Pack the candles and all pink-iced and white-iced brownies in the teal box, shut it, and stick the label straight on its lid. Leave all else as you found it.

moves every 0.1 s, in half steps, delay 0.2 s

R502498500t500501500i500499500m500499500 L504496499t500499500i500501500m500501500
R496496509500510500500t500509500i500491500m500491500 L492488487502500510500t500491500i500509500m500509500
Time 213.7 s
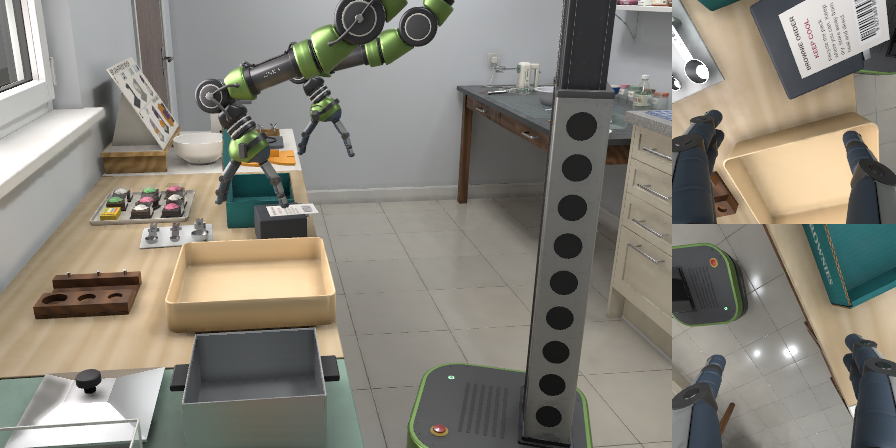C519 R491604720500600500404500527126t500425646i512574647m488574647e555518713 L452604602500600500596500473126t500575645i512426647m488426647e512508602

R484494523500524502500t500512500i500488500m500488500 L475472464506500523500t500488500i500512500m500512500
R476490537500538502500t500511499i500489499m500489499 L463456444511500535500t500489500i500511500m500511500
R472486544501546504500t500510499i500490499m500490499 L457442435512500541500t500489500i500511500m500511500
R474482546501548504500t500511500i500489500m500489500 L461432432512500542500t500489500i500511500m500511500
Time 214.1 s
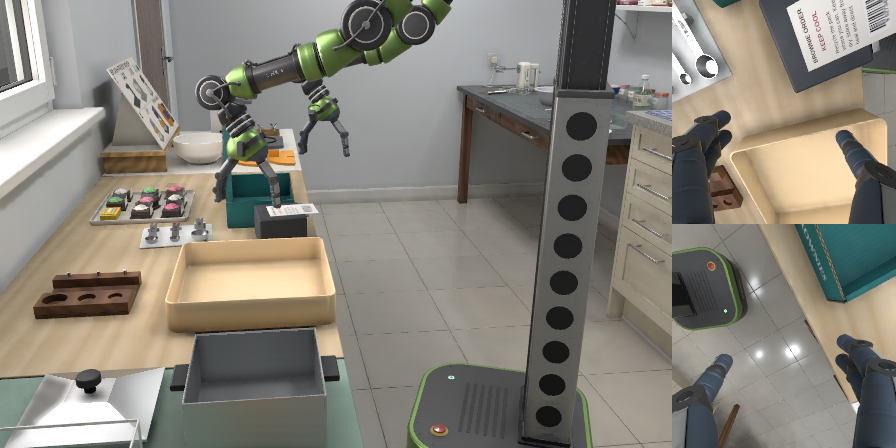C519 R489604722500600500406500534111t500435646i512563647m488563647e554517713 L449602599493600502596507473112t500565646i512436647m488436647e516511601

R474480544501548504500t500512500i500488500m500488500 L465424433512500544500t500489500i500511500m500511500
R478478543500548502500t500512500i500488500m500488500 L469416435512500544500t500489500i500511500m500511500
R480474543500548502500t500507500i500495500m500495500 L474412436512500544500t500489500i500511500m500511500
R483470542501548504500t500504500i500497500m500497500 L474410438512500544500t500498500i500501500m500501500
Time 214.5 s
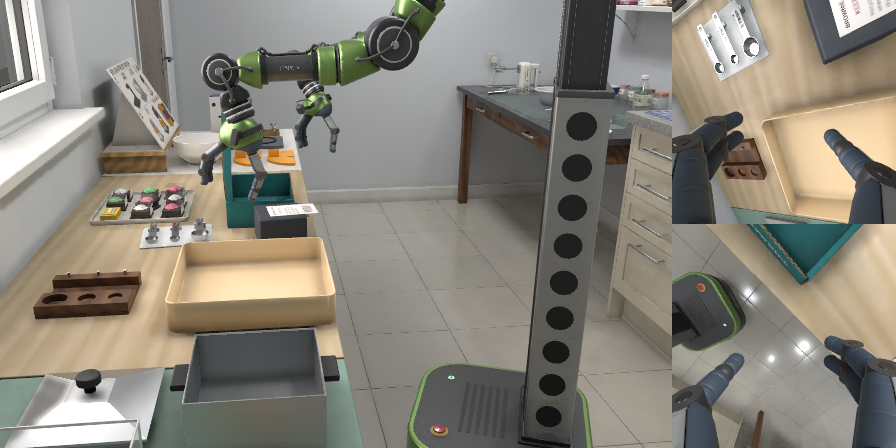C519 R484601729498600501419498558084t500449645i512550647m488550647e550513719 L442591588469595509591532474086t500552646i512449647m488449647e528520595

R486466543499548504500t500504500i500496500m500496500 L476412437512500544500t500495500i500504500m500504500
R489462541499548504500t500502500i500498500m500498500 L476410437514500544500t500500499i500500499m500500499
R493460540499548504500t500506500i500495500m500495500 L476410437514500544500t500496500i500504500m500504500
R497456537499548504500t500502500i500499500m500499500 L481428451511500535500t500498500i500503500m500503500
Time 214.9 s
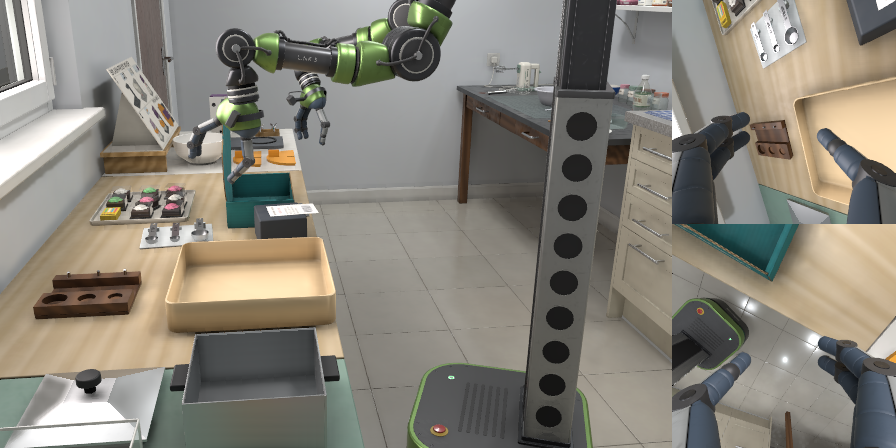C519 R480596736497600501438497579072t500455645i512544647m488544647e550512723 L437576577446583515580556477072t500545646i512456647m488456647e537525591

R501454538499548504500t500505500i500496500m500496500 L488456470t500497500
R501450538499548504500t500499500i500499500m500499500 Lt500493500i500505500m500505500
R505446538498548502500t500499500 Lt500499500i500501500m500501500
R507444537498548502500 Lt500502500
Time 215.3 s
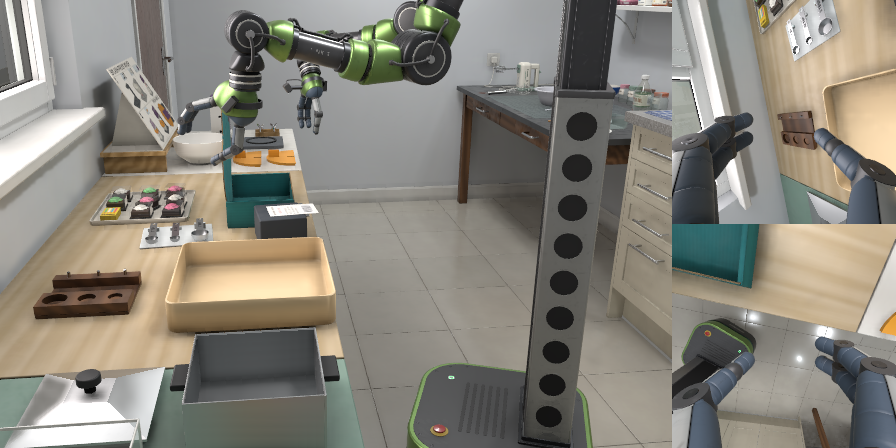C519 R479589742495600502462496593065t500459645i512541647m488541647e554515726 L433565570433571519569570481066t500542646i512459647m488459647e541527587

R511440537498548502500 Lt500503500
R515438534499548504500 Li500499500m500499500
R515434534497548505500
R516434534497548505500
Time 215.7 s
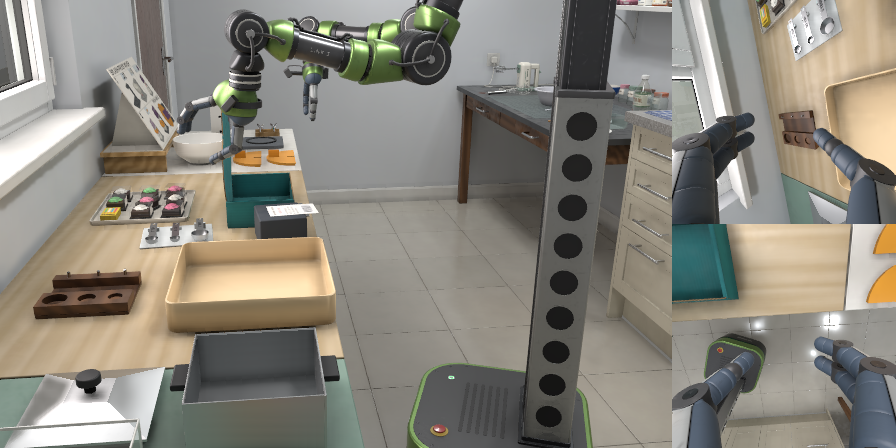C519 R480580748494600502490497599066t500458645i512541647m488541647e559518727 L433565570432571519568570481064t500542646i512460647m488460647e541527587

R517432535496548503500
R519432535496548503500
R519430535496548503500
R521430535496548503500
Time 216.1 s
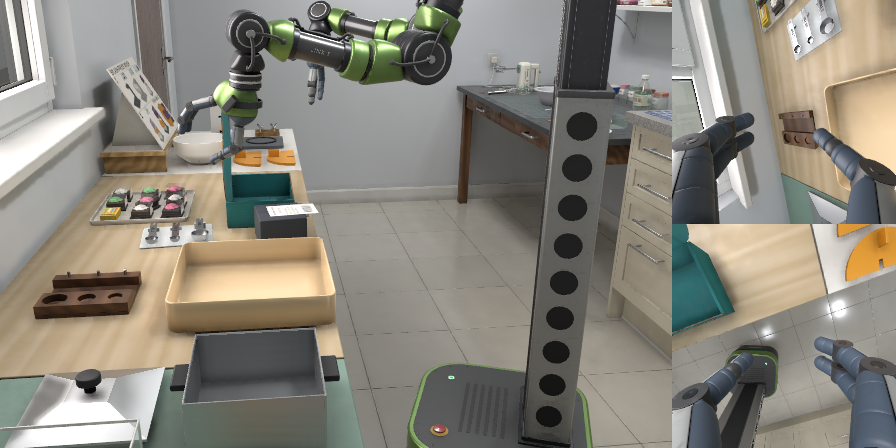C519 R482569754493600503517499598066t500458645i512541647m488541647e565521728 L433565570432571519568570481065t500542646i512460647m488460647e541527587

R523428534496548503500
R523428534496548503500
R523426534496548503500
R521428535496548501500
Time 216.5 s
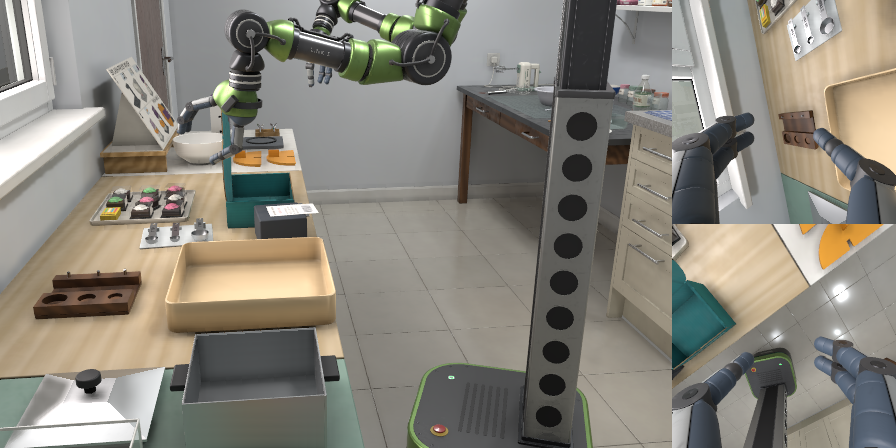C519 R485557760492600503544501590066t500458645i512541647m488541647e568523729 L433565570432571519568570481065t500542646i512460647m488460647e541527587

R521428535496548501500
R517444525496538501500
R513466516
hold
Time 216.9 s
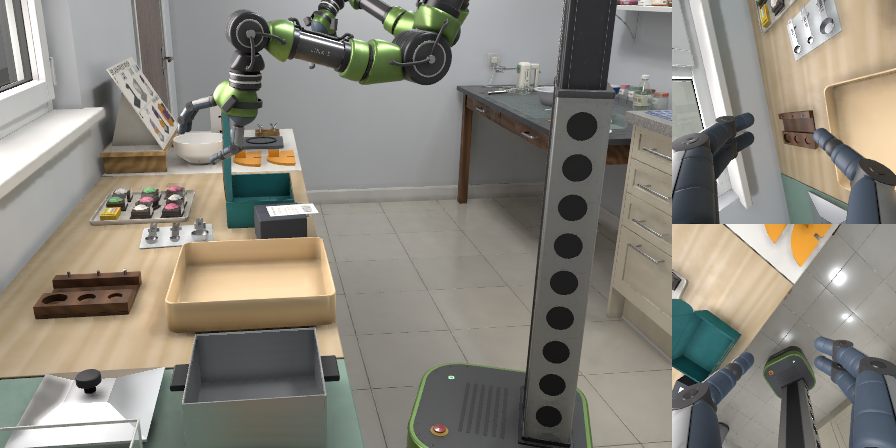C519 R488546766492600502567504574066t500458645i512541647m488541647e570523731 L433565570432571519568570481065t500542646i512460647m488460647e541527587

hold
R502498500
hold
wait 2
R504498499 L504496499
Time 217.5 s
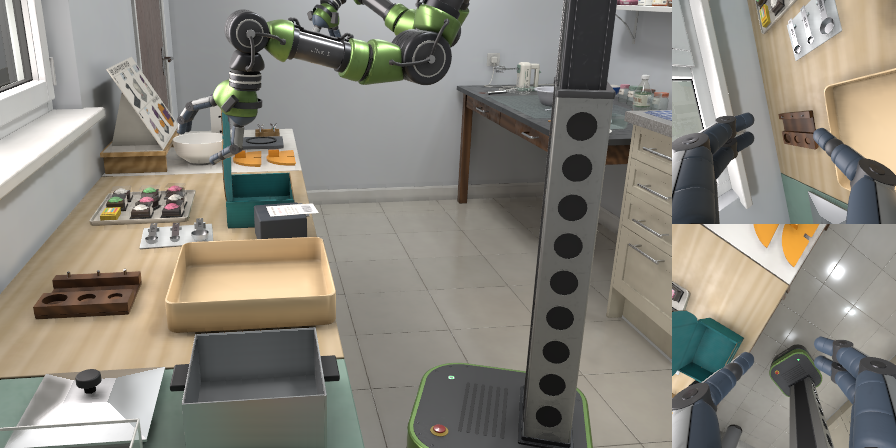C519 R489543767492600502571504570066t500458645i512541647m488541647e571523732 L433565570432571519568570481065t500542646i512460647m488460647e541527587

hold
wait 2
B500499501
B502496506
L504498501 B504489514
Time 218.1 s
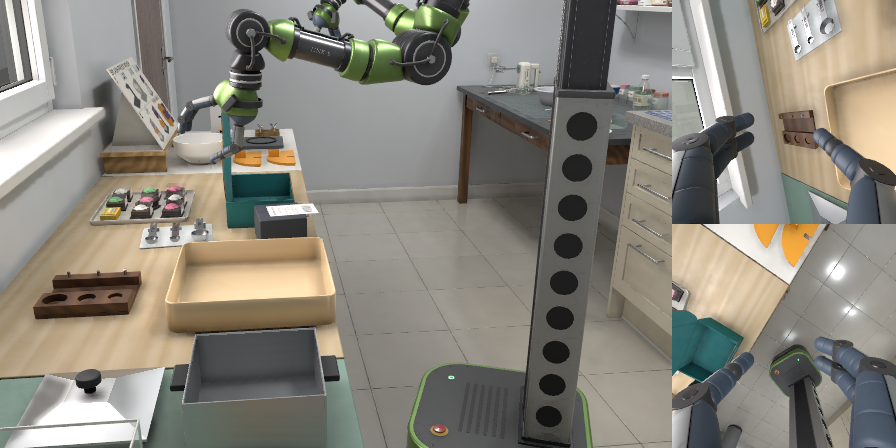C519 R489543767492600502571504570066t500458645i512541647m488541647e571523732 L433565570432571519568570481065t500542646i512460647m488460647e541527587

B507481524
B510473534
B514467543
B516460551
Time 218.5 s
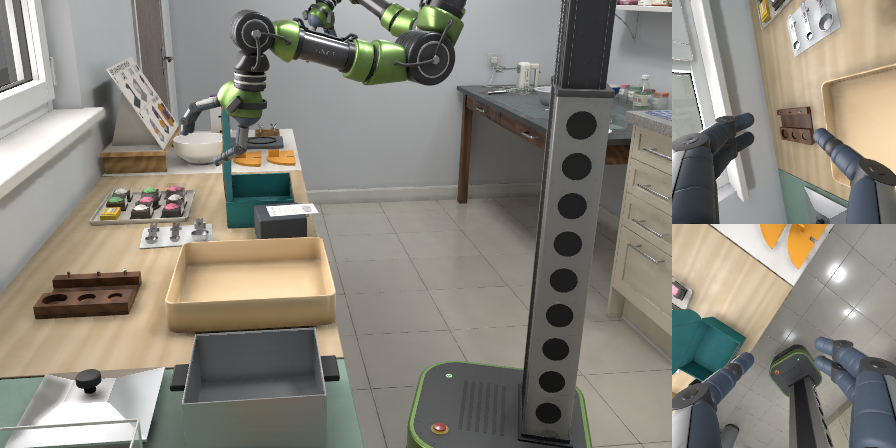C519 R484542766492600502569504573066t500458645i512541647m488541647e567523735 L436565566432571517569570484065t500542646i512460647m488460647e543527589

B519455559
B521450566
B523446571
B525443575
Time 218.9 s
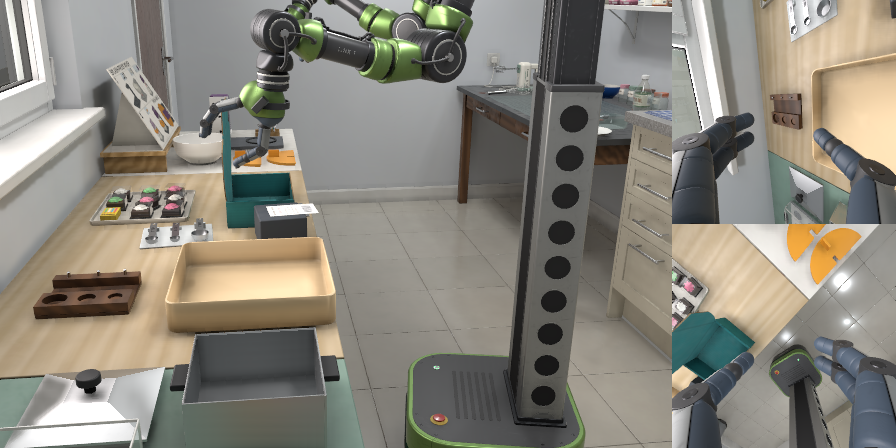C519 R465543764492600501557504582066t500458645i512541647m488541647e552523745 L448565560430571506571570494065t500542646i512460647m488460647e550527597

B527440579
B527439581
B527438582
B527438582
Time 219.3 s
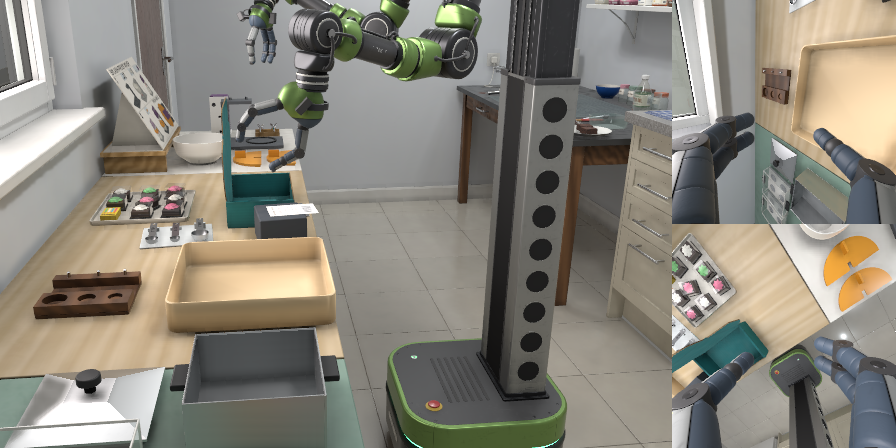C519 R438543754492600499538504593066t500458645i512541647m488541647e527523755 L466565551430571491570570509065t500542646i512460647m488460647e558527610

B527439581
B526442578
B524445574
B522448569
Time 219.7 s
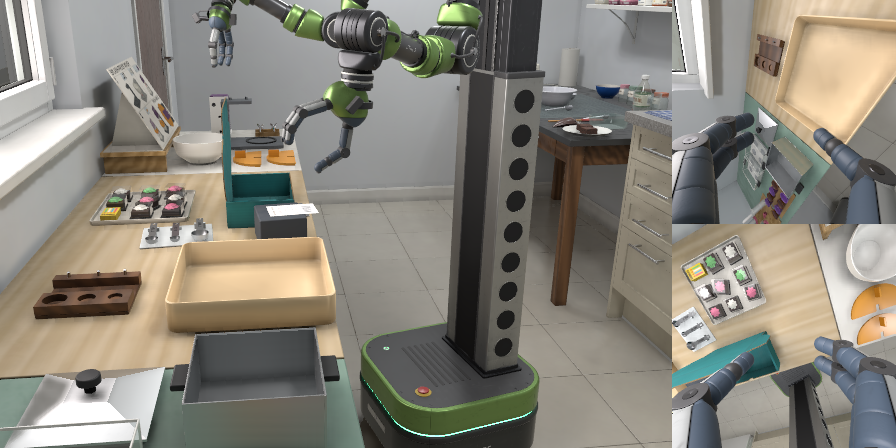C519 R412543738492600497514504599066t500458645i512541647m488541647e498523759 L488565548435571474566570526065t500542646i512460647m488460647e563527627

B520452562
B518458555
B515464548
B512470539
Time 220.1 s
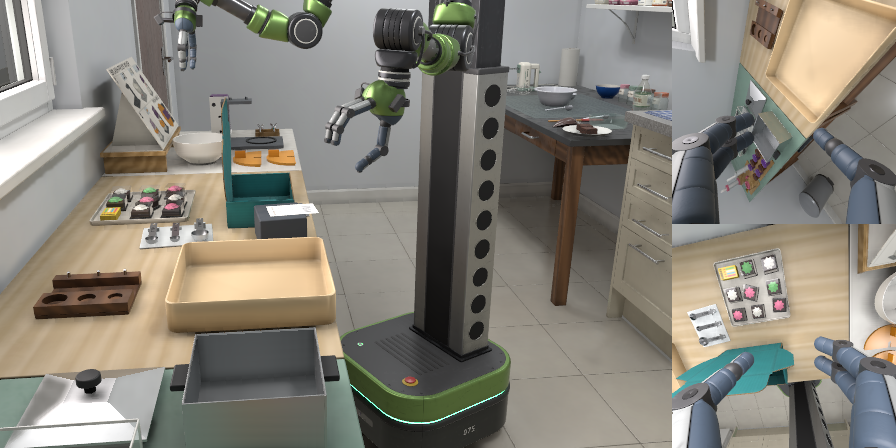C519 R393543719493600495493504600066t500458645i512541647m488541647e473523757 L507565548441571461559570539065t500542646i512460647m488460647e564527641

B509477530
B506484520
B503492511
hold
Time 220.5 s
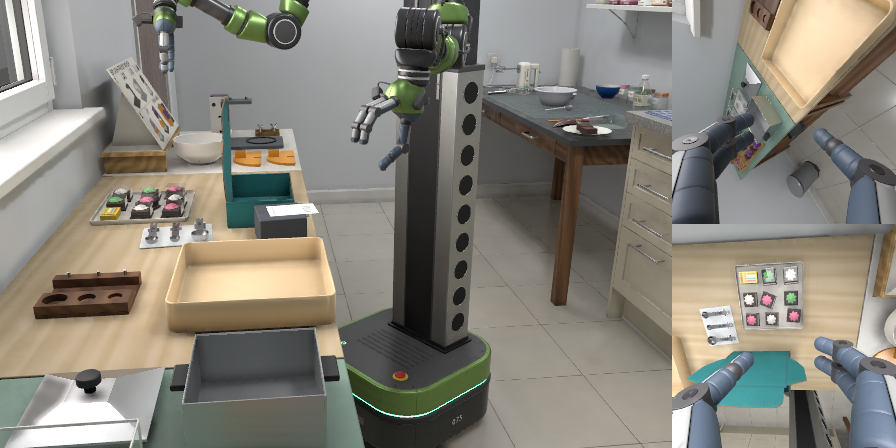C519 R384543706494600494481504598066t500458645i512541647m488541647e459523754 L517565550447571454554570546065t500542646i512460647m488460647e563527649

hold
L504500499
hold
hold
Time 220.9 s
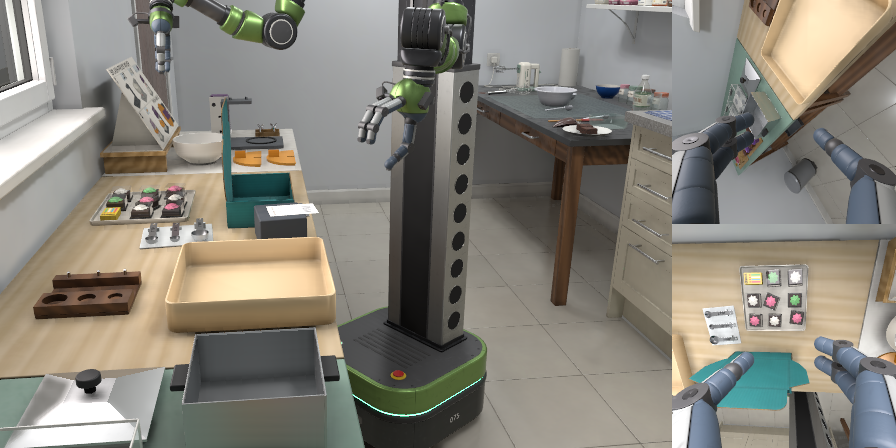C519 R383543703494600494479504598066t500458645i512541647m488541647e457523753 L519565551447571453553570547065t500542646i512460647m488460647e563527651

hold
hold
hold
hold
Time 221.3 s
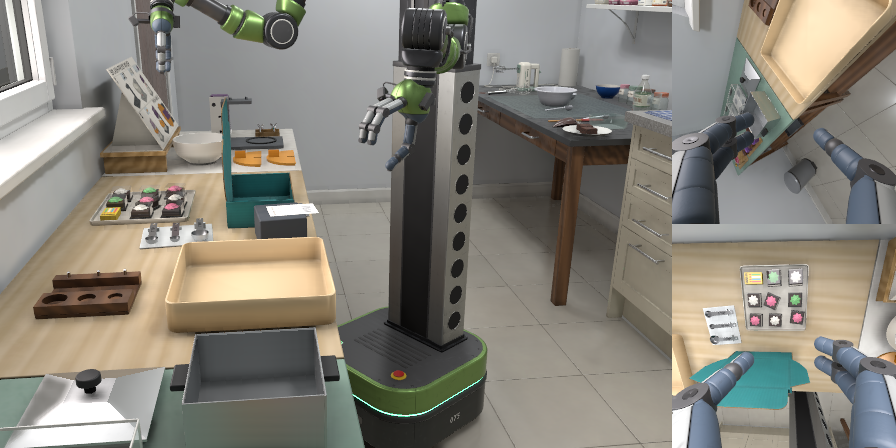C519 R383543703494600494479504598066t500458645i512541647m488541647e457523753 L520565550447571453553570547065t500542646i512460647m488460647e563527650

hold
R501502501 L501502501
R501512501e497512497 L501512501e497512497
R501528501e497528497 L500526503e497528497
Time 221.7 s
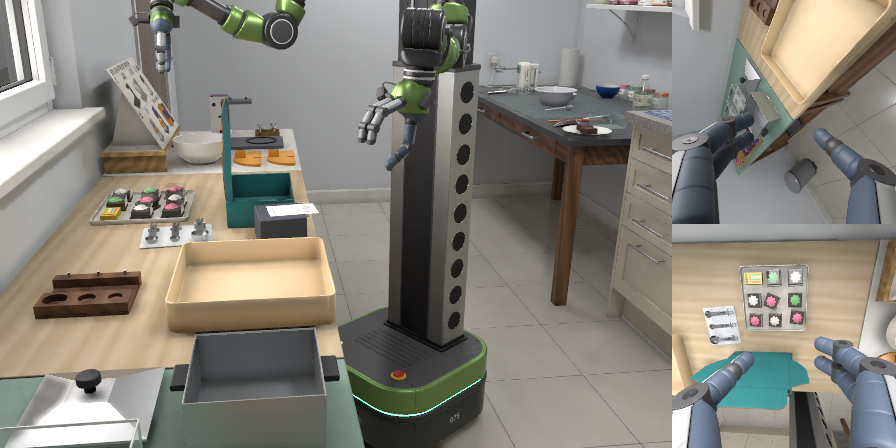C519 R383543703494600494479504598066t500458645i512541647m488541647e456523753 L520565550447571453553570547065t500542646i512460647m488460647e563527651

R501544501e499544499 L500544503e499544499
R501558501e500552500 L501556501e499550499
R501564501e500554500 L501564501e499552499
R501560501e500554500 L501560501e499552499
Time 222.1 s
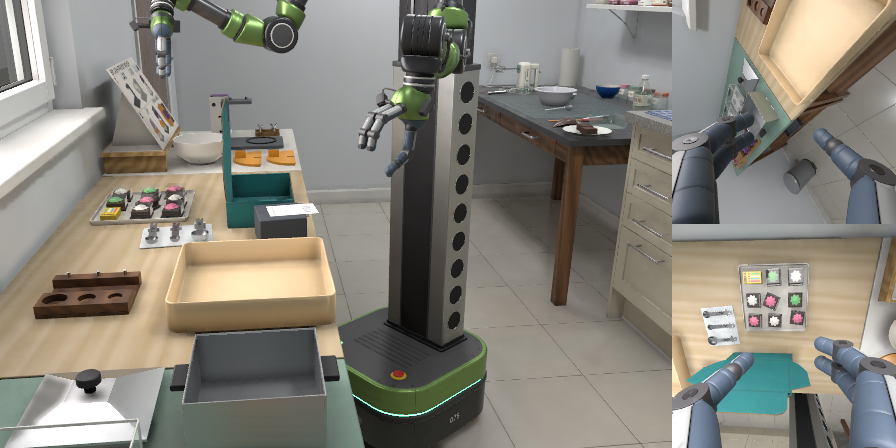C519 R383547703494600494479504598066t500458645i512541647m488541647e457527753 L519569550447571453553570547065t500542646i512460647m488460647e563530650

R503554503e499552499 L501554501e499552499
R503552503e499552499 L501550501e499552499
R501552504e499552499 L501550501e499552499
R500552503e496552498 L501550501e499552499
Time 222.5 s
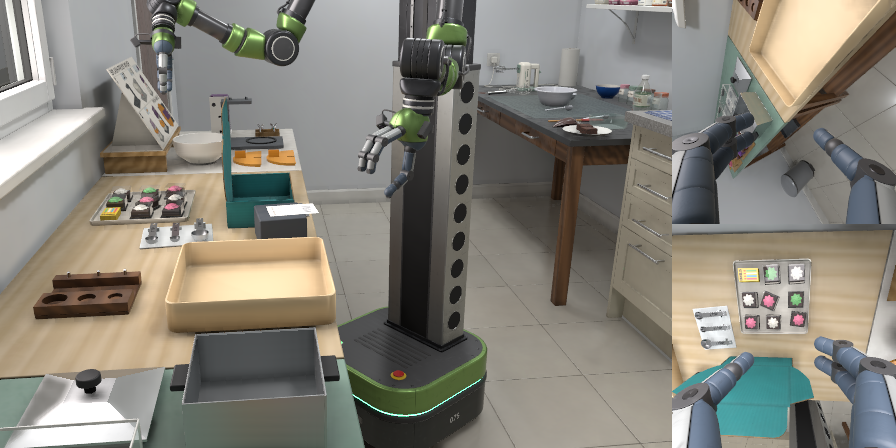C519 R383557703494600494479504598066t500458645i512541647m488541647e457536753 L519579550447571453553570547065t500542646i512460647m488460647e563539651

R501550501e496552498 L501550501e497552497
R501550501e497552497 L501550501e499552499
R501550501e497552497 L501550501e499552499
R501550501e497552497 L501550501e499552499
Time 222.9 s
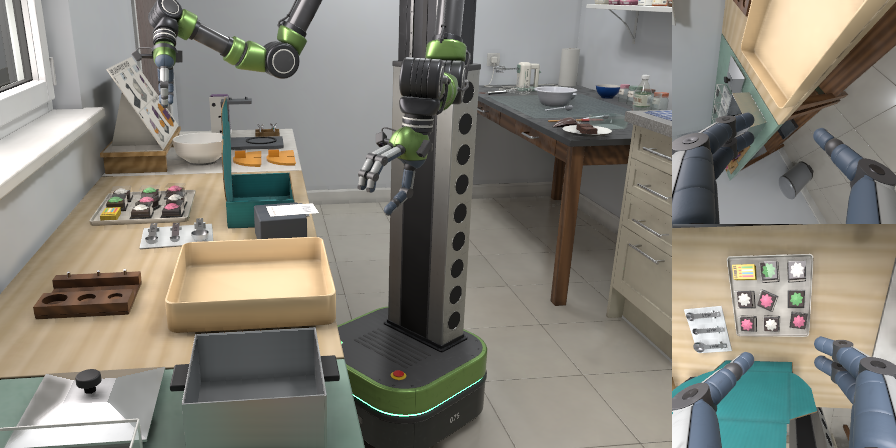C519 R383566703494600494479504598066t500458645i512541647m488541647e457545753 L519588550447571453553570547065t500542646i512460647m488460647e563548651

R501548501e496552498 L501550501e499552499
R501542501e494550497 L501542501e499552496
R501528501e494538497 L501528501e499540496
hold
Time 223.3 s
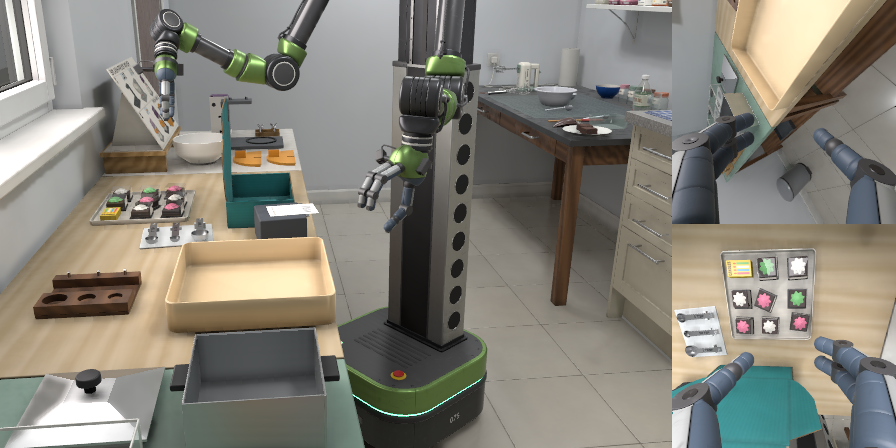C519 R383575703494600494479504598066t500458645i512541647m488541647e457553753 L519597550447571453553570547065t500542646i512460647m488460647e563557651

hold
hold
hold
E493499
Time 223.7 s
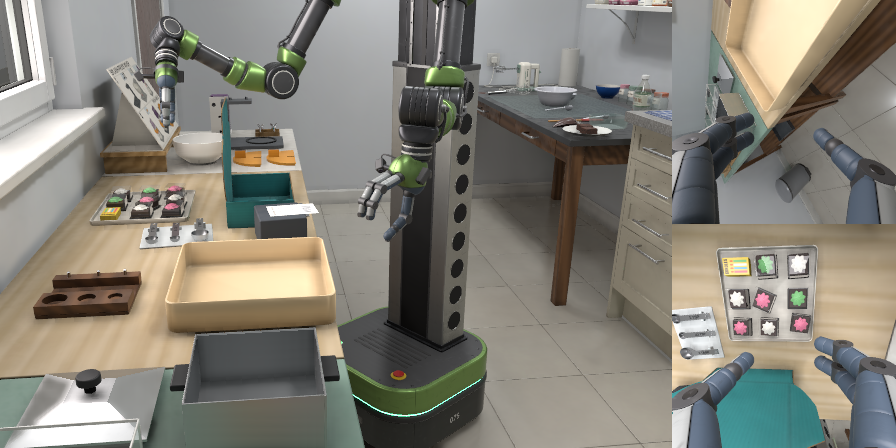C519 R383578703494600494479504598066t500458645i512541647m488541647e456558753 L519600550447571453553570547065t500542646i512460647m488460647e563562650

E470496
E439491
E413487
E404486
E419488
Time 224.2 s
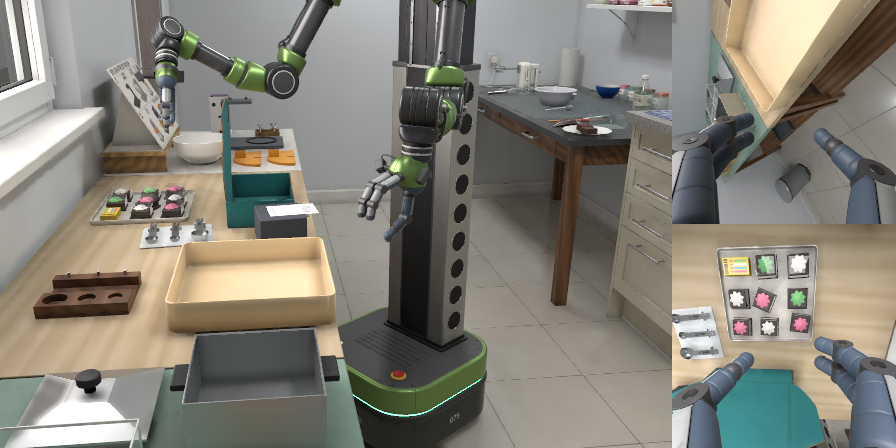C519 R383578703494600494479504598066t500458645i512541647m488541647e456558753 L519600550447571453553570547065t500542646i512460647m488460647e563562650

L501498503 E449492
hold
hold
hold
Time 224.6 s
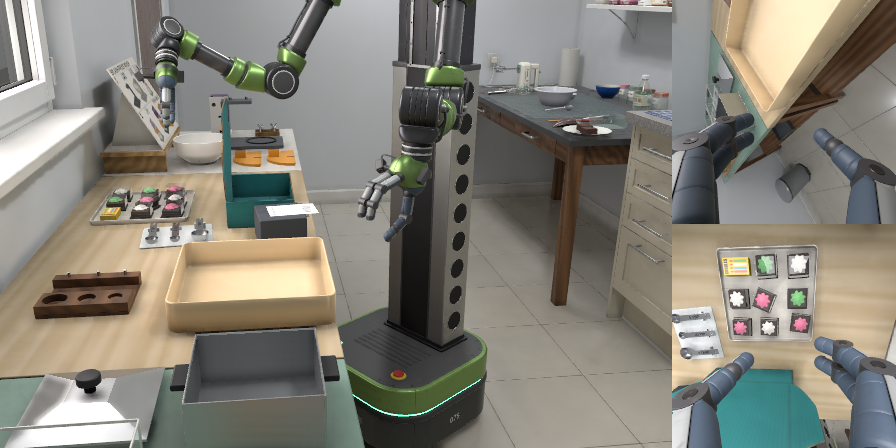C519 R383578703494600494479504598066t500458645i512541647m488541647e456558753 L519600550447571453553570547065t500542646i512460647m488460647e563562650

hold
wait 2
R466530505500502506500t500501500i500499500m500499500
R430560508499502515500t500504500i500497500m500497500
R401584510500504519500t500503500
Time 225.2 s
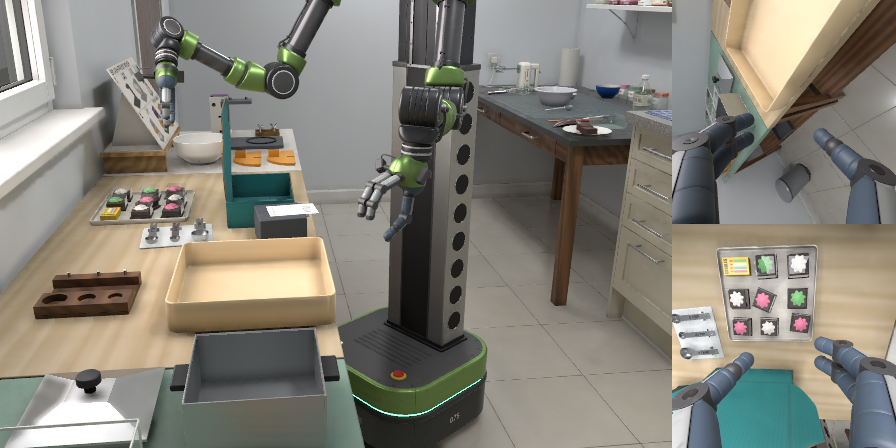C519 R383578703494600494479504598066t500458645i512541647m488541647e456558753 L519600550447571453553570547065t500542646i512460647m488460647e563562650

R391590509501504522500t500503500
R389592510500504523500t500501500i500499500m500499500
R389592510500504523500i500499500m500499500
R390592511500504523500
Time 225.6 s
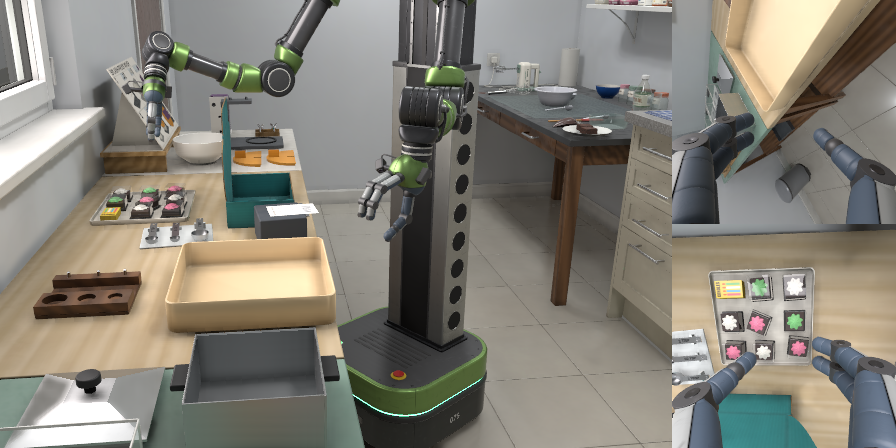C519 R369590704486599495481503598060t500461645i512539647m488539647e453556753 L519600550447571453553570547065t500542646i512460647m488460647e563562650

R395586510499504523500
R425560508499502516500
R460532505
R486508504500500506500
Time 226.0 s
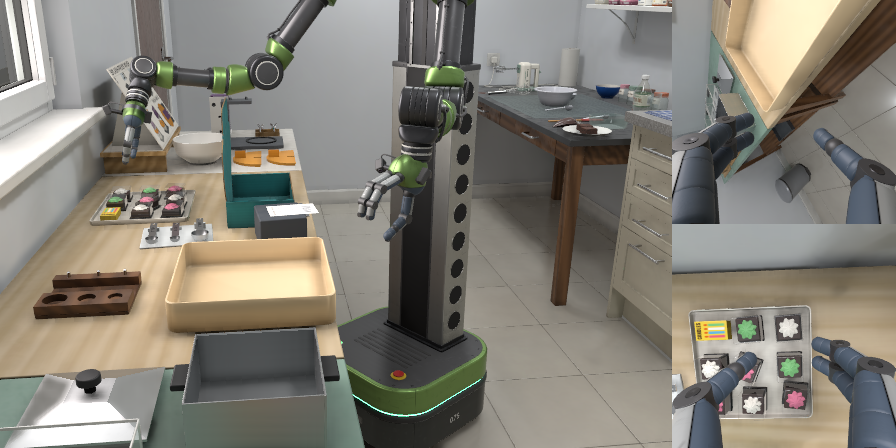C519 R351605705474596495483500599059t500461645i512538647m488538647e444551752 L519600550447571453553570547065t500542646i512460647m488460647e563562650

hold
hold
hold
R502532501
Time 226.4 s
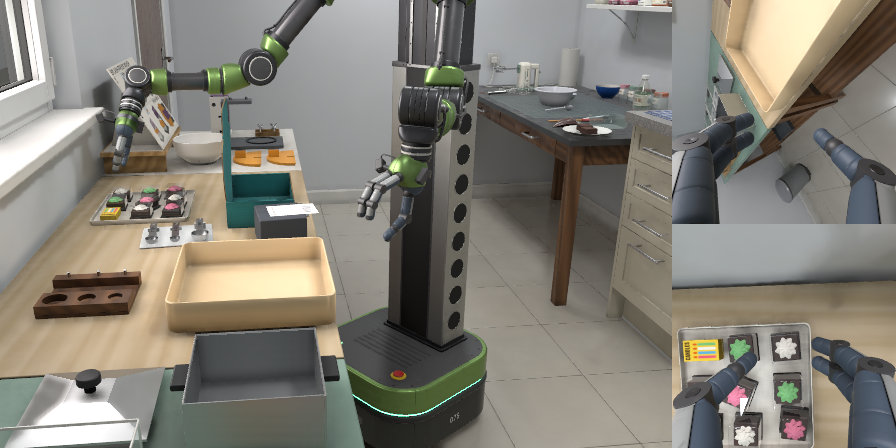C519 R345609705470595495483500599059t500461645i512538647m488538647e441548752 L519600550447571453553570547065t500542646i512460647m488460647e563562650

R502564501
R502582501
R501576503
R501566503
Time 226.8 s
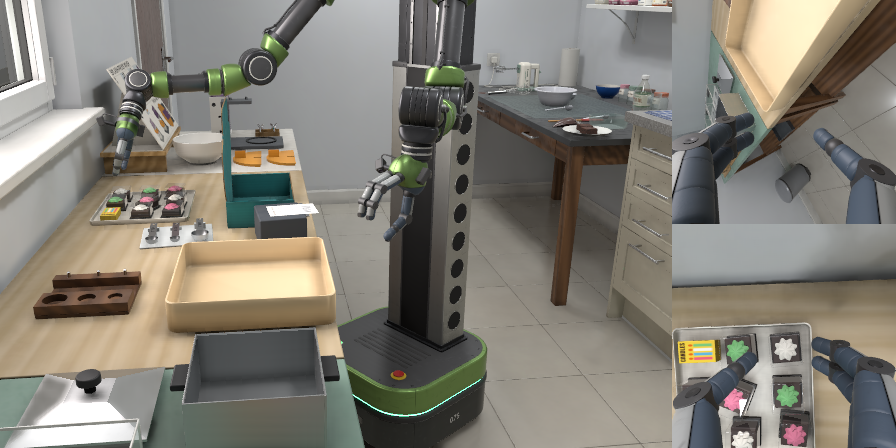C519 R345614705469595495483500599059t500461645i512538647m488538647e441548752 L519600550447571453553570547065t500542646i512460647m488460647e563562650

R503558503
R502538501
R504520501
hold
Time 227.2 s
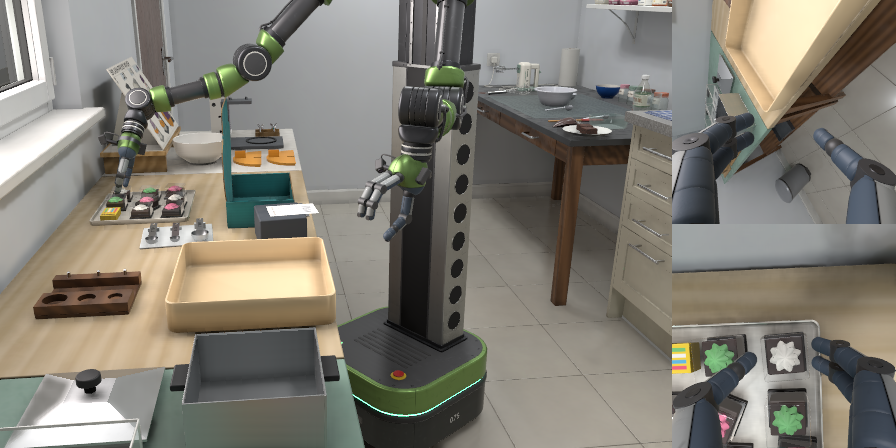C519 R345626705469595495483500599059t500461645i512538647m488538647e437544750 L519600550447571453553570547065t500542646i512460647m488460647e563562650

hold
hold
hold
hold
R504496501
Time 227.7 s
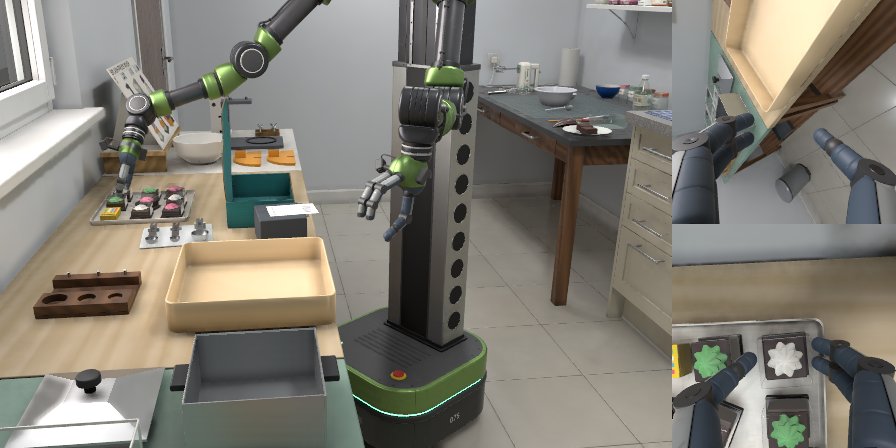C519 R345629705469595495483500599059t500461645i512538647m488538647e436543750 L519600550447571453553570547065t500542646i512460647m488460647e563562650

hold
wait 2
Rt500504500i500496500m500496500
Rt500505500i500495500m500495500
Rt500505500i500495500m500495500
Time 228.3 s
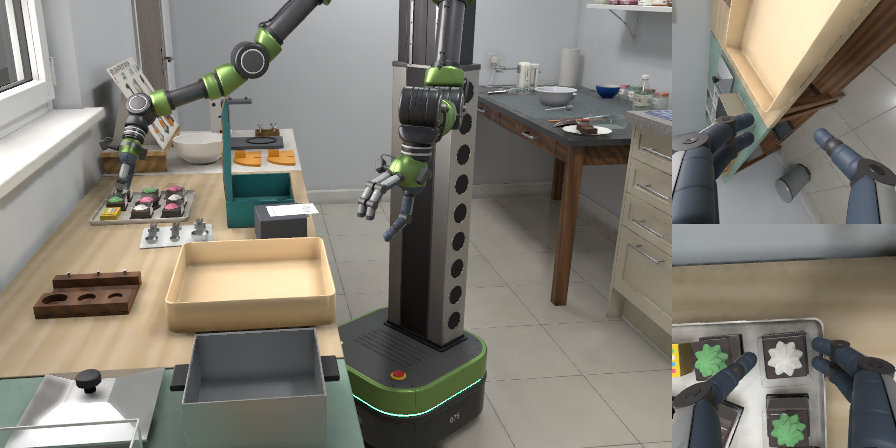C519 R345628705469595495483500599059t500461645i512538647m488538647e436543750 L519600550447571453553570547065t500542646i512460647m488460647e563562650

Rt500505500i500495500m500495500
Rt500502500i500499500m500499500
Rt500505499i500497499m500496499
Rt500509498i500494499m500494499
Ri500493499m500493499
R502492501t500509498i500492499m500492499
R502468501
R504440501
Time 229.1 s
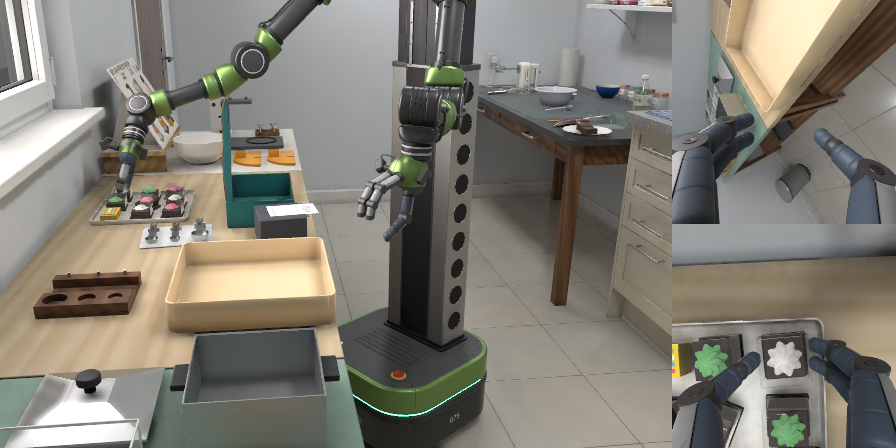C519 R345628705469595495483500599051t500466645i512534647m488534647e436543750 L519600550447571453553570547065t500542646i512460647m488460647e563562650

R511412498
R526396492498502499500
R551390481
R574392470
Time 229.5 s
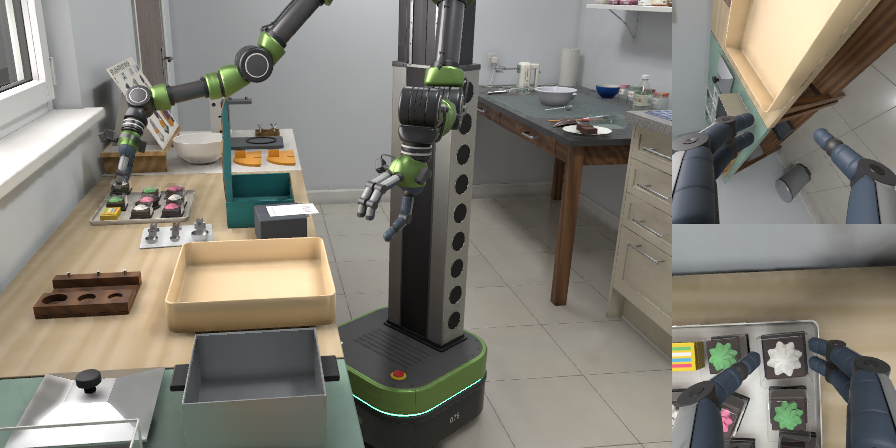C519 R345621705469595495483500599050t500466645i512534647m488534647e440547751 L519600550447571453553570547065t500542646i512460647m488460647e563562650

R591398464
R598400460500502500500
R603404459
R605404460
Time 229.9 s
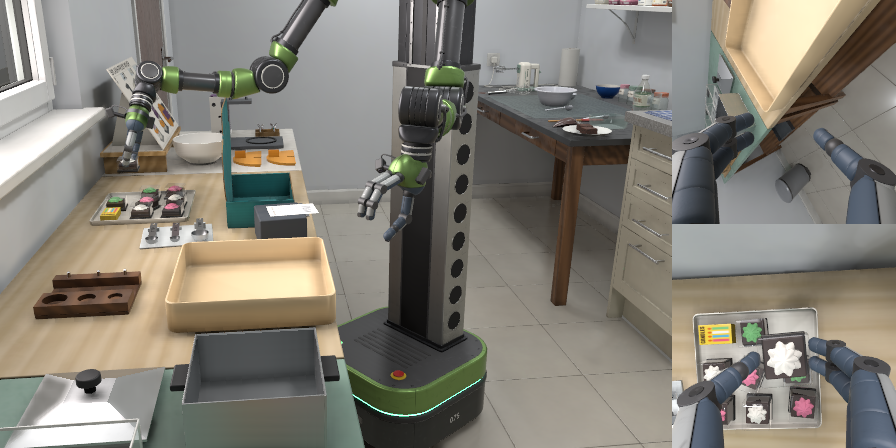C519 R355603701469595494484501599050t500466645i512534647m488534647e451555752 L519600550447571453553570547065t500542646i512460647m488460647e563562650

R606406462
R607408465
R609408466499502497500
R608408467
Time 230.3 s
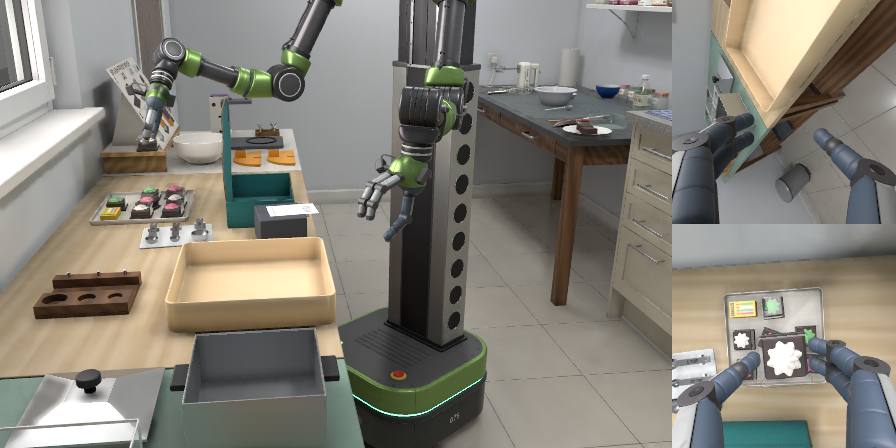C519 R372587695469595494485501599050t500466645i512534647m488534647e461560752 L519600550447571453553570547065t500542646i512460647m488460647e563562650

R610408468
R612410471
R613412473498502499500
R613414473
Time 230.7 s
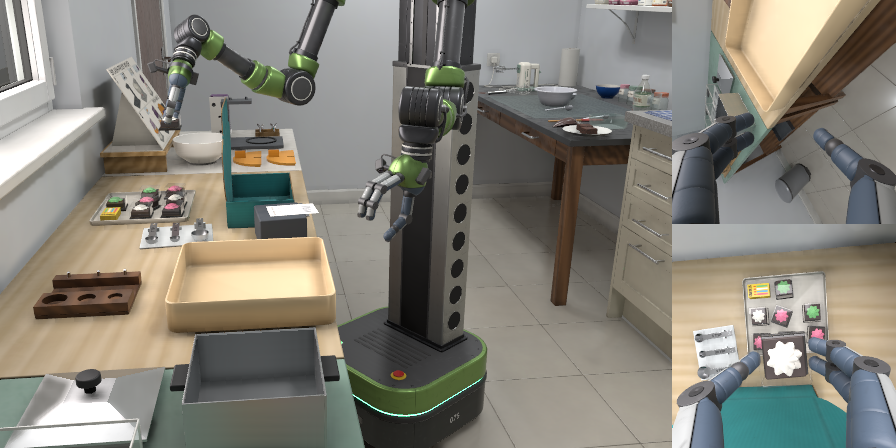C519 R391572689469595494486501599050t500466645i512534647m488534647e468563750 L519600550447571453553570547065t500542646i512460647m488460647e563562650

R617420473
R622428472499502497500
R627442470497504497500
R628460466
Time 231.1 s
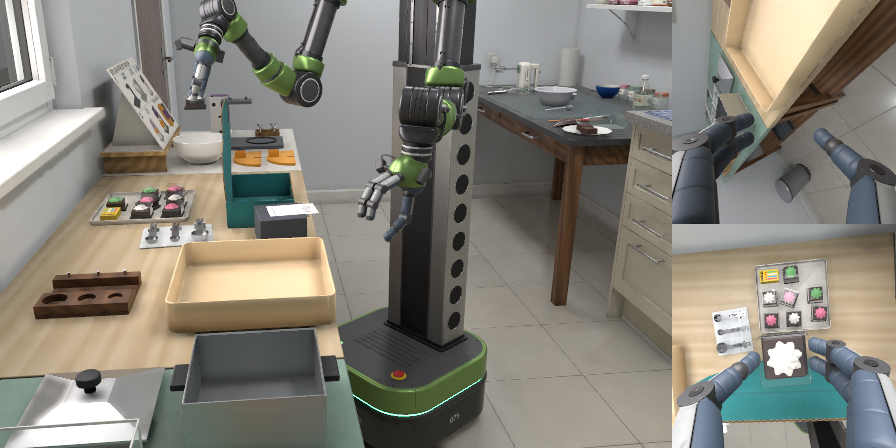C519 R409558685469595494487502599050t500466645i512534647m488534647e473564747 L519600550447571453553570547065t500542646i512460647m488460647e563562650

R624496458494502498500
R614536452494502500500
R591576451492502499500
R567604451492502499500
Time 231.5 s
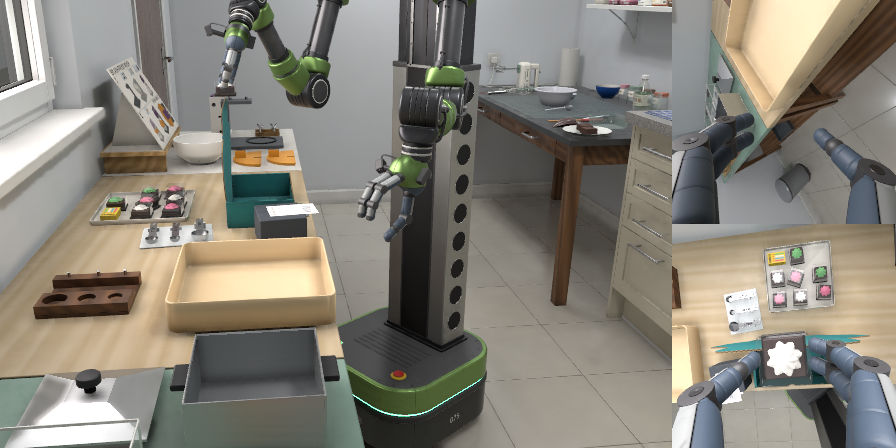C519 R431551679470595493488504599050t500466645i512534647m488534647e480565745 L519601550447571453553570547065t500542646i512460647m488460647e563562650

R547622457490500499500
R532632462490500499500
R520636467490500499500
R514640473492500499500
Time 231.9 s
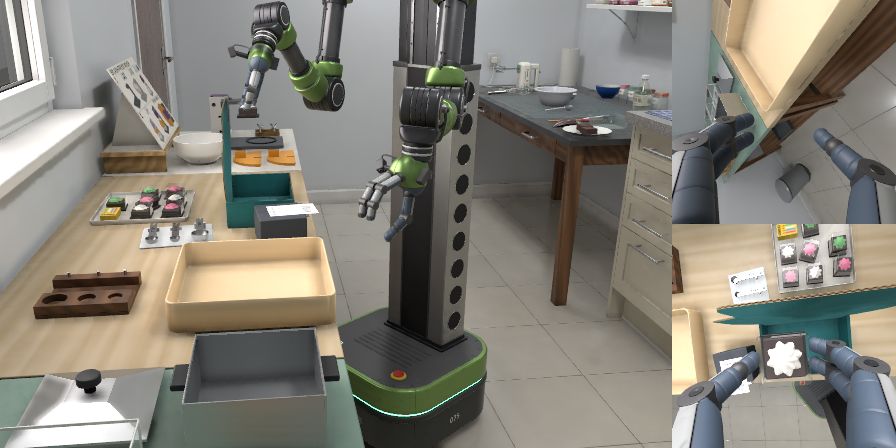C519 R444566671470595489490508599050t500466645i512534647m488534647e491569753 L520600550447571453553570547065t500542646i512460647m488460647e563562650

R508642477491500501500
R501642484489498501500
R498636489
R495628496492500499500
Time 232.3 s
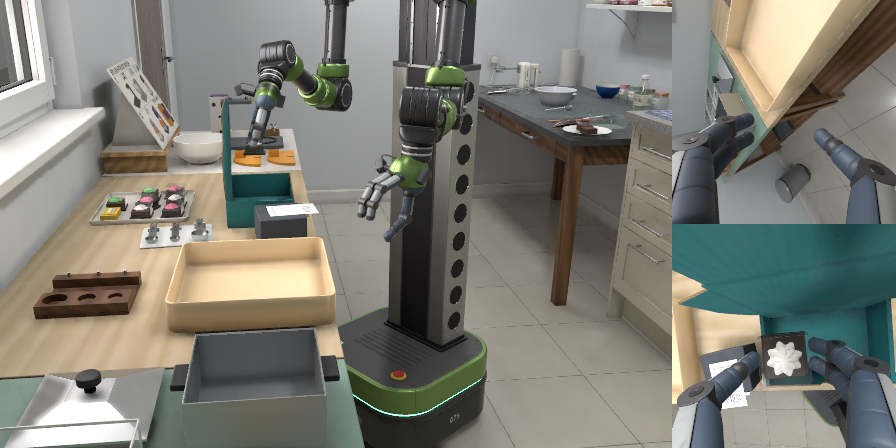C519 R447589665471594485490512599050t500466645i512534647m488534647e496570763 L519601550447571453553570547065t500542646i512460647m488460647e563562650

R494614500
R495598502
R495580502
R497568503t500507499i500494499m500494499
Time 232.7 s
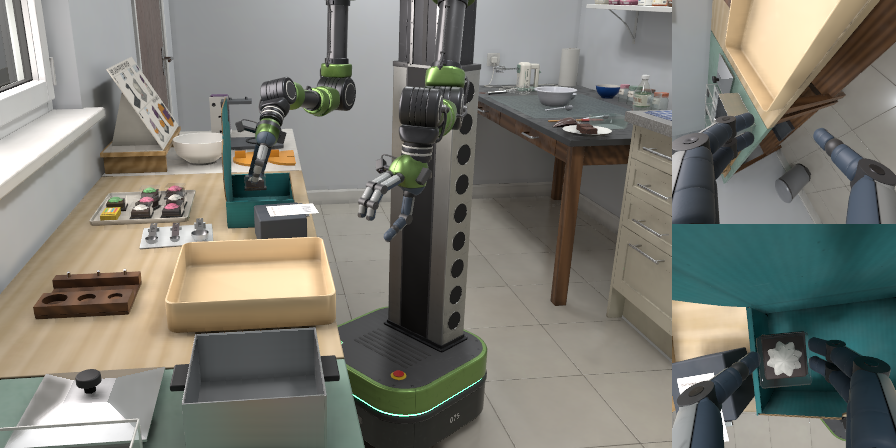C519 R447611663471594481489516598050t500466645i512534647m488534647e499571768 L520600550447571453553570547065t500542646i512460647m488460647e563562650

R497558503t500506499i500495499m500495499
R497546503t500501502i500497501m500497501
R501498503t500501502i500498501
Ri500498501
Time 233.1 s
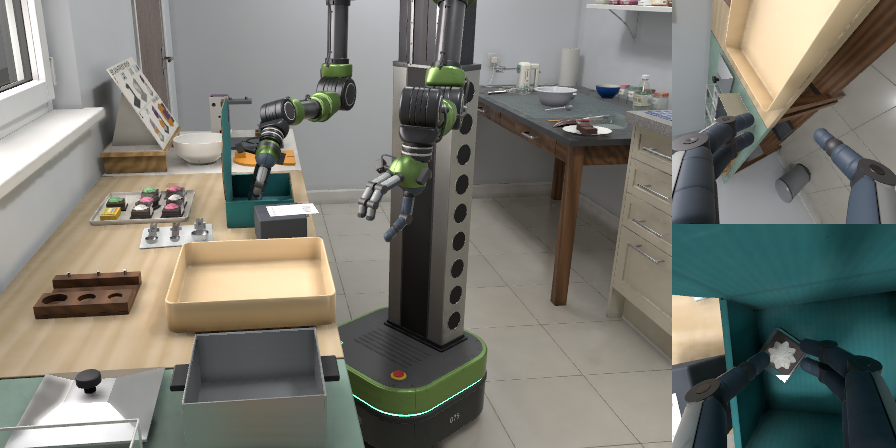C519 R446623663471594481490517598029t500477643i512524645m488523644e499570769 L520600550447571453553570547065t500542646i512460647m488460647e562562650

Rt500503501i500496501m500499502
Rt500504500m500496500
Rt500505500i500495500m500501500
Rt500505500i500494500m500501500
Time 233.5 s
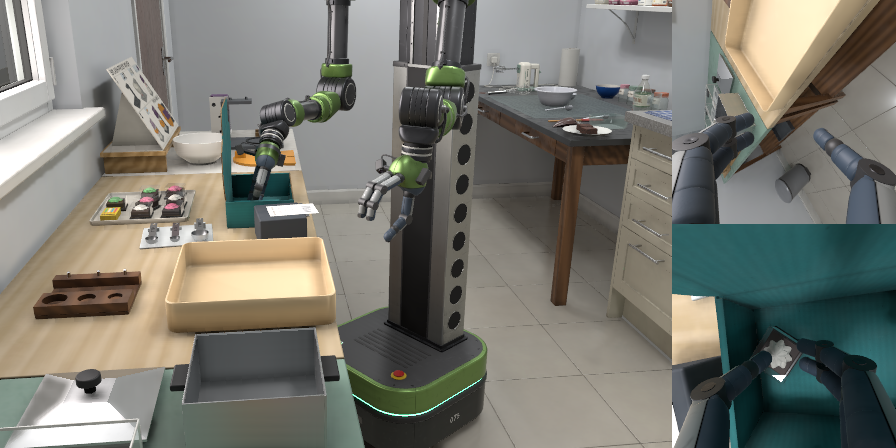C519 R446623663471594481490517598027t500478645i512522646m488524647e499571768 L519601550447571453553570547065t500542646i512460647m488460647e562562650

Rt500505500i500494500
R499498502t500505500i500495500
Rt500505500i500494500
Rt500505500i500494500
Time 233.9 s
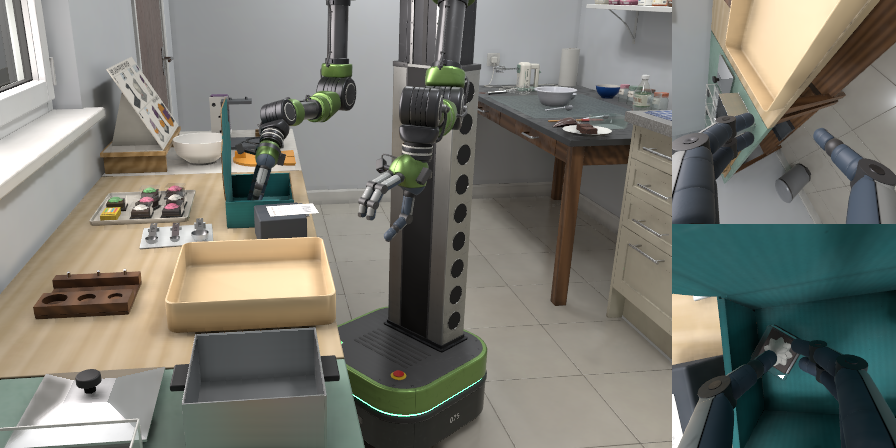C519 R446623663471594481490517598018t500484645i512516647m488523647e499571769 L520600550447571453553570547065t500542646i512460647m488460647e563562650

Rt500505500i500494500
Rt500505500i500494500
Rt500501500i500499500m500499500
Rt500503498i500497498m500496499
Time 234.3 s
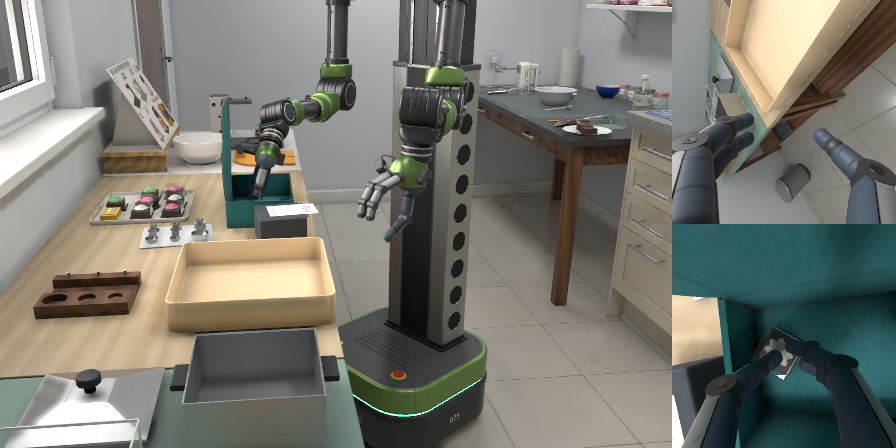C519 R446623663471594481490517598009t500490645i512509647m488523647e499571768 L519601550447571453553570547065t500542646i512460647m488460647e563562650

R499498502499496502500t500491500i500509500m500492500
R499494502501484504500t500482500i500518500m500502500
R501488503502470507500t500475501i500523501m500513500
R502488501503460510500t500475500i500525500m500520500
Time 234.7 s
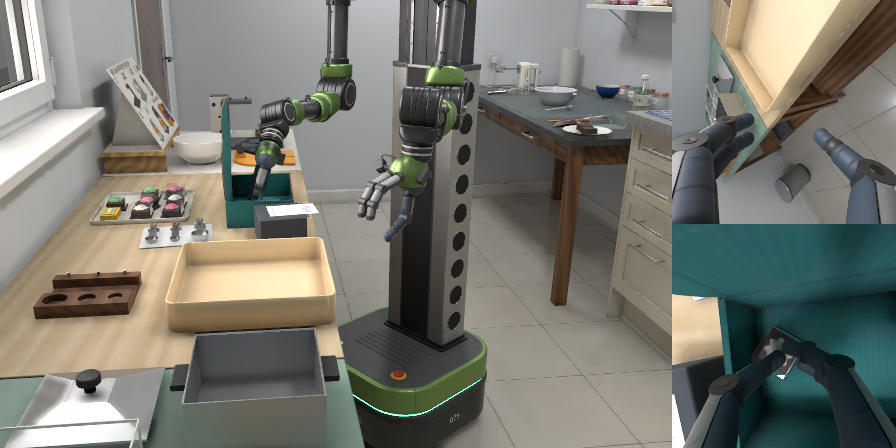C519 R446623663471594481489517598005t500492644i512507646m488520646e499571769 L520600550447571453553570547065t500542646i512460647m488460647e563562650

R502492501502456511500t500483500i500518500
R500496500502454511500
R501498498501454511500
R501498498501454511500
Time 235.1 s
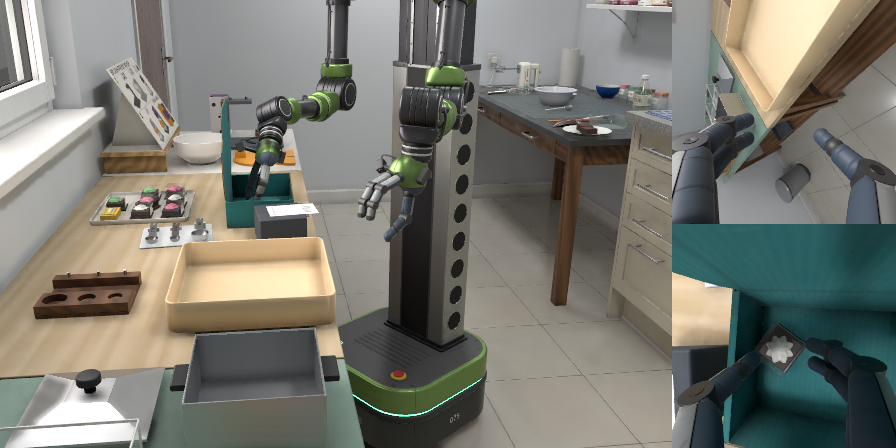C519 R446621663470592476470514594054t500463645i512534647m488536647e499571769 L520600550447571453553570547065t500542646i512460647m488460647e563562650

R503498499501454511500
R502498501502454513500
R502498501502454513500
R502498501502454511500
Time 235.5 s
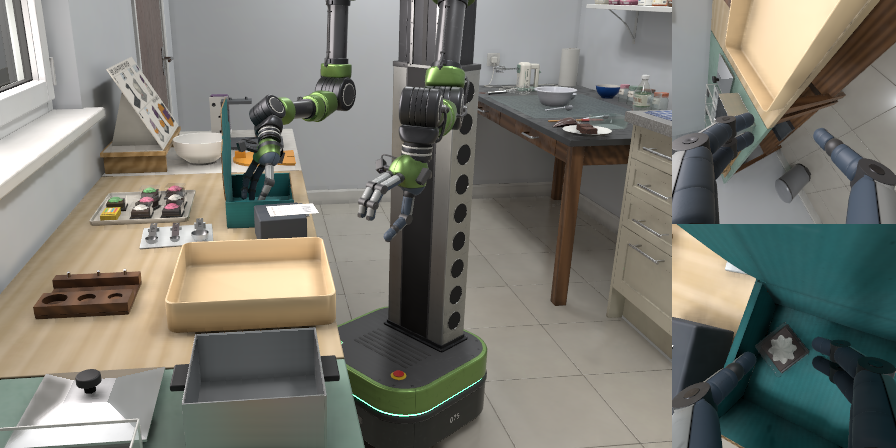C519 R446621662472591469445511583061t500460645i512539647m488539646e498570767 L519601550447571453553570547065t500542646i512460647m488460647e563562650

R500500500502454511500
R500500500502454511500
R500504500502458511500
R500516500502468507500
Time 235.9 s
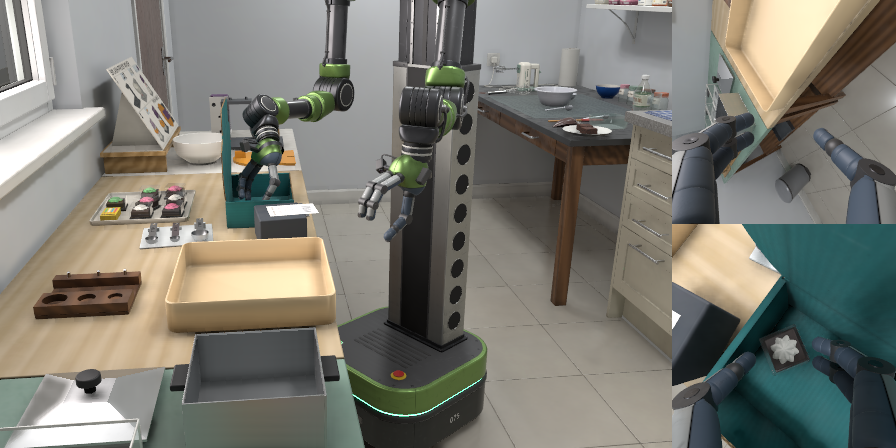C519 R446621662474589463425505566061t500460645i512539647m488539646e496570765 L520600550447571453553570547065t500542646i512460647m488460647e563562650

R499530502502478505500
R499542502
R501544503
R501532503
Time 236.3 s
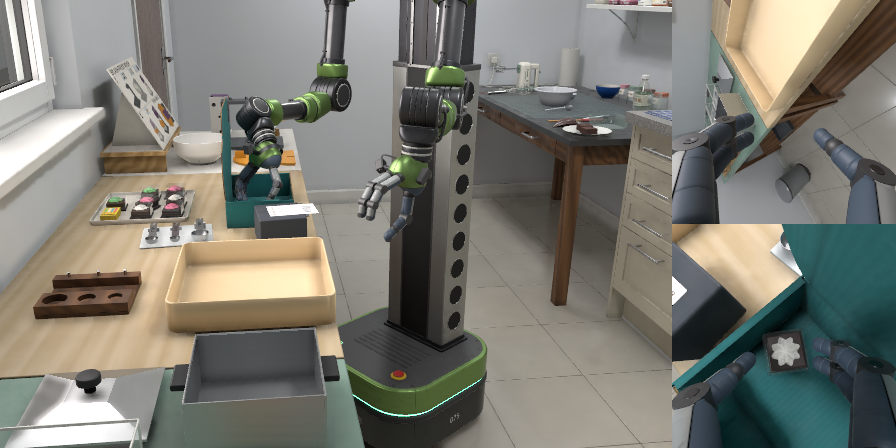C519 R446623661477588459413500549061t500460645i512539647m488539646e494570763 L519600550447571453553570547065t500542646i512460647m488460647e563562650

hold
hold
hold
hold
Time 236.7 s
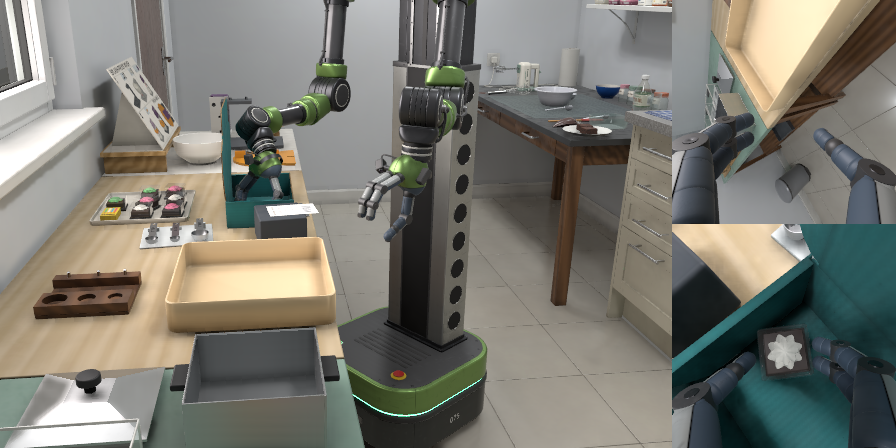C519 R446629661478588459412500547061t500460645i512539647m488539646e494570762 L519600550447571453553570547065t500542646i512460647m488460647e563562650

hold
R499500502
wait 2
R499500504t500501500i500499500m500499500
Rt500505500i500495500m500495500
hold
Rt500505500i500495500m500495500
Rt500505500i500495500m500495500
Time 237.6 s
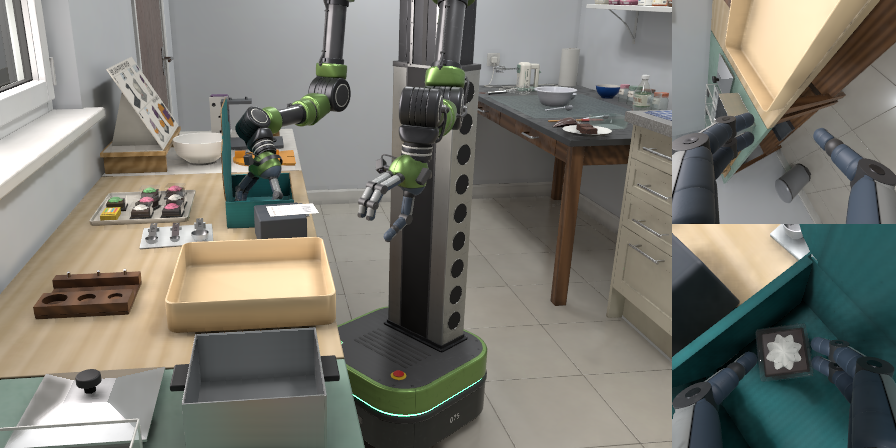C519 R446629661478588459412500547056t500463645i512536647m488536647e494570762 L519600550447571453553570547065t500542646i512460647m488460647e563562650

Rt500500501i500495500m500501500
Rt500503500i500498500m500498500
Rt500507498i500496499m500495499
Rt500510498i500494499m500493499
Ri500493498
Ri500492499m500492499
R500494506498504499500
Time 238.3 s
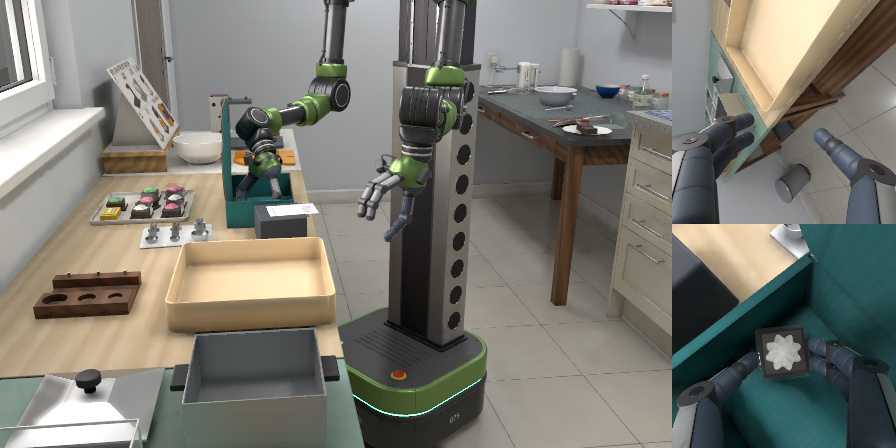C519 R446629661478588459412500547051t500466645i512533647m488534647e494570762 L519601550447571453553570547065t500542646i512460647m488460647e563562650

R500486513498510499500i500492499
R501484515496522499500
R502486513494534498500
R503490510493542496500
R504492508491546495500
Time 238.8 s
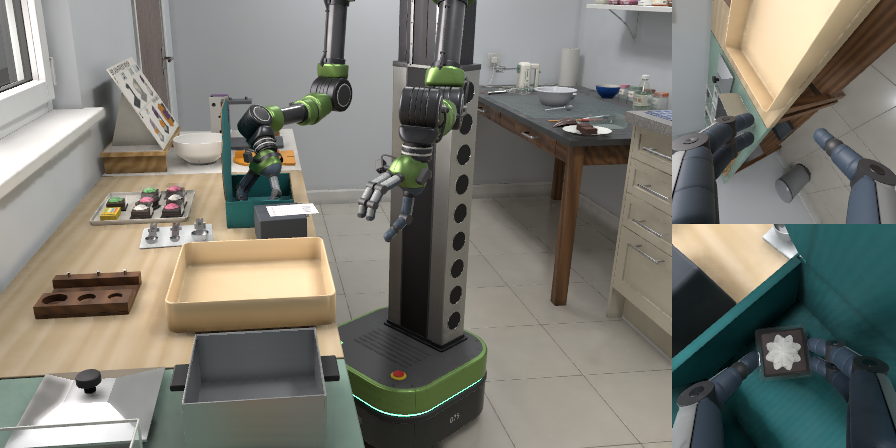C519 R446628663475588460416501553050t500466645i512533647m488534647e495570764 L519601550447571453553570547065t500542646i512460647m488460647e563562650

R502494507491548495500
R502496505491548495500
R502496505491550497500
R502496505491550497500
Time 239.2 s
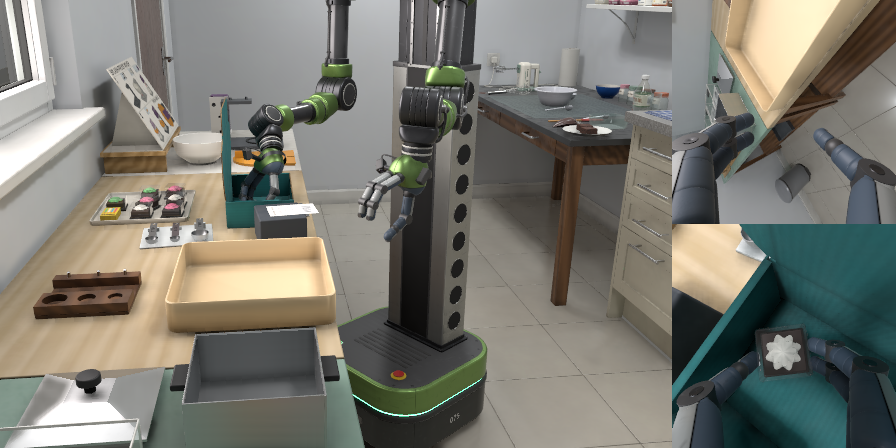C519 R446627664468587464433506574050t500466645i512533647m488534647e499571769 L520601550447571453553570547065t500542646i512460647m488460647e563562650

R502498505491548497500
R503498503491548495500
R503498503493548496500
R503498503493550496500
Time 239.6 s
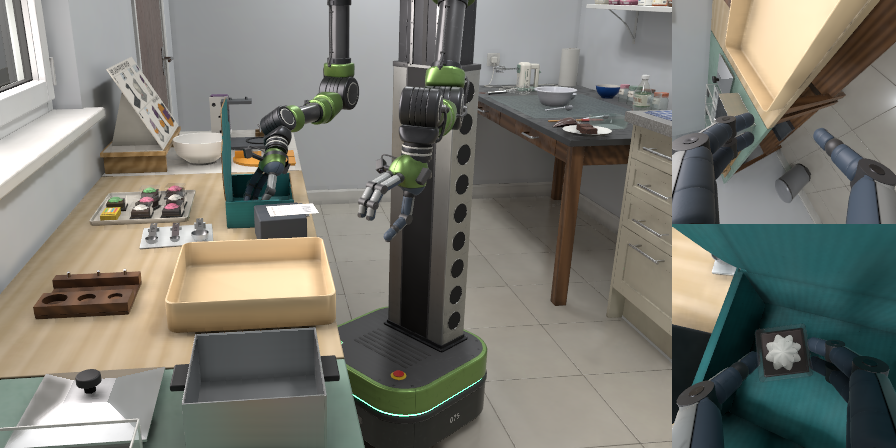C519 R446627664460587470456511589050t500466645i512533647m488534647e501570773 L520600550447571453553570547065t500542646i512460647m488460647e563562650

R502502501492544497500
R503508497492536497500
R504510495494522498500
hold
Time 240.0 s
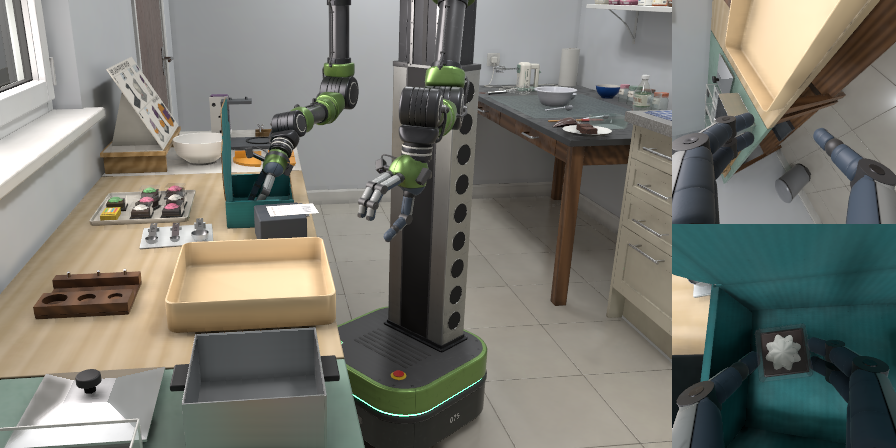C519 R446627665455587478482515597050t500466645i512533647m488534647e501570774 L519601550447571453553570547065t500542646i512460647m488460647e563562650

hold
R499500502500502500500
hold
hold
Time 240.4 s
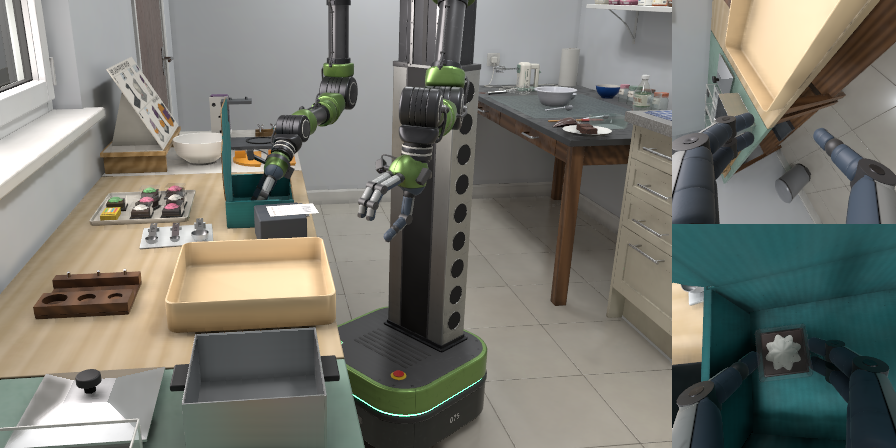C519 R447628664455587480489517598050t500466645i512533647m488534647e501570773 L519601550447571453553570547065t500542646i512460647m488460647e563562650

hold
Rt500506499i500495499m500495499
Rt500502500i500498500m500498500
Rt500499500i500501500m500501500
Rt500498500i500502500m500502500
Rt500498500i500502500m500502500
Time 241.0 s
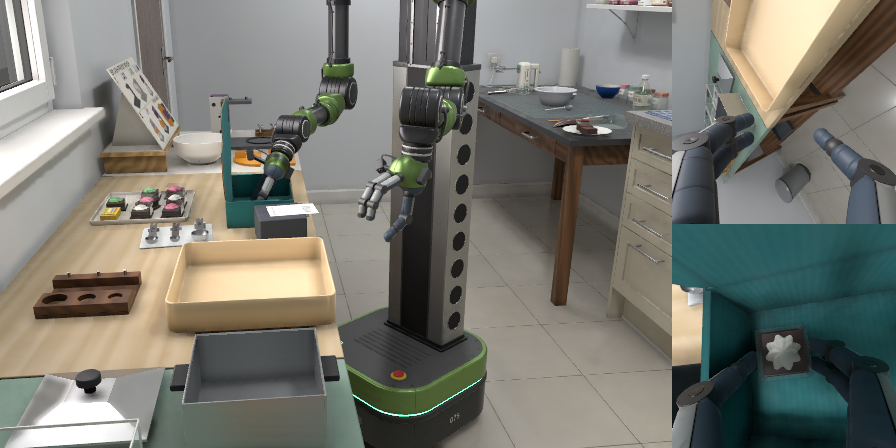C519 R446628664454587480489517598052t500465645i512534647m488534647e500570772 L520601550447571453553570547065t500542646i512460647m488460647e562562650

hold
R503492503
R508468503
R513442505
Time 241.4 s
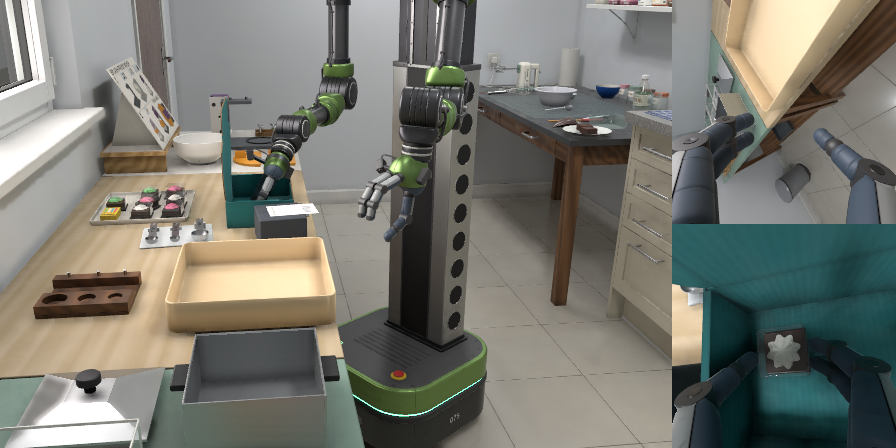C519 R446628664454587480489517598056t500463645i512535647m488536647e500570772 L520601550447571453553570547065t500542646i512460647m488460647e562562650

R518424504
R520412505i500501500
R520396505502502494500
R514380507503504491500
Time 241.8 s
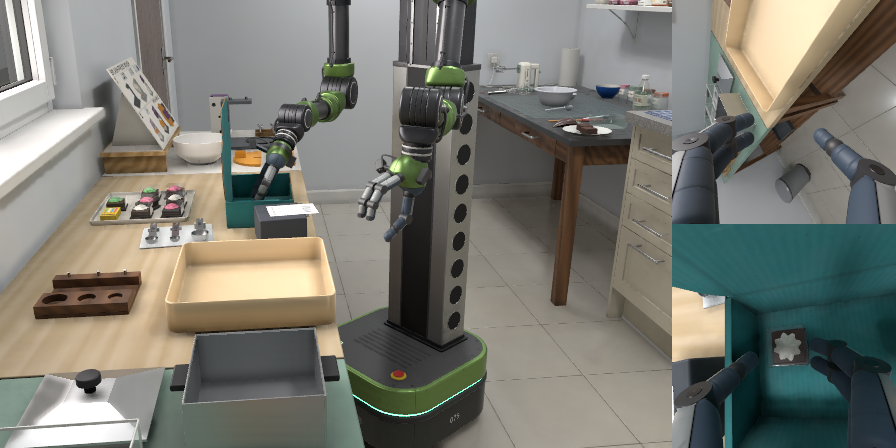C519 R448619664454587480489517598056t500463645i512536647m488537647e501570774 L519600550447571453553570547065t500542646i512460647m488460647e563562650

R502368511506508487500
R490362518507508486500
R476360521509508486500
R469362523509508486500
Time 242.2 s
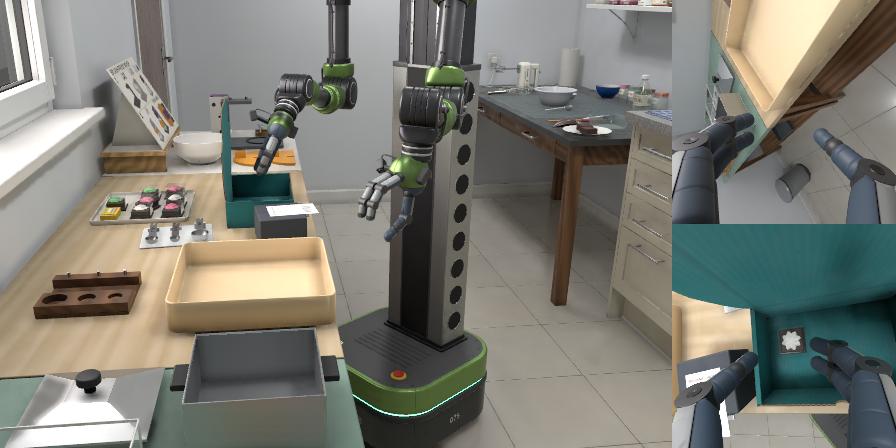C519 R450600665458589483492515599056t500463645i512536647m488537647e501570773 L520600550447571453553570547065t500542646i512460647m488460647e563562650

R459364526508508488500
R453368526509508486500
R442372529509508486500
R431380529511510487500
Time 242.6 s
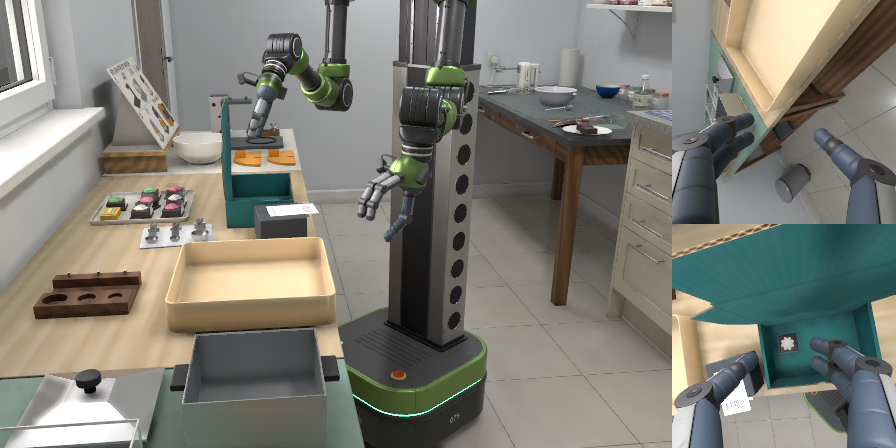C519 R445577669465593489498511599056t500463645i512536647m488537647e496570763 L520601550447571453553570547065t500542646i512460647m488460647e563562650

R413398531510510484500
R396422532510512484500
R381468531508512484500
R376512529506512483500
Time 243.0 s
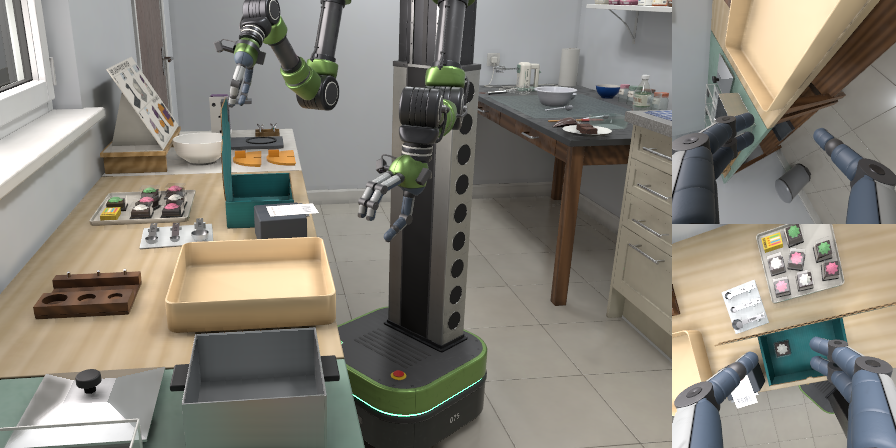C519 R433558673472596496504506600056t500463645i512536647m488537647e485566747 L520601550447571453553570547065t500542646i512460647m488460647e563562650

R379552526501512484500
R386576524500510487500
R395590523498510489500
R402598521497510490500
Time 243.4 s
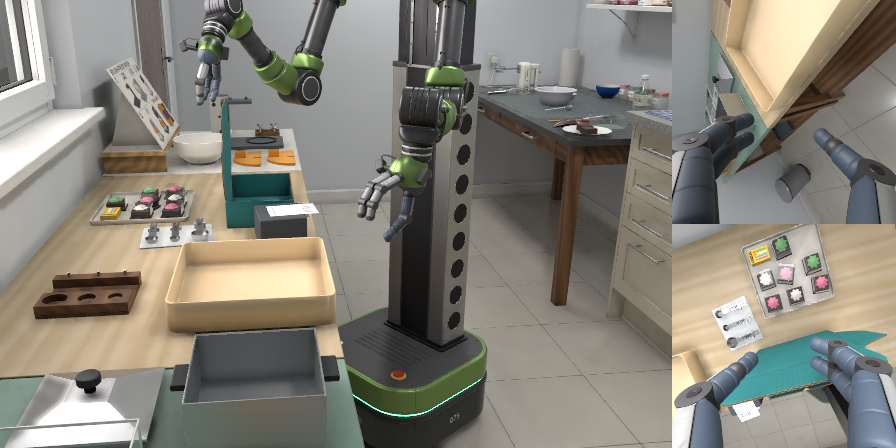C519 R413560677482598500511502599056t500463645i512536647m488537647e472562741 L519601550447571453553570547065t500542646i512460647m488460647e563562650

R404602522497510490500
R406604523497512490500
R406604523497512490500
R407604523497512490500
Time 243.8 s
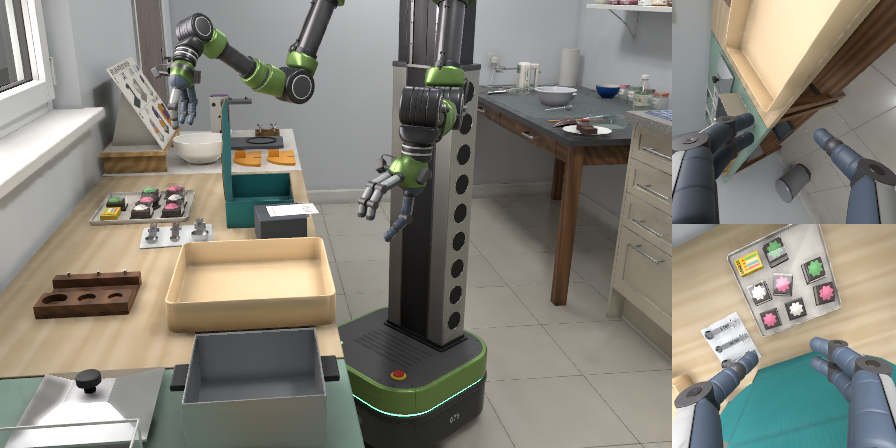C519 R396577680489599501517501599056t500463645i512536647m488537647e467561744 L520600550447571453553570547065t500542646i512460647m488460647e563562650

R407604523498510493500
R407604523498510493500
R406604523499510491500
R412596523499510491500
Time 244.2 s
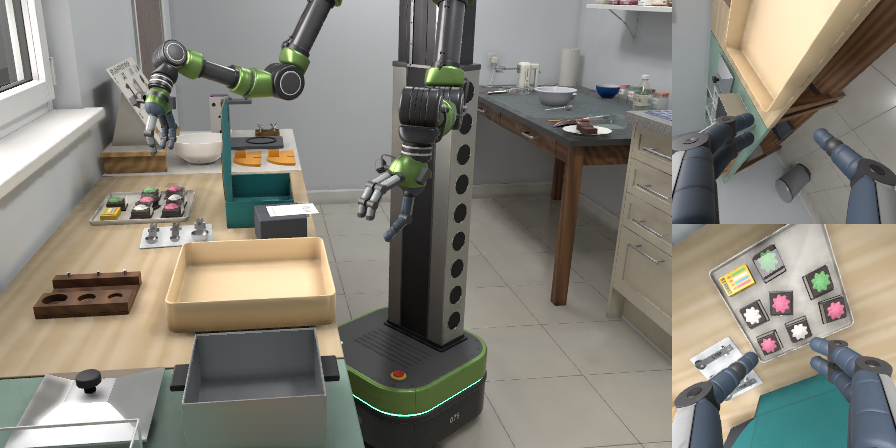C519 R380594683495600500523501597056t500463645i512536647m488537647e460558745 L519600550447571453553570547065t500542646i512460647m488460647e563562650

R440566515
hold
R492508504499502502500
hold
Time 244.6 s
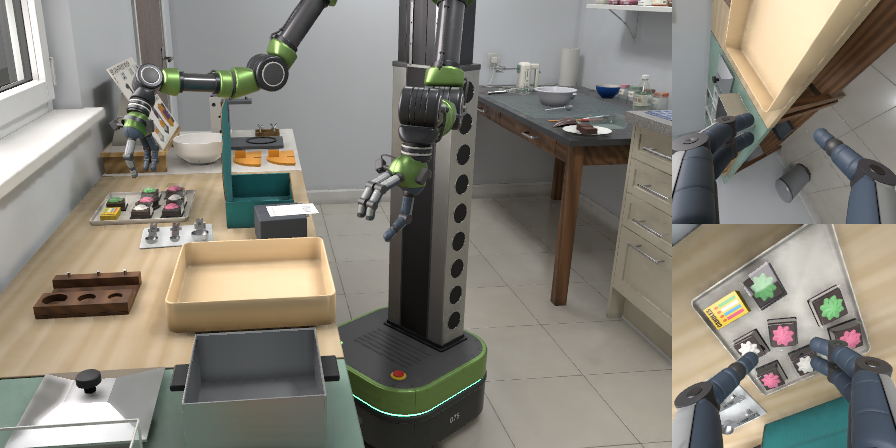C519 R367609686500600500528500596056t500463645i512536647m488537647e449551743 L519600550447571453553570547065t500542646i512460647m488460647e563562650

hold
hold
hold
R500500500
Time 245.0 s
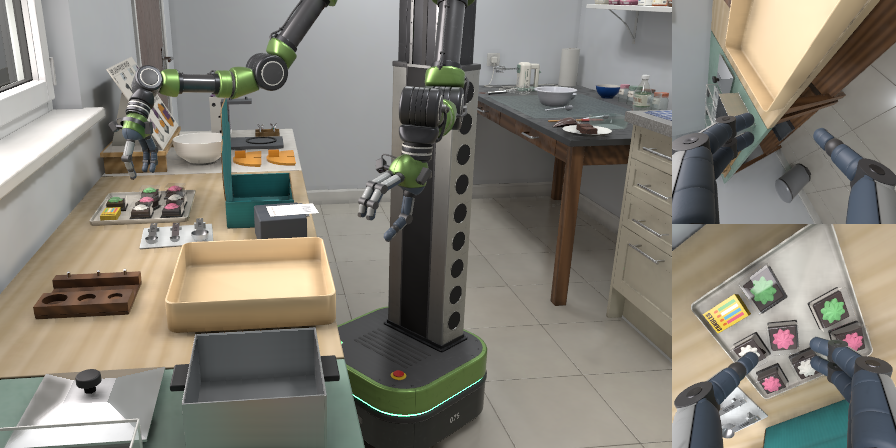C519 R367609686500600500529500596056t500463645i512536647m488537647e449551743 L520600550447571453553570547065t500542646i512460647m488460647e563562651

hold
hold
R502498501
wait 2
R504530501t500498500i500502500m500502500
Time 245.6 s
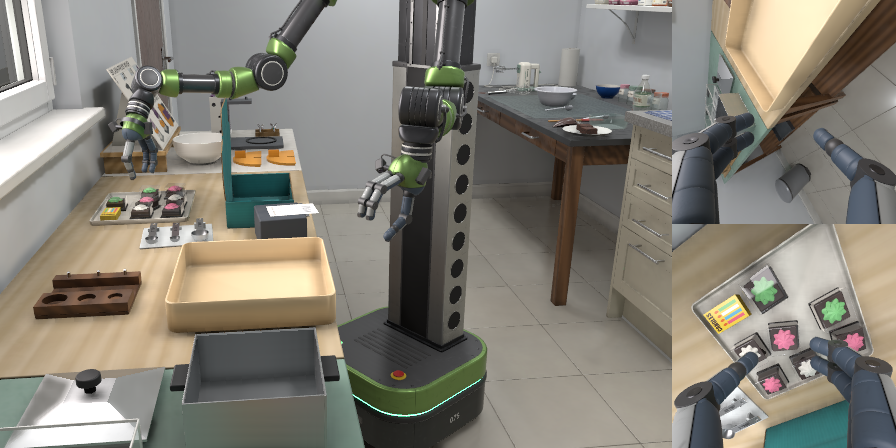C519 R366609685499600500529500596056t500463645i512536647m488537647e448551743 L519600550447571453553570547065t500542646i512460647m488460647e563562650

R504560499
R506578500501500498500t500498500
R504574501
R504566501
R503558503
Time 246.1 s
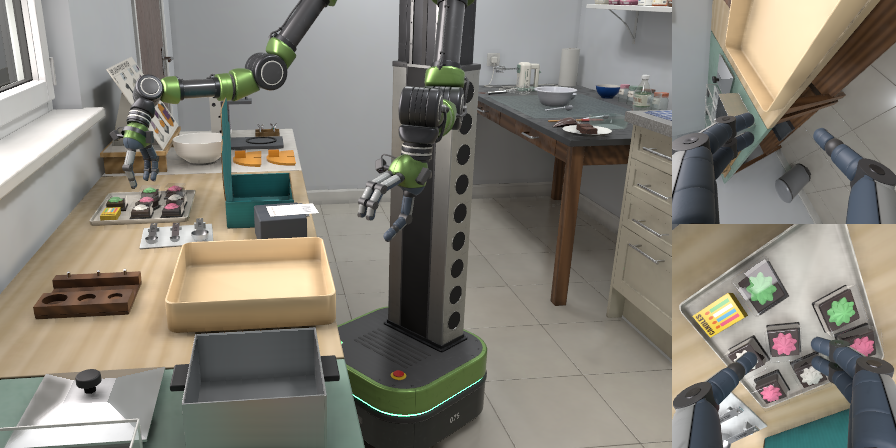C519 R367617685500600500529500596059t500461645i512538647m488538647e448550743 L519600550447571453553570547065t500542646i512460647m488460647e563562650

R504538501
hold
R501504503
R501500503
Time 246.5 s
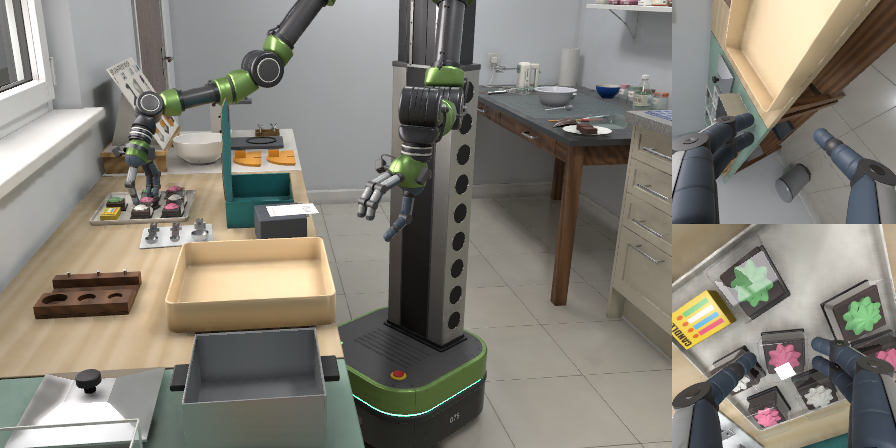C519 R367626685500600500529499596060t500461645i512538647m488538647e446548742 L519600550447571453553570547065t500542646i512460647m488460647e563562650

hold
hold
Rt500505500i500495500m500495500
hold
Rt500505500i500495500m500495500
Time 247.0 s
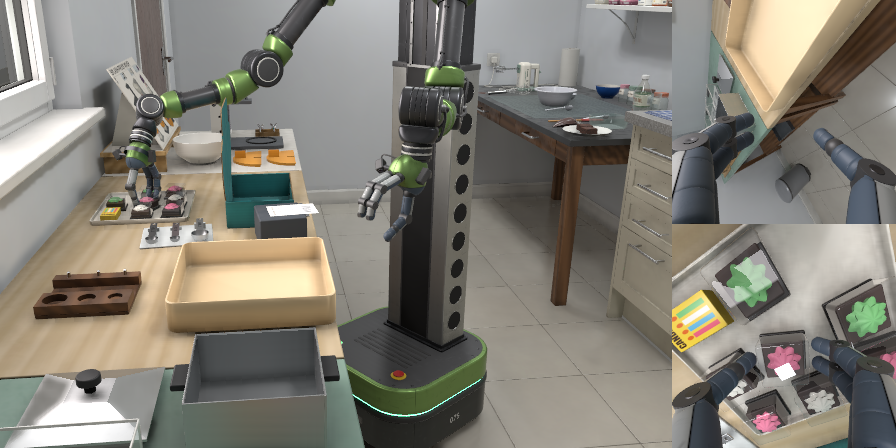C519 R367628685500600500529500596060t500461645i512538647m488538647e446548741 L519600550447571453553570547065t500542646i512460647m488460647e563562650

Rt500501500i500495500m500495500
Rt500502500i500498500m500499500
Rt500506499i500496499m500497499
Rt500510498i500494499m500495499
Rt500510498m500494499
R502482501t500510498i500492498m500493499
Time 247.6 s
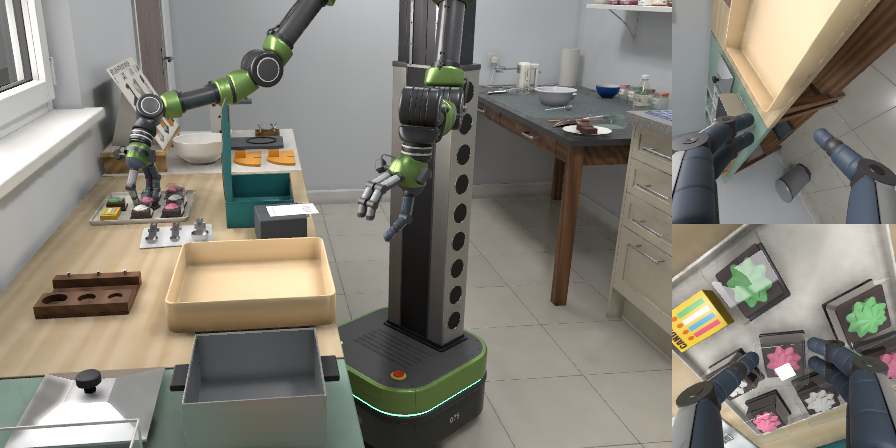C519 R367628685500600500529500596052t500464646i512533647m488534647e446548741 L519600550447571453553570547065t500542646i512460647m488460647e563562650

R502456501
R504426501498498499500
R508402501
R520386496496496499500
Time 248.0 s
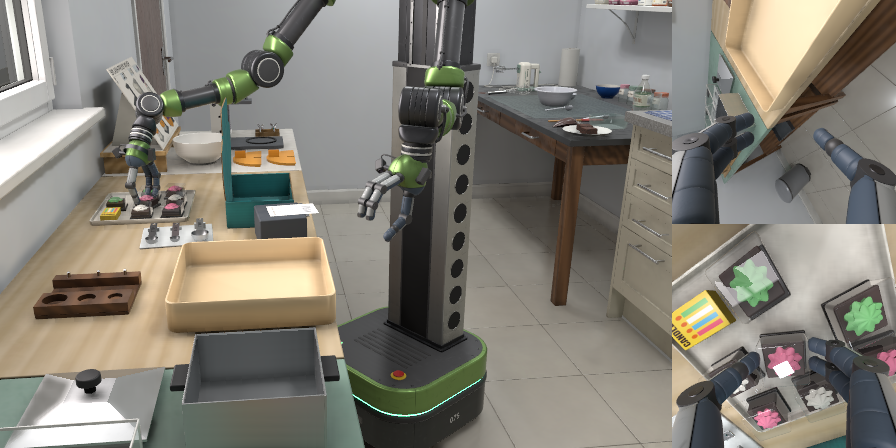C519 R367626685500600500529500596050t500466645i512533647m488534647e446549742 L519600550447571453553570547065t500542646i512460647m488460647e563562650

R539378492497494497500
R557376488497492497500
R568378485498490495500
R578380482
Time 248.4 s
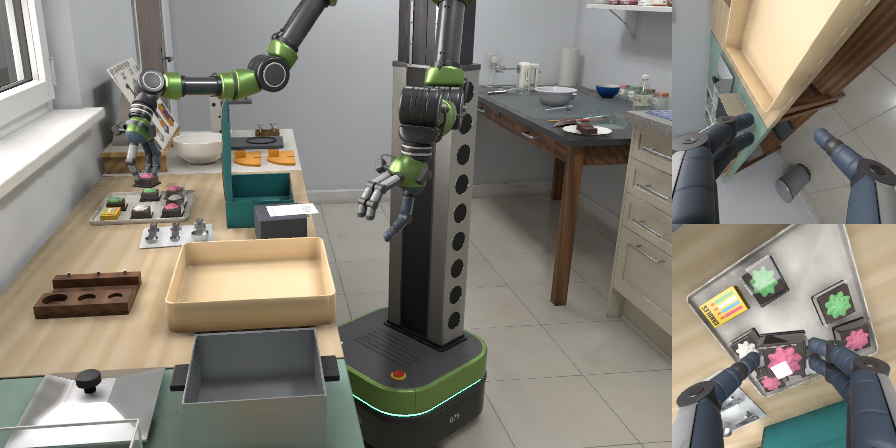C519 R370609684500600499527501596050t500466645i512533646m488534647e450552744 L519600550447571453553570547065t500542646i512460647m488460647e563562650

R582384482498492495500
R584386482498492495500
R589388482498492495500
R591390482497492497500
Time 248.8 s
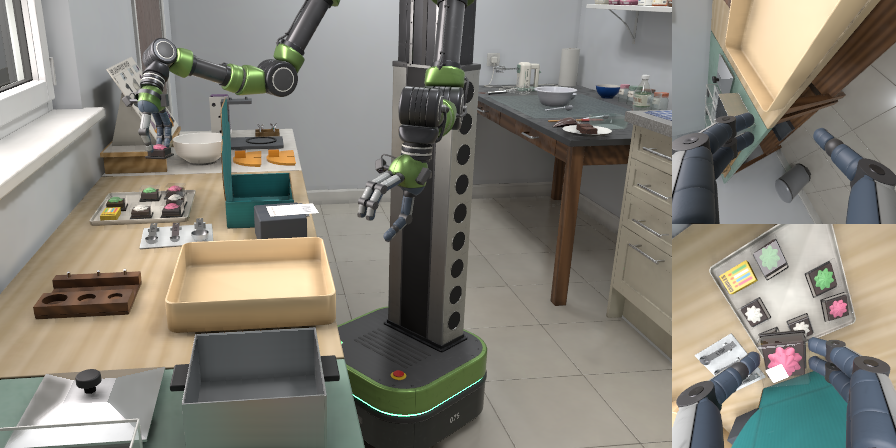C519 R381589682502600497522502597050t500466645i512533646m488534647e456556744 L519600550447571453553570547065t500542646i512460647m488460647e563562650

R592390483497492497500
R594394486497492497500
R600398486497492497500
R606404488497492497500
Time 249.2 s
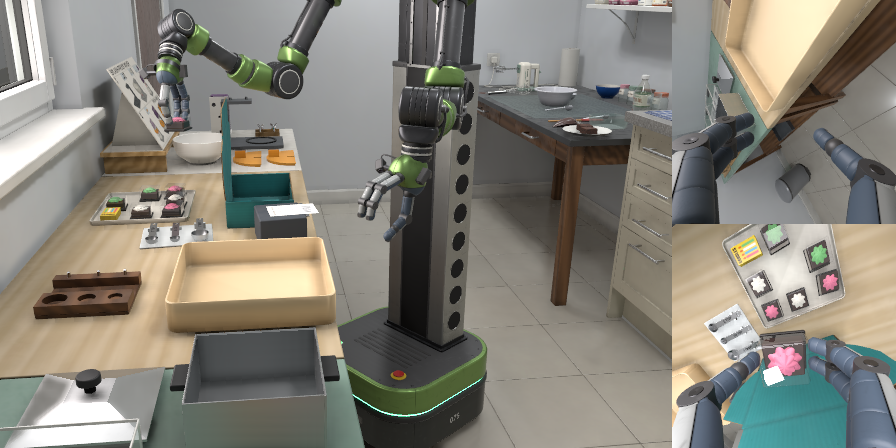C519 R396570679504600495518504598050t500466645i512533646m488534647e460557742 L519600550447571453553570547065t500542646i512460647m488460647e563562650

R613414486497490497500
R621436487495490496500
R629466483494488498500
R627506480494488500500
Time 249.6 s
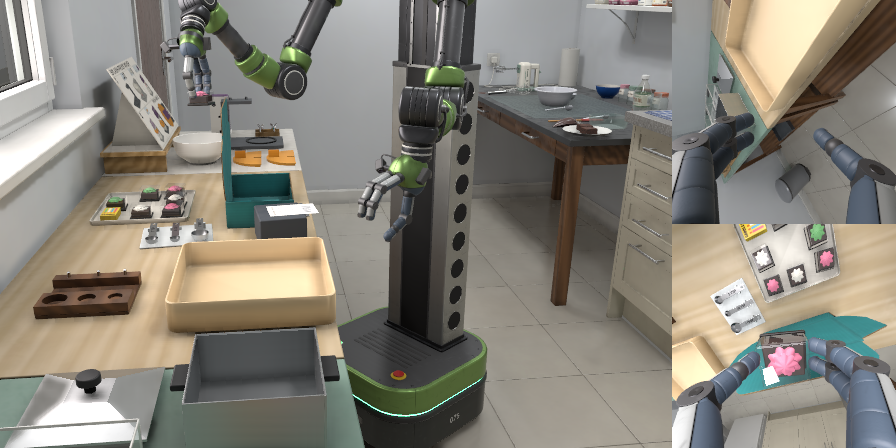C519 R413554677505600494514505599050t500466645i512533646m488534647e462557739 L519600550447571453553570547065t500542646i512460647m488460647e563562650

R620546478493488502500
R605578477493488502500
R591600476494488504500
R576612475494488504500
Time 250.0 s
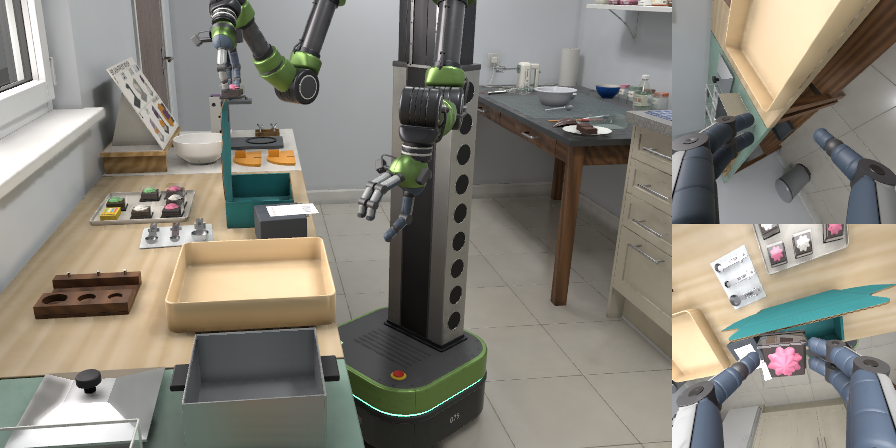C519 R434553674505599491507509599050t500466645i512533646m488534647e472561740 L520600550447571453553570547065t500542646i512460647m488460647e563562650

R567622477494490504500
R558626478492490504500
R551630480494490504500
R544632483494490504500
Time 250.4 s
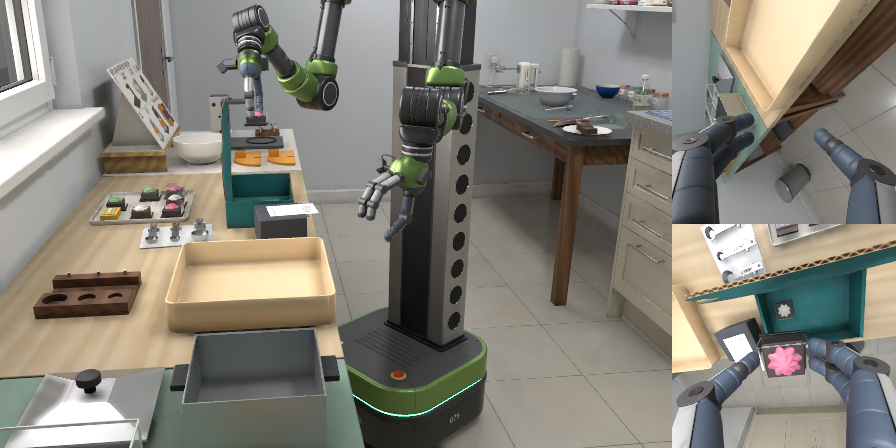C519 R448570669504599488500512599050t500466645i512533646m488534647e486568751 L520600550447571453553570547065t500542646i512460647m488460647e563562650

R539634486494490504500
R529632491493490502500
R519626494493490502500
R509614499
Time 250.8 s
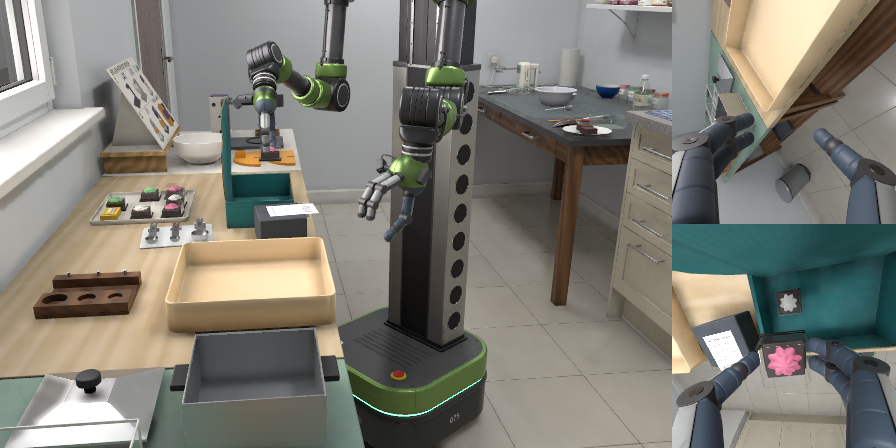C519 R456593666502599486494514599050t500466645i512533646m488534647e494570761 L520600550447571453553570547065t500542646i512460647m488460647e563562650

R504600501
R501584503
R501572503
R501562503
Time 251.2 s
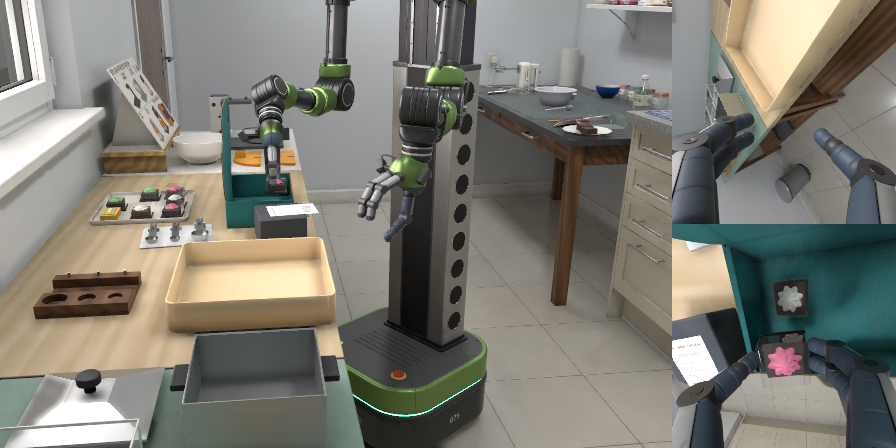C519 R458613665502599483490517598050t500466645i512533646m488534647e497570766 L519600550447571453553570547065t500542646i512460647m488460647e563562650

R501554504
R501540504
hold
hold
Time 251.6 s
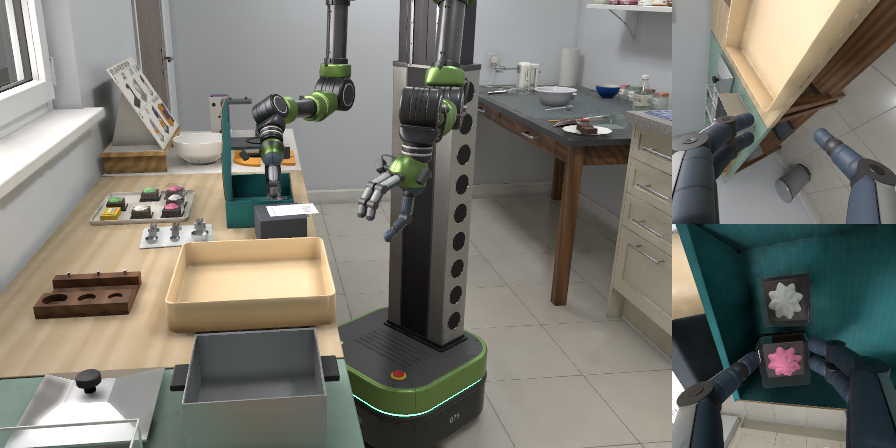C519 R458624665502599483490517598050t500466645i512533646m488534647e498570767 L519600550447571453553570547065t500542646i512460647m488460647e563562650

R499500502
hold
hold
Rt500504500i500496500m500496500
Rt500501500i500499500m500499500
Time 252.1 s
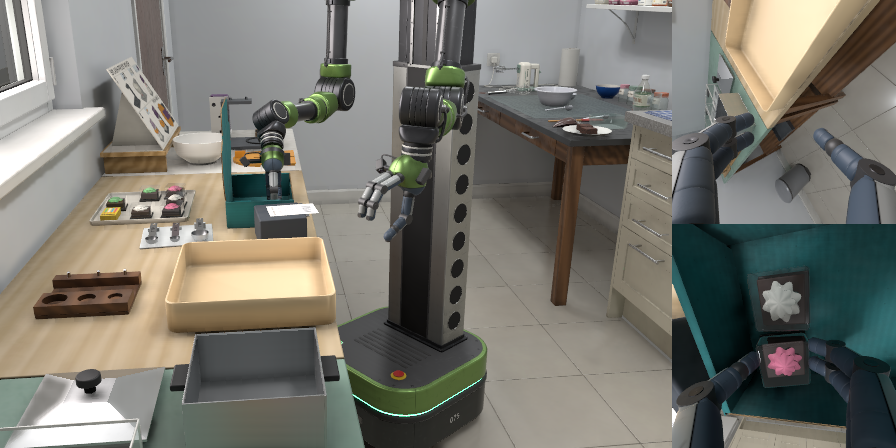C519 R458627665502599483490517598050t500466645i512533646m488534647e498570767 L520600550447571453553570547065t500542646i512460647m488460647e563562650

Rt500499500i500501500m500502500
Rt500498500i500502500m500502500
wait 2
R501484503
R501458503
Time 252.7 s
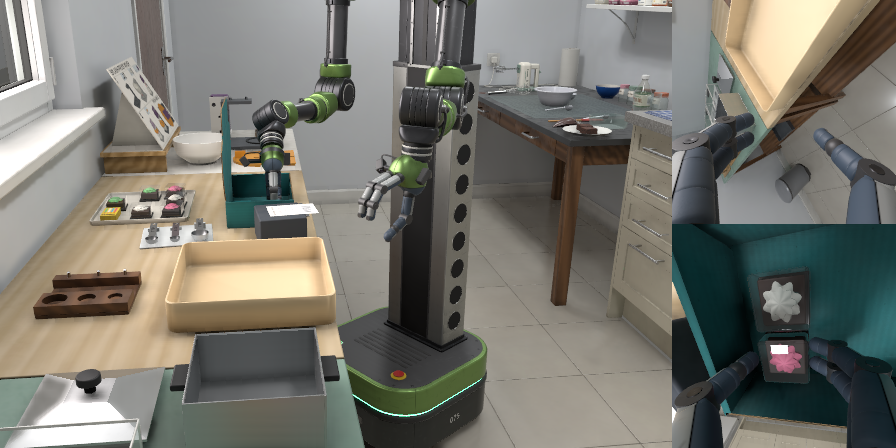C519 R458627665502599483490517598055t500463645i512536647m488536647e498570767 L520600550447571453553570547065t500542646i512460647m488460647e563562650

R501432503
R501418503
R499406504502500501500
R495390509505502504500
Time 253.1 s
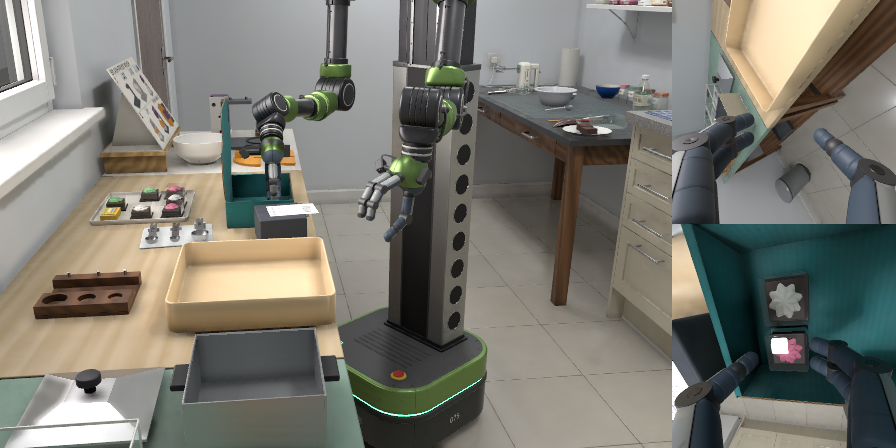C519 R458620665502598483490517598055t500463645i512536647m488536647e498570767 L519601550447571453553570547065t500542646i512460647m488460647e563562650

R487376514508502507500t500499500
R477370524509504510500
R466370533511504510500
R458374543511506510500
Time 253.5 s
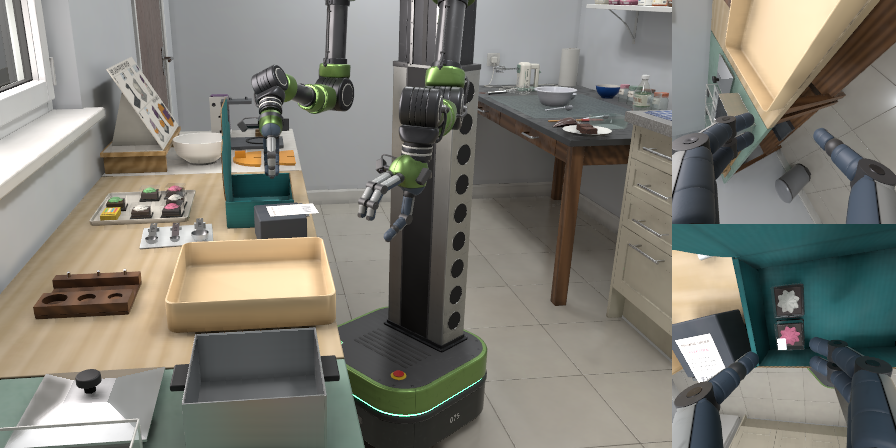C519 R457602666499599485490515598056t500463645i512536647m488536647e497570765 L520601550447571453553570547065t500542646i512460647m488460647e563562650

R450376546511506512500
R447380549511506512500
R440382551511504512500
R436386552509504510500
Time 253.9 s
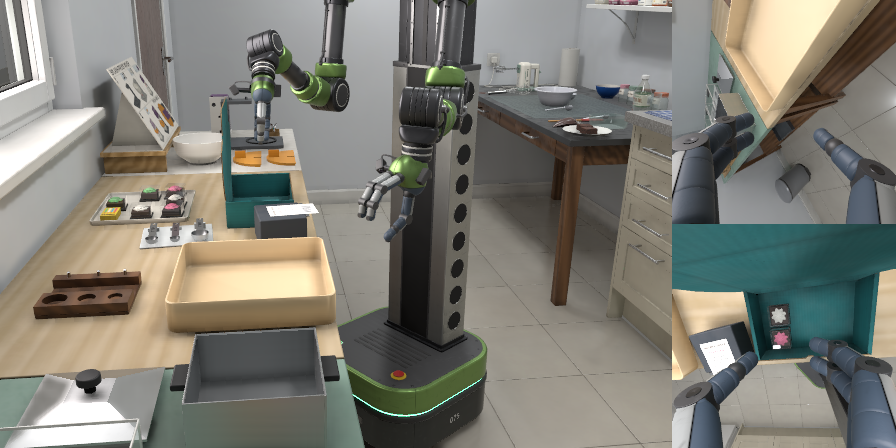C519 R449581672492599491492508599056t500463645i512536647m488536647e493570760 L520601550447571453553570547065t500542646i512460647m488460647e563562650

R427392553509504510500
R417402552509504510500
R404426552509502510500
R389458551509502511500
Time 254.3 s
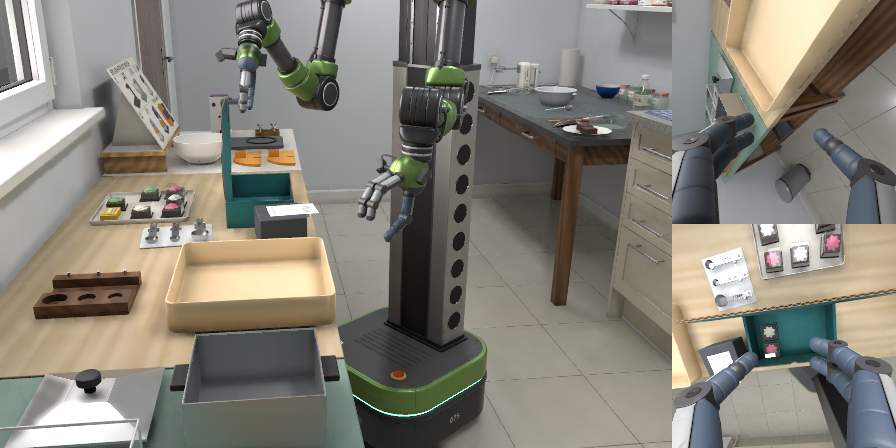C519 R438562680486599496494503600056t500463645i512536647m488536647e485567751 L520601550447571453553570547065t500542646i512460647m488460647e563562650

R386502550507502511500
R392544550505502510500
R404576552502502507500
R416596554500502506500
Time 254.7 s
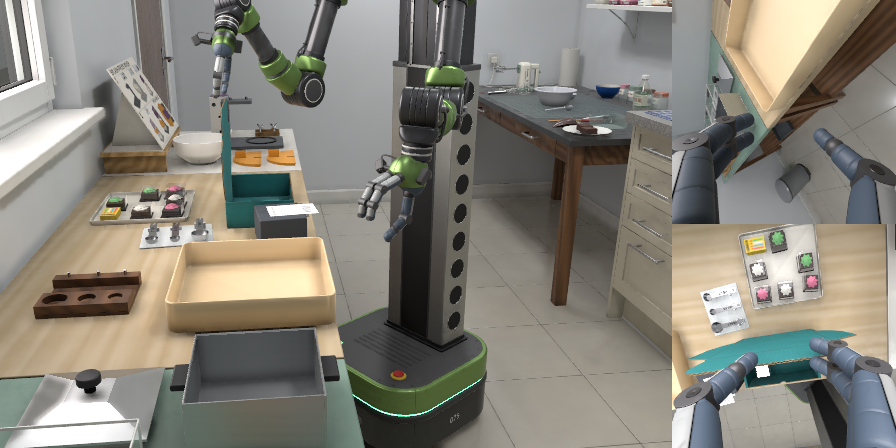C519 R420557688480598501496498600056t500463645i512536647m488536647e474564746 L519601550447571453553570547065t500542646i512460647m488460647e563562650

R424604554499502508500
R432608555499502508500
R434610556499504508500
R436612556497504508500
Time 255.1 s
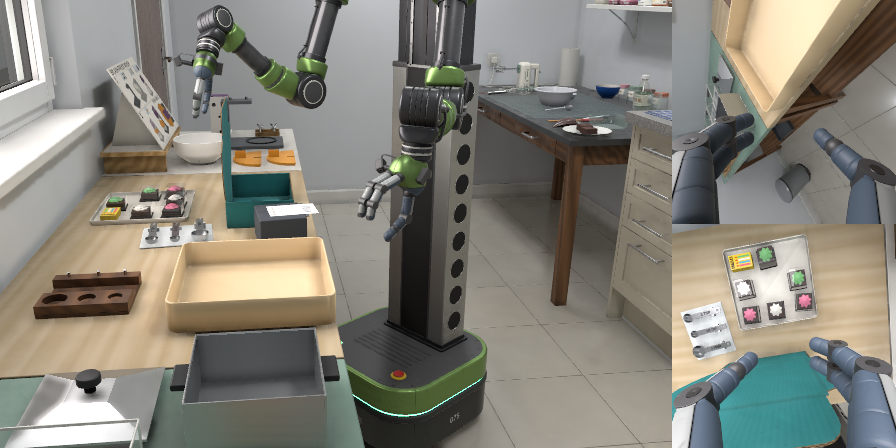C519 R405572696477597501497498600056t500463645i512536647m488536647e475566753 L519600550447571453553570547065t500542646i512460647m488460647e563562650

R437612554497504508500
R437612554497504508500
R435610554497504508500
R433610553497504508500
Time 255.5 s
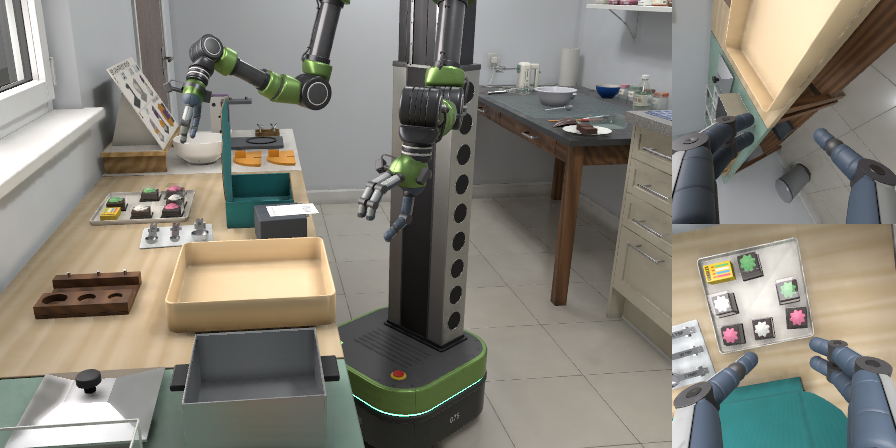C519 R394591704474596501499499600056t500463645i512536647m488536647e479568759 L519600550447571453553570547065t500542646i512460647m488460647e563562650

R445590544497502508500
R465556528
hold
hold
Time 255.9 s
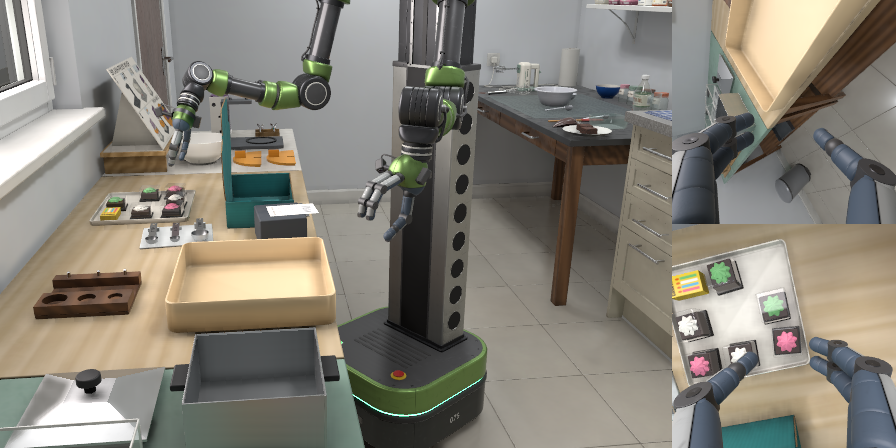C519 R383608712470595500501500600056t500463645i512536647m488536647e479568762 L519600550447571453553570547065t500542646i512460647m488460647e563562650

hold
hold
hold
R501516503t500496500i500504500m500504500
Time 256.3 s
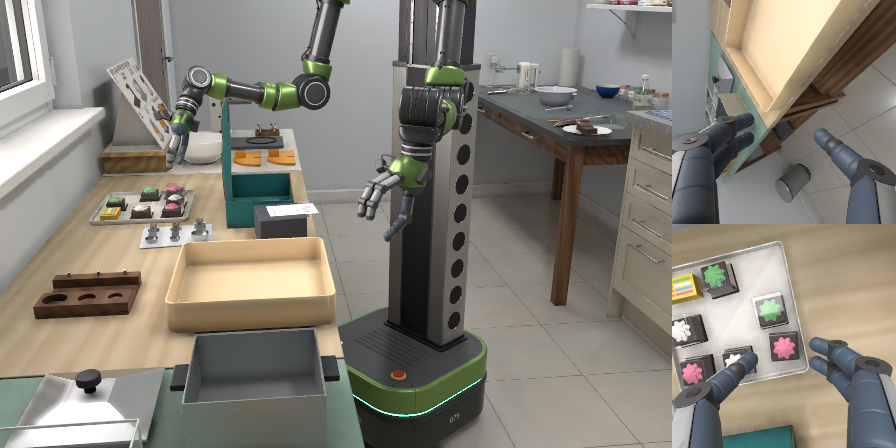C519 R382610713469595500501500600056t500463645i512536647m488536647e479568762 L519600550447571453553570547065t500542646i512460647m488460647e563562650

R501534503t500493500i500508500m500508500
R501548503502500501500
R503552503
R503554503
R504556501
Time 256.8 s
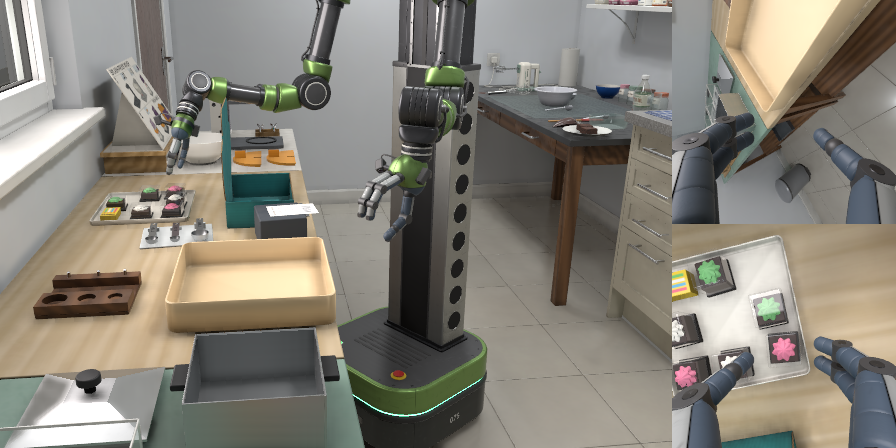C519 R382614713469595500501500600068t500457645i512542647m488542647e480568762 L519600550447571453553570547065t500542646i512460647m488460647e563562650

R502556501
R501552503
R501536503
hold
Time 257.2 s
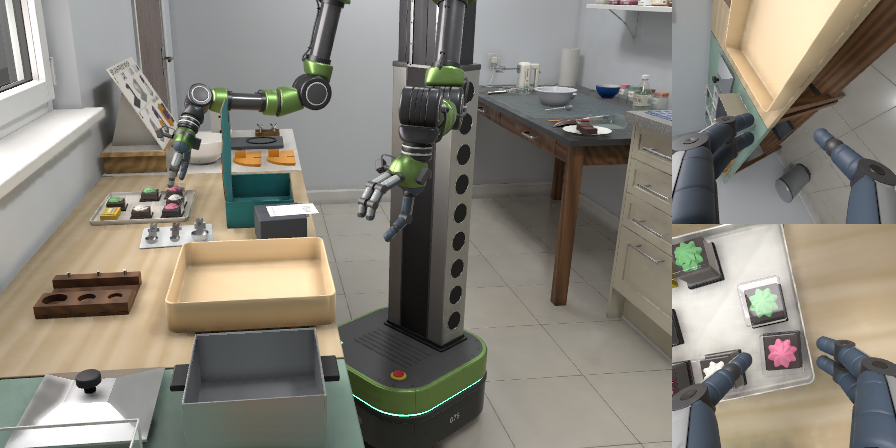C519 R382623713469595501501499600070t500456645i512543647m488543647e480568762 L519600550447571453553570547065t500542646i512460647m488460647e563562650

hold
hold
hold
hold
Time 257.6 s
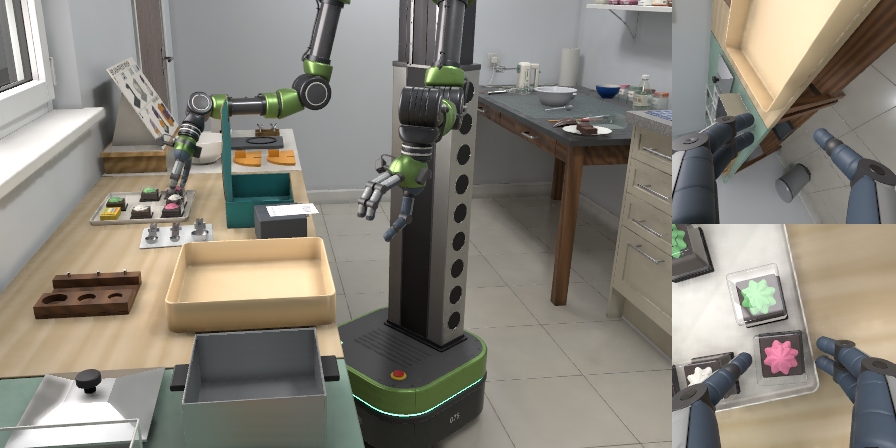C519 R382628713469595501501500600070t500456645i512543647m488543647e480568762 L519600550447571453553570547065t500542646i512460647m488460647e563562650

Rt500504500i500496500m500496500
Rt500505500i500495500m500495500
Rt500505500i500495500
Rt500505500i500495500m500495500
Rt500505500i500495500m500495500
Rt500505500i500495500m500495500
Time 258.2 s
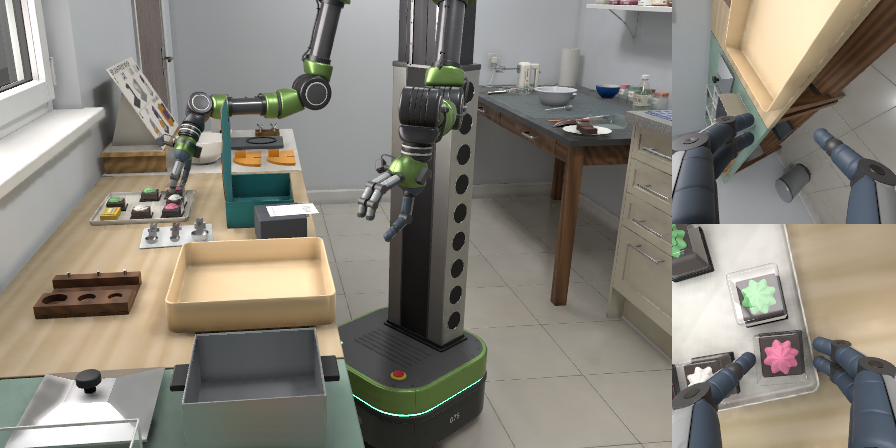C519 R382628713469595501501500600061t500461645i512539647m488539647e480568762 L519600550447571453553570547065t500542646i512460647m488460647e563562650

Rt500505500i500495500m500495500
Rt500505500i500495500m500495500
Rt500502500i500499500m500499500
Rt500505499i500497499m500497499
Rt500508498i500494498m500494498
Rt500509498i500493499m500493499
R499494502t500509498i500492499m500492499
R500470500
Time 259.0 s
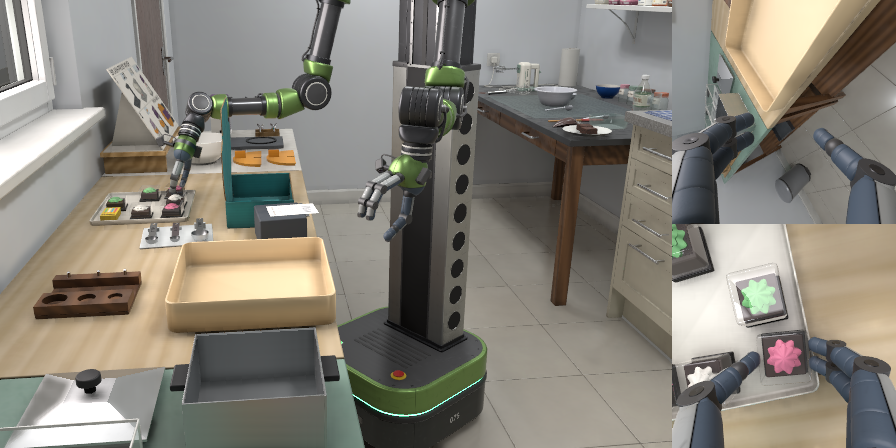C519 R382628713469595501501500600051t500466645i512534646m488534646e480568762 L519600550447571453553570547065t500542646i512460647m488460647e563562650

R501440503
R509414511500498500500
R520402528501496498500
R539400552502496494500
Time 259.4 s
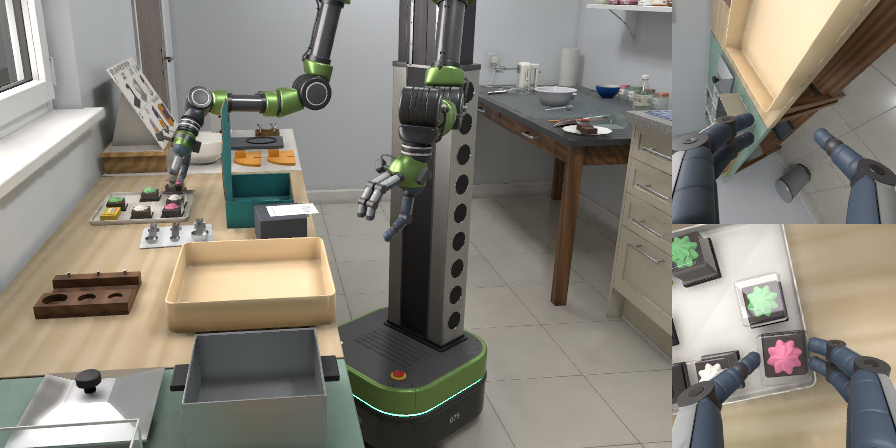C519 R382623713469595500500500600050t500466645i512534647m488534647e480568762 L519600550447571453553570547065t500542646i512460647m488460647e563562650

R556402572502494494500
R570408585503494492500
R577412590503492492500
R585418586504492493500
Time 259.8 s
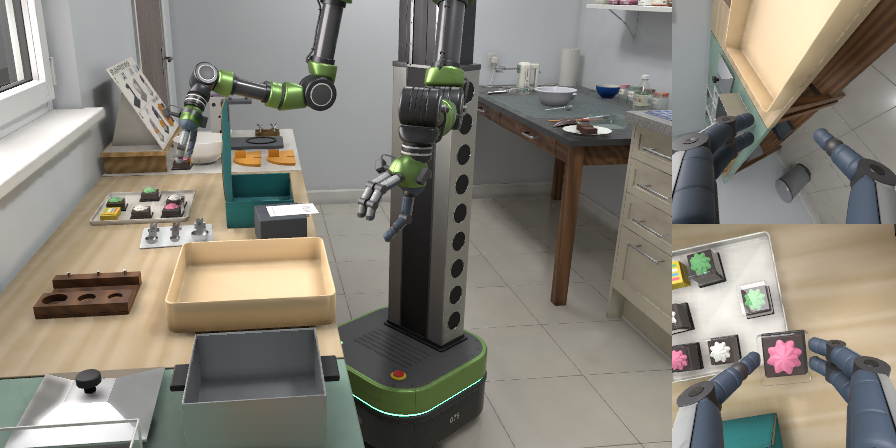C519 R388606721471596500498499600050t500466645i512534647m488534647e484569765 L519600550447571453553570547065t500542646i512460647m488460647e563562650

R592420582504492493500
R602424573508492494500
R611428559510492495500
R622440533514494496500
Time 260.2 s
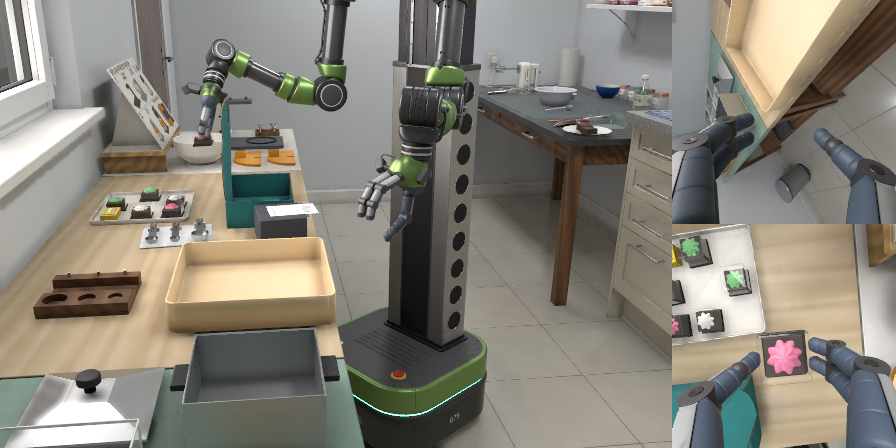C519 R402593736474597501493497600050t500466645i512534647m488534647e493570769 L519600550447571453553570547065t500542646i512460647m488460647e563562650

R628456504515494499500
R624482464516494501500
R613508431515496505500
R590532404512498508500
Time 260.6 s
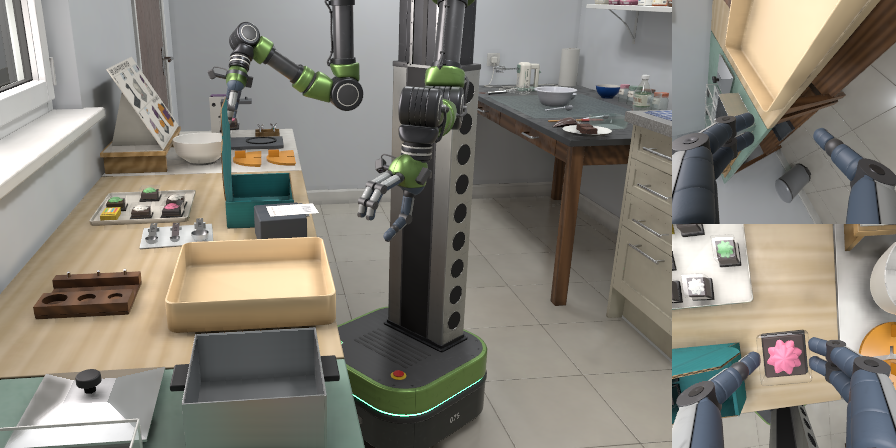C519 R422583741475596507489490599050t500466645i512534647m488534647e505570771 L519600550447571453553570547065t500542646i512460647m488460647e563562650

R567548390508498509500
R549560383503500510500
R537570380499500510500
R527576378497500509500
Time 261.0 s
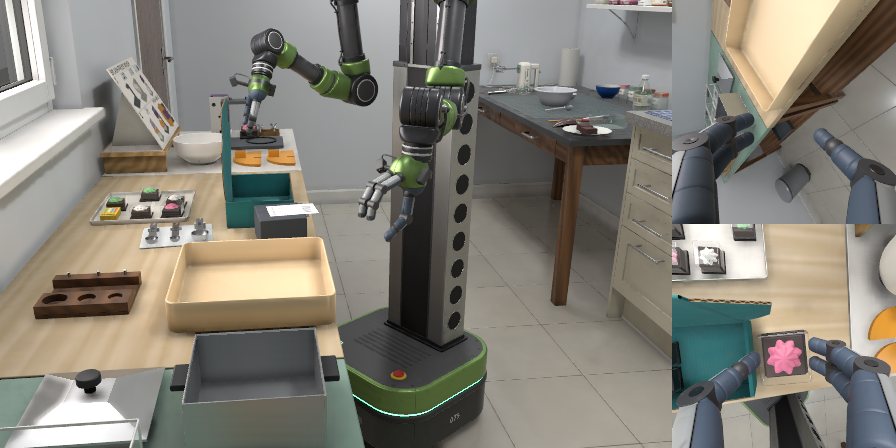C519 R437588725470594514488482598050t500466645i512534647m488534647e515569780 L520600550447571453553570547065t500542646i512460647m488460647e562562650

R521580383496500507500
R513588401497500501500
R506594426497502497500
R500596458
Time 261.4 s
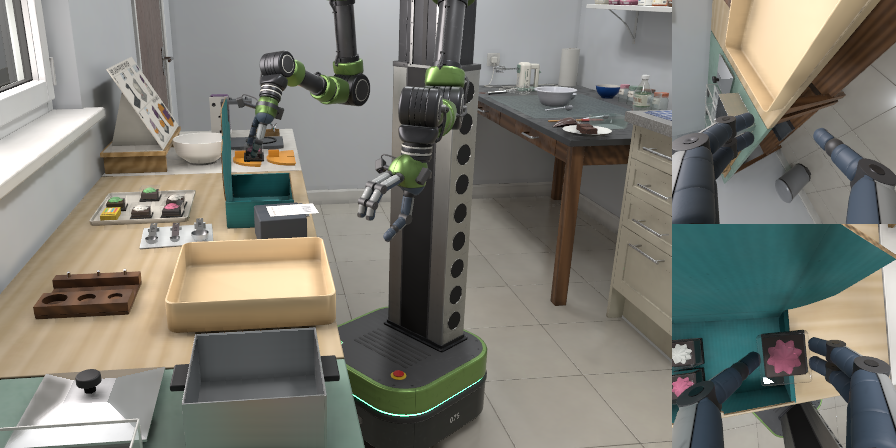C519 R442601706466593514490482598050t500466645i512534647m488534647e509569783 L519600550447571453553570547065t500542646i512460647m488460647e562562650

R496590480497500497500
R497580497
R497570503
R497560503
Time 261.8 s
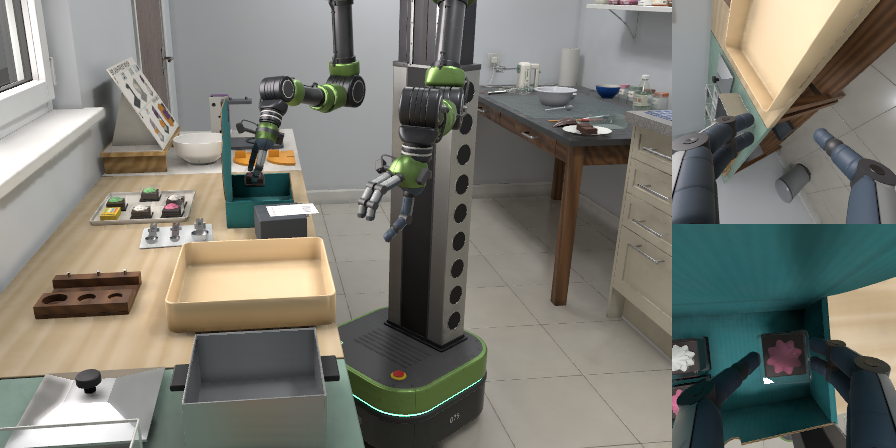C519 R442616698467594513490482598050t500466645i512534647m488534647e506570780 L519601550447571453553570547065t500542646i512460647m488460647e562562650

R497550501
R497532501
R499516502
hold
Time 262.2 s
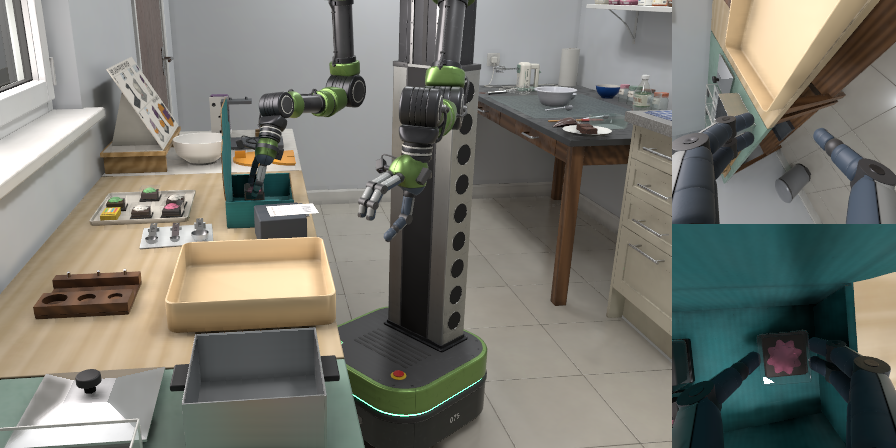C519 R441626698468594513490483598050t500466645i512534647m488534647e506570780 L520600550447571453553570547065t500542646i512460647m488460647e563562650

hold
hold
hold
hold
Rt500504500i500496500m500496500
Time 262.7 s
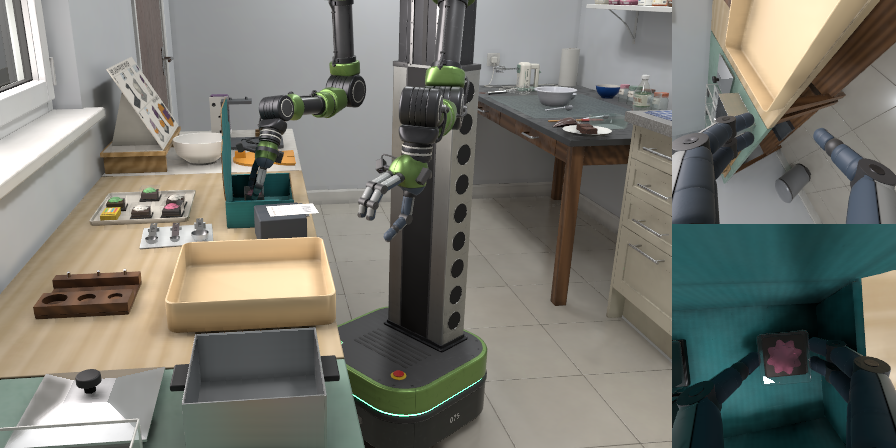C519 R441628698467594513490483598051t500466645i512534647m488534647e506570780 L519600550447571453553570547065t500542646i512460647m488460647e563562650

Rt500499500i500499500m500499500
Rt500498500i500501500m500501500
Rt500498500i500502500m500502500
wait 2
R501484503
R504456501
R504430501
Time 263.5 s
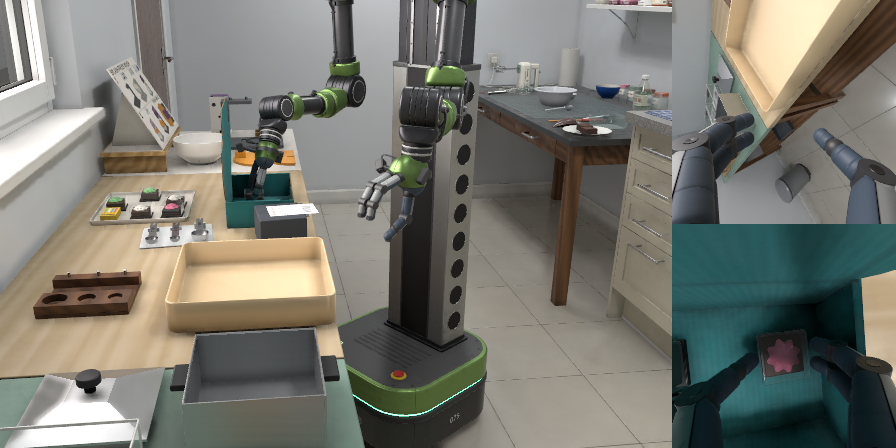C519 R441627698467594513490483598055t500464645i512536647m488536647e506570780 L519600550447571453553570547065t500542646i512460647m488460647e563562650

R506416502t500499500
R505410516502502501500
R506408544504504499500
R504414580506506496500
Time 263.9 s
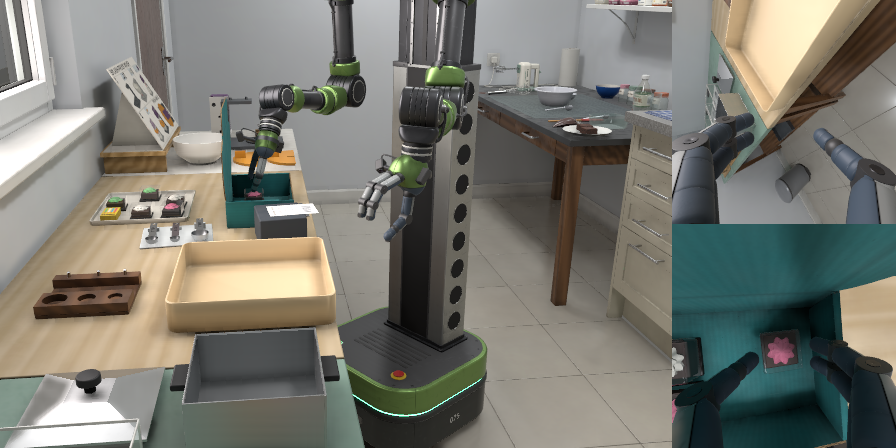C519 R442618698467594513490483598055t500464645i512536647m488536647e506570780 L519600550447571453553570547065t500542646i512460647m488460647e563562650

R500428610508506490500
R494444629508508484500
R484456638507508479500
R472468638506508477500
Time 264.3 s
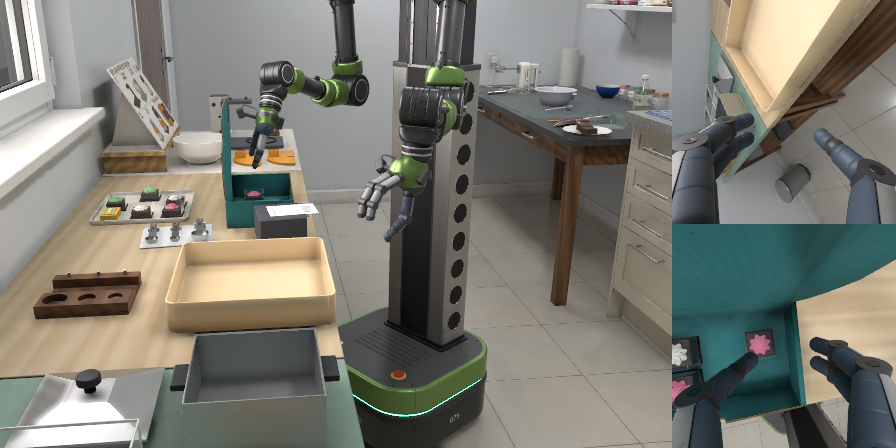C519 R442604708470594516492481598056t500463645i512536647m488536647e510569783 L519601550447571453553570547065t500542646i512460647m488460647e563562650

R455478637504508476500
R436490626500506475500
R411504611496504473500
R390516581492504474500
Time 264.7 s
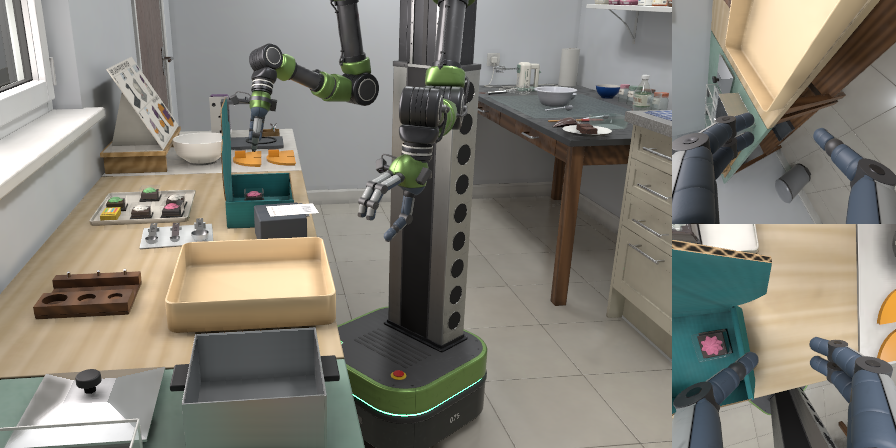C519 R438598731482596520493479598056t500463645i512536647m488536647e516569780 L520600550447571453553570547065t500542646i512460647m488460647e562562650

R374526539488502475500
R377528487485502476500
R392526440486502478500
R413522402489504482500
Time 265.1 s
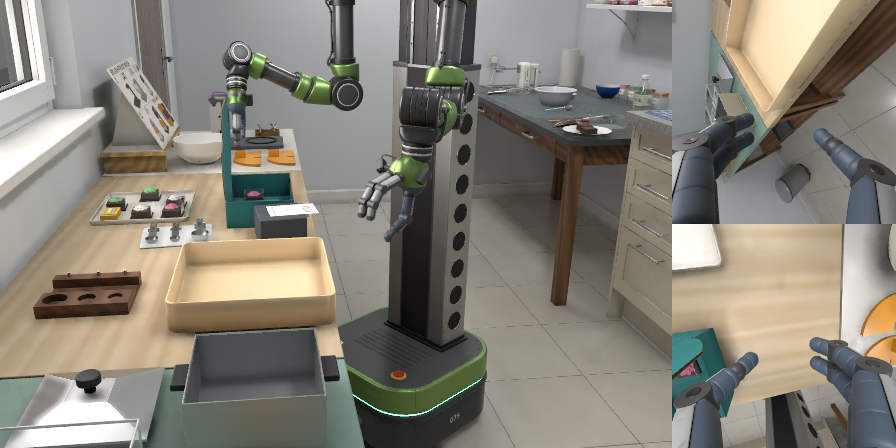C519 R422600744497599516493484598056t500463645i512536647m488536647e502571771 L520600550447571453553570547065t500542646i512460647m488460647e562562650

R429516380491504482500
R439514371493502483500
R444512369493502483500
R442512368493502483500
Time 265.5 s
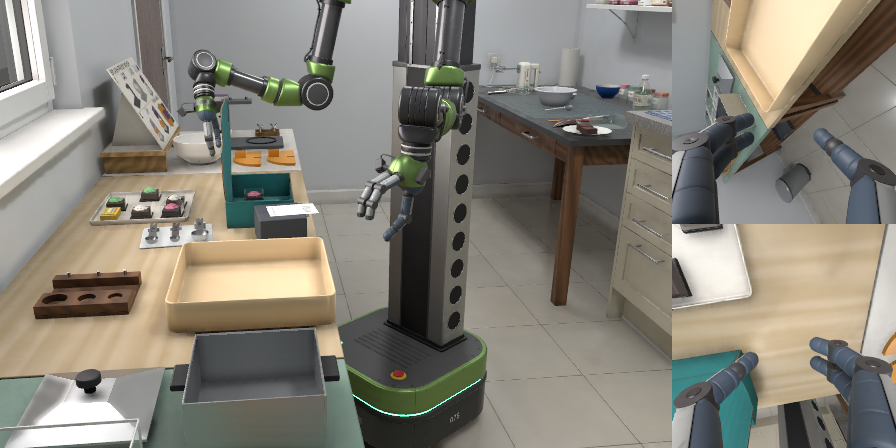C519 R406604731510599510493491599056t500463645i512536647m488536647e480568765 L519600550447571453553570547065t500542646i512460647m488460647e562562650

R439514369491502482500
R434516372491502482500
R429518374491502482500
R440514399493502485500
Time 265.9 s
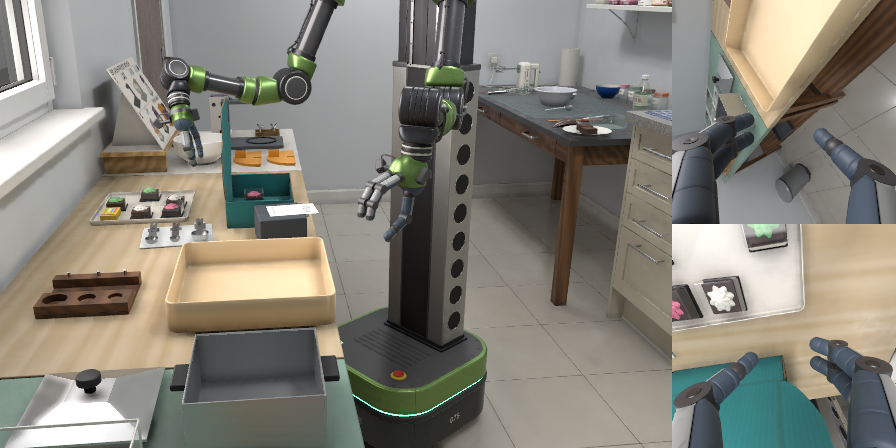C519 R397607709521597507493495600056t500463645i512536647m488536647e463562755 L519600550447571453553570547065t500542646i512460647m488460647e563562650

R462508438
hold
hold
hold
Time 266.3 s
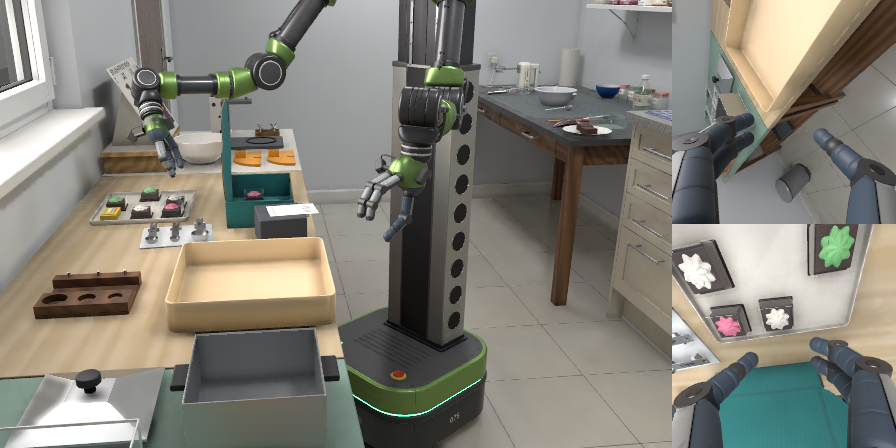C519 R387609691531595503493499600056t500463645i512536647m488536647e446550744 L519601550447571453553570547065t500542646i512460647m488460647e563562650

R501498503
hold
hold
R499530502t500496500i500503500m500503500
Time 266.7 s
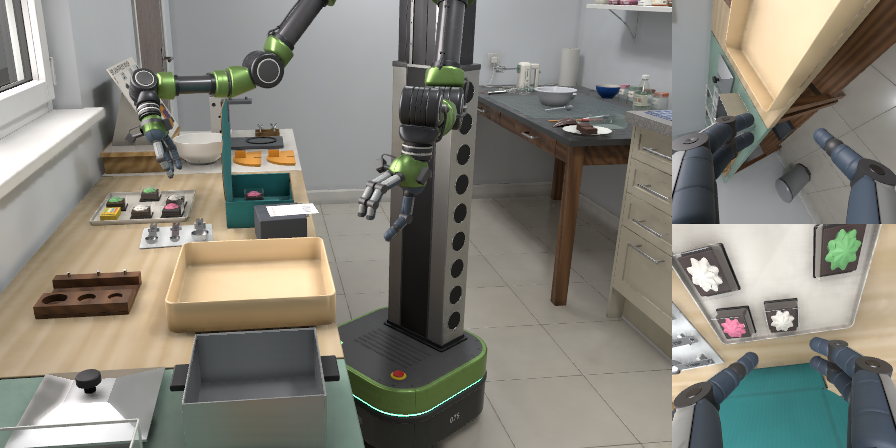C519 R387609690531595503493499600056t500463645i512536647m488536647e446549744 L520600551447571453553570547065t500542646i512460647m488460647e563562651

R501560503498500499500
R502578505t500497500i500503500
R502576505
R501568503
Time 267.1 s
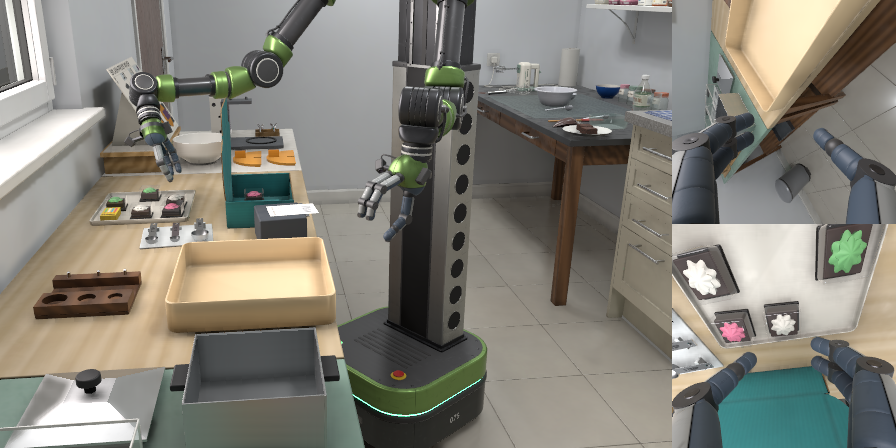C519 R386614690531595502493500600060t500460645i512538647m488538647e445549744 L519600550447571453553570547065t500542646i512460647m488460647e563562650

R501558503
R501538503
R501518503
hold
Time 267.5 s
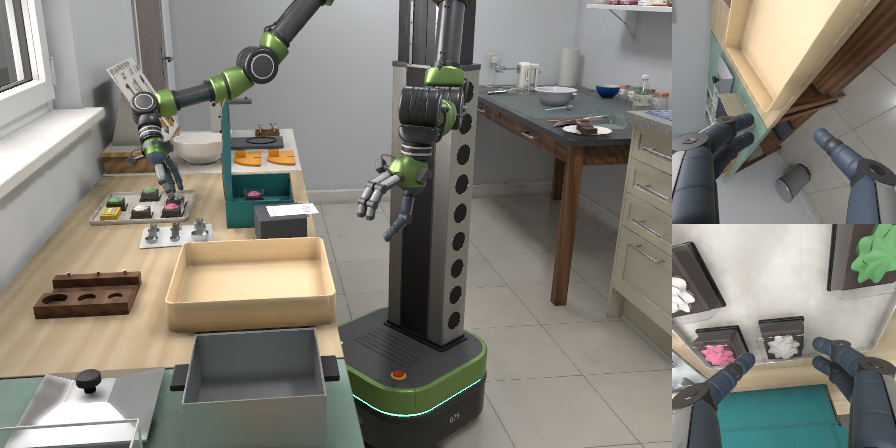C519 R386626690532595502493500600062t500459645i512539647m488539647e442545742 L519600550447571453553570547065t500542646i512460647m488460647e563562650

hold
R504498501
hold
Rt500505500i500495500m500495500
hold
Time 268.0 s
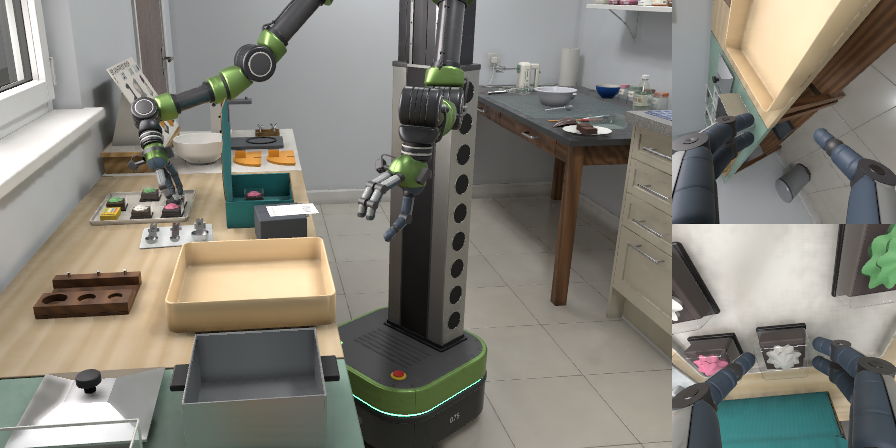C519 R386628690531595502493500600062t500459645i512539647m488539647e441544742 L519600550447571453553570547065t500542646i512460647m488460647e563562650

Rt500505500i500495500m500495500
Rt500505500i500495500m500495500
Rt500505500i500495500m500495500
Rt500501500i500499500m500499500
Rt500504499i500497499m500497499
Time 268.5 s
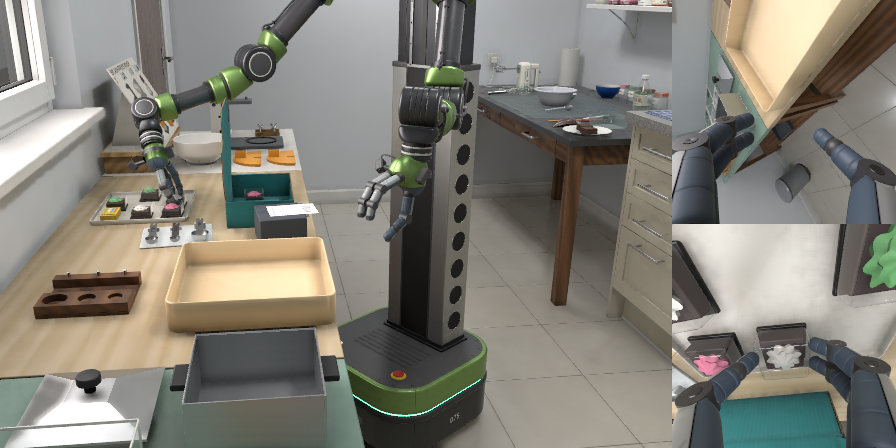C519 R386628690531595502493500600052t500465645i512534647m488534647e441544742 L519600550447571453553570547065t500542646i512460647m488460647e563562650

Rt500508499i500495499m500494499
Rt500509498i500493498m500493498
Ri500493499
R501482503t500509499m500492499
R501456503t500509499i500493499
R504430508499502502500
R506412519501504503500
R518414546504506501500
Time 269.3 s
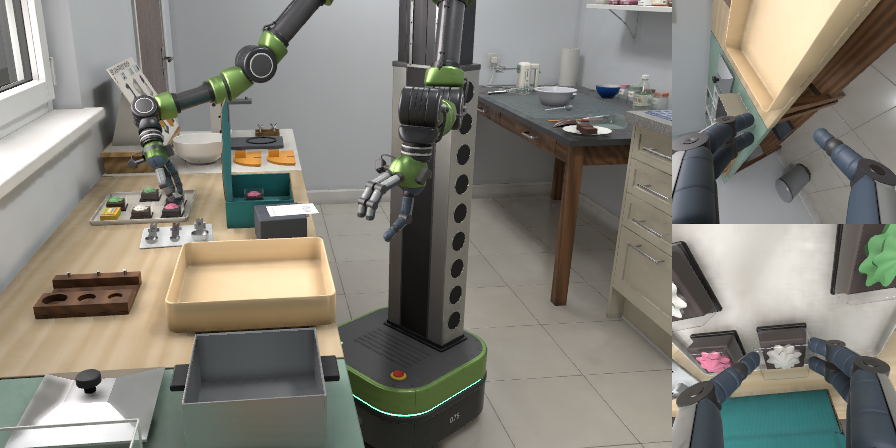C519 R386626690531595502493500600050t500466645i512533647m488533647e442546742 L519600550447571453553570547065t500542646i512460647m488460647e563562650

R529430582506510502500
R541450609506512502500
R550466625505512504500
R555474629507512504500
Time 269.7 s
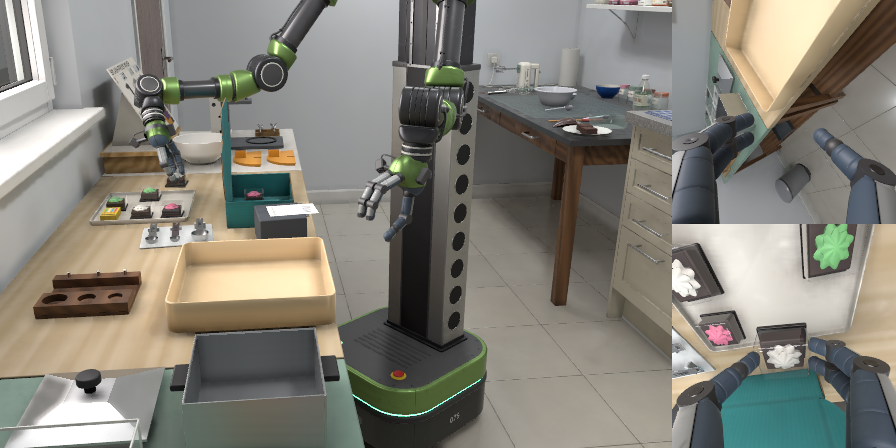C519 R388613696529596502497499600050t500466645i512533647m488533647e450553748 L519600550447571453553570547065t500542646i512460647m488460647e563562650

R562482627507512504500
R570484623509510503500
R575486619509510503500
R584488611511510504500
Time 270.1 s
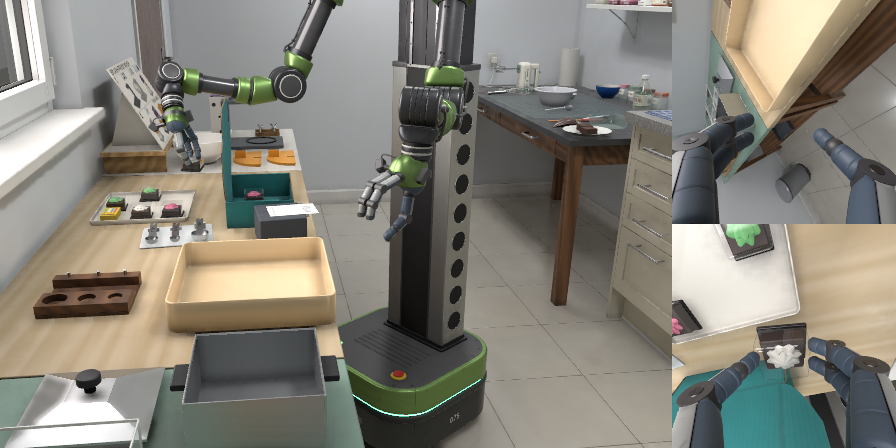C519 R396608717527596503504496600050t500466645i512533647m488533647e464563759 L519600550447571453553570547065t500542646i512460647m488460647e563562650

R596488603511508504500
R609490590513506505500
R619490573515504505500
R628490546516502503500
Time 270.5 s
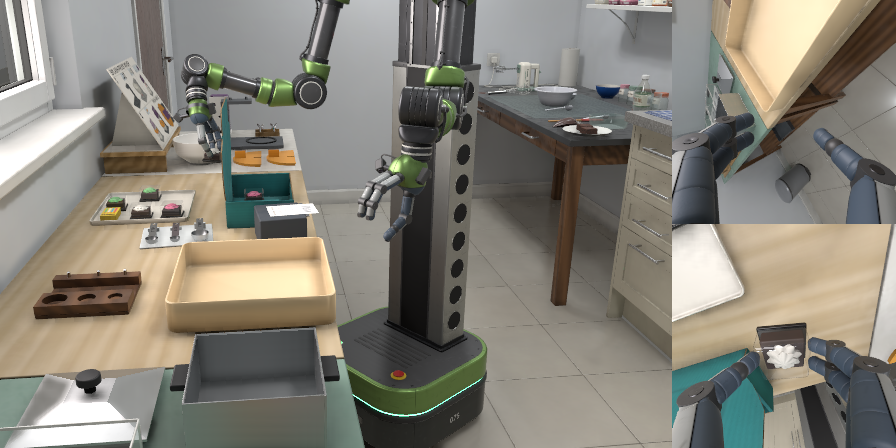C519 R409606736524597506510491599050t500466645i512533647m488533647e480568766 L519600550447571453553570547065t500542646i512460647m488460647e563562650

R633490518516500503500
R630492483513496505500
R621494449511492506500
R604496419507488504500
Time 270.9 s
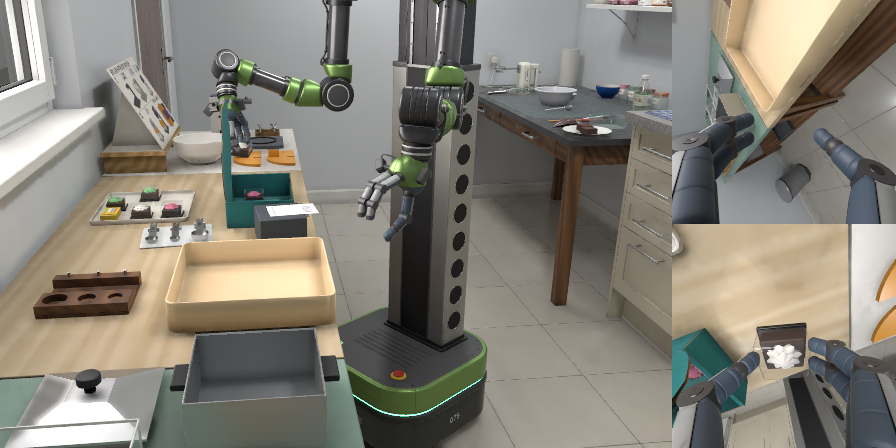C519 R429604745521597514512483598050t500466645i512533647m488533647e501571770 L519600550447571453553570547065t500542646i512460647m488460647e563562650

R582496397503484503500
R564498382497484501500
R549502371495482502500
R536504364493482502500
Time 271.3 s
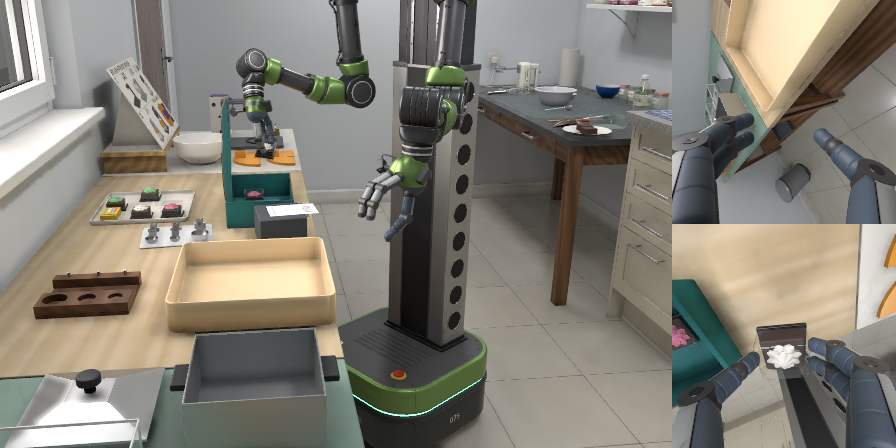C519 R447603735517596521507478597050t500466645i512533647m488533647e514569777 L520600550447571453553570547065t500542646i512460647m488460647e562562650

R528508362491482501500
R521520376492482499500
R515542401493486496500
R508562435495490496500
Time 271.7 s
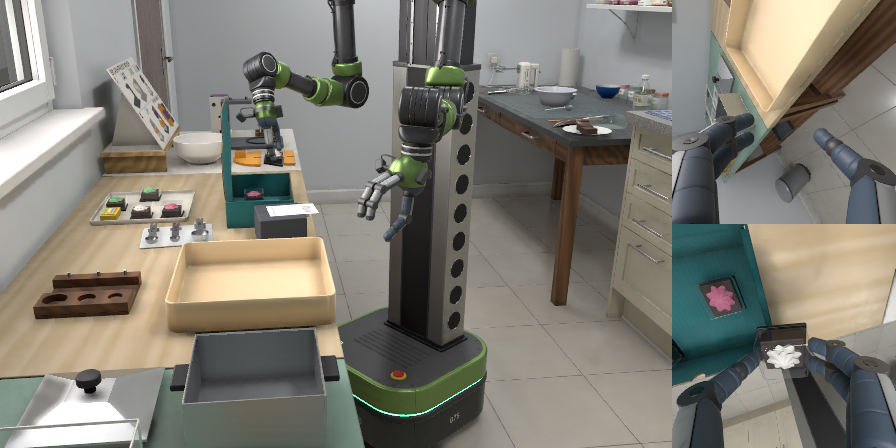C519 R454604716514597521498480598050t500466645i512533647m488533647e507570777 L519600550447571453553570547065t500542646i512460647m488460647e562562650

R503574467
R500574487
R499568497
R499560502
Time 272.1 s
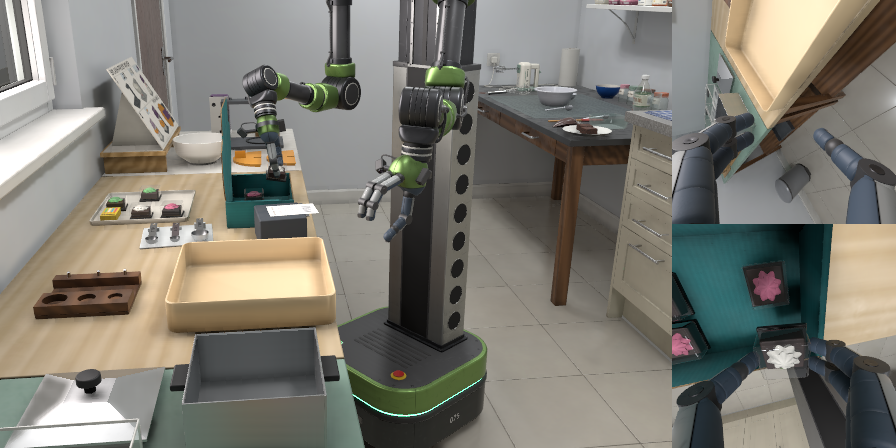C519 R457613700514597519490482598050t500466645i512533647m488533647e502570773 L519601550447571453553570547065t500542646i512460647m488460647e562562650

R499552502
R497542503
R493530502
R493516502
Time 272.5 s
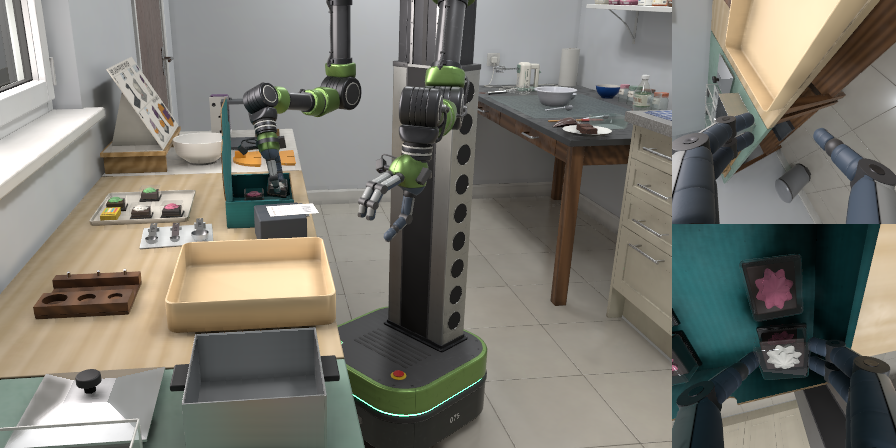C519 R457623699514597518490483598050t500466645i512533647m488533647e502570773 L520600550447571453553570547065t500542646i512460647m488460647e563562650

hold
hold
R499502502
hold
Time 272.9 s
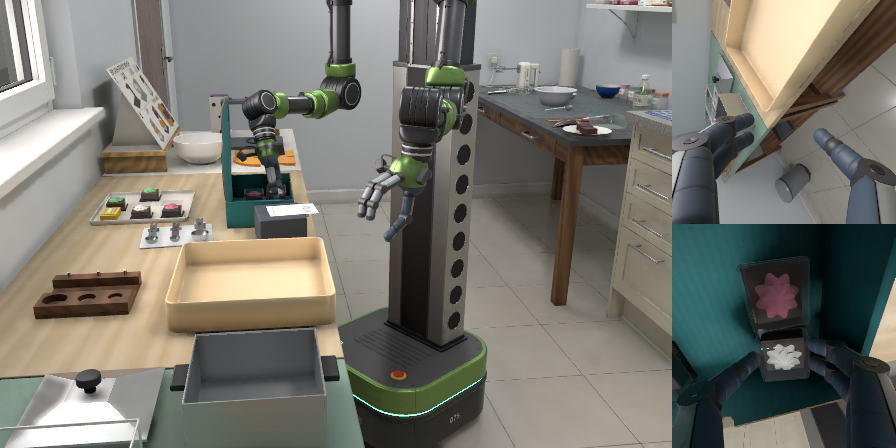C519 R456627699514597518490483598050t500466645i512534647m488533647e502570773 L519600550447571453553570547065t500542646i512460647m488460647e563562650

hold
Rt500507499i500494499m500494499
Rt500502500i500498500m500498500
R501500503t500499500i500501500m500501500
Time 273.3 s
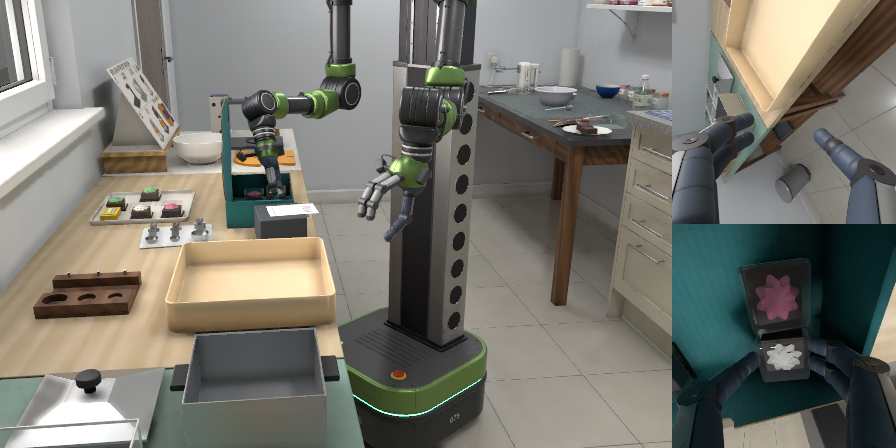C519 R455627699514597518490483598050t500466645i512534647m488533647e502570773 L519600550447571453553570547065t500542646i512460647m488460647e563562650

Rt500498500i500502500m500502500
Rt500498500i500502500m500502500
hold
R501494503 L506496502499498502500
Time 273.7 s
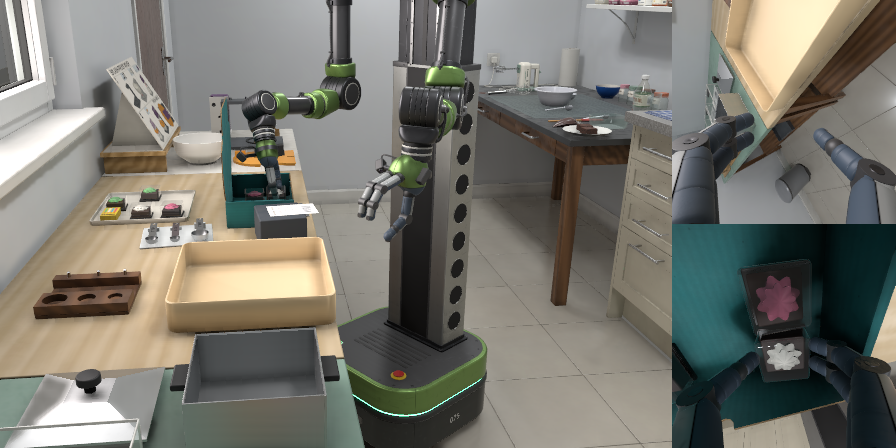C519 R456628699514597518490483598054t500464645i512535647m488535647e502570773 L519600550447571453553570547065t500542646i512460647m488460647e563562650

R501472503 L525488500501492511500
R501448503 L549478498503484522500
R499428502 L570470494504480531500
R501418503 L577466492505478535500
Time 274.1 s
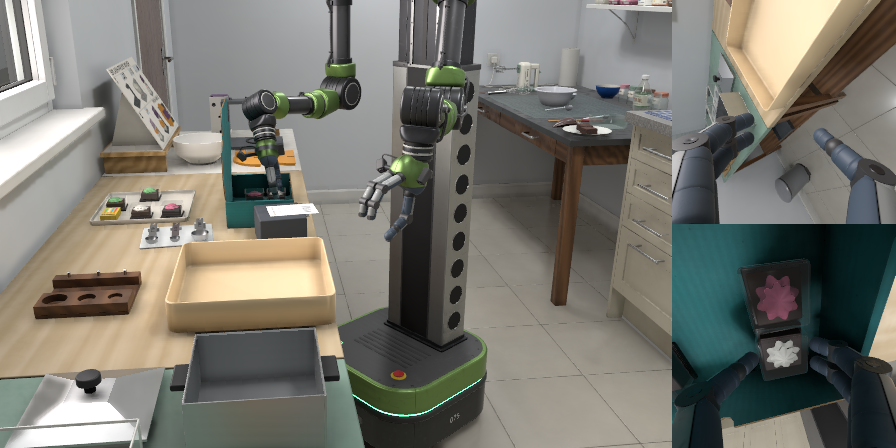C519 R456626699514597518490483598056t500463645i512536647m488536647e502570773 L520600550447570453551571548065t500542646i512460647m488460647e563562651

R509408503 L578466493506478538500
R521398505 L578468493506478538500
R542394508 L578468493506480538500
R559392512 L578466493506482538500
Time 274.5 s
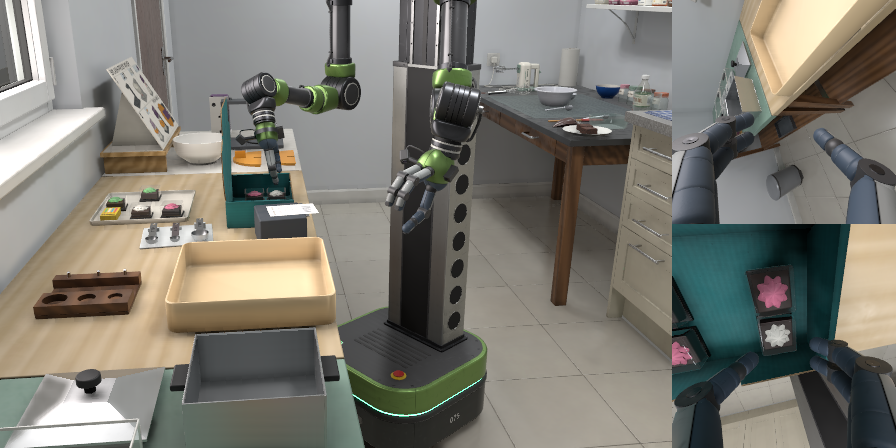C519 R456614699513598518490483598056t500463645i512536647m488536647e501570772 L532595549441561447531578555065t500542646i512460647m488460647e569564653

R571392514 L578466495508482539500
R571396514 L573468496508484539500
R552426509 L552476497505488527500
hold
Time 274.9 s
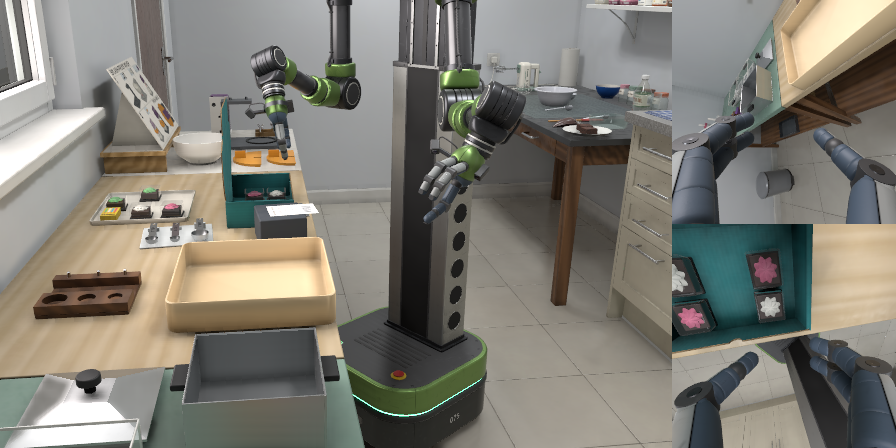C519 R464596701513598518490483598056t500463645i512536647m488536647e502570774 L545590548435549442507580560065t500542646i512460647m488460647e575564654

R509488505 L508494501
hold
hold
R501498503
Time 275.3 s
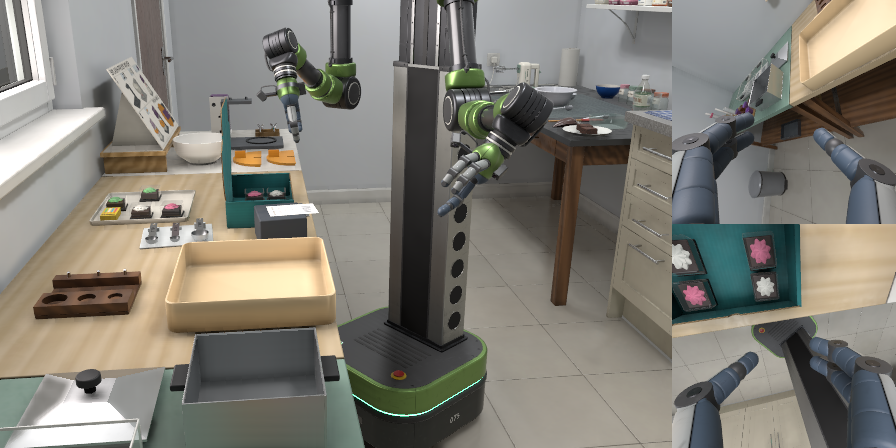C519 R471587702513597518490483598056t500463645i512536647m488536647e502570774 L551587547432542440494578562065t500542646i512460647m488460647e578564654

B500501499
B499503495
B498506489
B497509482
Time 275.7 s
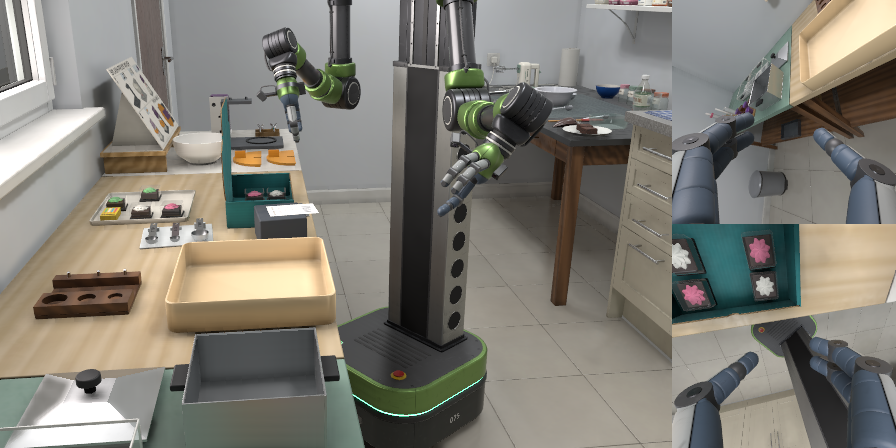C519 R471587702514597518490483598056t500463645i512536647m488536647e502570774 L551587547432542440495579562065t500542646i512460647m488460647e578564654

B496513477
B495516471
B495519466
B494522460
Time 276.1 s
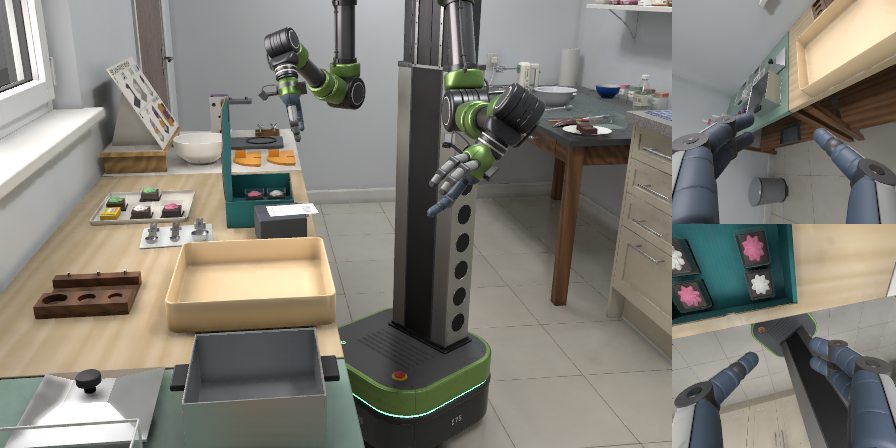C519 R472587704515597517495483598056t500463645i512536647m488536647e507570774 L545587545429542443498579562065t500542646i512460647m488460647e577564651

B493526455
B492528450
B492531445
B491533440
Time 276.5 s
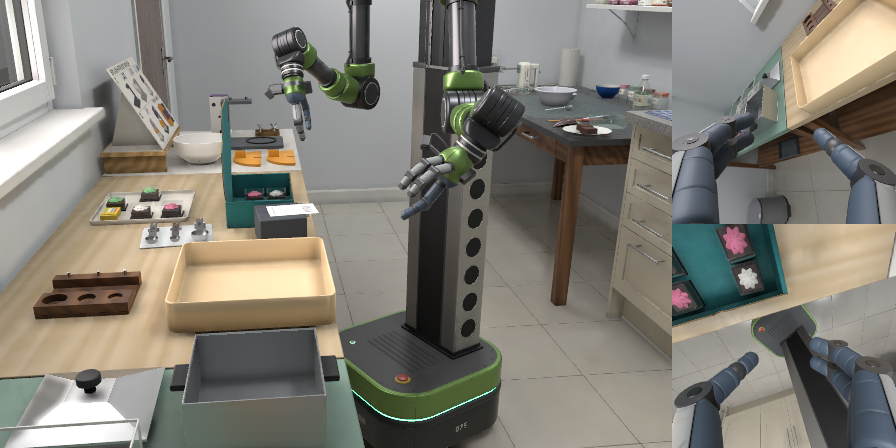C519 R476587708516597516506483598056t500463645i512536647m488536647e519570773 L530587542423542452505579562065t500542646i512460647m488460647e574564643

B491536436
B490537432
B490540429
B490542425
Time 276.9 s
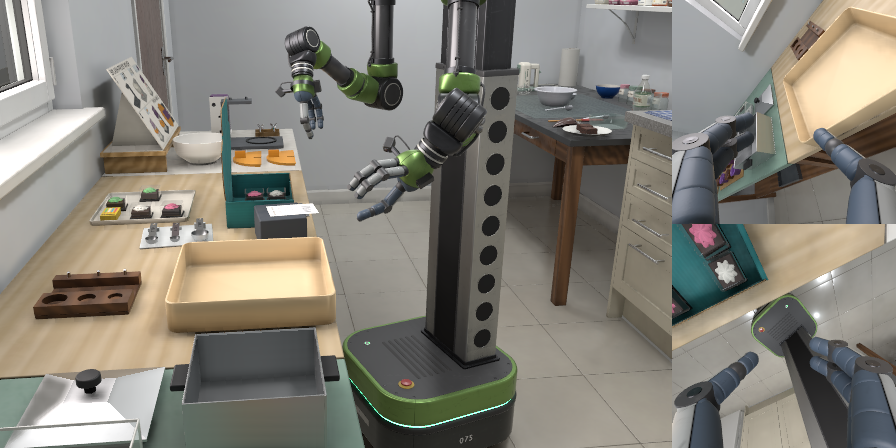C519 R483587713519597512523483596056t500463645i512536647m488536647e536570770 L508587540416542466515579560065t500542646i512460647m488460647e568564632

B490544422
B489544420
B488546418
B488547416
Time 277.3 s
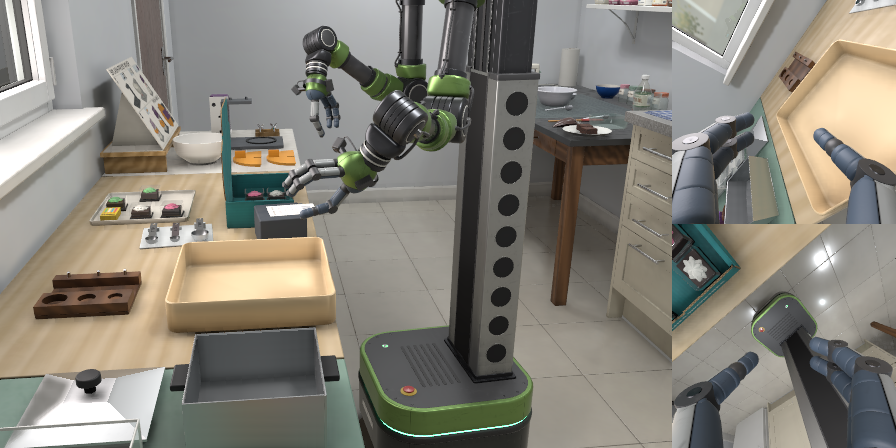C519 R493587718521597508544483588056t500463645i512536647m488536647e557570762 L479587544411542485528579555065t500542646i512460647m488460647e558564620

B489548414
B489548414
B489549413
B488549413
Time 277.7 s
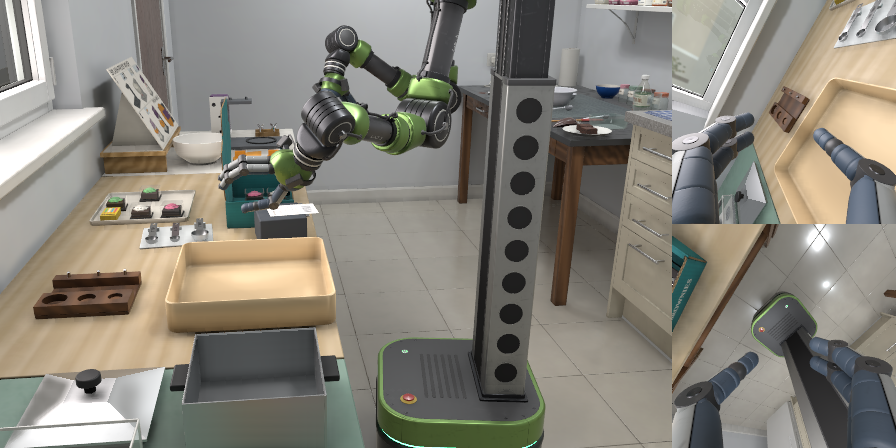C519 R506587720522597503564483575056t500463645i512536647m488536647e579570747 L448587555410542508541579546065t500542646i512460647m488460647e544564609

R501500502 B488549413
B489548413
B489548414
B489547416
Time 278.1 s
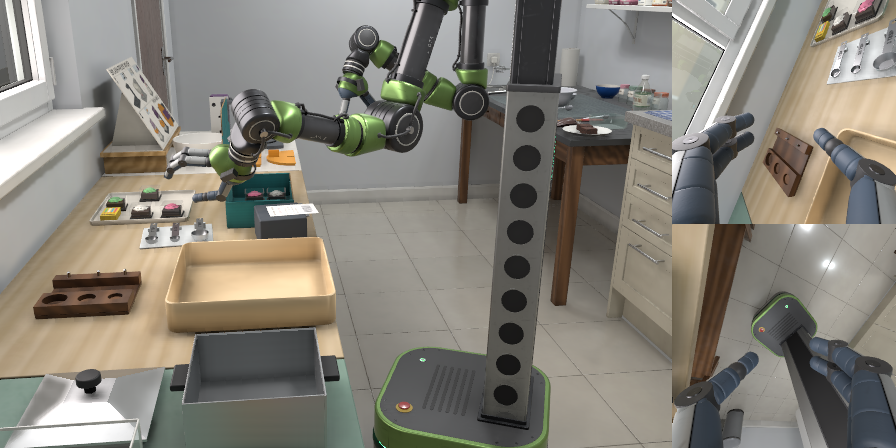C519 R518587720522597497581483556056t500463645i512536647m488536647e596570727 L421587575415542531552578534065t500542646i512460647m488460647e527564602

B489546419
B489544421
B489543423
B490541426
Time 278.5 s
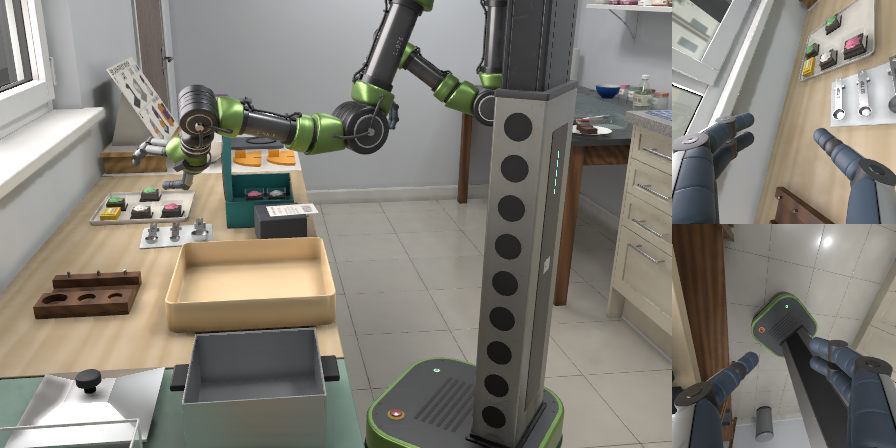C519 R530587716521597491593483534056t500463645i512536647m488536647e607570703 L399587600425542551559578520065t500542646i512460647m488460647e509564600

B490539429
B490537433
B491535437
B492533442
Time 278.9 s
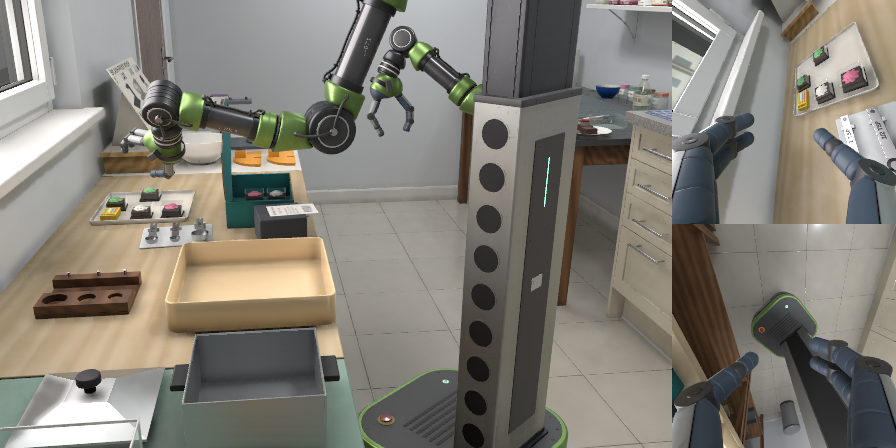C519 R539587710518597487598483512056t500463645i512536647m488536647e612570681 L386587626438542566562578507065t500542646i512460647m488460647e494564602

B492530446
B492527451
B493524456
B494521462
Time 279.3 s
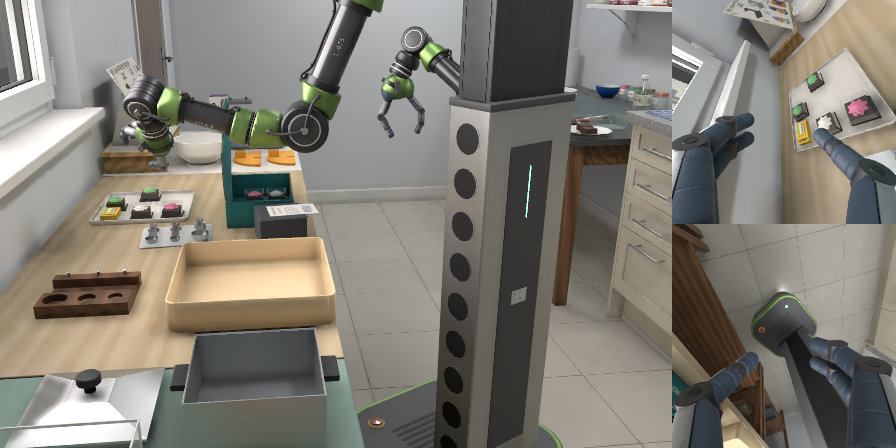C519 R546587704516597484598483495056t500463645i512536647m488536647e612570663 L380587648451542576562578496065t500542646i512460647m488460647e482564606

B495518467
B496515473
B496512478
B497509484
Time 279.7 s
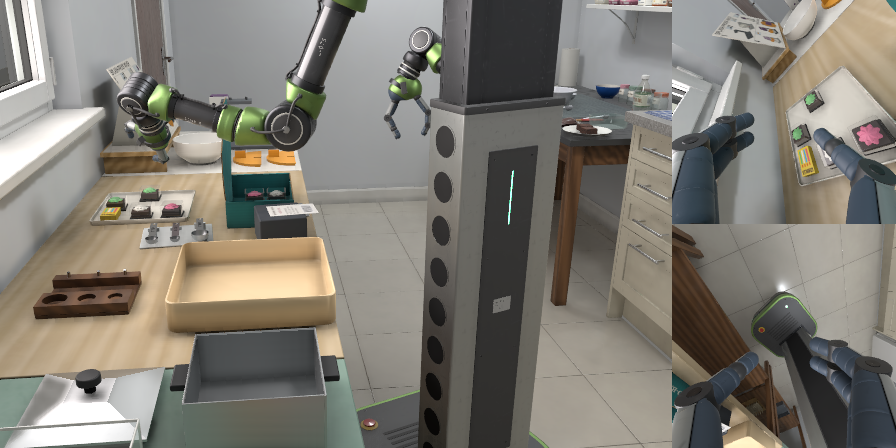C519 R550587700514597482597483483056t500463645i512536647m488536647e610570651 L379587664460542581561579489065t500542646i512460647m488460647e474564610

B498505490
hold
hold
hold
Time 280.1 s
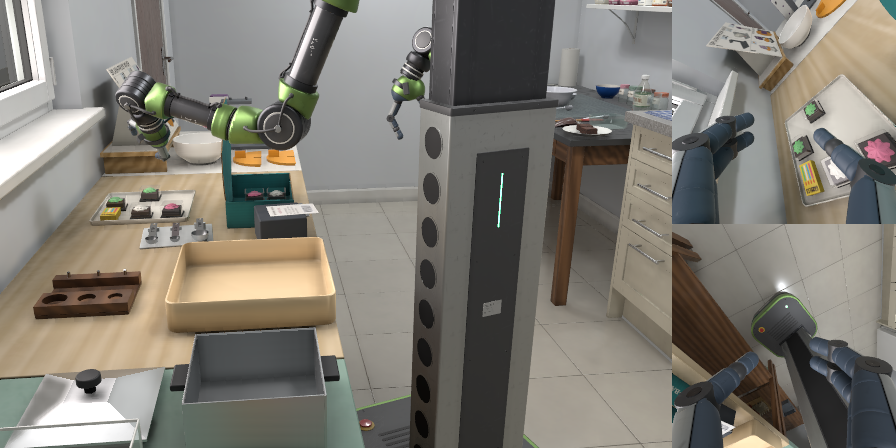C519 R551587698513597481596483478056t500463645i512536647m488536647e609570645 L378587671465542583560578486065t500542646i512460647m488460647e471564611

hold
hold
hold
E507500
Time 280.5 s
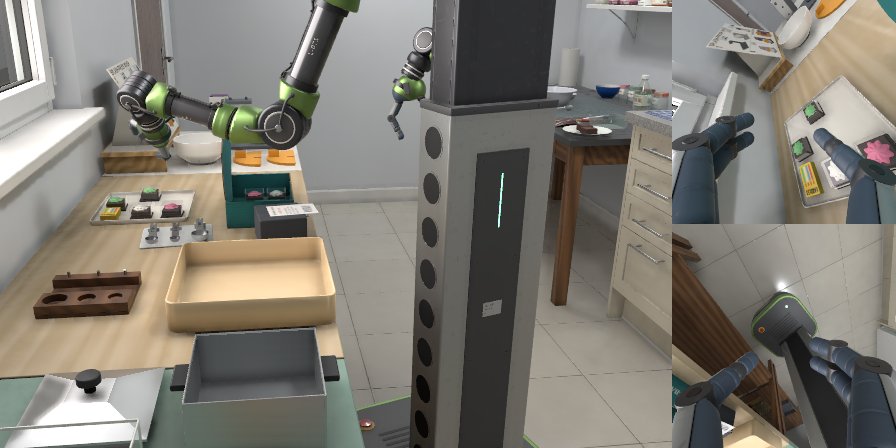C519 R551587698513597481596483478056t500463645i512536647m488536647e609570645 L379587671465542583560579485065t500542646i512460647m488460647e471564612

E529498
E561496
E595493
E623491
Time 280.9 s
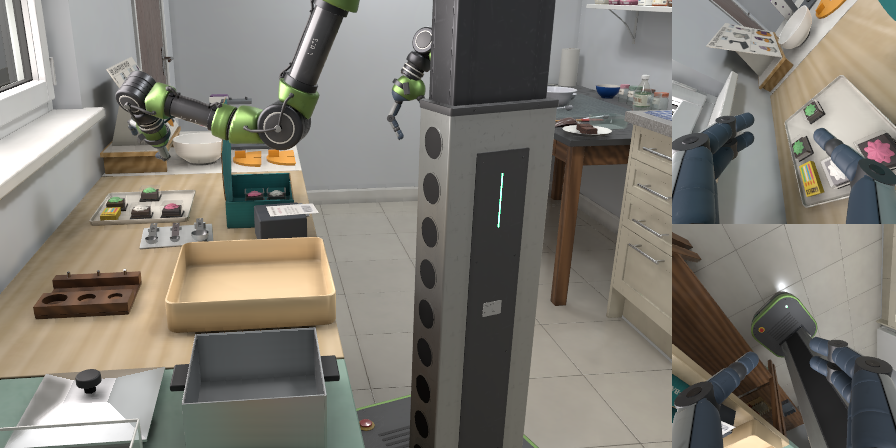C519 R551587698513597481596483478056t500463645i512536647m488536647e609570645 L378587671465542583560579486065t500542646i512460647m488460647e471564611

E639489
E642489
E630490
E606492
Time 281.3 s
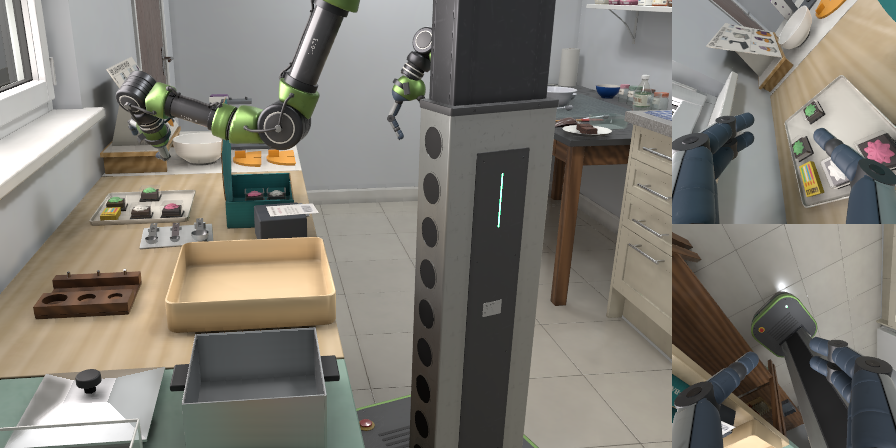C519 R551587698513597481596483478056t500463645i512536647m488536647e609570645 L378587671465542583560579486065t500542646i512460647m488460647e471564611

E571494
hold
hold
hold
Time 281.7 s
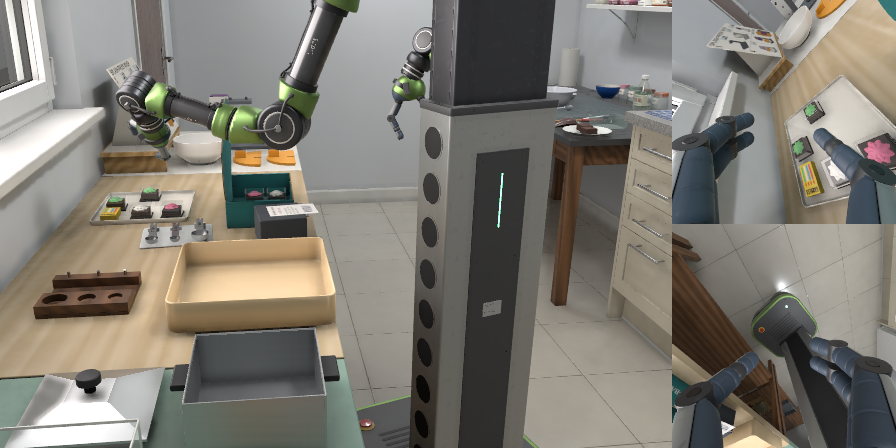C519 R551587698513597481596483478056t500463645i512536647m488536647e609570645 L378587671465542583560579486065t500542646i512460647m488460647e471564611

hold
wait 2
L503500501499498498500t500499500i500501500m500501500
L499508503499492487500t500497500i500502500m500502500
L495518507498486473500t500494499i500505499m500505499
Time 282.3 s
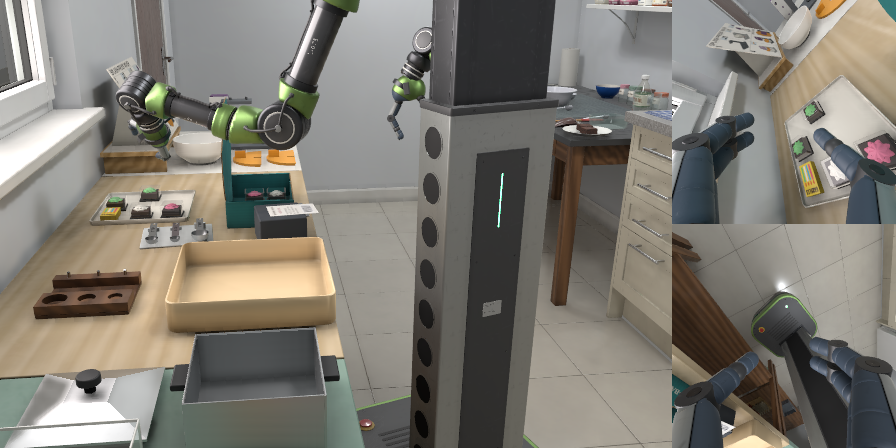C519 R551587698513597481596483478056t500463645i512536647m488536647e609570645 L378587671465542583560579486065t500542646i512460647m488460647e471564611

L490526510499480462500t500500499i500501500m500501500
L491528512498478457500t500502500i500499500m500499500
L490528510496474456500
L492526509496474456500
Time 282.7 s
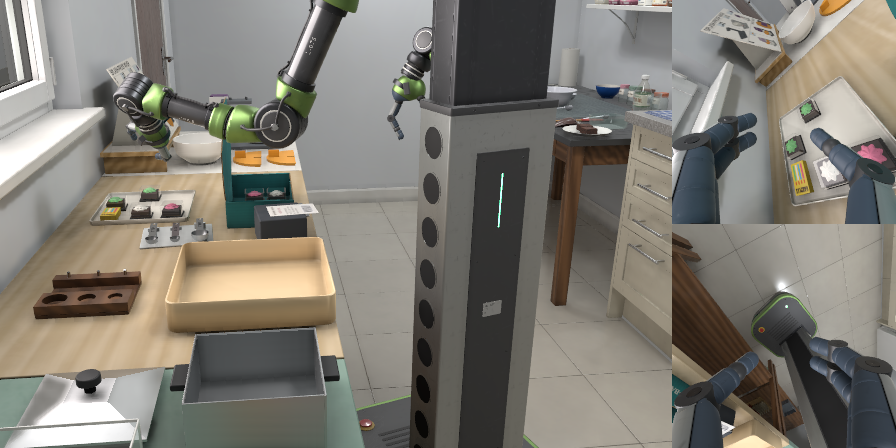C519 R551587698513597481596483478056t500463645i512536647m488536647e609570645 L377590672465547581570571489058t500538645i512463646m488463646e469563612

L491524508495472459500
L492524507495472459500
L491522505495472459500
L493520504495470459500
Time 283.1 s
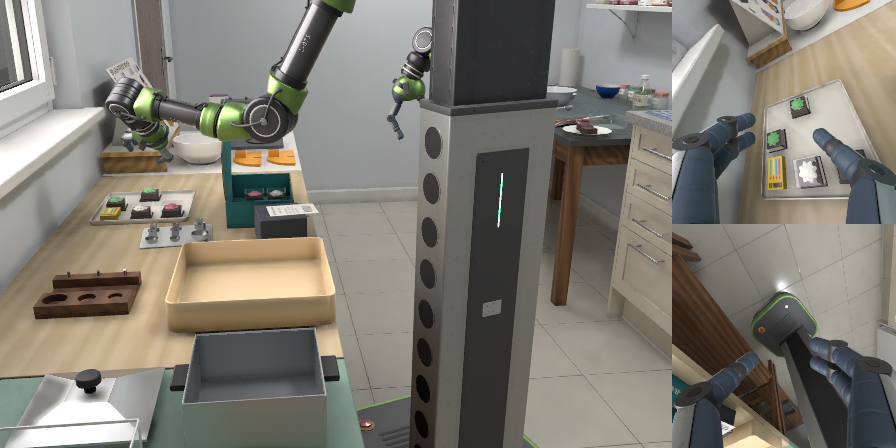C519 R551587698513597481596483478056t500463645i512536647m488536647e609570645 L375595673466557575586551500062t500541645i512461646m488461646e463561614

L493518504496470461500
L495516503494468462500
L496514500493468465500
L496510498493466465500
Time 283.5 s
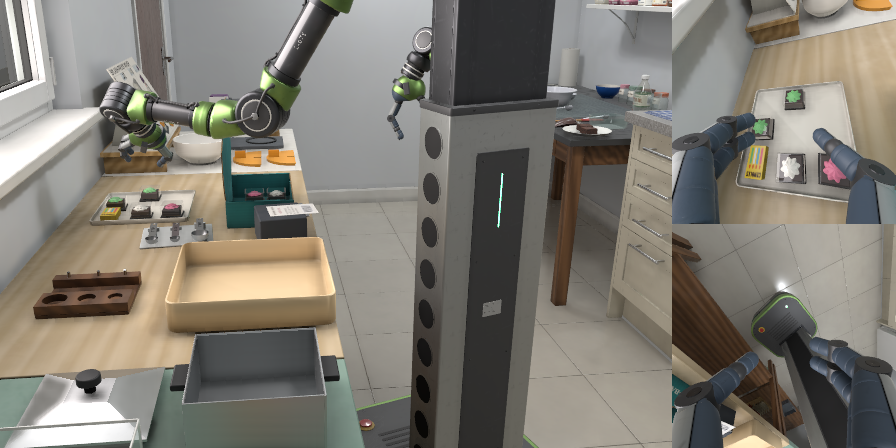C519 R551587698513597481596483478056t500463645i512536647m488536647e609570645 L374599674469567568594529515063t500541645i512461646m488461646e459558615

L498510497493466465500
L498508497493466465500
L497508495492466466500
L499506494490464467500
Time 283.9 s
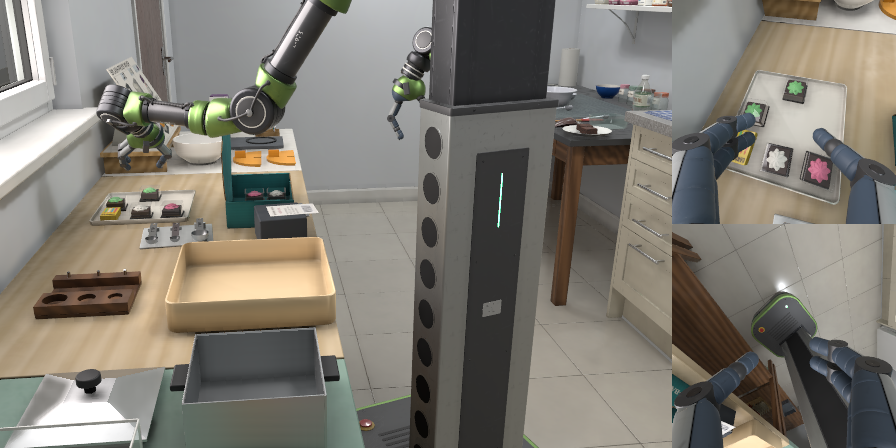C519 R551587698513597481596483478056t500463645i512536647m488536647e609570645 L373602674472575559594510532063t500541645i512461646m488461646e456556616

L499506491488462468500
L499504491489462469500
L499502491490462471500
L499502491490462471500
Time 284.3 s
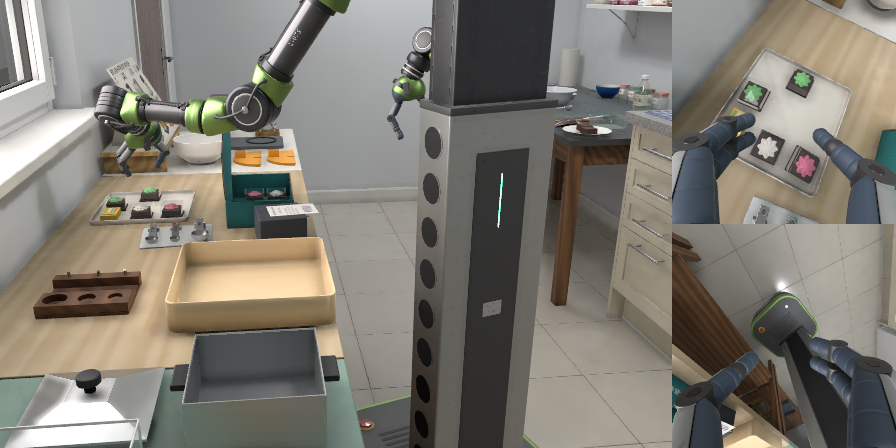C519 R551587698513597481596483478056t500463645i512536647m488536647e609570645 L372604673476583550586494551063t500541645i512461646m488461646e454555617

L499502491488460472500
L499502491487460473500
L499504491486458476500
L499504491487458478500
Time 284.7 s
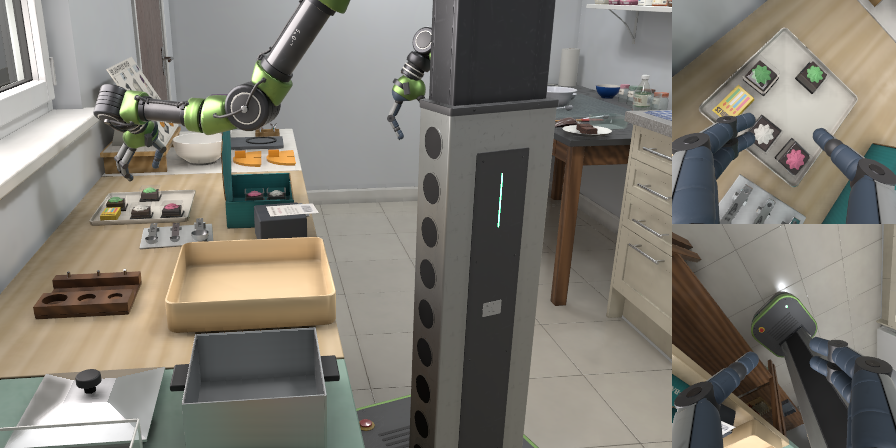C519 R551587698513597481596483478056t500463645i512536647m488536647e609570645 L372604672481589541573485567063t500541645i512461646m488461646e454555617

L499504491487458478500
L499504491485458479500
L499504494485456481500
L499506494485456481500
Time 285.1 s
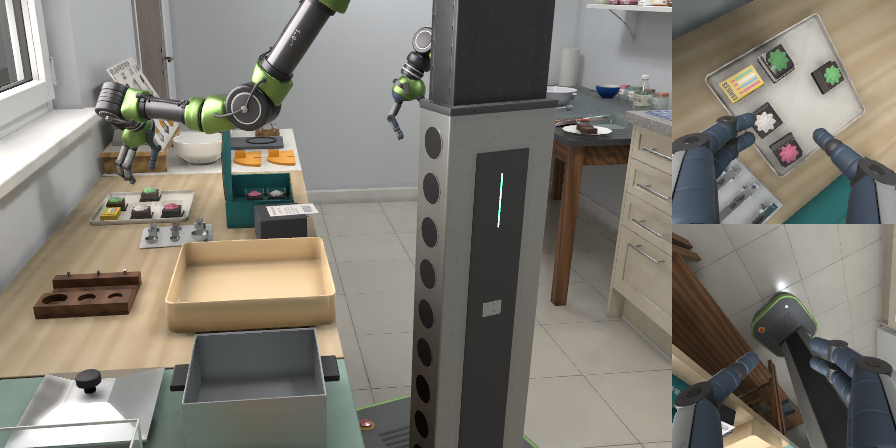C519 R551587698513597481596483478056t500463645i512536647m488536647e609570645 L371606670486595529549481585063t500541645i512461646m488461646e454555618

L499506494484456484500
L499506494484456484500
L499506494483456487500
L498506492483456487500
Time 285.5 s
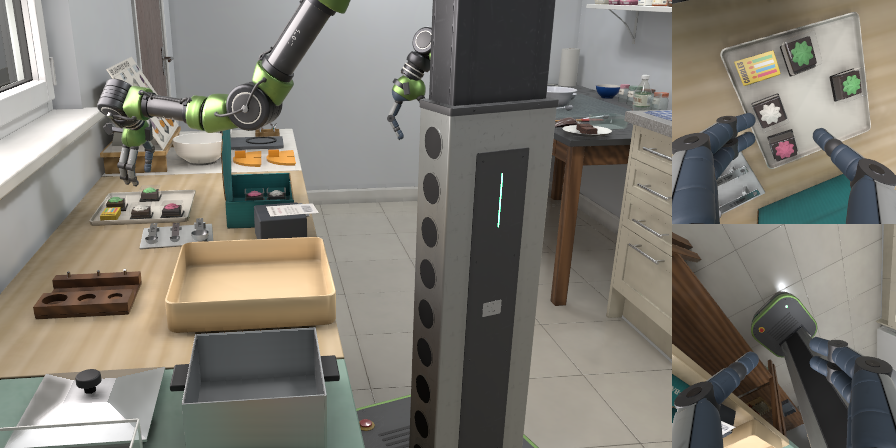C519 R551587698513597481596483478056t500463645i512536647m488536647e609570645 L371607668492598517524485596063t500541645i512461646m488461646e455555619

L499506494481456488500
L499504494482458489500
L500502496487470494500
hold
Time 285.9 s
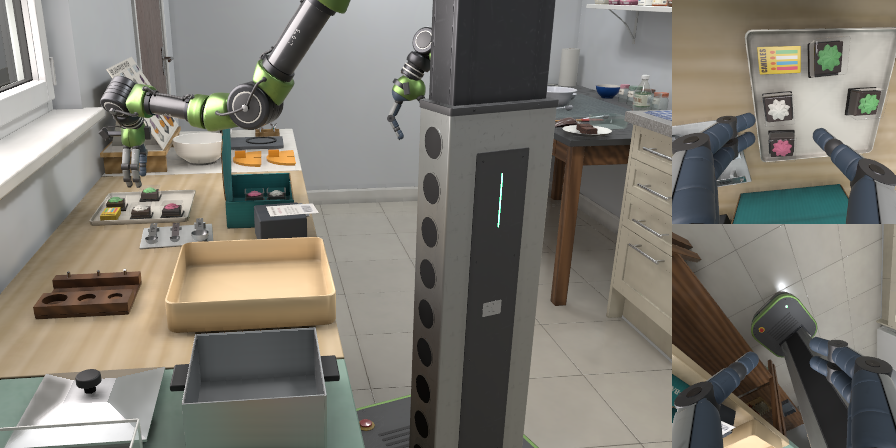C519 R551587698513597481596483478056t500463645i512536647m488536647e609570645 L370609667497600506498494600063t500541645i512461646m488461646e455555621

hold
L502498499498498501500
hold
hold
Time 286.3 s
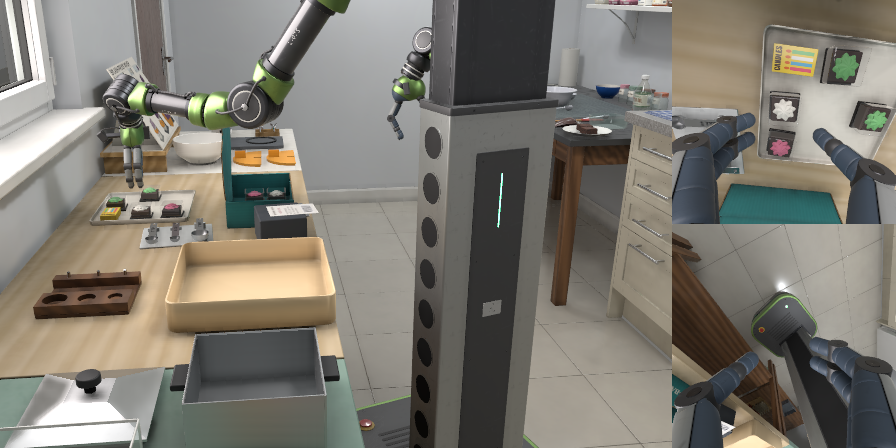C519 R551587698513597481596483478056t500463645i512536647m488536647e609570645 L370609667500600500485500599063t500541645i512461646m488461646e455554622

hold
L503530498
L503560498500498500500
L503578498
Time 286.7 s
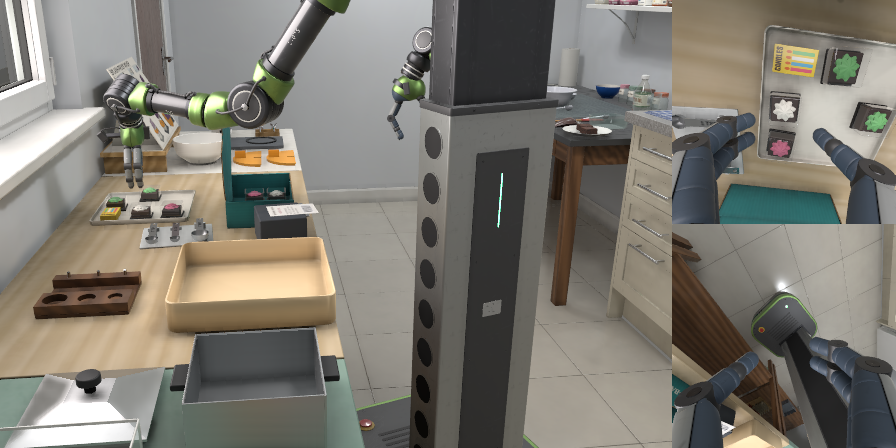C519 R551587698513597481596483478056t500463645i512536647m488536647e609570645 L370609667500600500484500599063t500541645i512461646m488461646e455554622

L502576499
L502566499
L503558498
L503538498
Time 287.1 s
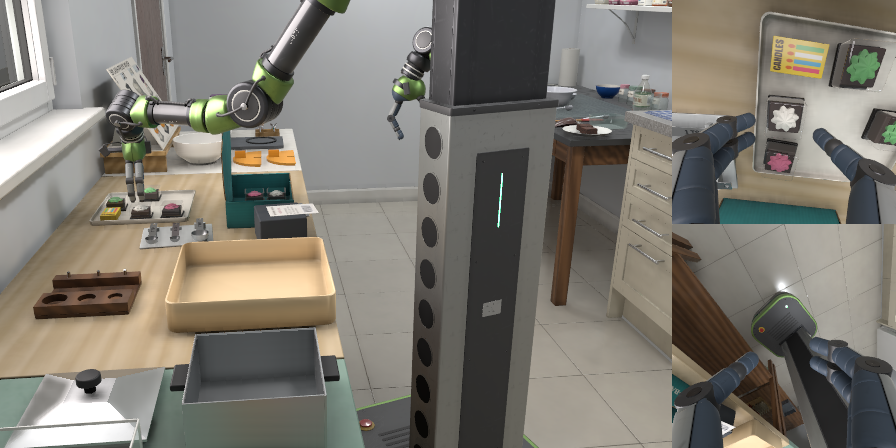C519 R551587698513597481596483478056t500463645i512536647m488536647e609570645 L370620666500600500483500599063t500541645i512461646m488461646e454554622

hold
hold
hold
hold
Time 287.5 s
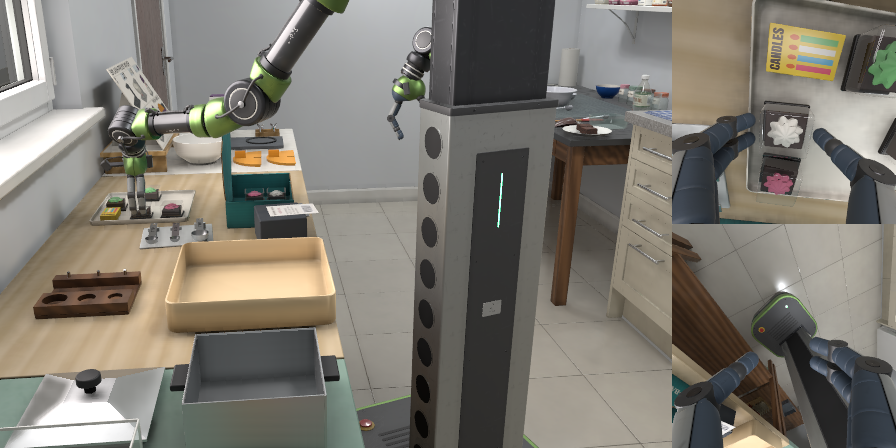C519 R551587698513597481596483478056t500463645i512536647m488536647e609570645 L370628666500600500483500599063t500541645i512461646m488461646e453553623

hold
hold
L504498500
hold
hold
L503496501
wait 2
Lt500495500i500505500m500505500
hold
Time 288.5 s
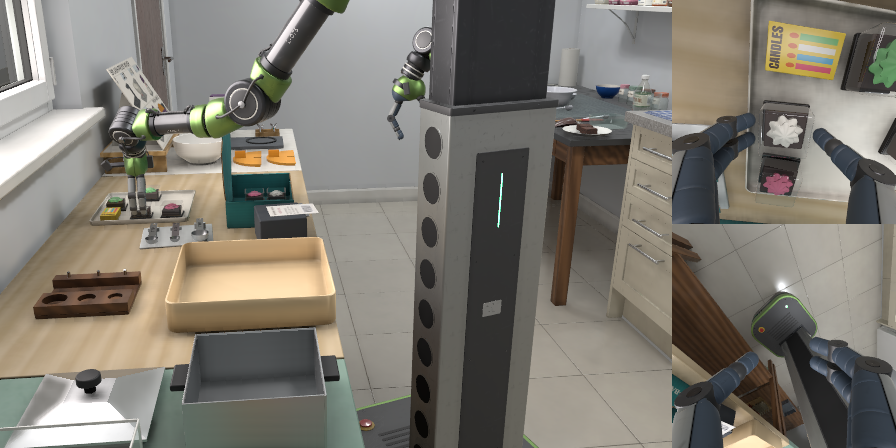C519 R551587698513597481596483478056t500463645i512536647m488536647e609570645 L370628667500600500483500599063t500541645i512461646m488461646e453553623

Lt500495500i500505500m500505500
Lt500495500i500505500m500505500
Lt500495500i500505500m500505500
Lt500499500i500501500m500501500
Lt500496499i500503499m500503499
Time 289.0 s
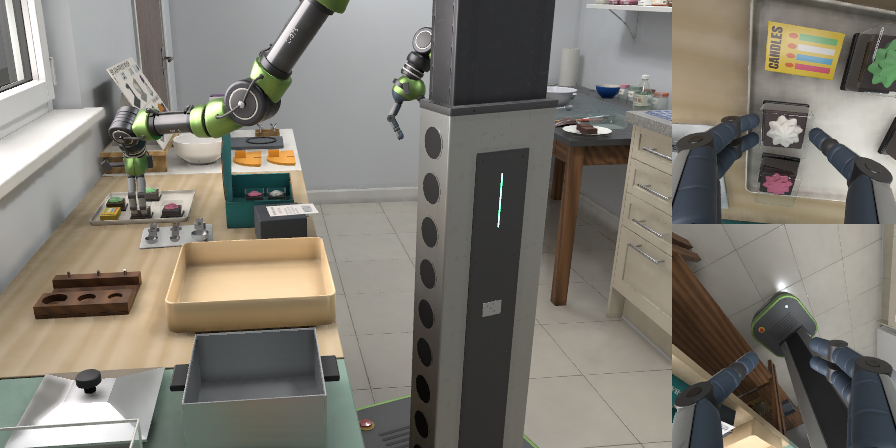C519 R551587698513597481596483478056t500463645i512536647m488536647e609570645 L370628667500600500483500599052t500536646i512466647m488466647e453553623

Lt500492498i500505499m500505499
Lt500490498i500507499m500507499
hold
L502482499
L502454499i500507499m500508499
L503422498501500502500
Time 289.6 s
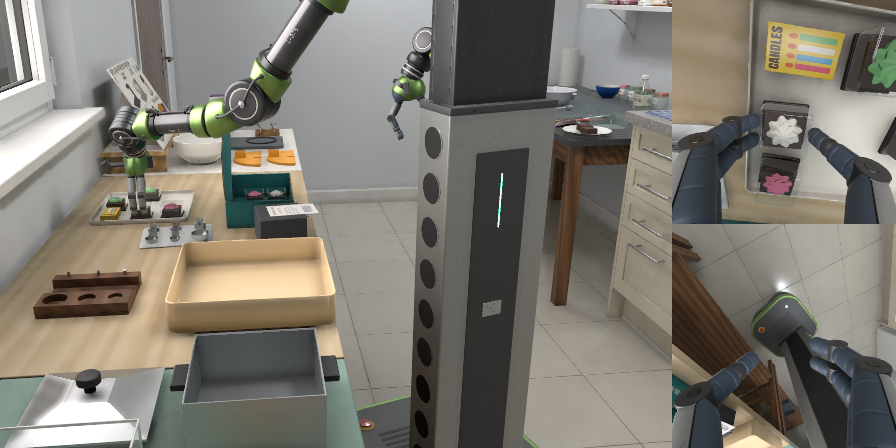C519 R551587698513597481596483478056t500463645i512536647m488536647e609570645 L370628667500600500483500599051t500534645i512466646m488466646e453553623

L511398498502500503500
L527384498501500506500
L549376501502500508500
L574378504502500511500
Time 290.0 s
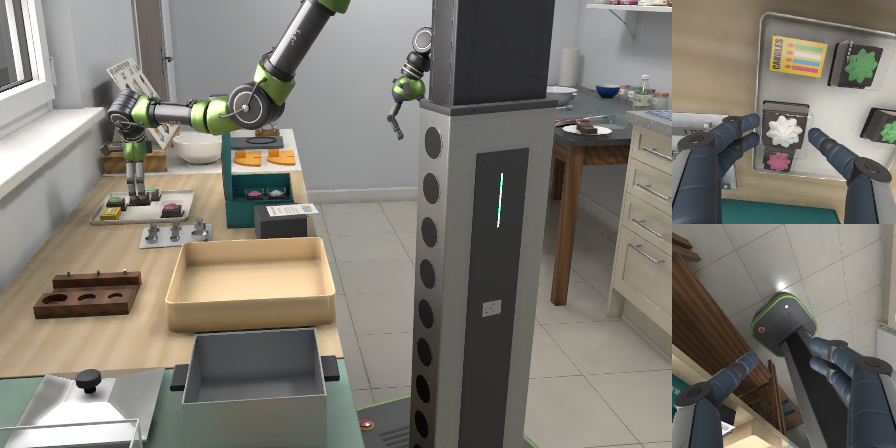C519 R551587698513597481596483478056t500463645i512536647m488536647e609570645 L370616667499600500483499599050t500534645i512467646m488467646e456555622

L588382504502500511500
L596384507501502509500
L596384509500502507500
L594384510500500507500
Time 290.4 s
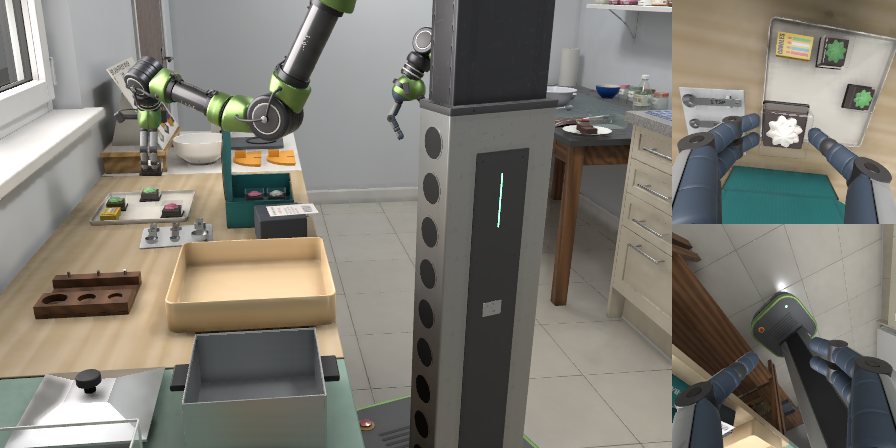C519 R551587698513597481596483478056t500463645i512536647m488536647e609570645 L382596668492600502484497599050t500534645i512467646m488467646e466561620

L592382511498500508500
L592382511499500510500
L593382513499500510500
L596386514499500510500
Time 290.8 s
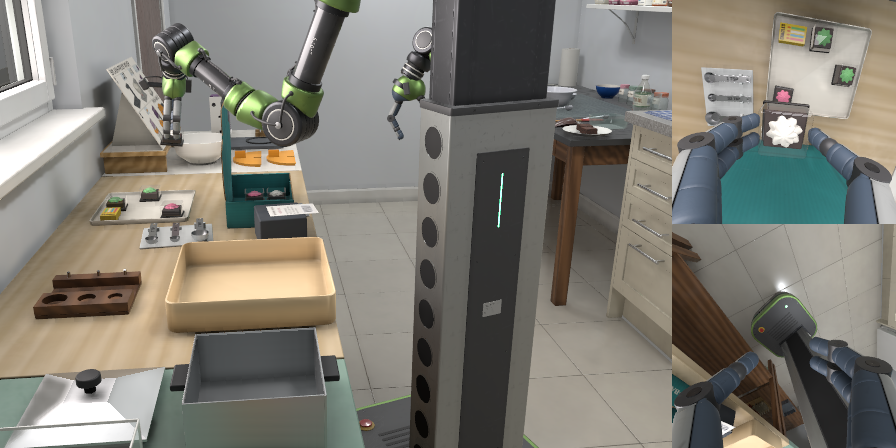C519 R551587698513597481596483478056t500463645i512536647m488536647e609570645 L397577670487599501484497599050t500534645i512467646m488467646e474564620

L600390516499500510500
L609402520499502510500
L618416524499502510500
L626450526501502509500
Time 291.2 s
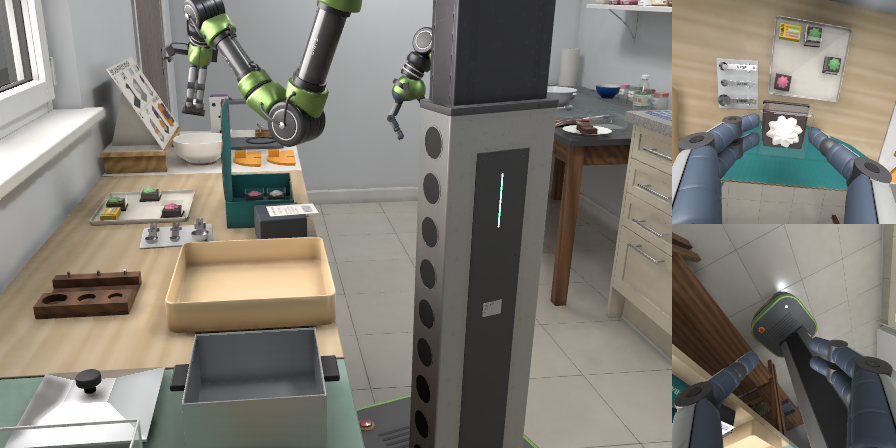C519 R551587698513597481596483478056t500463645i512536647m488536647e609570645 L412558673481598500484497599050t500534645i512467646m488467646e477565622

L629494527501504509500
L621542525500504507500
L602582520500506507500
L578610515499504505500
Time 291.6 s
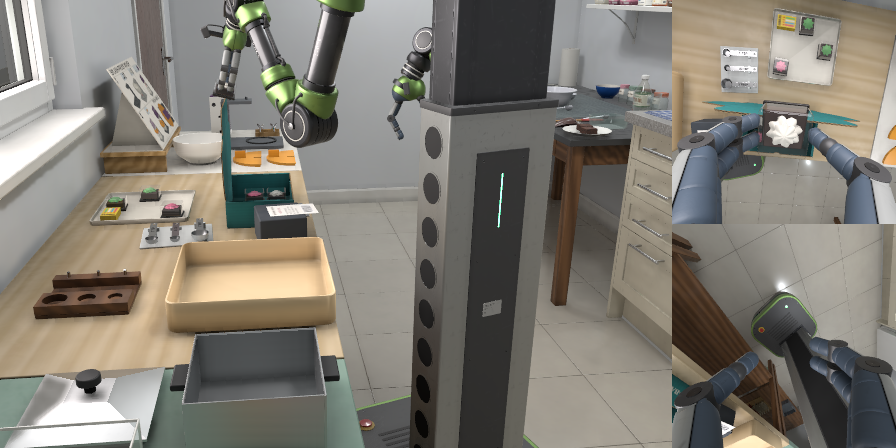C519 R551587698513597481596483478056t500463645i512536647m488536647e609570645 L432552678475597501486496599050t500534645i512467646m488467646e484566624

L554630510499504505500
L537638508498502504500
L525644504498502504500
L515644503498502504500
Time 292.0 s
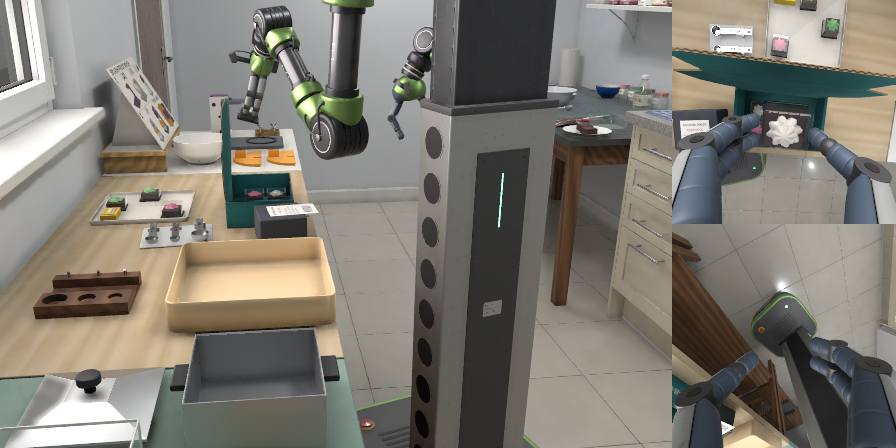C519 R551587698513597481596483478056t500463645i512536647m488536647e609570645 L444570681472596500489497599050t500534645i512467646m488467646e501570611

L510646501498502504500
L504642500498500504500
L502636499497500502500
L499622498
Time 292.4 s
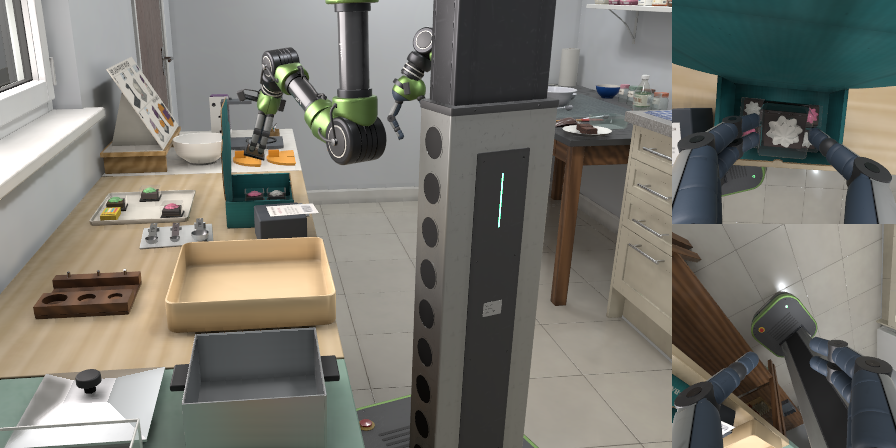C519 R551587698513597481596483478056t500463645i512536647m488536647e609570645 L447594682470595498489499599050t500534645i512467646m488467646e510570598

L496606498
L496588498
L498574497
L498564497
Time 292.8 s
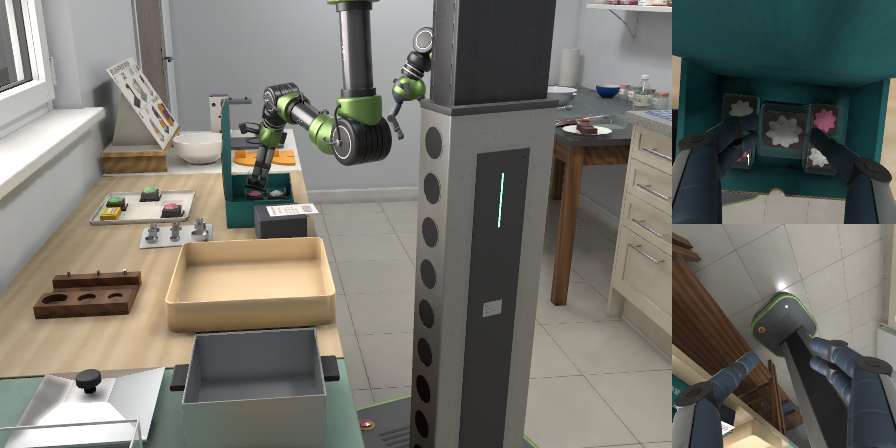C519 R551587698513597481596483478056t500463645i512536647m488536647e609570646 L446614682469595496489500599050t500534645i512467646m488467646e512570594

L499556498
L495546499
L487534498
L485522497
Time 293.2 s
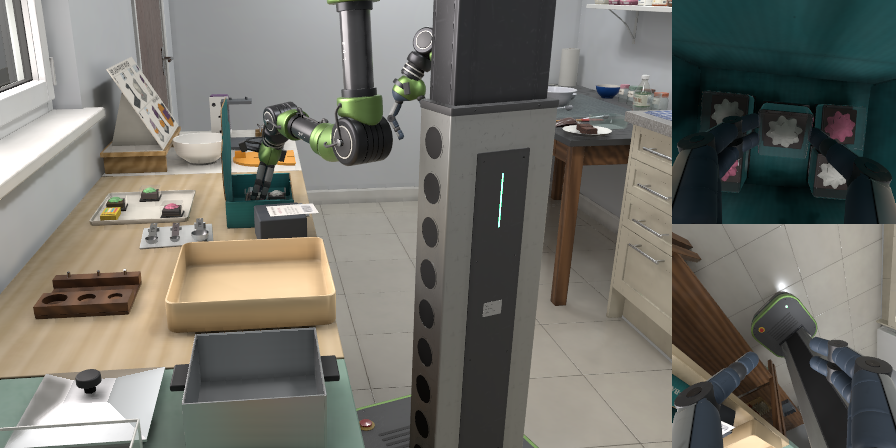C519 R551587698513597481596483478056t500463645i512536647m488536647e609570645 L446625681470595496489500599050t500534645i512467646m488467646e513569594

hold
hold
hold
L501500497
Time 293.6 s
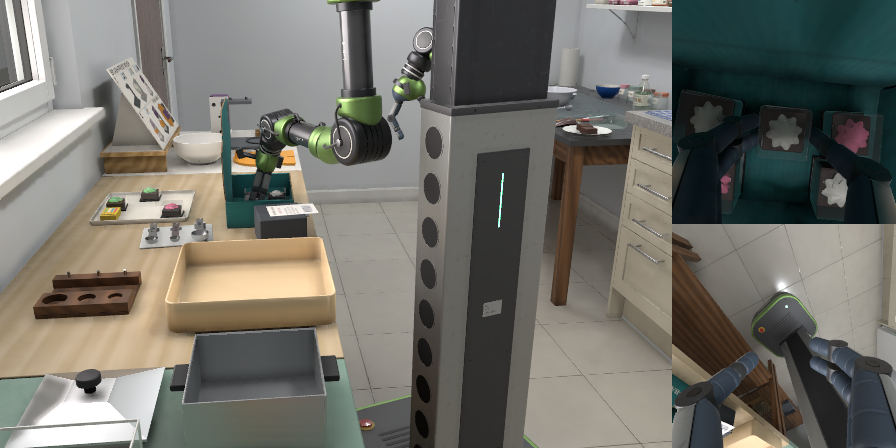C519 R551587698513597481596483478056t500463645i512536647m488536647e609570646 L444629681469595497489500599050t500534645i512467646m488467646e512570595

hold
Lt500494499i500506499m500506499
Lt500498500i500502500m500502500
Lt500501500i500499500m500499500
Lt500502500i500498500m500498500
Li500498500m500498500
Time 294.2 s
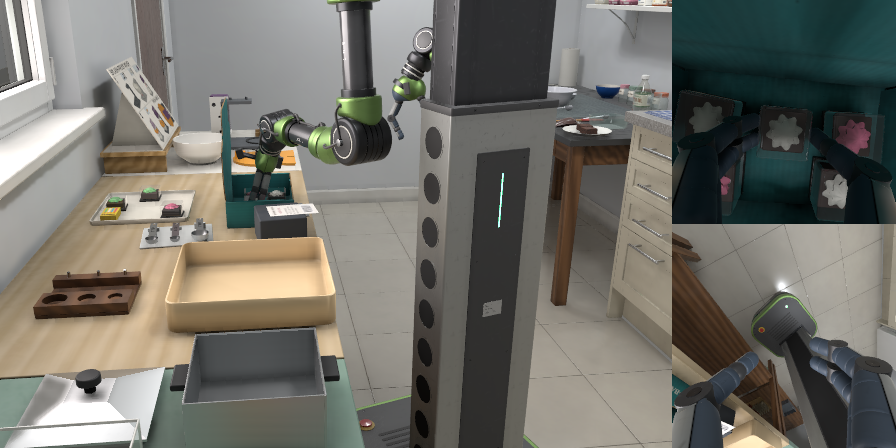C519 R551587698513597481596483478056t500463645i512536647m488536647e609570646 L443629681470595497489500599051t500535645i512466647m488466646e512570595

hold
L502496499
L503472498
L503444498
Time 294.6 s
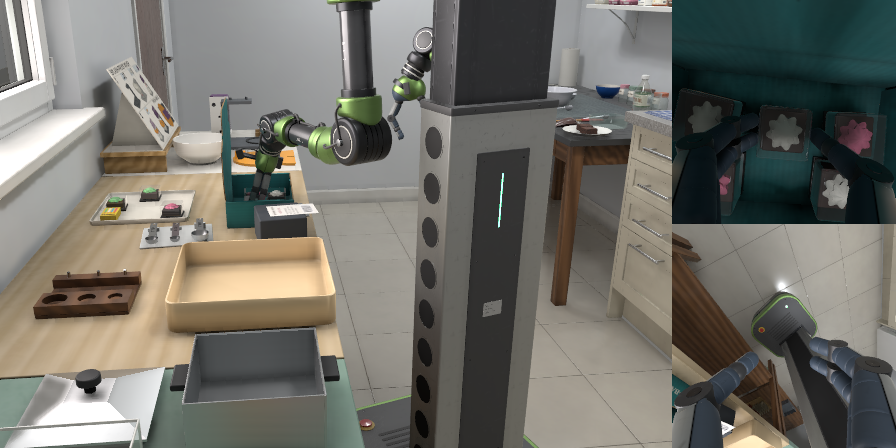C519 R551587698513597481596483478056t500463645i512536647m488536647e609570646 L444629681469595497489500599055t500537645i512465647m488465646e512570595

L504424500
L506414499
L506398499499500503500
L506382499499498503500t500501500
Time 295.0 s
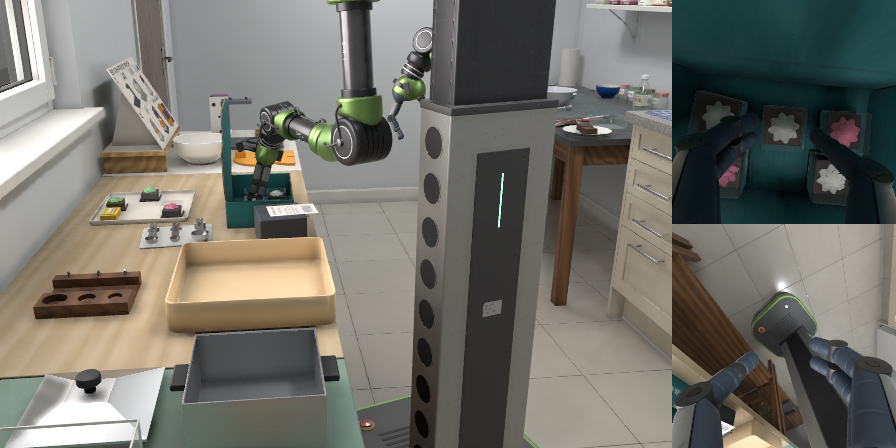C519 R551587698513597481596483478056t500463645i512536647m488536647e609570645 L444622681469595497489500599055t500537645i512464647m488464646e512570595

L504370500
L502364499500496500500
L496360498500496496500
L491360496500496493500
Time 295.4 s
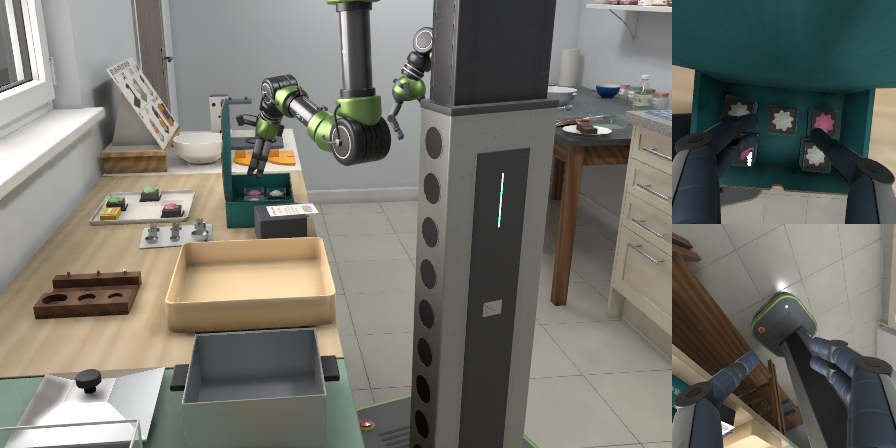C519 R551587698513597481596483478056t500463645i512536647m488536647e609570646 L445604681468595496489500599056t500537645i512464647m488464646e511570596

L484360496500496488500
L476364495501498486500
L464366493502498483500
L448374491503498482500
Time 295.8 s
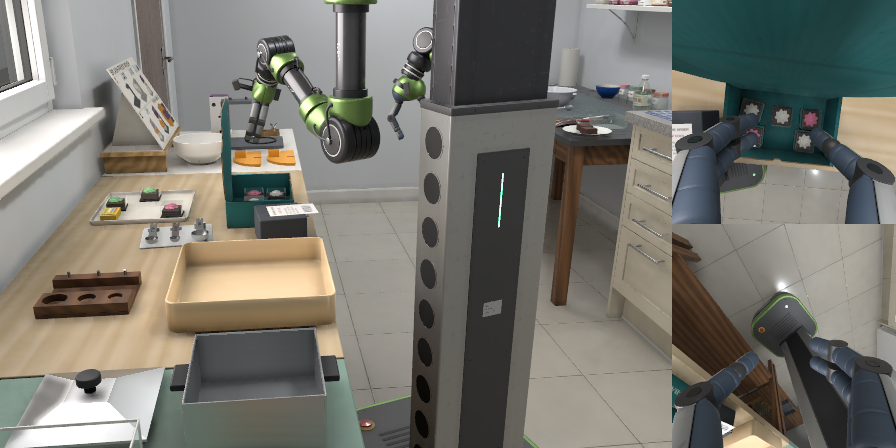C519 R551587698513597481596483478056t500463645i512536647m488536647e609570646 L443581681472596496487500599056t500537645i512464647m488464646e505571605

L423394487502500480500
L400424484503502477500
L384470479502502476500
L379516478504504475500
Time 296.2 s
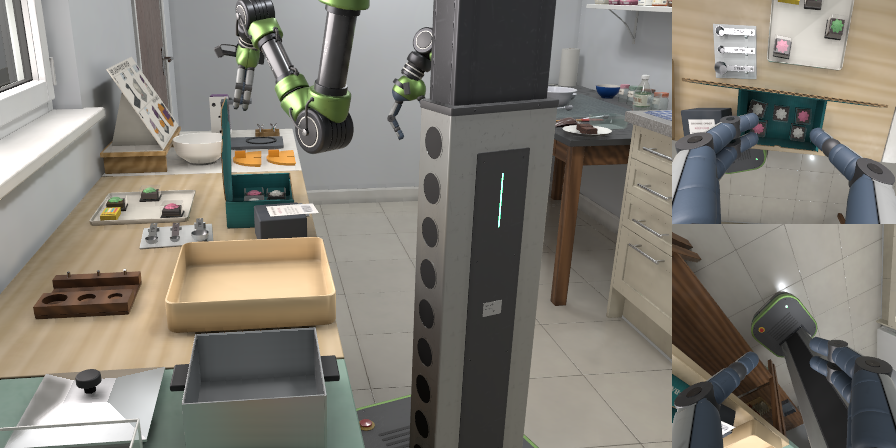C519 R551587698513597481596483478056t500463645i512536647m488536647e609570645 L436561680481598498486499599056t500537645i512464647m488464646e490568621

L388556475504504475500
L400584475505504476500
L415602473505504476500
L426612476505504476500
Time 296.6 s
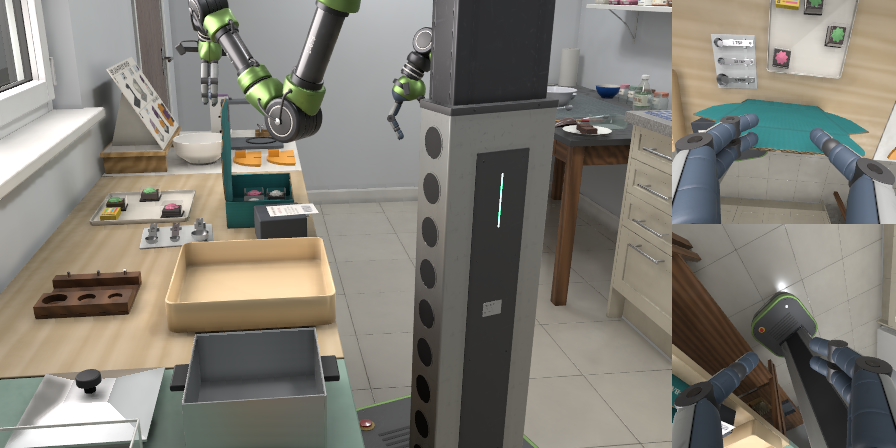C519 R551587698513597481596483478056t500463645i512536647m488536647e609570645 L417560677496600500488499599056t500537645i512464647m488464646e474563625

L436618477505504476500
L441622479502504476500
L446624483502502476500
L446626487501502478500
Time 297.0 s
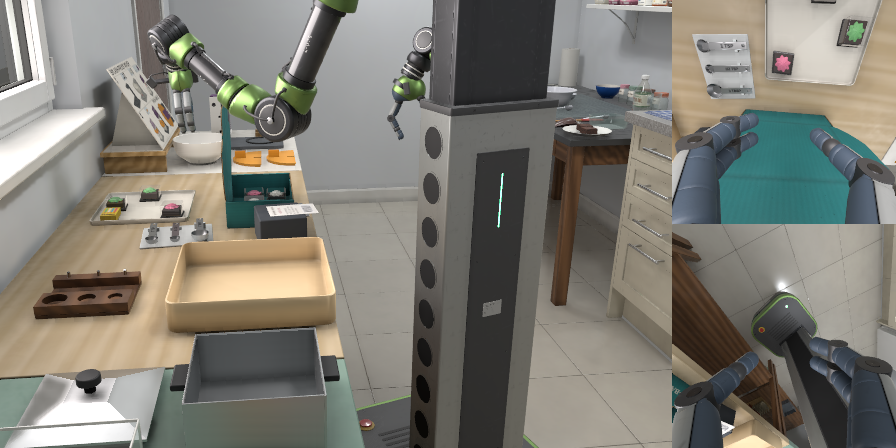C519 R551587698513597481596483478056t500463645i512536647m488536647e609570645 L403578673511599503490498599056t500537645i512464647m488464646e469562622

L446626490500502479500
L449618495498502480500
L464584498
L483544498
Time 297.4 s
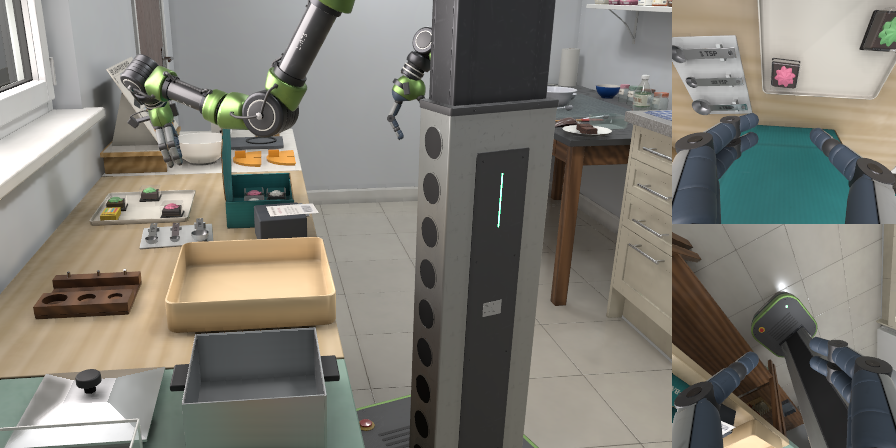C519 R551587698513597481596483478056t500463645i512536647m488536647e609570645 L394599670525597503491499600056t500537645i512464647m488464646e462559621

hold
hold
hold
hold
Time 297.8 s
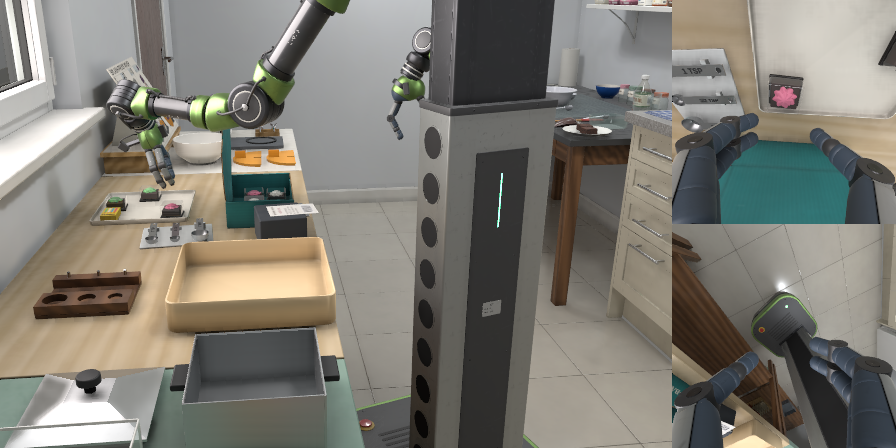C519 R551587698513597481596483478056t500463645i512536647m488536647e609570645 L389610670531595502492500600056t500537645i512464647m488464646e455555623

L501530497500502500500t500501500i500498500m500498500
L501562497
L501578495
L502574496
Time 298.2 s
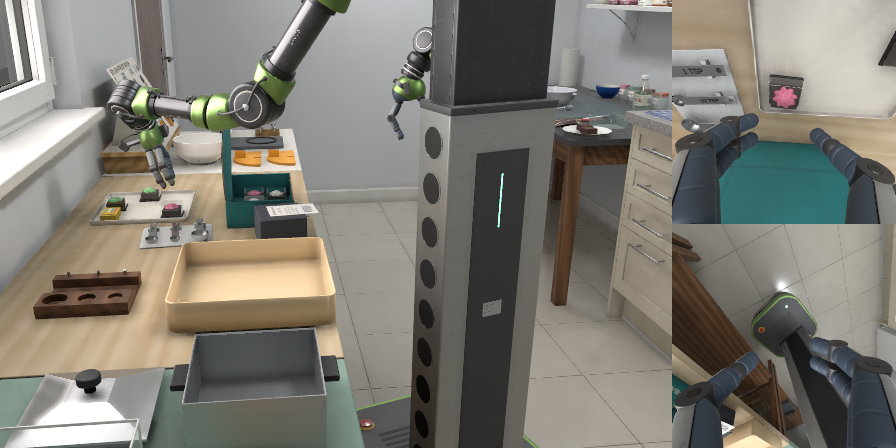C519 R551587698513597481596483478056t500463645i512536647m488536647e609570645 L389611670530595502492500600056t500538645i512464647m488464646e455555623

L502566496
L503558498
L502538499
L502518499
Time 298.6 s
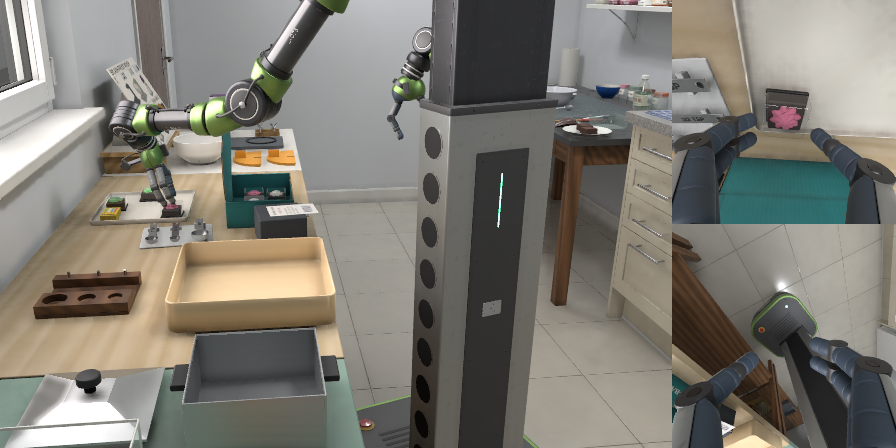C519 R551587698513597481596483478056t500463645i512536647m488536647e609570645 L389624669531595502493500600058t500538645i512463647m488463646e453553623

hold
hold
hold
hold
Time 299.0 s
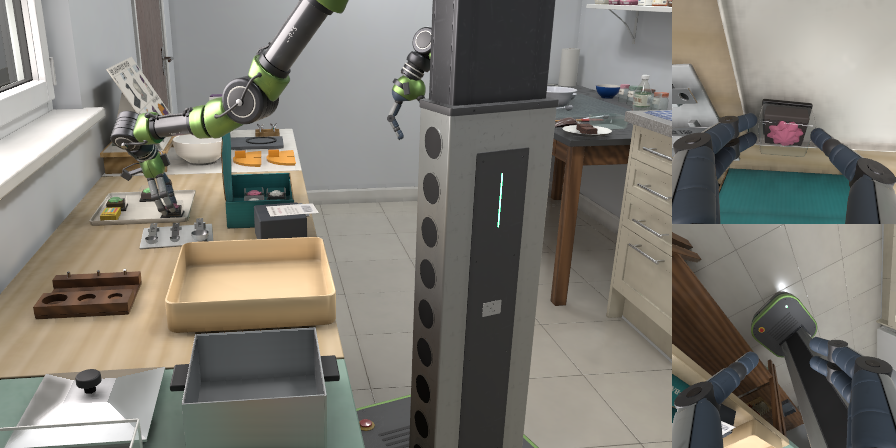C519 R551587698513597481596483478056t500463645i512536647m488536647e609570645 L389629669531595502493500600058t500538645i512463647m488463646e452552623

Lt500495500i500505500m500505500
hold
Li500505500m500505500
Lt500499500i500501500m500501500
Lt500496500i500503500m500502500
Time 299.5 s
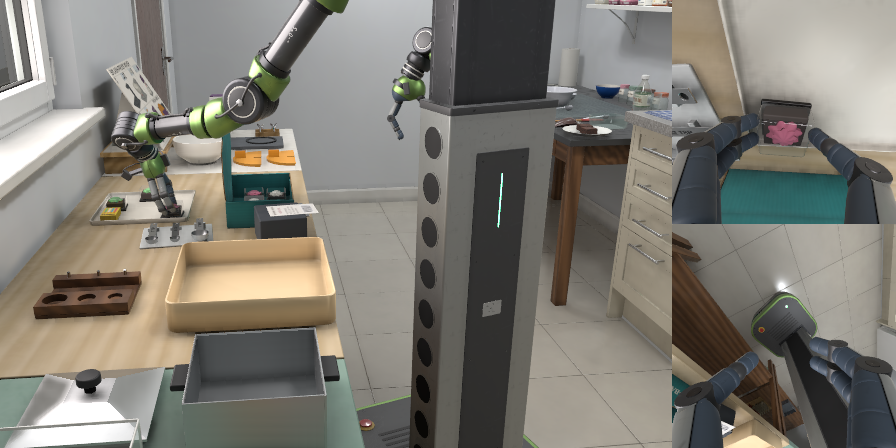C519 R551587698513597481596483478056t500463645i512536647m488536647e609570645 L389629669531595502493500600052t500535645i512466647m488466647e452552623

Lt500493499i500505499m500505499
Lt500491499i500507499m500507499
hold
L502484499t500491498i500508499m500508499
L502456499
L503424501
L504400500503500501500
L513382502505498504500
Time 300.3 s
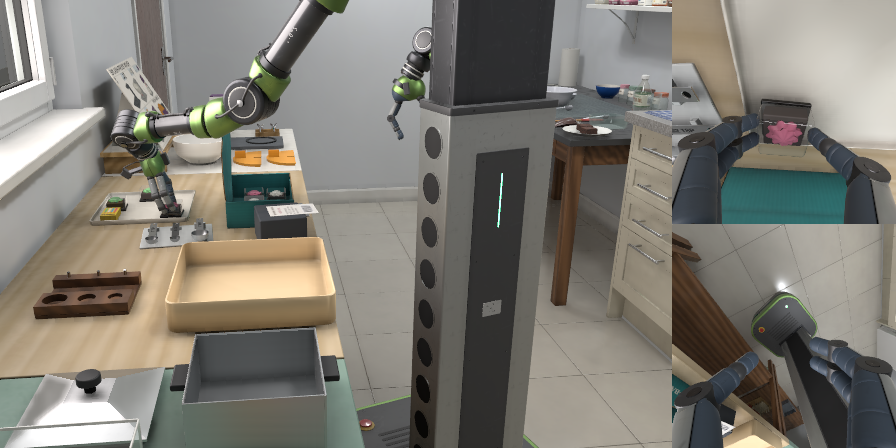C519 R551587698513597481596483478056t500463645i512536647m488536647e609570645 L389627669531595502493500600050t500534645i512466647m488466646e453553623

L521370504506498506500
L530362508507496508500
L538362510507496508500
L545364513507496508500
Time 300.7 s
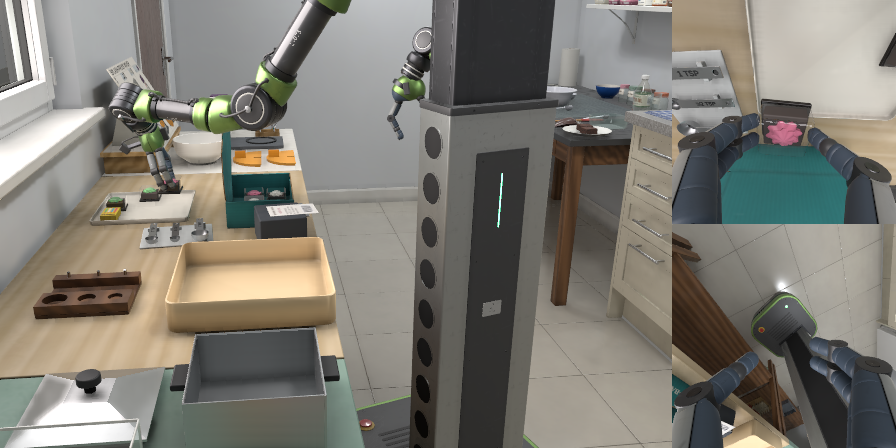C519 R551587698513597481596483478056t500463645i512536647m488536647e609570645 L390609670528596504492498600050t500534645i512466647m488466646e458556622

L550364515506496506500
L557366518506496506500
L561370518506496506500
L568374518507496508500
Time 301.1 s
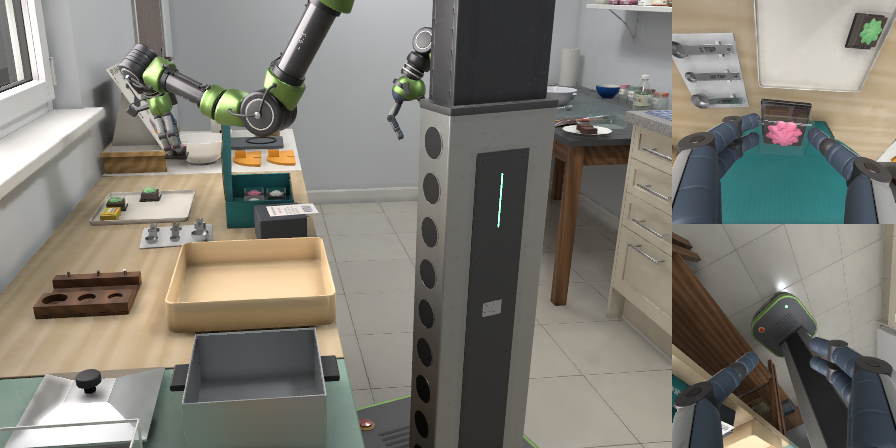C519 R551587698513597481596483478056t500463645i512536647m488536647e609570645 L396586672523597509490494599050t500534645i512466647m488466646e462559621

L577378520507496508500
L587386519507494508500
L600396521505494509500
L612422518503496510500
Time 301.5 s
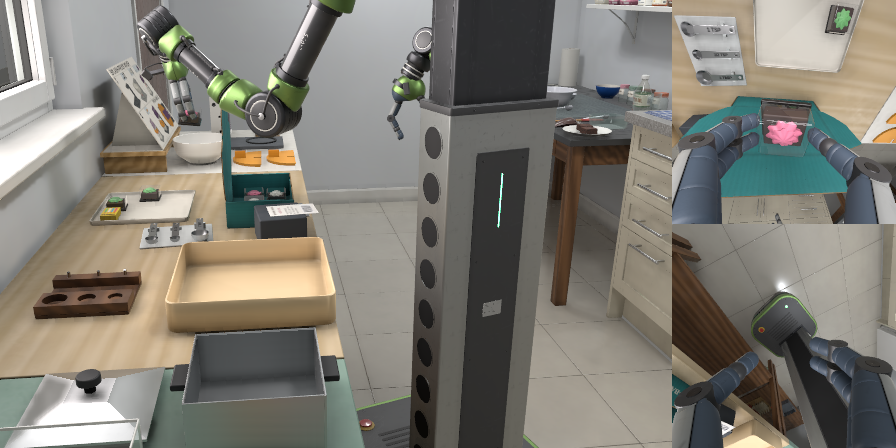C519 R551587698513597481596483478056t500463645i512536647m488536647e609570645 L406565676518598512488490599050t500534645i512466647m488466646e465560623

L626456517502496511500
L631498514499498510500
L626538510495500507500
L614572506491500505500
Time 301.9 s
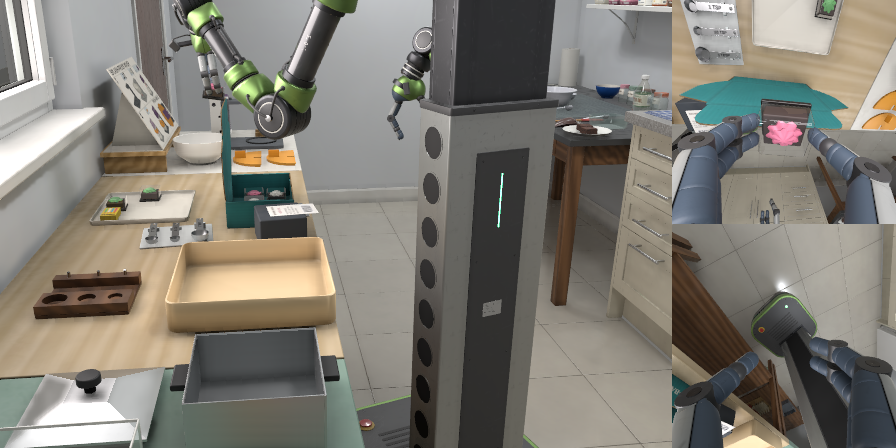C519 R551587698513597481596483478056t500463645i512536647m488536647e609570645 L423552680512598515485487598050t500534645i512466647m488466646e471562625

L599596503489502502500
L584612502490502499500
L573620502490504499500
L563626501491504496500
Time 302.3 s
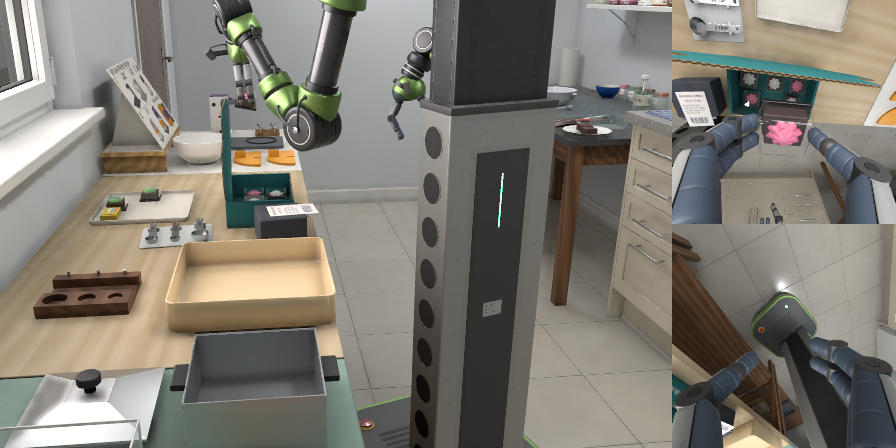C519 R551587698513597481596483478056t500463645i512536647m488536647e609570645 L443561682508599511485490598050t500534645i512466647m488466646e488568619

L553630499491504496500
L543634498492504493500
L534638499494504494500
L524636498498504492500
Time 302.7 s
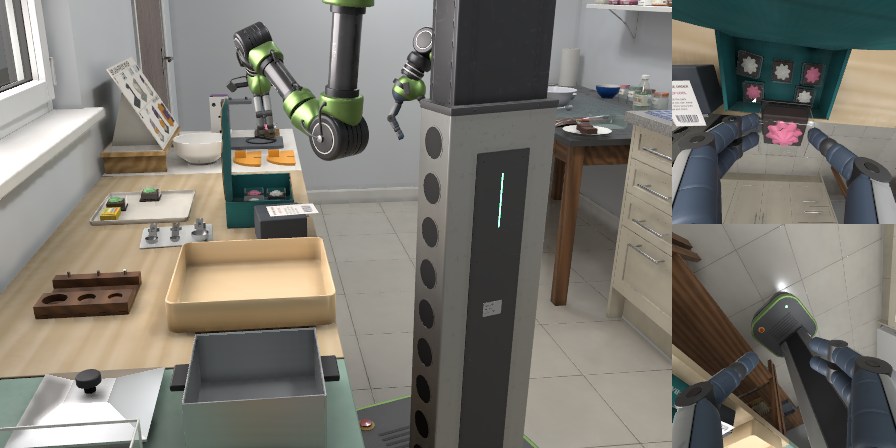C519 R551587698513597481596483478056t500463645i512536647m488536647e609570645 L454582682510599505488496599050t500534645i512466647m488466646e502570609

L515630498499502494500
L508616498
L503600498501500497500
L503584498
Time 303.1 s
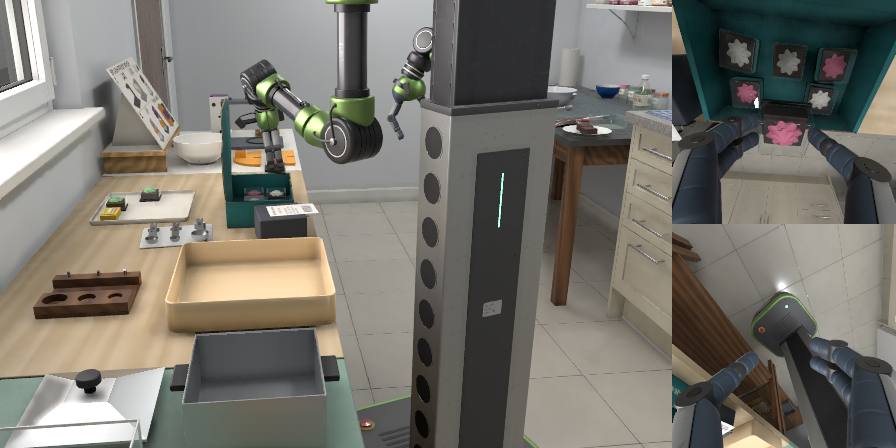C519 R551587698513597481596483478056t500463645i512536647m488536647e609570645 L458604683515599502490500599050t500534645i512466647m488466646e508570602

L501572497
L501562497
L501552497
L499542498
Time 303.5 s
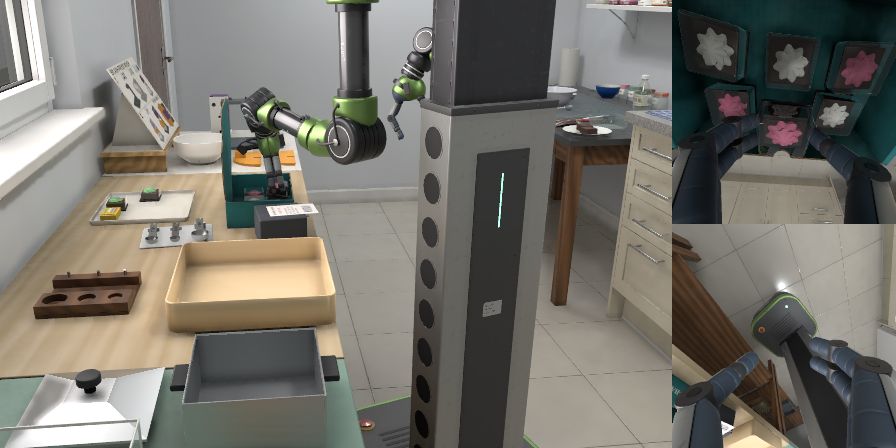C519 R551587698513597481596483478056t500463645i512536647m488536647e609570645 L459620682516599502490500599050t500534645i512466647m488466646e510570600

L496528498
L495516499
hold
hold
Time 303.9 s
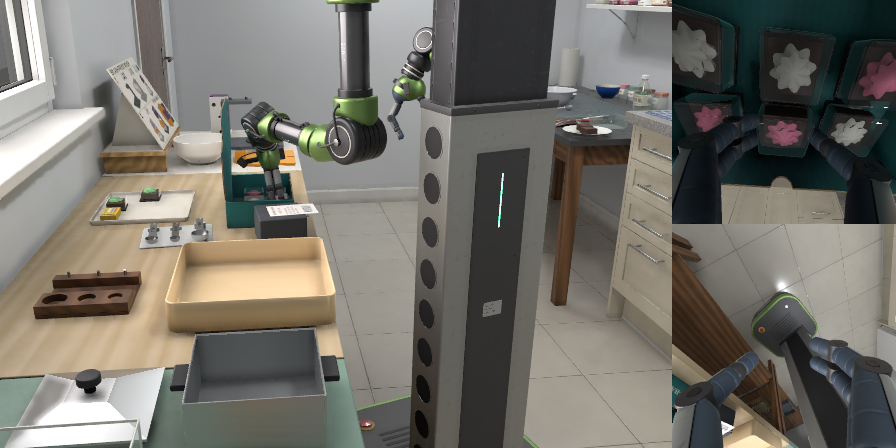C519 R551587698513597481596483478056t500463645i512536647m488536647e609570645 L458628682516599502490500599050t500534645i512466647m488466646e510570600

hold
L499500498
hold
Lt500493499i500506499m500505499
Lt500498500i500502500m500502500
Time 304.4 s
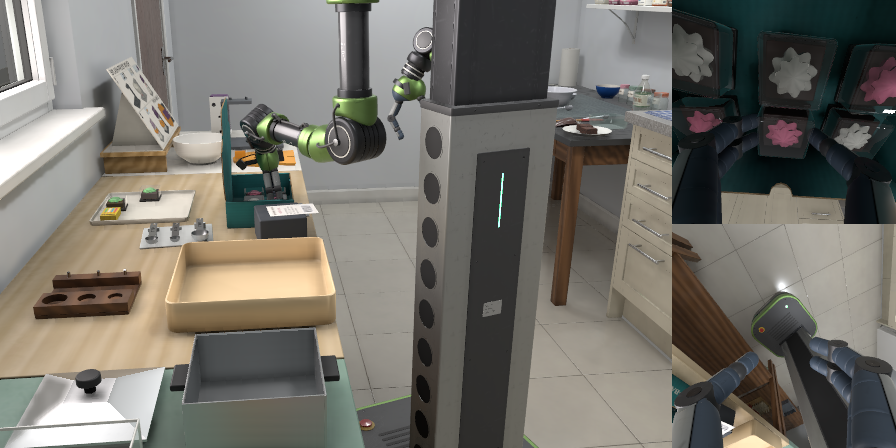C519 R551587698513597481596483478056t500463645i512536647m488536647e609570645 L458629682516599502490500599050t500534645i512466647m488466646e509570601

L502500499t500501500i500499500m500499500
Lt500502500i500498500m500498500
hold
hold
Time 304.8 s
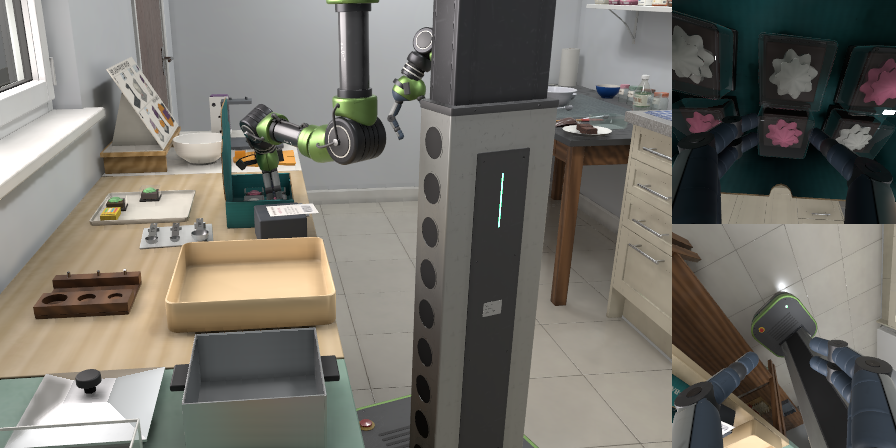C519 R551587698513597481596483478056t500463645i512536647m488536647e609570645 L458629682516599502490500599053t500535645i512465647m488465646e509570601

L502494499
L502470499
L501442497i500499500
L501420497t500501500
L501410497501502502500
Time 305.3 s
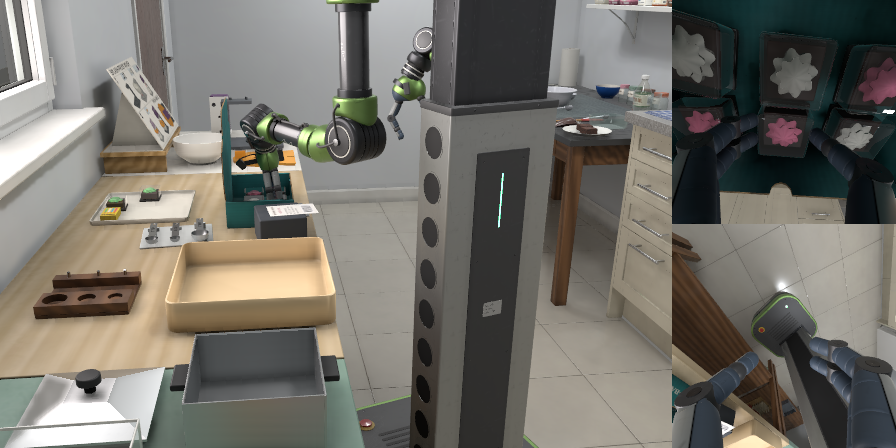C519 R551587698513597481596483478056t500463645i512536647m488536647e609570645 L458628682516599502490500599055t500536645i512464647m488464646e510570600

L500394500504510507500
L500378500509520511500
L498368501513528518500
L494368501517534522500
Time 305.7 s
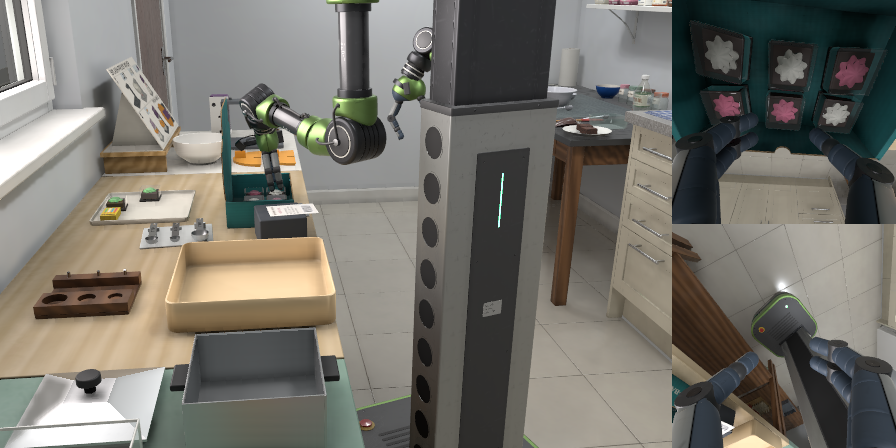C519 R551587698513597481596483478056t500463645i512536647m488536647e609570645 L458614682514599503491499600056t500537645i512464647m488464646e509570601

L489374502517536525500
L484380505518538527500
L478388506516538528500
L473394509516538528500
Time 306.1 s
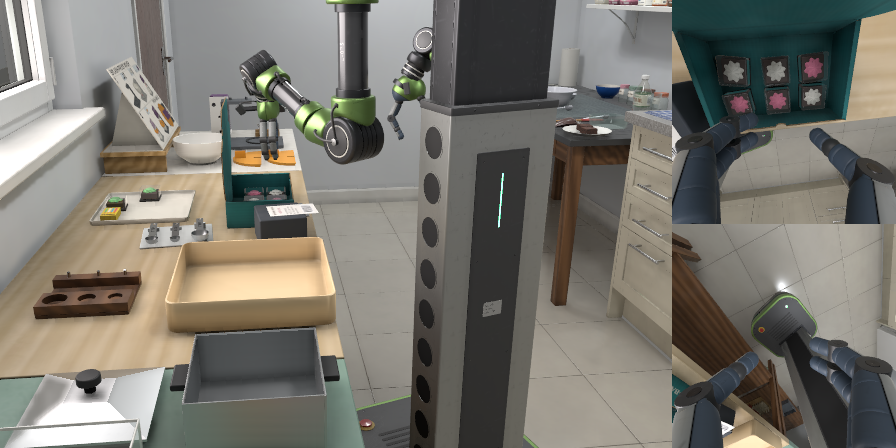C519 R551587698513597481596483478056t500463645i512536647m488536647e609570645 L456592683503599509509490599056t500537645i512464647m488464646e508570602

L469404511514536529500
L463410512514536531500
L457418513514534531500
L453426515514534531500
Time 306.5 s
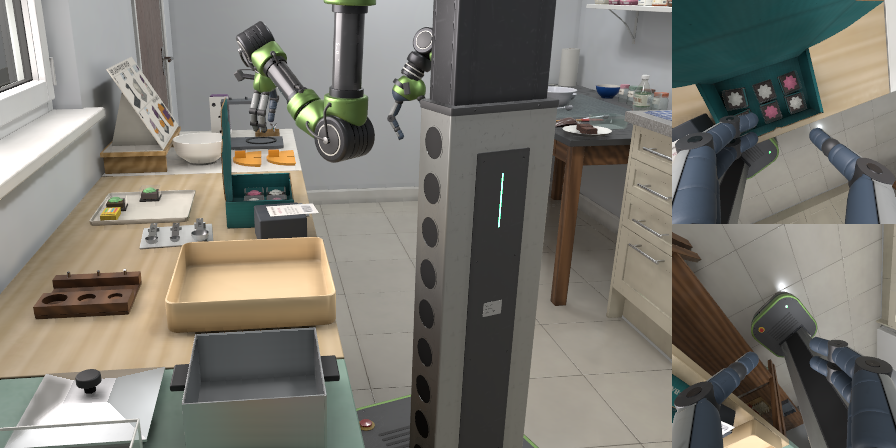C519 R551587698513597481596483478056t500463645i512536647m488536647e609570645 L452574685490598519533485593056t500537645i512464647m488464646e503570607

L449436516512534532500
L443444517511534535500
L437452518511534535500
L432458519511534535500
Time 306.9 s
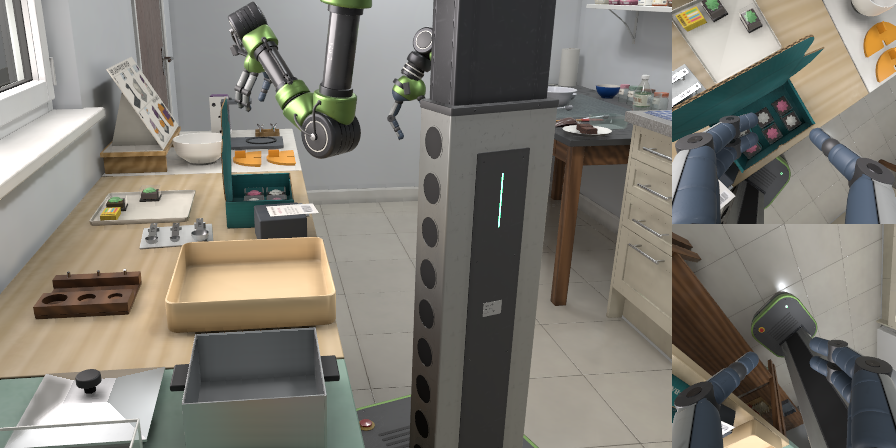C519 R551587698513597481596483478056t500463645i512536647m488536647e609570645 L444562687477593529553487584056t500537645i512464647m488464646e495570614

L428468519509532536500
L425476518508532537500
L420484518506532538500
L415492517506532538500
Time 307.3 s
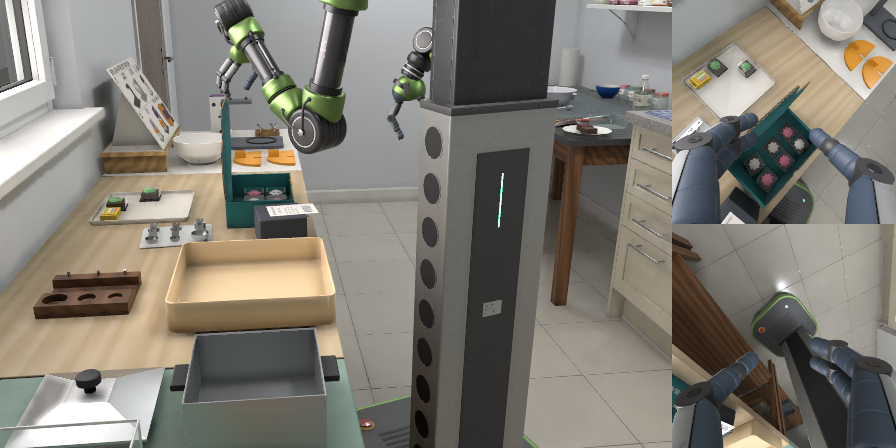C519 R551587698513597481596483478056t500463645i512536647m488536647e609570645 L432554691466585540570495571056t500537645i512464647m488464646e488568618

L412502516504532539500
L409508514501532538500
L407516510500532539500
L407522507497530539500
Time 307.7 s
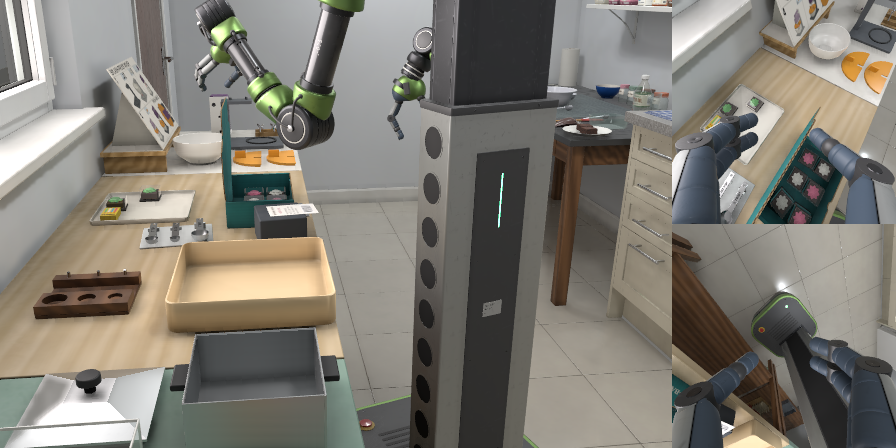C519 R551587698513597481596483478056t500463645i512536647m488536647e609570645 L418553694457575550582510557056t500537645i512464647m488464646e481566621

L407530503494530538500
L409536499492532537500
L411540494489532537500
L413544490486532536500
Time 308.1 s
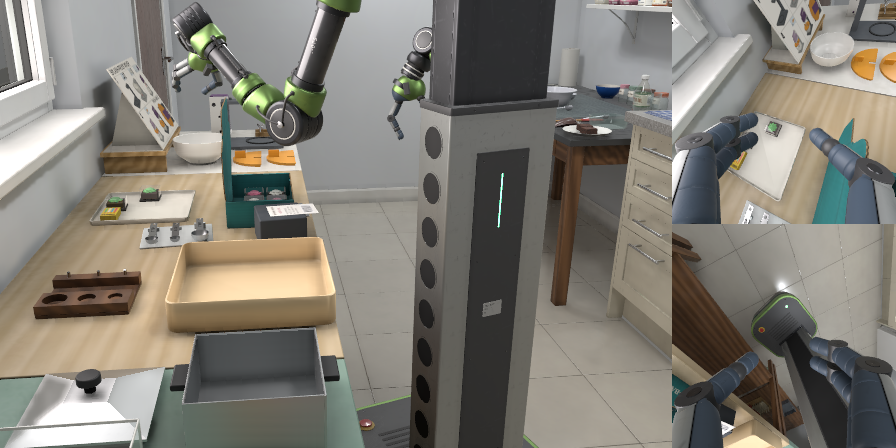C519 R551587698513597481596483478056t500463645i512536647m488536647e609570645 L402556696451566557586529541056t500537645i512464647m488464646e475564622

L415546485484532537500
L417548481483532535500
L421550479480532533500
L424552477479532531500
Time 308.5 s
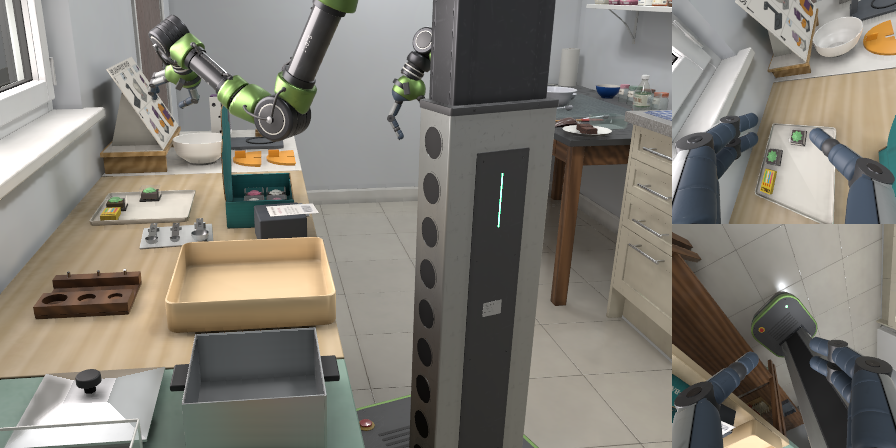C519 R551587698513597481596483478056t500463645i512536647m488536647e609570645 L386564694449560562584549522056t500537645i512464647m488464646e469562623

L428552475476532530500
L434554474476534530500
L437552472475534528500
L441552470475534528500
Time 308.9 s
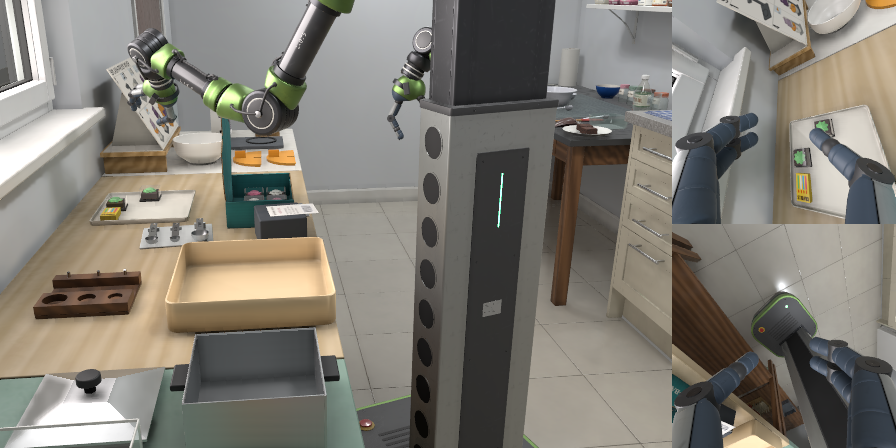C519 R551587698513597481596483478056t500463645i512536647m488536647e609570645 L373573691450558564576565500056t500537645i512464647m488464646e462558623

L444550470474532527500
L448550470474532527500
L451546471473534525500
L455546470473534525500
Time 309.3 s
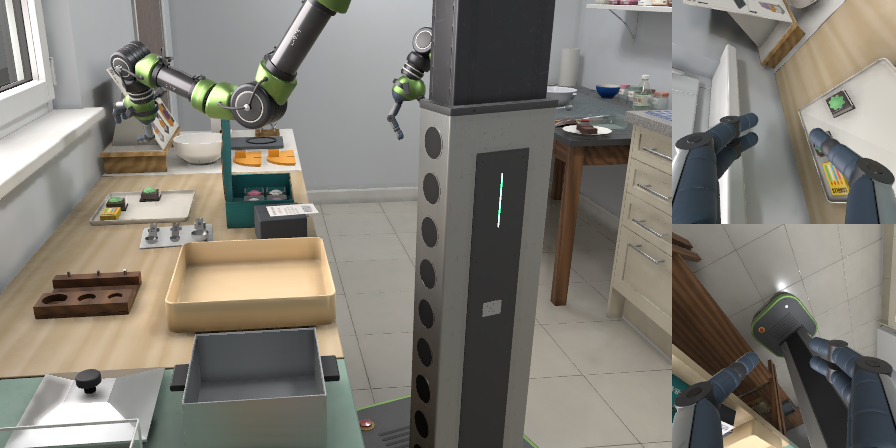C519 R551587698513597481596483478056t500463645i512536647m488536647e609570645 L362582686454560565563574476056t500537645i512464647m488464646e456555624

L458542471472534523500
L462542471474534522500
L463538473474536522500
L468536472474536522500
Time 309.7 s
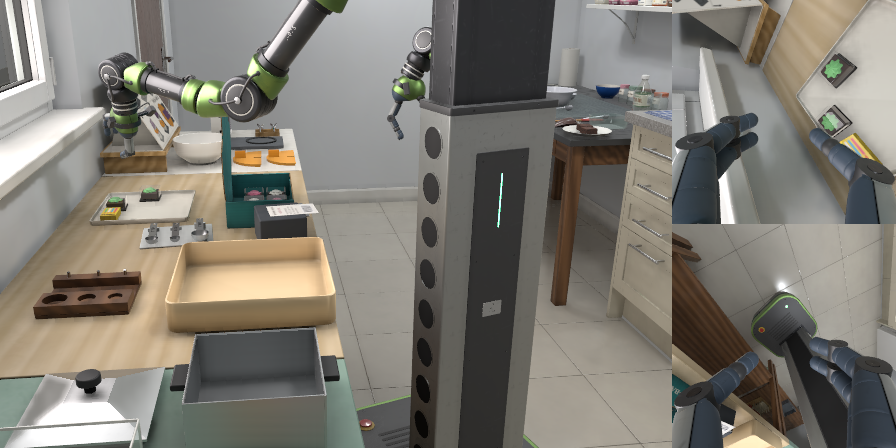C519 R551587698513597481596483478056t500463645i512536647m488536647e609570645 L354590681458564564545576453056t500537645i512464647m488464646e451551625

L470532476474536522500
L474528476474536522500
L476526479474536520500
L479522480474536520500
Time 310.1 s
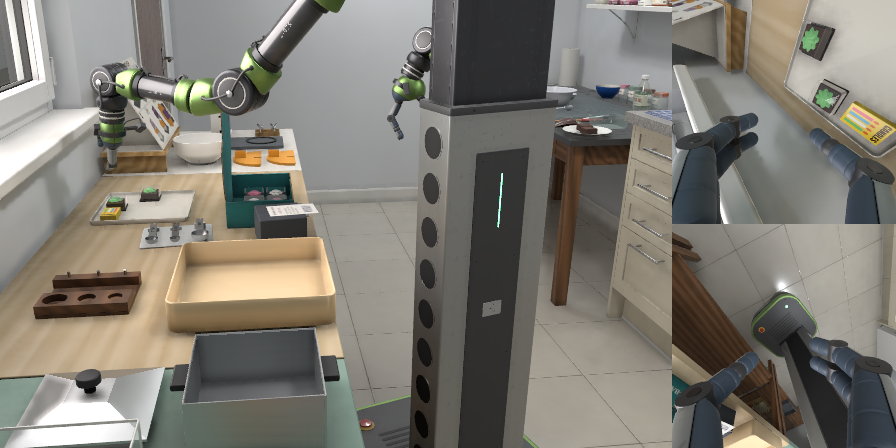C519 R551587698513597481596483478056t500463645i512536647m488536647e609570645 L348597676463569562524572435056t500537645i512464647m488464646e446547625

L482520481474538519500
L485518481474538520500
L488516484476540518500
L491516484476540518500
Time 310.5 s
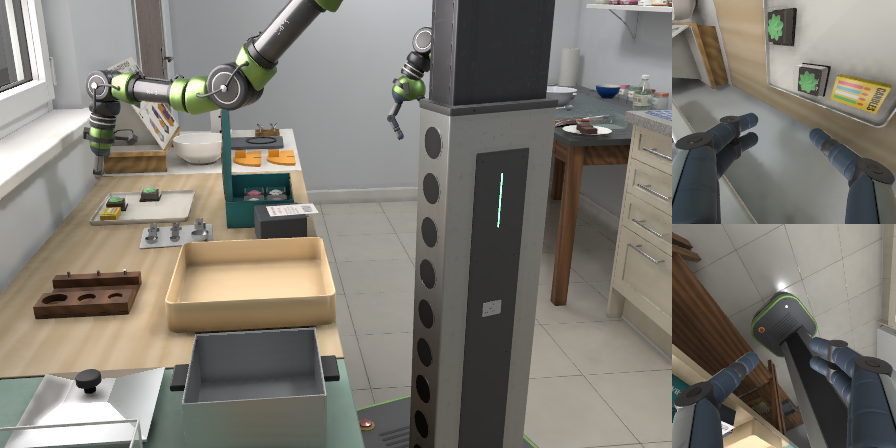C519 R551587698513597481596483478056t500463645i512536647m488536647e609570645 L344602673469574559501562422056t500537645i512464647m488464646e443545626

L494512485478540517500
L496512486478538517500
L498506489484526512500
hold
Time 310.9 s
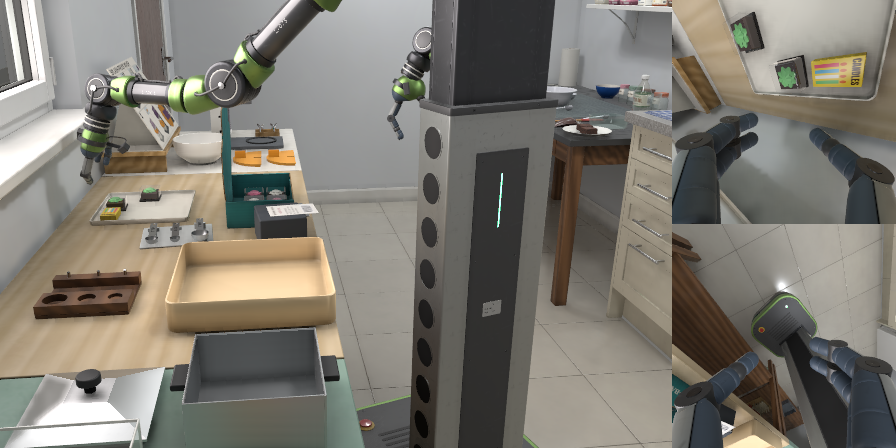C519 R551587698513597481596483478056t500463645i512536647m488536647e609570645 L342605670474579555476550417056t500537645i512464647m488464646e442544627

hold
L502498499500502500500
hold
hold
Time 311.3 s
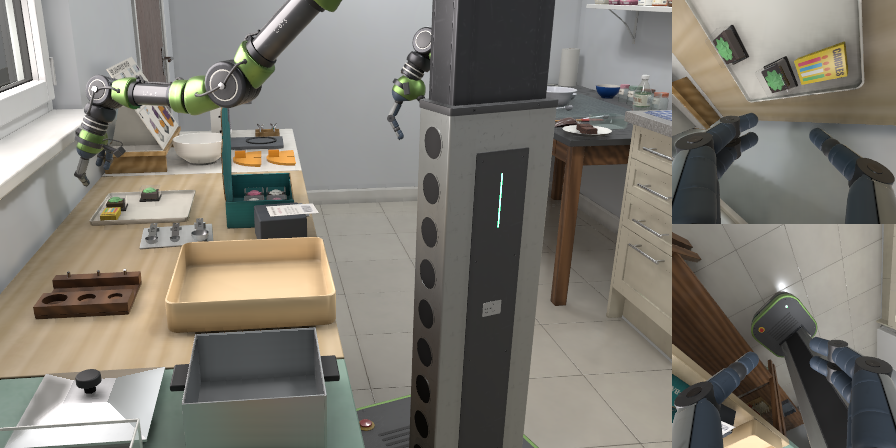C519 R551587698513597481596483478056t500463645i512536647m488536647e609570645 L341606669477582552464542417056t500537645i512464647m488464646e442544627

hold
L502500496494514506500
L503504494487526510500
L504506491483538514500
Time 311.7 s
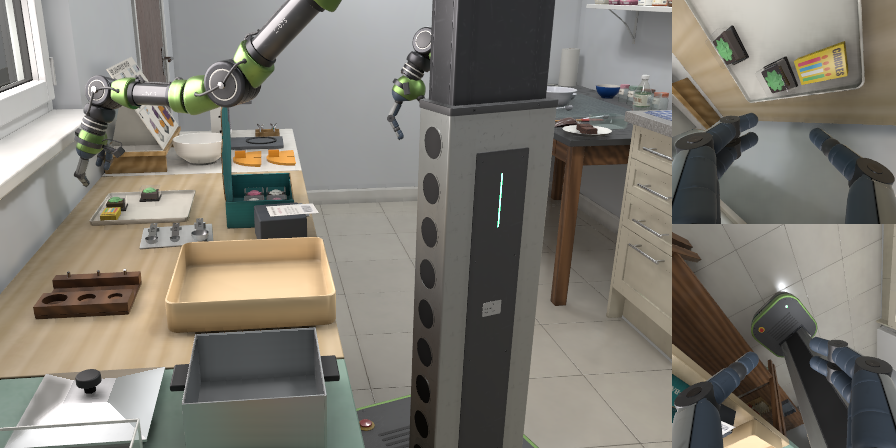C519 R551587698513597481596483478056t500463645i512536647m488536647e609570645 L341606669477582552464543417056t500537645i512464647m488464646e442543627

L504508491481542515500
L506508490480544514500
L508508491480544514500
L509506492480544514500
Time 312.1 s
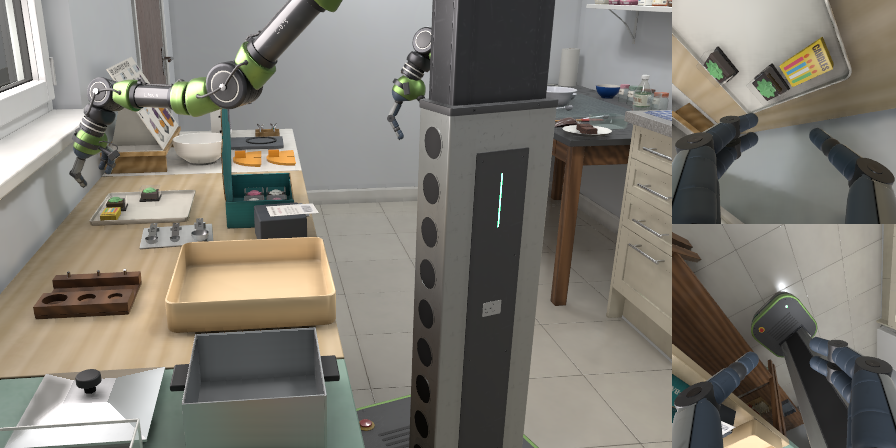C519 R551587698513597481596483478056t500463645i512536647m488536647e609570645 L342608668482586549444532423056t500537645i512464647m488464646e443544626

L511506491483544514500
L512504493483544514500
L517506493484544512500
L518508494484546512500
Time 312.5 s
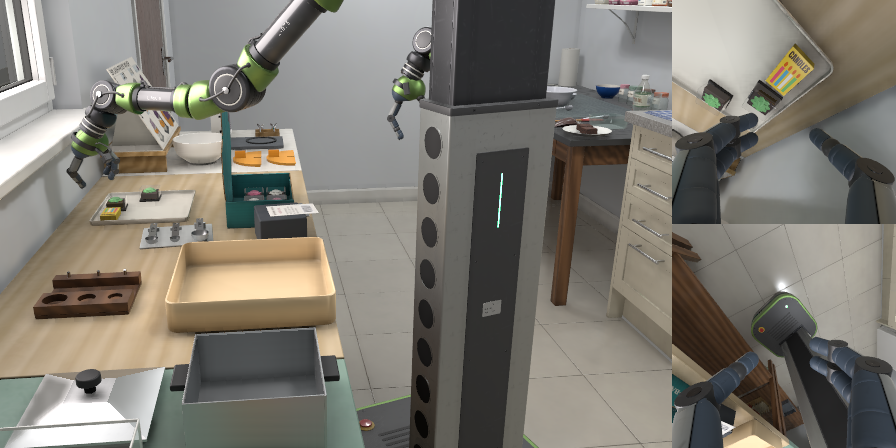C519 R551587698513597481596483478056t500463645i512536647m488536647e609570645 L343609667487589543424519438056t500537645i512464647m488464646e445546626

L519508496485546511500
L520508495485546511500
L523508496488546511500
L525508495488546511500
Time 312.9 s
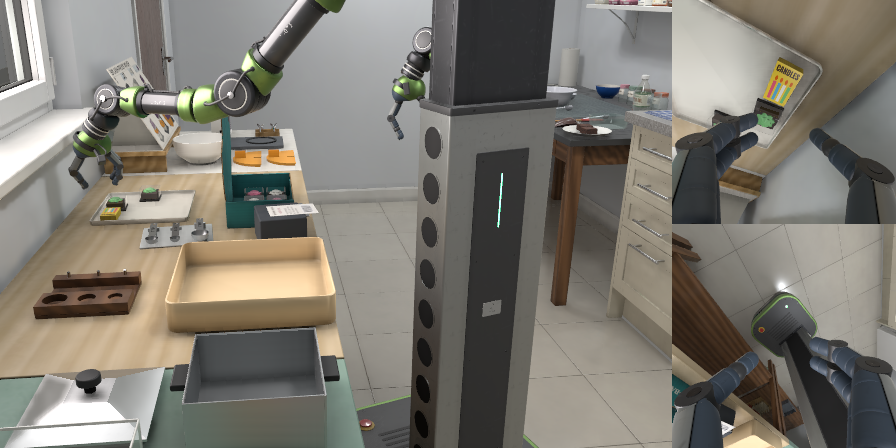C519 R551587698513597481596483478056t500463645i512536647m488536647e609570645 L346611666492593537409509458056t500537645i512464647m488464646e447548625

L525510495490544510500
L520506495492532507500
hold
hold
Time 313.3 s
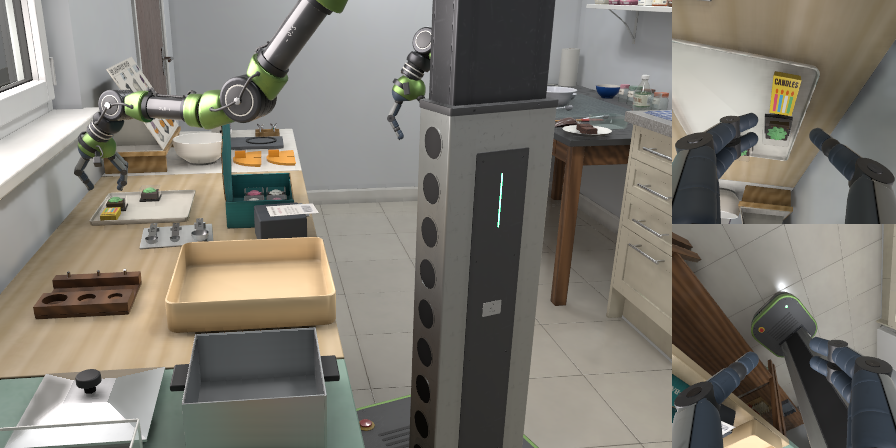C519 R551587698513597481596483478056t500463645i512536647m488536647e609570645 L349613665495595532401501483056t500537645i512464647m488464646e451551623

hold
hold
L504530500490502499500t500496500i500504499m500504500
L504560500480502498500t500497500i500503499m500502500
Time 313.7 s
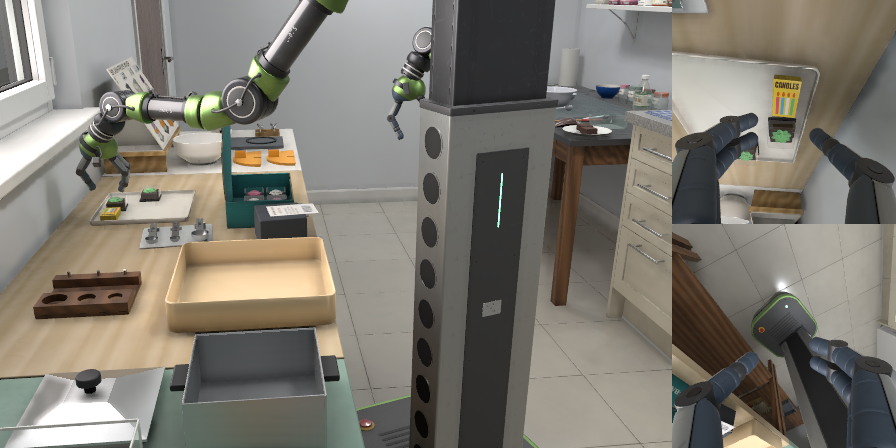C519 R551587698513597481596483478056t500463645i512536647m488536647e609570645 L350613665496595531401500488056t500537645i512464647m488464646e452552623

L505578501478502499500i500503500m500503500
L503574501486502499500t500498500i500502500
L503566501t500494500i500504500m500505500
L502556499t500499500i500501500m500501500
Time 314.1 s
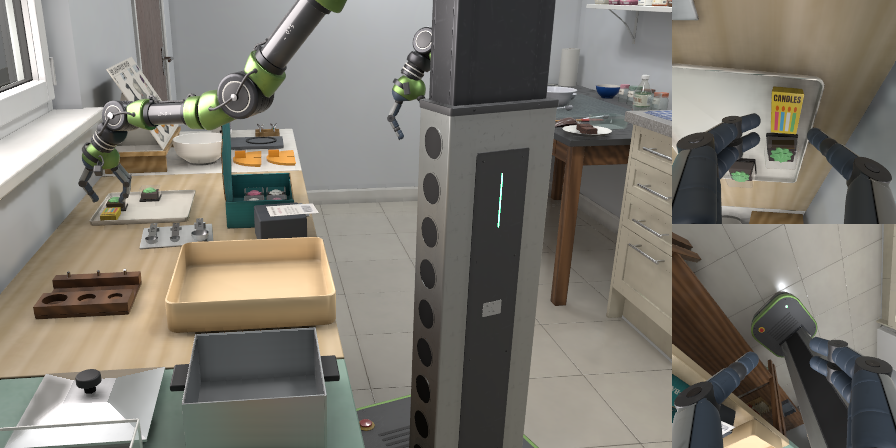C519 R551587698513597481596483478056t500463645i512536647m488536647e609570645 L350623665498597522401500489050t500534645i512467646m488467646e449550625

L503536498498500501500
L503518498
hold
hold
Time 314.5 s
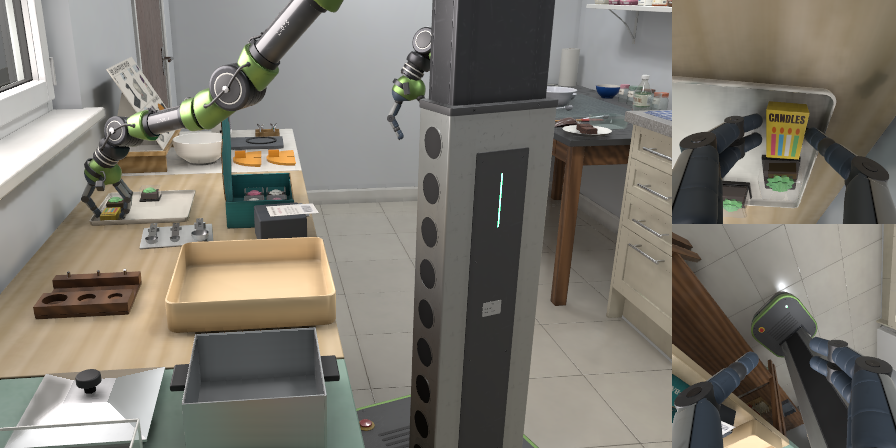C519 R551587698513597481596483478056t500463645i512536647m488536647e609570645 L350632665498598520401500489047t500532645i512468646m488468646e445546627

L503502498
Li500499501
hold
Lt500496500i500504501m500505500
hold
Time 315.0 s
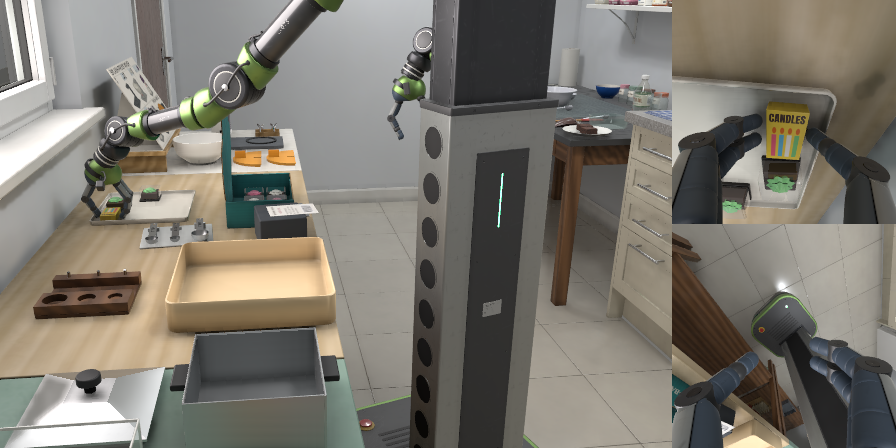C519 R551587698513597481596483478056t500463645i512536647m488536647e609570645 L350632665498598520401500489047t500533645i512468646m488468646e444545628

Lt500496500
Lt500496500i500505500m500505500
Lt500496500m500505500
Lt500501500m500499500
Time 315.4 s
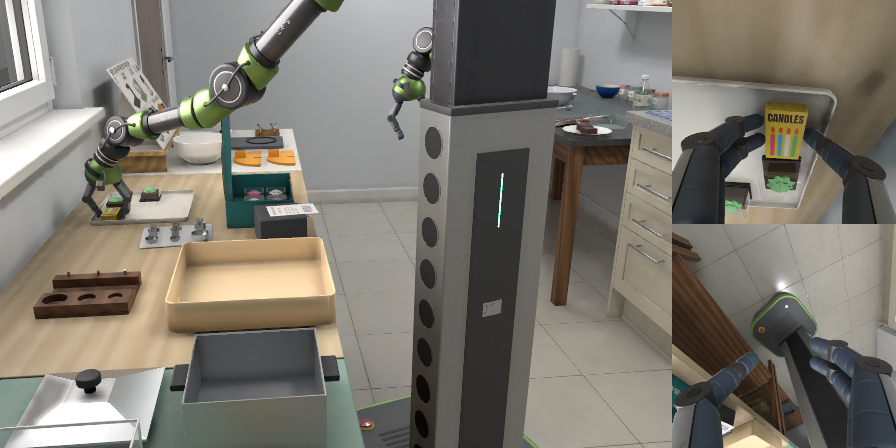C519 R551587698513597481596483478056t500463645i512536647m488536647e609570645 L350632665498598520401500489041t500529645i512469646m488473646e444545628

Lt500501500i500505500m500499500
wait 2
Lt500499500i500501500m500501500
Lt500495499i500503500m500504499
Lt500492498i500505499m500506498
L502488499t500492498i500507499m500507498
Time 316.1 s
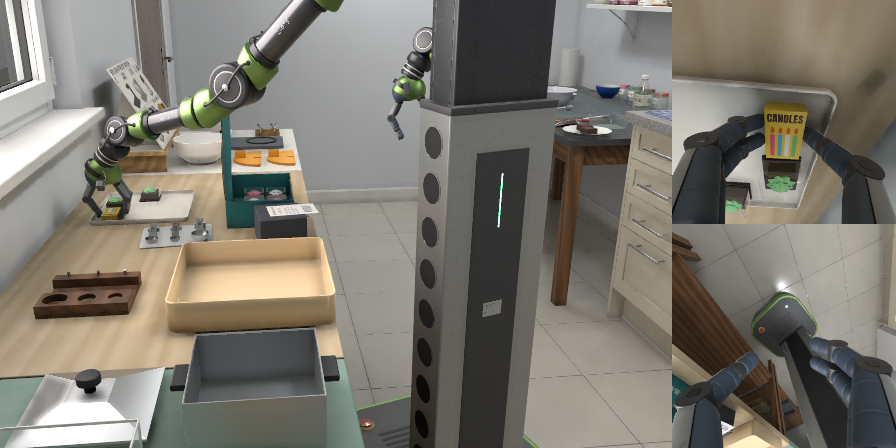C519 R551587698513597481596483478056t500463645i512536647m488536647e609570645 L350632665498598520401500489039t500529645i512472646m488473647e444545628

L503460498m500507499
L503426498503500501500t500495499i500505499m500506499
L508396498504502500500t500496499i500504499m500505499
L524382498509504499500
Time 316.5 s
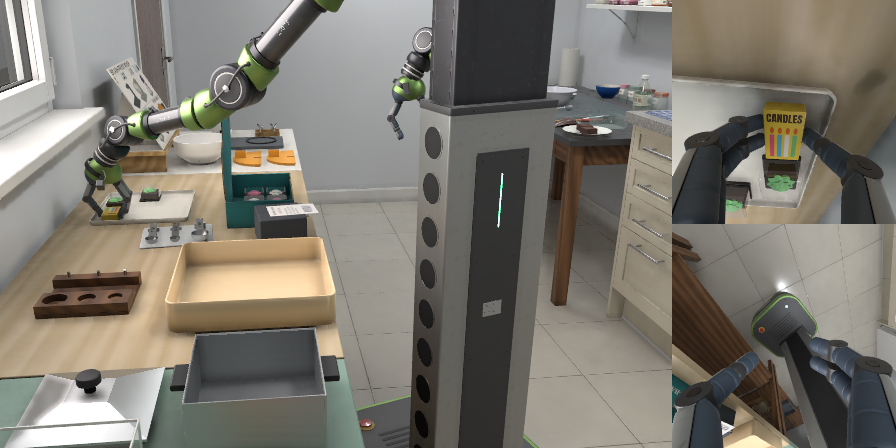C519 R551587698513597481596483478056t500463645i512536647m488536647e609570645 L350631665498598520401500489035t500526645i512473646m488474646e445546627

L546376499511506498500t500495499
L567378500511506498500t500493499i500505499m500506499
L582382501t500492498
L594388503504504500500
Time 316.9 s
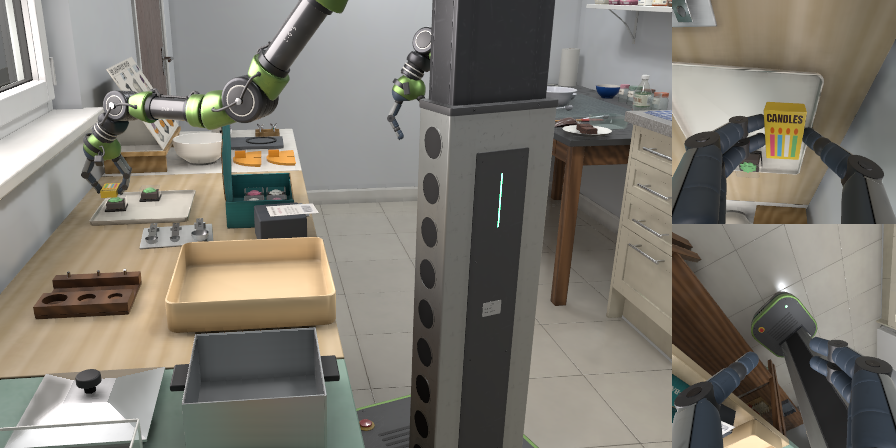C519 R551587698513597481596483478056t500463645i512536647m488536647e609570645 L353613665498597524400501490036t500527645i512473646m488474646e453553624

L601394504i500506499m500507498
L607398505
L610402506500502500500
L613406508
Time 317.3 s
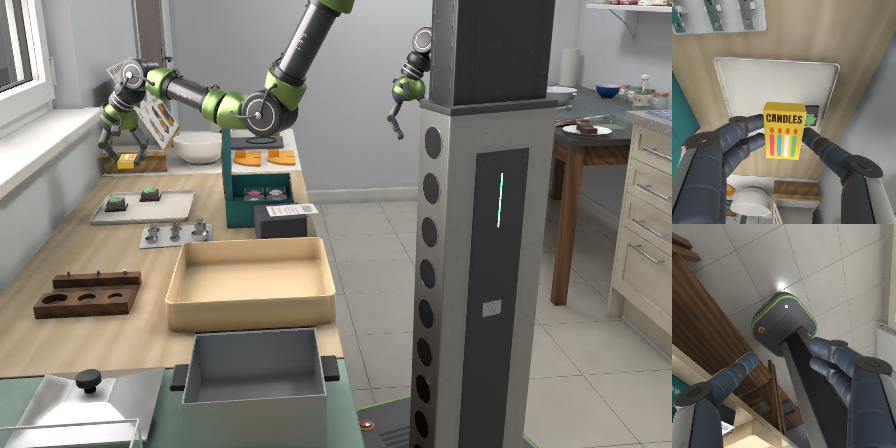C519 R551587698513597481596483478056t500463645i512536647m488536647e609570645 L367594666498596527400500493035t500526645i512473646m488474647e464560621

L614408510497502499500
L617410511497502499500
L618412512497502502500
L619416514497500502500
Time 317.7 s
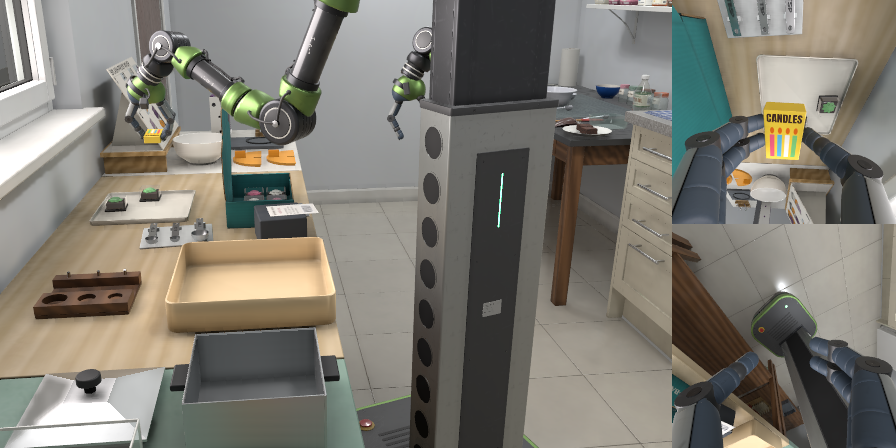C519 R551587698513597481596483478056t500463645i512536647m488536647e609570645 L385578667498596527400500493035t500526645i512473646m488474646e473564620

L621418518495500503500
L625424520495500503500
L627432524495500503500
L631448526495500503500
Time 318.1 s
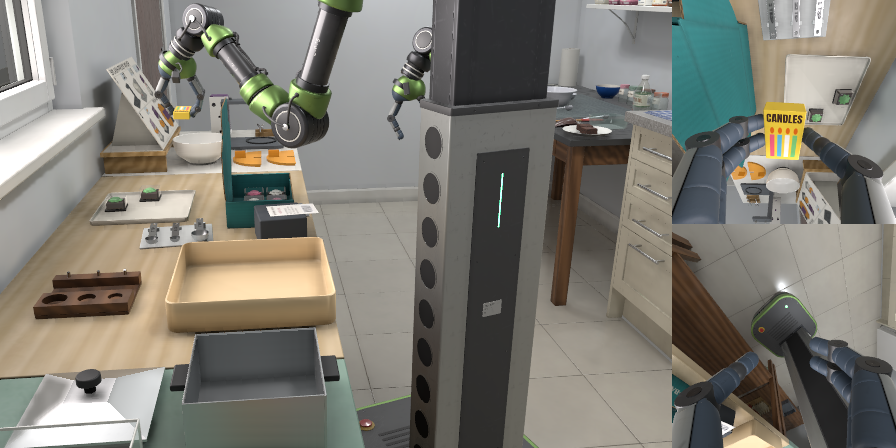C519 R551587698513597481596483478056t500463645i512536647m488536647e609570645 L404564670496597525400497494035t500526645i512473646m488474646e480566621

L635466530492498502500
L633502530492498502500
L623542528494498501500
L601580522495498499500
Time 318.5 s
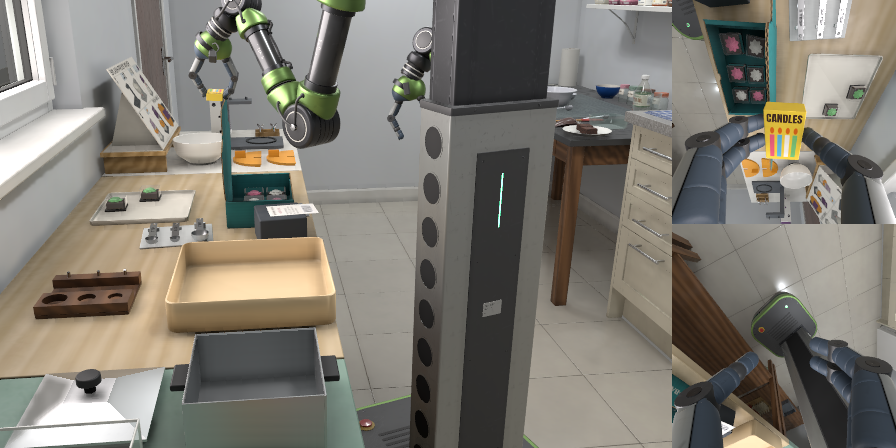C519 R551587698513597481596483478056t500463645i512536647m488536647e609570645 L425555675493597521400495494035t500526645i512473646m488474646e486567624

L579608517495498496500t500496499i500504499m500505499
L558624513497496495500
L544634509
L534638506499498494500t500494499i500505499
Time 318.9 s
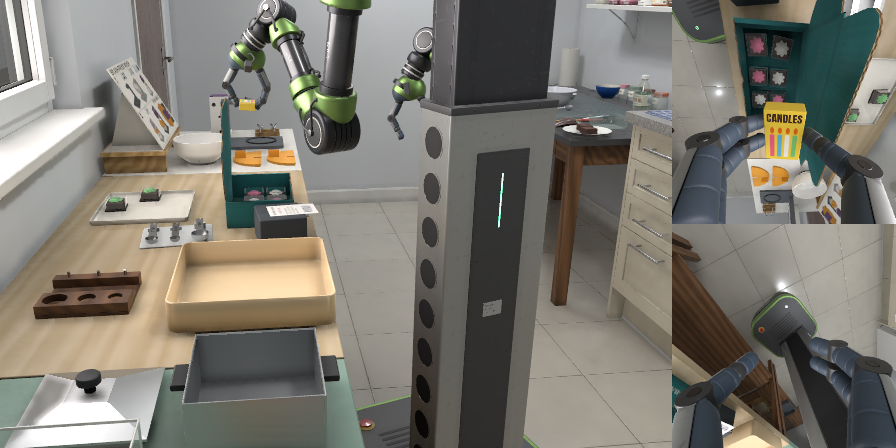C519 R551587698513597481596483478056t500463645i512536647m488536647e609570645 L443565679493598518400494493035t500526645i512473646m488474646e498570617

L524640502499498494500t500493499i500506499m500506499
L517638502499498494500t500492499m500507499
L509632499499498494500
L506620499498498497500t500492498
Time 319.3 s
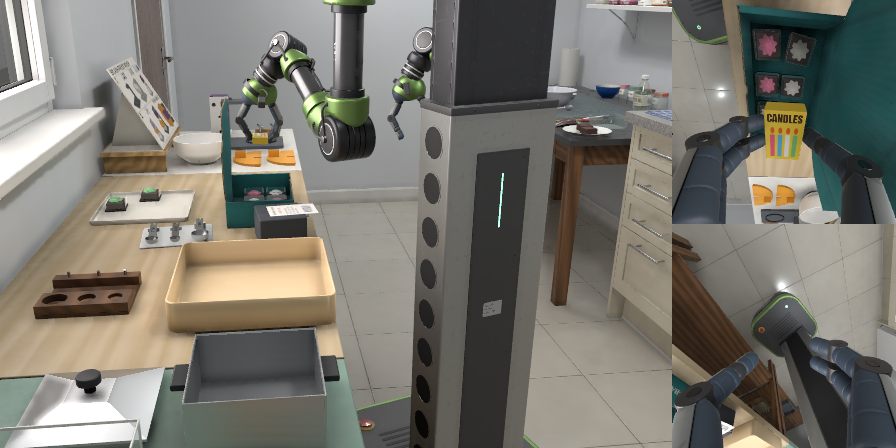C519 R551587698513597481596483478056t500463645i512536647m488536647e609570645 L449588681496599516400497491036t500527645i512473646m488474646e505571605

L503602498
L503586498
L502572499
L501562497t500494499m500506499
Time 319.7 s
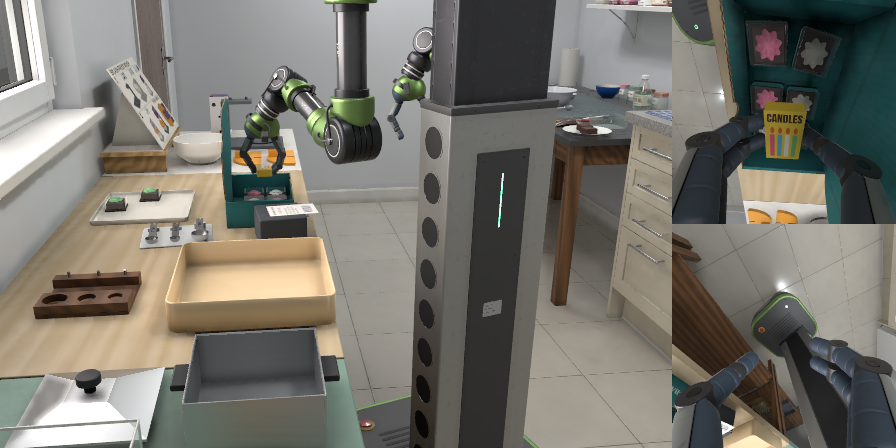C519 R551587698513597481596483478056t500463645i512536647m488536647e609570645 L450609681498599515401500490035t500526645i512473646m488474647e508570599

L501554497t500496499i500505499m500505499
L501542497
Lt500495499i500504499
hold
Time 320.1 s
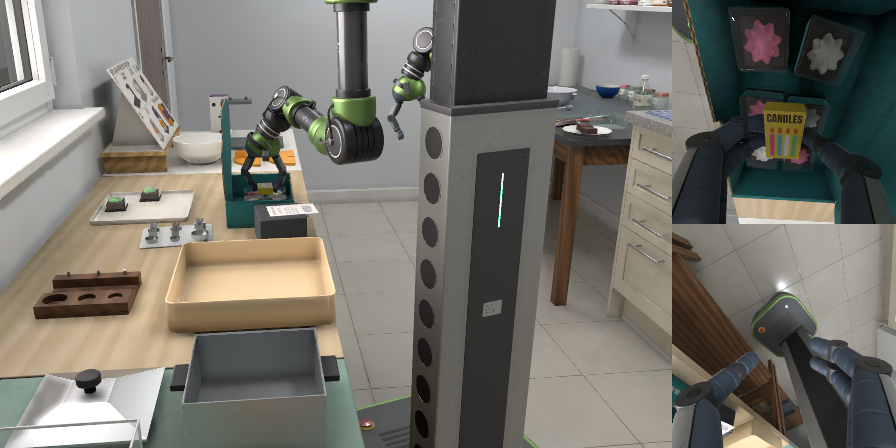C519 R551587698513597481596483478056t500463645i512536647m488536647e609570645 L450620681498599515401500490035t500526645i512473646m488474647e509570598

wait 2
Lt500497499i500502499m500503499
Lt500499500i500500501m500500501
Lt500502500i500498500m500498500
Lt500503500i500497500m500497500
hold
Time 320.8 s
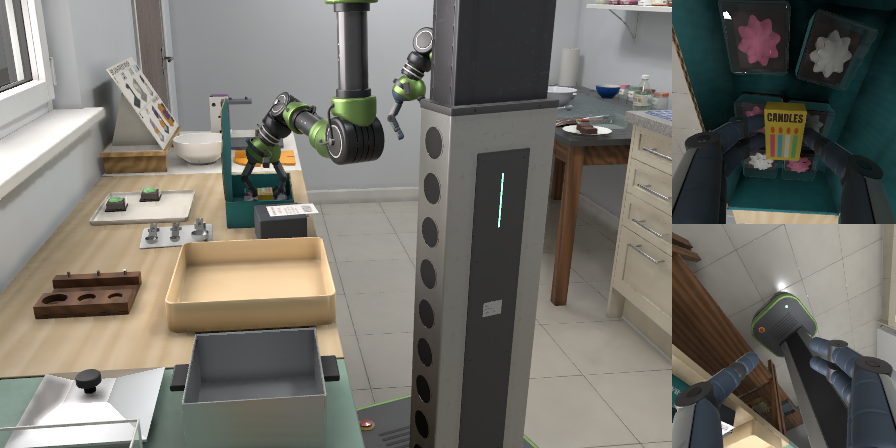C519 R551587698513597481596483478056t500463645i512536647m488536647e609570646 L450623681498599515401500490037t500527645i512473646m488474647e509570598

hold
L502484499
L502456499i500497501
L502430499i500499500m500499500
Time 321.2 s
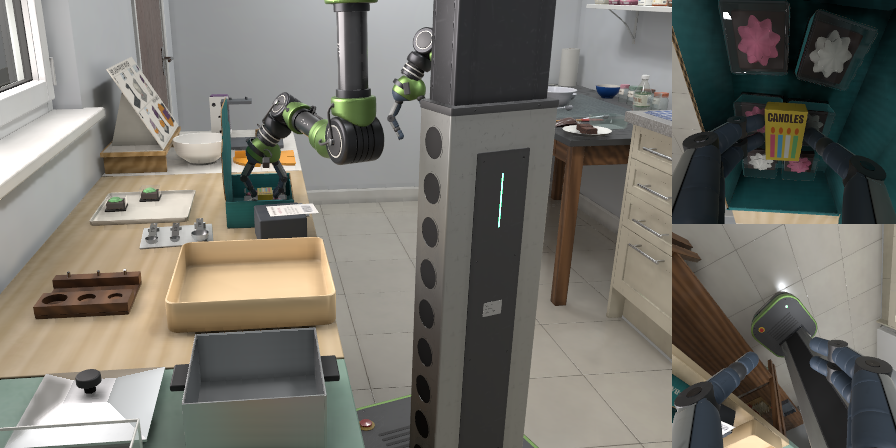C519 R551587698513597481596483478056t500463645i512536647m488536647e609570646 L450623681498599515401500490041t500530645i512472646m488471647e509570598

L500414500
L506408499505494501500i500501500
L519406501514486504500
L533408502522476506500
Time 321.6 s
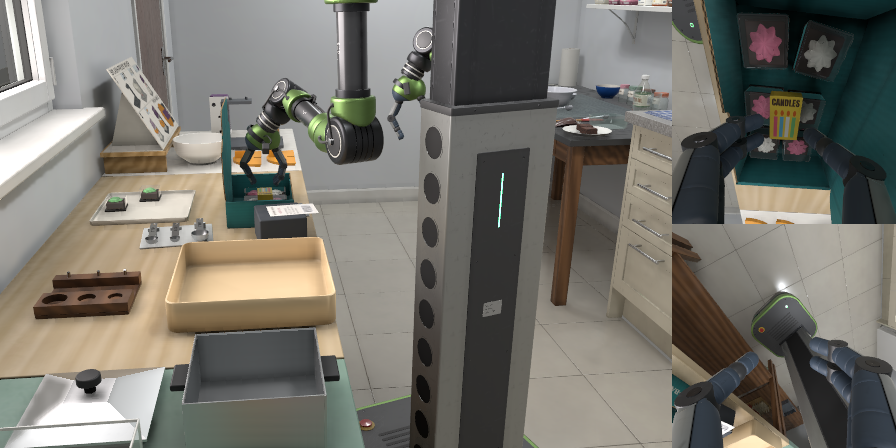C519 R551587698513597481596483478056t500463645i512536647m488536647e609570645 L450612681498599515401499490043t500530645i512470646m488471647e508570598

L548414502527470507500
L558418504530466508500
L563422505534466506500
L554436506528472505500
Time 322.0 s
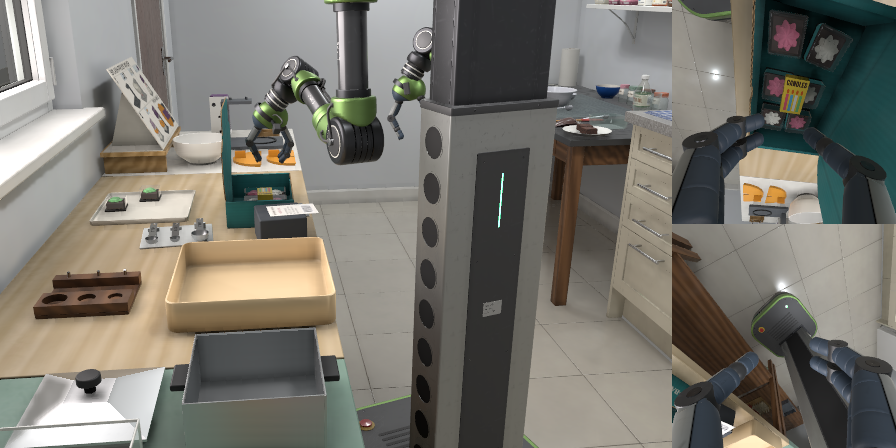C519 R551587698513597481596483478056t500463645i512536647m488536647e609570645 L456597682491596526403498476042t500530645i512471646m488470647e509570596

L534460503520482502500
hold
hold
hold
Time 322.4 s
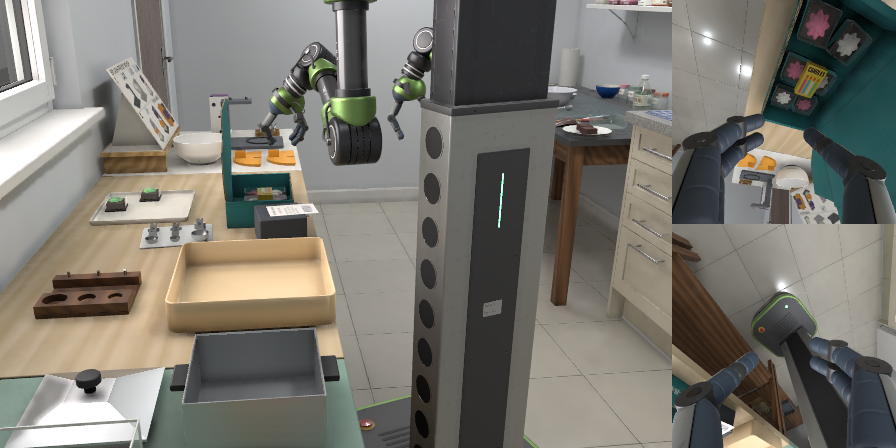C519 R551587698513597481596483478056t500463645i512536647m488536647e609570646 L464588683483591538408499462042t500530645i512471646m488470647e508569591

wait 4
L501500497
hold
hold
R502494499 L501494497
R502482499e500484500 L501482497e499484503
R501464497e500466500 L502464499e499466503
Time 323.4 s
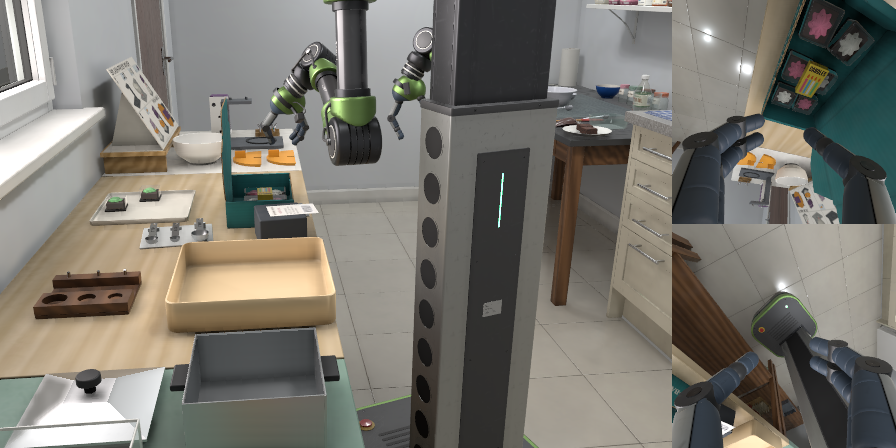C519 R551587698513597481596483478056t500463645i512536647m488536647e609570646 L464588683483591539408500461042t500530645i512471646m488470647e508569591

R501446497e498450501 L502446499e499452505
R501436497e498446504 L502436499e500448507
R501438497e498446504 L501436497e499448505
R502442499e498446501 L501442497e500448504
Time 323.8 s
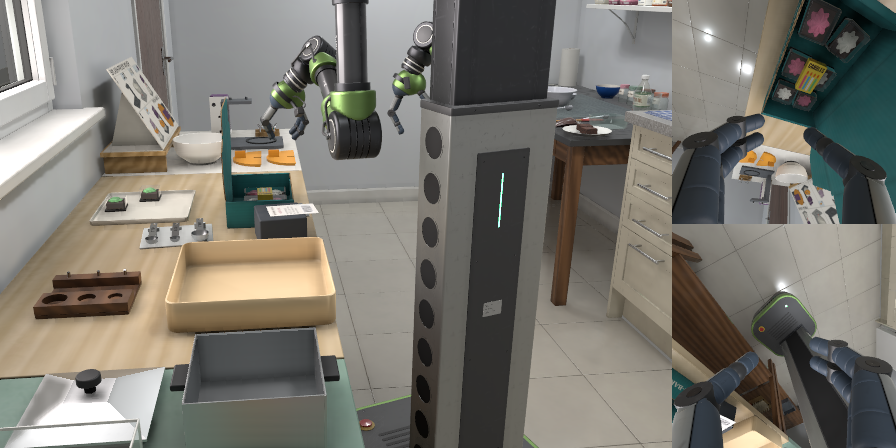C519 R551582698513597481596483478056t500463645i512536647m488536647e609566646 L464583683483591539408500461042t500530645i512471646m488470647e508565591

R502448499e500446500 L501448497e501446502
R502450499e502446499 L501450497e500446500
R501460497e506446494 L501460497e500446496
R502474496e505462493 L501474497500500500500e501462497
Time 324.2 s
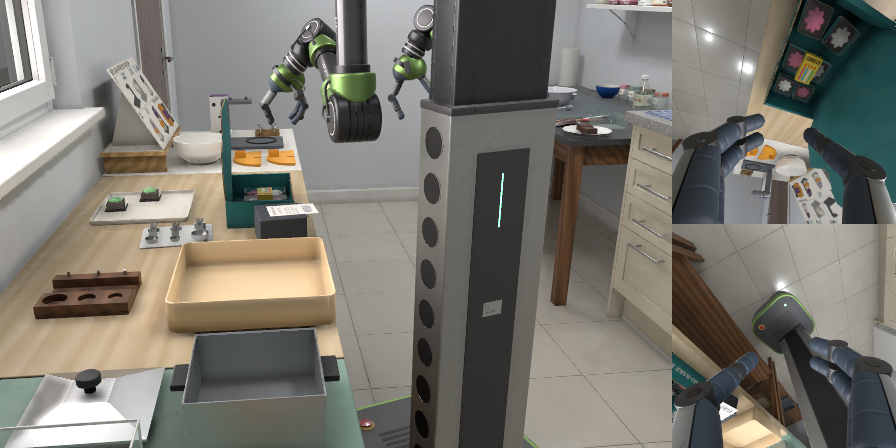C519 R551572698513597481596483478056t500463645i512536647m488536647e608557646 L464573683483591539408500461042t500530645i512471646m488470647e508556592

hold
hold
hold
hold
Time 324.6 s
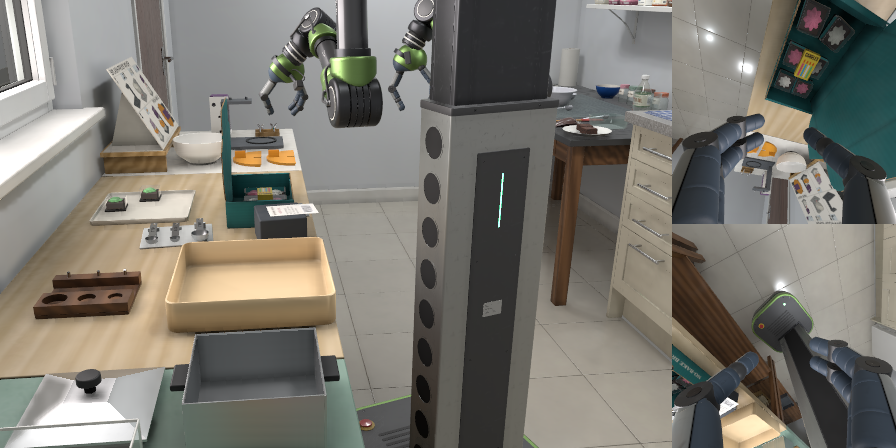C519 R551567698513597481596483478056t500463645i512536647m488536647e609551645 L463568683484591539408500461042t500530645i512471646m488470647e508549591

B501498504
B502494511
B503490520
B505486528
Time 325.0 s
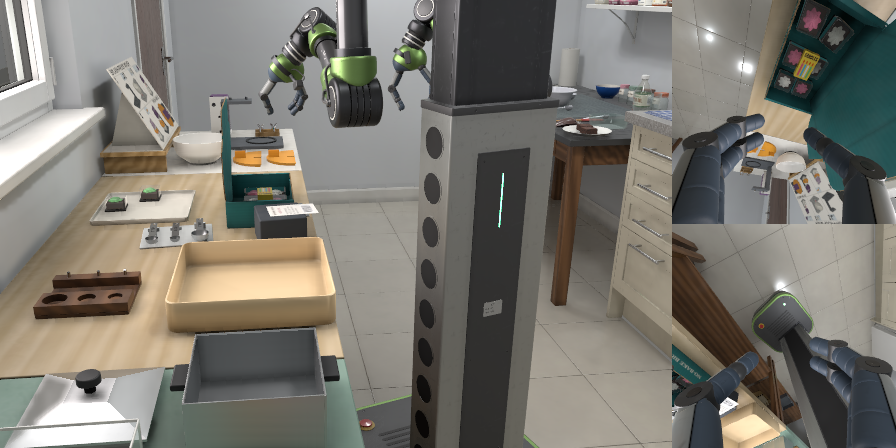C519 R551567698513597482596483479056t500463645i512536647m488536647e609551646 L463568683483591539408500460042t500530645i512471646m488470647e509549591

B507482536
B508478543
B509475550
B511473557
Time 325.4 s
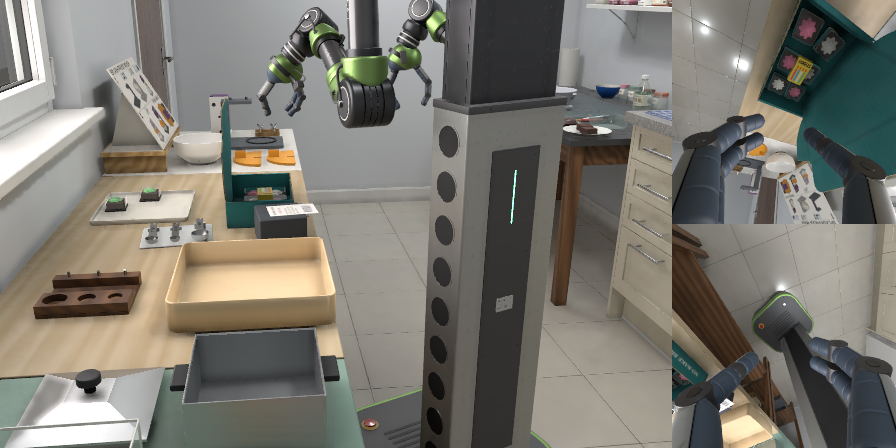C519 R548567701515597483598483488056t500463645i512536647m488536647e610551653 L462568678480591537412500452042t500530645i512471646m488470647e515549591

B512470563
R500500500 B513467568
B514465572
B516463576
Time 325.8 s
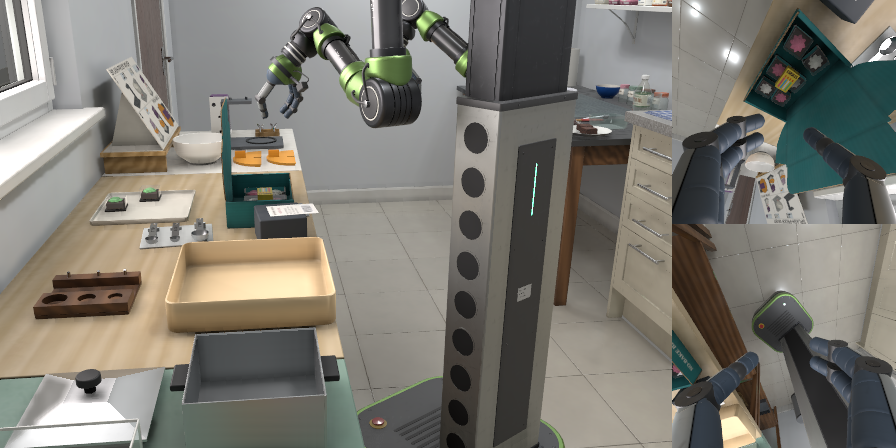C519 R541567706517597486598483505056t500463645i512536647m488536647e611551669 L460568669474591533422500438042t500530645i512471646m488470647e527549592

B516461580
B517460583
B517460584
B517459584
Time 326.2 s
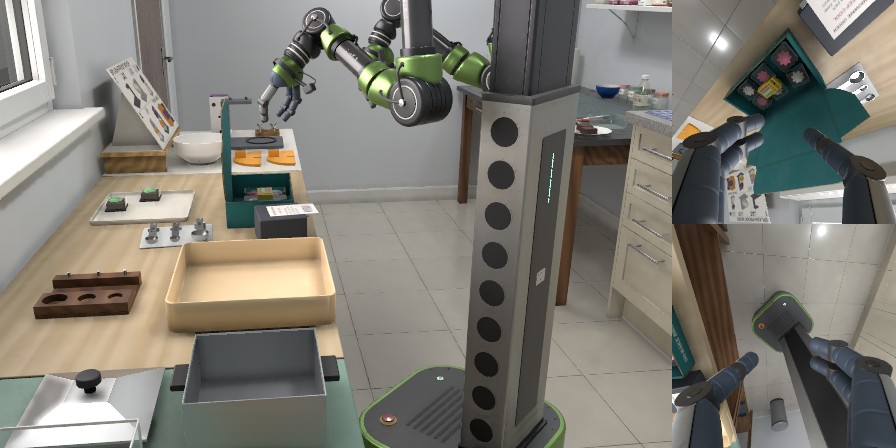C519 R531567712520597490595483527056t500463645i512536647m488536647e608551691 L461568657467591526438500421042t500530645i512471646m488470647e543549597

B517459584
B517460583
B517461582
B516462579
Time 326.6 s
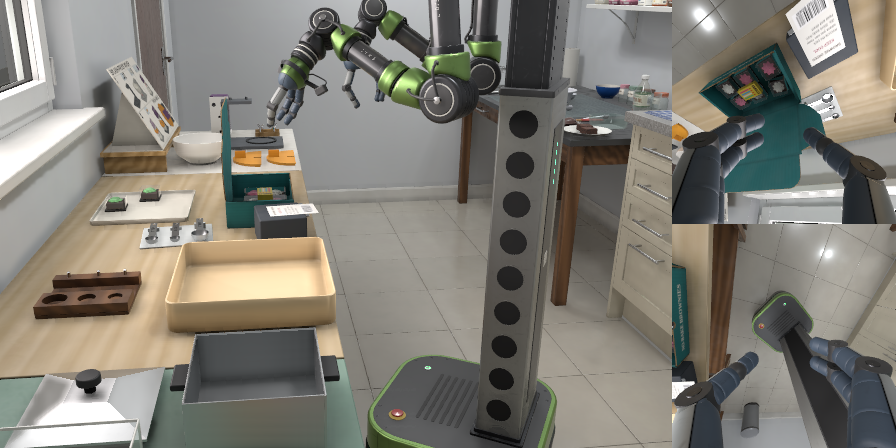C519 R519567715522597495585483550056t500463645i512536647m488536647e598551714 L465568644461591517460500409042t500530645i512471646m488470647e559549606

B515463576
B514465571
B513468567
B512471561
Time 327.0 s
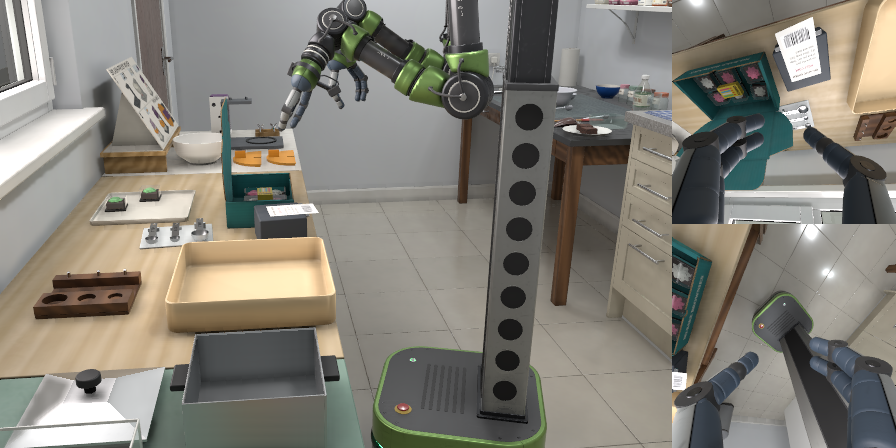C519 R507567715523597500571483568056t500463645i512536647m488536647e584551732 L471568633459591508482500402042t500530645i512471646m488470647e572549618

B510473555
B509476548
B507480541
B506484534
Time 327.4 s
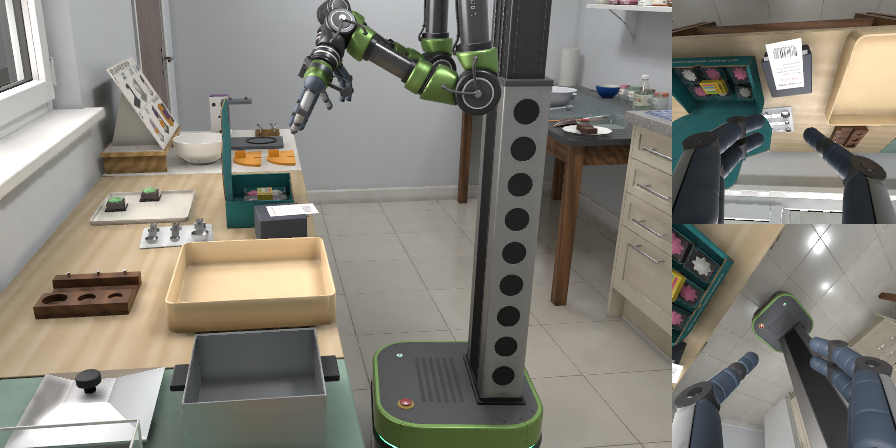C519 R498567713522597504558483580056t500463645i512536647m488536647e571551744 L477568626458591500499500400042t500530645i512471646m488470647e579549630

B505487526
B503491518
B501495509
hold
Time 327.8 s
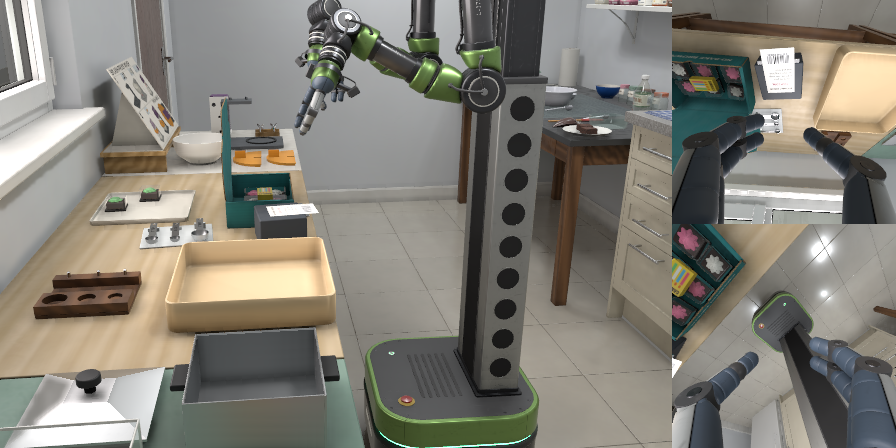C519 R494567711522597506550483585056t500463645i512536647m488536647e562551749 L481568623458591496509500400042t500530645i512471646m488470647e582549637

hold
hold
hold
hold
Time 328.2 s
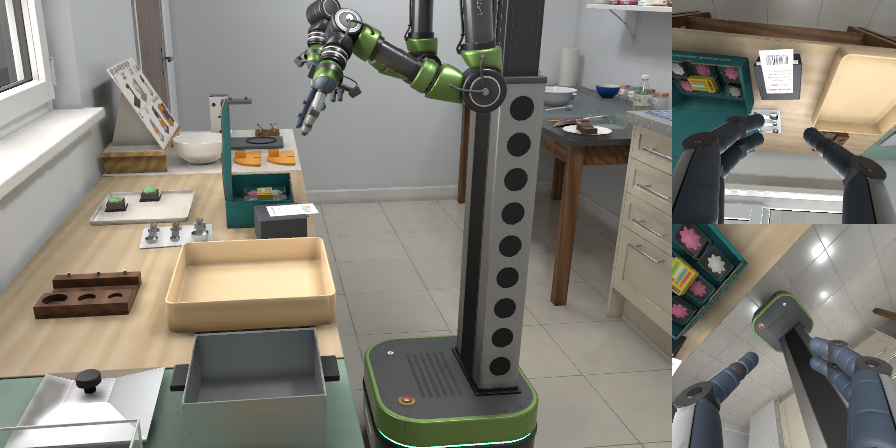C519 R494567711522597507549483585056t500463645i512536647m488536647e561551750 L482568623458591496510500400042t500530645i512471646m488470647e583549638

hold
hold
hold
hold
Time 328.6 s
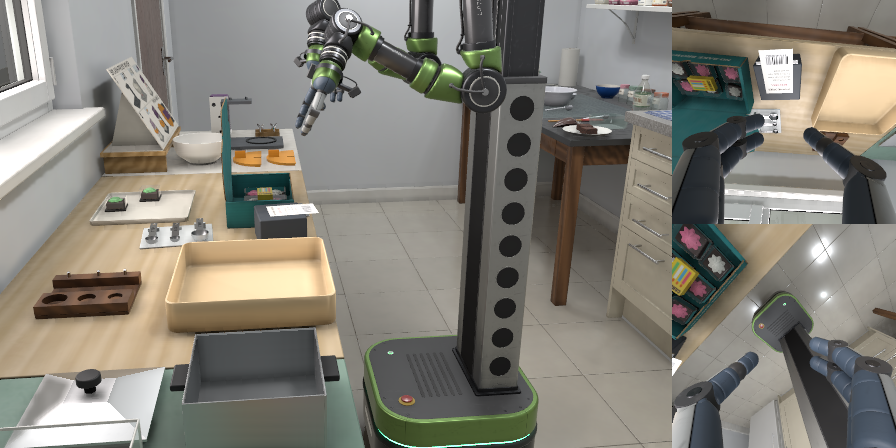C519 R494567711522597507549483585056t500463645i512536647m488536647e561551750 L481568623458591496510500400042t500530645i512471646m488470647e583549638

E491502
E468507
E435513
E405519
E388522
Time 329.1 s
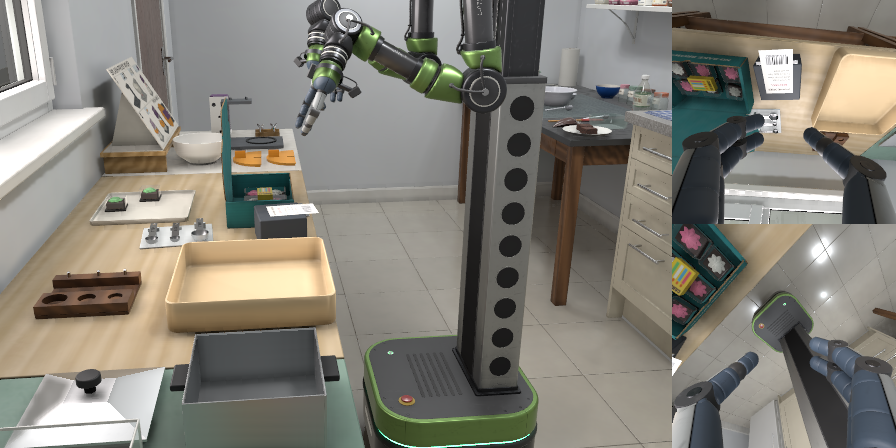C519 R494567711522597507549483585056t500463645i512536647m488536647e561551750 L481568622458591496510500400042t500530645i512471646m488470647e583549638

E389522
E411518
E445511
hold
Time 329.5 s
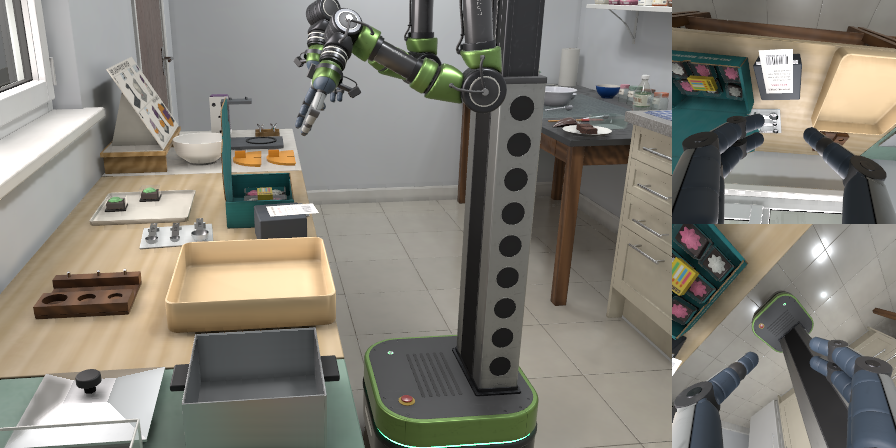C519 R494567711522597507549483585056t500463645i512536647m488536647e561551750 L481568623458591496510500400042t500530645i512471646m488470647e583549638

hold
hold
hold
hold
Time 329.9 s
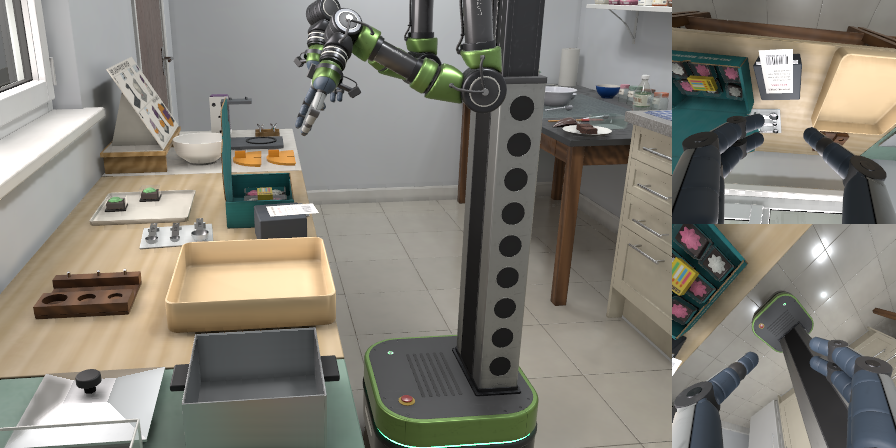C519 R494567711522597507549483585056t500463645i512536647m488536647e561551750 L481568623458591496510500400042t500530645i512471646m488470647e583549638

hold
R485502507491492509500t500505500i500495500m500495500 L485500515505488507500t500505500i500495500m500495500
R467506513482484518500 L469500529513476515500t500510500i500490500m500491500
R454510518476478526500t500505500i500495500m500495500 L454502540518466520500
R448512519473476528500i500497499 L450504542520464522500
R448514519473474530500t500501500i500499500m500499500 L450506542522464522500
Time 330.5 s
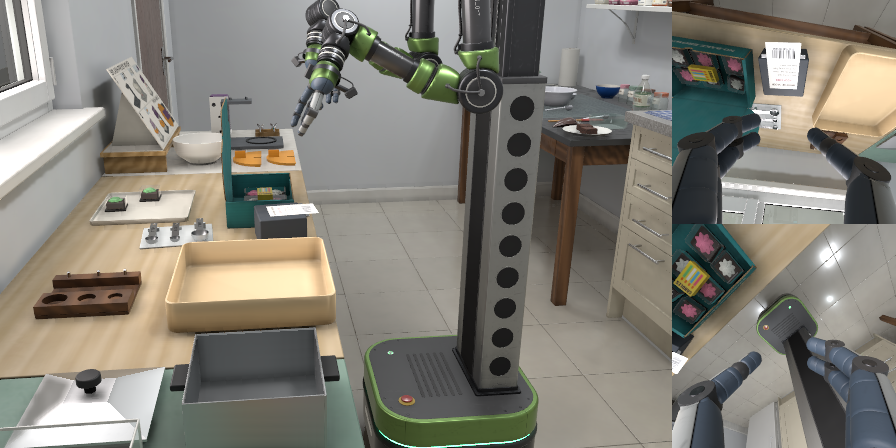C519 R490567712516599502545491589048t500467645i512532647m488532647e562551750 L478568625454589496517504402055t500537646i512465646m488465647e581550638

R448512517475474532500i500499500m500499500 L450506542522464522500
R448512517477474534500 L452506542524464522500m500499500
R448512517477476534500 L452504542526466522500
R448512517479476534500 L452504542526466522500
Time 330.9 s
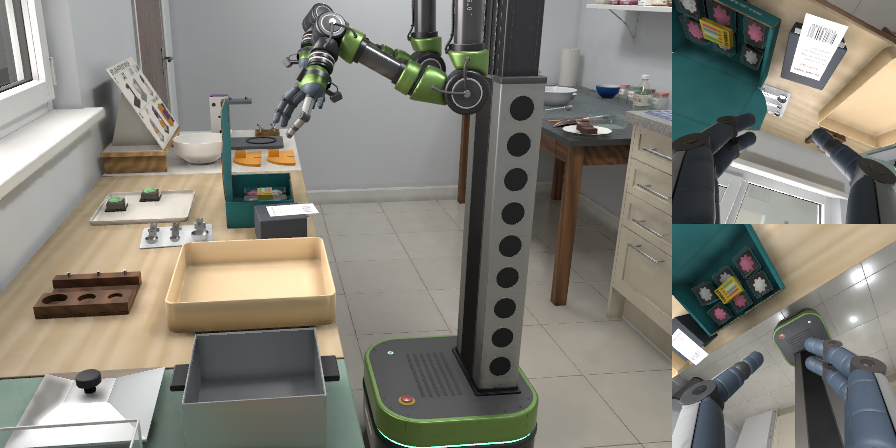C519 R481570714500599488531511594045t500468645i512530647m488531647e564550750 L469569632444583495536519409061t500540645i512461646m488462647e574550638

R448514519479476534500 L452502542528466523500
R448514519481476534500 L454500544528468521500
R448514519483476537500 L454496544530468521500
R448512517482476539500 L454494546530468519500
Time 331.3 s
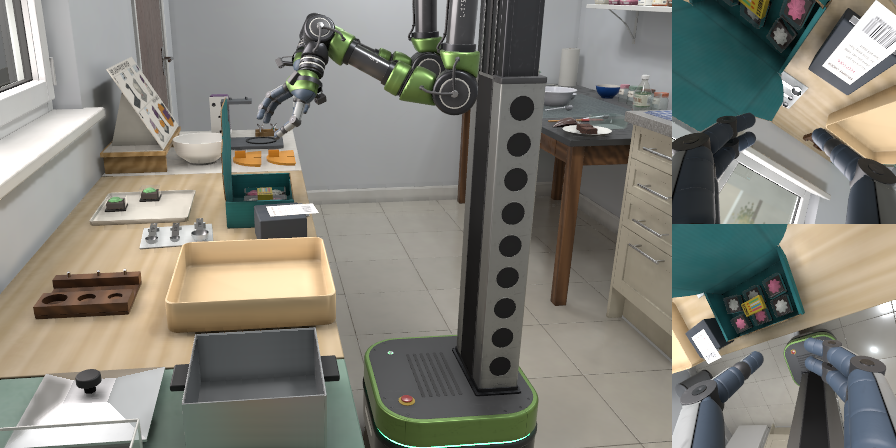C519 R471572717484595474514528595044t500468645i512530647m488530647e565550749 L460569639434575495550538422061t500540645i512461646m488461647e568551639

R448512517484478539500 L454492546532468519500
R448514517484478539500 L454490548533470517500
R448514517486480539500 L453486550533470517500
R446514517486480541500 L453484552533470517500
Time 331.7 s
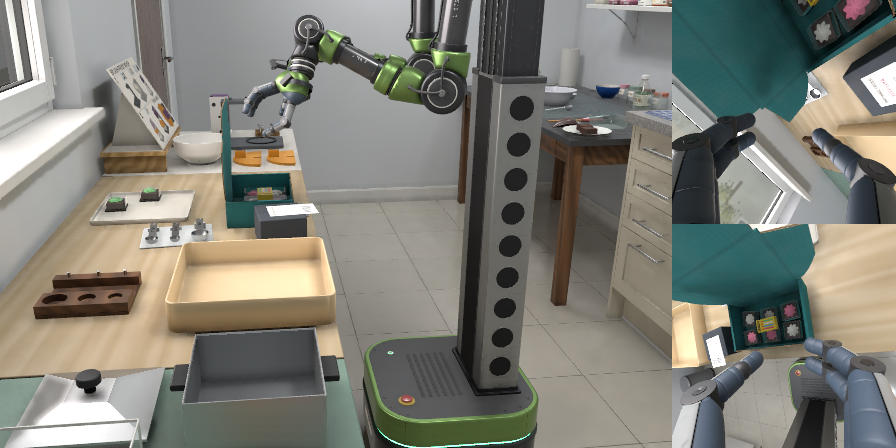C519 R462574719469587461494539592044t500468645i512530647m488530647e563550748 L452568646427568494557556440061t500540645i512461646m488461647e562550640

R446514517488480541500 L453484552535470515500
R446514517488482541500 L451482554535470513500
R446514517490482543500 L451484554537470513500
R448514515490484543500 L449486552537472513500
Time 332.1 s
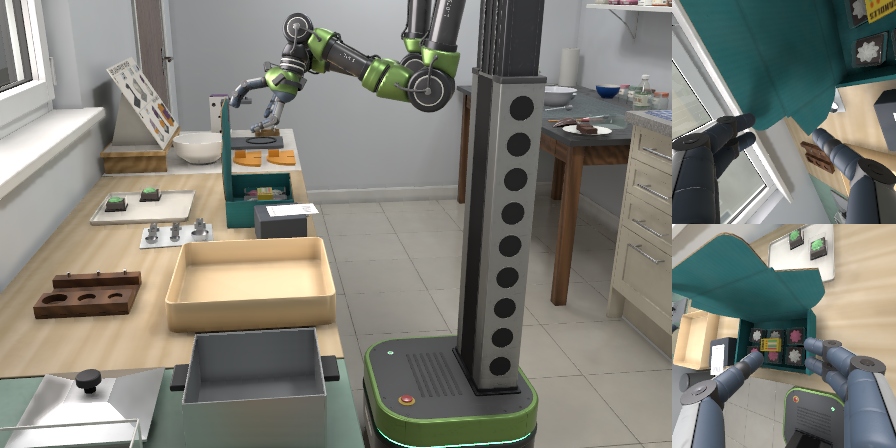C519 R452577722456575450474543587044t500468645i512530647m488530647e558551749 L443566655422562493560571462061t500540645i512461646m488461647e555550643

R448514515492484543500 L447492552537472513500
R448514515492486543500 L443498549537472511500
R446514517494488546500 L444506547535474511500
R446514517494488546500 L459526532525482508500
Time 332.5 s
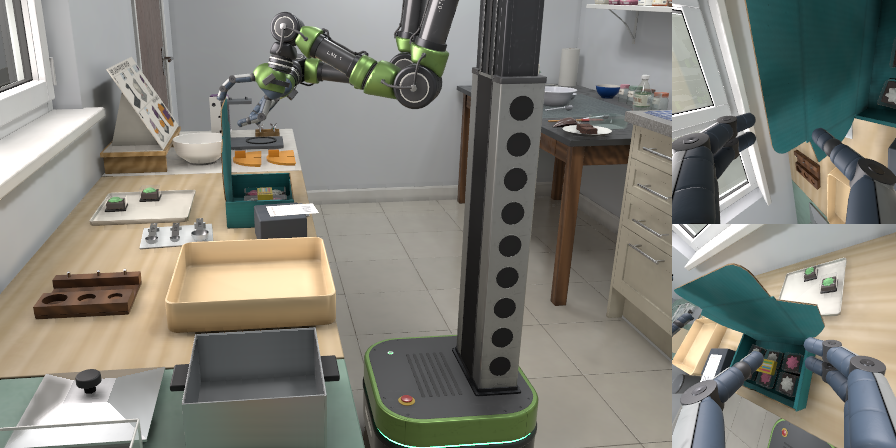C519 R443579724445559441456539581044t500468645i512530647m488530647e551550750 L434564663418557492558581488061t500540645i512461646m488461647e548548645

R448514515494490544500 L480546516513490507500
R465510511495492530500 L498558504505498509500
R484504505499496516500 L506558499501500516500
L508544499500500526500
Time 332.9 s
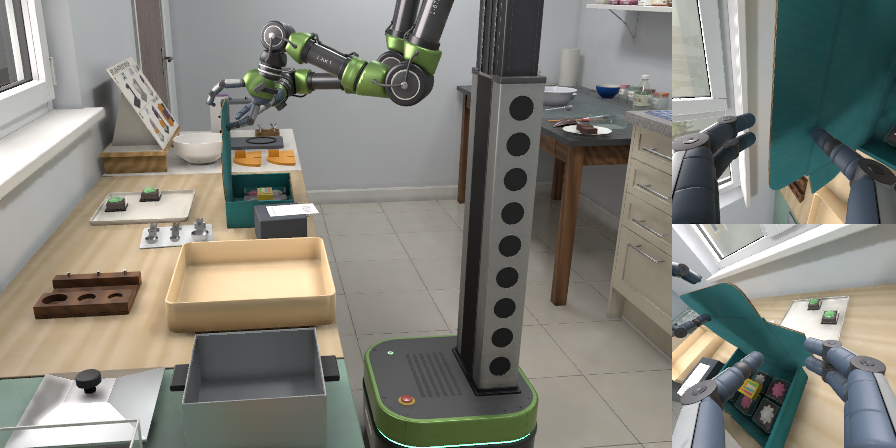C519 R433581727436541435442530576044t500468645i512530647m488530647e542549753 L427569669417554491554584505061t500540645i512461646m488461647e543547647

L512532497497500538500
L512520499496500544500
L514516499496502548500
L516514499496502548500
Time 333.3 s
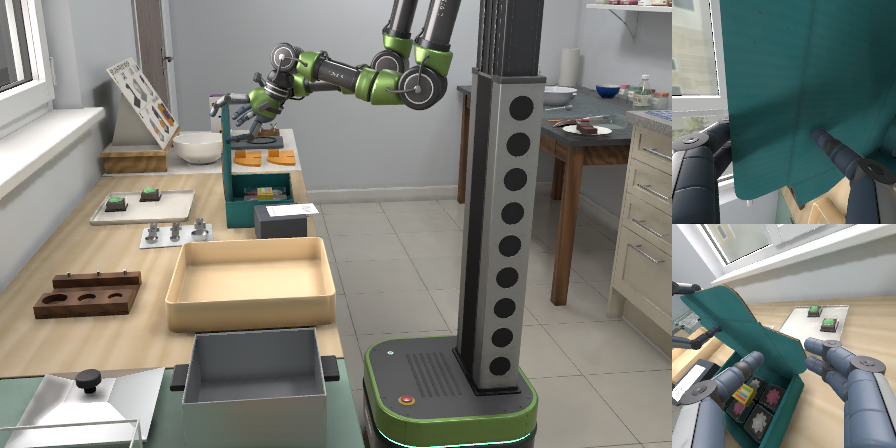C519 R432581727435538434440528575044t500468645i512530647m488530647e539549754 L428576668409541490541591504062t500540645i512461646m488461647e550549645

L516516499496500548500i500502500
L516516499496500548500m500504500
L516518499496500550500i500504501
L516522499496500550500t500502501m500505500
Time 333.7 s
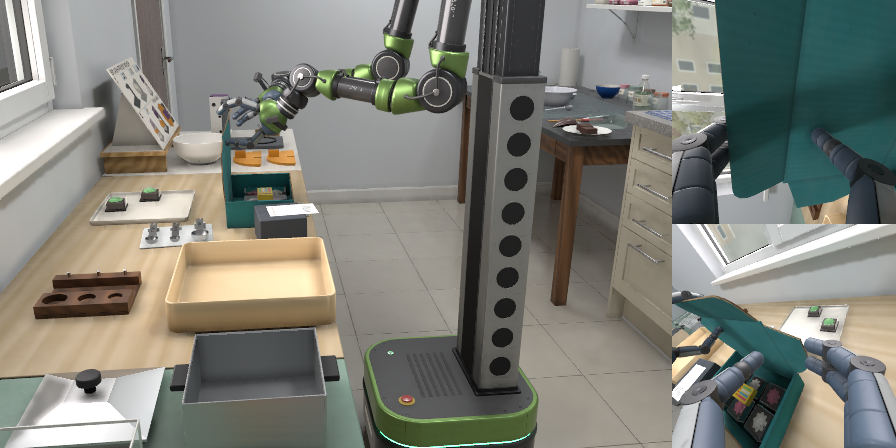C519 R432581727435538434440528575044t500468645i512530647m488530647e539549754 L430577669402516489516599502063t500539645i512458646m488458647e561550642

L516524499495500552500t500504501i500505500m500505499
L518530498496500550500m500505499
L518538500496502548500t500505501i500505500
L516550501496502540500t500506501i500504500m500504500
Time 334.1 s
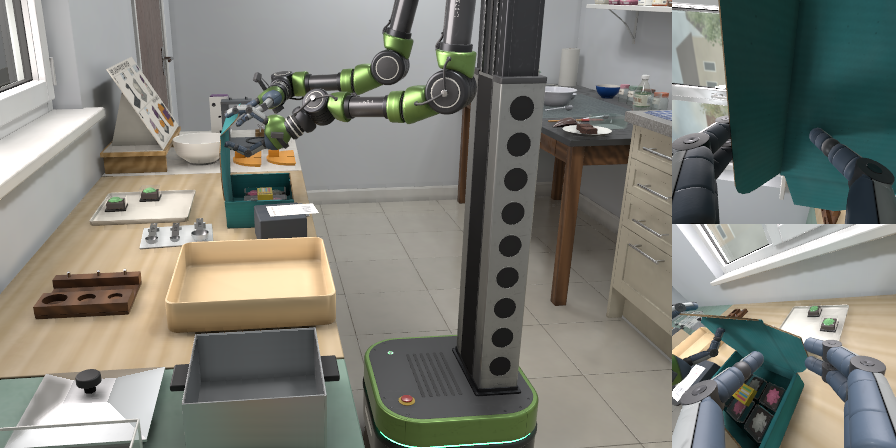C519 R432581727435538434440528575044t500468645i512530647m488530647e539549754 L432579669401488488488599499060t500537645i512460647m488460646e566551640

L514560503498502528500
L508566503499502512500
L500562500500502500500t500505500
L496546498i500506499
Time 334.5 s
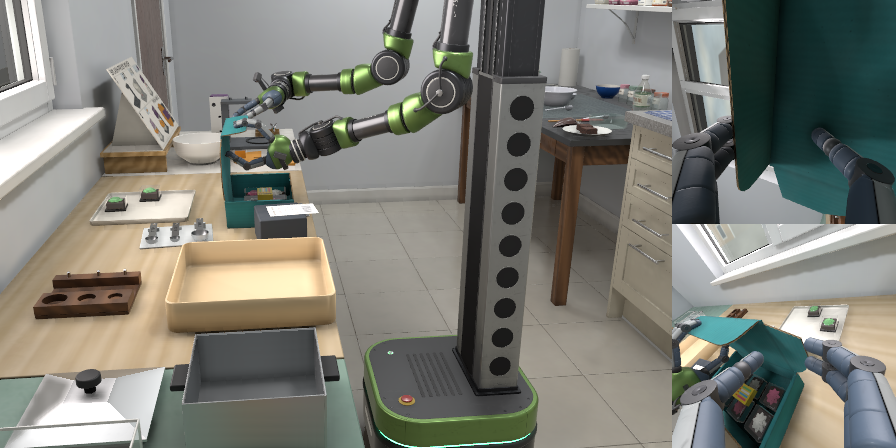C519 R432581727435538434440528575044t500468645i512530647m488530647e539549754 L435587669406469490469595496063t500540646i512460647m488460647e563551641

L496526498500500496500t500501500i500503499m500503500
Lt500495499i500504499m500504499
Lt500490498i500507499m500507499
Lt500490498i500509499m500509499
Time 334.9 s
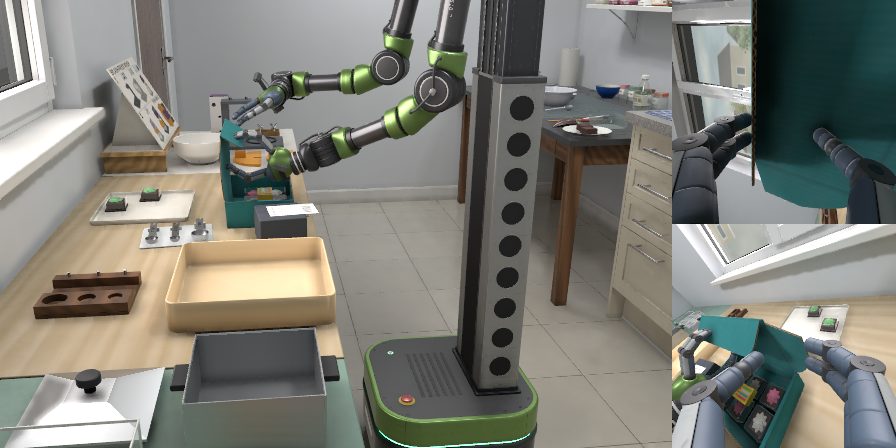C519 R432581727435538434440528575044t500468645i512530647m488530647e539549754 L434594669405470491470595497066t500541646i512457647m488457647e560550643

R502498498 Lt500504500i500504500m500504500
Lt500507501i500504500m500504500
Li500504500m500504500
R502498498 Li500505500m500505500
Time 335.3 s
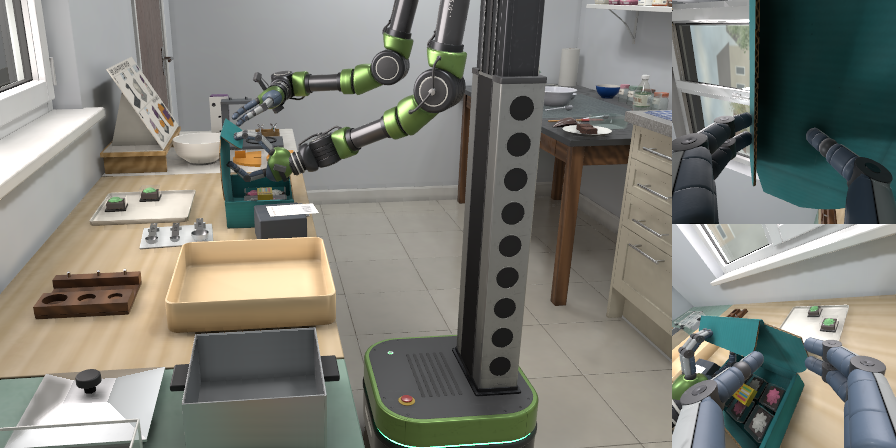C519 R432581727435538434440528575044t500468645i512530647m488530647e539549754 L434594669405470491470595498060t500536645i512458647m488458647e560550643

Li500506500m500506500
Lm500507500
Li500507500
Li500508499m500508499
hold
Li500508499m500508499
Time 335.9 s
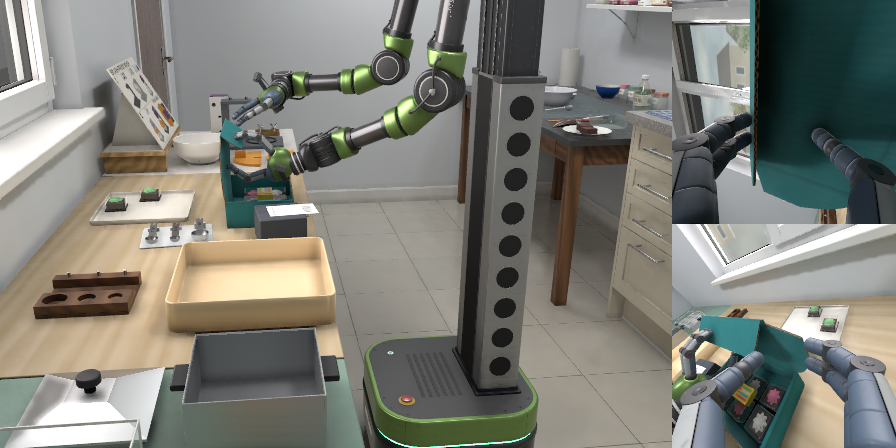C519 R432581727435538434440528575044t500468645i512530647m488530647e539549754 L434594669405470491470595497064t500540645i512459647m488458647e560550643

hold
Lm500508500
Li500507500
hold
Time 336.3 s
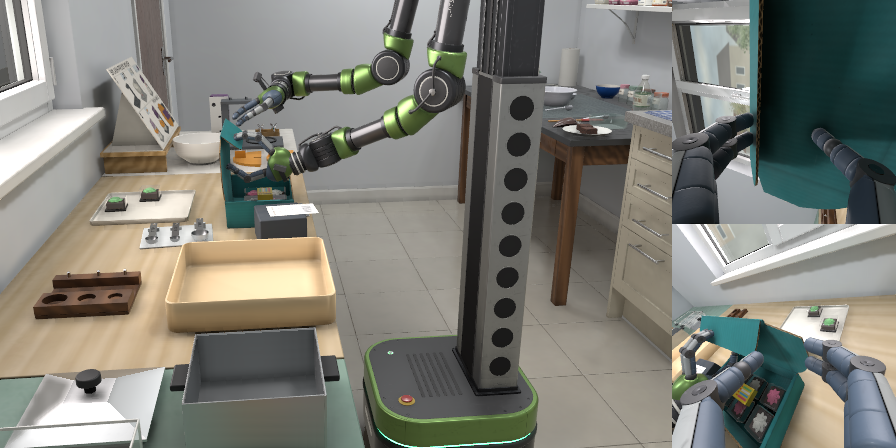C519 R432581727435538434440528575044t500468645i512530647m488530647e539549754 L434594669405470491470595497062t500540645i512460647m488460646e560550643

hold
Li500506499
Lt500499500
L518504498t500495501i500502500m500502500
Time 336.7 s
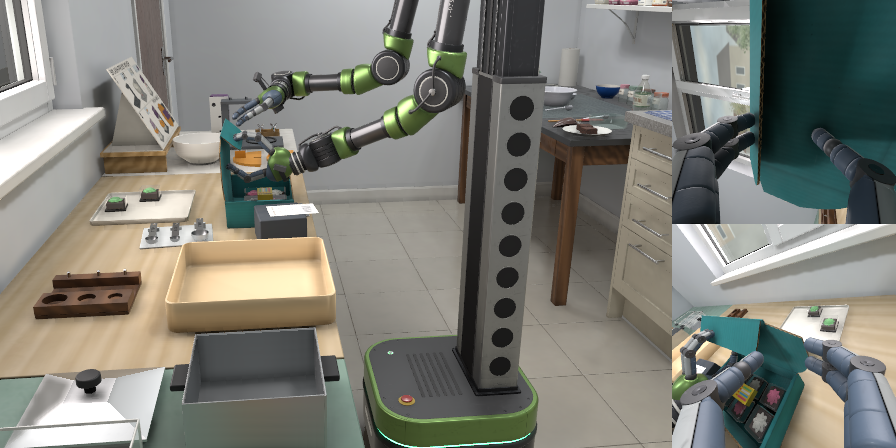C519 R432581727435538434440528575044t500468645i512530647m488530647e539549754 L434594669405470491470595497061t500540645i512461647m488461647e560550643

L546506500t500495500i500501500m500501500
L574508503t500495500i500499500m500500499
L590506506t500498500i500501500m500501500
R504498498 L582504503506502497500t500497499i500504499m500504499
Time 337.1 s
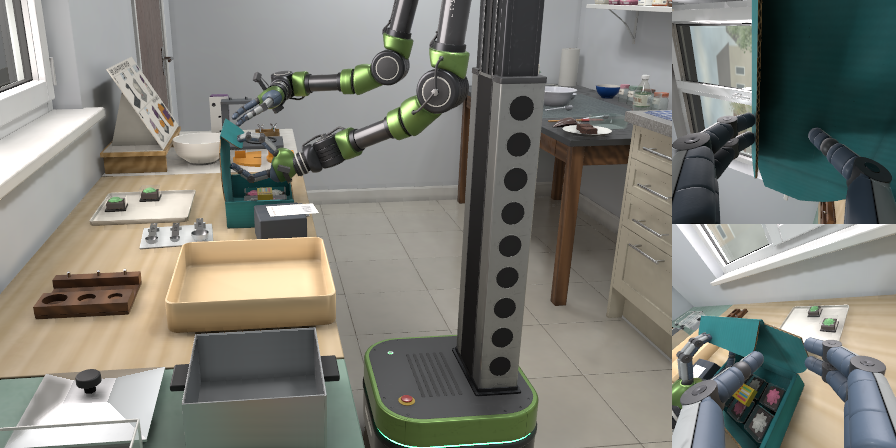C519 R432581727435538434440528575044t500468645i512530647m488530647e539549754 L438595670405470491471596497057t500536646i512461647m488461647e562550642

L562500500517508489500t500495499i500506500m500506500
L539494493528514482500t500494499i500506500m500506500
L523492490536516479500t500499500i500503500m500503500
L511488485536516479500t500501501i500505500m500505500
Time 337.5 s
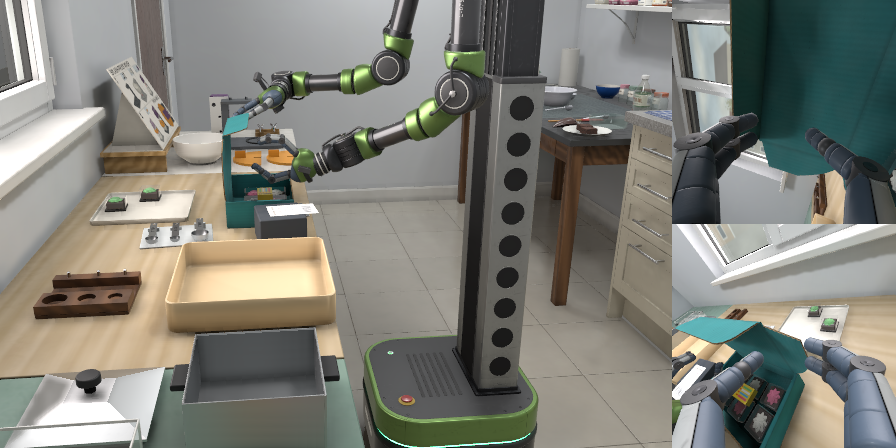C519 R432581727435538434440528575044t500468645i512530647m488530647e539549754 L450596671404475491474597503049t500531645i512464646m488464646e572551637

L505484484534514481500t500498500i500502500m500502500
L502482480532512483500t500501500i500503500m500503500
L498482480530512483500t500501500
L496484478530512483500
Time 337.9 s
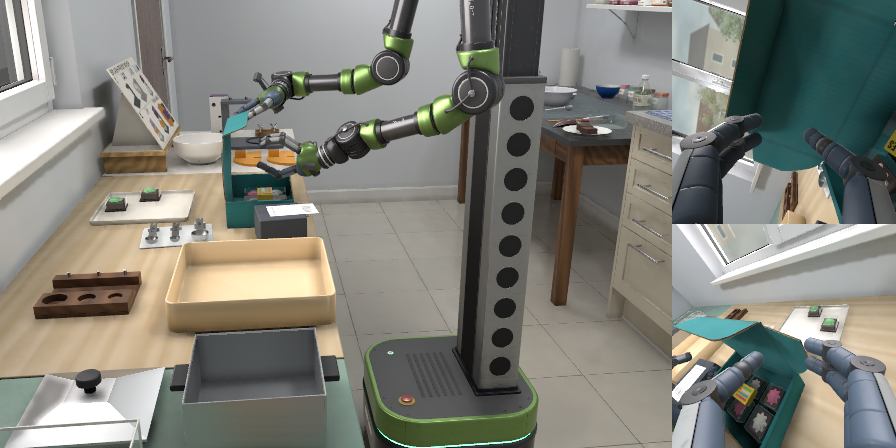C519 R432581727435538434440528575044t500468645i512530647m488530647e539549754 L452595668401488496487596524044t500529645i512469647m488468647e580550633

L494484475530512483500
L492484473534512483500
L491482469538512481500
L491482467542512480500
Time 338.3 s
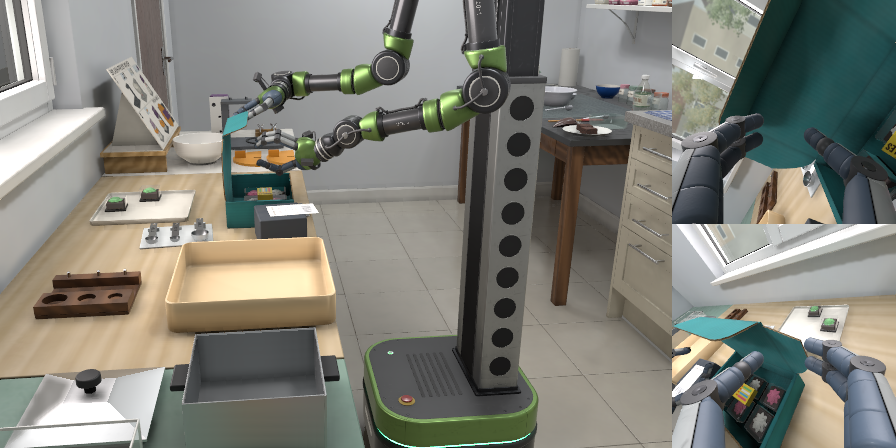C519 R432581727435538434440528575044t500468645i512530647m488530647e539549754 L451593664400498501499591541044t500531645i512470647m488470647e585549634

L491482465544514478500
L491482465544514478500
L491482463544512478500
L491484463544510478500
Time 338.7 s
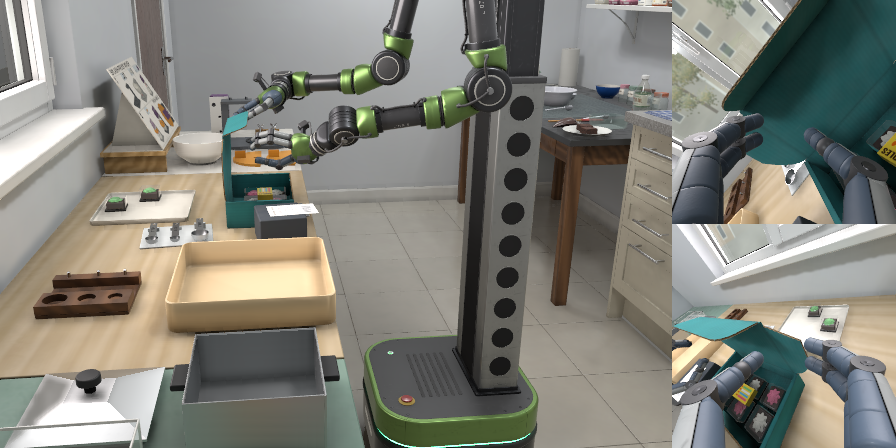C519 R432581727435538434440528575044t500468645i512530647m488530647e539549754 L450591659401510508513578561044t500531645i512470647m488470647e586549637

L491486463544510476500
L491486463542510476500
L491486461543510474500
L489486461543508474500
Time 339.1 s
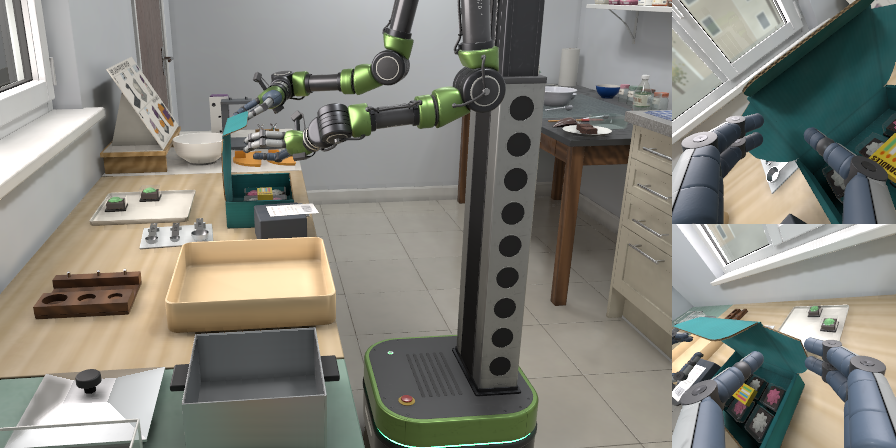C519 R432581727435538434440528575044t500468645i512530647m488530647e539549754 L448589653404519518526558577044t500531645i512470647m488470647e582550641

L489486461543508474500
L489486463541506473500
L489484463541506472500
L487482463541506472500
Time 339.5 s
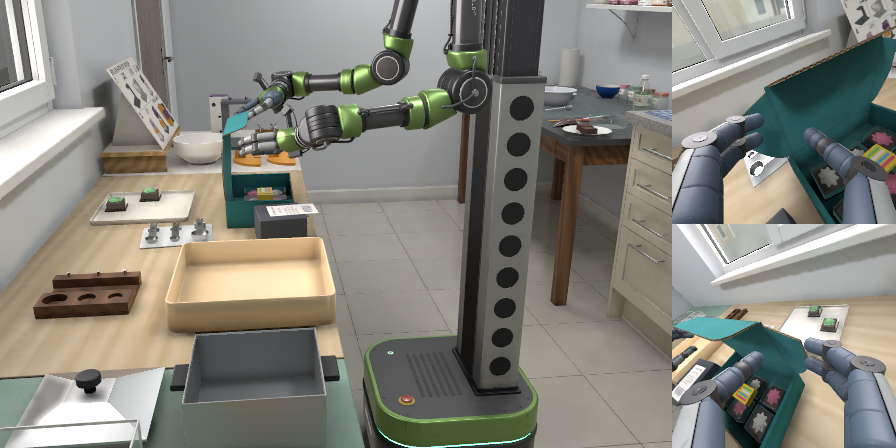C519 R432581727435538434440528575044t500468645i512530647m488530647e539549754 L446587647408527529537533587044t500531645i512470647m488470647e574550641

L487482465541506472500
L485482465539506471500
L485482465539506469500
L485482465539506469500
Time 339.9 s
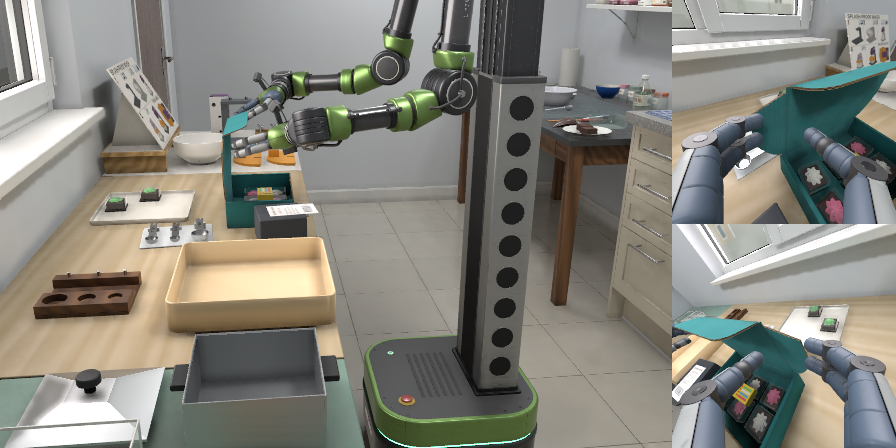C519 R432581727435538434440528575044t500468645i512530647m488530647e539549754 L444584641414533539543505590044t500531645i512470647m488470647e564551637

L485482467537504469500
L490486475528502478500
L495492486515502487500
hold
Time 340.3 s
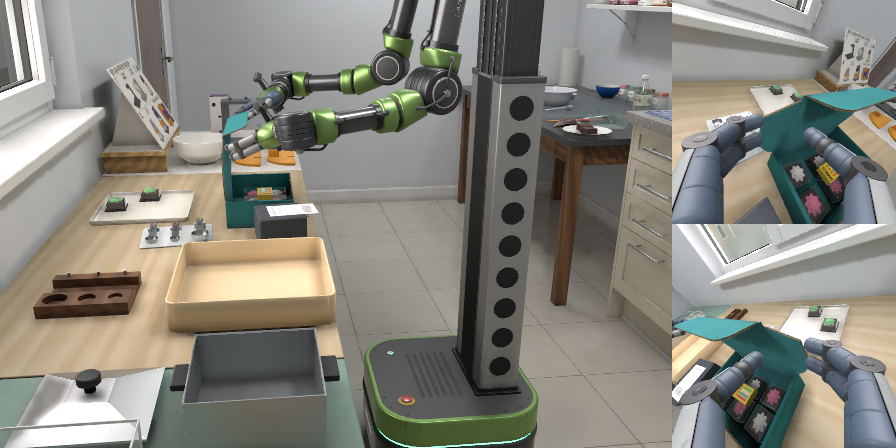C519 R432581727435538434440528575044t500468645i512530647m488530647e539549754 L442582635422538549544478587044t500531645i512470647m488470647e554549632

hold
hold
hold
hold
R482510494 L482510500
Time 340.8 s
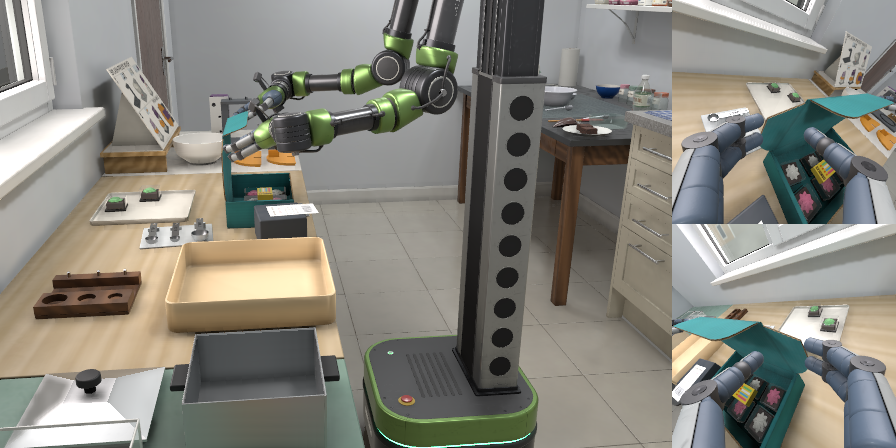C519 R432581727435538434440528575044t500468645i512530647m488530647e540549754 L441581634423538552544472585044t500531645i512470647m488470647e552549630

R463520491 L462520501500498500500
R447528485498500502500 L447528503
R445528481 L445528507
R460520472 L458520518
R481510462502502500500 L475510532500498502500
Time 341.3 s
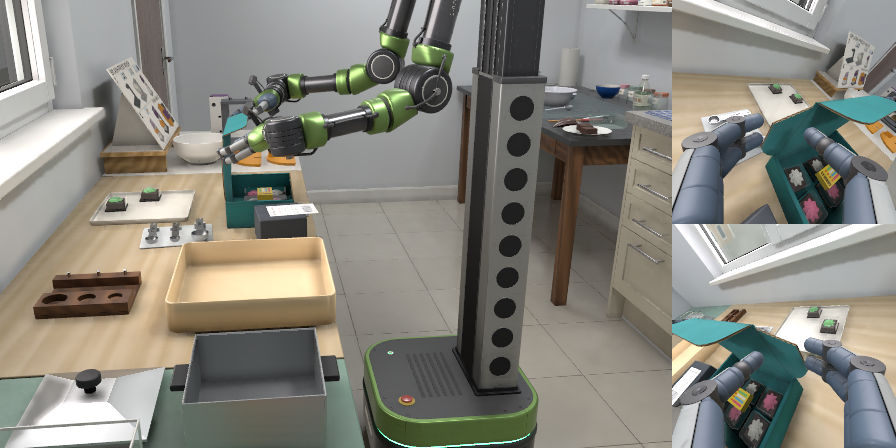C519 R427584725435538434440528575044t500468645i512530647m488530647e534548755 L436584634423538551543472586044t500531645i512470647m488470647e547548628

R498504460504506500500 L492504539496494502500
R508500461508512501500 L503500538492486501500
R511500471512522501500 L507500529488476499500
R514500481516532501500 L510502519484468499500
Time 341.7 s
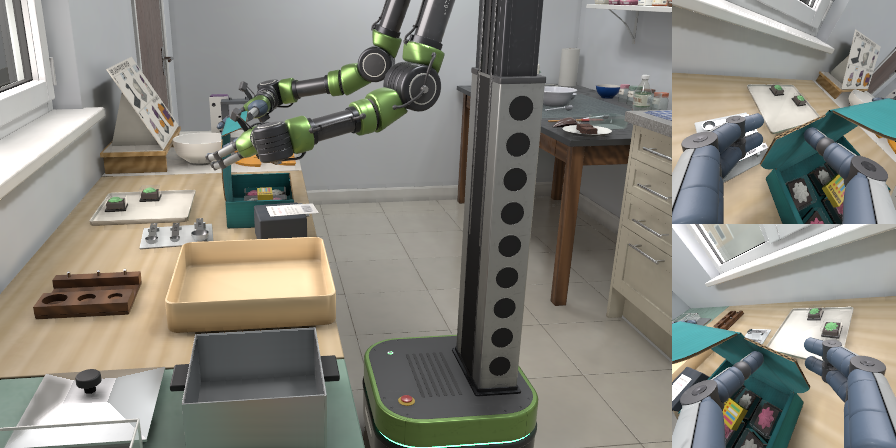C519 R422587720435538435440527575044t500468645i512530647m488530647e530547754 L430587638422538550542473586044t500531645i512470647m488470647e543547628

R515502489520538502500 L513502511480462498500
R515502493520540502500 L513502509478460498500
R517502493522542502500 L513502509478460498500
R517502491522542502500 L513502511480460500500
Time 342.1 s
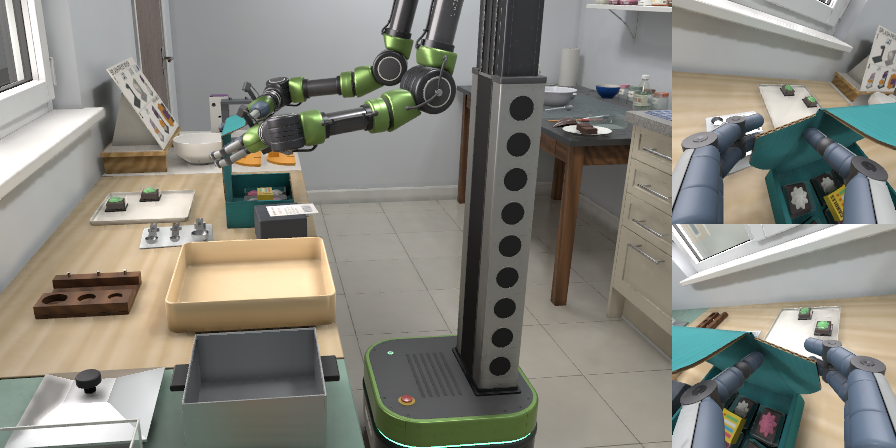C519 R423587716425542449453520586045t500469645i512530647m488531647e541549751 L431588642416543534528480594044t500531645i512470647m488469647e553549634

R517502491522542504500m500498499 L513502511480458500500
R515502489522542504500t500501500 L513504513480458498500t500500501m500502500
R515504489522542502500m500497499 L513504513478458498500
R515502489520540502500 L513502513480460498500
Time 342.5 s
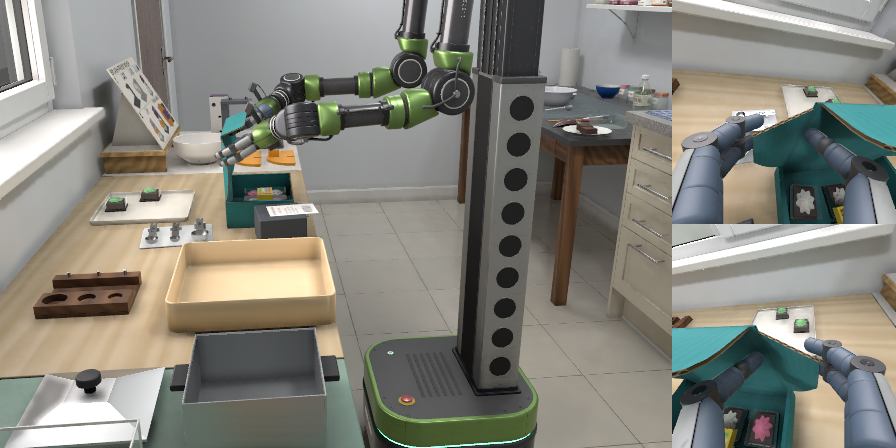C519 R425588715416546473474508596045t500469645i512530647m488532647e553551749 L433588643412546509505492600045t500531645i512470647m488469647e565551638

R511500493514528503500m500497499 L509500509486472501500m500503499
hold
R504498498 L502498502m500504499
hold
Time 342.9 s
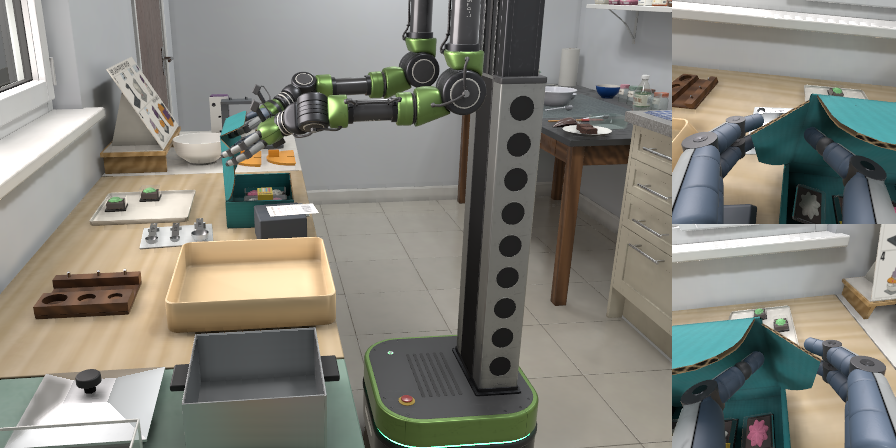C519 R427589714412547497496497600044t500469645i512530647m488531647e560551749 L435589644413547484484503599044t500531646i512470647m488469647e571551639

hold
Rm500497500
R505498494t500505500i500495500m500499500 L505498507t500494500i500505500m500501500
R509498487m500500501 L509498515
R514498479t500505500i500495500 L512498523t500494500i500505500
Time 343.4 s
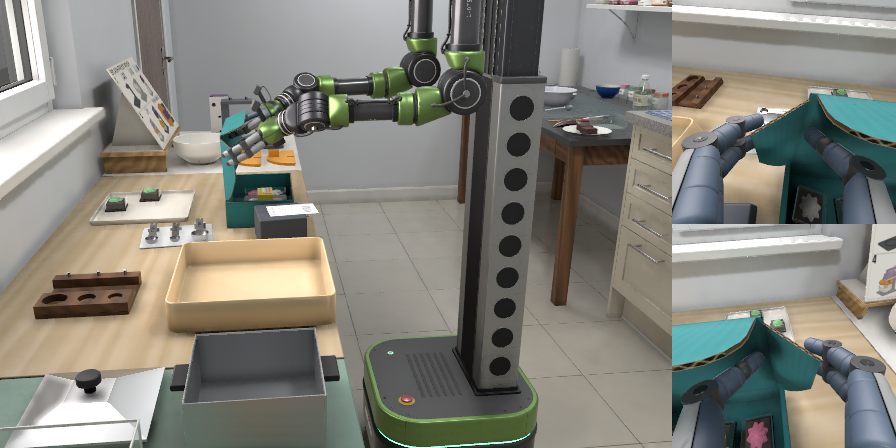C519 R427589714411546500498496600043t500470645i512530647m488531646e561551750 L435589645413546482482504598044t500531646i512470647m488469647e572551639

R518498474t500505500i500495500m500499499 L513498529t500494499i500505500m500502499
R521500472t500505500i500500499m500498499 L515500531t500494499i500499500m500502499
R521500472t500505500i500501500m500498499 L515500533t500494500i500499500m500501499
R519500470t500505500m500499500 L513500531
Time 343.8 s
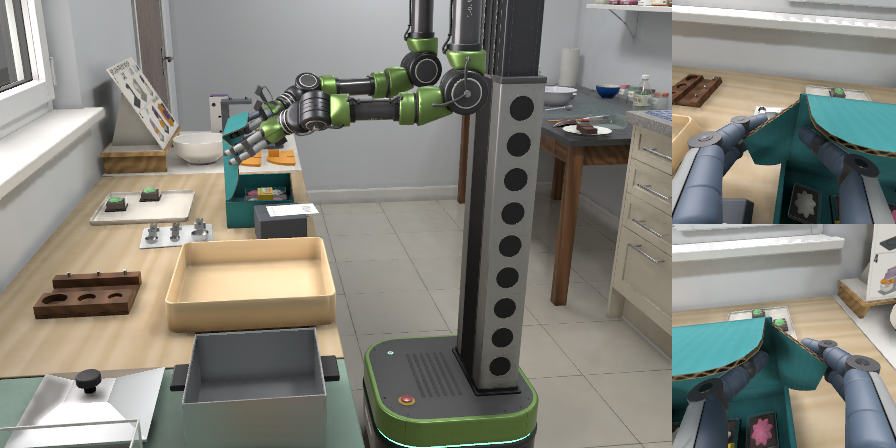C519 R429589712411546500498496600037t500476645i512525647m488534647e561551750 L436589647413546482481504598036t500524646i512475647m488466647e573551639

R519500470t500505500m500499500 L513500531t500496500m500501500
R516500473t500505500i500499500m500499500 L512500525t500495500i500501500m500501500
Rt500505500i500498499m500499499 Lt500495500i500501500m500501500
Rt500505500i500497499m500499500 L505498510t500495500i500502499m500501500
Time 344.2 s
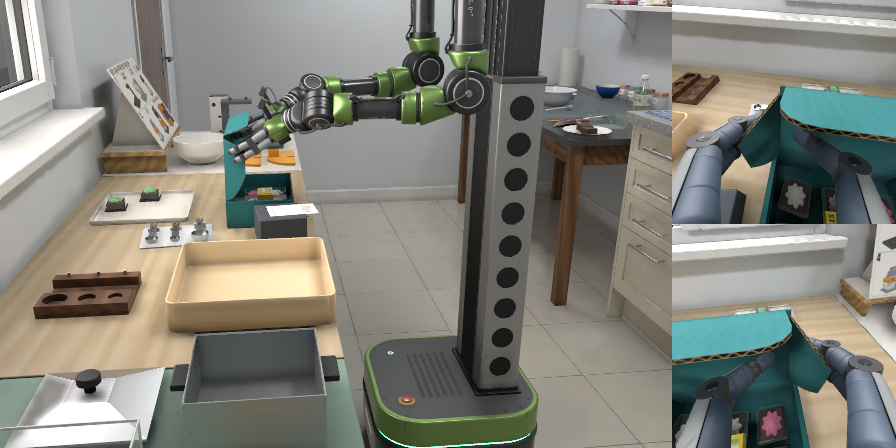C519 R432589707411546500498496600034t500482645i512530647m488536647e563550751 L437589652413546481481504598033t500518646i512471647m488464647e574550638

Rt500505500i500498499m500499500 Lt500495500
R502498498t500505500i500498499m500499500 Lt500495500i500502499m500501500
Rt500505500i500498499m500499500 Lt500495500i500502499m500501500
Rt500505500i500499499 Lt500495500i500501500m500501500
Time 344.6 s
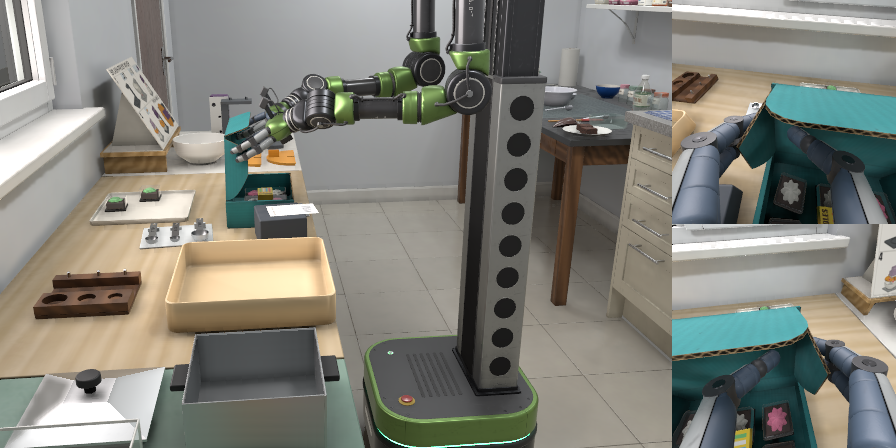C519 R433589705411546500498496600031t500488645i512534647m488538647e563550751 L438589654413547481481504598030t500512646i512467647m488462647e575550638

Rt500501499i500498499 Lt500497498i500505499m500504499
Rt500503498i500494499m500494499 Lt500495497i500508499m500508499
Rt500506496i500490498m500491498 Lt500493496i500511498m500511499
Rt500508496i500489498m500490498 Lm500509499
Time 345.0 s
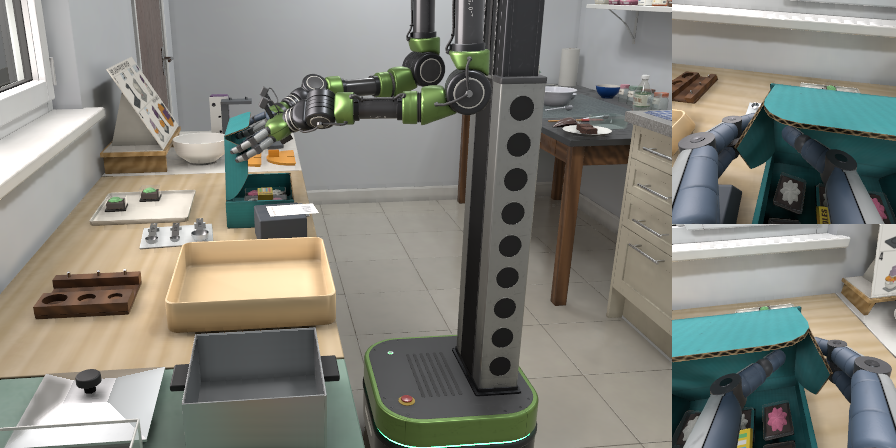C519 R433589705411546500498496600027t500493645i512535647m488539647e563550751 L438589655413547482481504598025t500506645i512466647m488461647e575550638

Rm500491499 Lt500495498i500510498m500509499
Ri500491499 Lt500496499i500509498m500507499
Rt500502500m500494500 Li500509498m500507499
Rt500502500i500492499 Lt500498499i500509498
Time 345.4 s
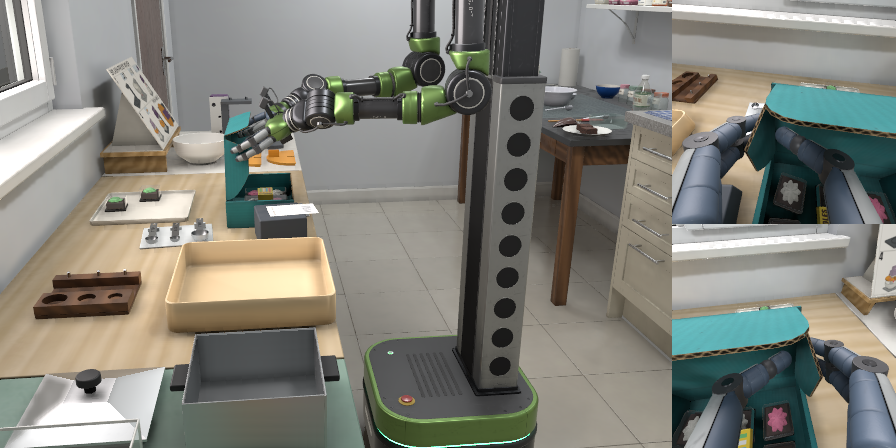C519 R433589705411546500498496600014t500500641i512531646m488532646e563550751 L438589654413547482481504598012t500499641i512471646m488468646e575550638

Rt500502500m500495499 Lt500498499m500505499
Rt500503500i500492499m500495499 Lt500498500i500508498m500505499
Ri500492498m500495499
Rt500502500i500492499 Lt500499500i500508498
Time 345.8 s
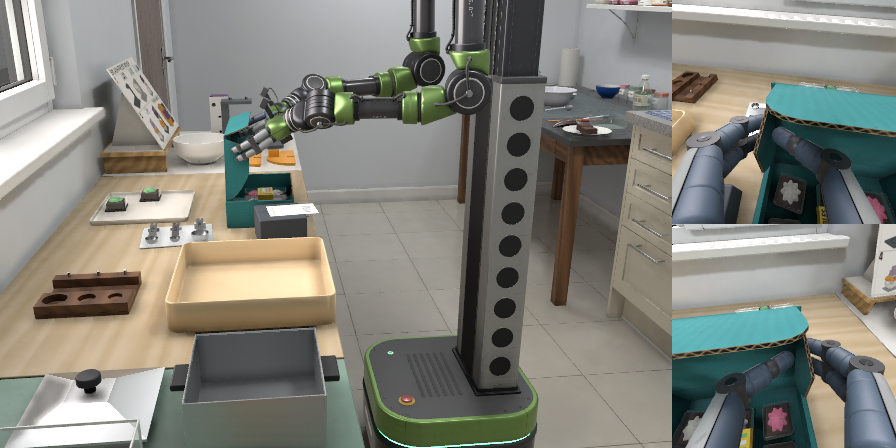C519 R433589705411546500498496600009t500502641i512528646m488529646e563550751 L438589654413547482481504598005t500496640i512474646m488473646e575550638

Rt500502499i500491498m500495499 Lt500498500m500504500
Li500508499
Rt500502499
Rt500501500i500492498 Lt500498499i500508498m500504499
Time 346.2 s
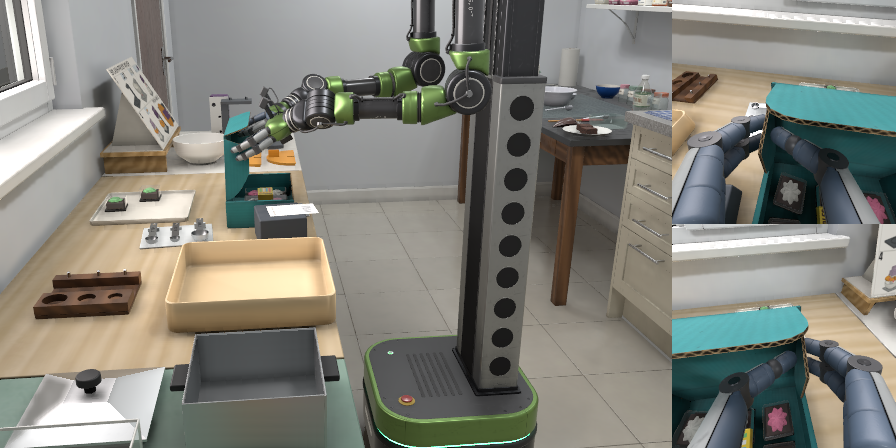C519 R433589705411546500498496600004t500505641i512526646m488526645e563550751 L438589654413547482481504598002t500494640i512476646m488475645e575550638

Li500509498
Rt500501501m500497500
R504500498t500501500i500492498 L504500502500502502500t500498500
R522506496497496508500m500496500 L522506506501504508500
R543514494495492516500t500502499i500491498m500496499 L543516510501508516500
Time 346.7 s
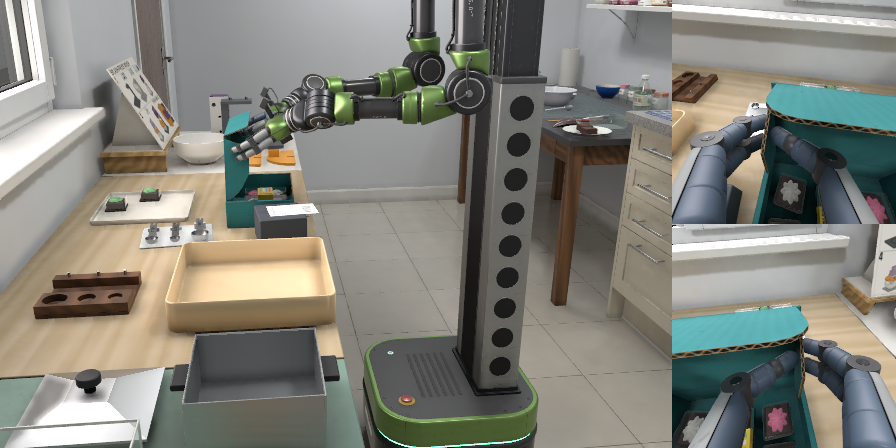C519 R433589705411546500498496600001t500506640i512525646m488525645e563550751 L438589654413547481481504598000t500493641i512477646m488476645e575550638

R561524495494488522500t500502500 L559526511502510522500t500498499i500510498m500504499
R568534498494488526500 L567534512502512526500
R566542502494488526500i500490498 L566542508502512526500
R562548504494488526500t500503498m500498500 L562548506502512526500t500497498i500511497
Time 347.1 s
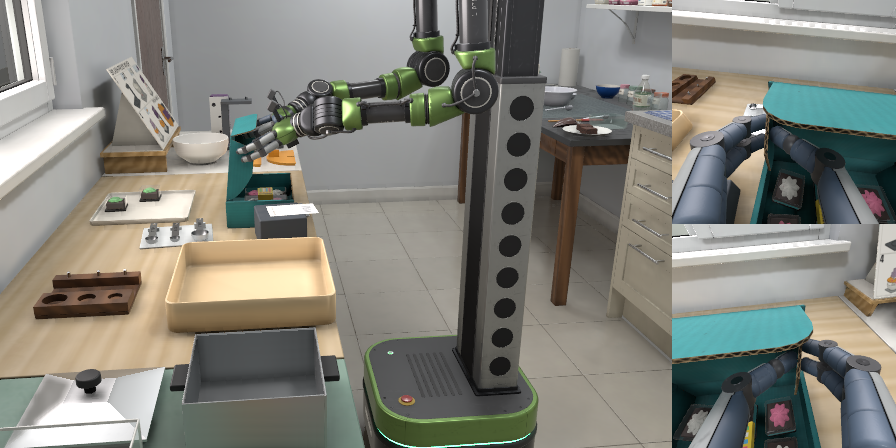C519 R438591705409540496495498600001t500506641i512526646m488523645e568550753 L443591656410540485484502599000t500493642i512476647m488477645e580550638

R556552505494488528500 L556552503501512528500m500502500
R552556505494488528500i500488498 L550556502501514528500
R546560506495486530500 L546560502500514528500
R540560506496488528500 L540560502500512528500
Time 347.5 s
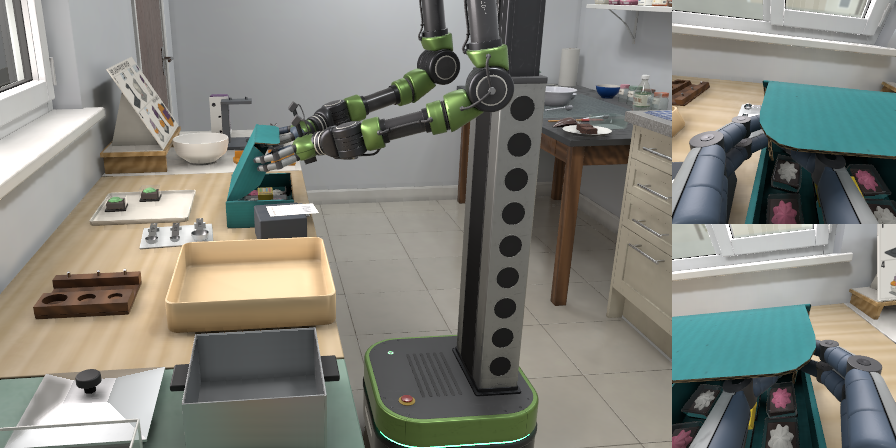C519 R448597705404526488488501599001t500506642i512527647m488523646e575549755 L453597657404526491491500600000t500494642i512475647m488477645e587549637

R531552513496490526500 L533552493500510526500
R520540518496492520500i500488497 L523542486500508520500
R513526515499494512500 L515526485501506512500
Rt500504498m500497500
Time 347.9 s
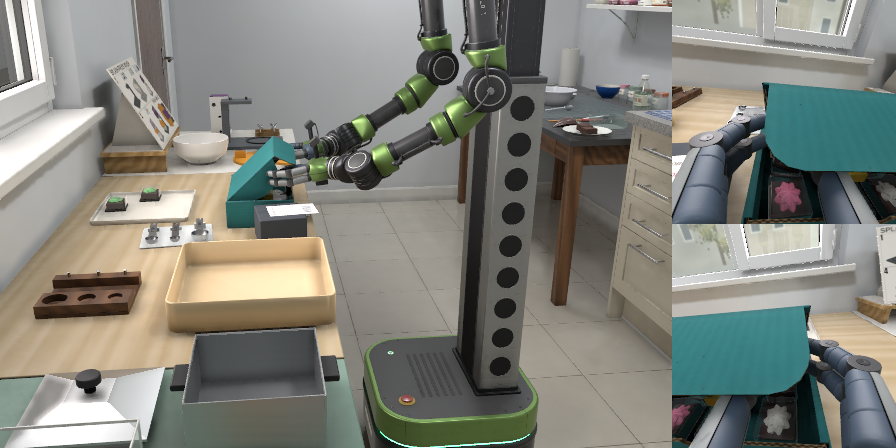C519 R455606707402511481481501598001t500506642i512527647m488523646e573549753 L460606657401511498498499600001t500494642i512475647m488477646e585549638

R504504502i500491498m500497499 Lt500496498i500509498m500503499
Rm500496499 Li500508498m500504499
hold
hold
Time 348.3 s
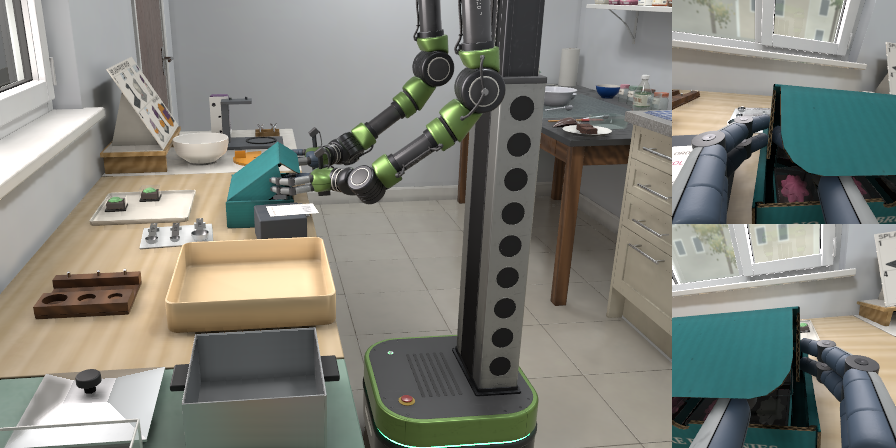C519 R456610709402505479479501598000t500506642i512524646m488523646e570550752 L461609656400505500500499600000t500494642i512478646m488477646e582550639

Rt500502498i500495499m500498499 Lt500495497
Rt500501500i500499500m500499500
Rt500499500i500501500m500501500
Rt500497500i500503500m500503500
Rt500496500i500504500m500504500
Rt500489501i500506500m500506500
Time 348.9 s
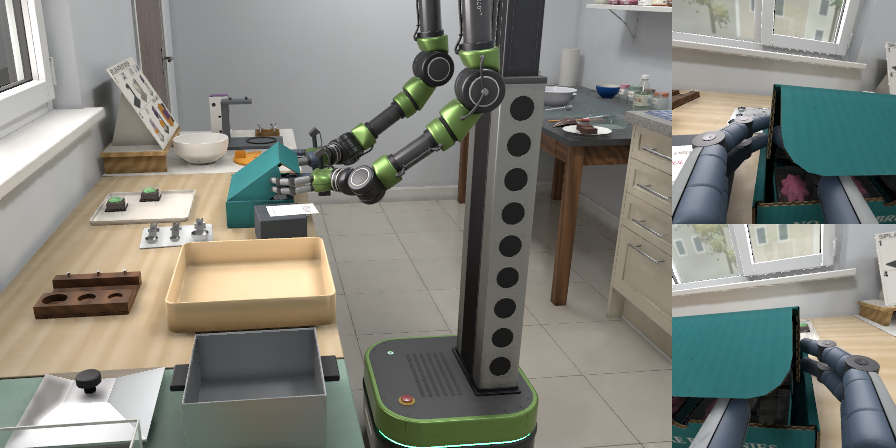C519 R456610709402505479479501598002t500506642i512525646m488524646e570550752 L462610656400505501500499600000t500494642i512478646m488477646e582550639

Rt500479503i500506500m500506500
Rt500480503i500503500m500505500
Rt500485502i500499500m500501500
Ri500495500m500497500
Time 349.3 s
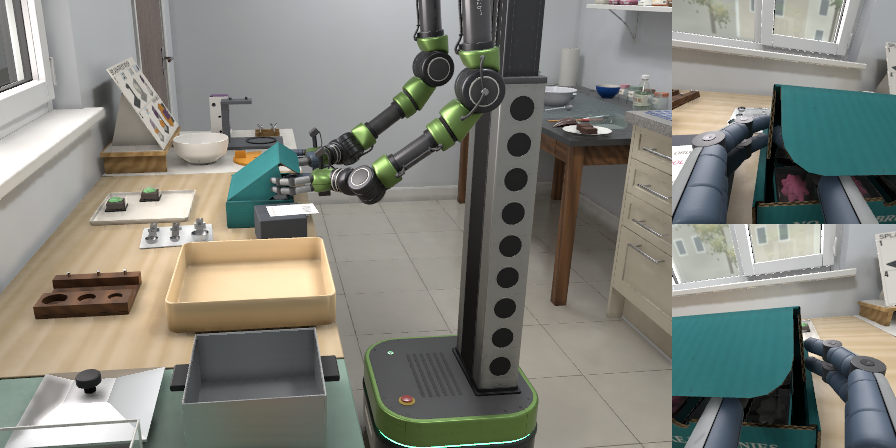C519 R456610709402505479479501598019t500494643i512531647m488531646e570550752 L462610656400505501500499600000t500494642i512478646m488477646e582550639

Ri500493500m500494500
Ri500493500m500493500
Rt500499500i500494500m500492500
Ri500493499
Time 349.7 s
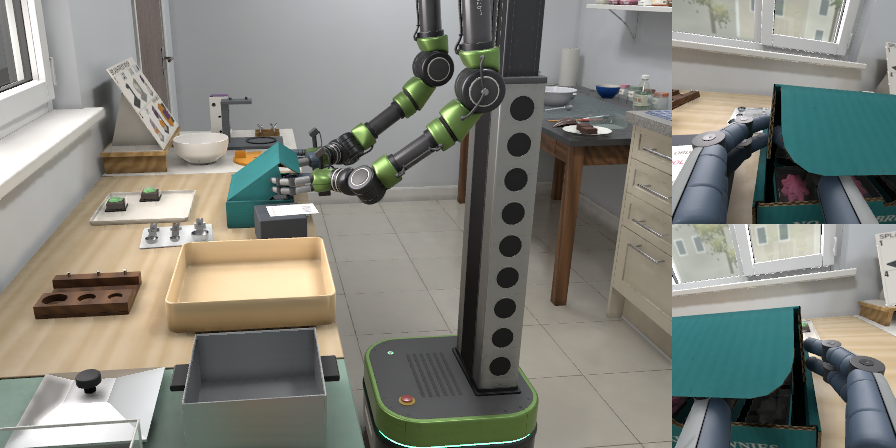C519 R456610709402505479479501598032t500480645i512529647m488530646e570550752 L462610656400505501500499600000t500494642i512478646m488477646e582550639

Rm500494500
Ri500494499m500495500
Rm500495500
Ri500494499
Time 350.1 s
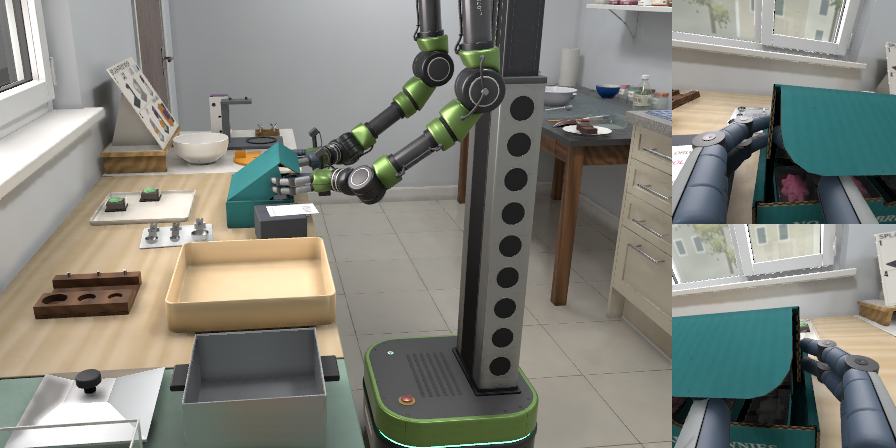C519 R456610709402505479479501598028t500479645i512525647m488524647e570550752 L462610656400505500500499600000t500494642i512478646m488477646e582550639

R510500501
R526500502
R550502504
R580506507
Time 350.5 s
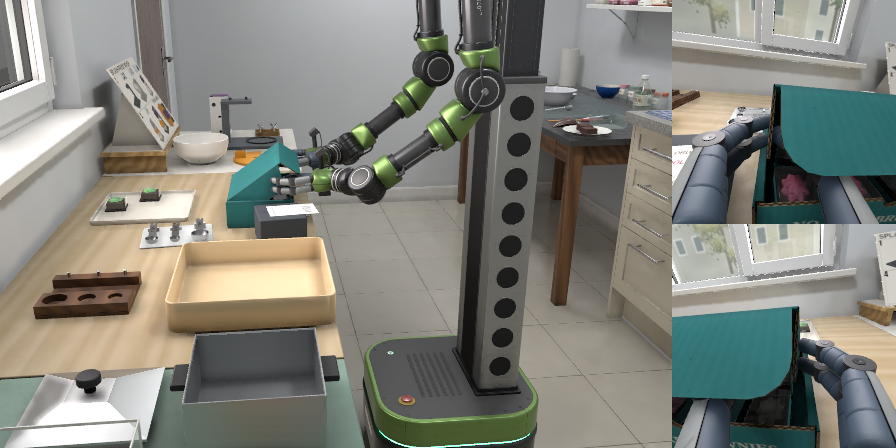C519 R456610709402505479479501598026t500479645i512523647m488521647e570550752 L462610656400505500500499600000t500494642i512478646m488477646e582550639

R599508511m500499499
R609510514m500500499 Lt500494496m500503499
R599496511500498496500i500499500m500501500
R576466503499496484500m500500501
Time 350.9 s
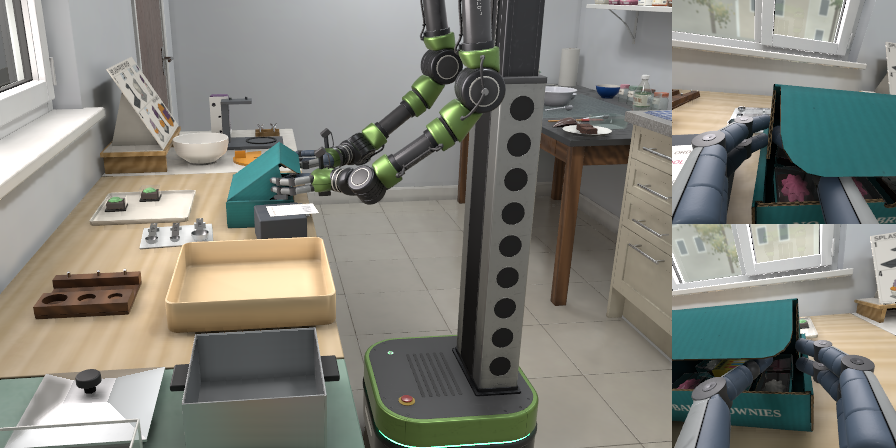C519 R467611710402506479479501598024t500479645i512520646m488520647e578548754 L462610656400505500500499600000t500494642i512478646m488477646e582550639

R547434494501494470500i500501500
R521410488501494462500
R499400484502492458500
R486400481502492456500
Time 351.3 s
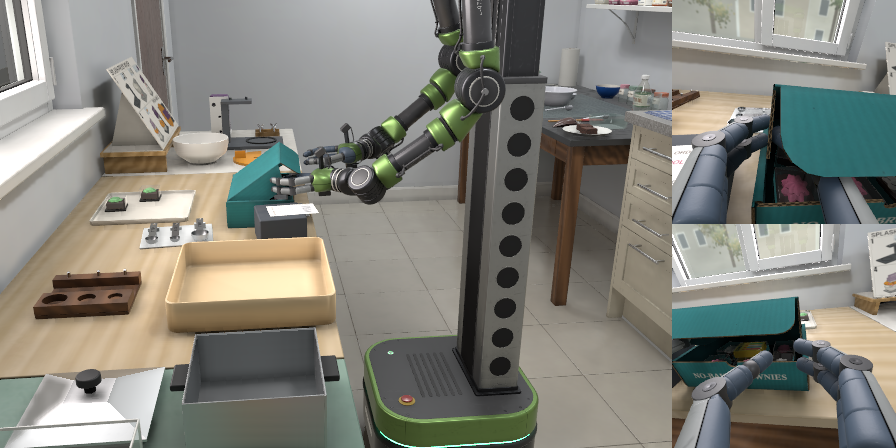C519 R481607711404513477477503597024t500479645i512519646m488520647e592543759 L462610656400505501500499600000t500494642i512478646m488477646e582550639

R468414477500492454500
R448436471498492454500
R431454466496490453500
R421468461496490453500
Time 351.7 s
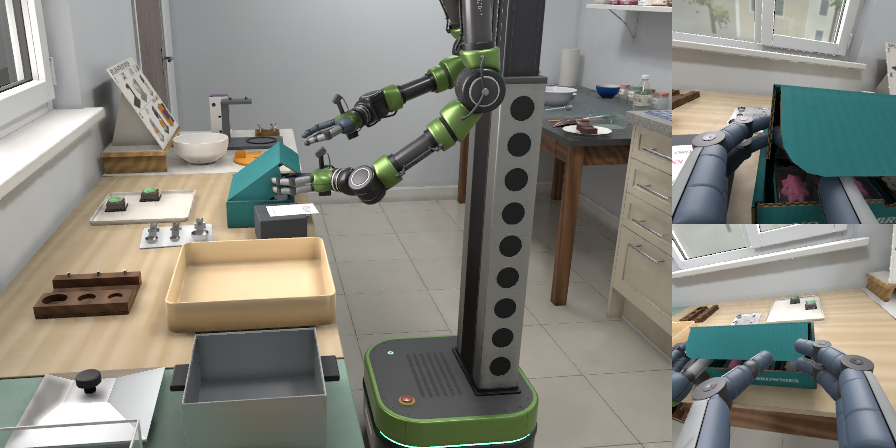C519 R480592707411537472473507596024t500479645i512520646m488520647e601539761 L462610656400505501500499600000t500494642i512478646m488477646e582550639

R415474458494488453500
R413478458494488453500
R412486456494488453500
R410498454494488453500
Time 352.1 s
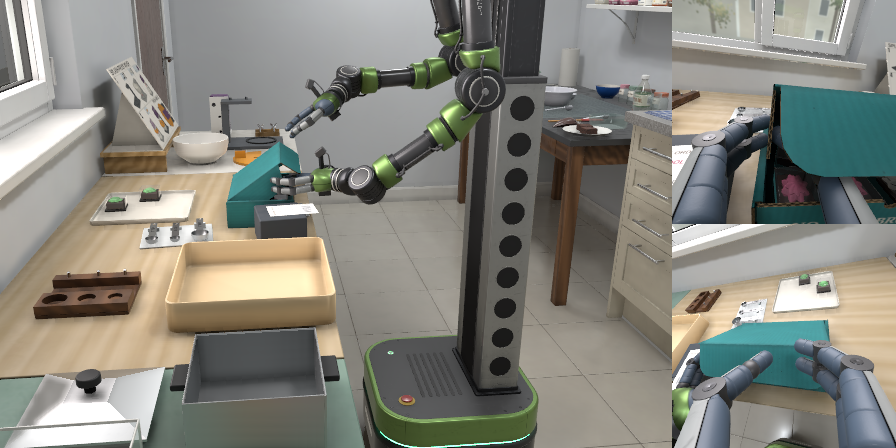C519 R468585700425557466470516594024t500479645i512520646m488520647e587545756 L462610656400505500500499600000t500494642i512478646m488477646e582550639

R408516452492490453500
R408536452492490455500
R410552452492492457500
R412562452492492459500
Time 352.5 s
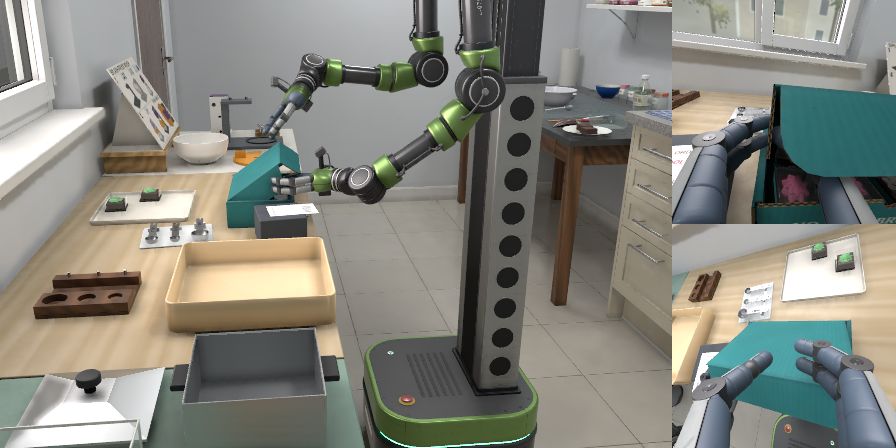C519 R453585692446574460470528591024t500479645i512520646m488520647e563550750 L462610656400505500500499600000t500494641i512478646m488477646e582550639

R426564457493494463500
R453560468494496473500
R484554480497498484500 Lt500494496i500507499
R509546493
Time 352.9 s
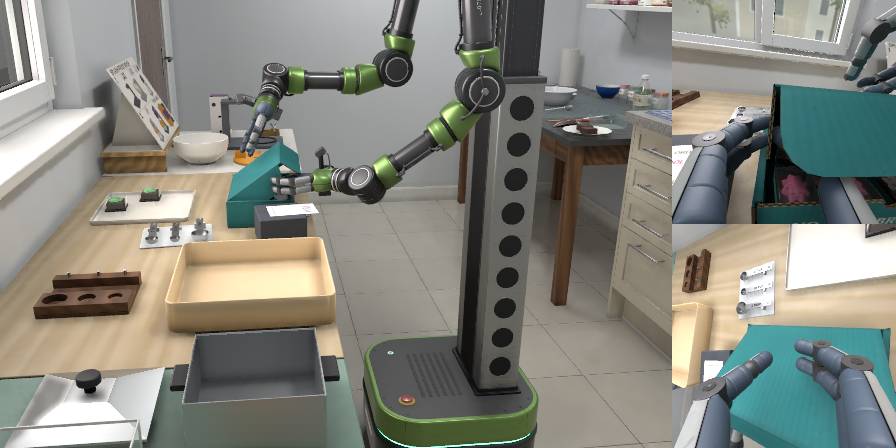C519 R439595684467583454474538589024t500479645i512520646m488520647e537548744 L462610656400505500500499600000t500494641i512478646m488477646e582550639

R516534499
R514520501
R508508501
Ri500500501m500501500
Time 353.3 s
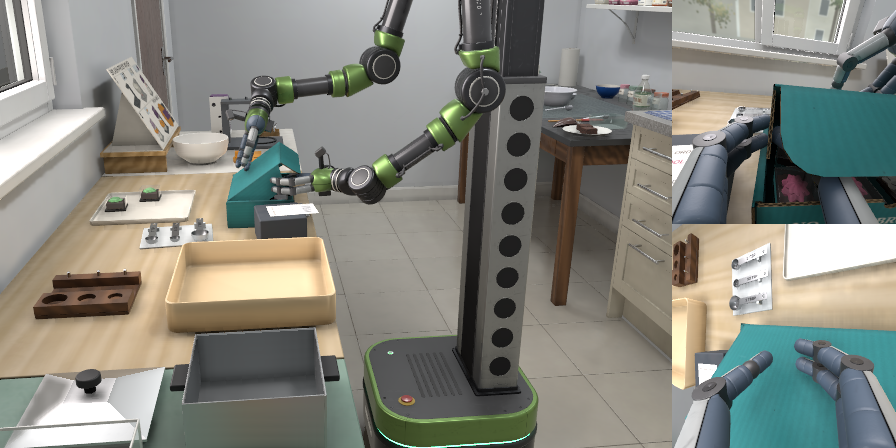C519 R437604682473584453476541588024t500479645i512520646m488520647e531547743 L462610656400505500500499600000t500494641i512478647m488477646e582550639

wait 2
Lt500496498i500504499m500502500
Lt500499500i500501500m500501500
Lt500501500i500499500m500499500
Rm500502500 Lt500503500i500497500m500497500
Lt500504500i500496500m500496500
Rm500502501 Lt500512501i500494500m500493500
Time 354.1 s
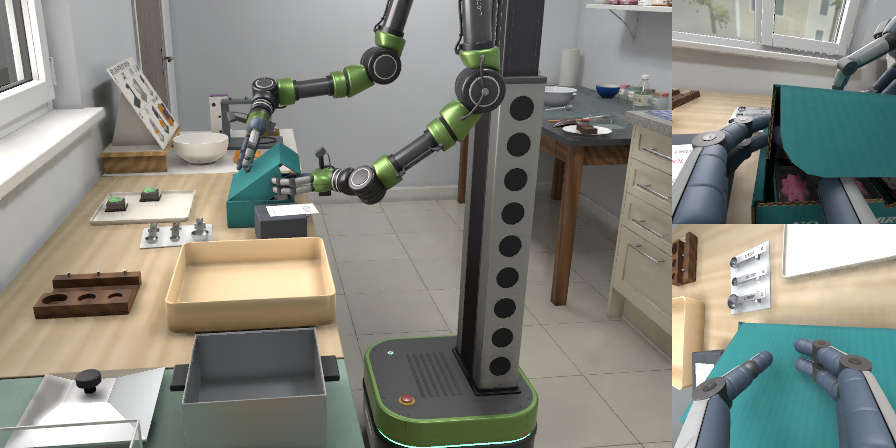C519 R438604682473584453476541588023t500479645i512520647m488519646e531547743 L462610656400505500500499600001t500495642i512477647m488476646e582550639

Lt500521503i500496500m500496500
Rm500503501 Lt500520503i500501500m500499500
Rm500503501 Lt500514502i500504500m500503500
Li500506500m500506501
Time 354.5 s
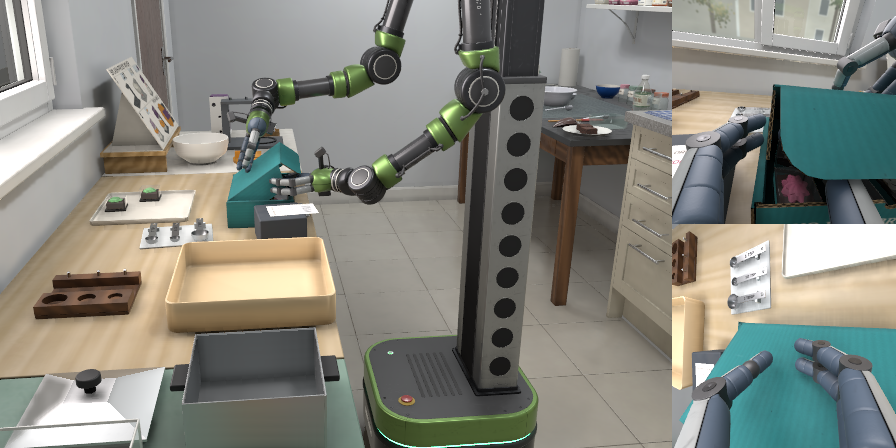C519 R438604682473584453476541588023t500479645i512520647m488519646e531547743 L462610656400505501500499600018t500506643i512472647m488470646e582550639

Li500507500m500507501
Rm500503502 Lm500507500
hold
Lt500501500i500504499m500504499
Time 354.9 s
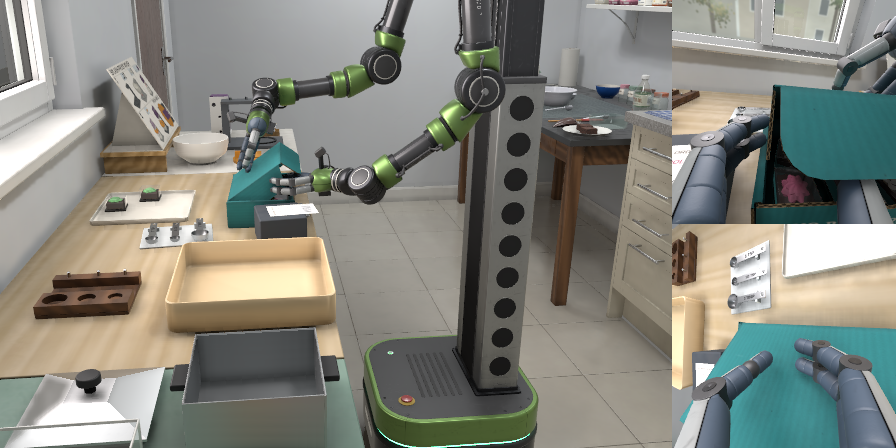C519 R438604682473584453476541588023t500479645i512520647m488519646e531547743 L462610656400505501500499600027t500520645i512477647m488475647e582550639

L508500503m500504499
L522500504i500504499m500505499
Rm500504501 L546502504i500504499
L576506505i500504499m500505499
L596508507
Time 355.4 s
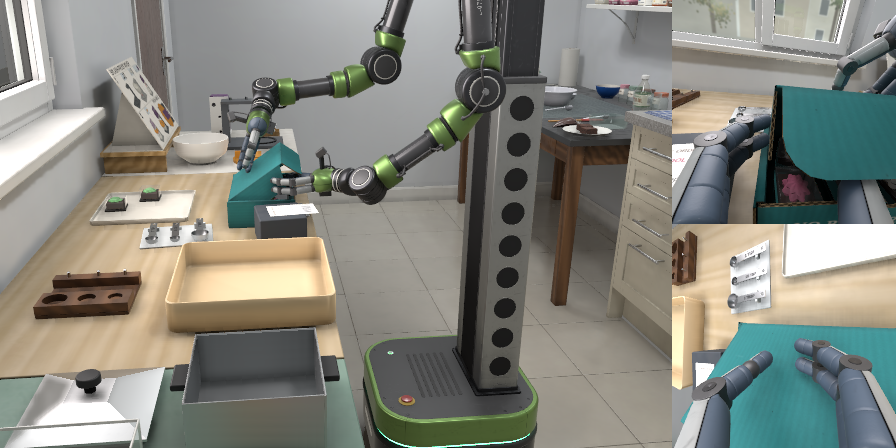C519 R438604682473584453476541588023t500479645i512520647m488519647e531547743 L463610656400505500500499600026t500521645i512479647m488478647e583549639

L606508507
L599500513500502496500i500501500m500501500
L580484527501506486500i500499500m500499500
L554468545502512476500i500498500m500498500
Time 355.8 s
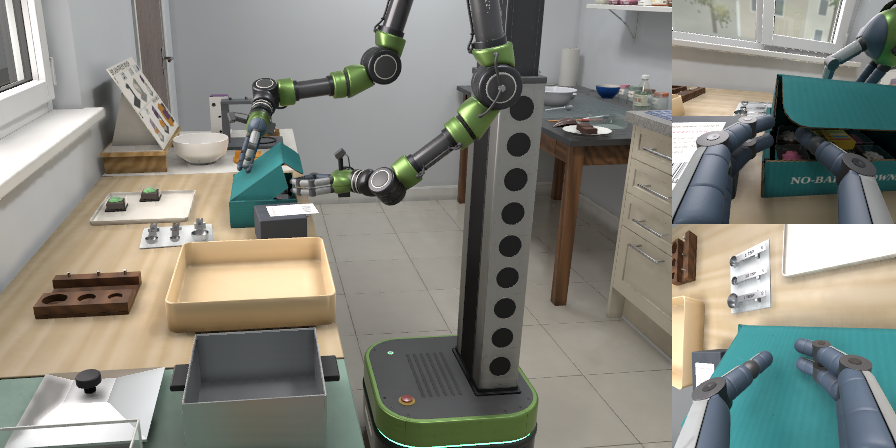C519 R438605681473584453476541588024t500479645i512520647m488520647e531547743 L476611657400506501501499600022t500521645i512482646m488482646e593547639

L527452559505516468500
L504446567507518464500
L485448575509520463500
L473454582511520463500
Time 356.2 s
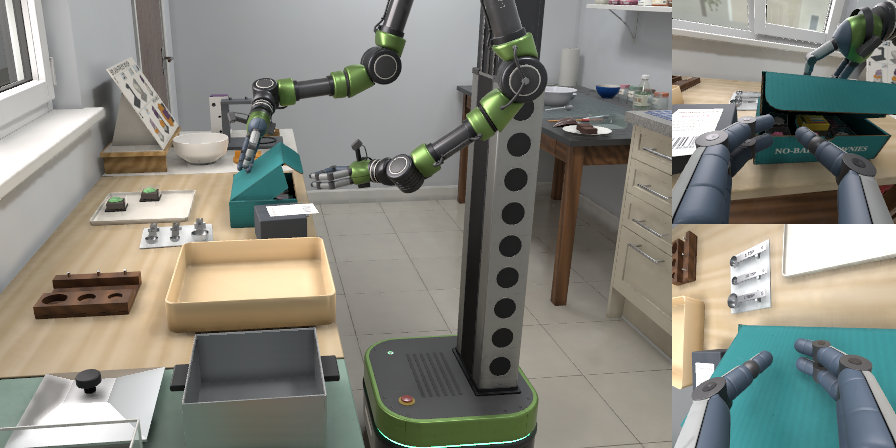C519 R438605682473584453476541588024t500479645i512520647m488520647e531547743 L487608663402517506506497600023t500521645i512481646m488481646e606543634

L462460585513522463500
L458464589515524463500
L456466588515524463500
L463472577513522469500
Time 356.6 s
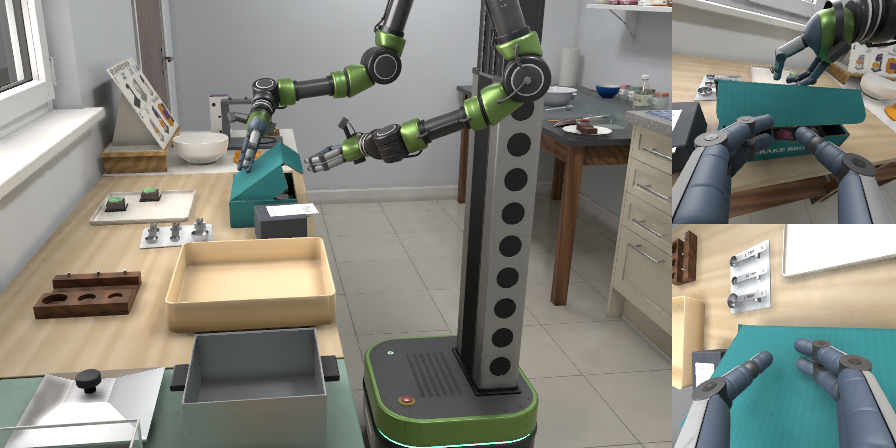C519 R438605682473584453476541588024t500479645i512520647m488520647e531547743 L483600676409536519516489598024t500521645i512480646m488480646e605543629

L476482548508514479500
L490492523
hold
hold
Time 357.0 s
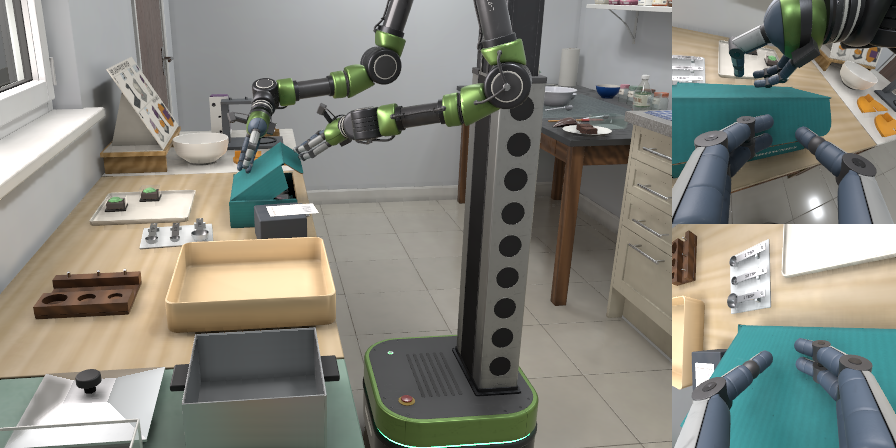C519 R438605682473584453476541588024t500479645i512520647m488520647e531547743 L476596689419549533524477594024t500521645i512480646m488480646e596546631

hold
R504504500 L502514504
R506508499 L499530506
R508510499 L491542505
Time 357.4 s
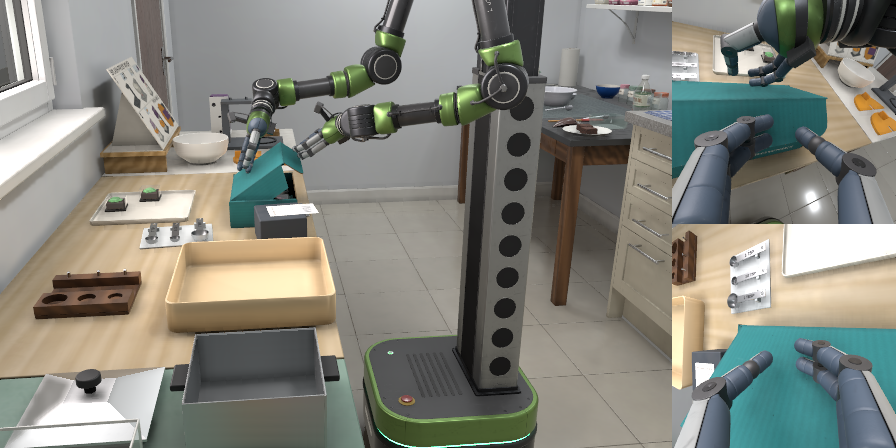C519 R438605682473584453476541588024t500479645i512520647m488520647e531547743 L476595690421551534525476594024t500521645i512480646m488480646e595546631

L484542503
L478536498m500499501
R504504500 L480530498
R504504500 L482524498
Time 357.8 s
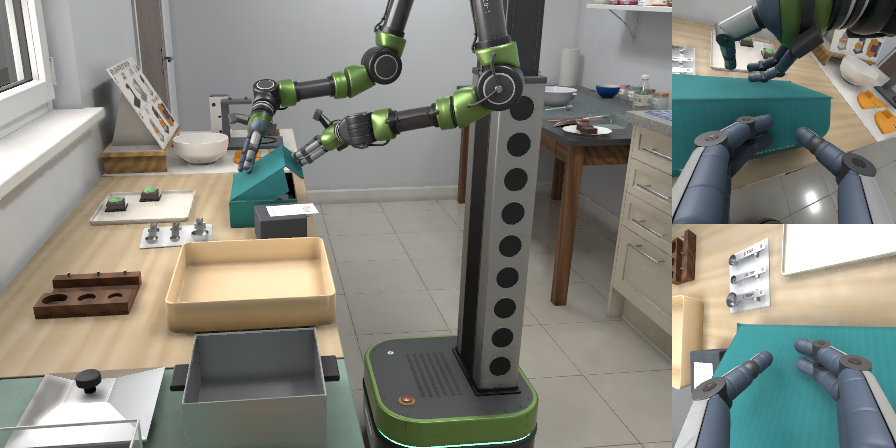C519 R439606682473584453476541588024t500479645i512520647m488520646e532547743 L474601691421551534525476594023t500521645i512480646m488481646e592547632

R506506501 L486522499
R506508501 L486524501i500496502
R508510501 L490524501i500494503
R510512501m500502500 L494528501i500492504
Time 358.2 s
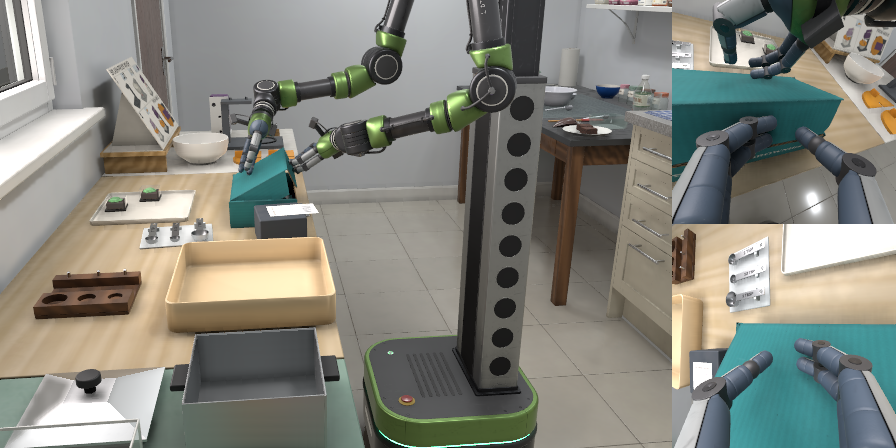C519 R439606681473584453476541588024t500479645i512520647m488521647e532547743 L472606690421551534525476594022t500521645i512485644m488480647e588548633

R512514501 L500528500i500490505
R512514501m500502501 L502528500i500489505
R512514501 L504528500i500488505
R510514499 L504524500i500487504
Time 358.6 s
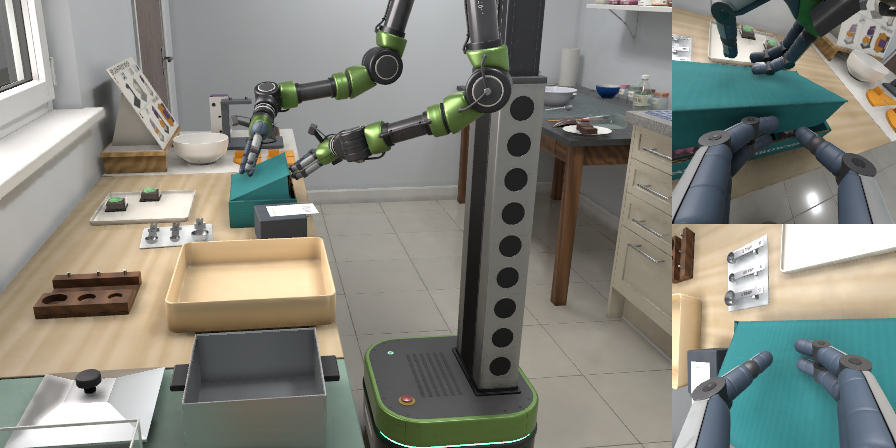C519 R440607682473584453476541588024t500479645i512520647m488520646e532547743 L471610690421551534525476594021t500521645i512486645m488480647e586549634

R510514499 L504522500i500486504
R508512499 L504520500i500485504
R508514499 L504518500i500484504
R508514499 L504512498
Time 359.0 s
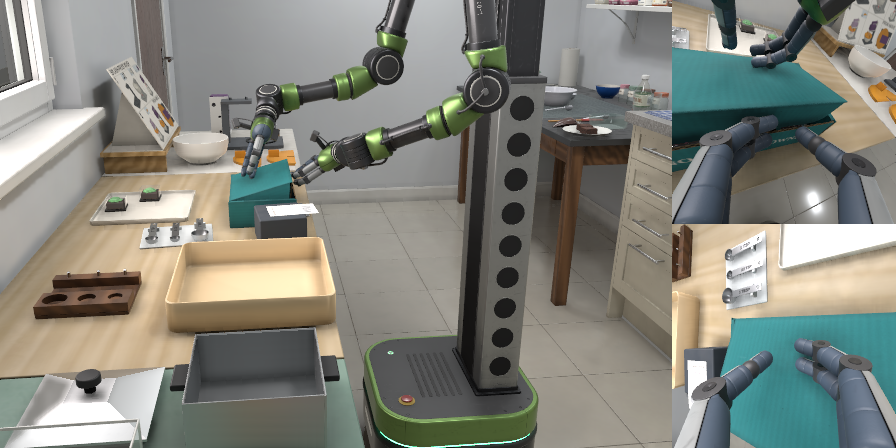C519 R440609682473584453476541588024t500479645i512520647m488520646e533547743 L473614691421551534525476594022t500521645i512485646m488480647e585549634

R510512501 L506506501i500487502
R520514502m500505502 L512502501
R534516503m500506502 L520498500
R550516502 L530494497i500492501
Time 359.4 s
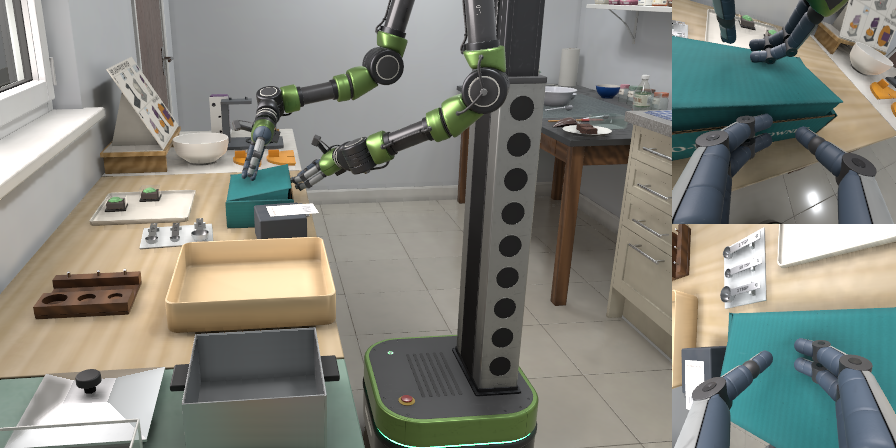C519 R441610682473584453476541588023t500479645i512520647m488518646e533547743 L474617691421551534525476594025t500521645i512478648m488480647e585549634

R562516504m500508503 L541492494i500496501
R566516504 L551486487i500506499
R566516506m500507502 L552478481i500509498
R554512505 L547468472i500509498
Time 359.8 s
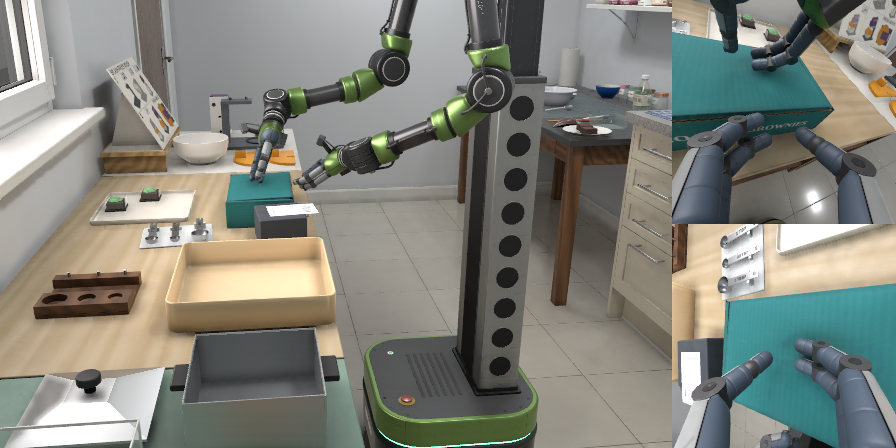C519 R447612682473584453476541588023t500479645i512520647m488519646e539549744 L478617691421551534525476594029t500521645i512469649m488480647e588548632

R538510503 L535464469
R522508500 L522472476
Rm500508502
hold
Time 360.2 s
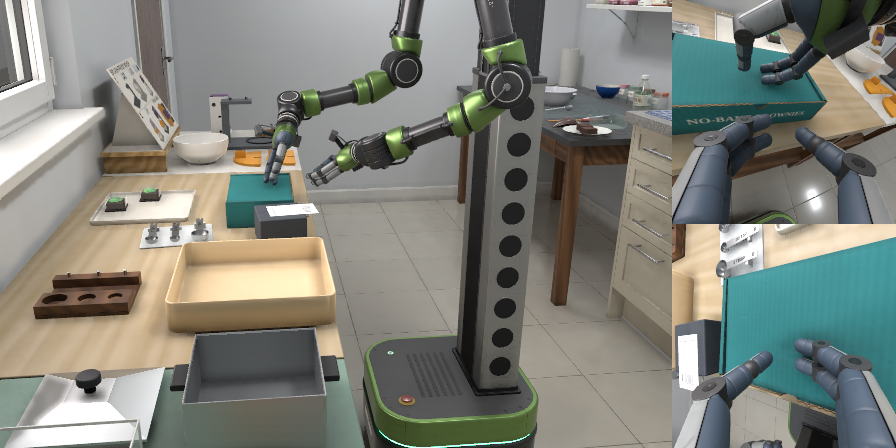C519 R456614683473584453476541588023t500479645i512520647m488519646e547550746 L486612687421551534525476594025t500521645i512478647m488480647e597546630

hold
Rm500509503
hold
R506492501 L503500492492502503500
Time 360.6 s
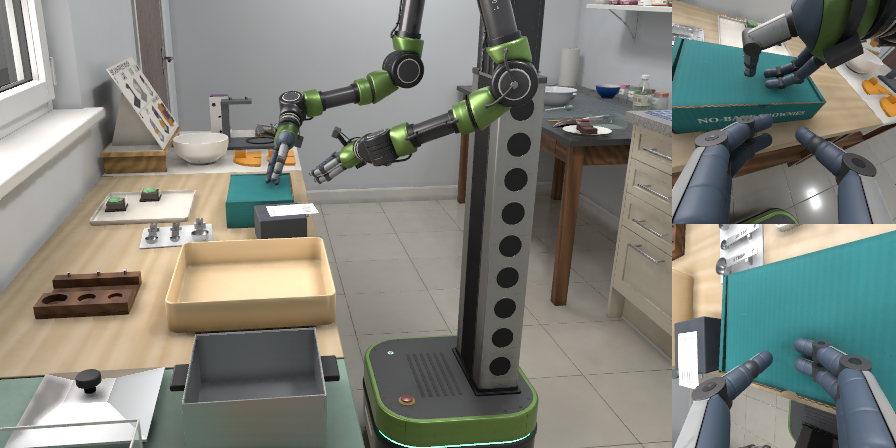C519 R456614683473584453476541588023t500479645i512520647m488518646e547550746 L487611685421551534525476594024t500521645i512479647m488480647e600545631

R506470501m500510503 L508500477479504508500
R502444502498500496500 L512500461467506513500
R495424506499502494500m500503500 L514500453458506516500
R480430520497504486500m500495498 L515502449456508516500
R458454542496504476500m500493498 L515500449454508516500
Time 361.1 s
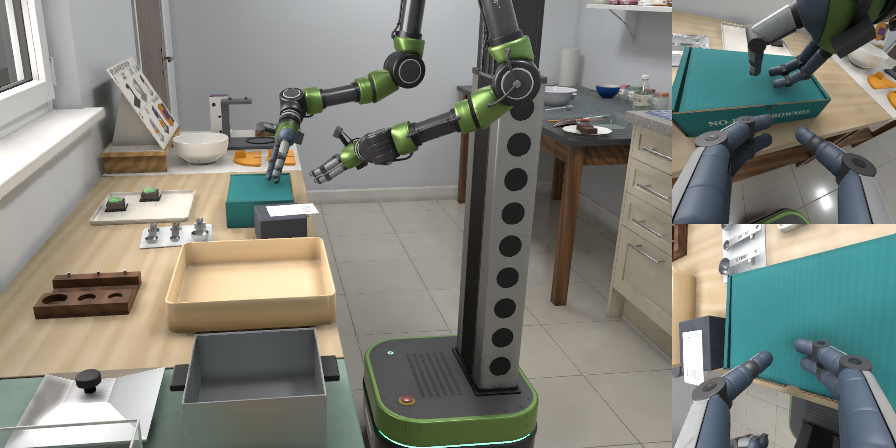C519 R457610683474584453476541588027t500479645i512520647m488527649e549550747 L487611682420551531527486595024t500521645i512479647m488480647e602544631

R436476561493506465500 L515502449455508514500
R425486572493506461500 L513502449455506514500
R423488573494506459500 L513502449455506512500
R423490575496506459500 L513500449453506512500
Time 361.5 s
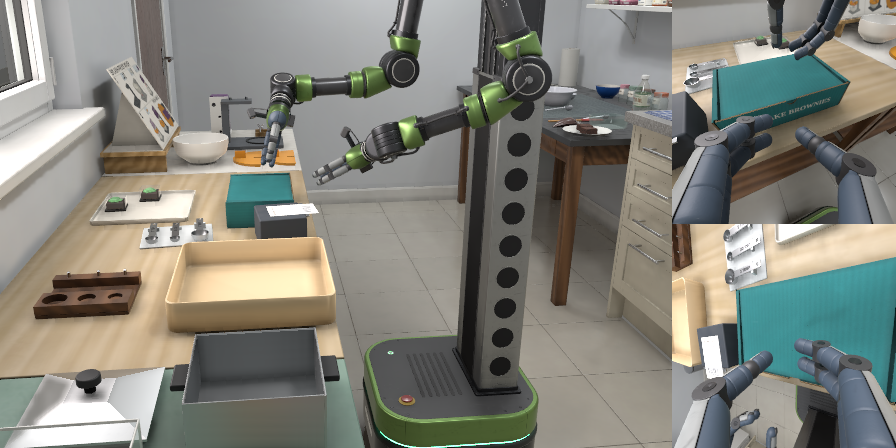C519 R452602688483586452483545588024t500479645i512520647m488521647e542549746 L490611673416550521532513594024t500521645i512479647m488480647e607542633

R436490565497506466500 L514500451453506512500
R460492541 L517500449453506512500
R484494519501502490500 L517502449453506510500
L517502449453506510500
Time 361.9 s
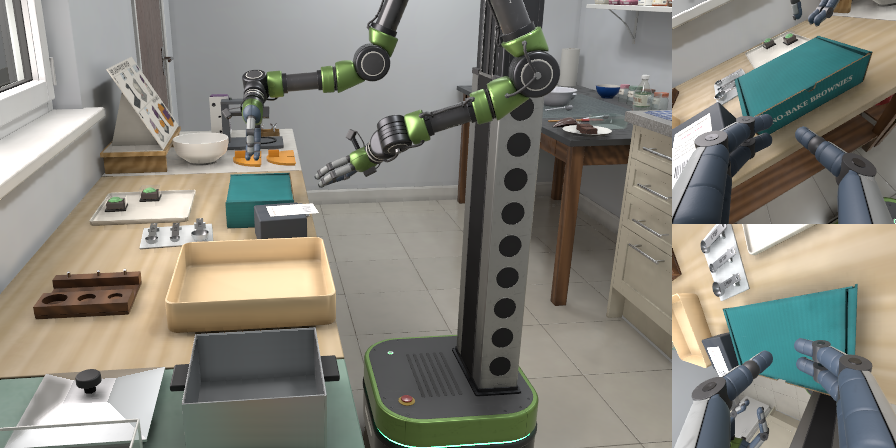C519 R439600700501586450497550586024t500479645i512520647m488521647e523544747 L492611665414549511534540585024t500521645i512479647m488480647e611540633

R502498500 L515502449453506508500
L515502449453504508500
L513502449453504506500
L515502449453504506500
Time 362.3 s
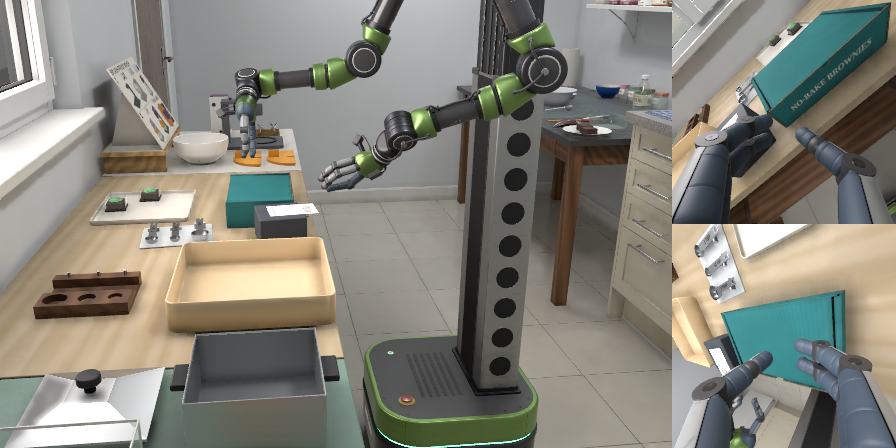C519 R437600702504586450500550587024t500479645i512520647m488521647e519543748 L494612656411546502534562570024t500521645i512479647m488480647e615538633

L513502449453504506500
L515502449451504506500
L515502449451504504500
L515502447451504504500
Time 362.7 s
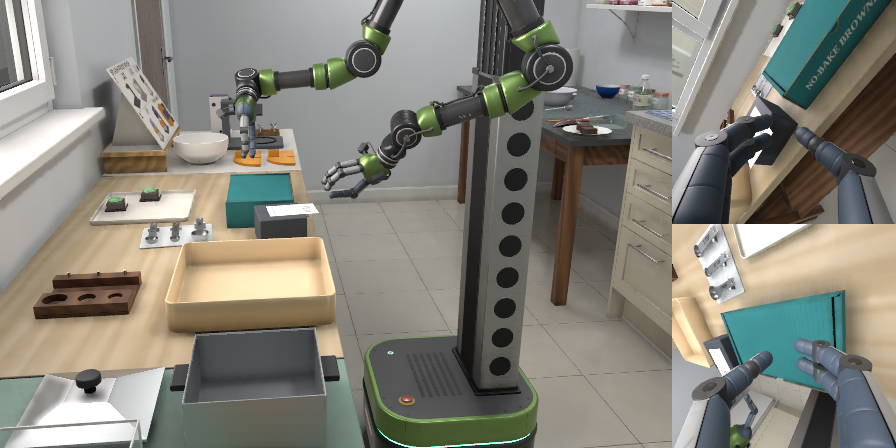C519 R436600702504587450500550587024t500479645i512520647m488521647e519543748 L496612648410543492534580550024t500521645i512479647m488480647e617536631

L513502447451502504500
L513502447451502504500
L512500457460500502500
hold
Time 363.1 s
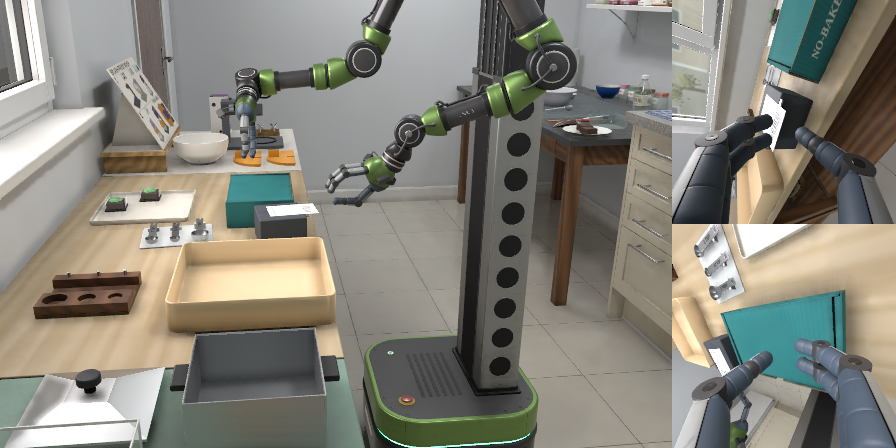C519 R437600702504587450500550587024t500479645i512520647m488521647e519543748 L499613639409538484533591525024t500521645i512479647m488480647e619535629

hold
hold
hold
hold
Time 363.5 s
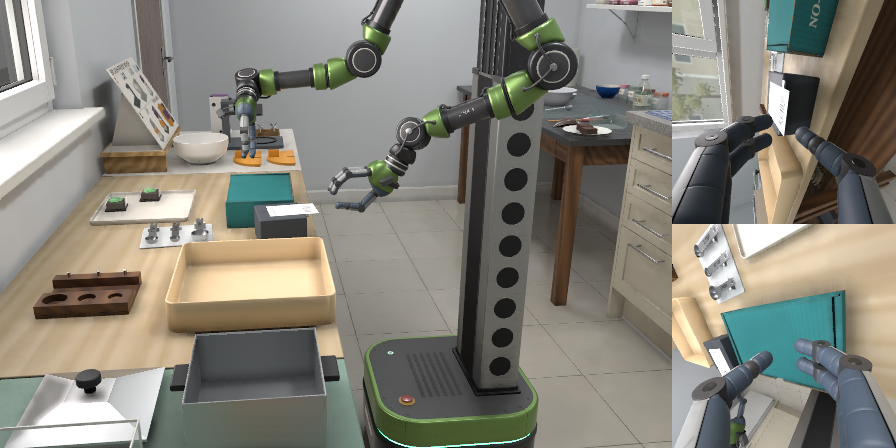C519 R437600702504587450500550587024t500479645i512520647m488521647e519543748 L500613633409534478533594509024t500521645i512479647m488480647e619535627

hold
L482510494
L465522491498502500500
L451528488
L449528489
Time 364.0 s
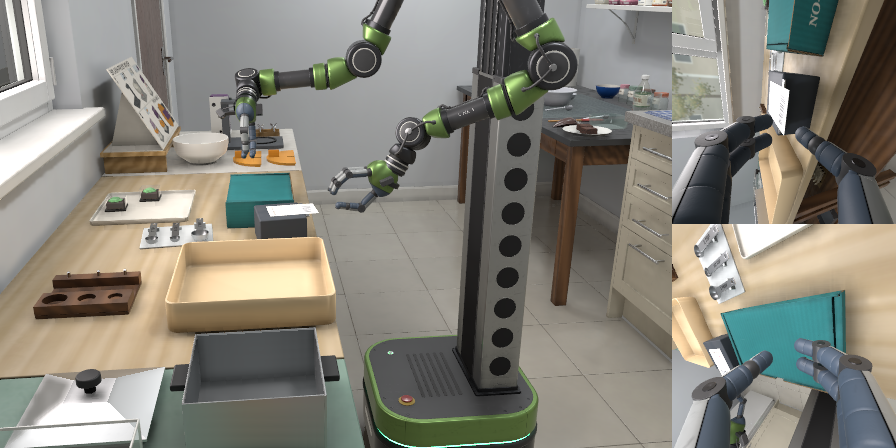C519 R437600702504587450500550587024t500479645i512520647m488521647e519543748 L500613633409534477533594509024t500521645i512479647m488480647e618535627

L453520490
L459512490
L465504491
L469502491
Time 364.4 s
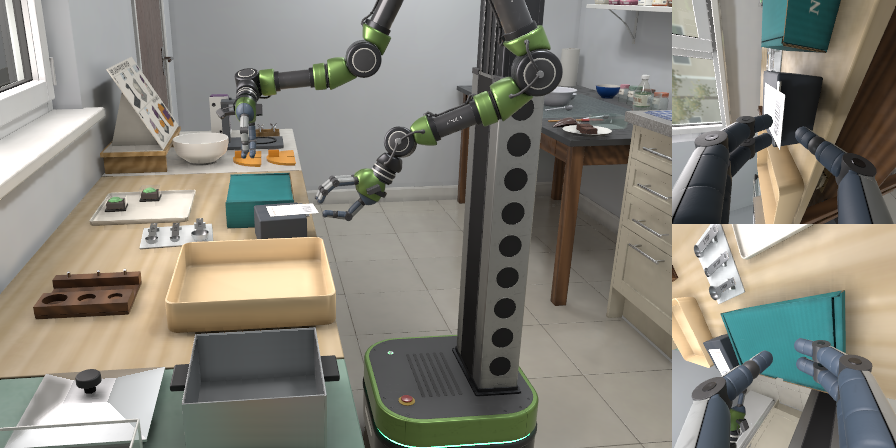C519 R436600702504587450500550587024t500479645i512520647m488521647e519543748 L491618631409534478533594507024t500521645i512479647m488480647e611540634

L478500494
hold
hold
hold
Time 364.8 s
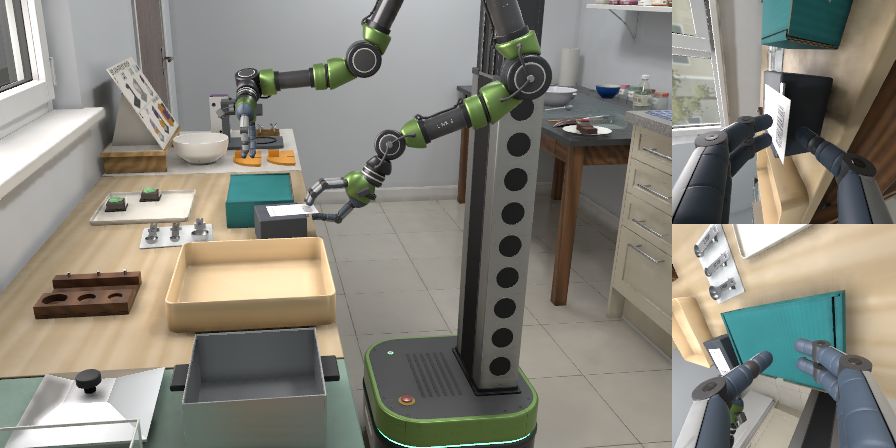C519 R437600702504587450500550587024t500479645i512520647m488521647e519543748 L485618630409534478533594508024t500521645i512479647m488480647e607542637

hold
Lt500496501i500506500m500505500
hold
Lt500495500i500506500m500506500
Lt500494500i500506500m500506500
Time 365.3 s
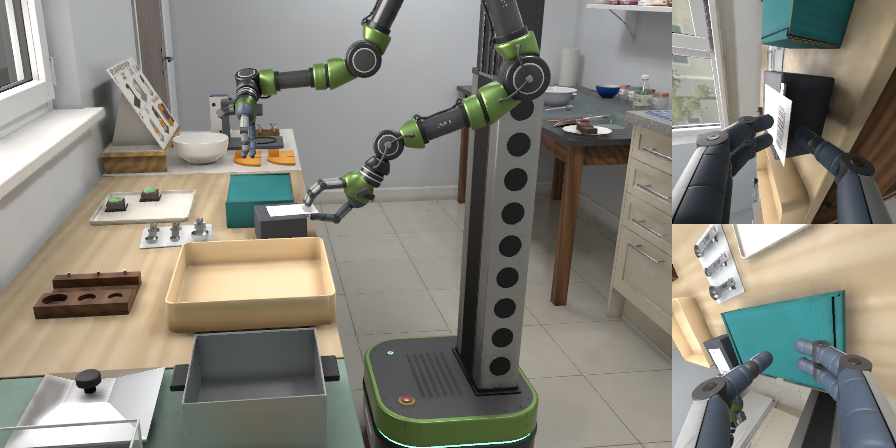C519 R437600702504587450500550587024t500479645i512520647m488521647e519543748 L485618629409534478533594508020t500520646i512482647m488482647e606542637

Lt500494500i500506500m500506500
Lt500494500i500506500m500506500
Lt500494500i500506500m500506500
Lt500494500i500506500m500506500
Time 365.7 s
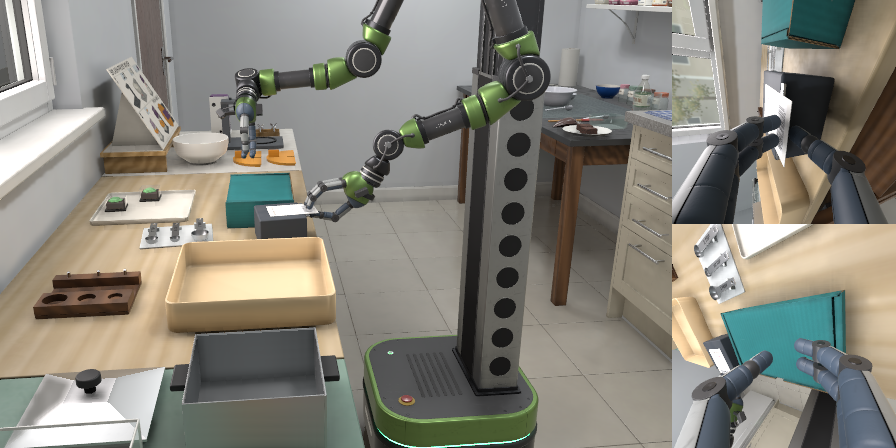C519 R437600702504587450500550587024t500479645i512520647m488521647e519543748 L485618629409534478533594508007t500513646i512489647m488489647e606542637

L506496503t500498499i500502499m500502499
L516492503t500496497i500504497m500504497
L526484506t500493495i500506496m500506496
L539476510t500492495i500506497
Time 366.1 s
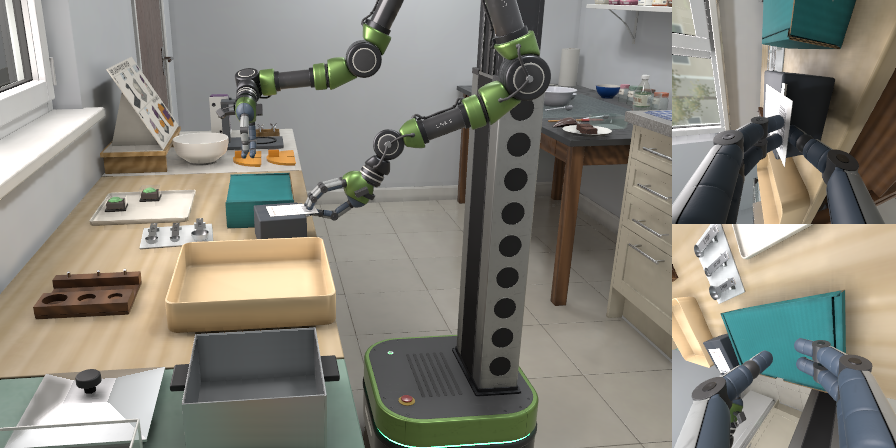C519 R437600702504587450500550587024t500479645i512520647m488521647e519543748 L485618629409534478533594508000t500509646i512492647m488492647e607542637

L547464510t500492496m500505498
L543456510t500494498i500506498m500506498
L541452508
L539454508
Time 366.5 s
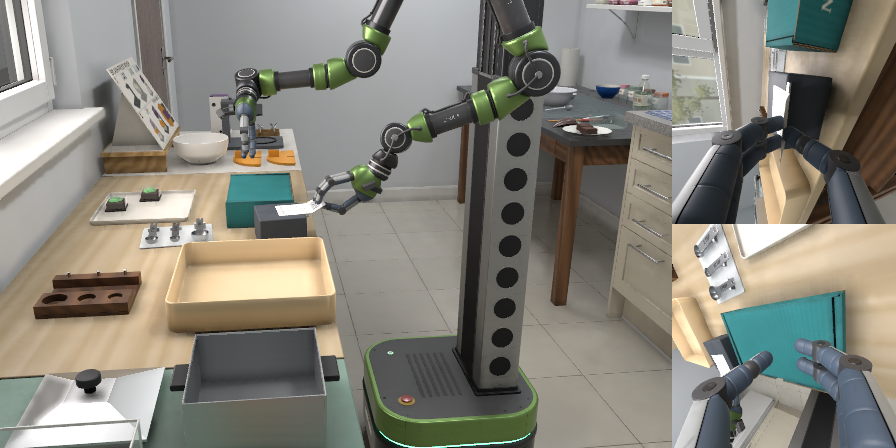C519 R437600702504587450500550587024t500479645i512520647m488521647e519543748 L491614631409534478533594508000t500506644i512493646m488493646e612540635

L536444507
L528430506
L524416506
R504498500 L520408504
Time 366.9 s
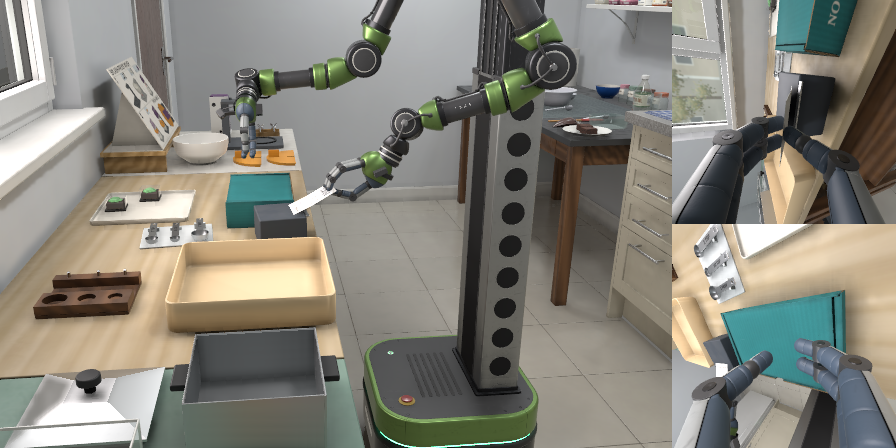C519 R436600702504587450500550587024t500479645i512520647m488521647e519542748 L497605632409534478533594508000t500507644i512493646m488493646e619535631

L504414518500502500500
L476434542502504500500
L446460565502508500500
L421488579502508500500
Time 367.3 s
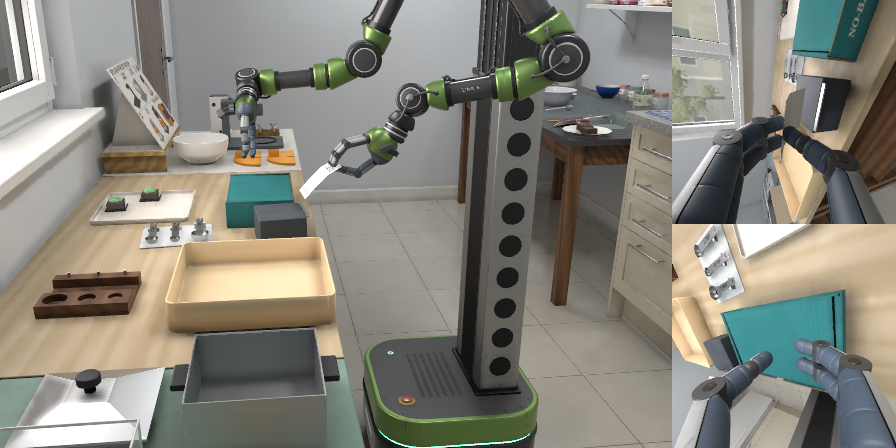C519 R437600702504587450500550587024t500479645i512520647m488521647e519543748 L499591634409535478534594508000t500507644i512493646m488493646e624531626

L406504584504510500500
L398510585506510499500
L402508590506512499500
L409500596504510498500
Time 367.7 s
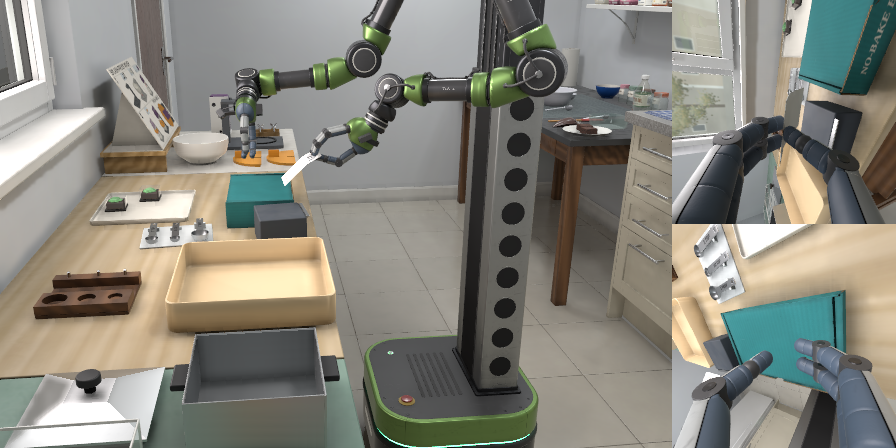C519 R436600702504587450500550587024t500479645i512520647m488521647e519543748 L485589646408535483534594508000t500507644i512493646m488493646e612538621

L420496605502510498500
L428492612500508498500
L433494617498506498500
L439500619496504500500
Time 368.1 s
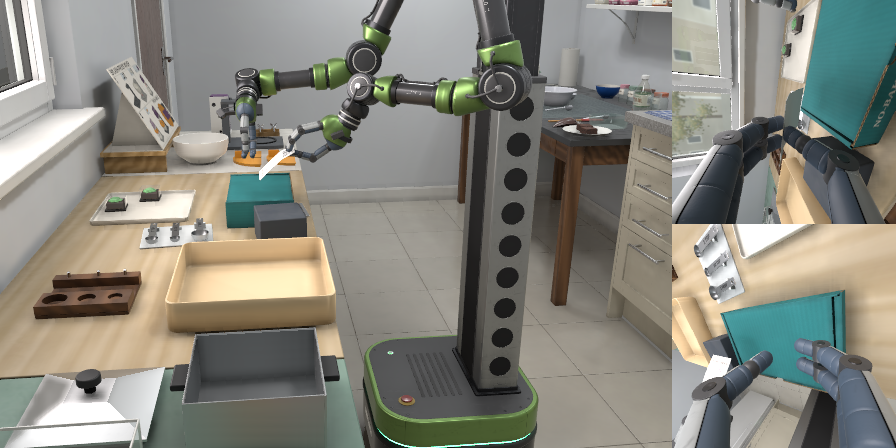C519 R437600702504587450500550587024t500479645i512520647m488521647e519543748 L470589662407536489535593508000t500507644i512493646m488493646e594546626

L451516602494504503500
L470544570
L487552535496502504500
L497540512
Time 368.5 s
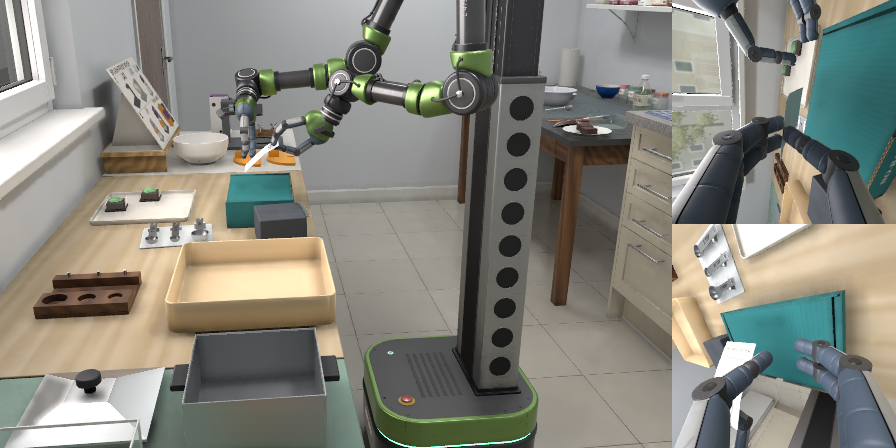C519 R436600702504587450500550587024t500479645i512520647m488521647e519543748 L459591681407535490535594504000t500507644i512493646m488493646e576550633

hold
L502504498
hold
hold
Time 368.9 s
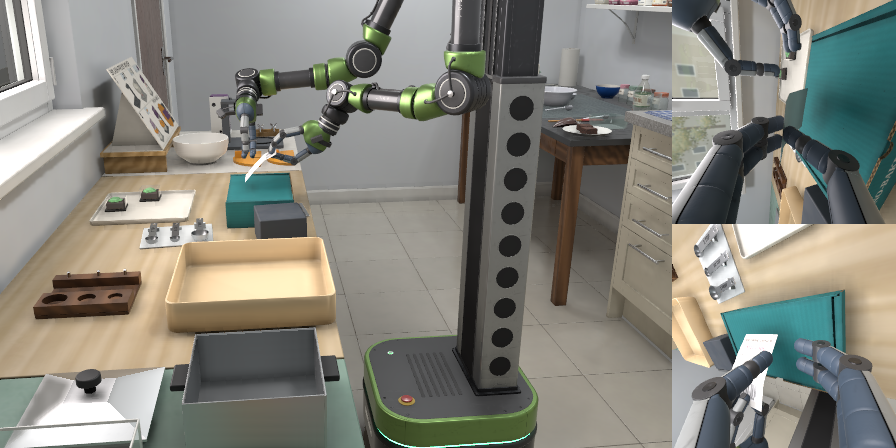C519 R437600702504587450500550587024t500479645i512520647m488521647e519543748 L458597684406534490534594503000t500507644i512493646m488493646e572551636

hold
hold
hold
L502498496
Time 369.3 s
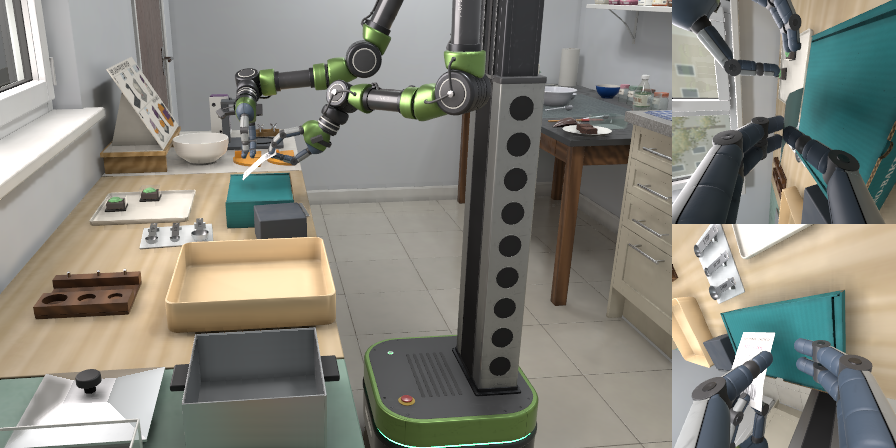C519 R437600702504587450500550587024t500479645i512520647m488521647e519543748 L458597683406534490534594503000t500507644i512493646m488493646e572551636

hold
L502500498
hold
hold
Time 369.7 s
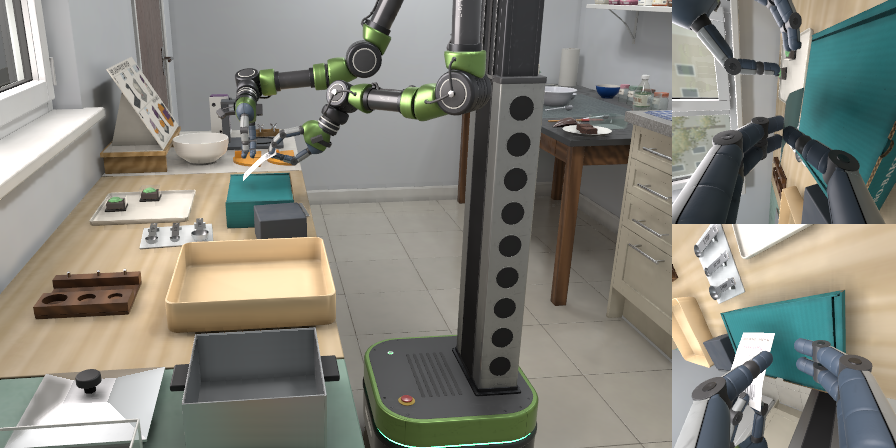C519 R437600702504587450500550587024t500479645i512520647m488521647e519543748 L458597683406534490534594503000t500507644i512493646m488493646e572550636

L502498500
L498506498502498500500
L488518497502494500500t500496498i500507497m500507497
L484530497
L488538497500496498500
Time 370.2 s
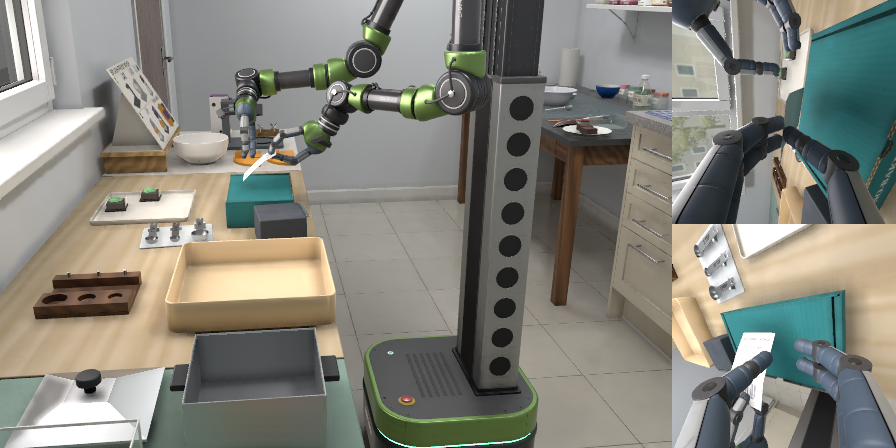C519 R437600702504587450500550587024t500479645i512520647m488521647e519543748 L458597683407534490534594503000t500507644i512493646m488493646e572550636

R501506484 L498540500501498492500
R502518456500498500500 L504538500502500480500
R504528428 L508534499505500470500
R504534414 L506530499505500464500
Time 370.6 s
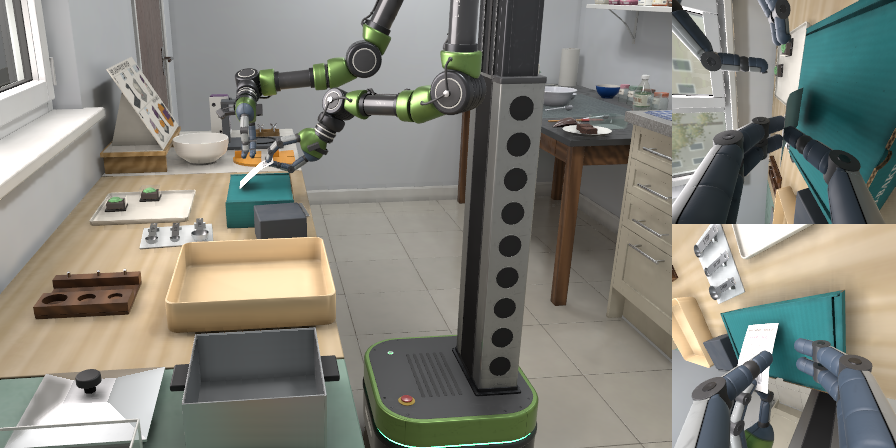C519 R437600702504587450500550587024t500479645i512520647m488521647e519543748 L456603683407535488535594505000t500507644i512494646m488494646e570551638

R504538414500498500500 L506528499506500460500
R503540422 L508524501504500458500
R503542440 L508522501504500456500
R502542460 L508520501504500456500
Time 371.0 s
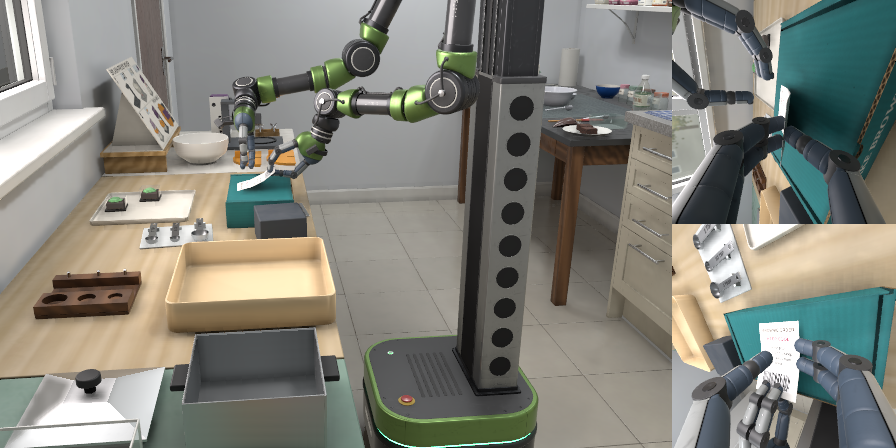C519 R437605690505587450500550587024t500479645i512520647m488521647e516541743 L457609683415552489551585507000t500507644i512494646m488494646e566551640

R504538478 L506516501505500464500
R503530490 L506510501504500476500
R504520496
hold
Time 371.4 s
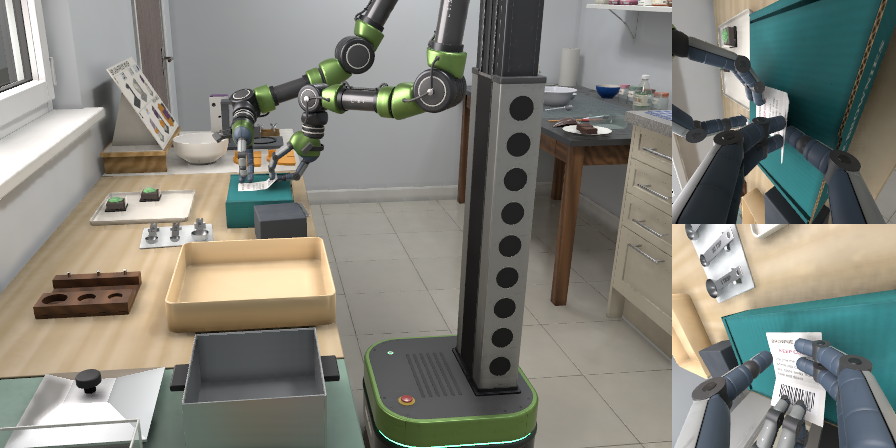C519 R437613681506586450499550587024t500479645i512520647m488521647e512539740 L458613683430571491570571509000t500507644i512494646m488494646e559550644

Ri500504501 L502498500
Ri500505501
Ri500506502m500504502
Ri500507502
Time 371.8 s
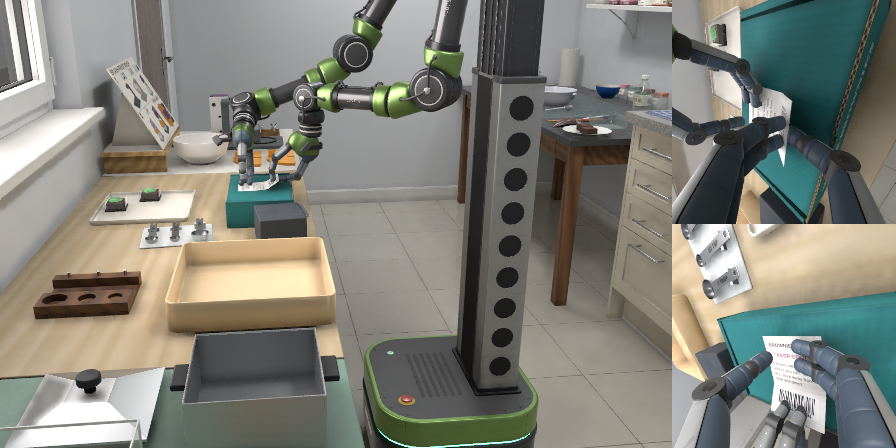C519 R437614681505587450499550587021t500479645i512516645m488518645e511538740 L458614683434574492574567510000t500508645i512494646m488494646e558550645

Ri500508503m500505502
Ri500509503m500506502
Ri500509503
Ri500510503m500506502
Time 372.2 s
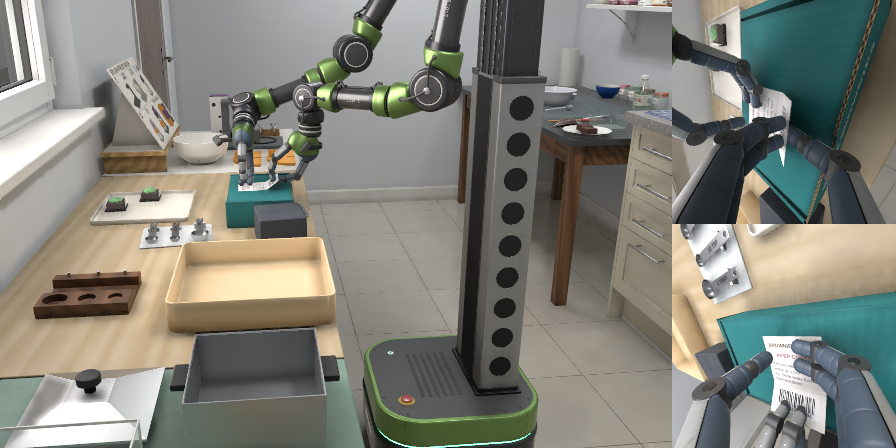C519 R437614681505587450499550587021t500479645i512516645m488517646e511538739 L458614683434574492574567510000t500508645i512494646m488494646e558550645

Ri500510503m500507502 Lt500495498i500504498m500504498
R506510501i500511504m500507503 Lt500498499i500501499m500501499
R510510501i500512504m500507503 Lt500501500i500499500m500499500
R516510501m500508503 Lt500503500i500498500m500498500
R522510504i500513504 Lt500504500i500497500m500497500
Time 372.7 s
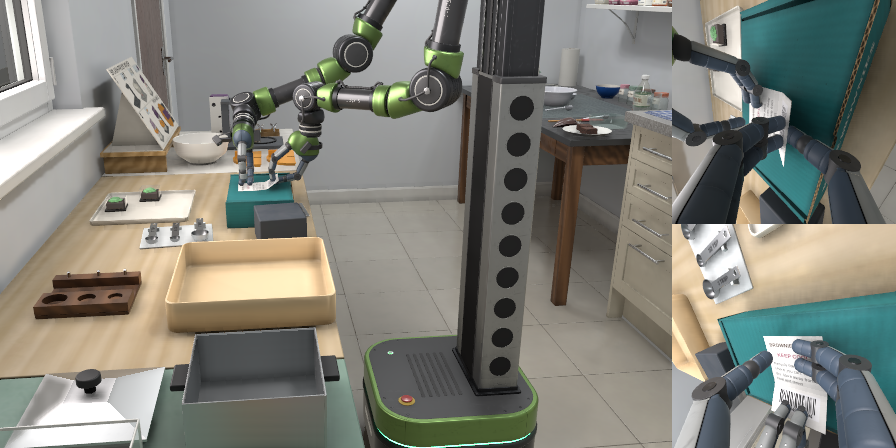C519 R437614681505587450499550587021t500479645i512517645m488518646e511538739 L458614683434574492574567510000t500508645i512493646m488493646e558550645

R528512506 Lt500505500i500495500m500495500
R534512507i500513503m500508502 Lt500506500i500494500m500494500
R535512509i500514503m500509502 Lt500506501
R535510509 Lt500505501
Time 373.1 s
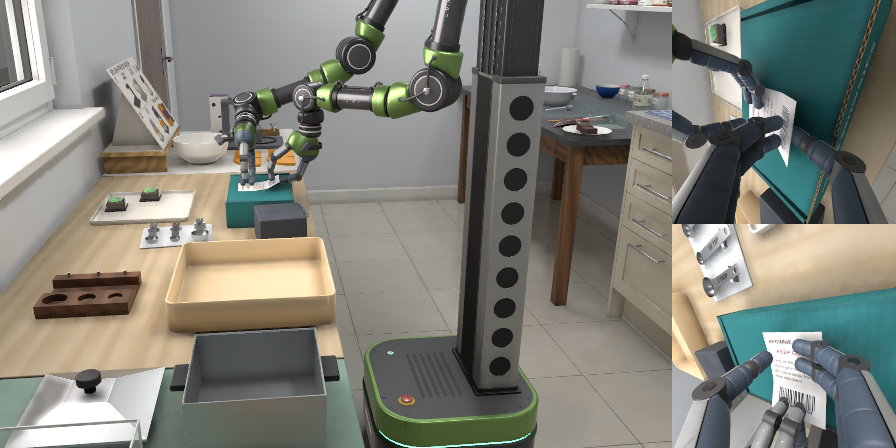C519 R439614681504587450499550587022t500479645i512517646m488519647e513539740 L458614683434574492574567510006t500513645i512490646m488490646e558550645

R534510507i500515503 Lm500499501
R532512507
R528512506
R522512504i500515504
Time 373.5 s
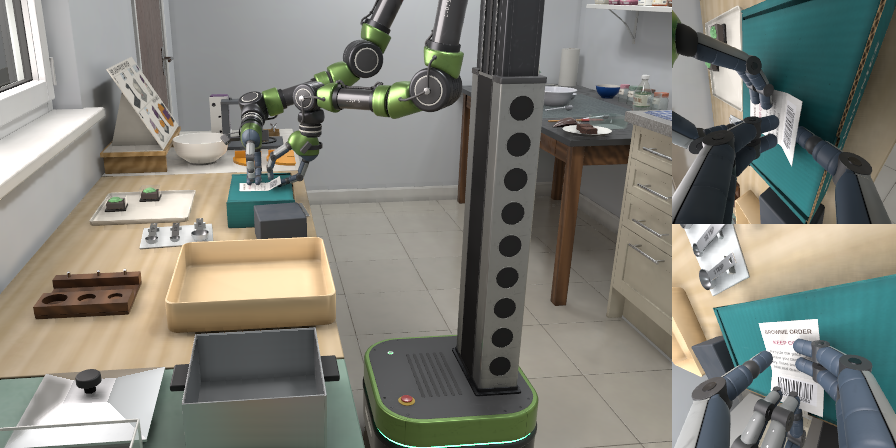C519 R443614683504587450499550587023t500479645i512519646m488520647e518542741 L458614683434574492574567510015t500519646i512486646m488486646e558550645

R516512501m500508502 Lt500499500
R510512497
R503512492i500516504m500508502
R497512490m500508502 Lt500499500
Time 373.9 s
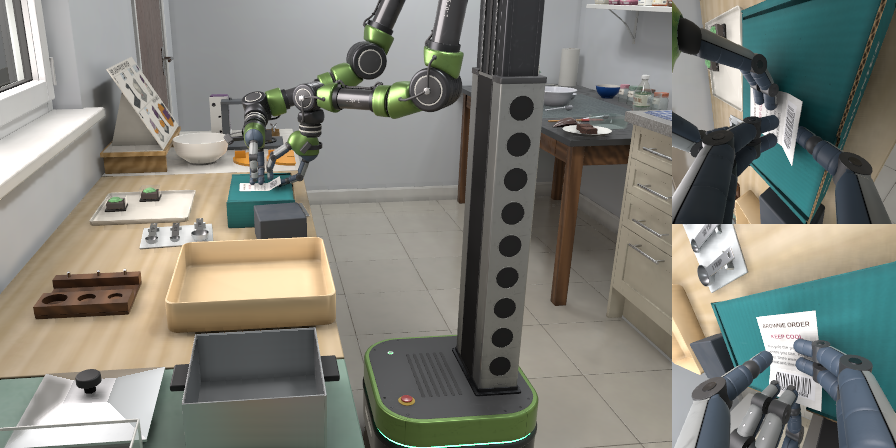C519 R444614683504587450498550587023t500479645i512519646m488520647e521543742 L458614683434574492574567510015t500518646i512486646m488486647e558550645

R489512489 Lt500498500
R483512488
R477512488
R477512490m500506502
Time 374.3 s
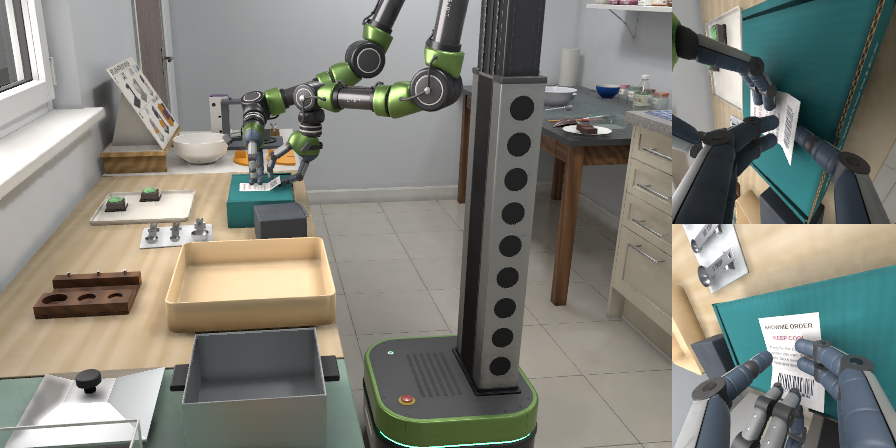C519 R443614682505587450499550587025t500479645i512520646m488522647e519542741 L459614683433574492573567510014t500517646i512486646m488486647e558550645

R478514494
R480514498m500505501
R484514503 Lt500500499
R488512505
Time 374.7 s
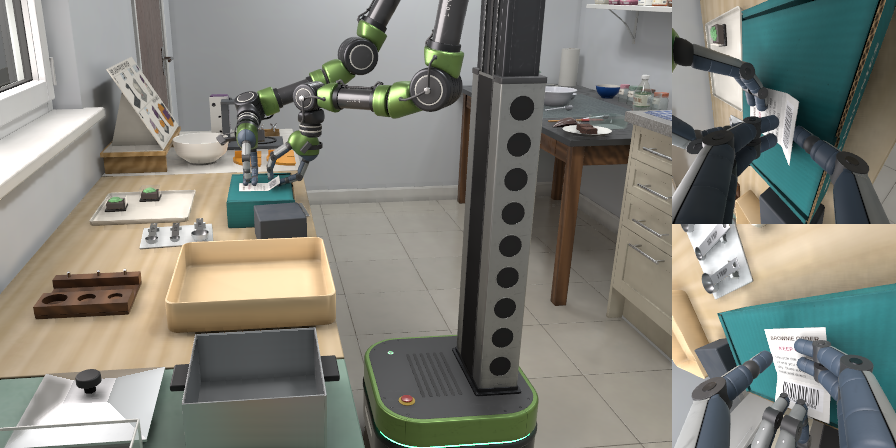C519 R440614680505587450499550587024t500479645i512519646m488521647e514540740 L458614683434574492574567510013t500516646i512486646m488486647e557550645

R495512506i500517504
R501512508i500518504m500506502
R509512511i500519504
R515510513i500520504
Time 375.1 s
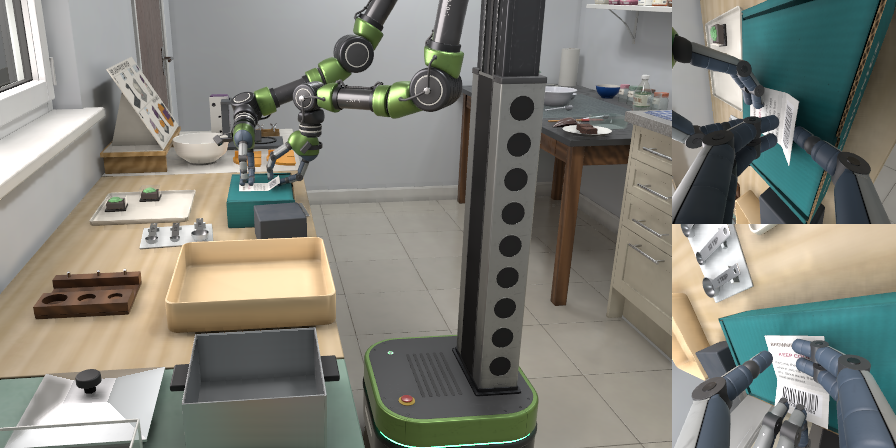C519 R438614681505587450499550587022t500479645i512517646m488520646e511538739 L458614683434574492574567510013t500516645i512486646m488486647e557550645

R523510514i500521504
R529510515i500522504
R535512513 Lt500500501
R535512509i500522504m500507502 Lt500499501
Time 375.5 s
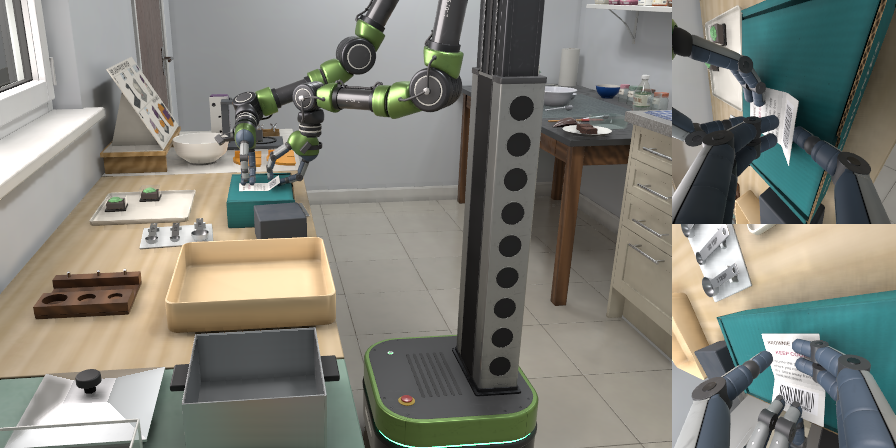C519 R439614682504586450499550587022t500479645i512518646m488520646e513539740 L458614683434574492574567510013t500516645i512486646m488486647e558550645

R535512507
R532512503i500521504 L502500500
R528514500i500521504 L512500501
R522514498 L522498502
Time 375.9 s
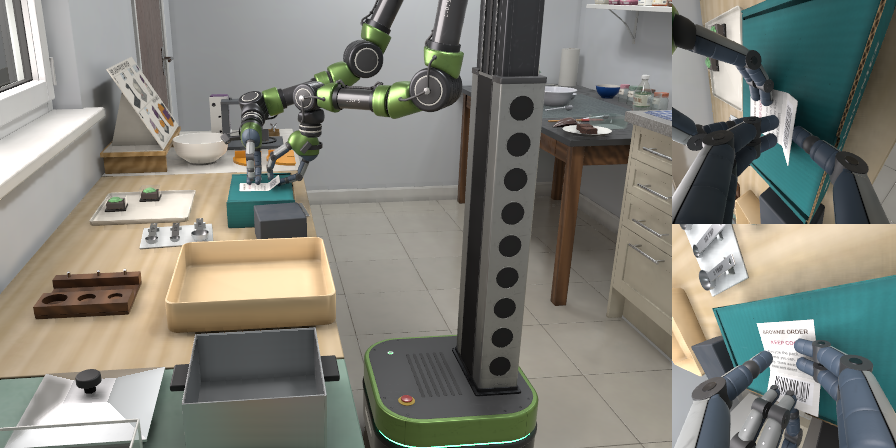C519 R443614684504587450498550587024t500479645i512520646m488521647e518542742 L458614683434574492574567510012t500516646i512486646m488486647e558550645

R518514498 L532496503
R516514497 L532496503
Rm500505501 L526498500
Rm500504501
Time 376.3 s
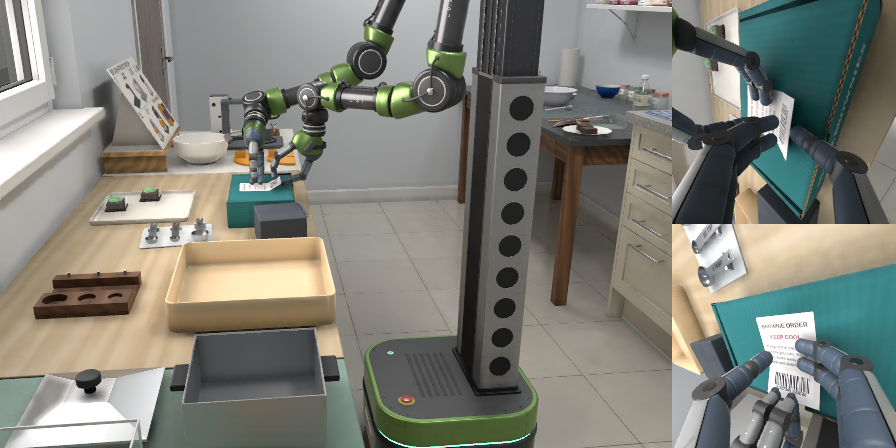C519 R444614684504587450498550587025t500479645i512520647m488521647e521543742 L462614683434574492574567510012t500515646i512486646m488486647e560550644

hold
hold
Rm500503501
hold
R516514499i500519504m500502501 L511490491t500508500i500492501m500492500
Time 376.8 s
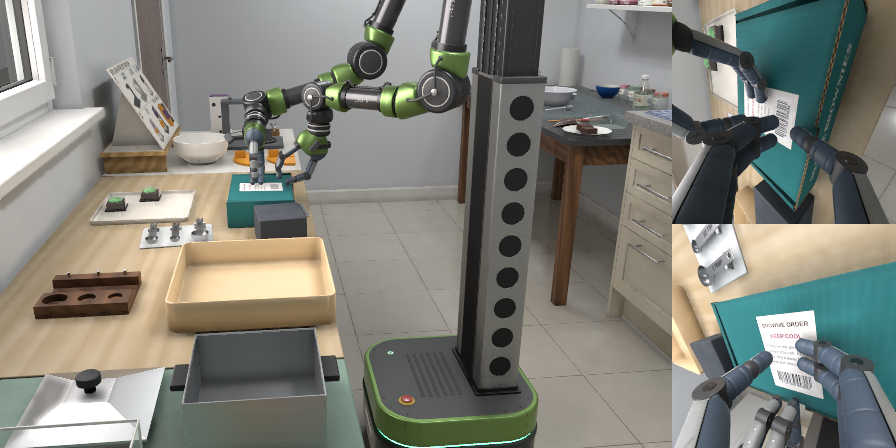C519 R444614683504587450498550587025t500479645i512521647m488522647e521543742 L464613683434574492574567510012t500515646i512486646m488486647e562550643

R520514498 L530474475t500516500i500483501m500484500
R528514497500502496500 L542458456500500502500t500522500i500477500m500477500
R539514495 L544448438499502506500
R547516494 L535448423499502510500
R551516494m500502500 L526450414497502514500
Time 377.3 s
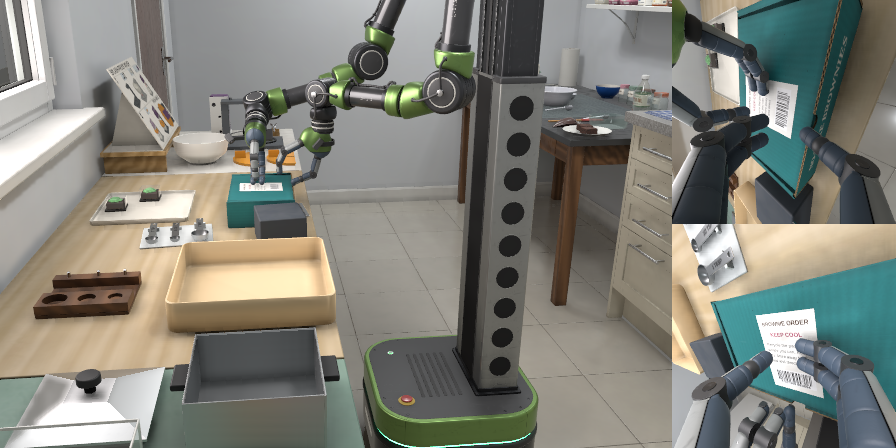C519 R445614683504587450498550587025t500479645i512521647m488521647e522544742 L467610680434574492574567510041t500530646i512472647m488472647e566551640

R547516494i500518504m500501500 L518452409497502516500i500499500
R543516494 L514452407497502516500
R533516493 L512452407499502516500
R525516492 L512452407498502518500
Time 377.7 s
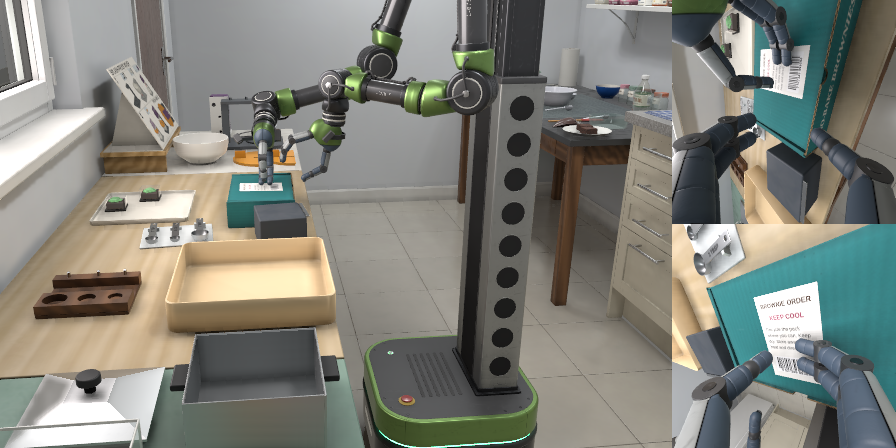C519 R451614683503587451499549587025t500479645i512521647m488521647e529546743 L473602667429570492569572508059t500539646i512462647m488462647e579550634

Rm500500501 L511460423499502516500
R515516493m500500501 L508474451
R513514493m500499500
R513514491
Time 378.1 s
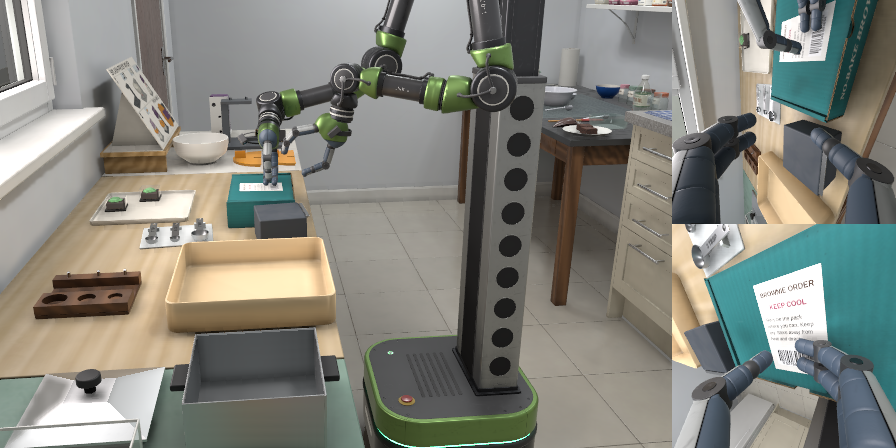C519 R454614682503587451499549587025t500479645i512520646m488521647e532547743 L475594652423563493563578507059t500539646i512462647m488462647e590548633

R511516491m500500499
R511516491
R511516491i500517504
R511516489
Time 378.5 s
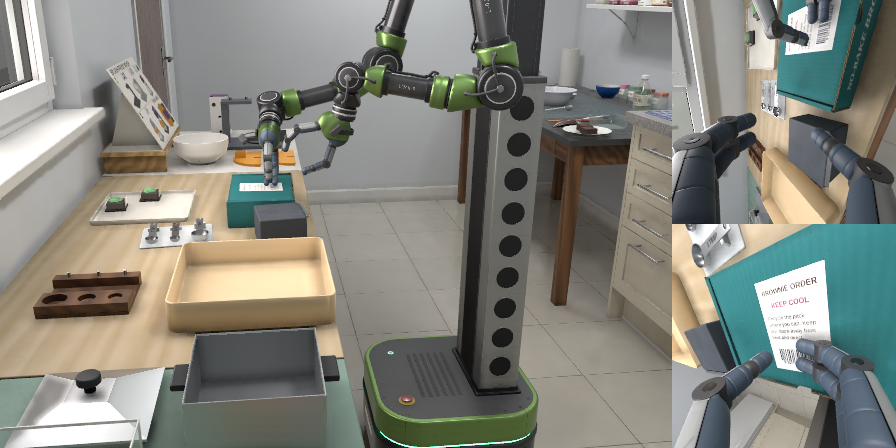C519 R454614681503587451499549587025t500479645i512521647m488520647e532547743 L475592649421561493561579506059t500539646i512462647m488462647e592547634

R511516489i500516504
R511516489
R509516489i500515504
hold
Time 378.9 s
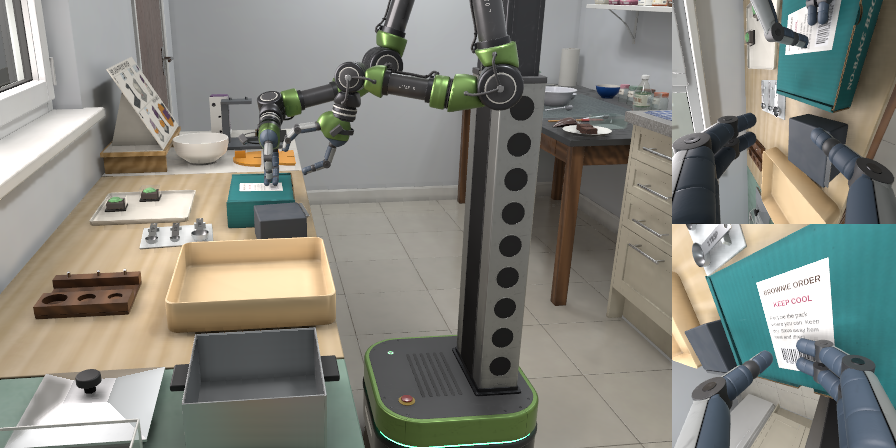C519 R454614680503587451499549587025t500479645i512522647m488520646e532547743 L475592649421561493561579506059t500539646i512462647m488462647e592547634

R509516489i500514504
R509516489
R509516489
R509516489i500513505
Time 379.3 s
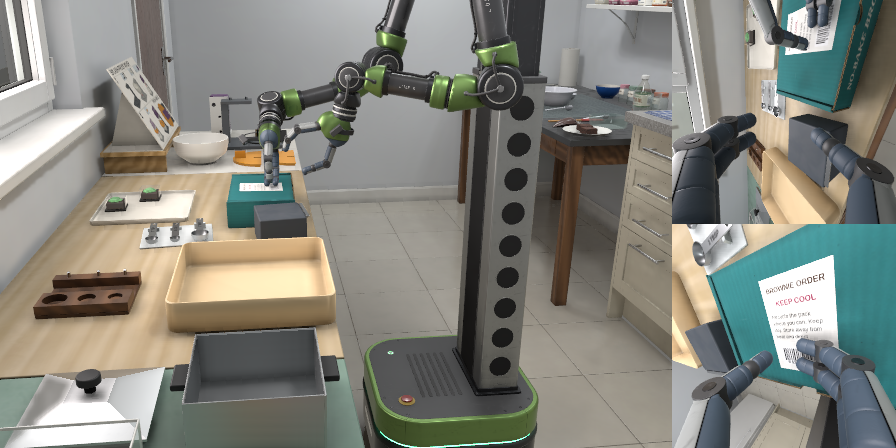C519 R454614680503587451499549587025t500479645i512522647m488520646e532547742 L475592649421561493561579506059t500539646i512462647m488462647e592547634

R509516489
R509516489
R507510491
R507502493
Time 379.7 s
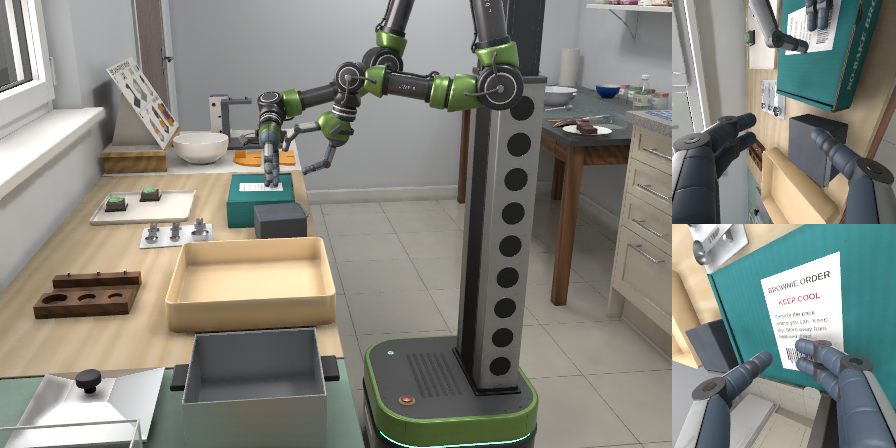C519 R455614678503587451500549587024t500479645i512520647m488520646e532547742 L475592649421561493561579506059t500539646i512462647m488462647e592547634

R506486499
R505468509i500513503
R505464514
R503470514i500506500
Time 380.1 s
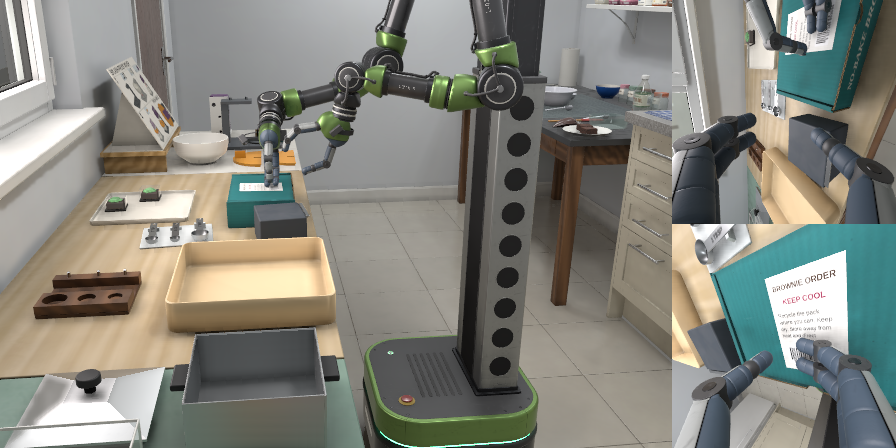C519 R455613678503587451500549587025t500479645i512523649m488520646e532547742 L475592649421561493561579506059t500539646i512462647m488462647e592547634

Ri500492497
R504494504i500488496
Ri500489497
hold
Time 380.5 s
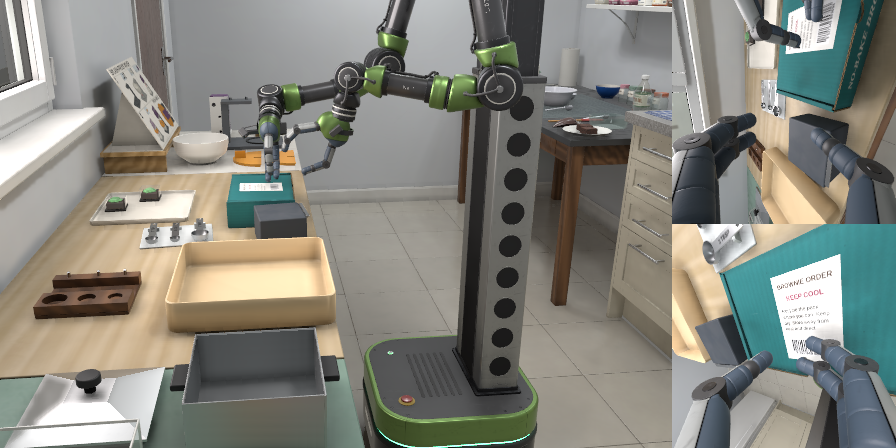C519 R455609679505587450500550587029t500479645i512531650m488520646e534548743 L475592649421561493561579506059t500539646i512462647m488462647e592547634

hold
hold
hold
R502500502
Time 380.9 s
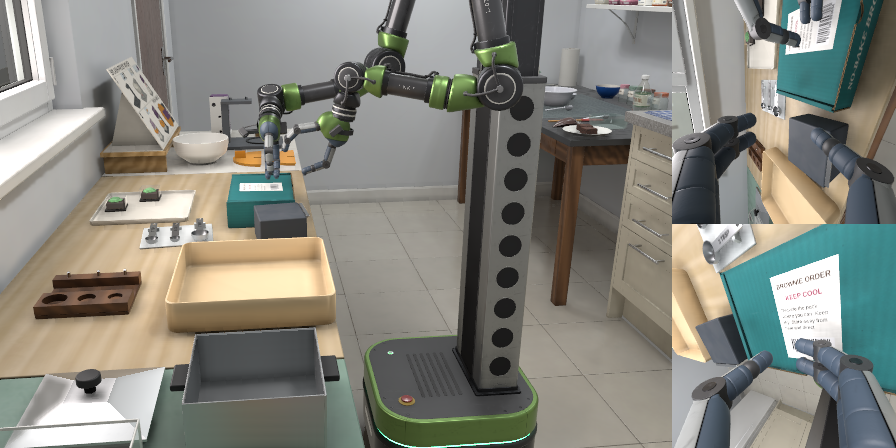C519 R455608679505587450500550587024t500479645i512520647m488520646e534548743 L475592649421561493561579506059t500539646i512462647m488462647e592547634

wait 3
R503480532503498510500t500495500i500504499m500504500
R506462567508498519500t500487500i500513499m500513500
R508448595512498527500t500483500i500517500m500517500
R509442603511498529500
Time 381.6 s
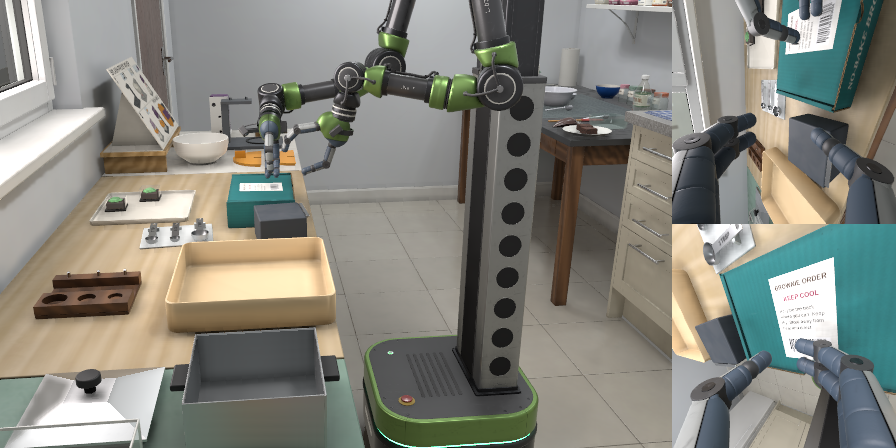C519 R455607682503587451498549587029t500476645i512522646m488522646e534548743 L475593649421561493561579506059t500539646i512462647m488462647e592547634

R509442603513498529500
R509444603513496529500
R507444601513496529500
R507444601513496529500i500501500
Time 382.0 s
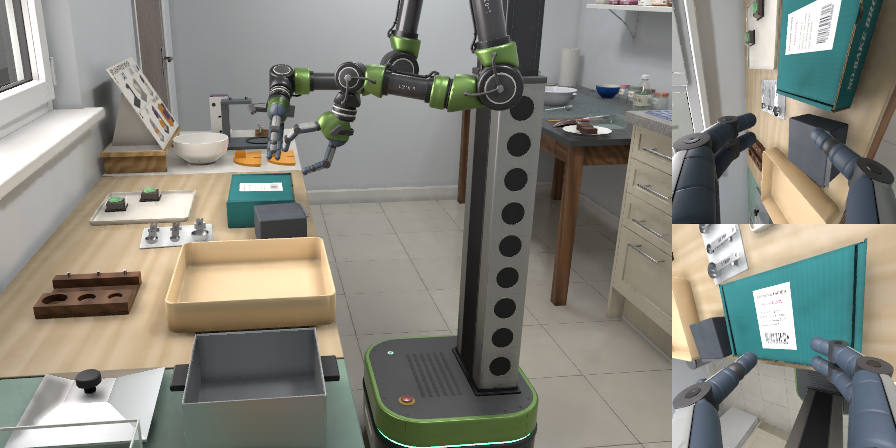C519 R456598699488589457490542590058t500462645i512537647m488537646e545550747 L475592649421561493561579506059t500539646i512462647m488462647e592547634

R507444603513498529500
R509446597514498527500
R508462571510498521500
hold
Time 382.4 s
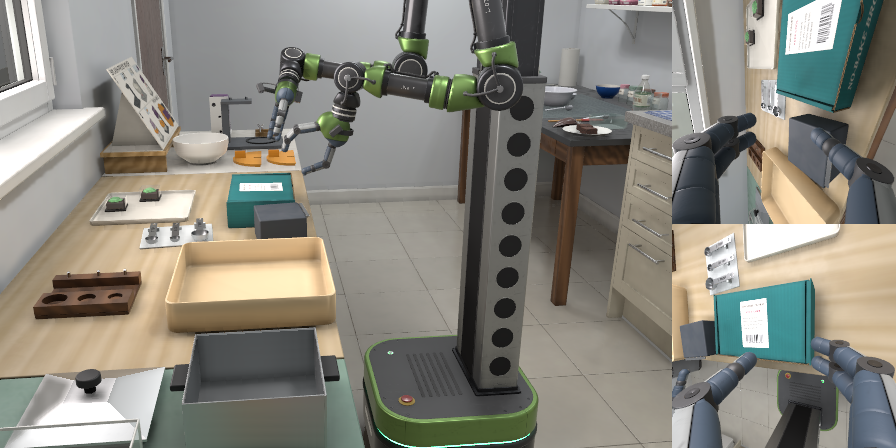C519 R456589716474589463481533592059t500461645i512538647m488538646e553551749 L475592649421561493561579506059t500539646i512462647m488462647e592547634

R501492512
hold
hold
hold
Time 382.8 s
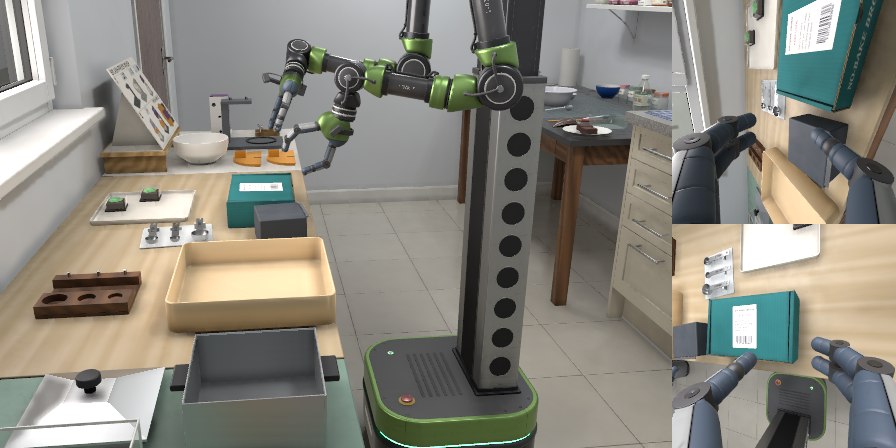C519 R456585723467588465478529593059t500461645i512538647m488538646e556551749 L475592649421561493561579506059t500539646i512462647m488462647e592547634

hold
hold
hold
hold
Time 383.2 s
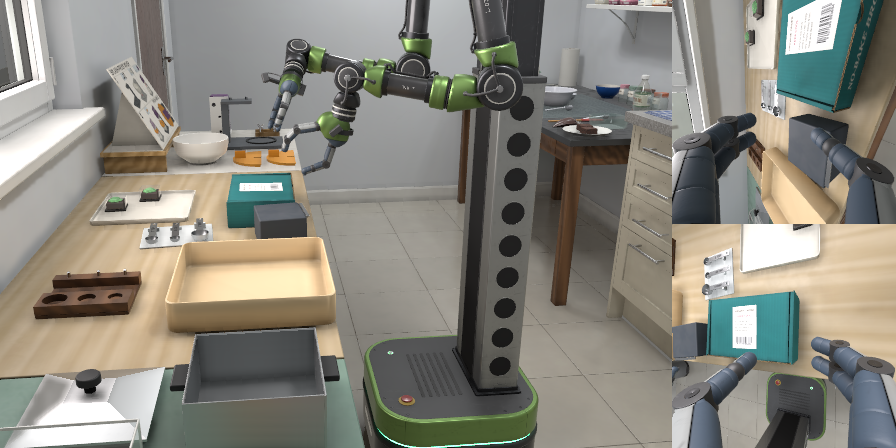C519 R456585723468588466478529593059t500461645i512538647m488538646e555551749 L475592649421561493561579506059t500539646i512462647m488462647e592547634

hold
hold
hold
hold
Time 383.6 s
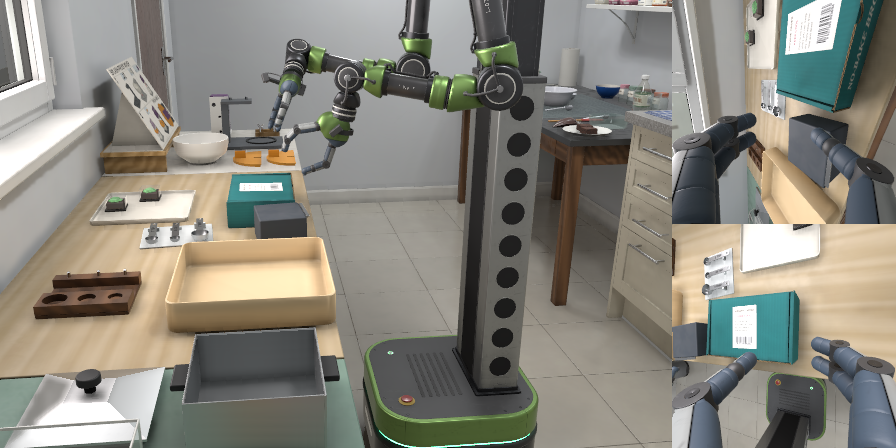C519 R456585723468588466478529593059t500461645i512538647m488538646e555551749 L475592649421561493561579506059t500539646i512462647m488462647e592547634

done
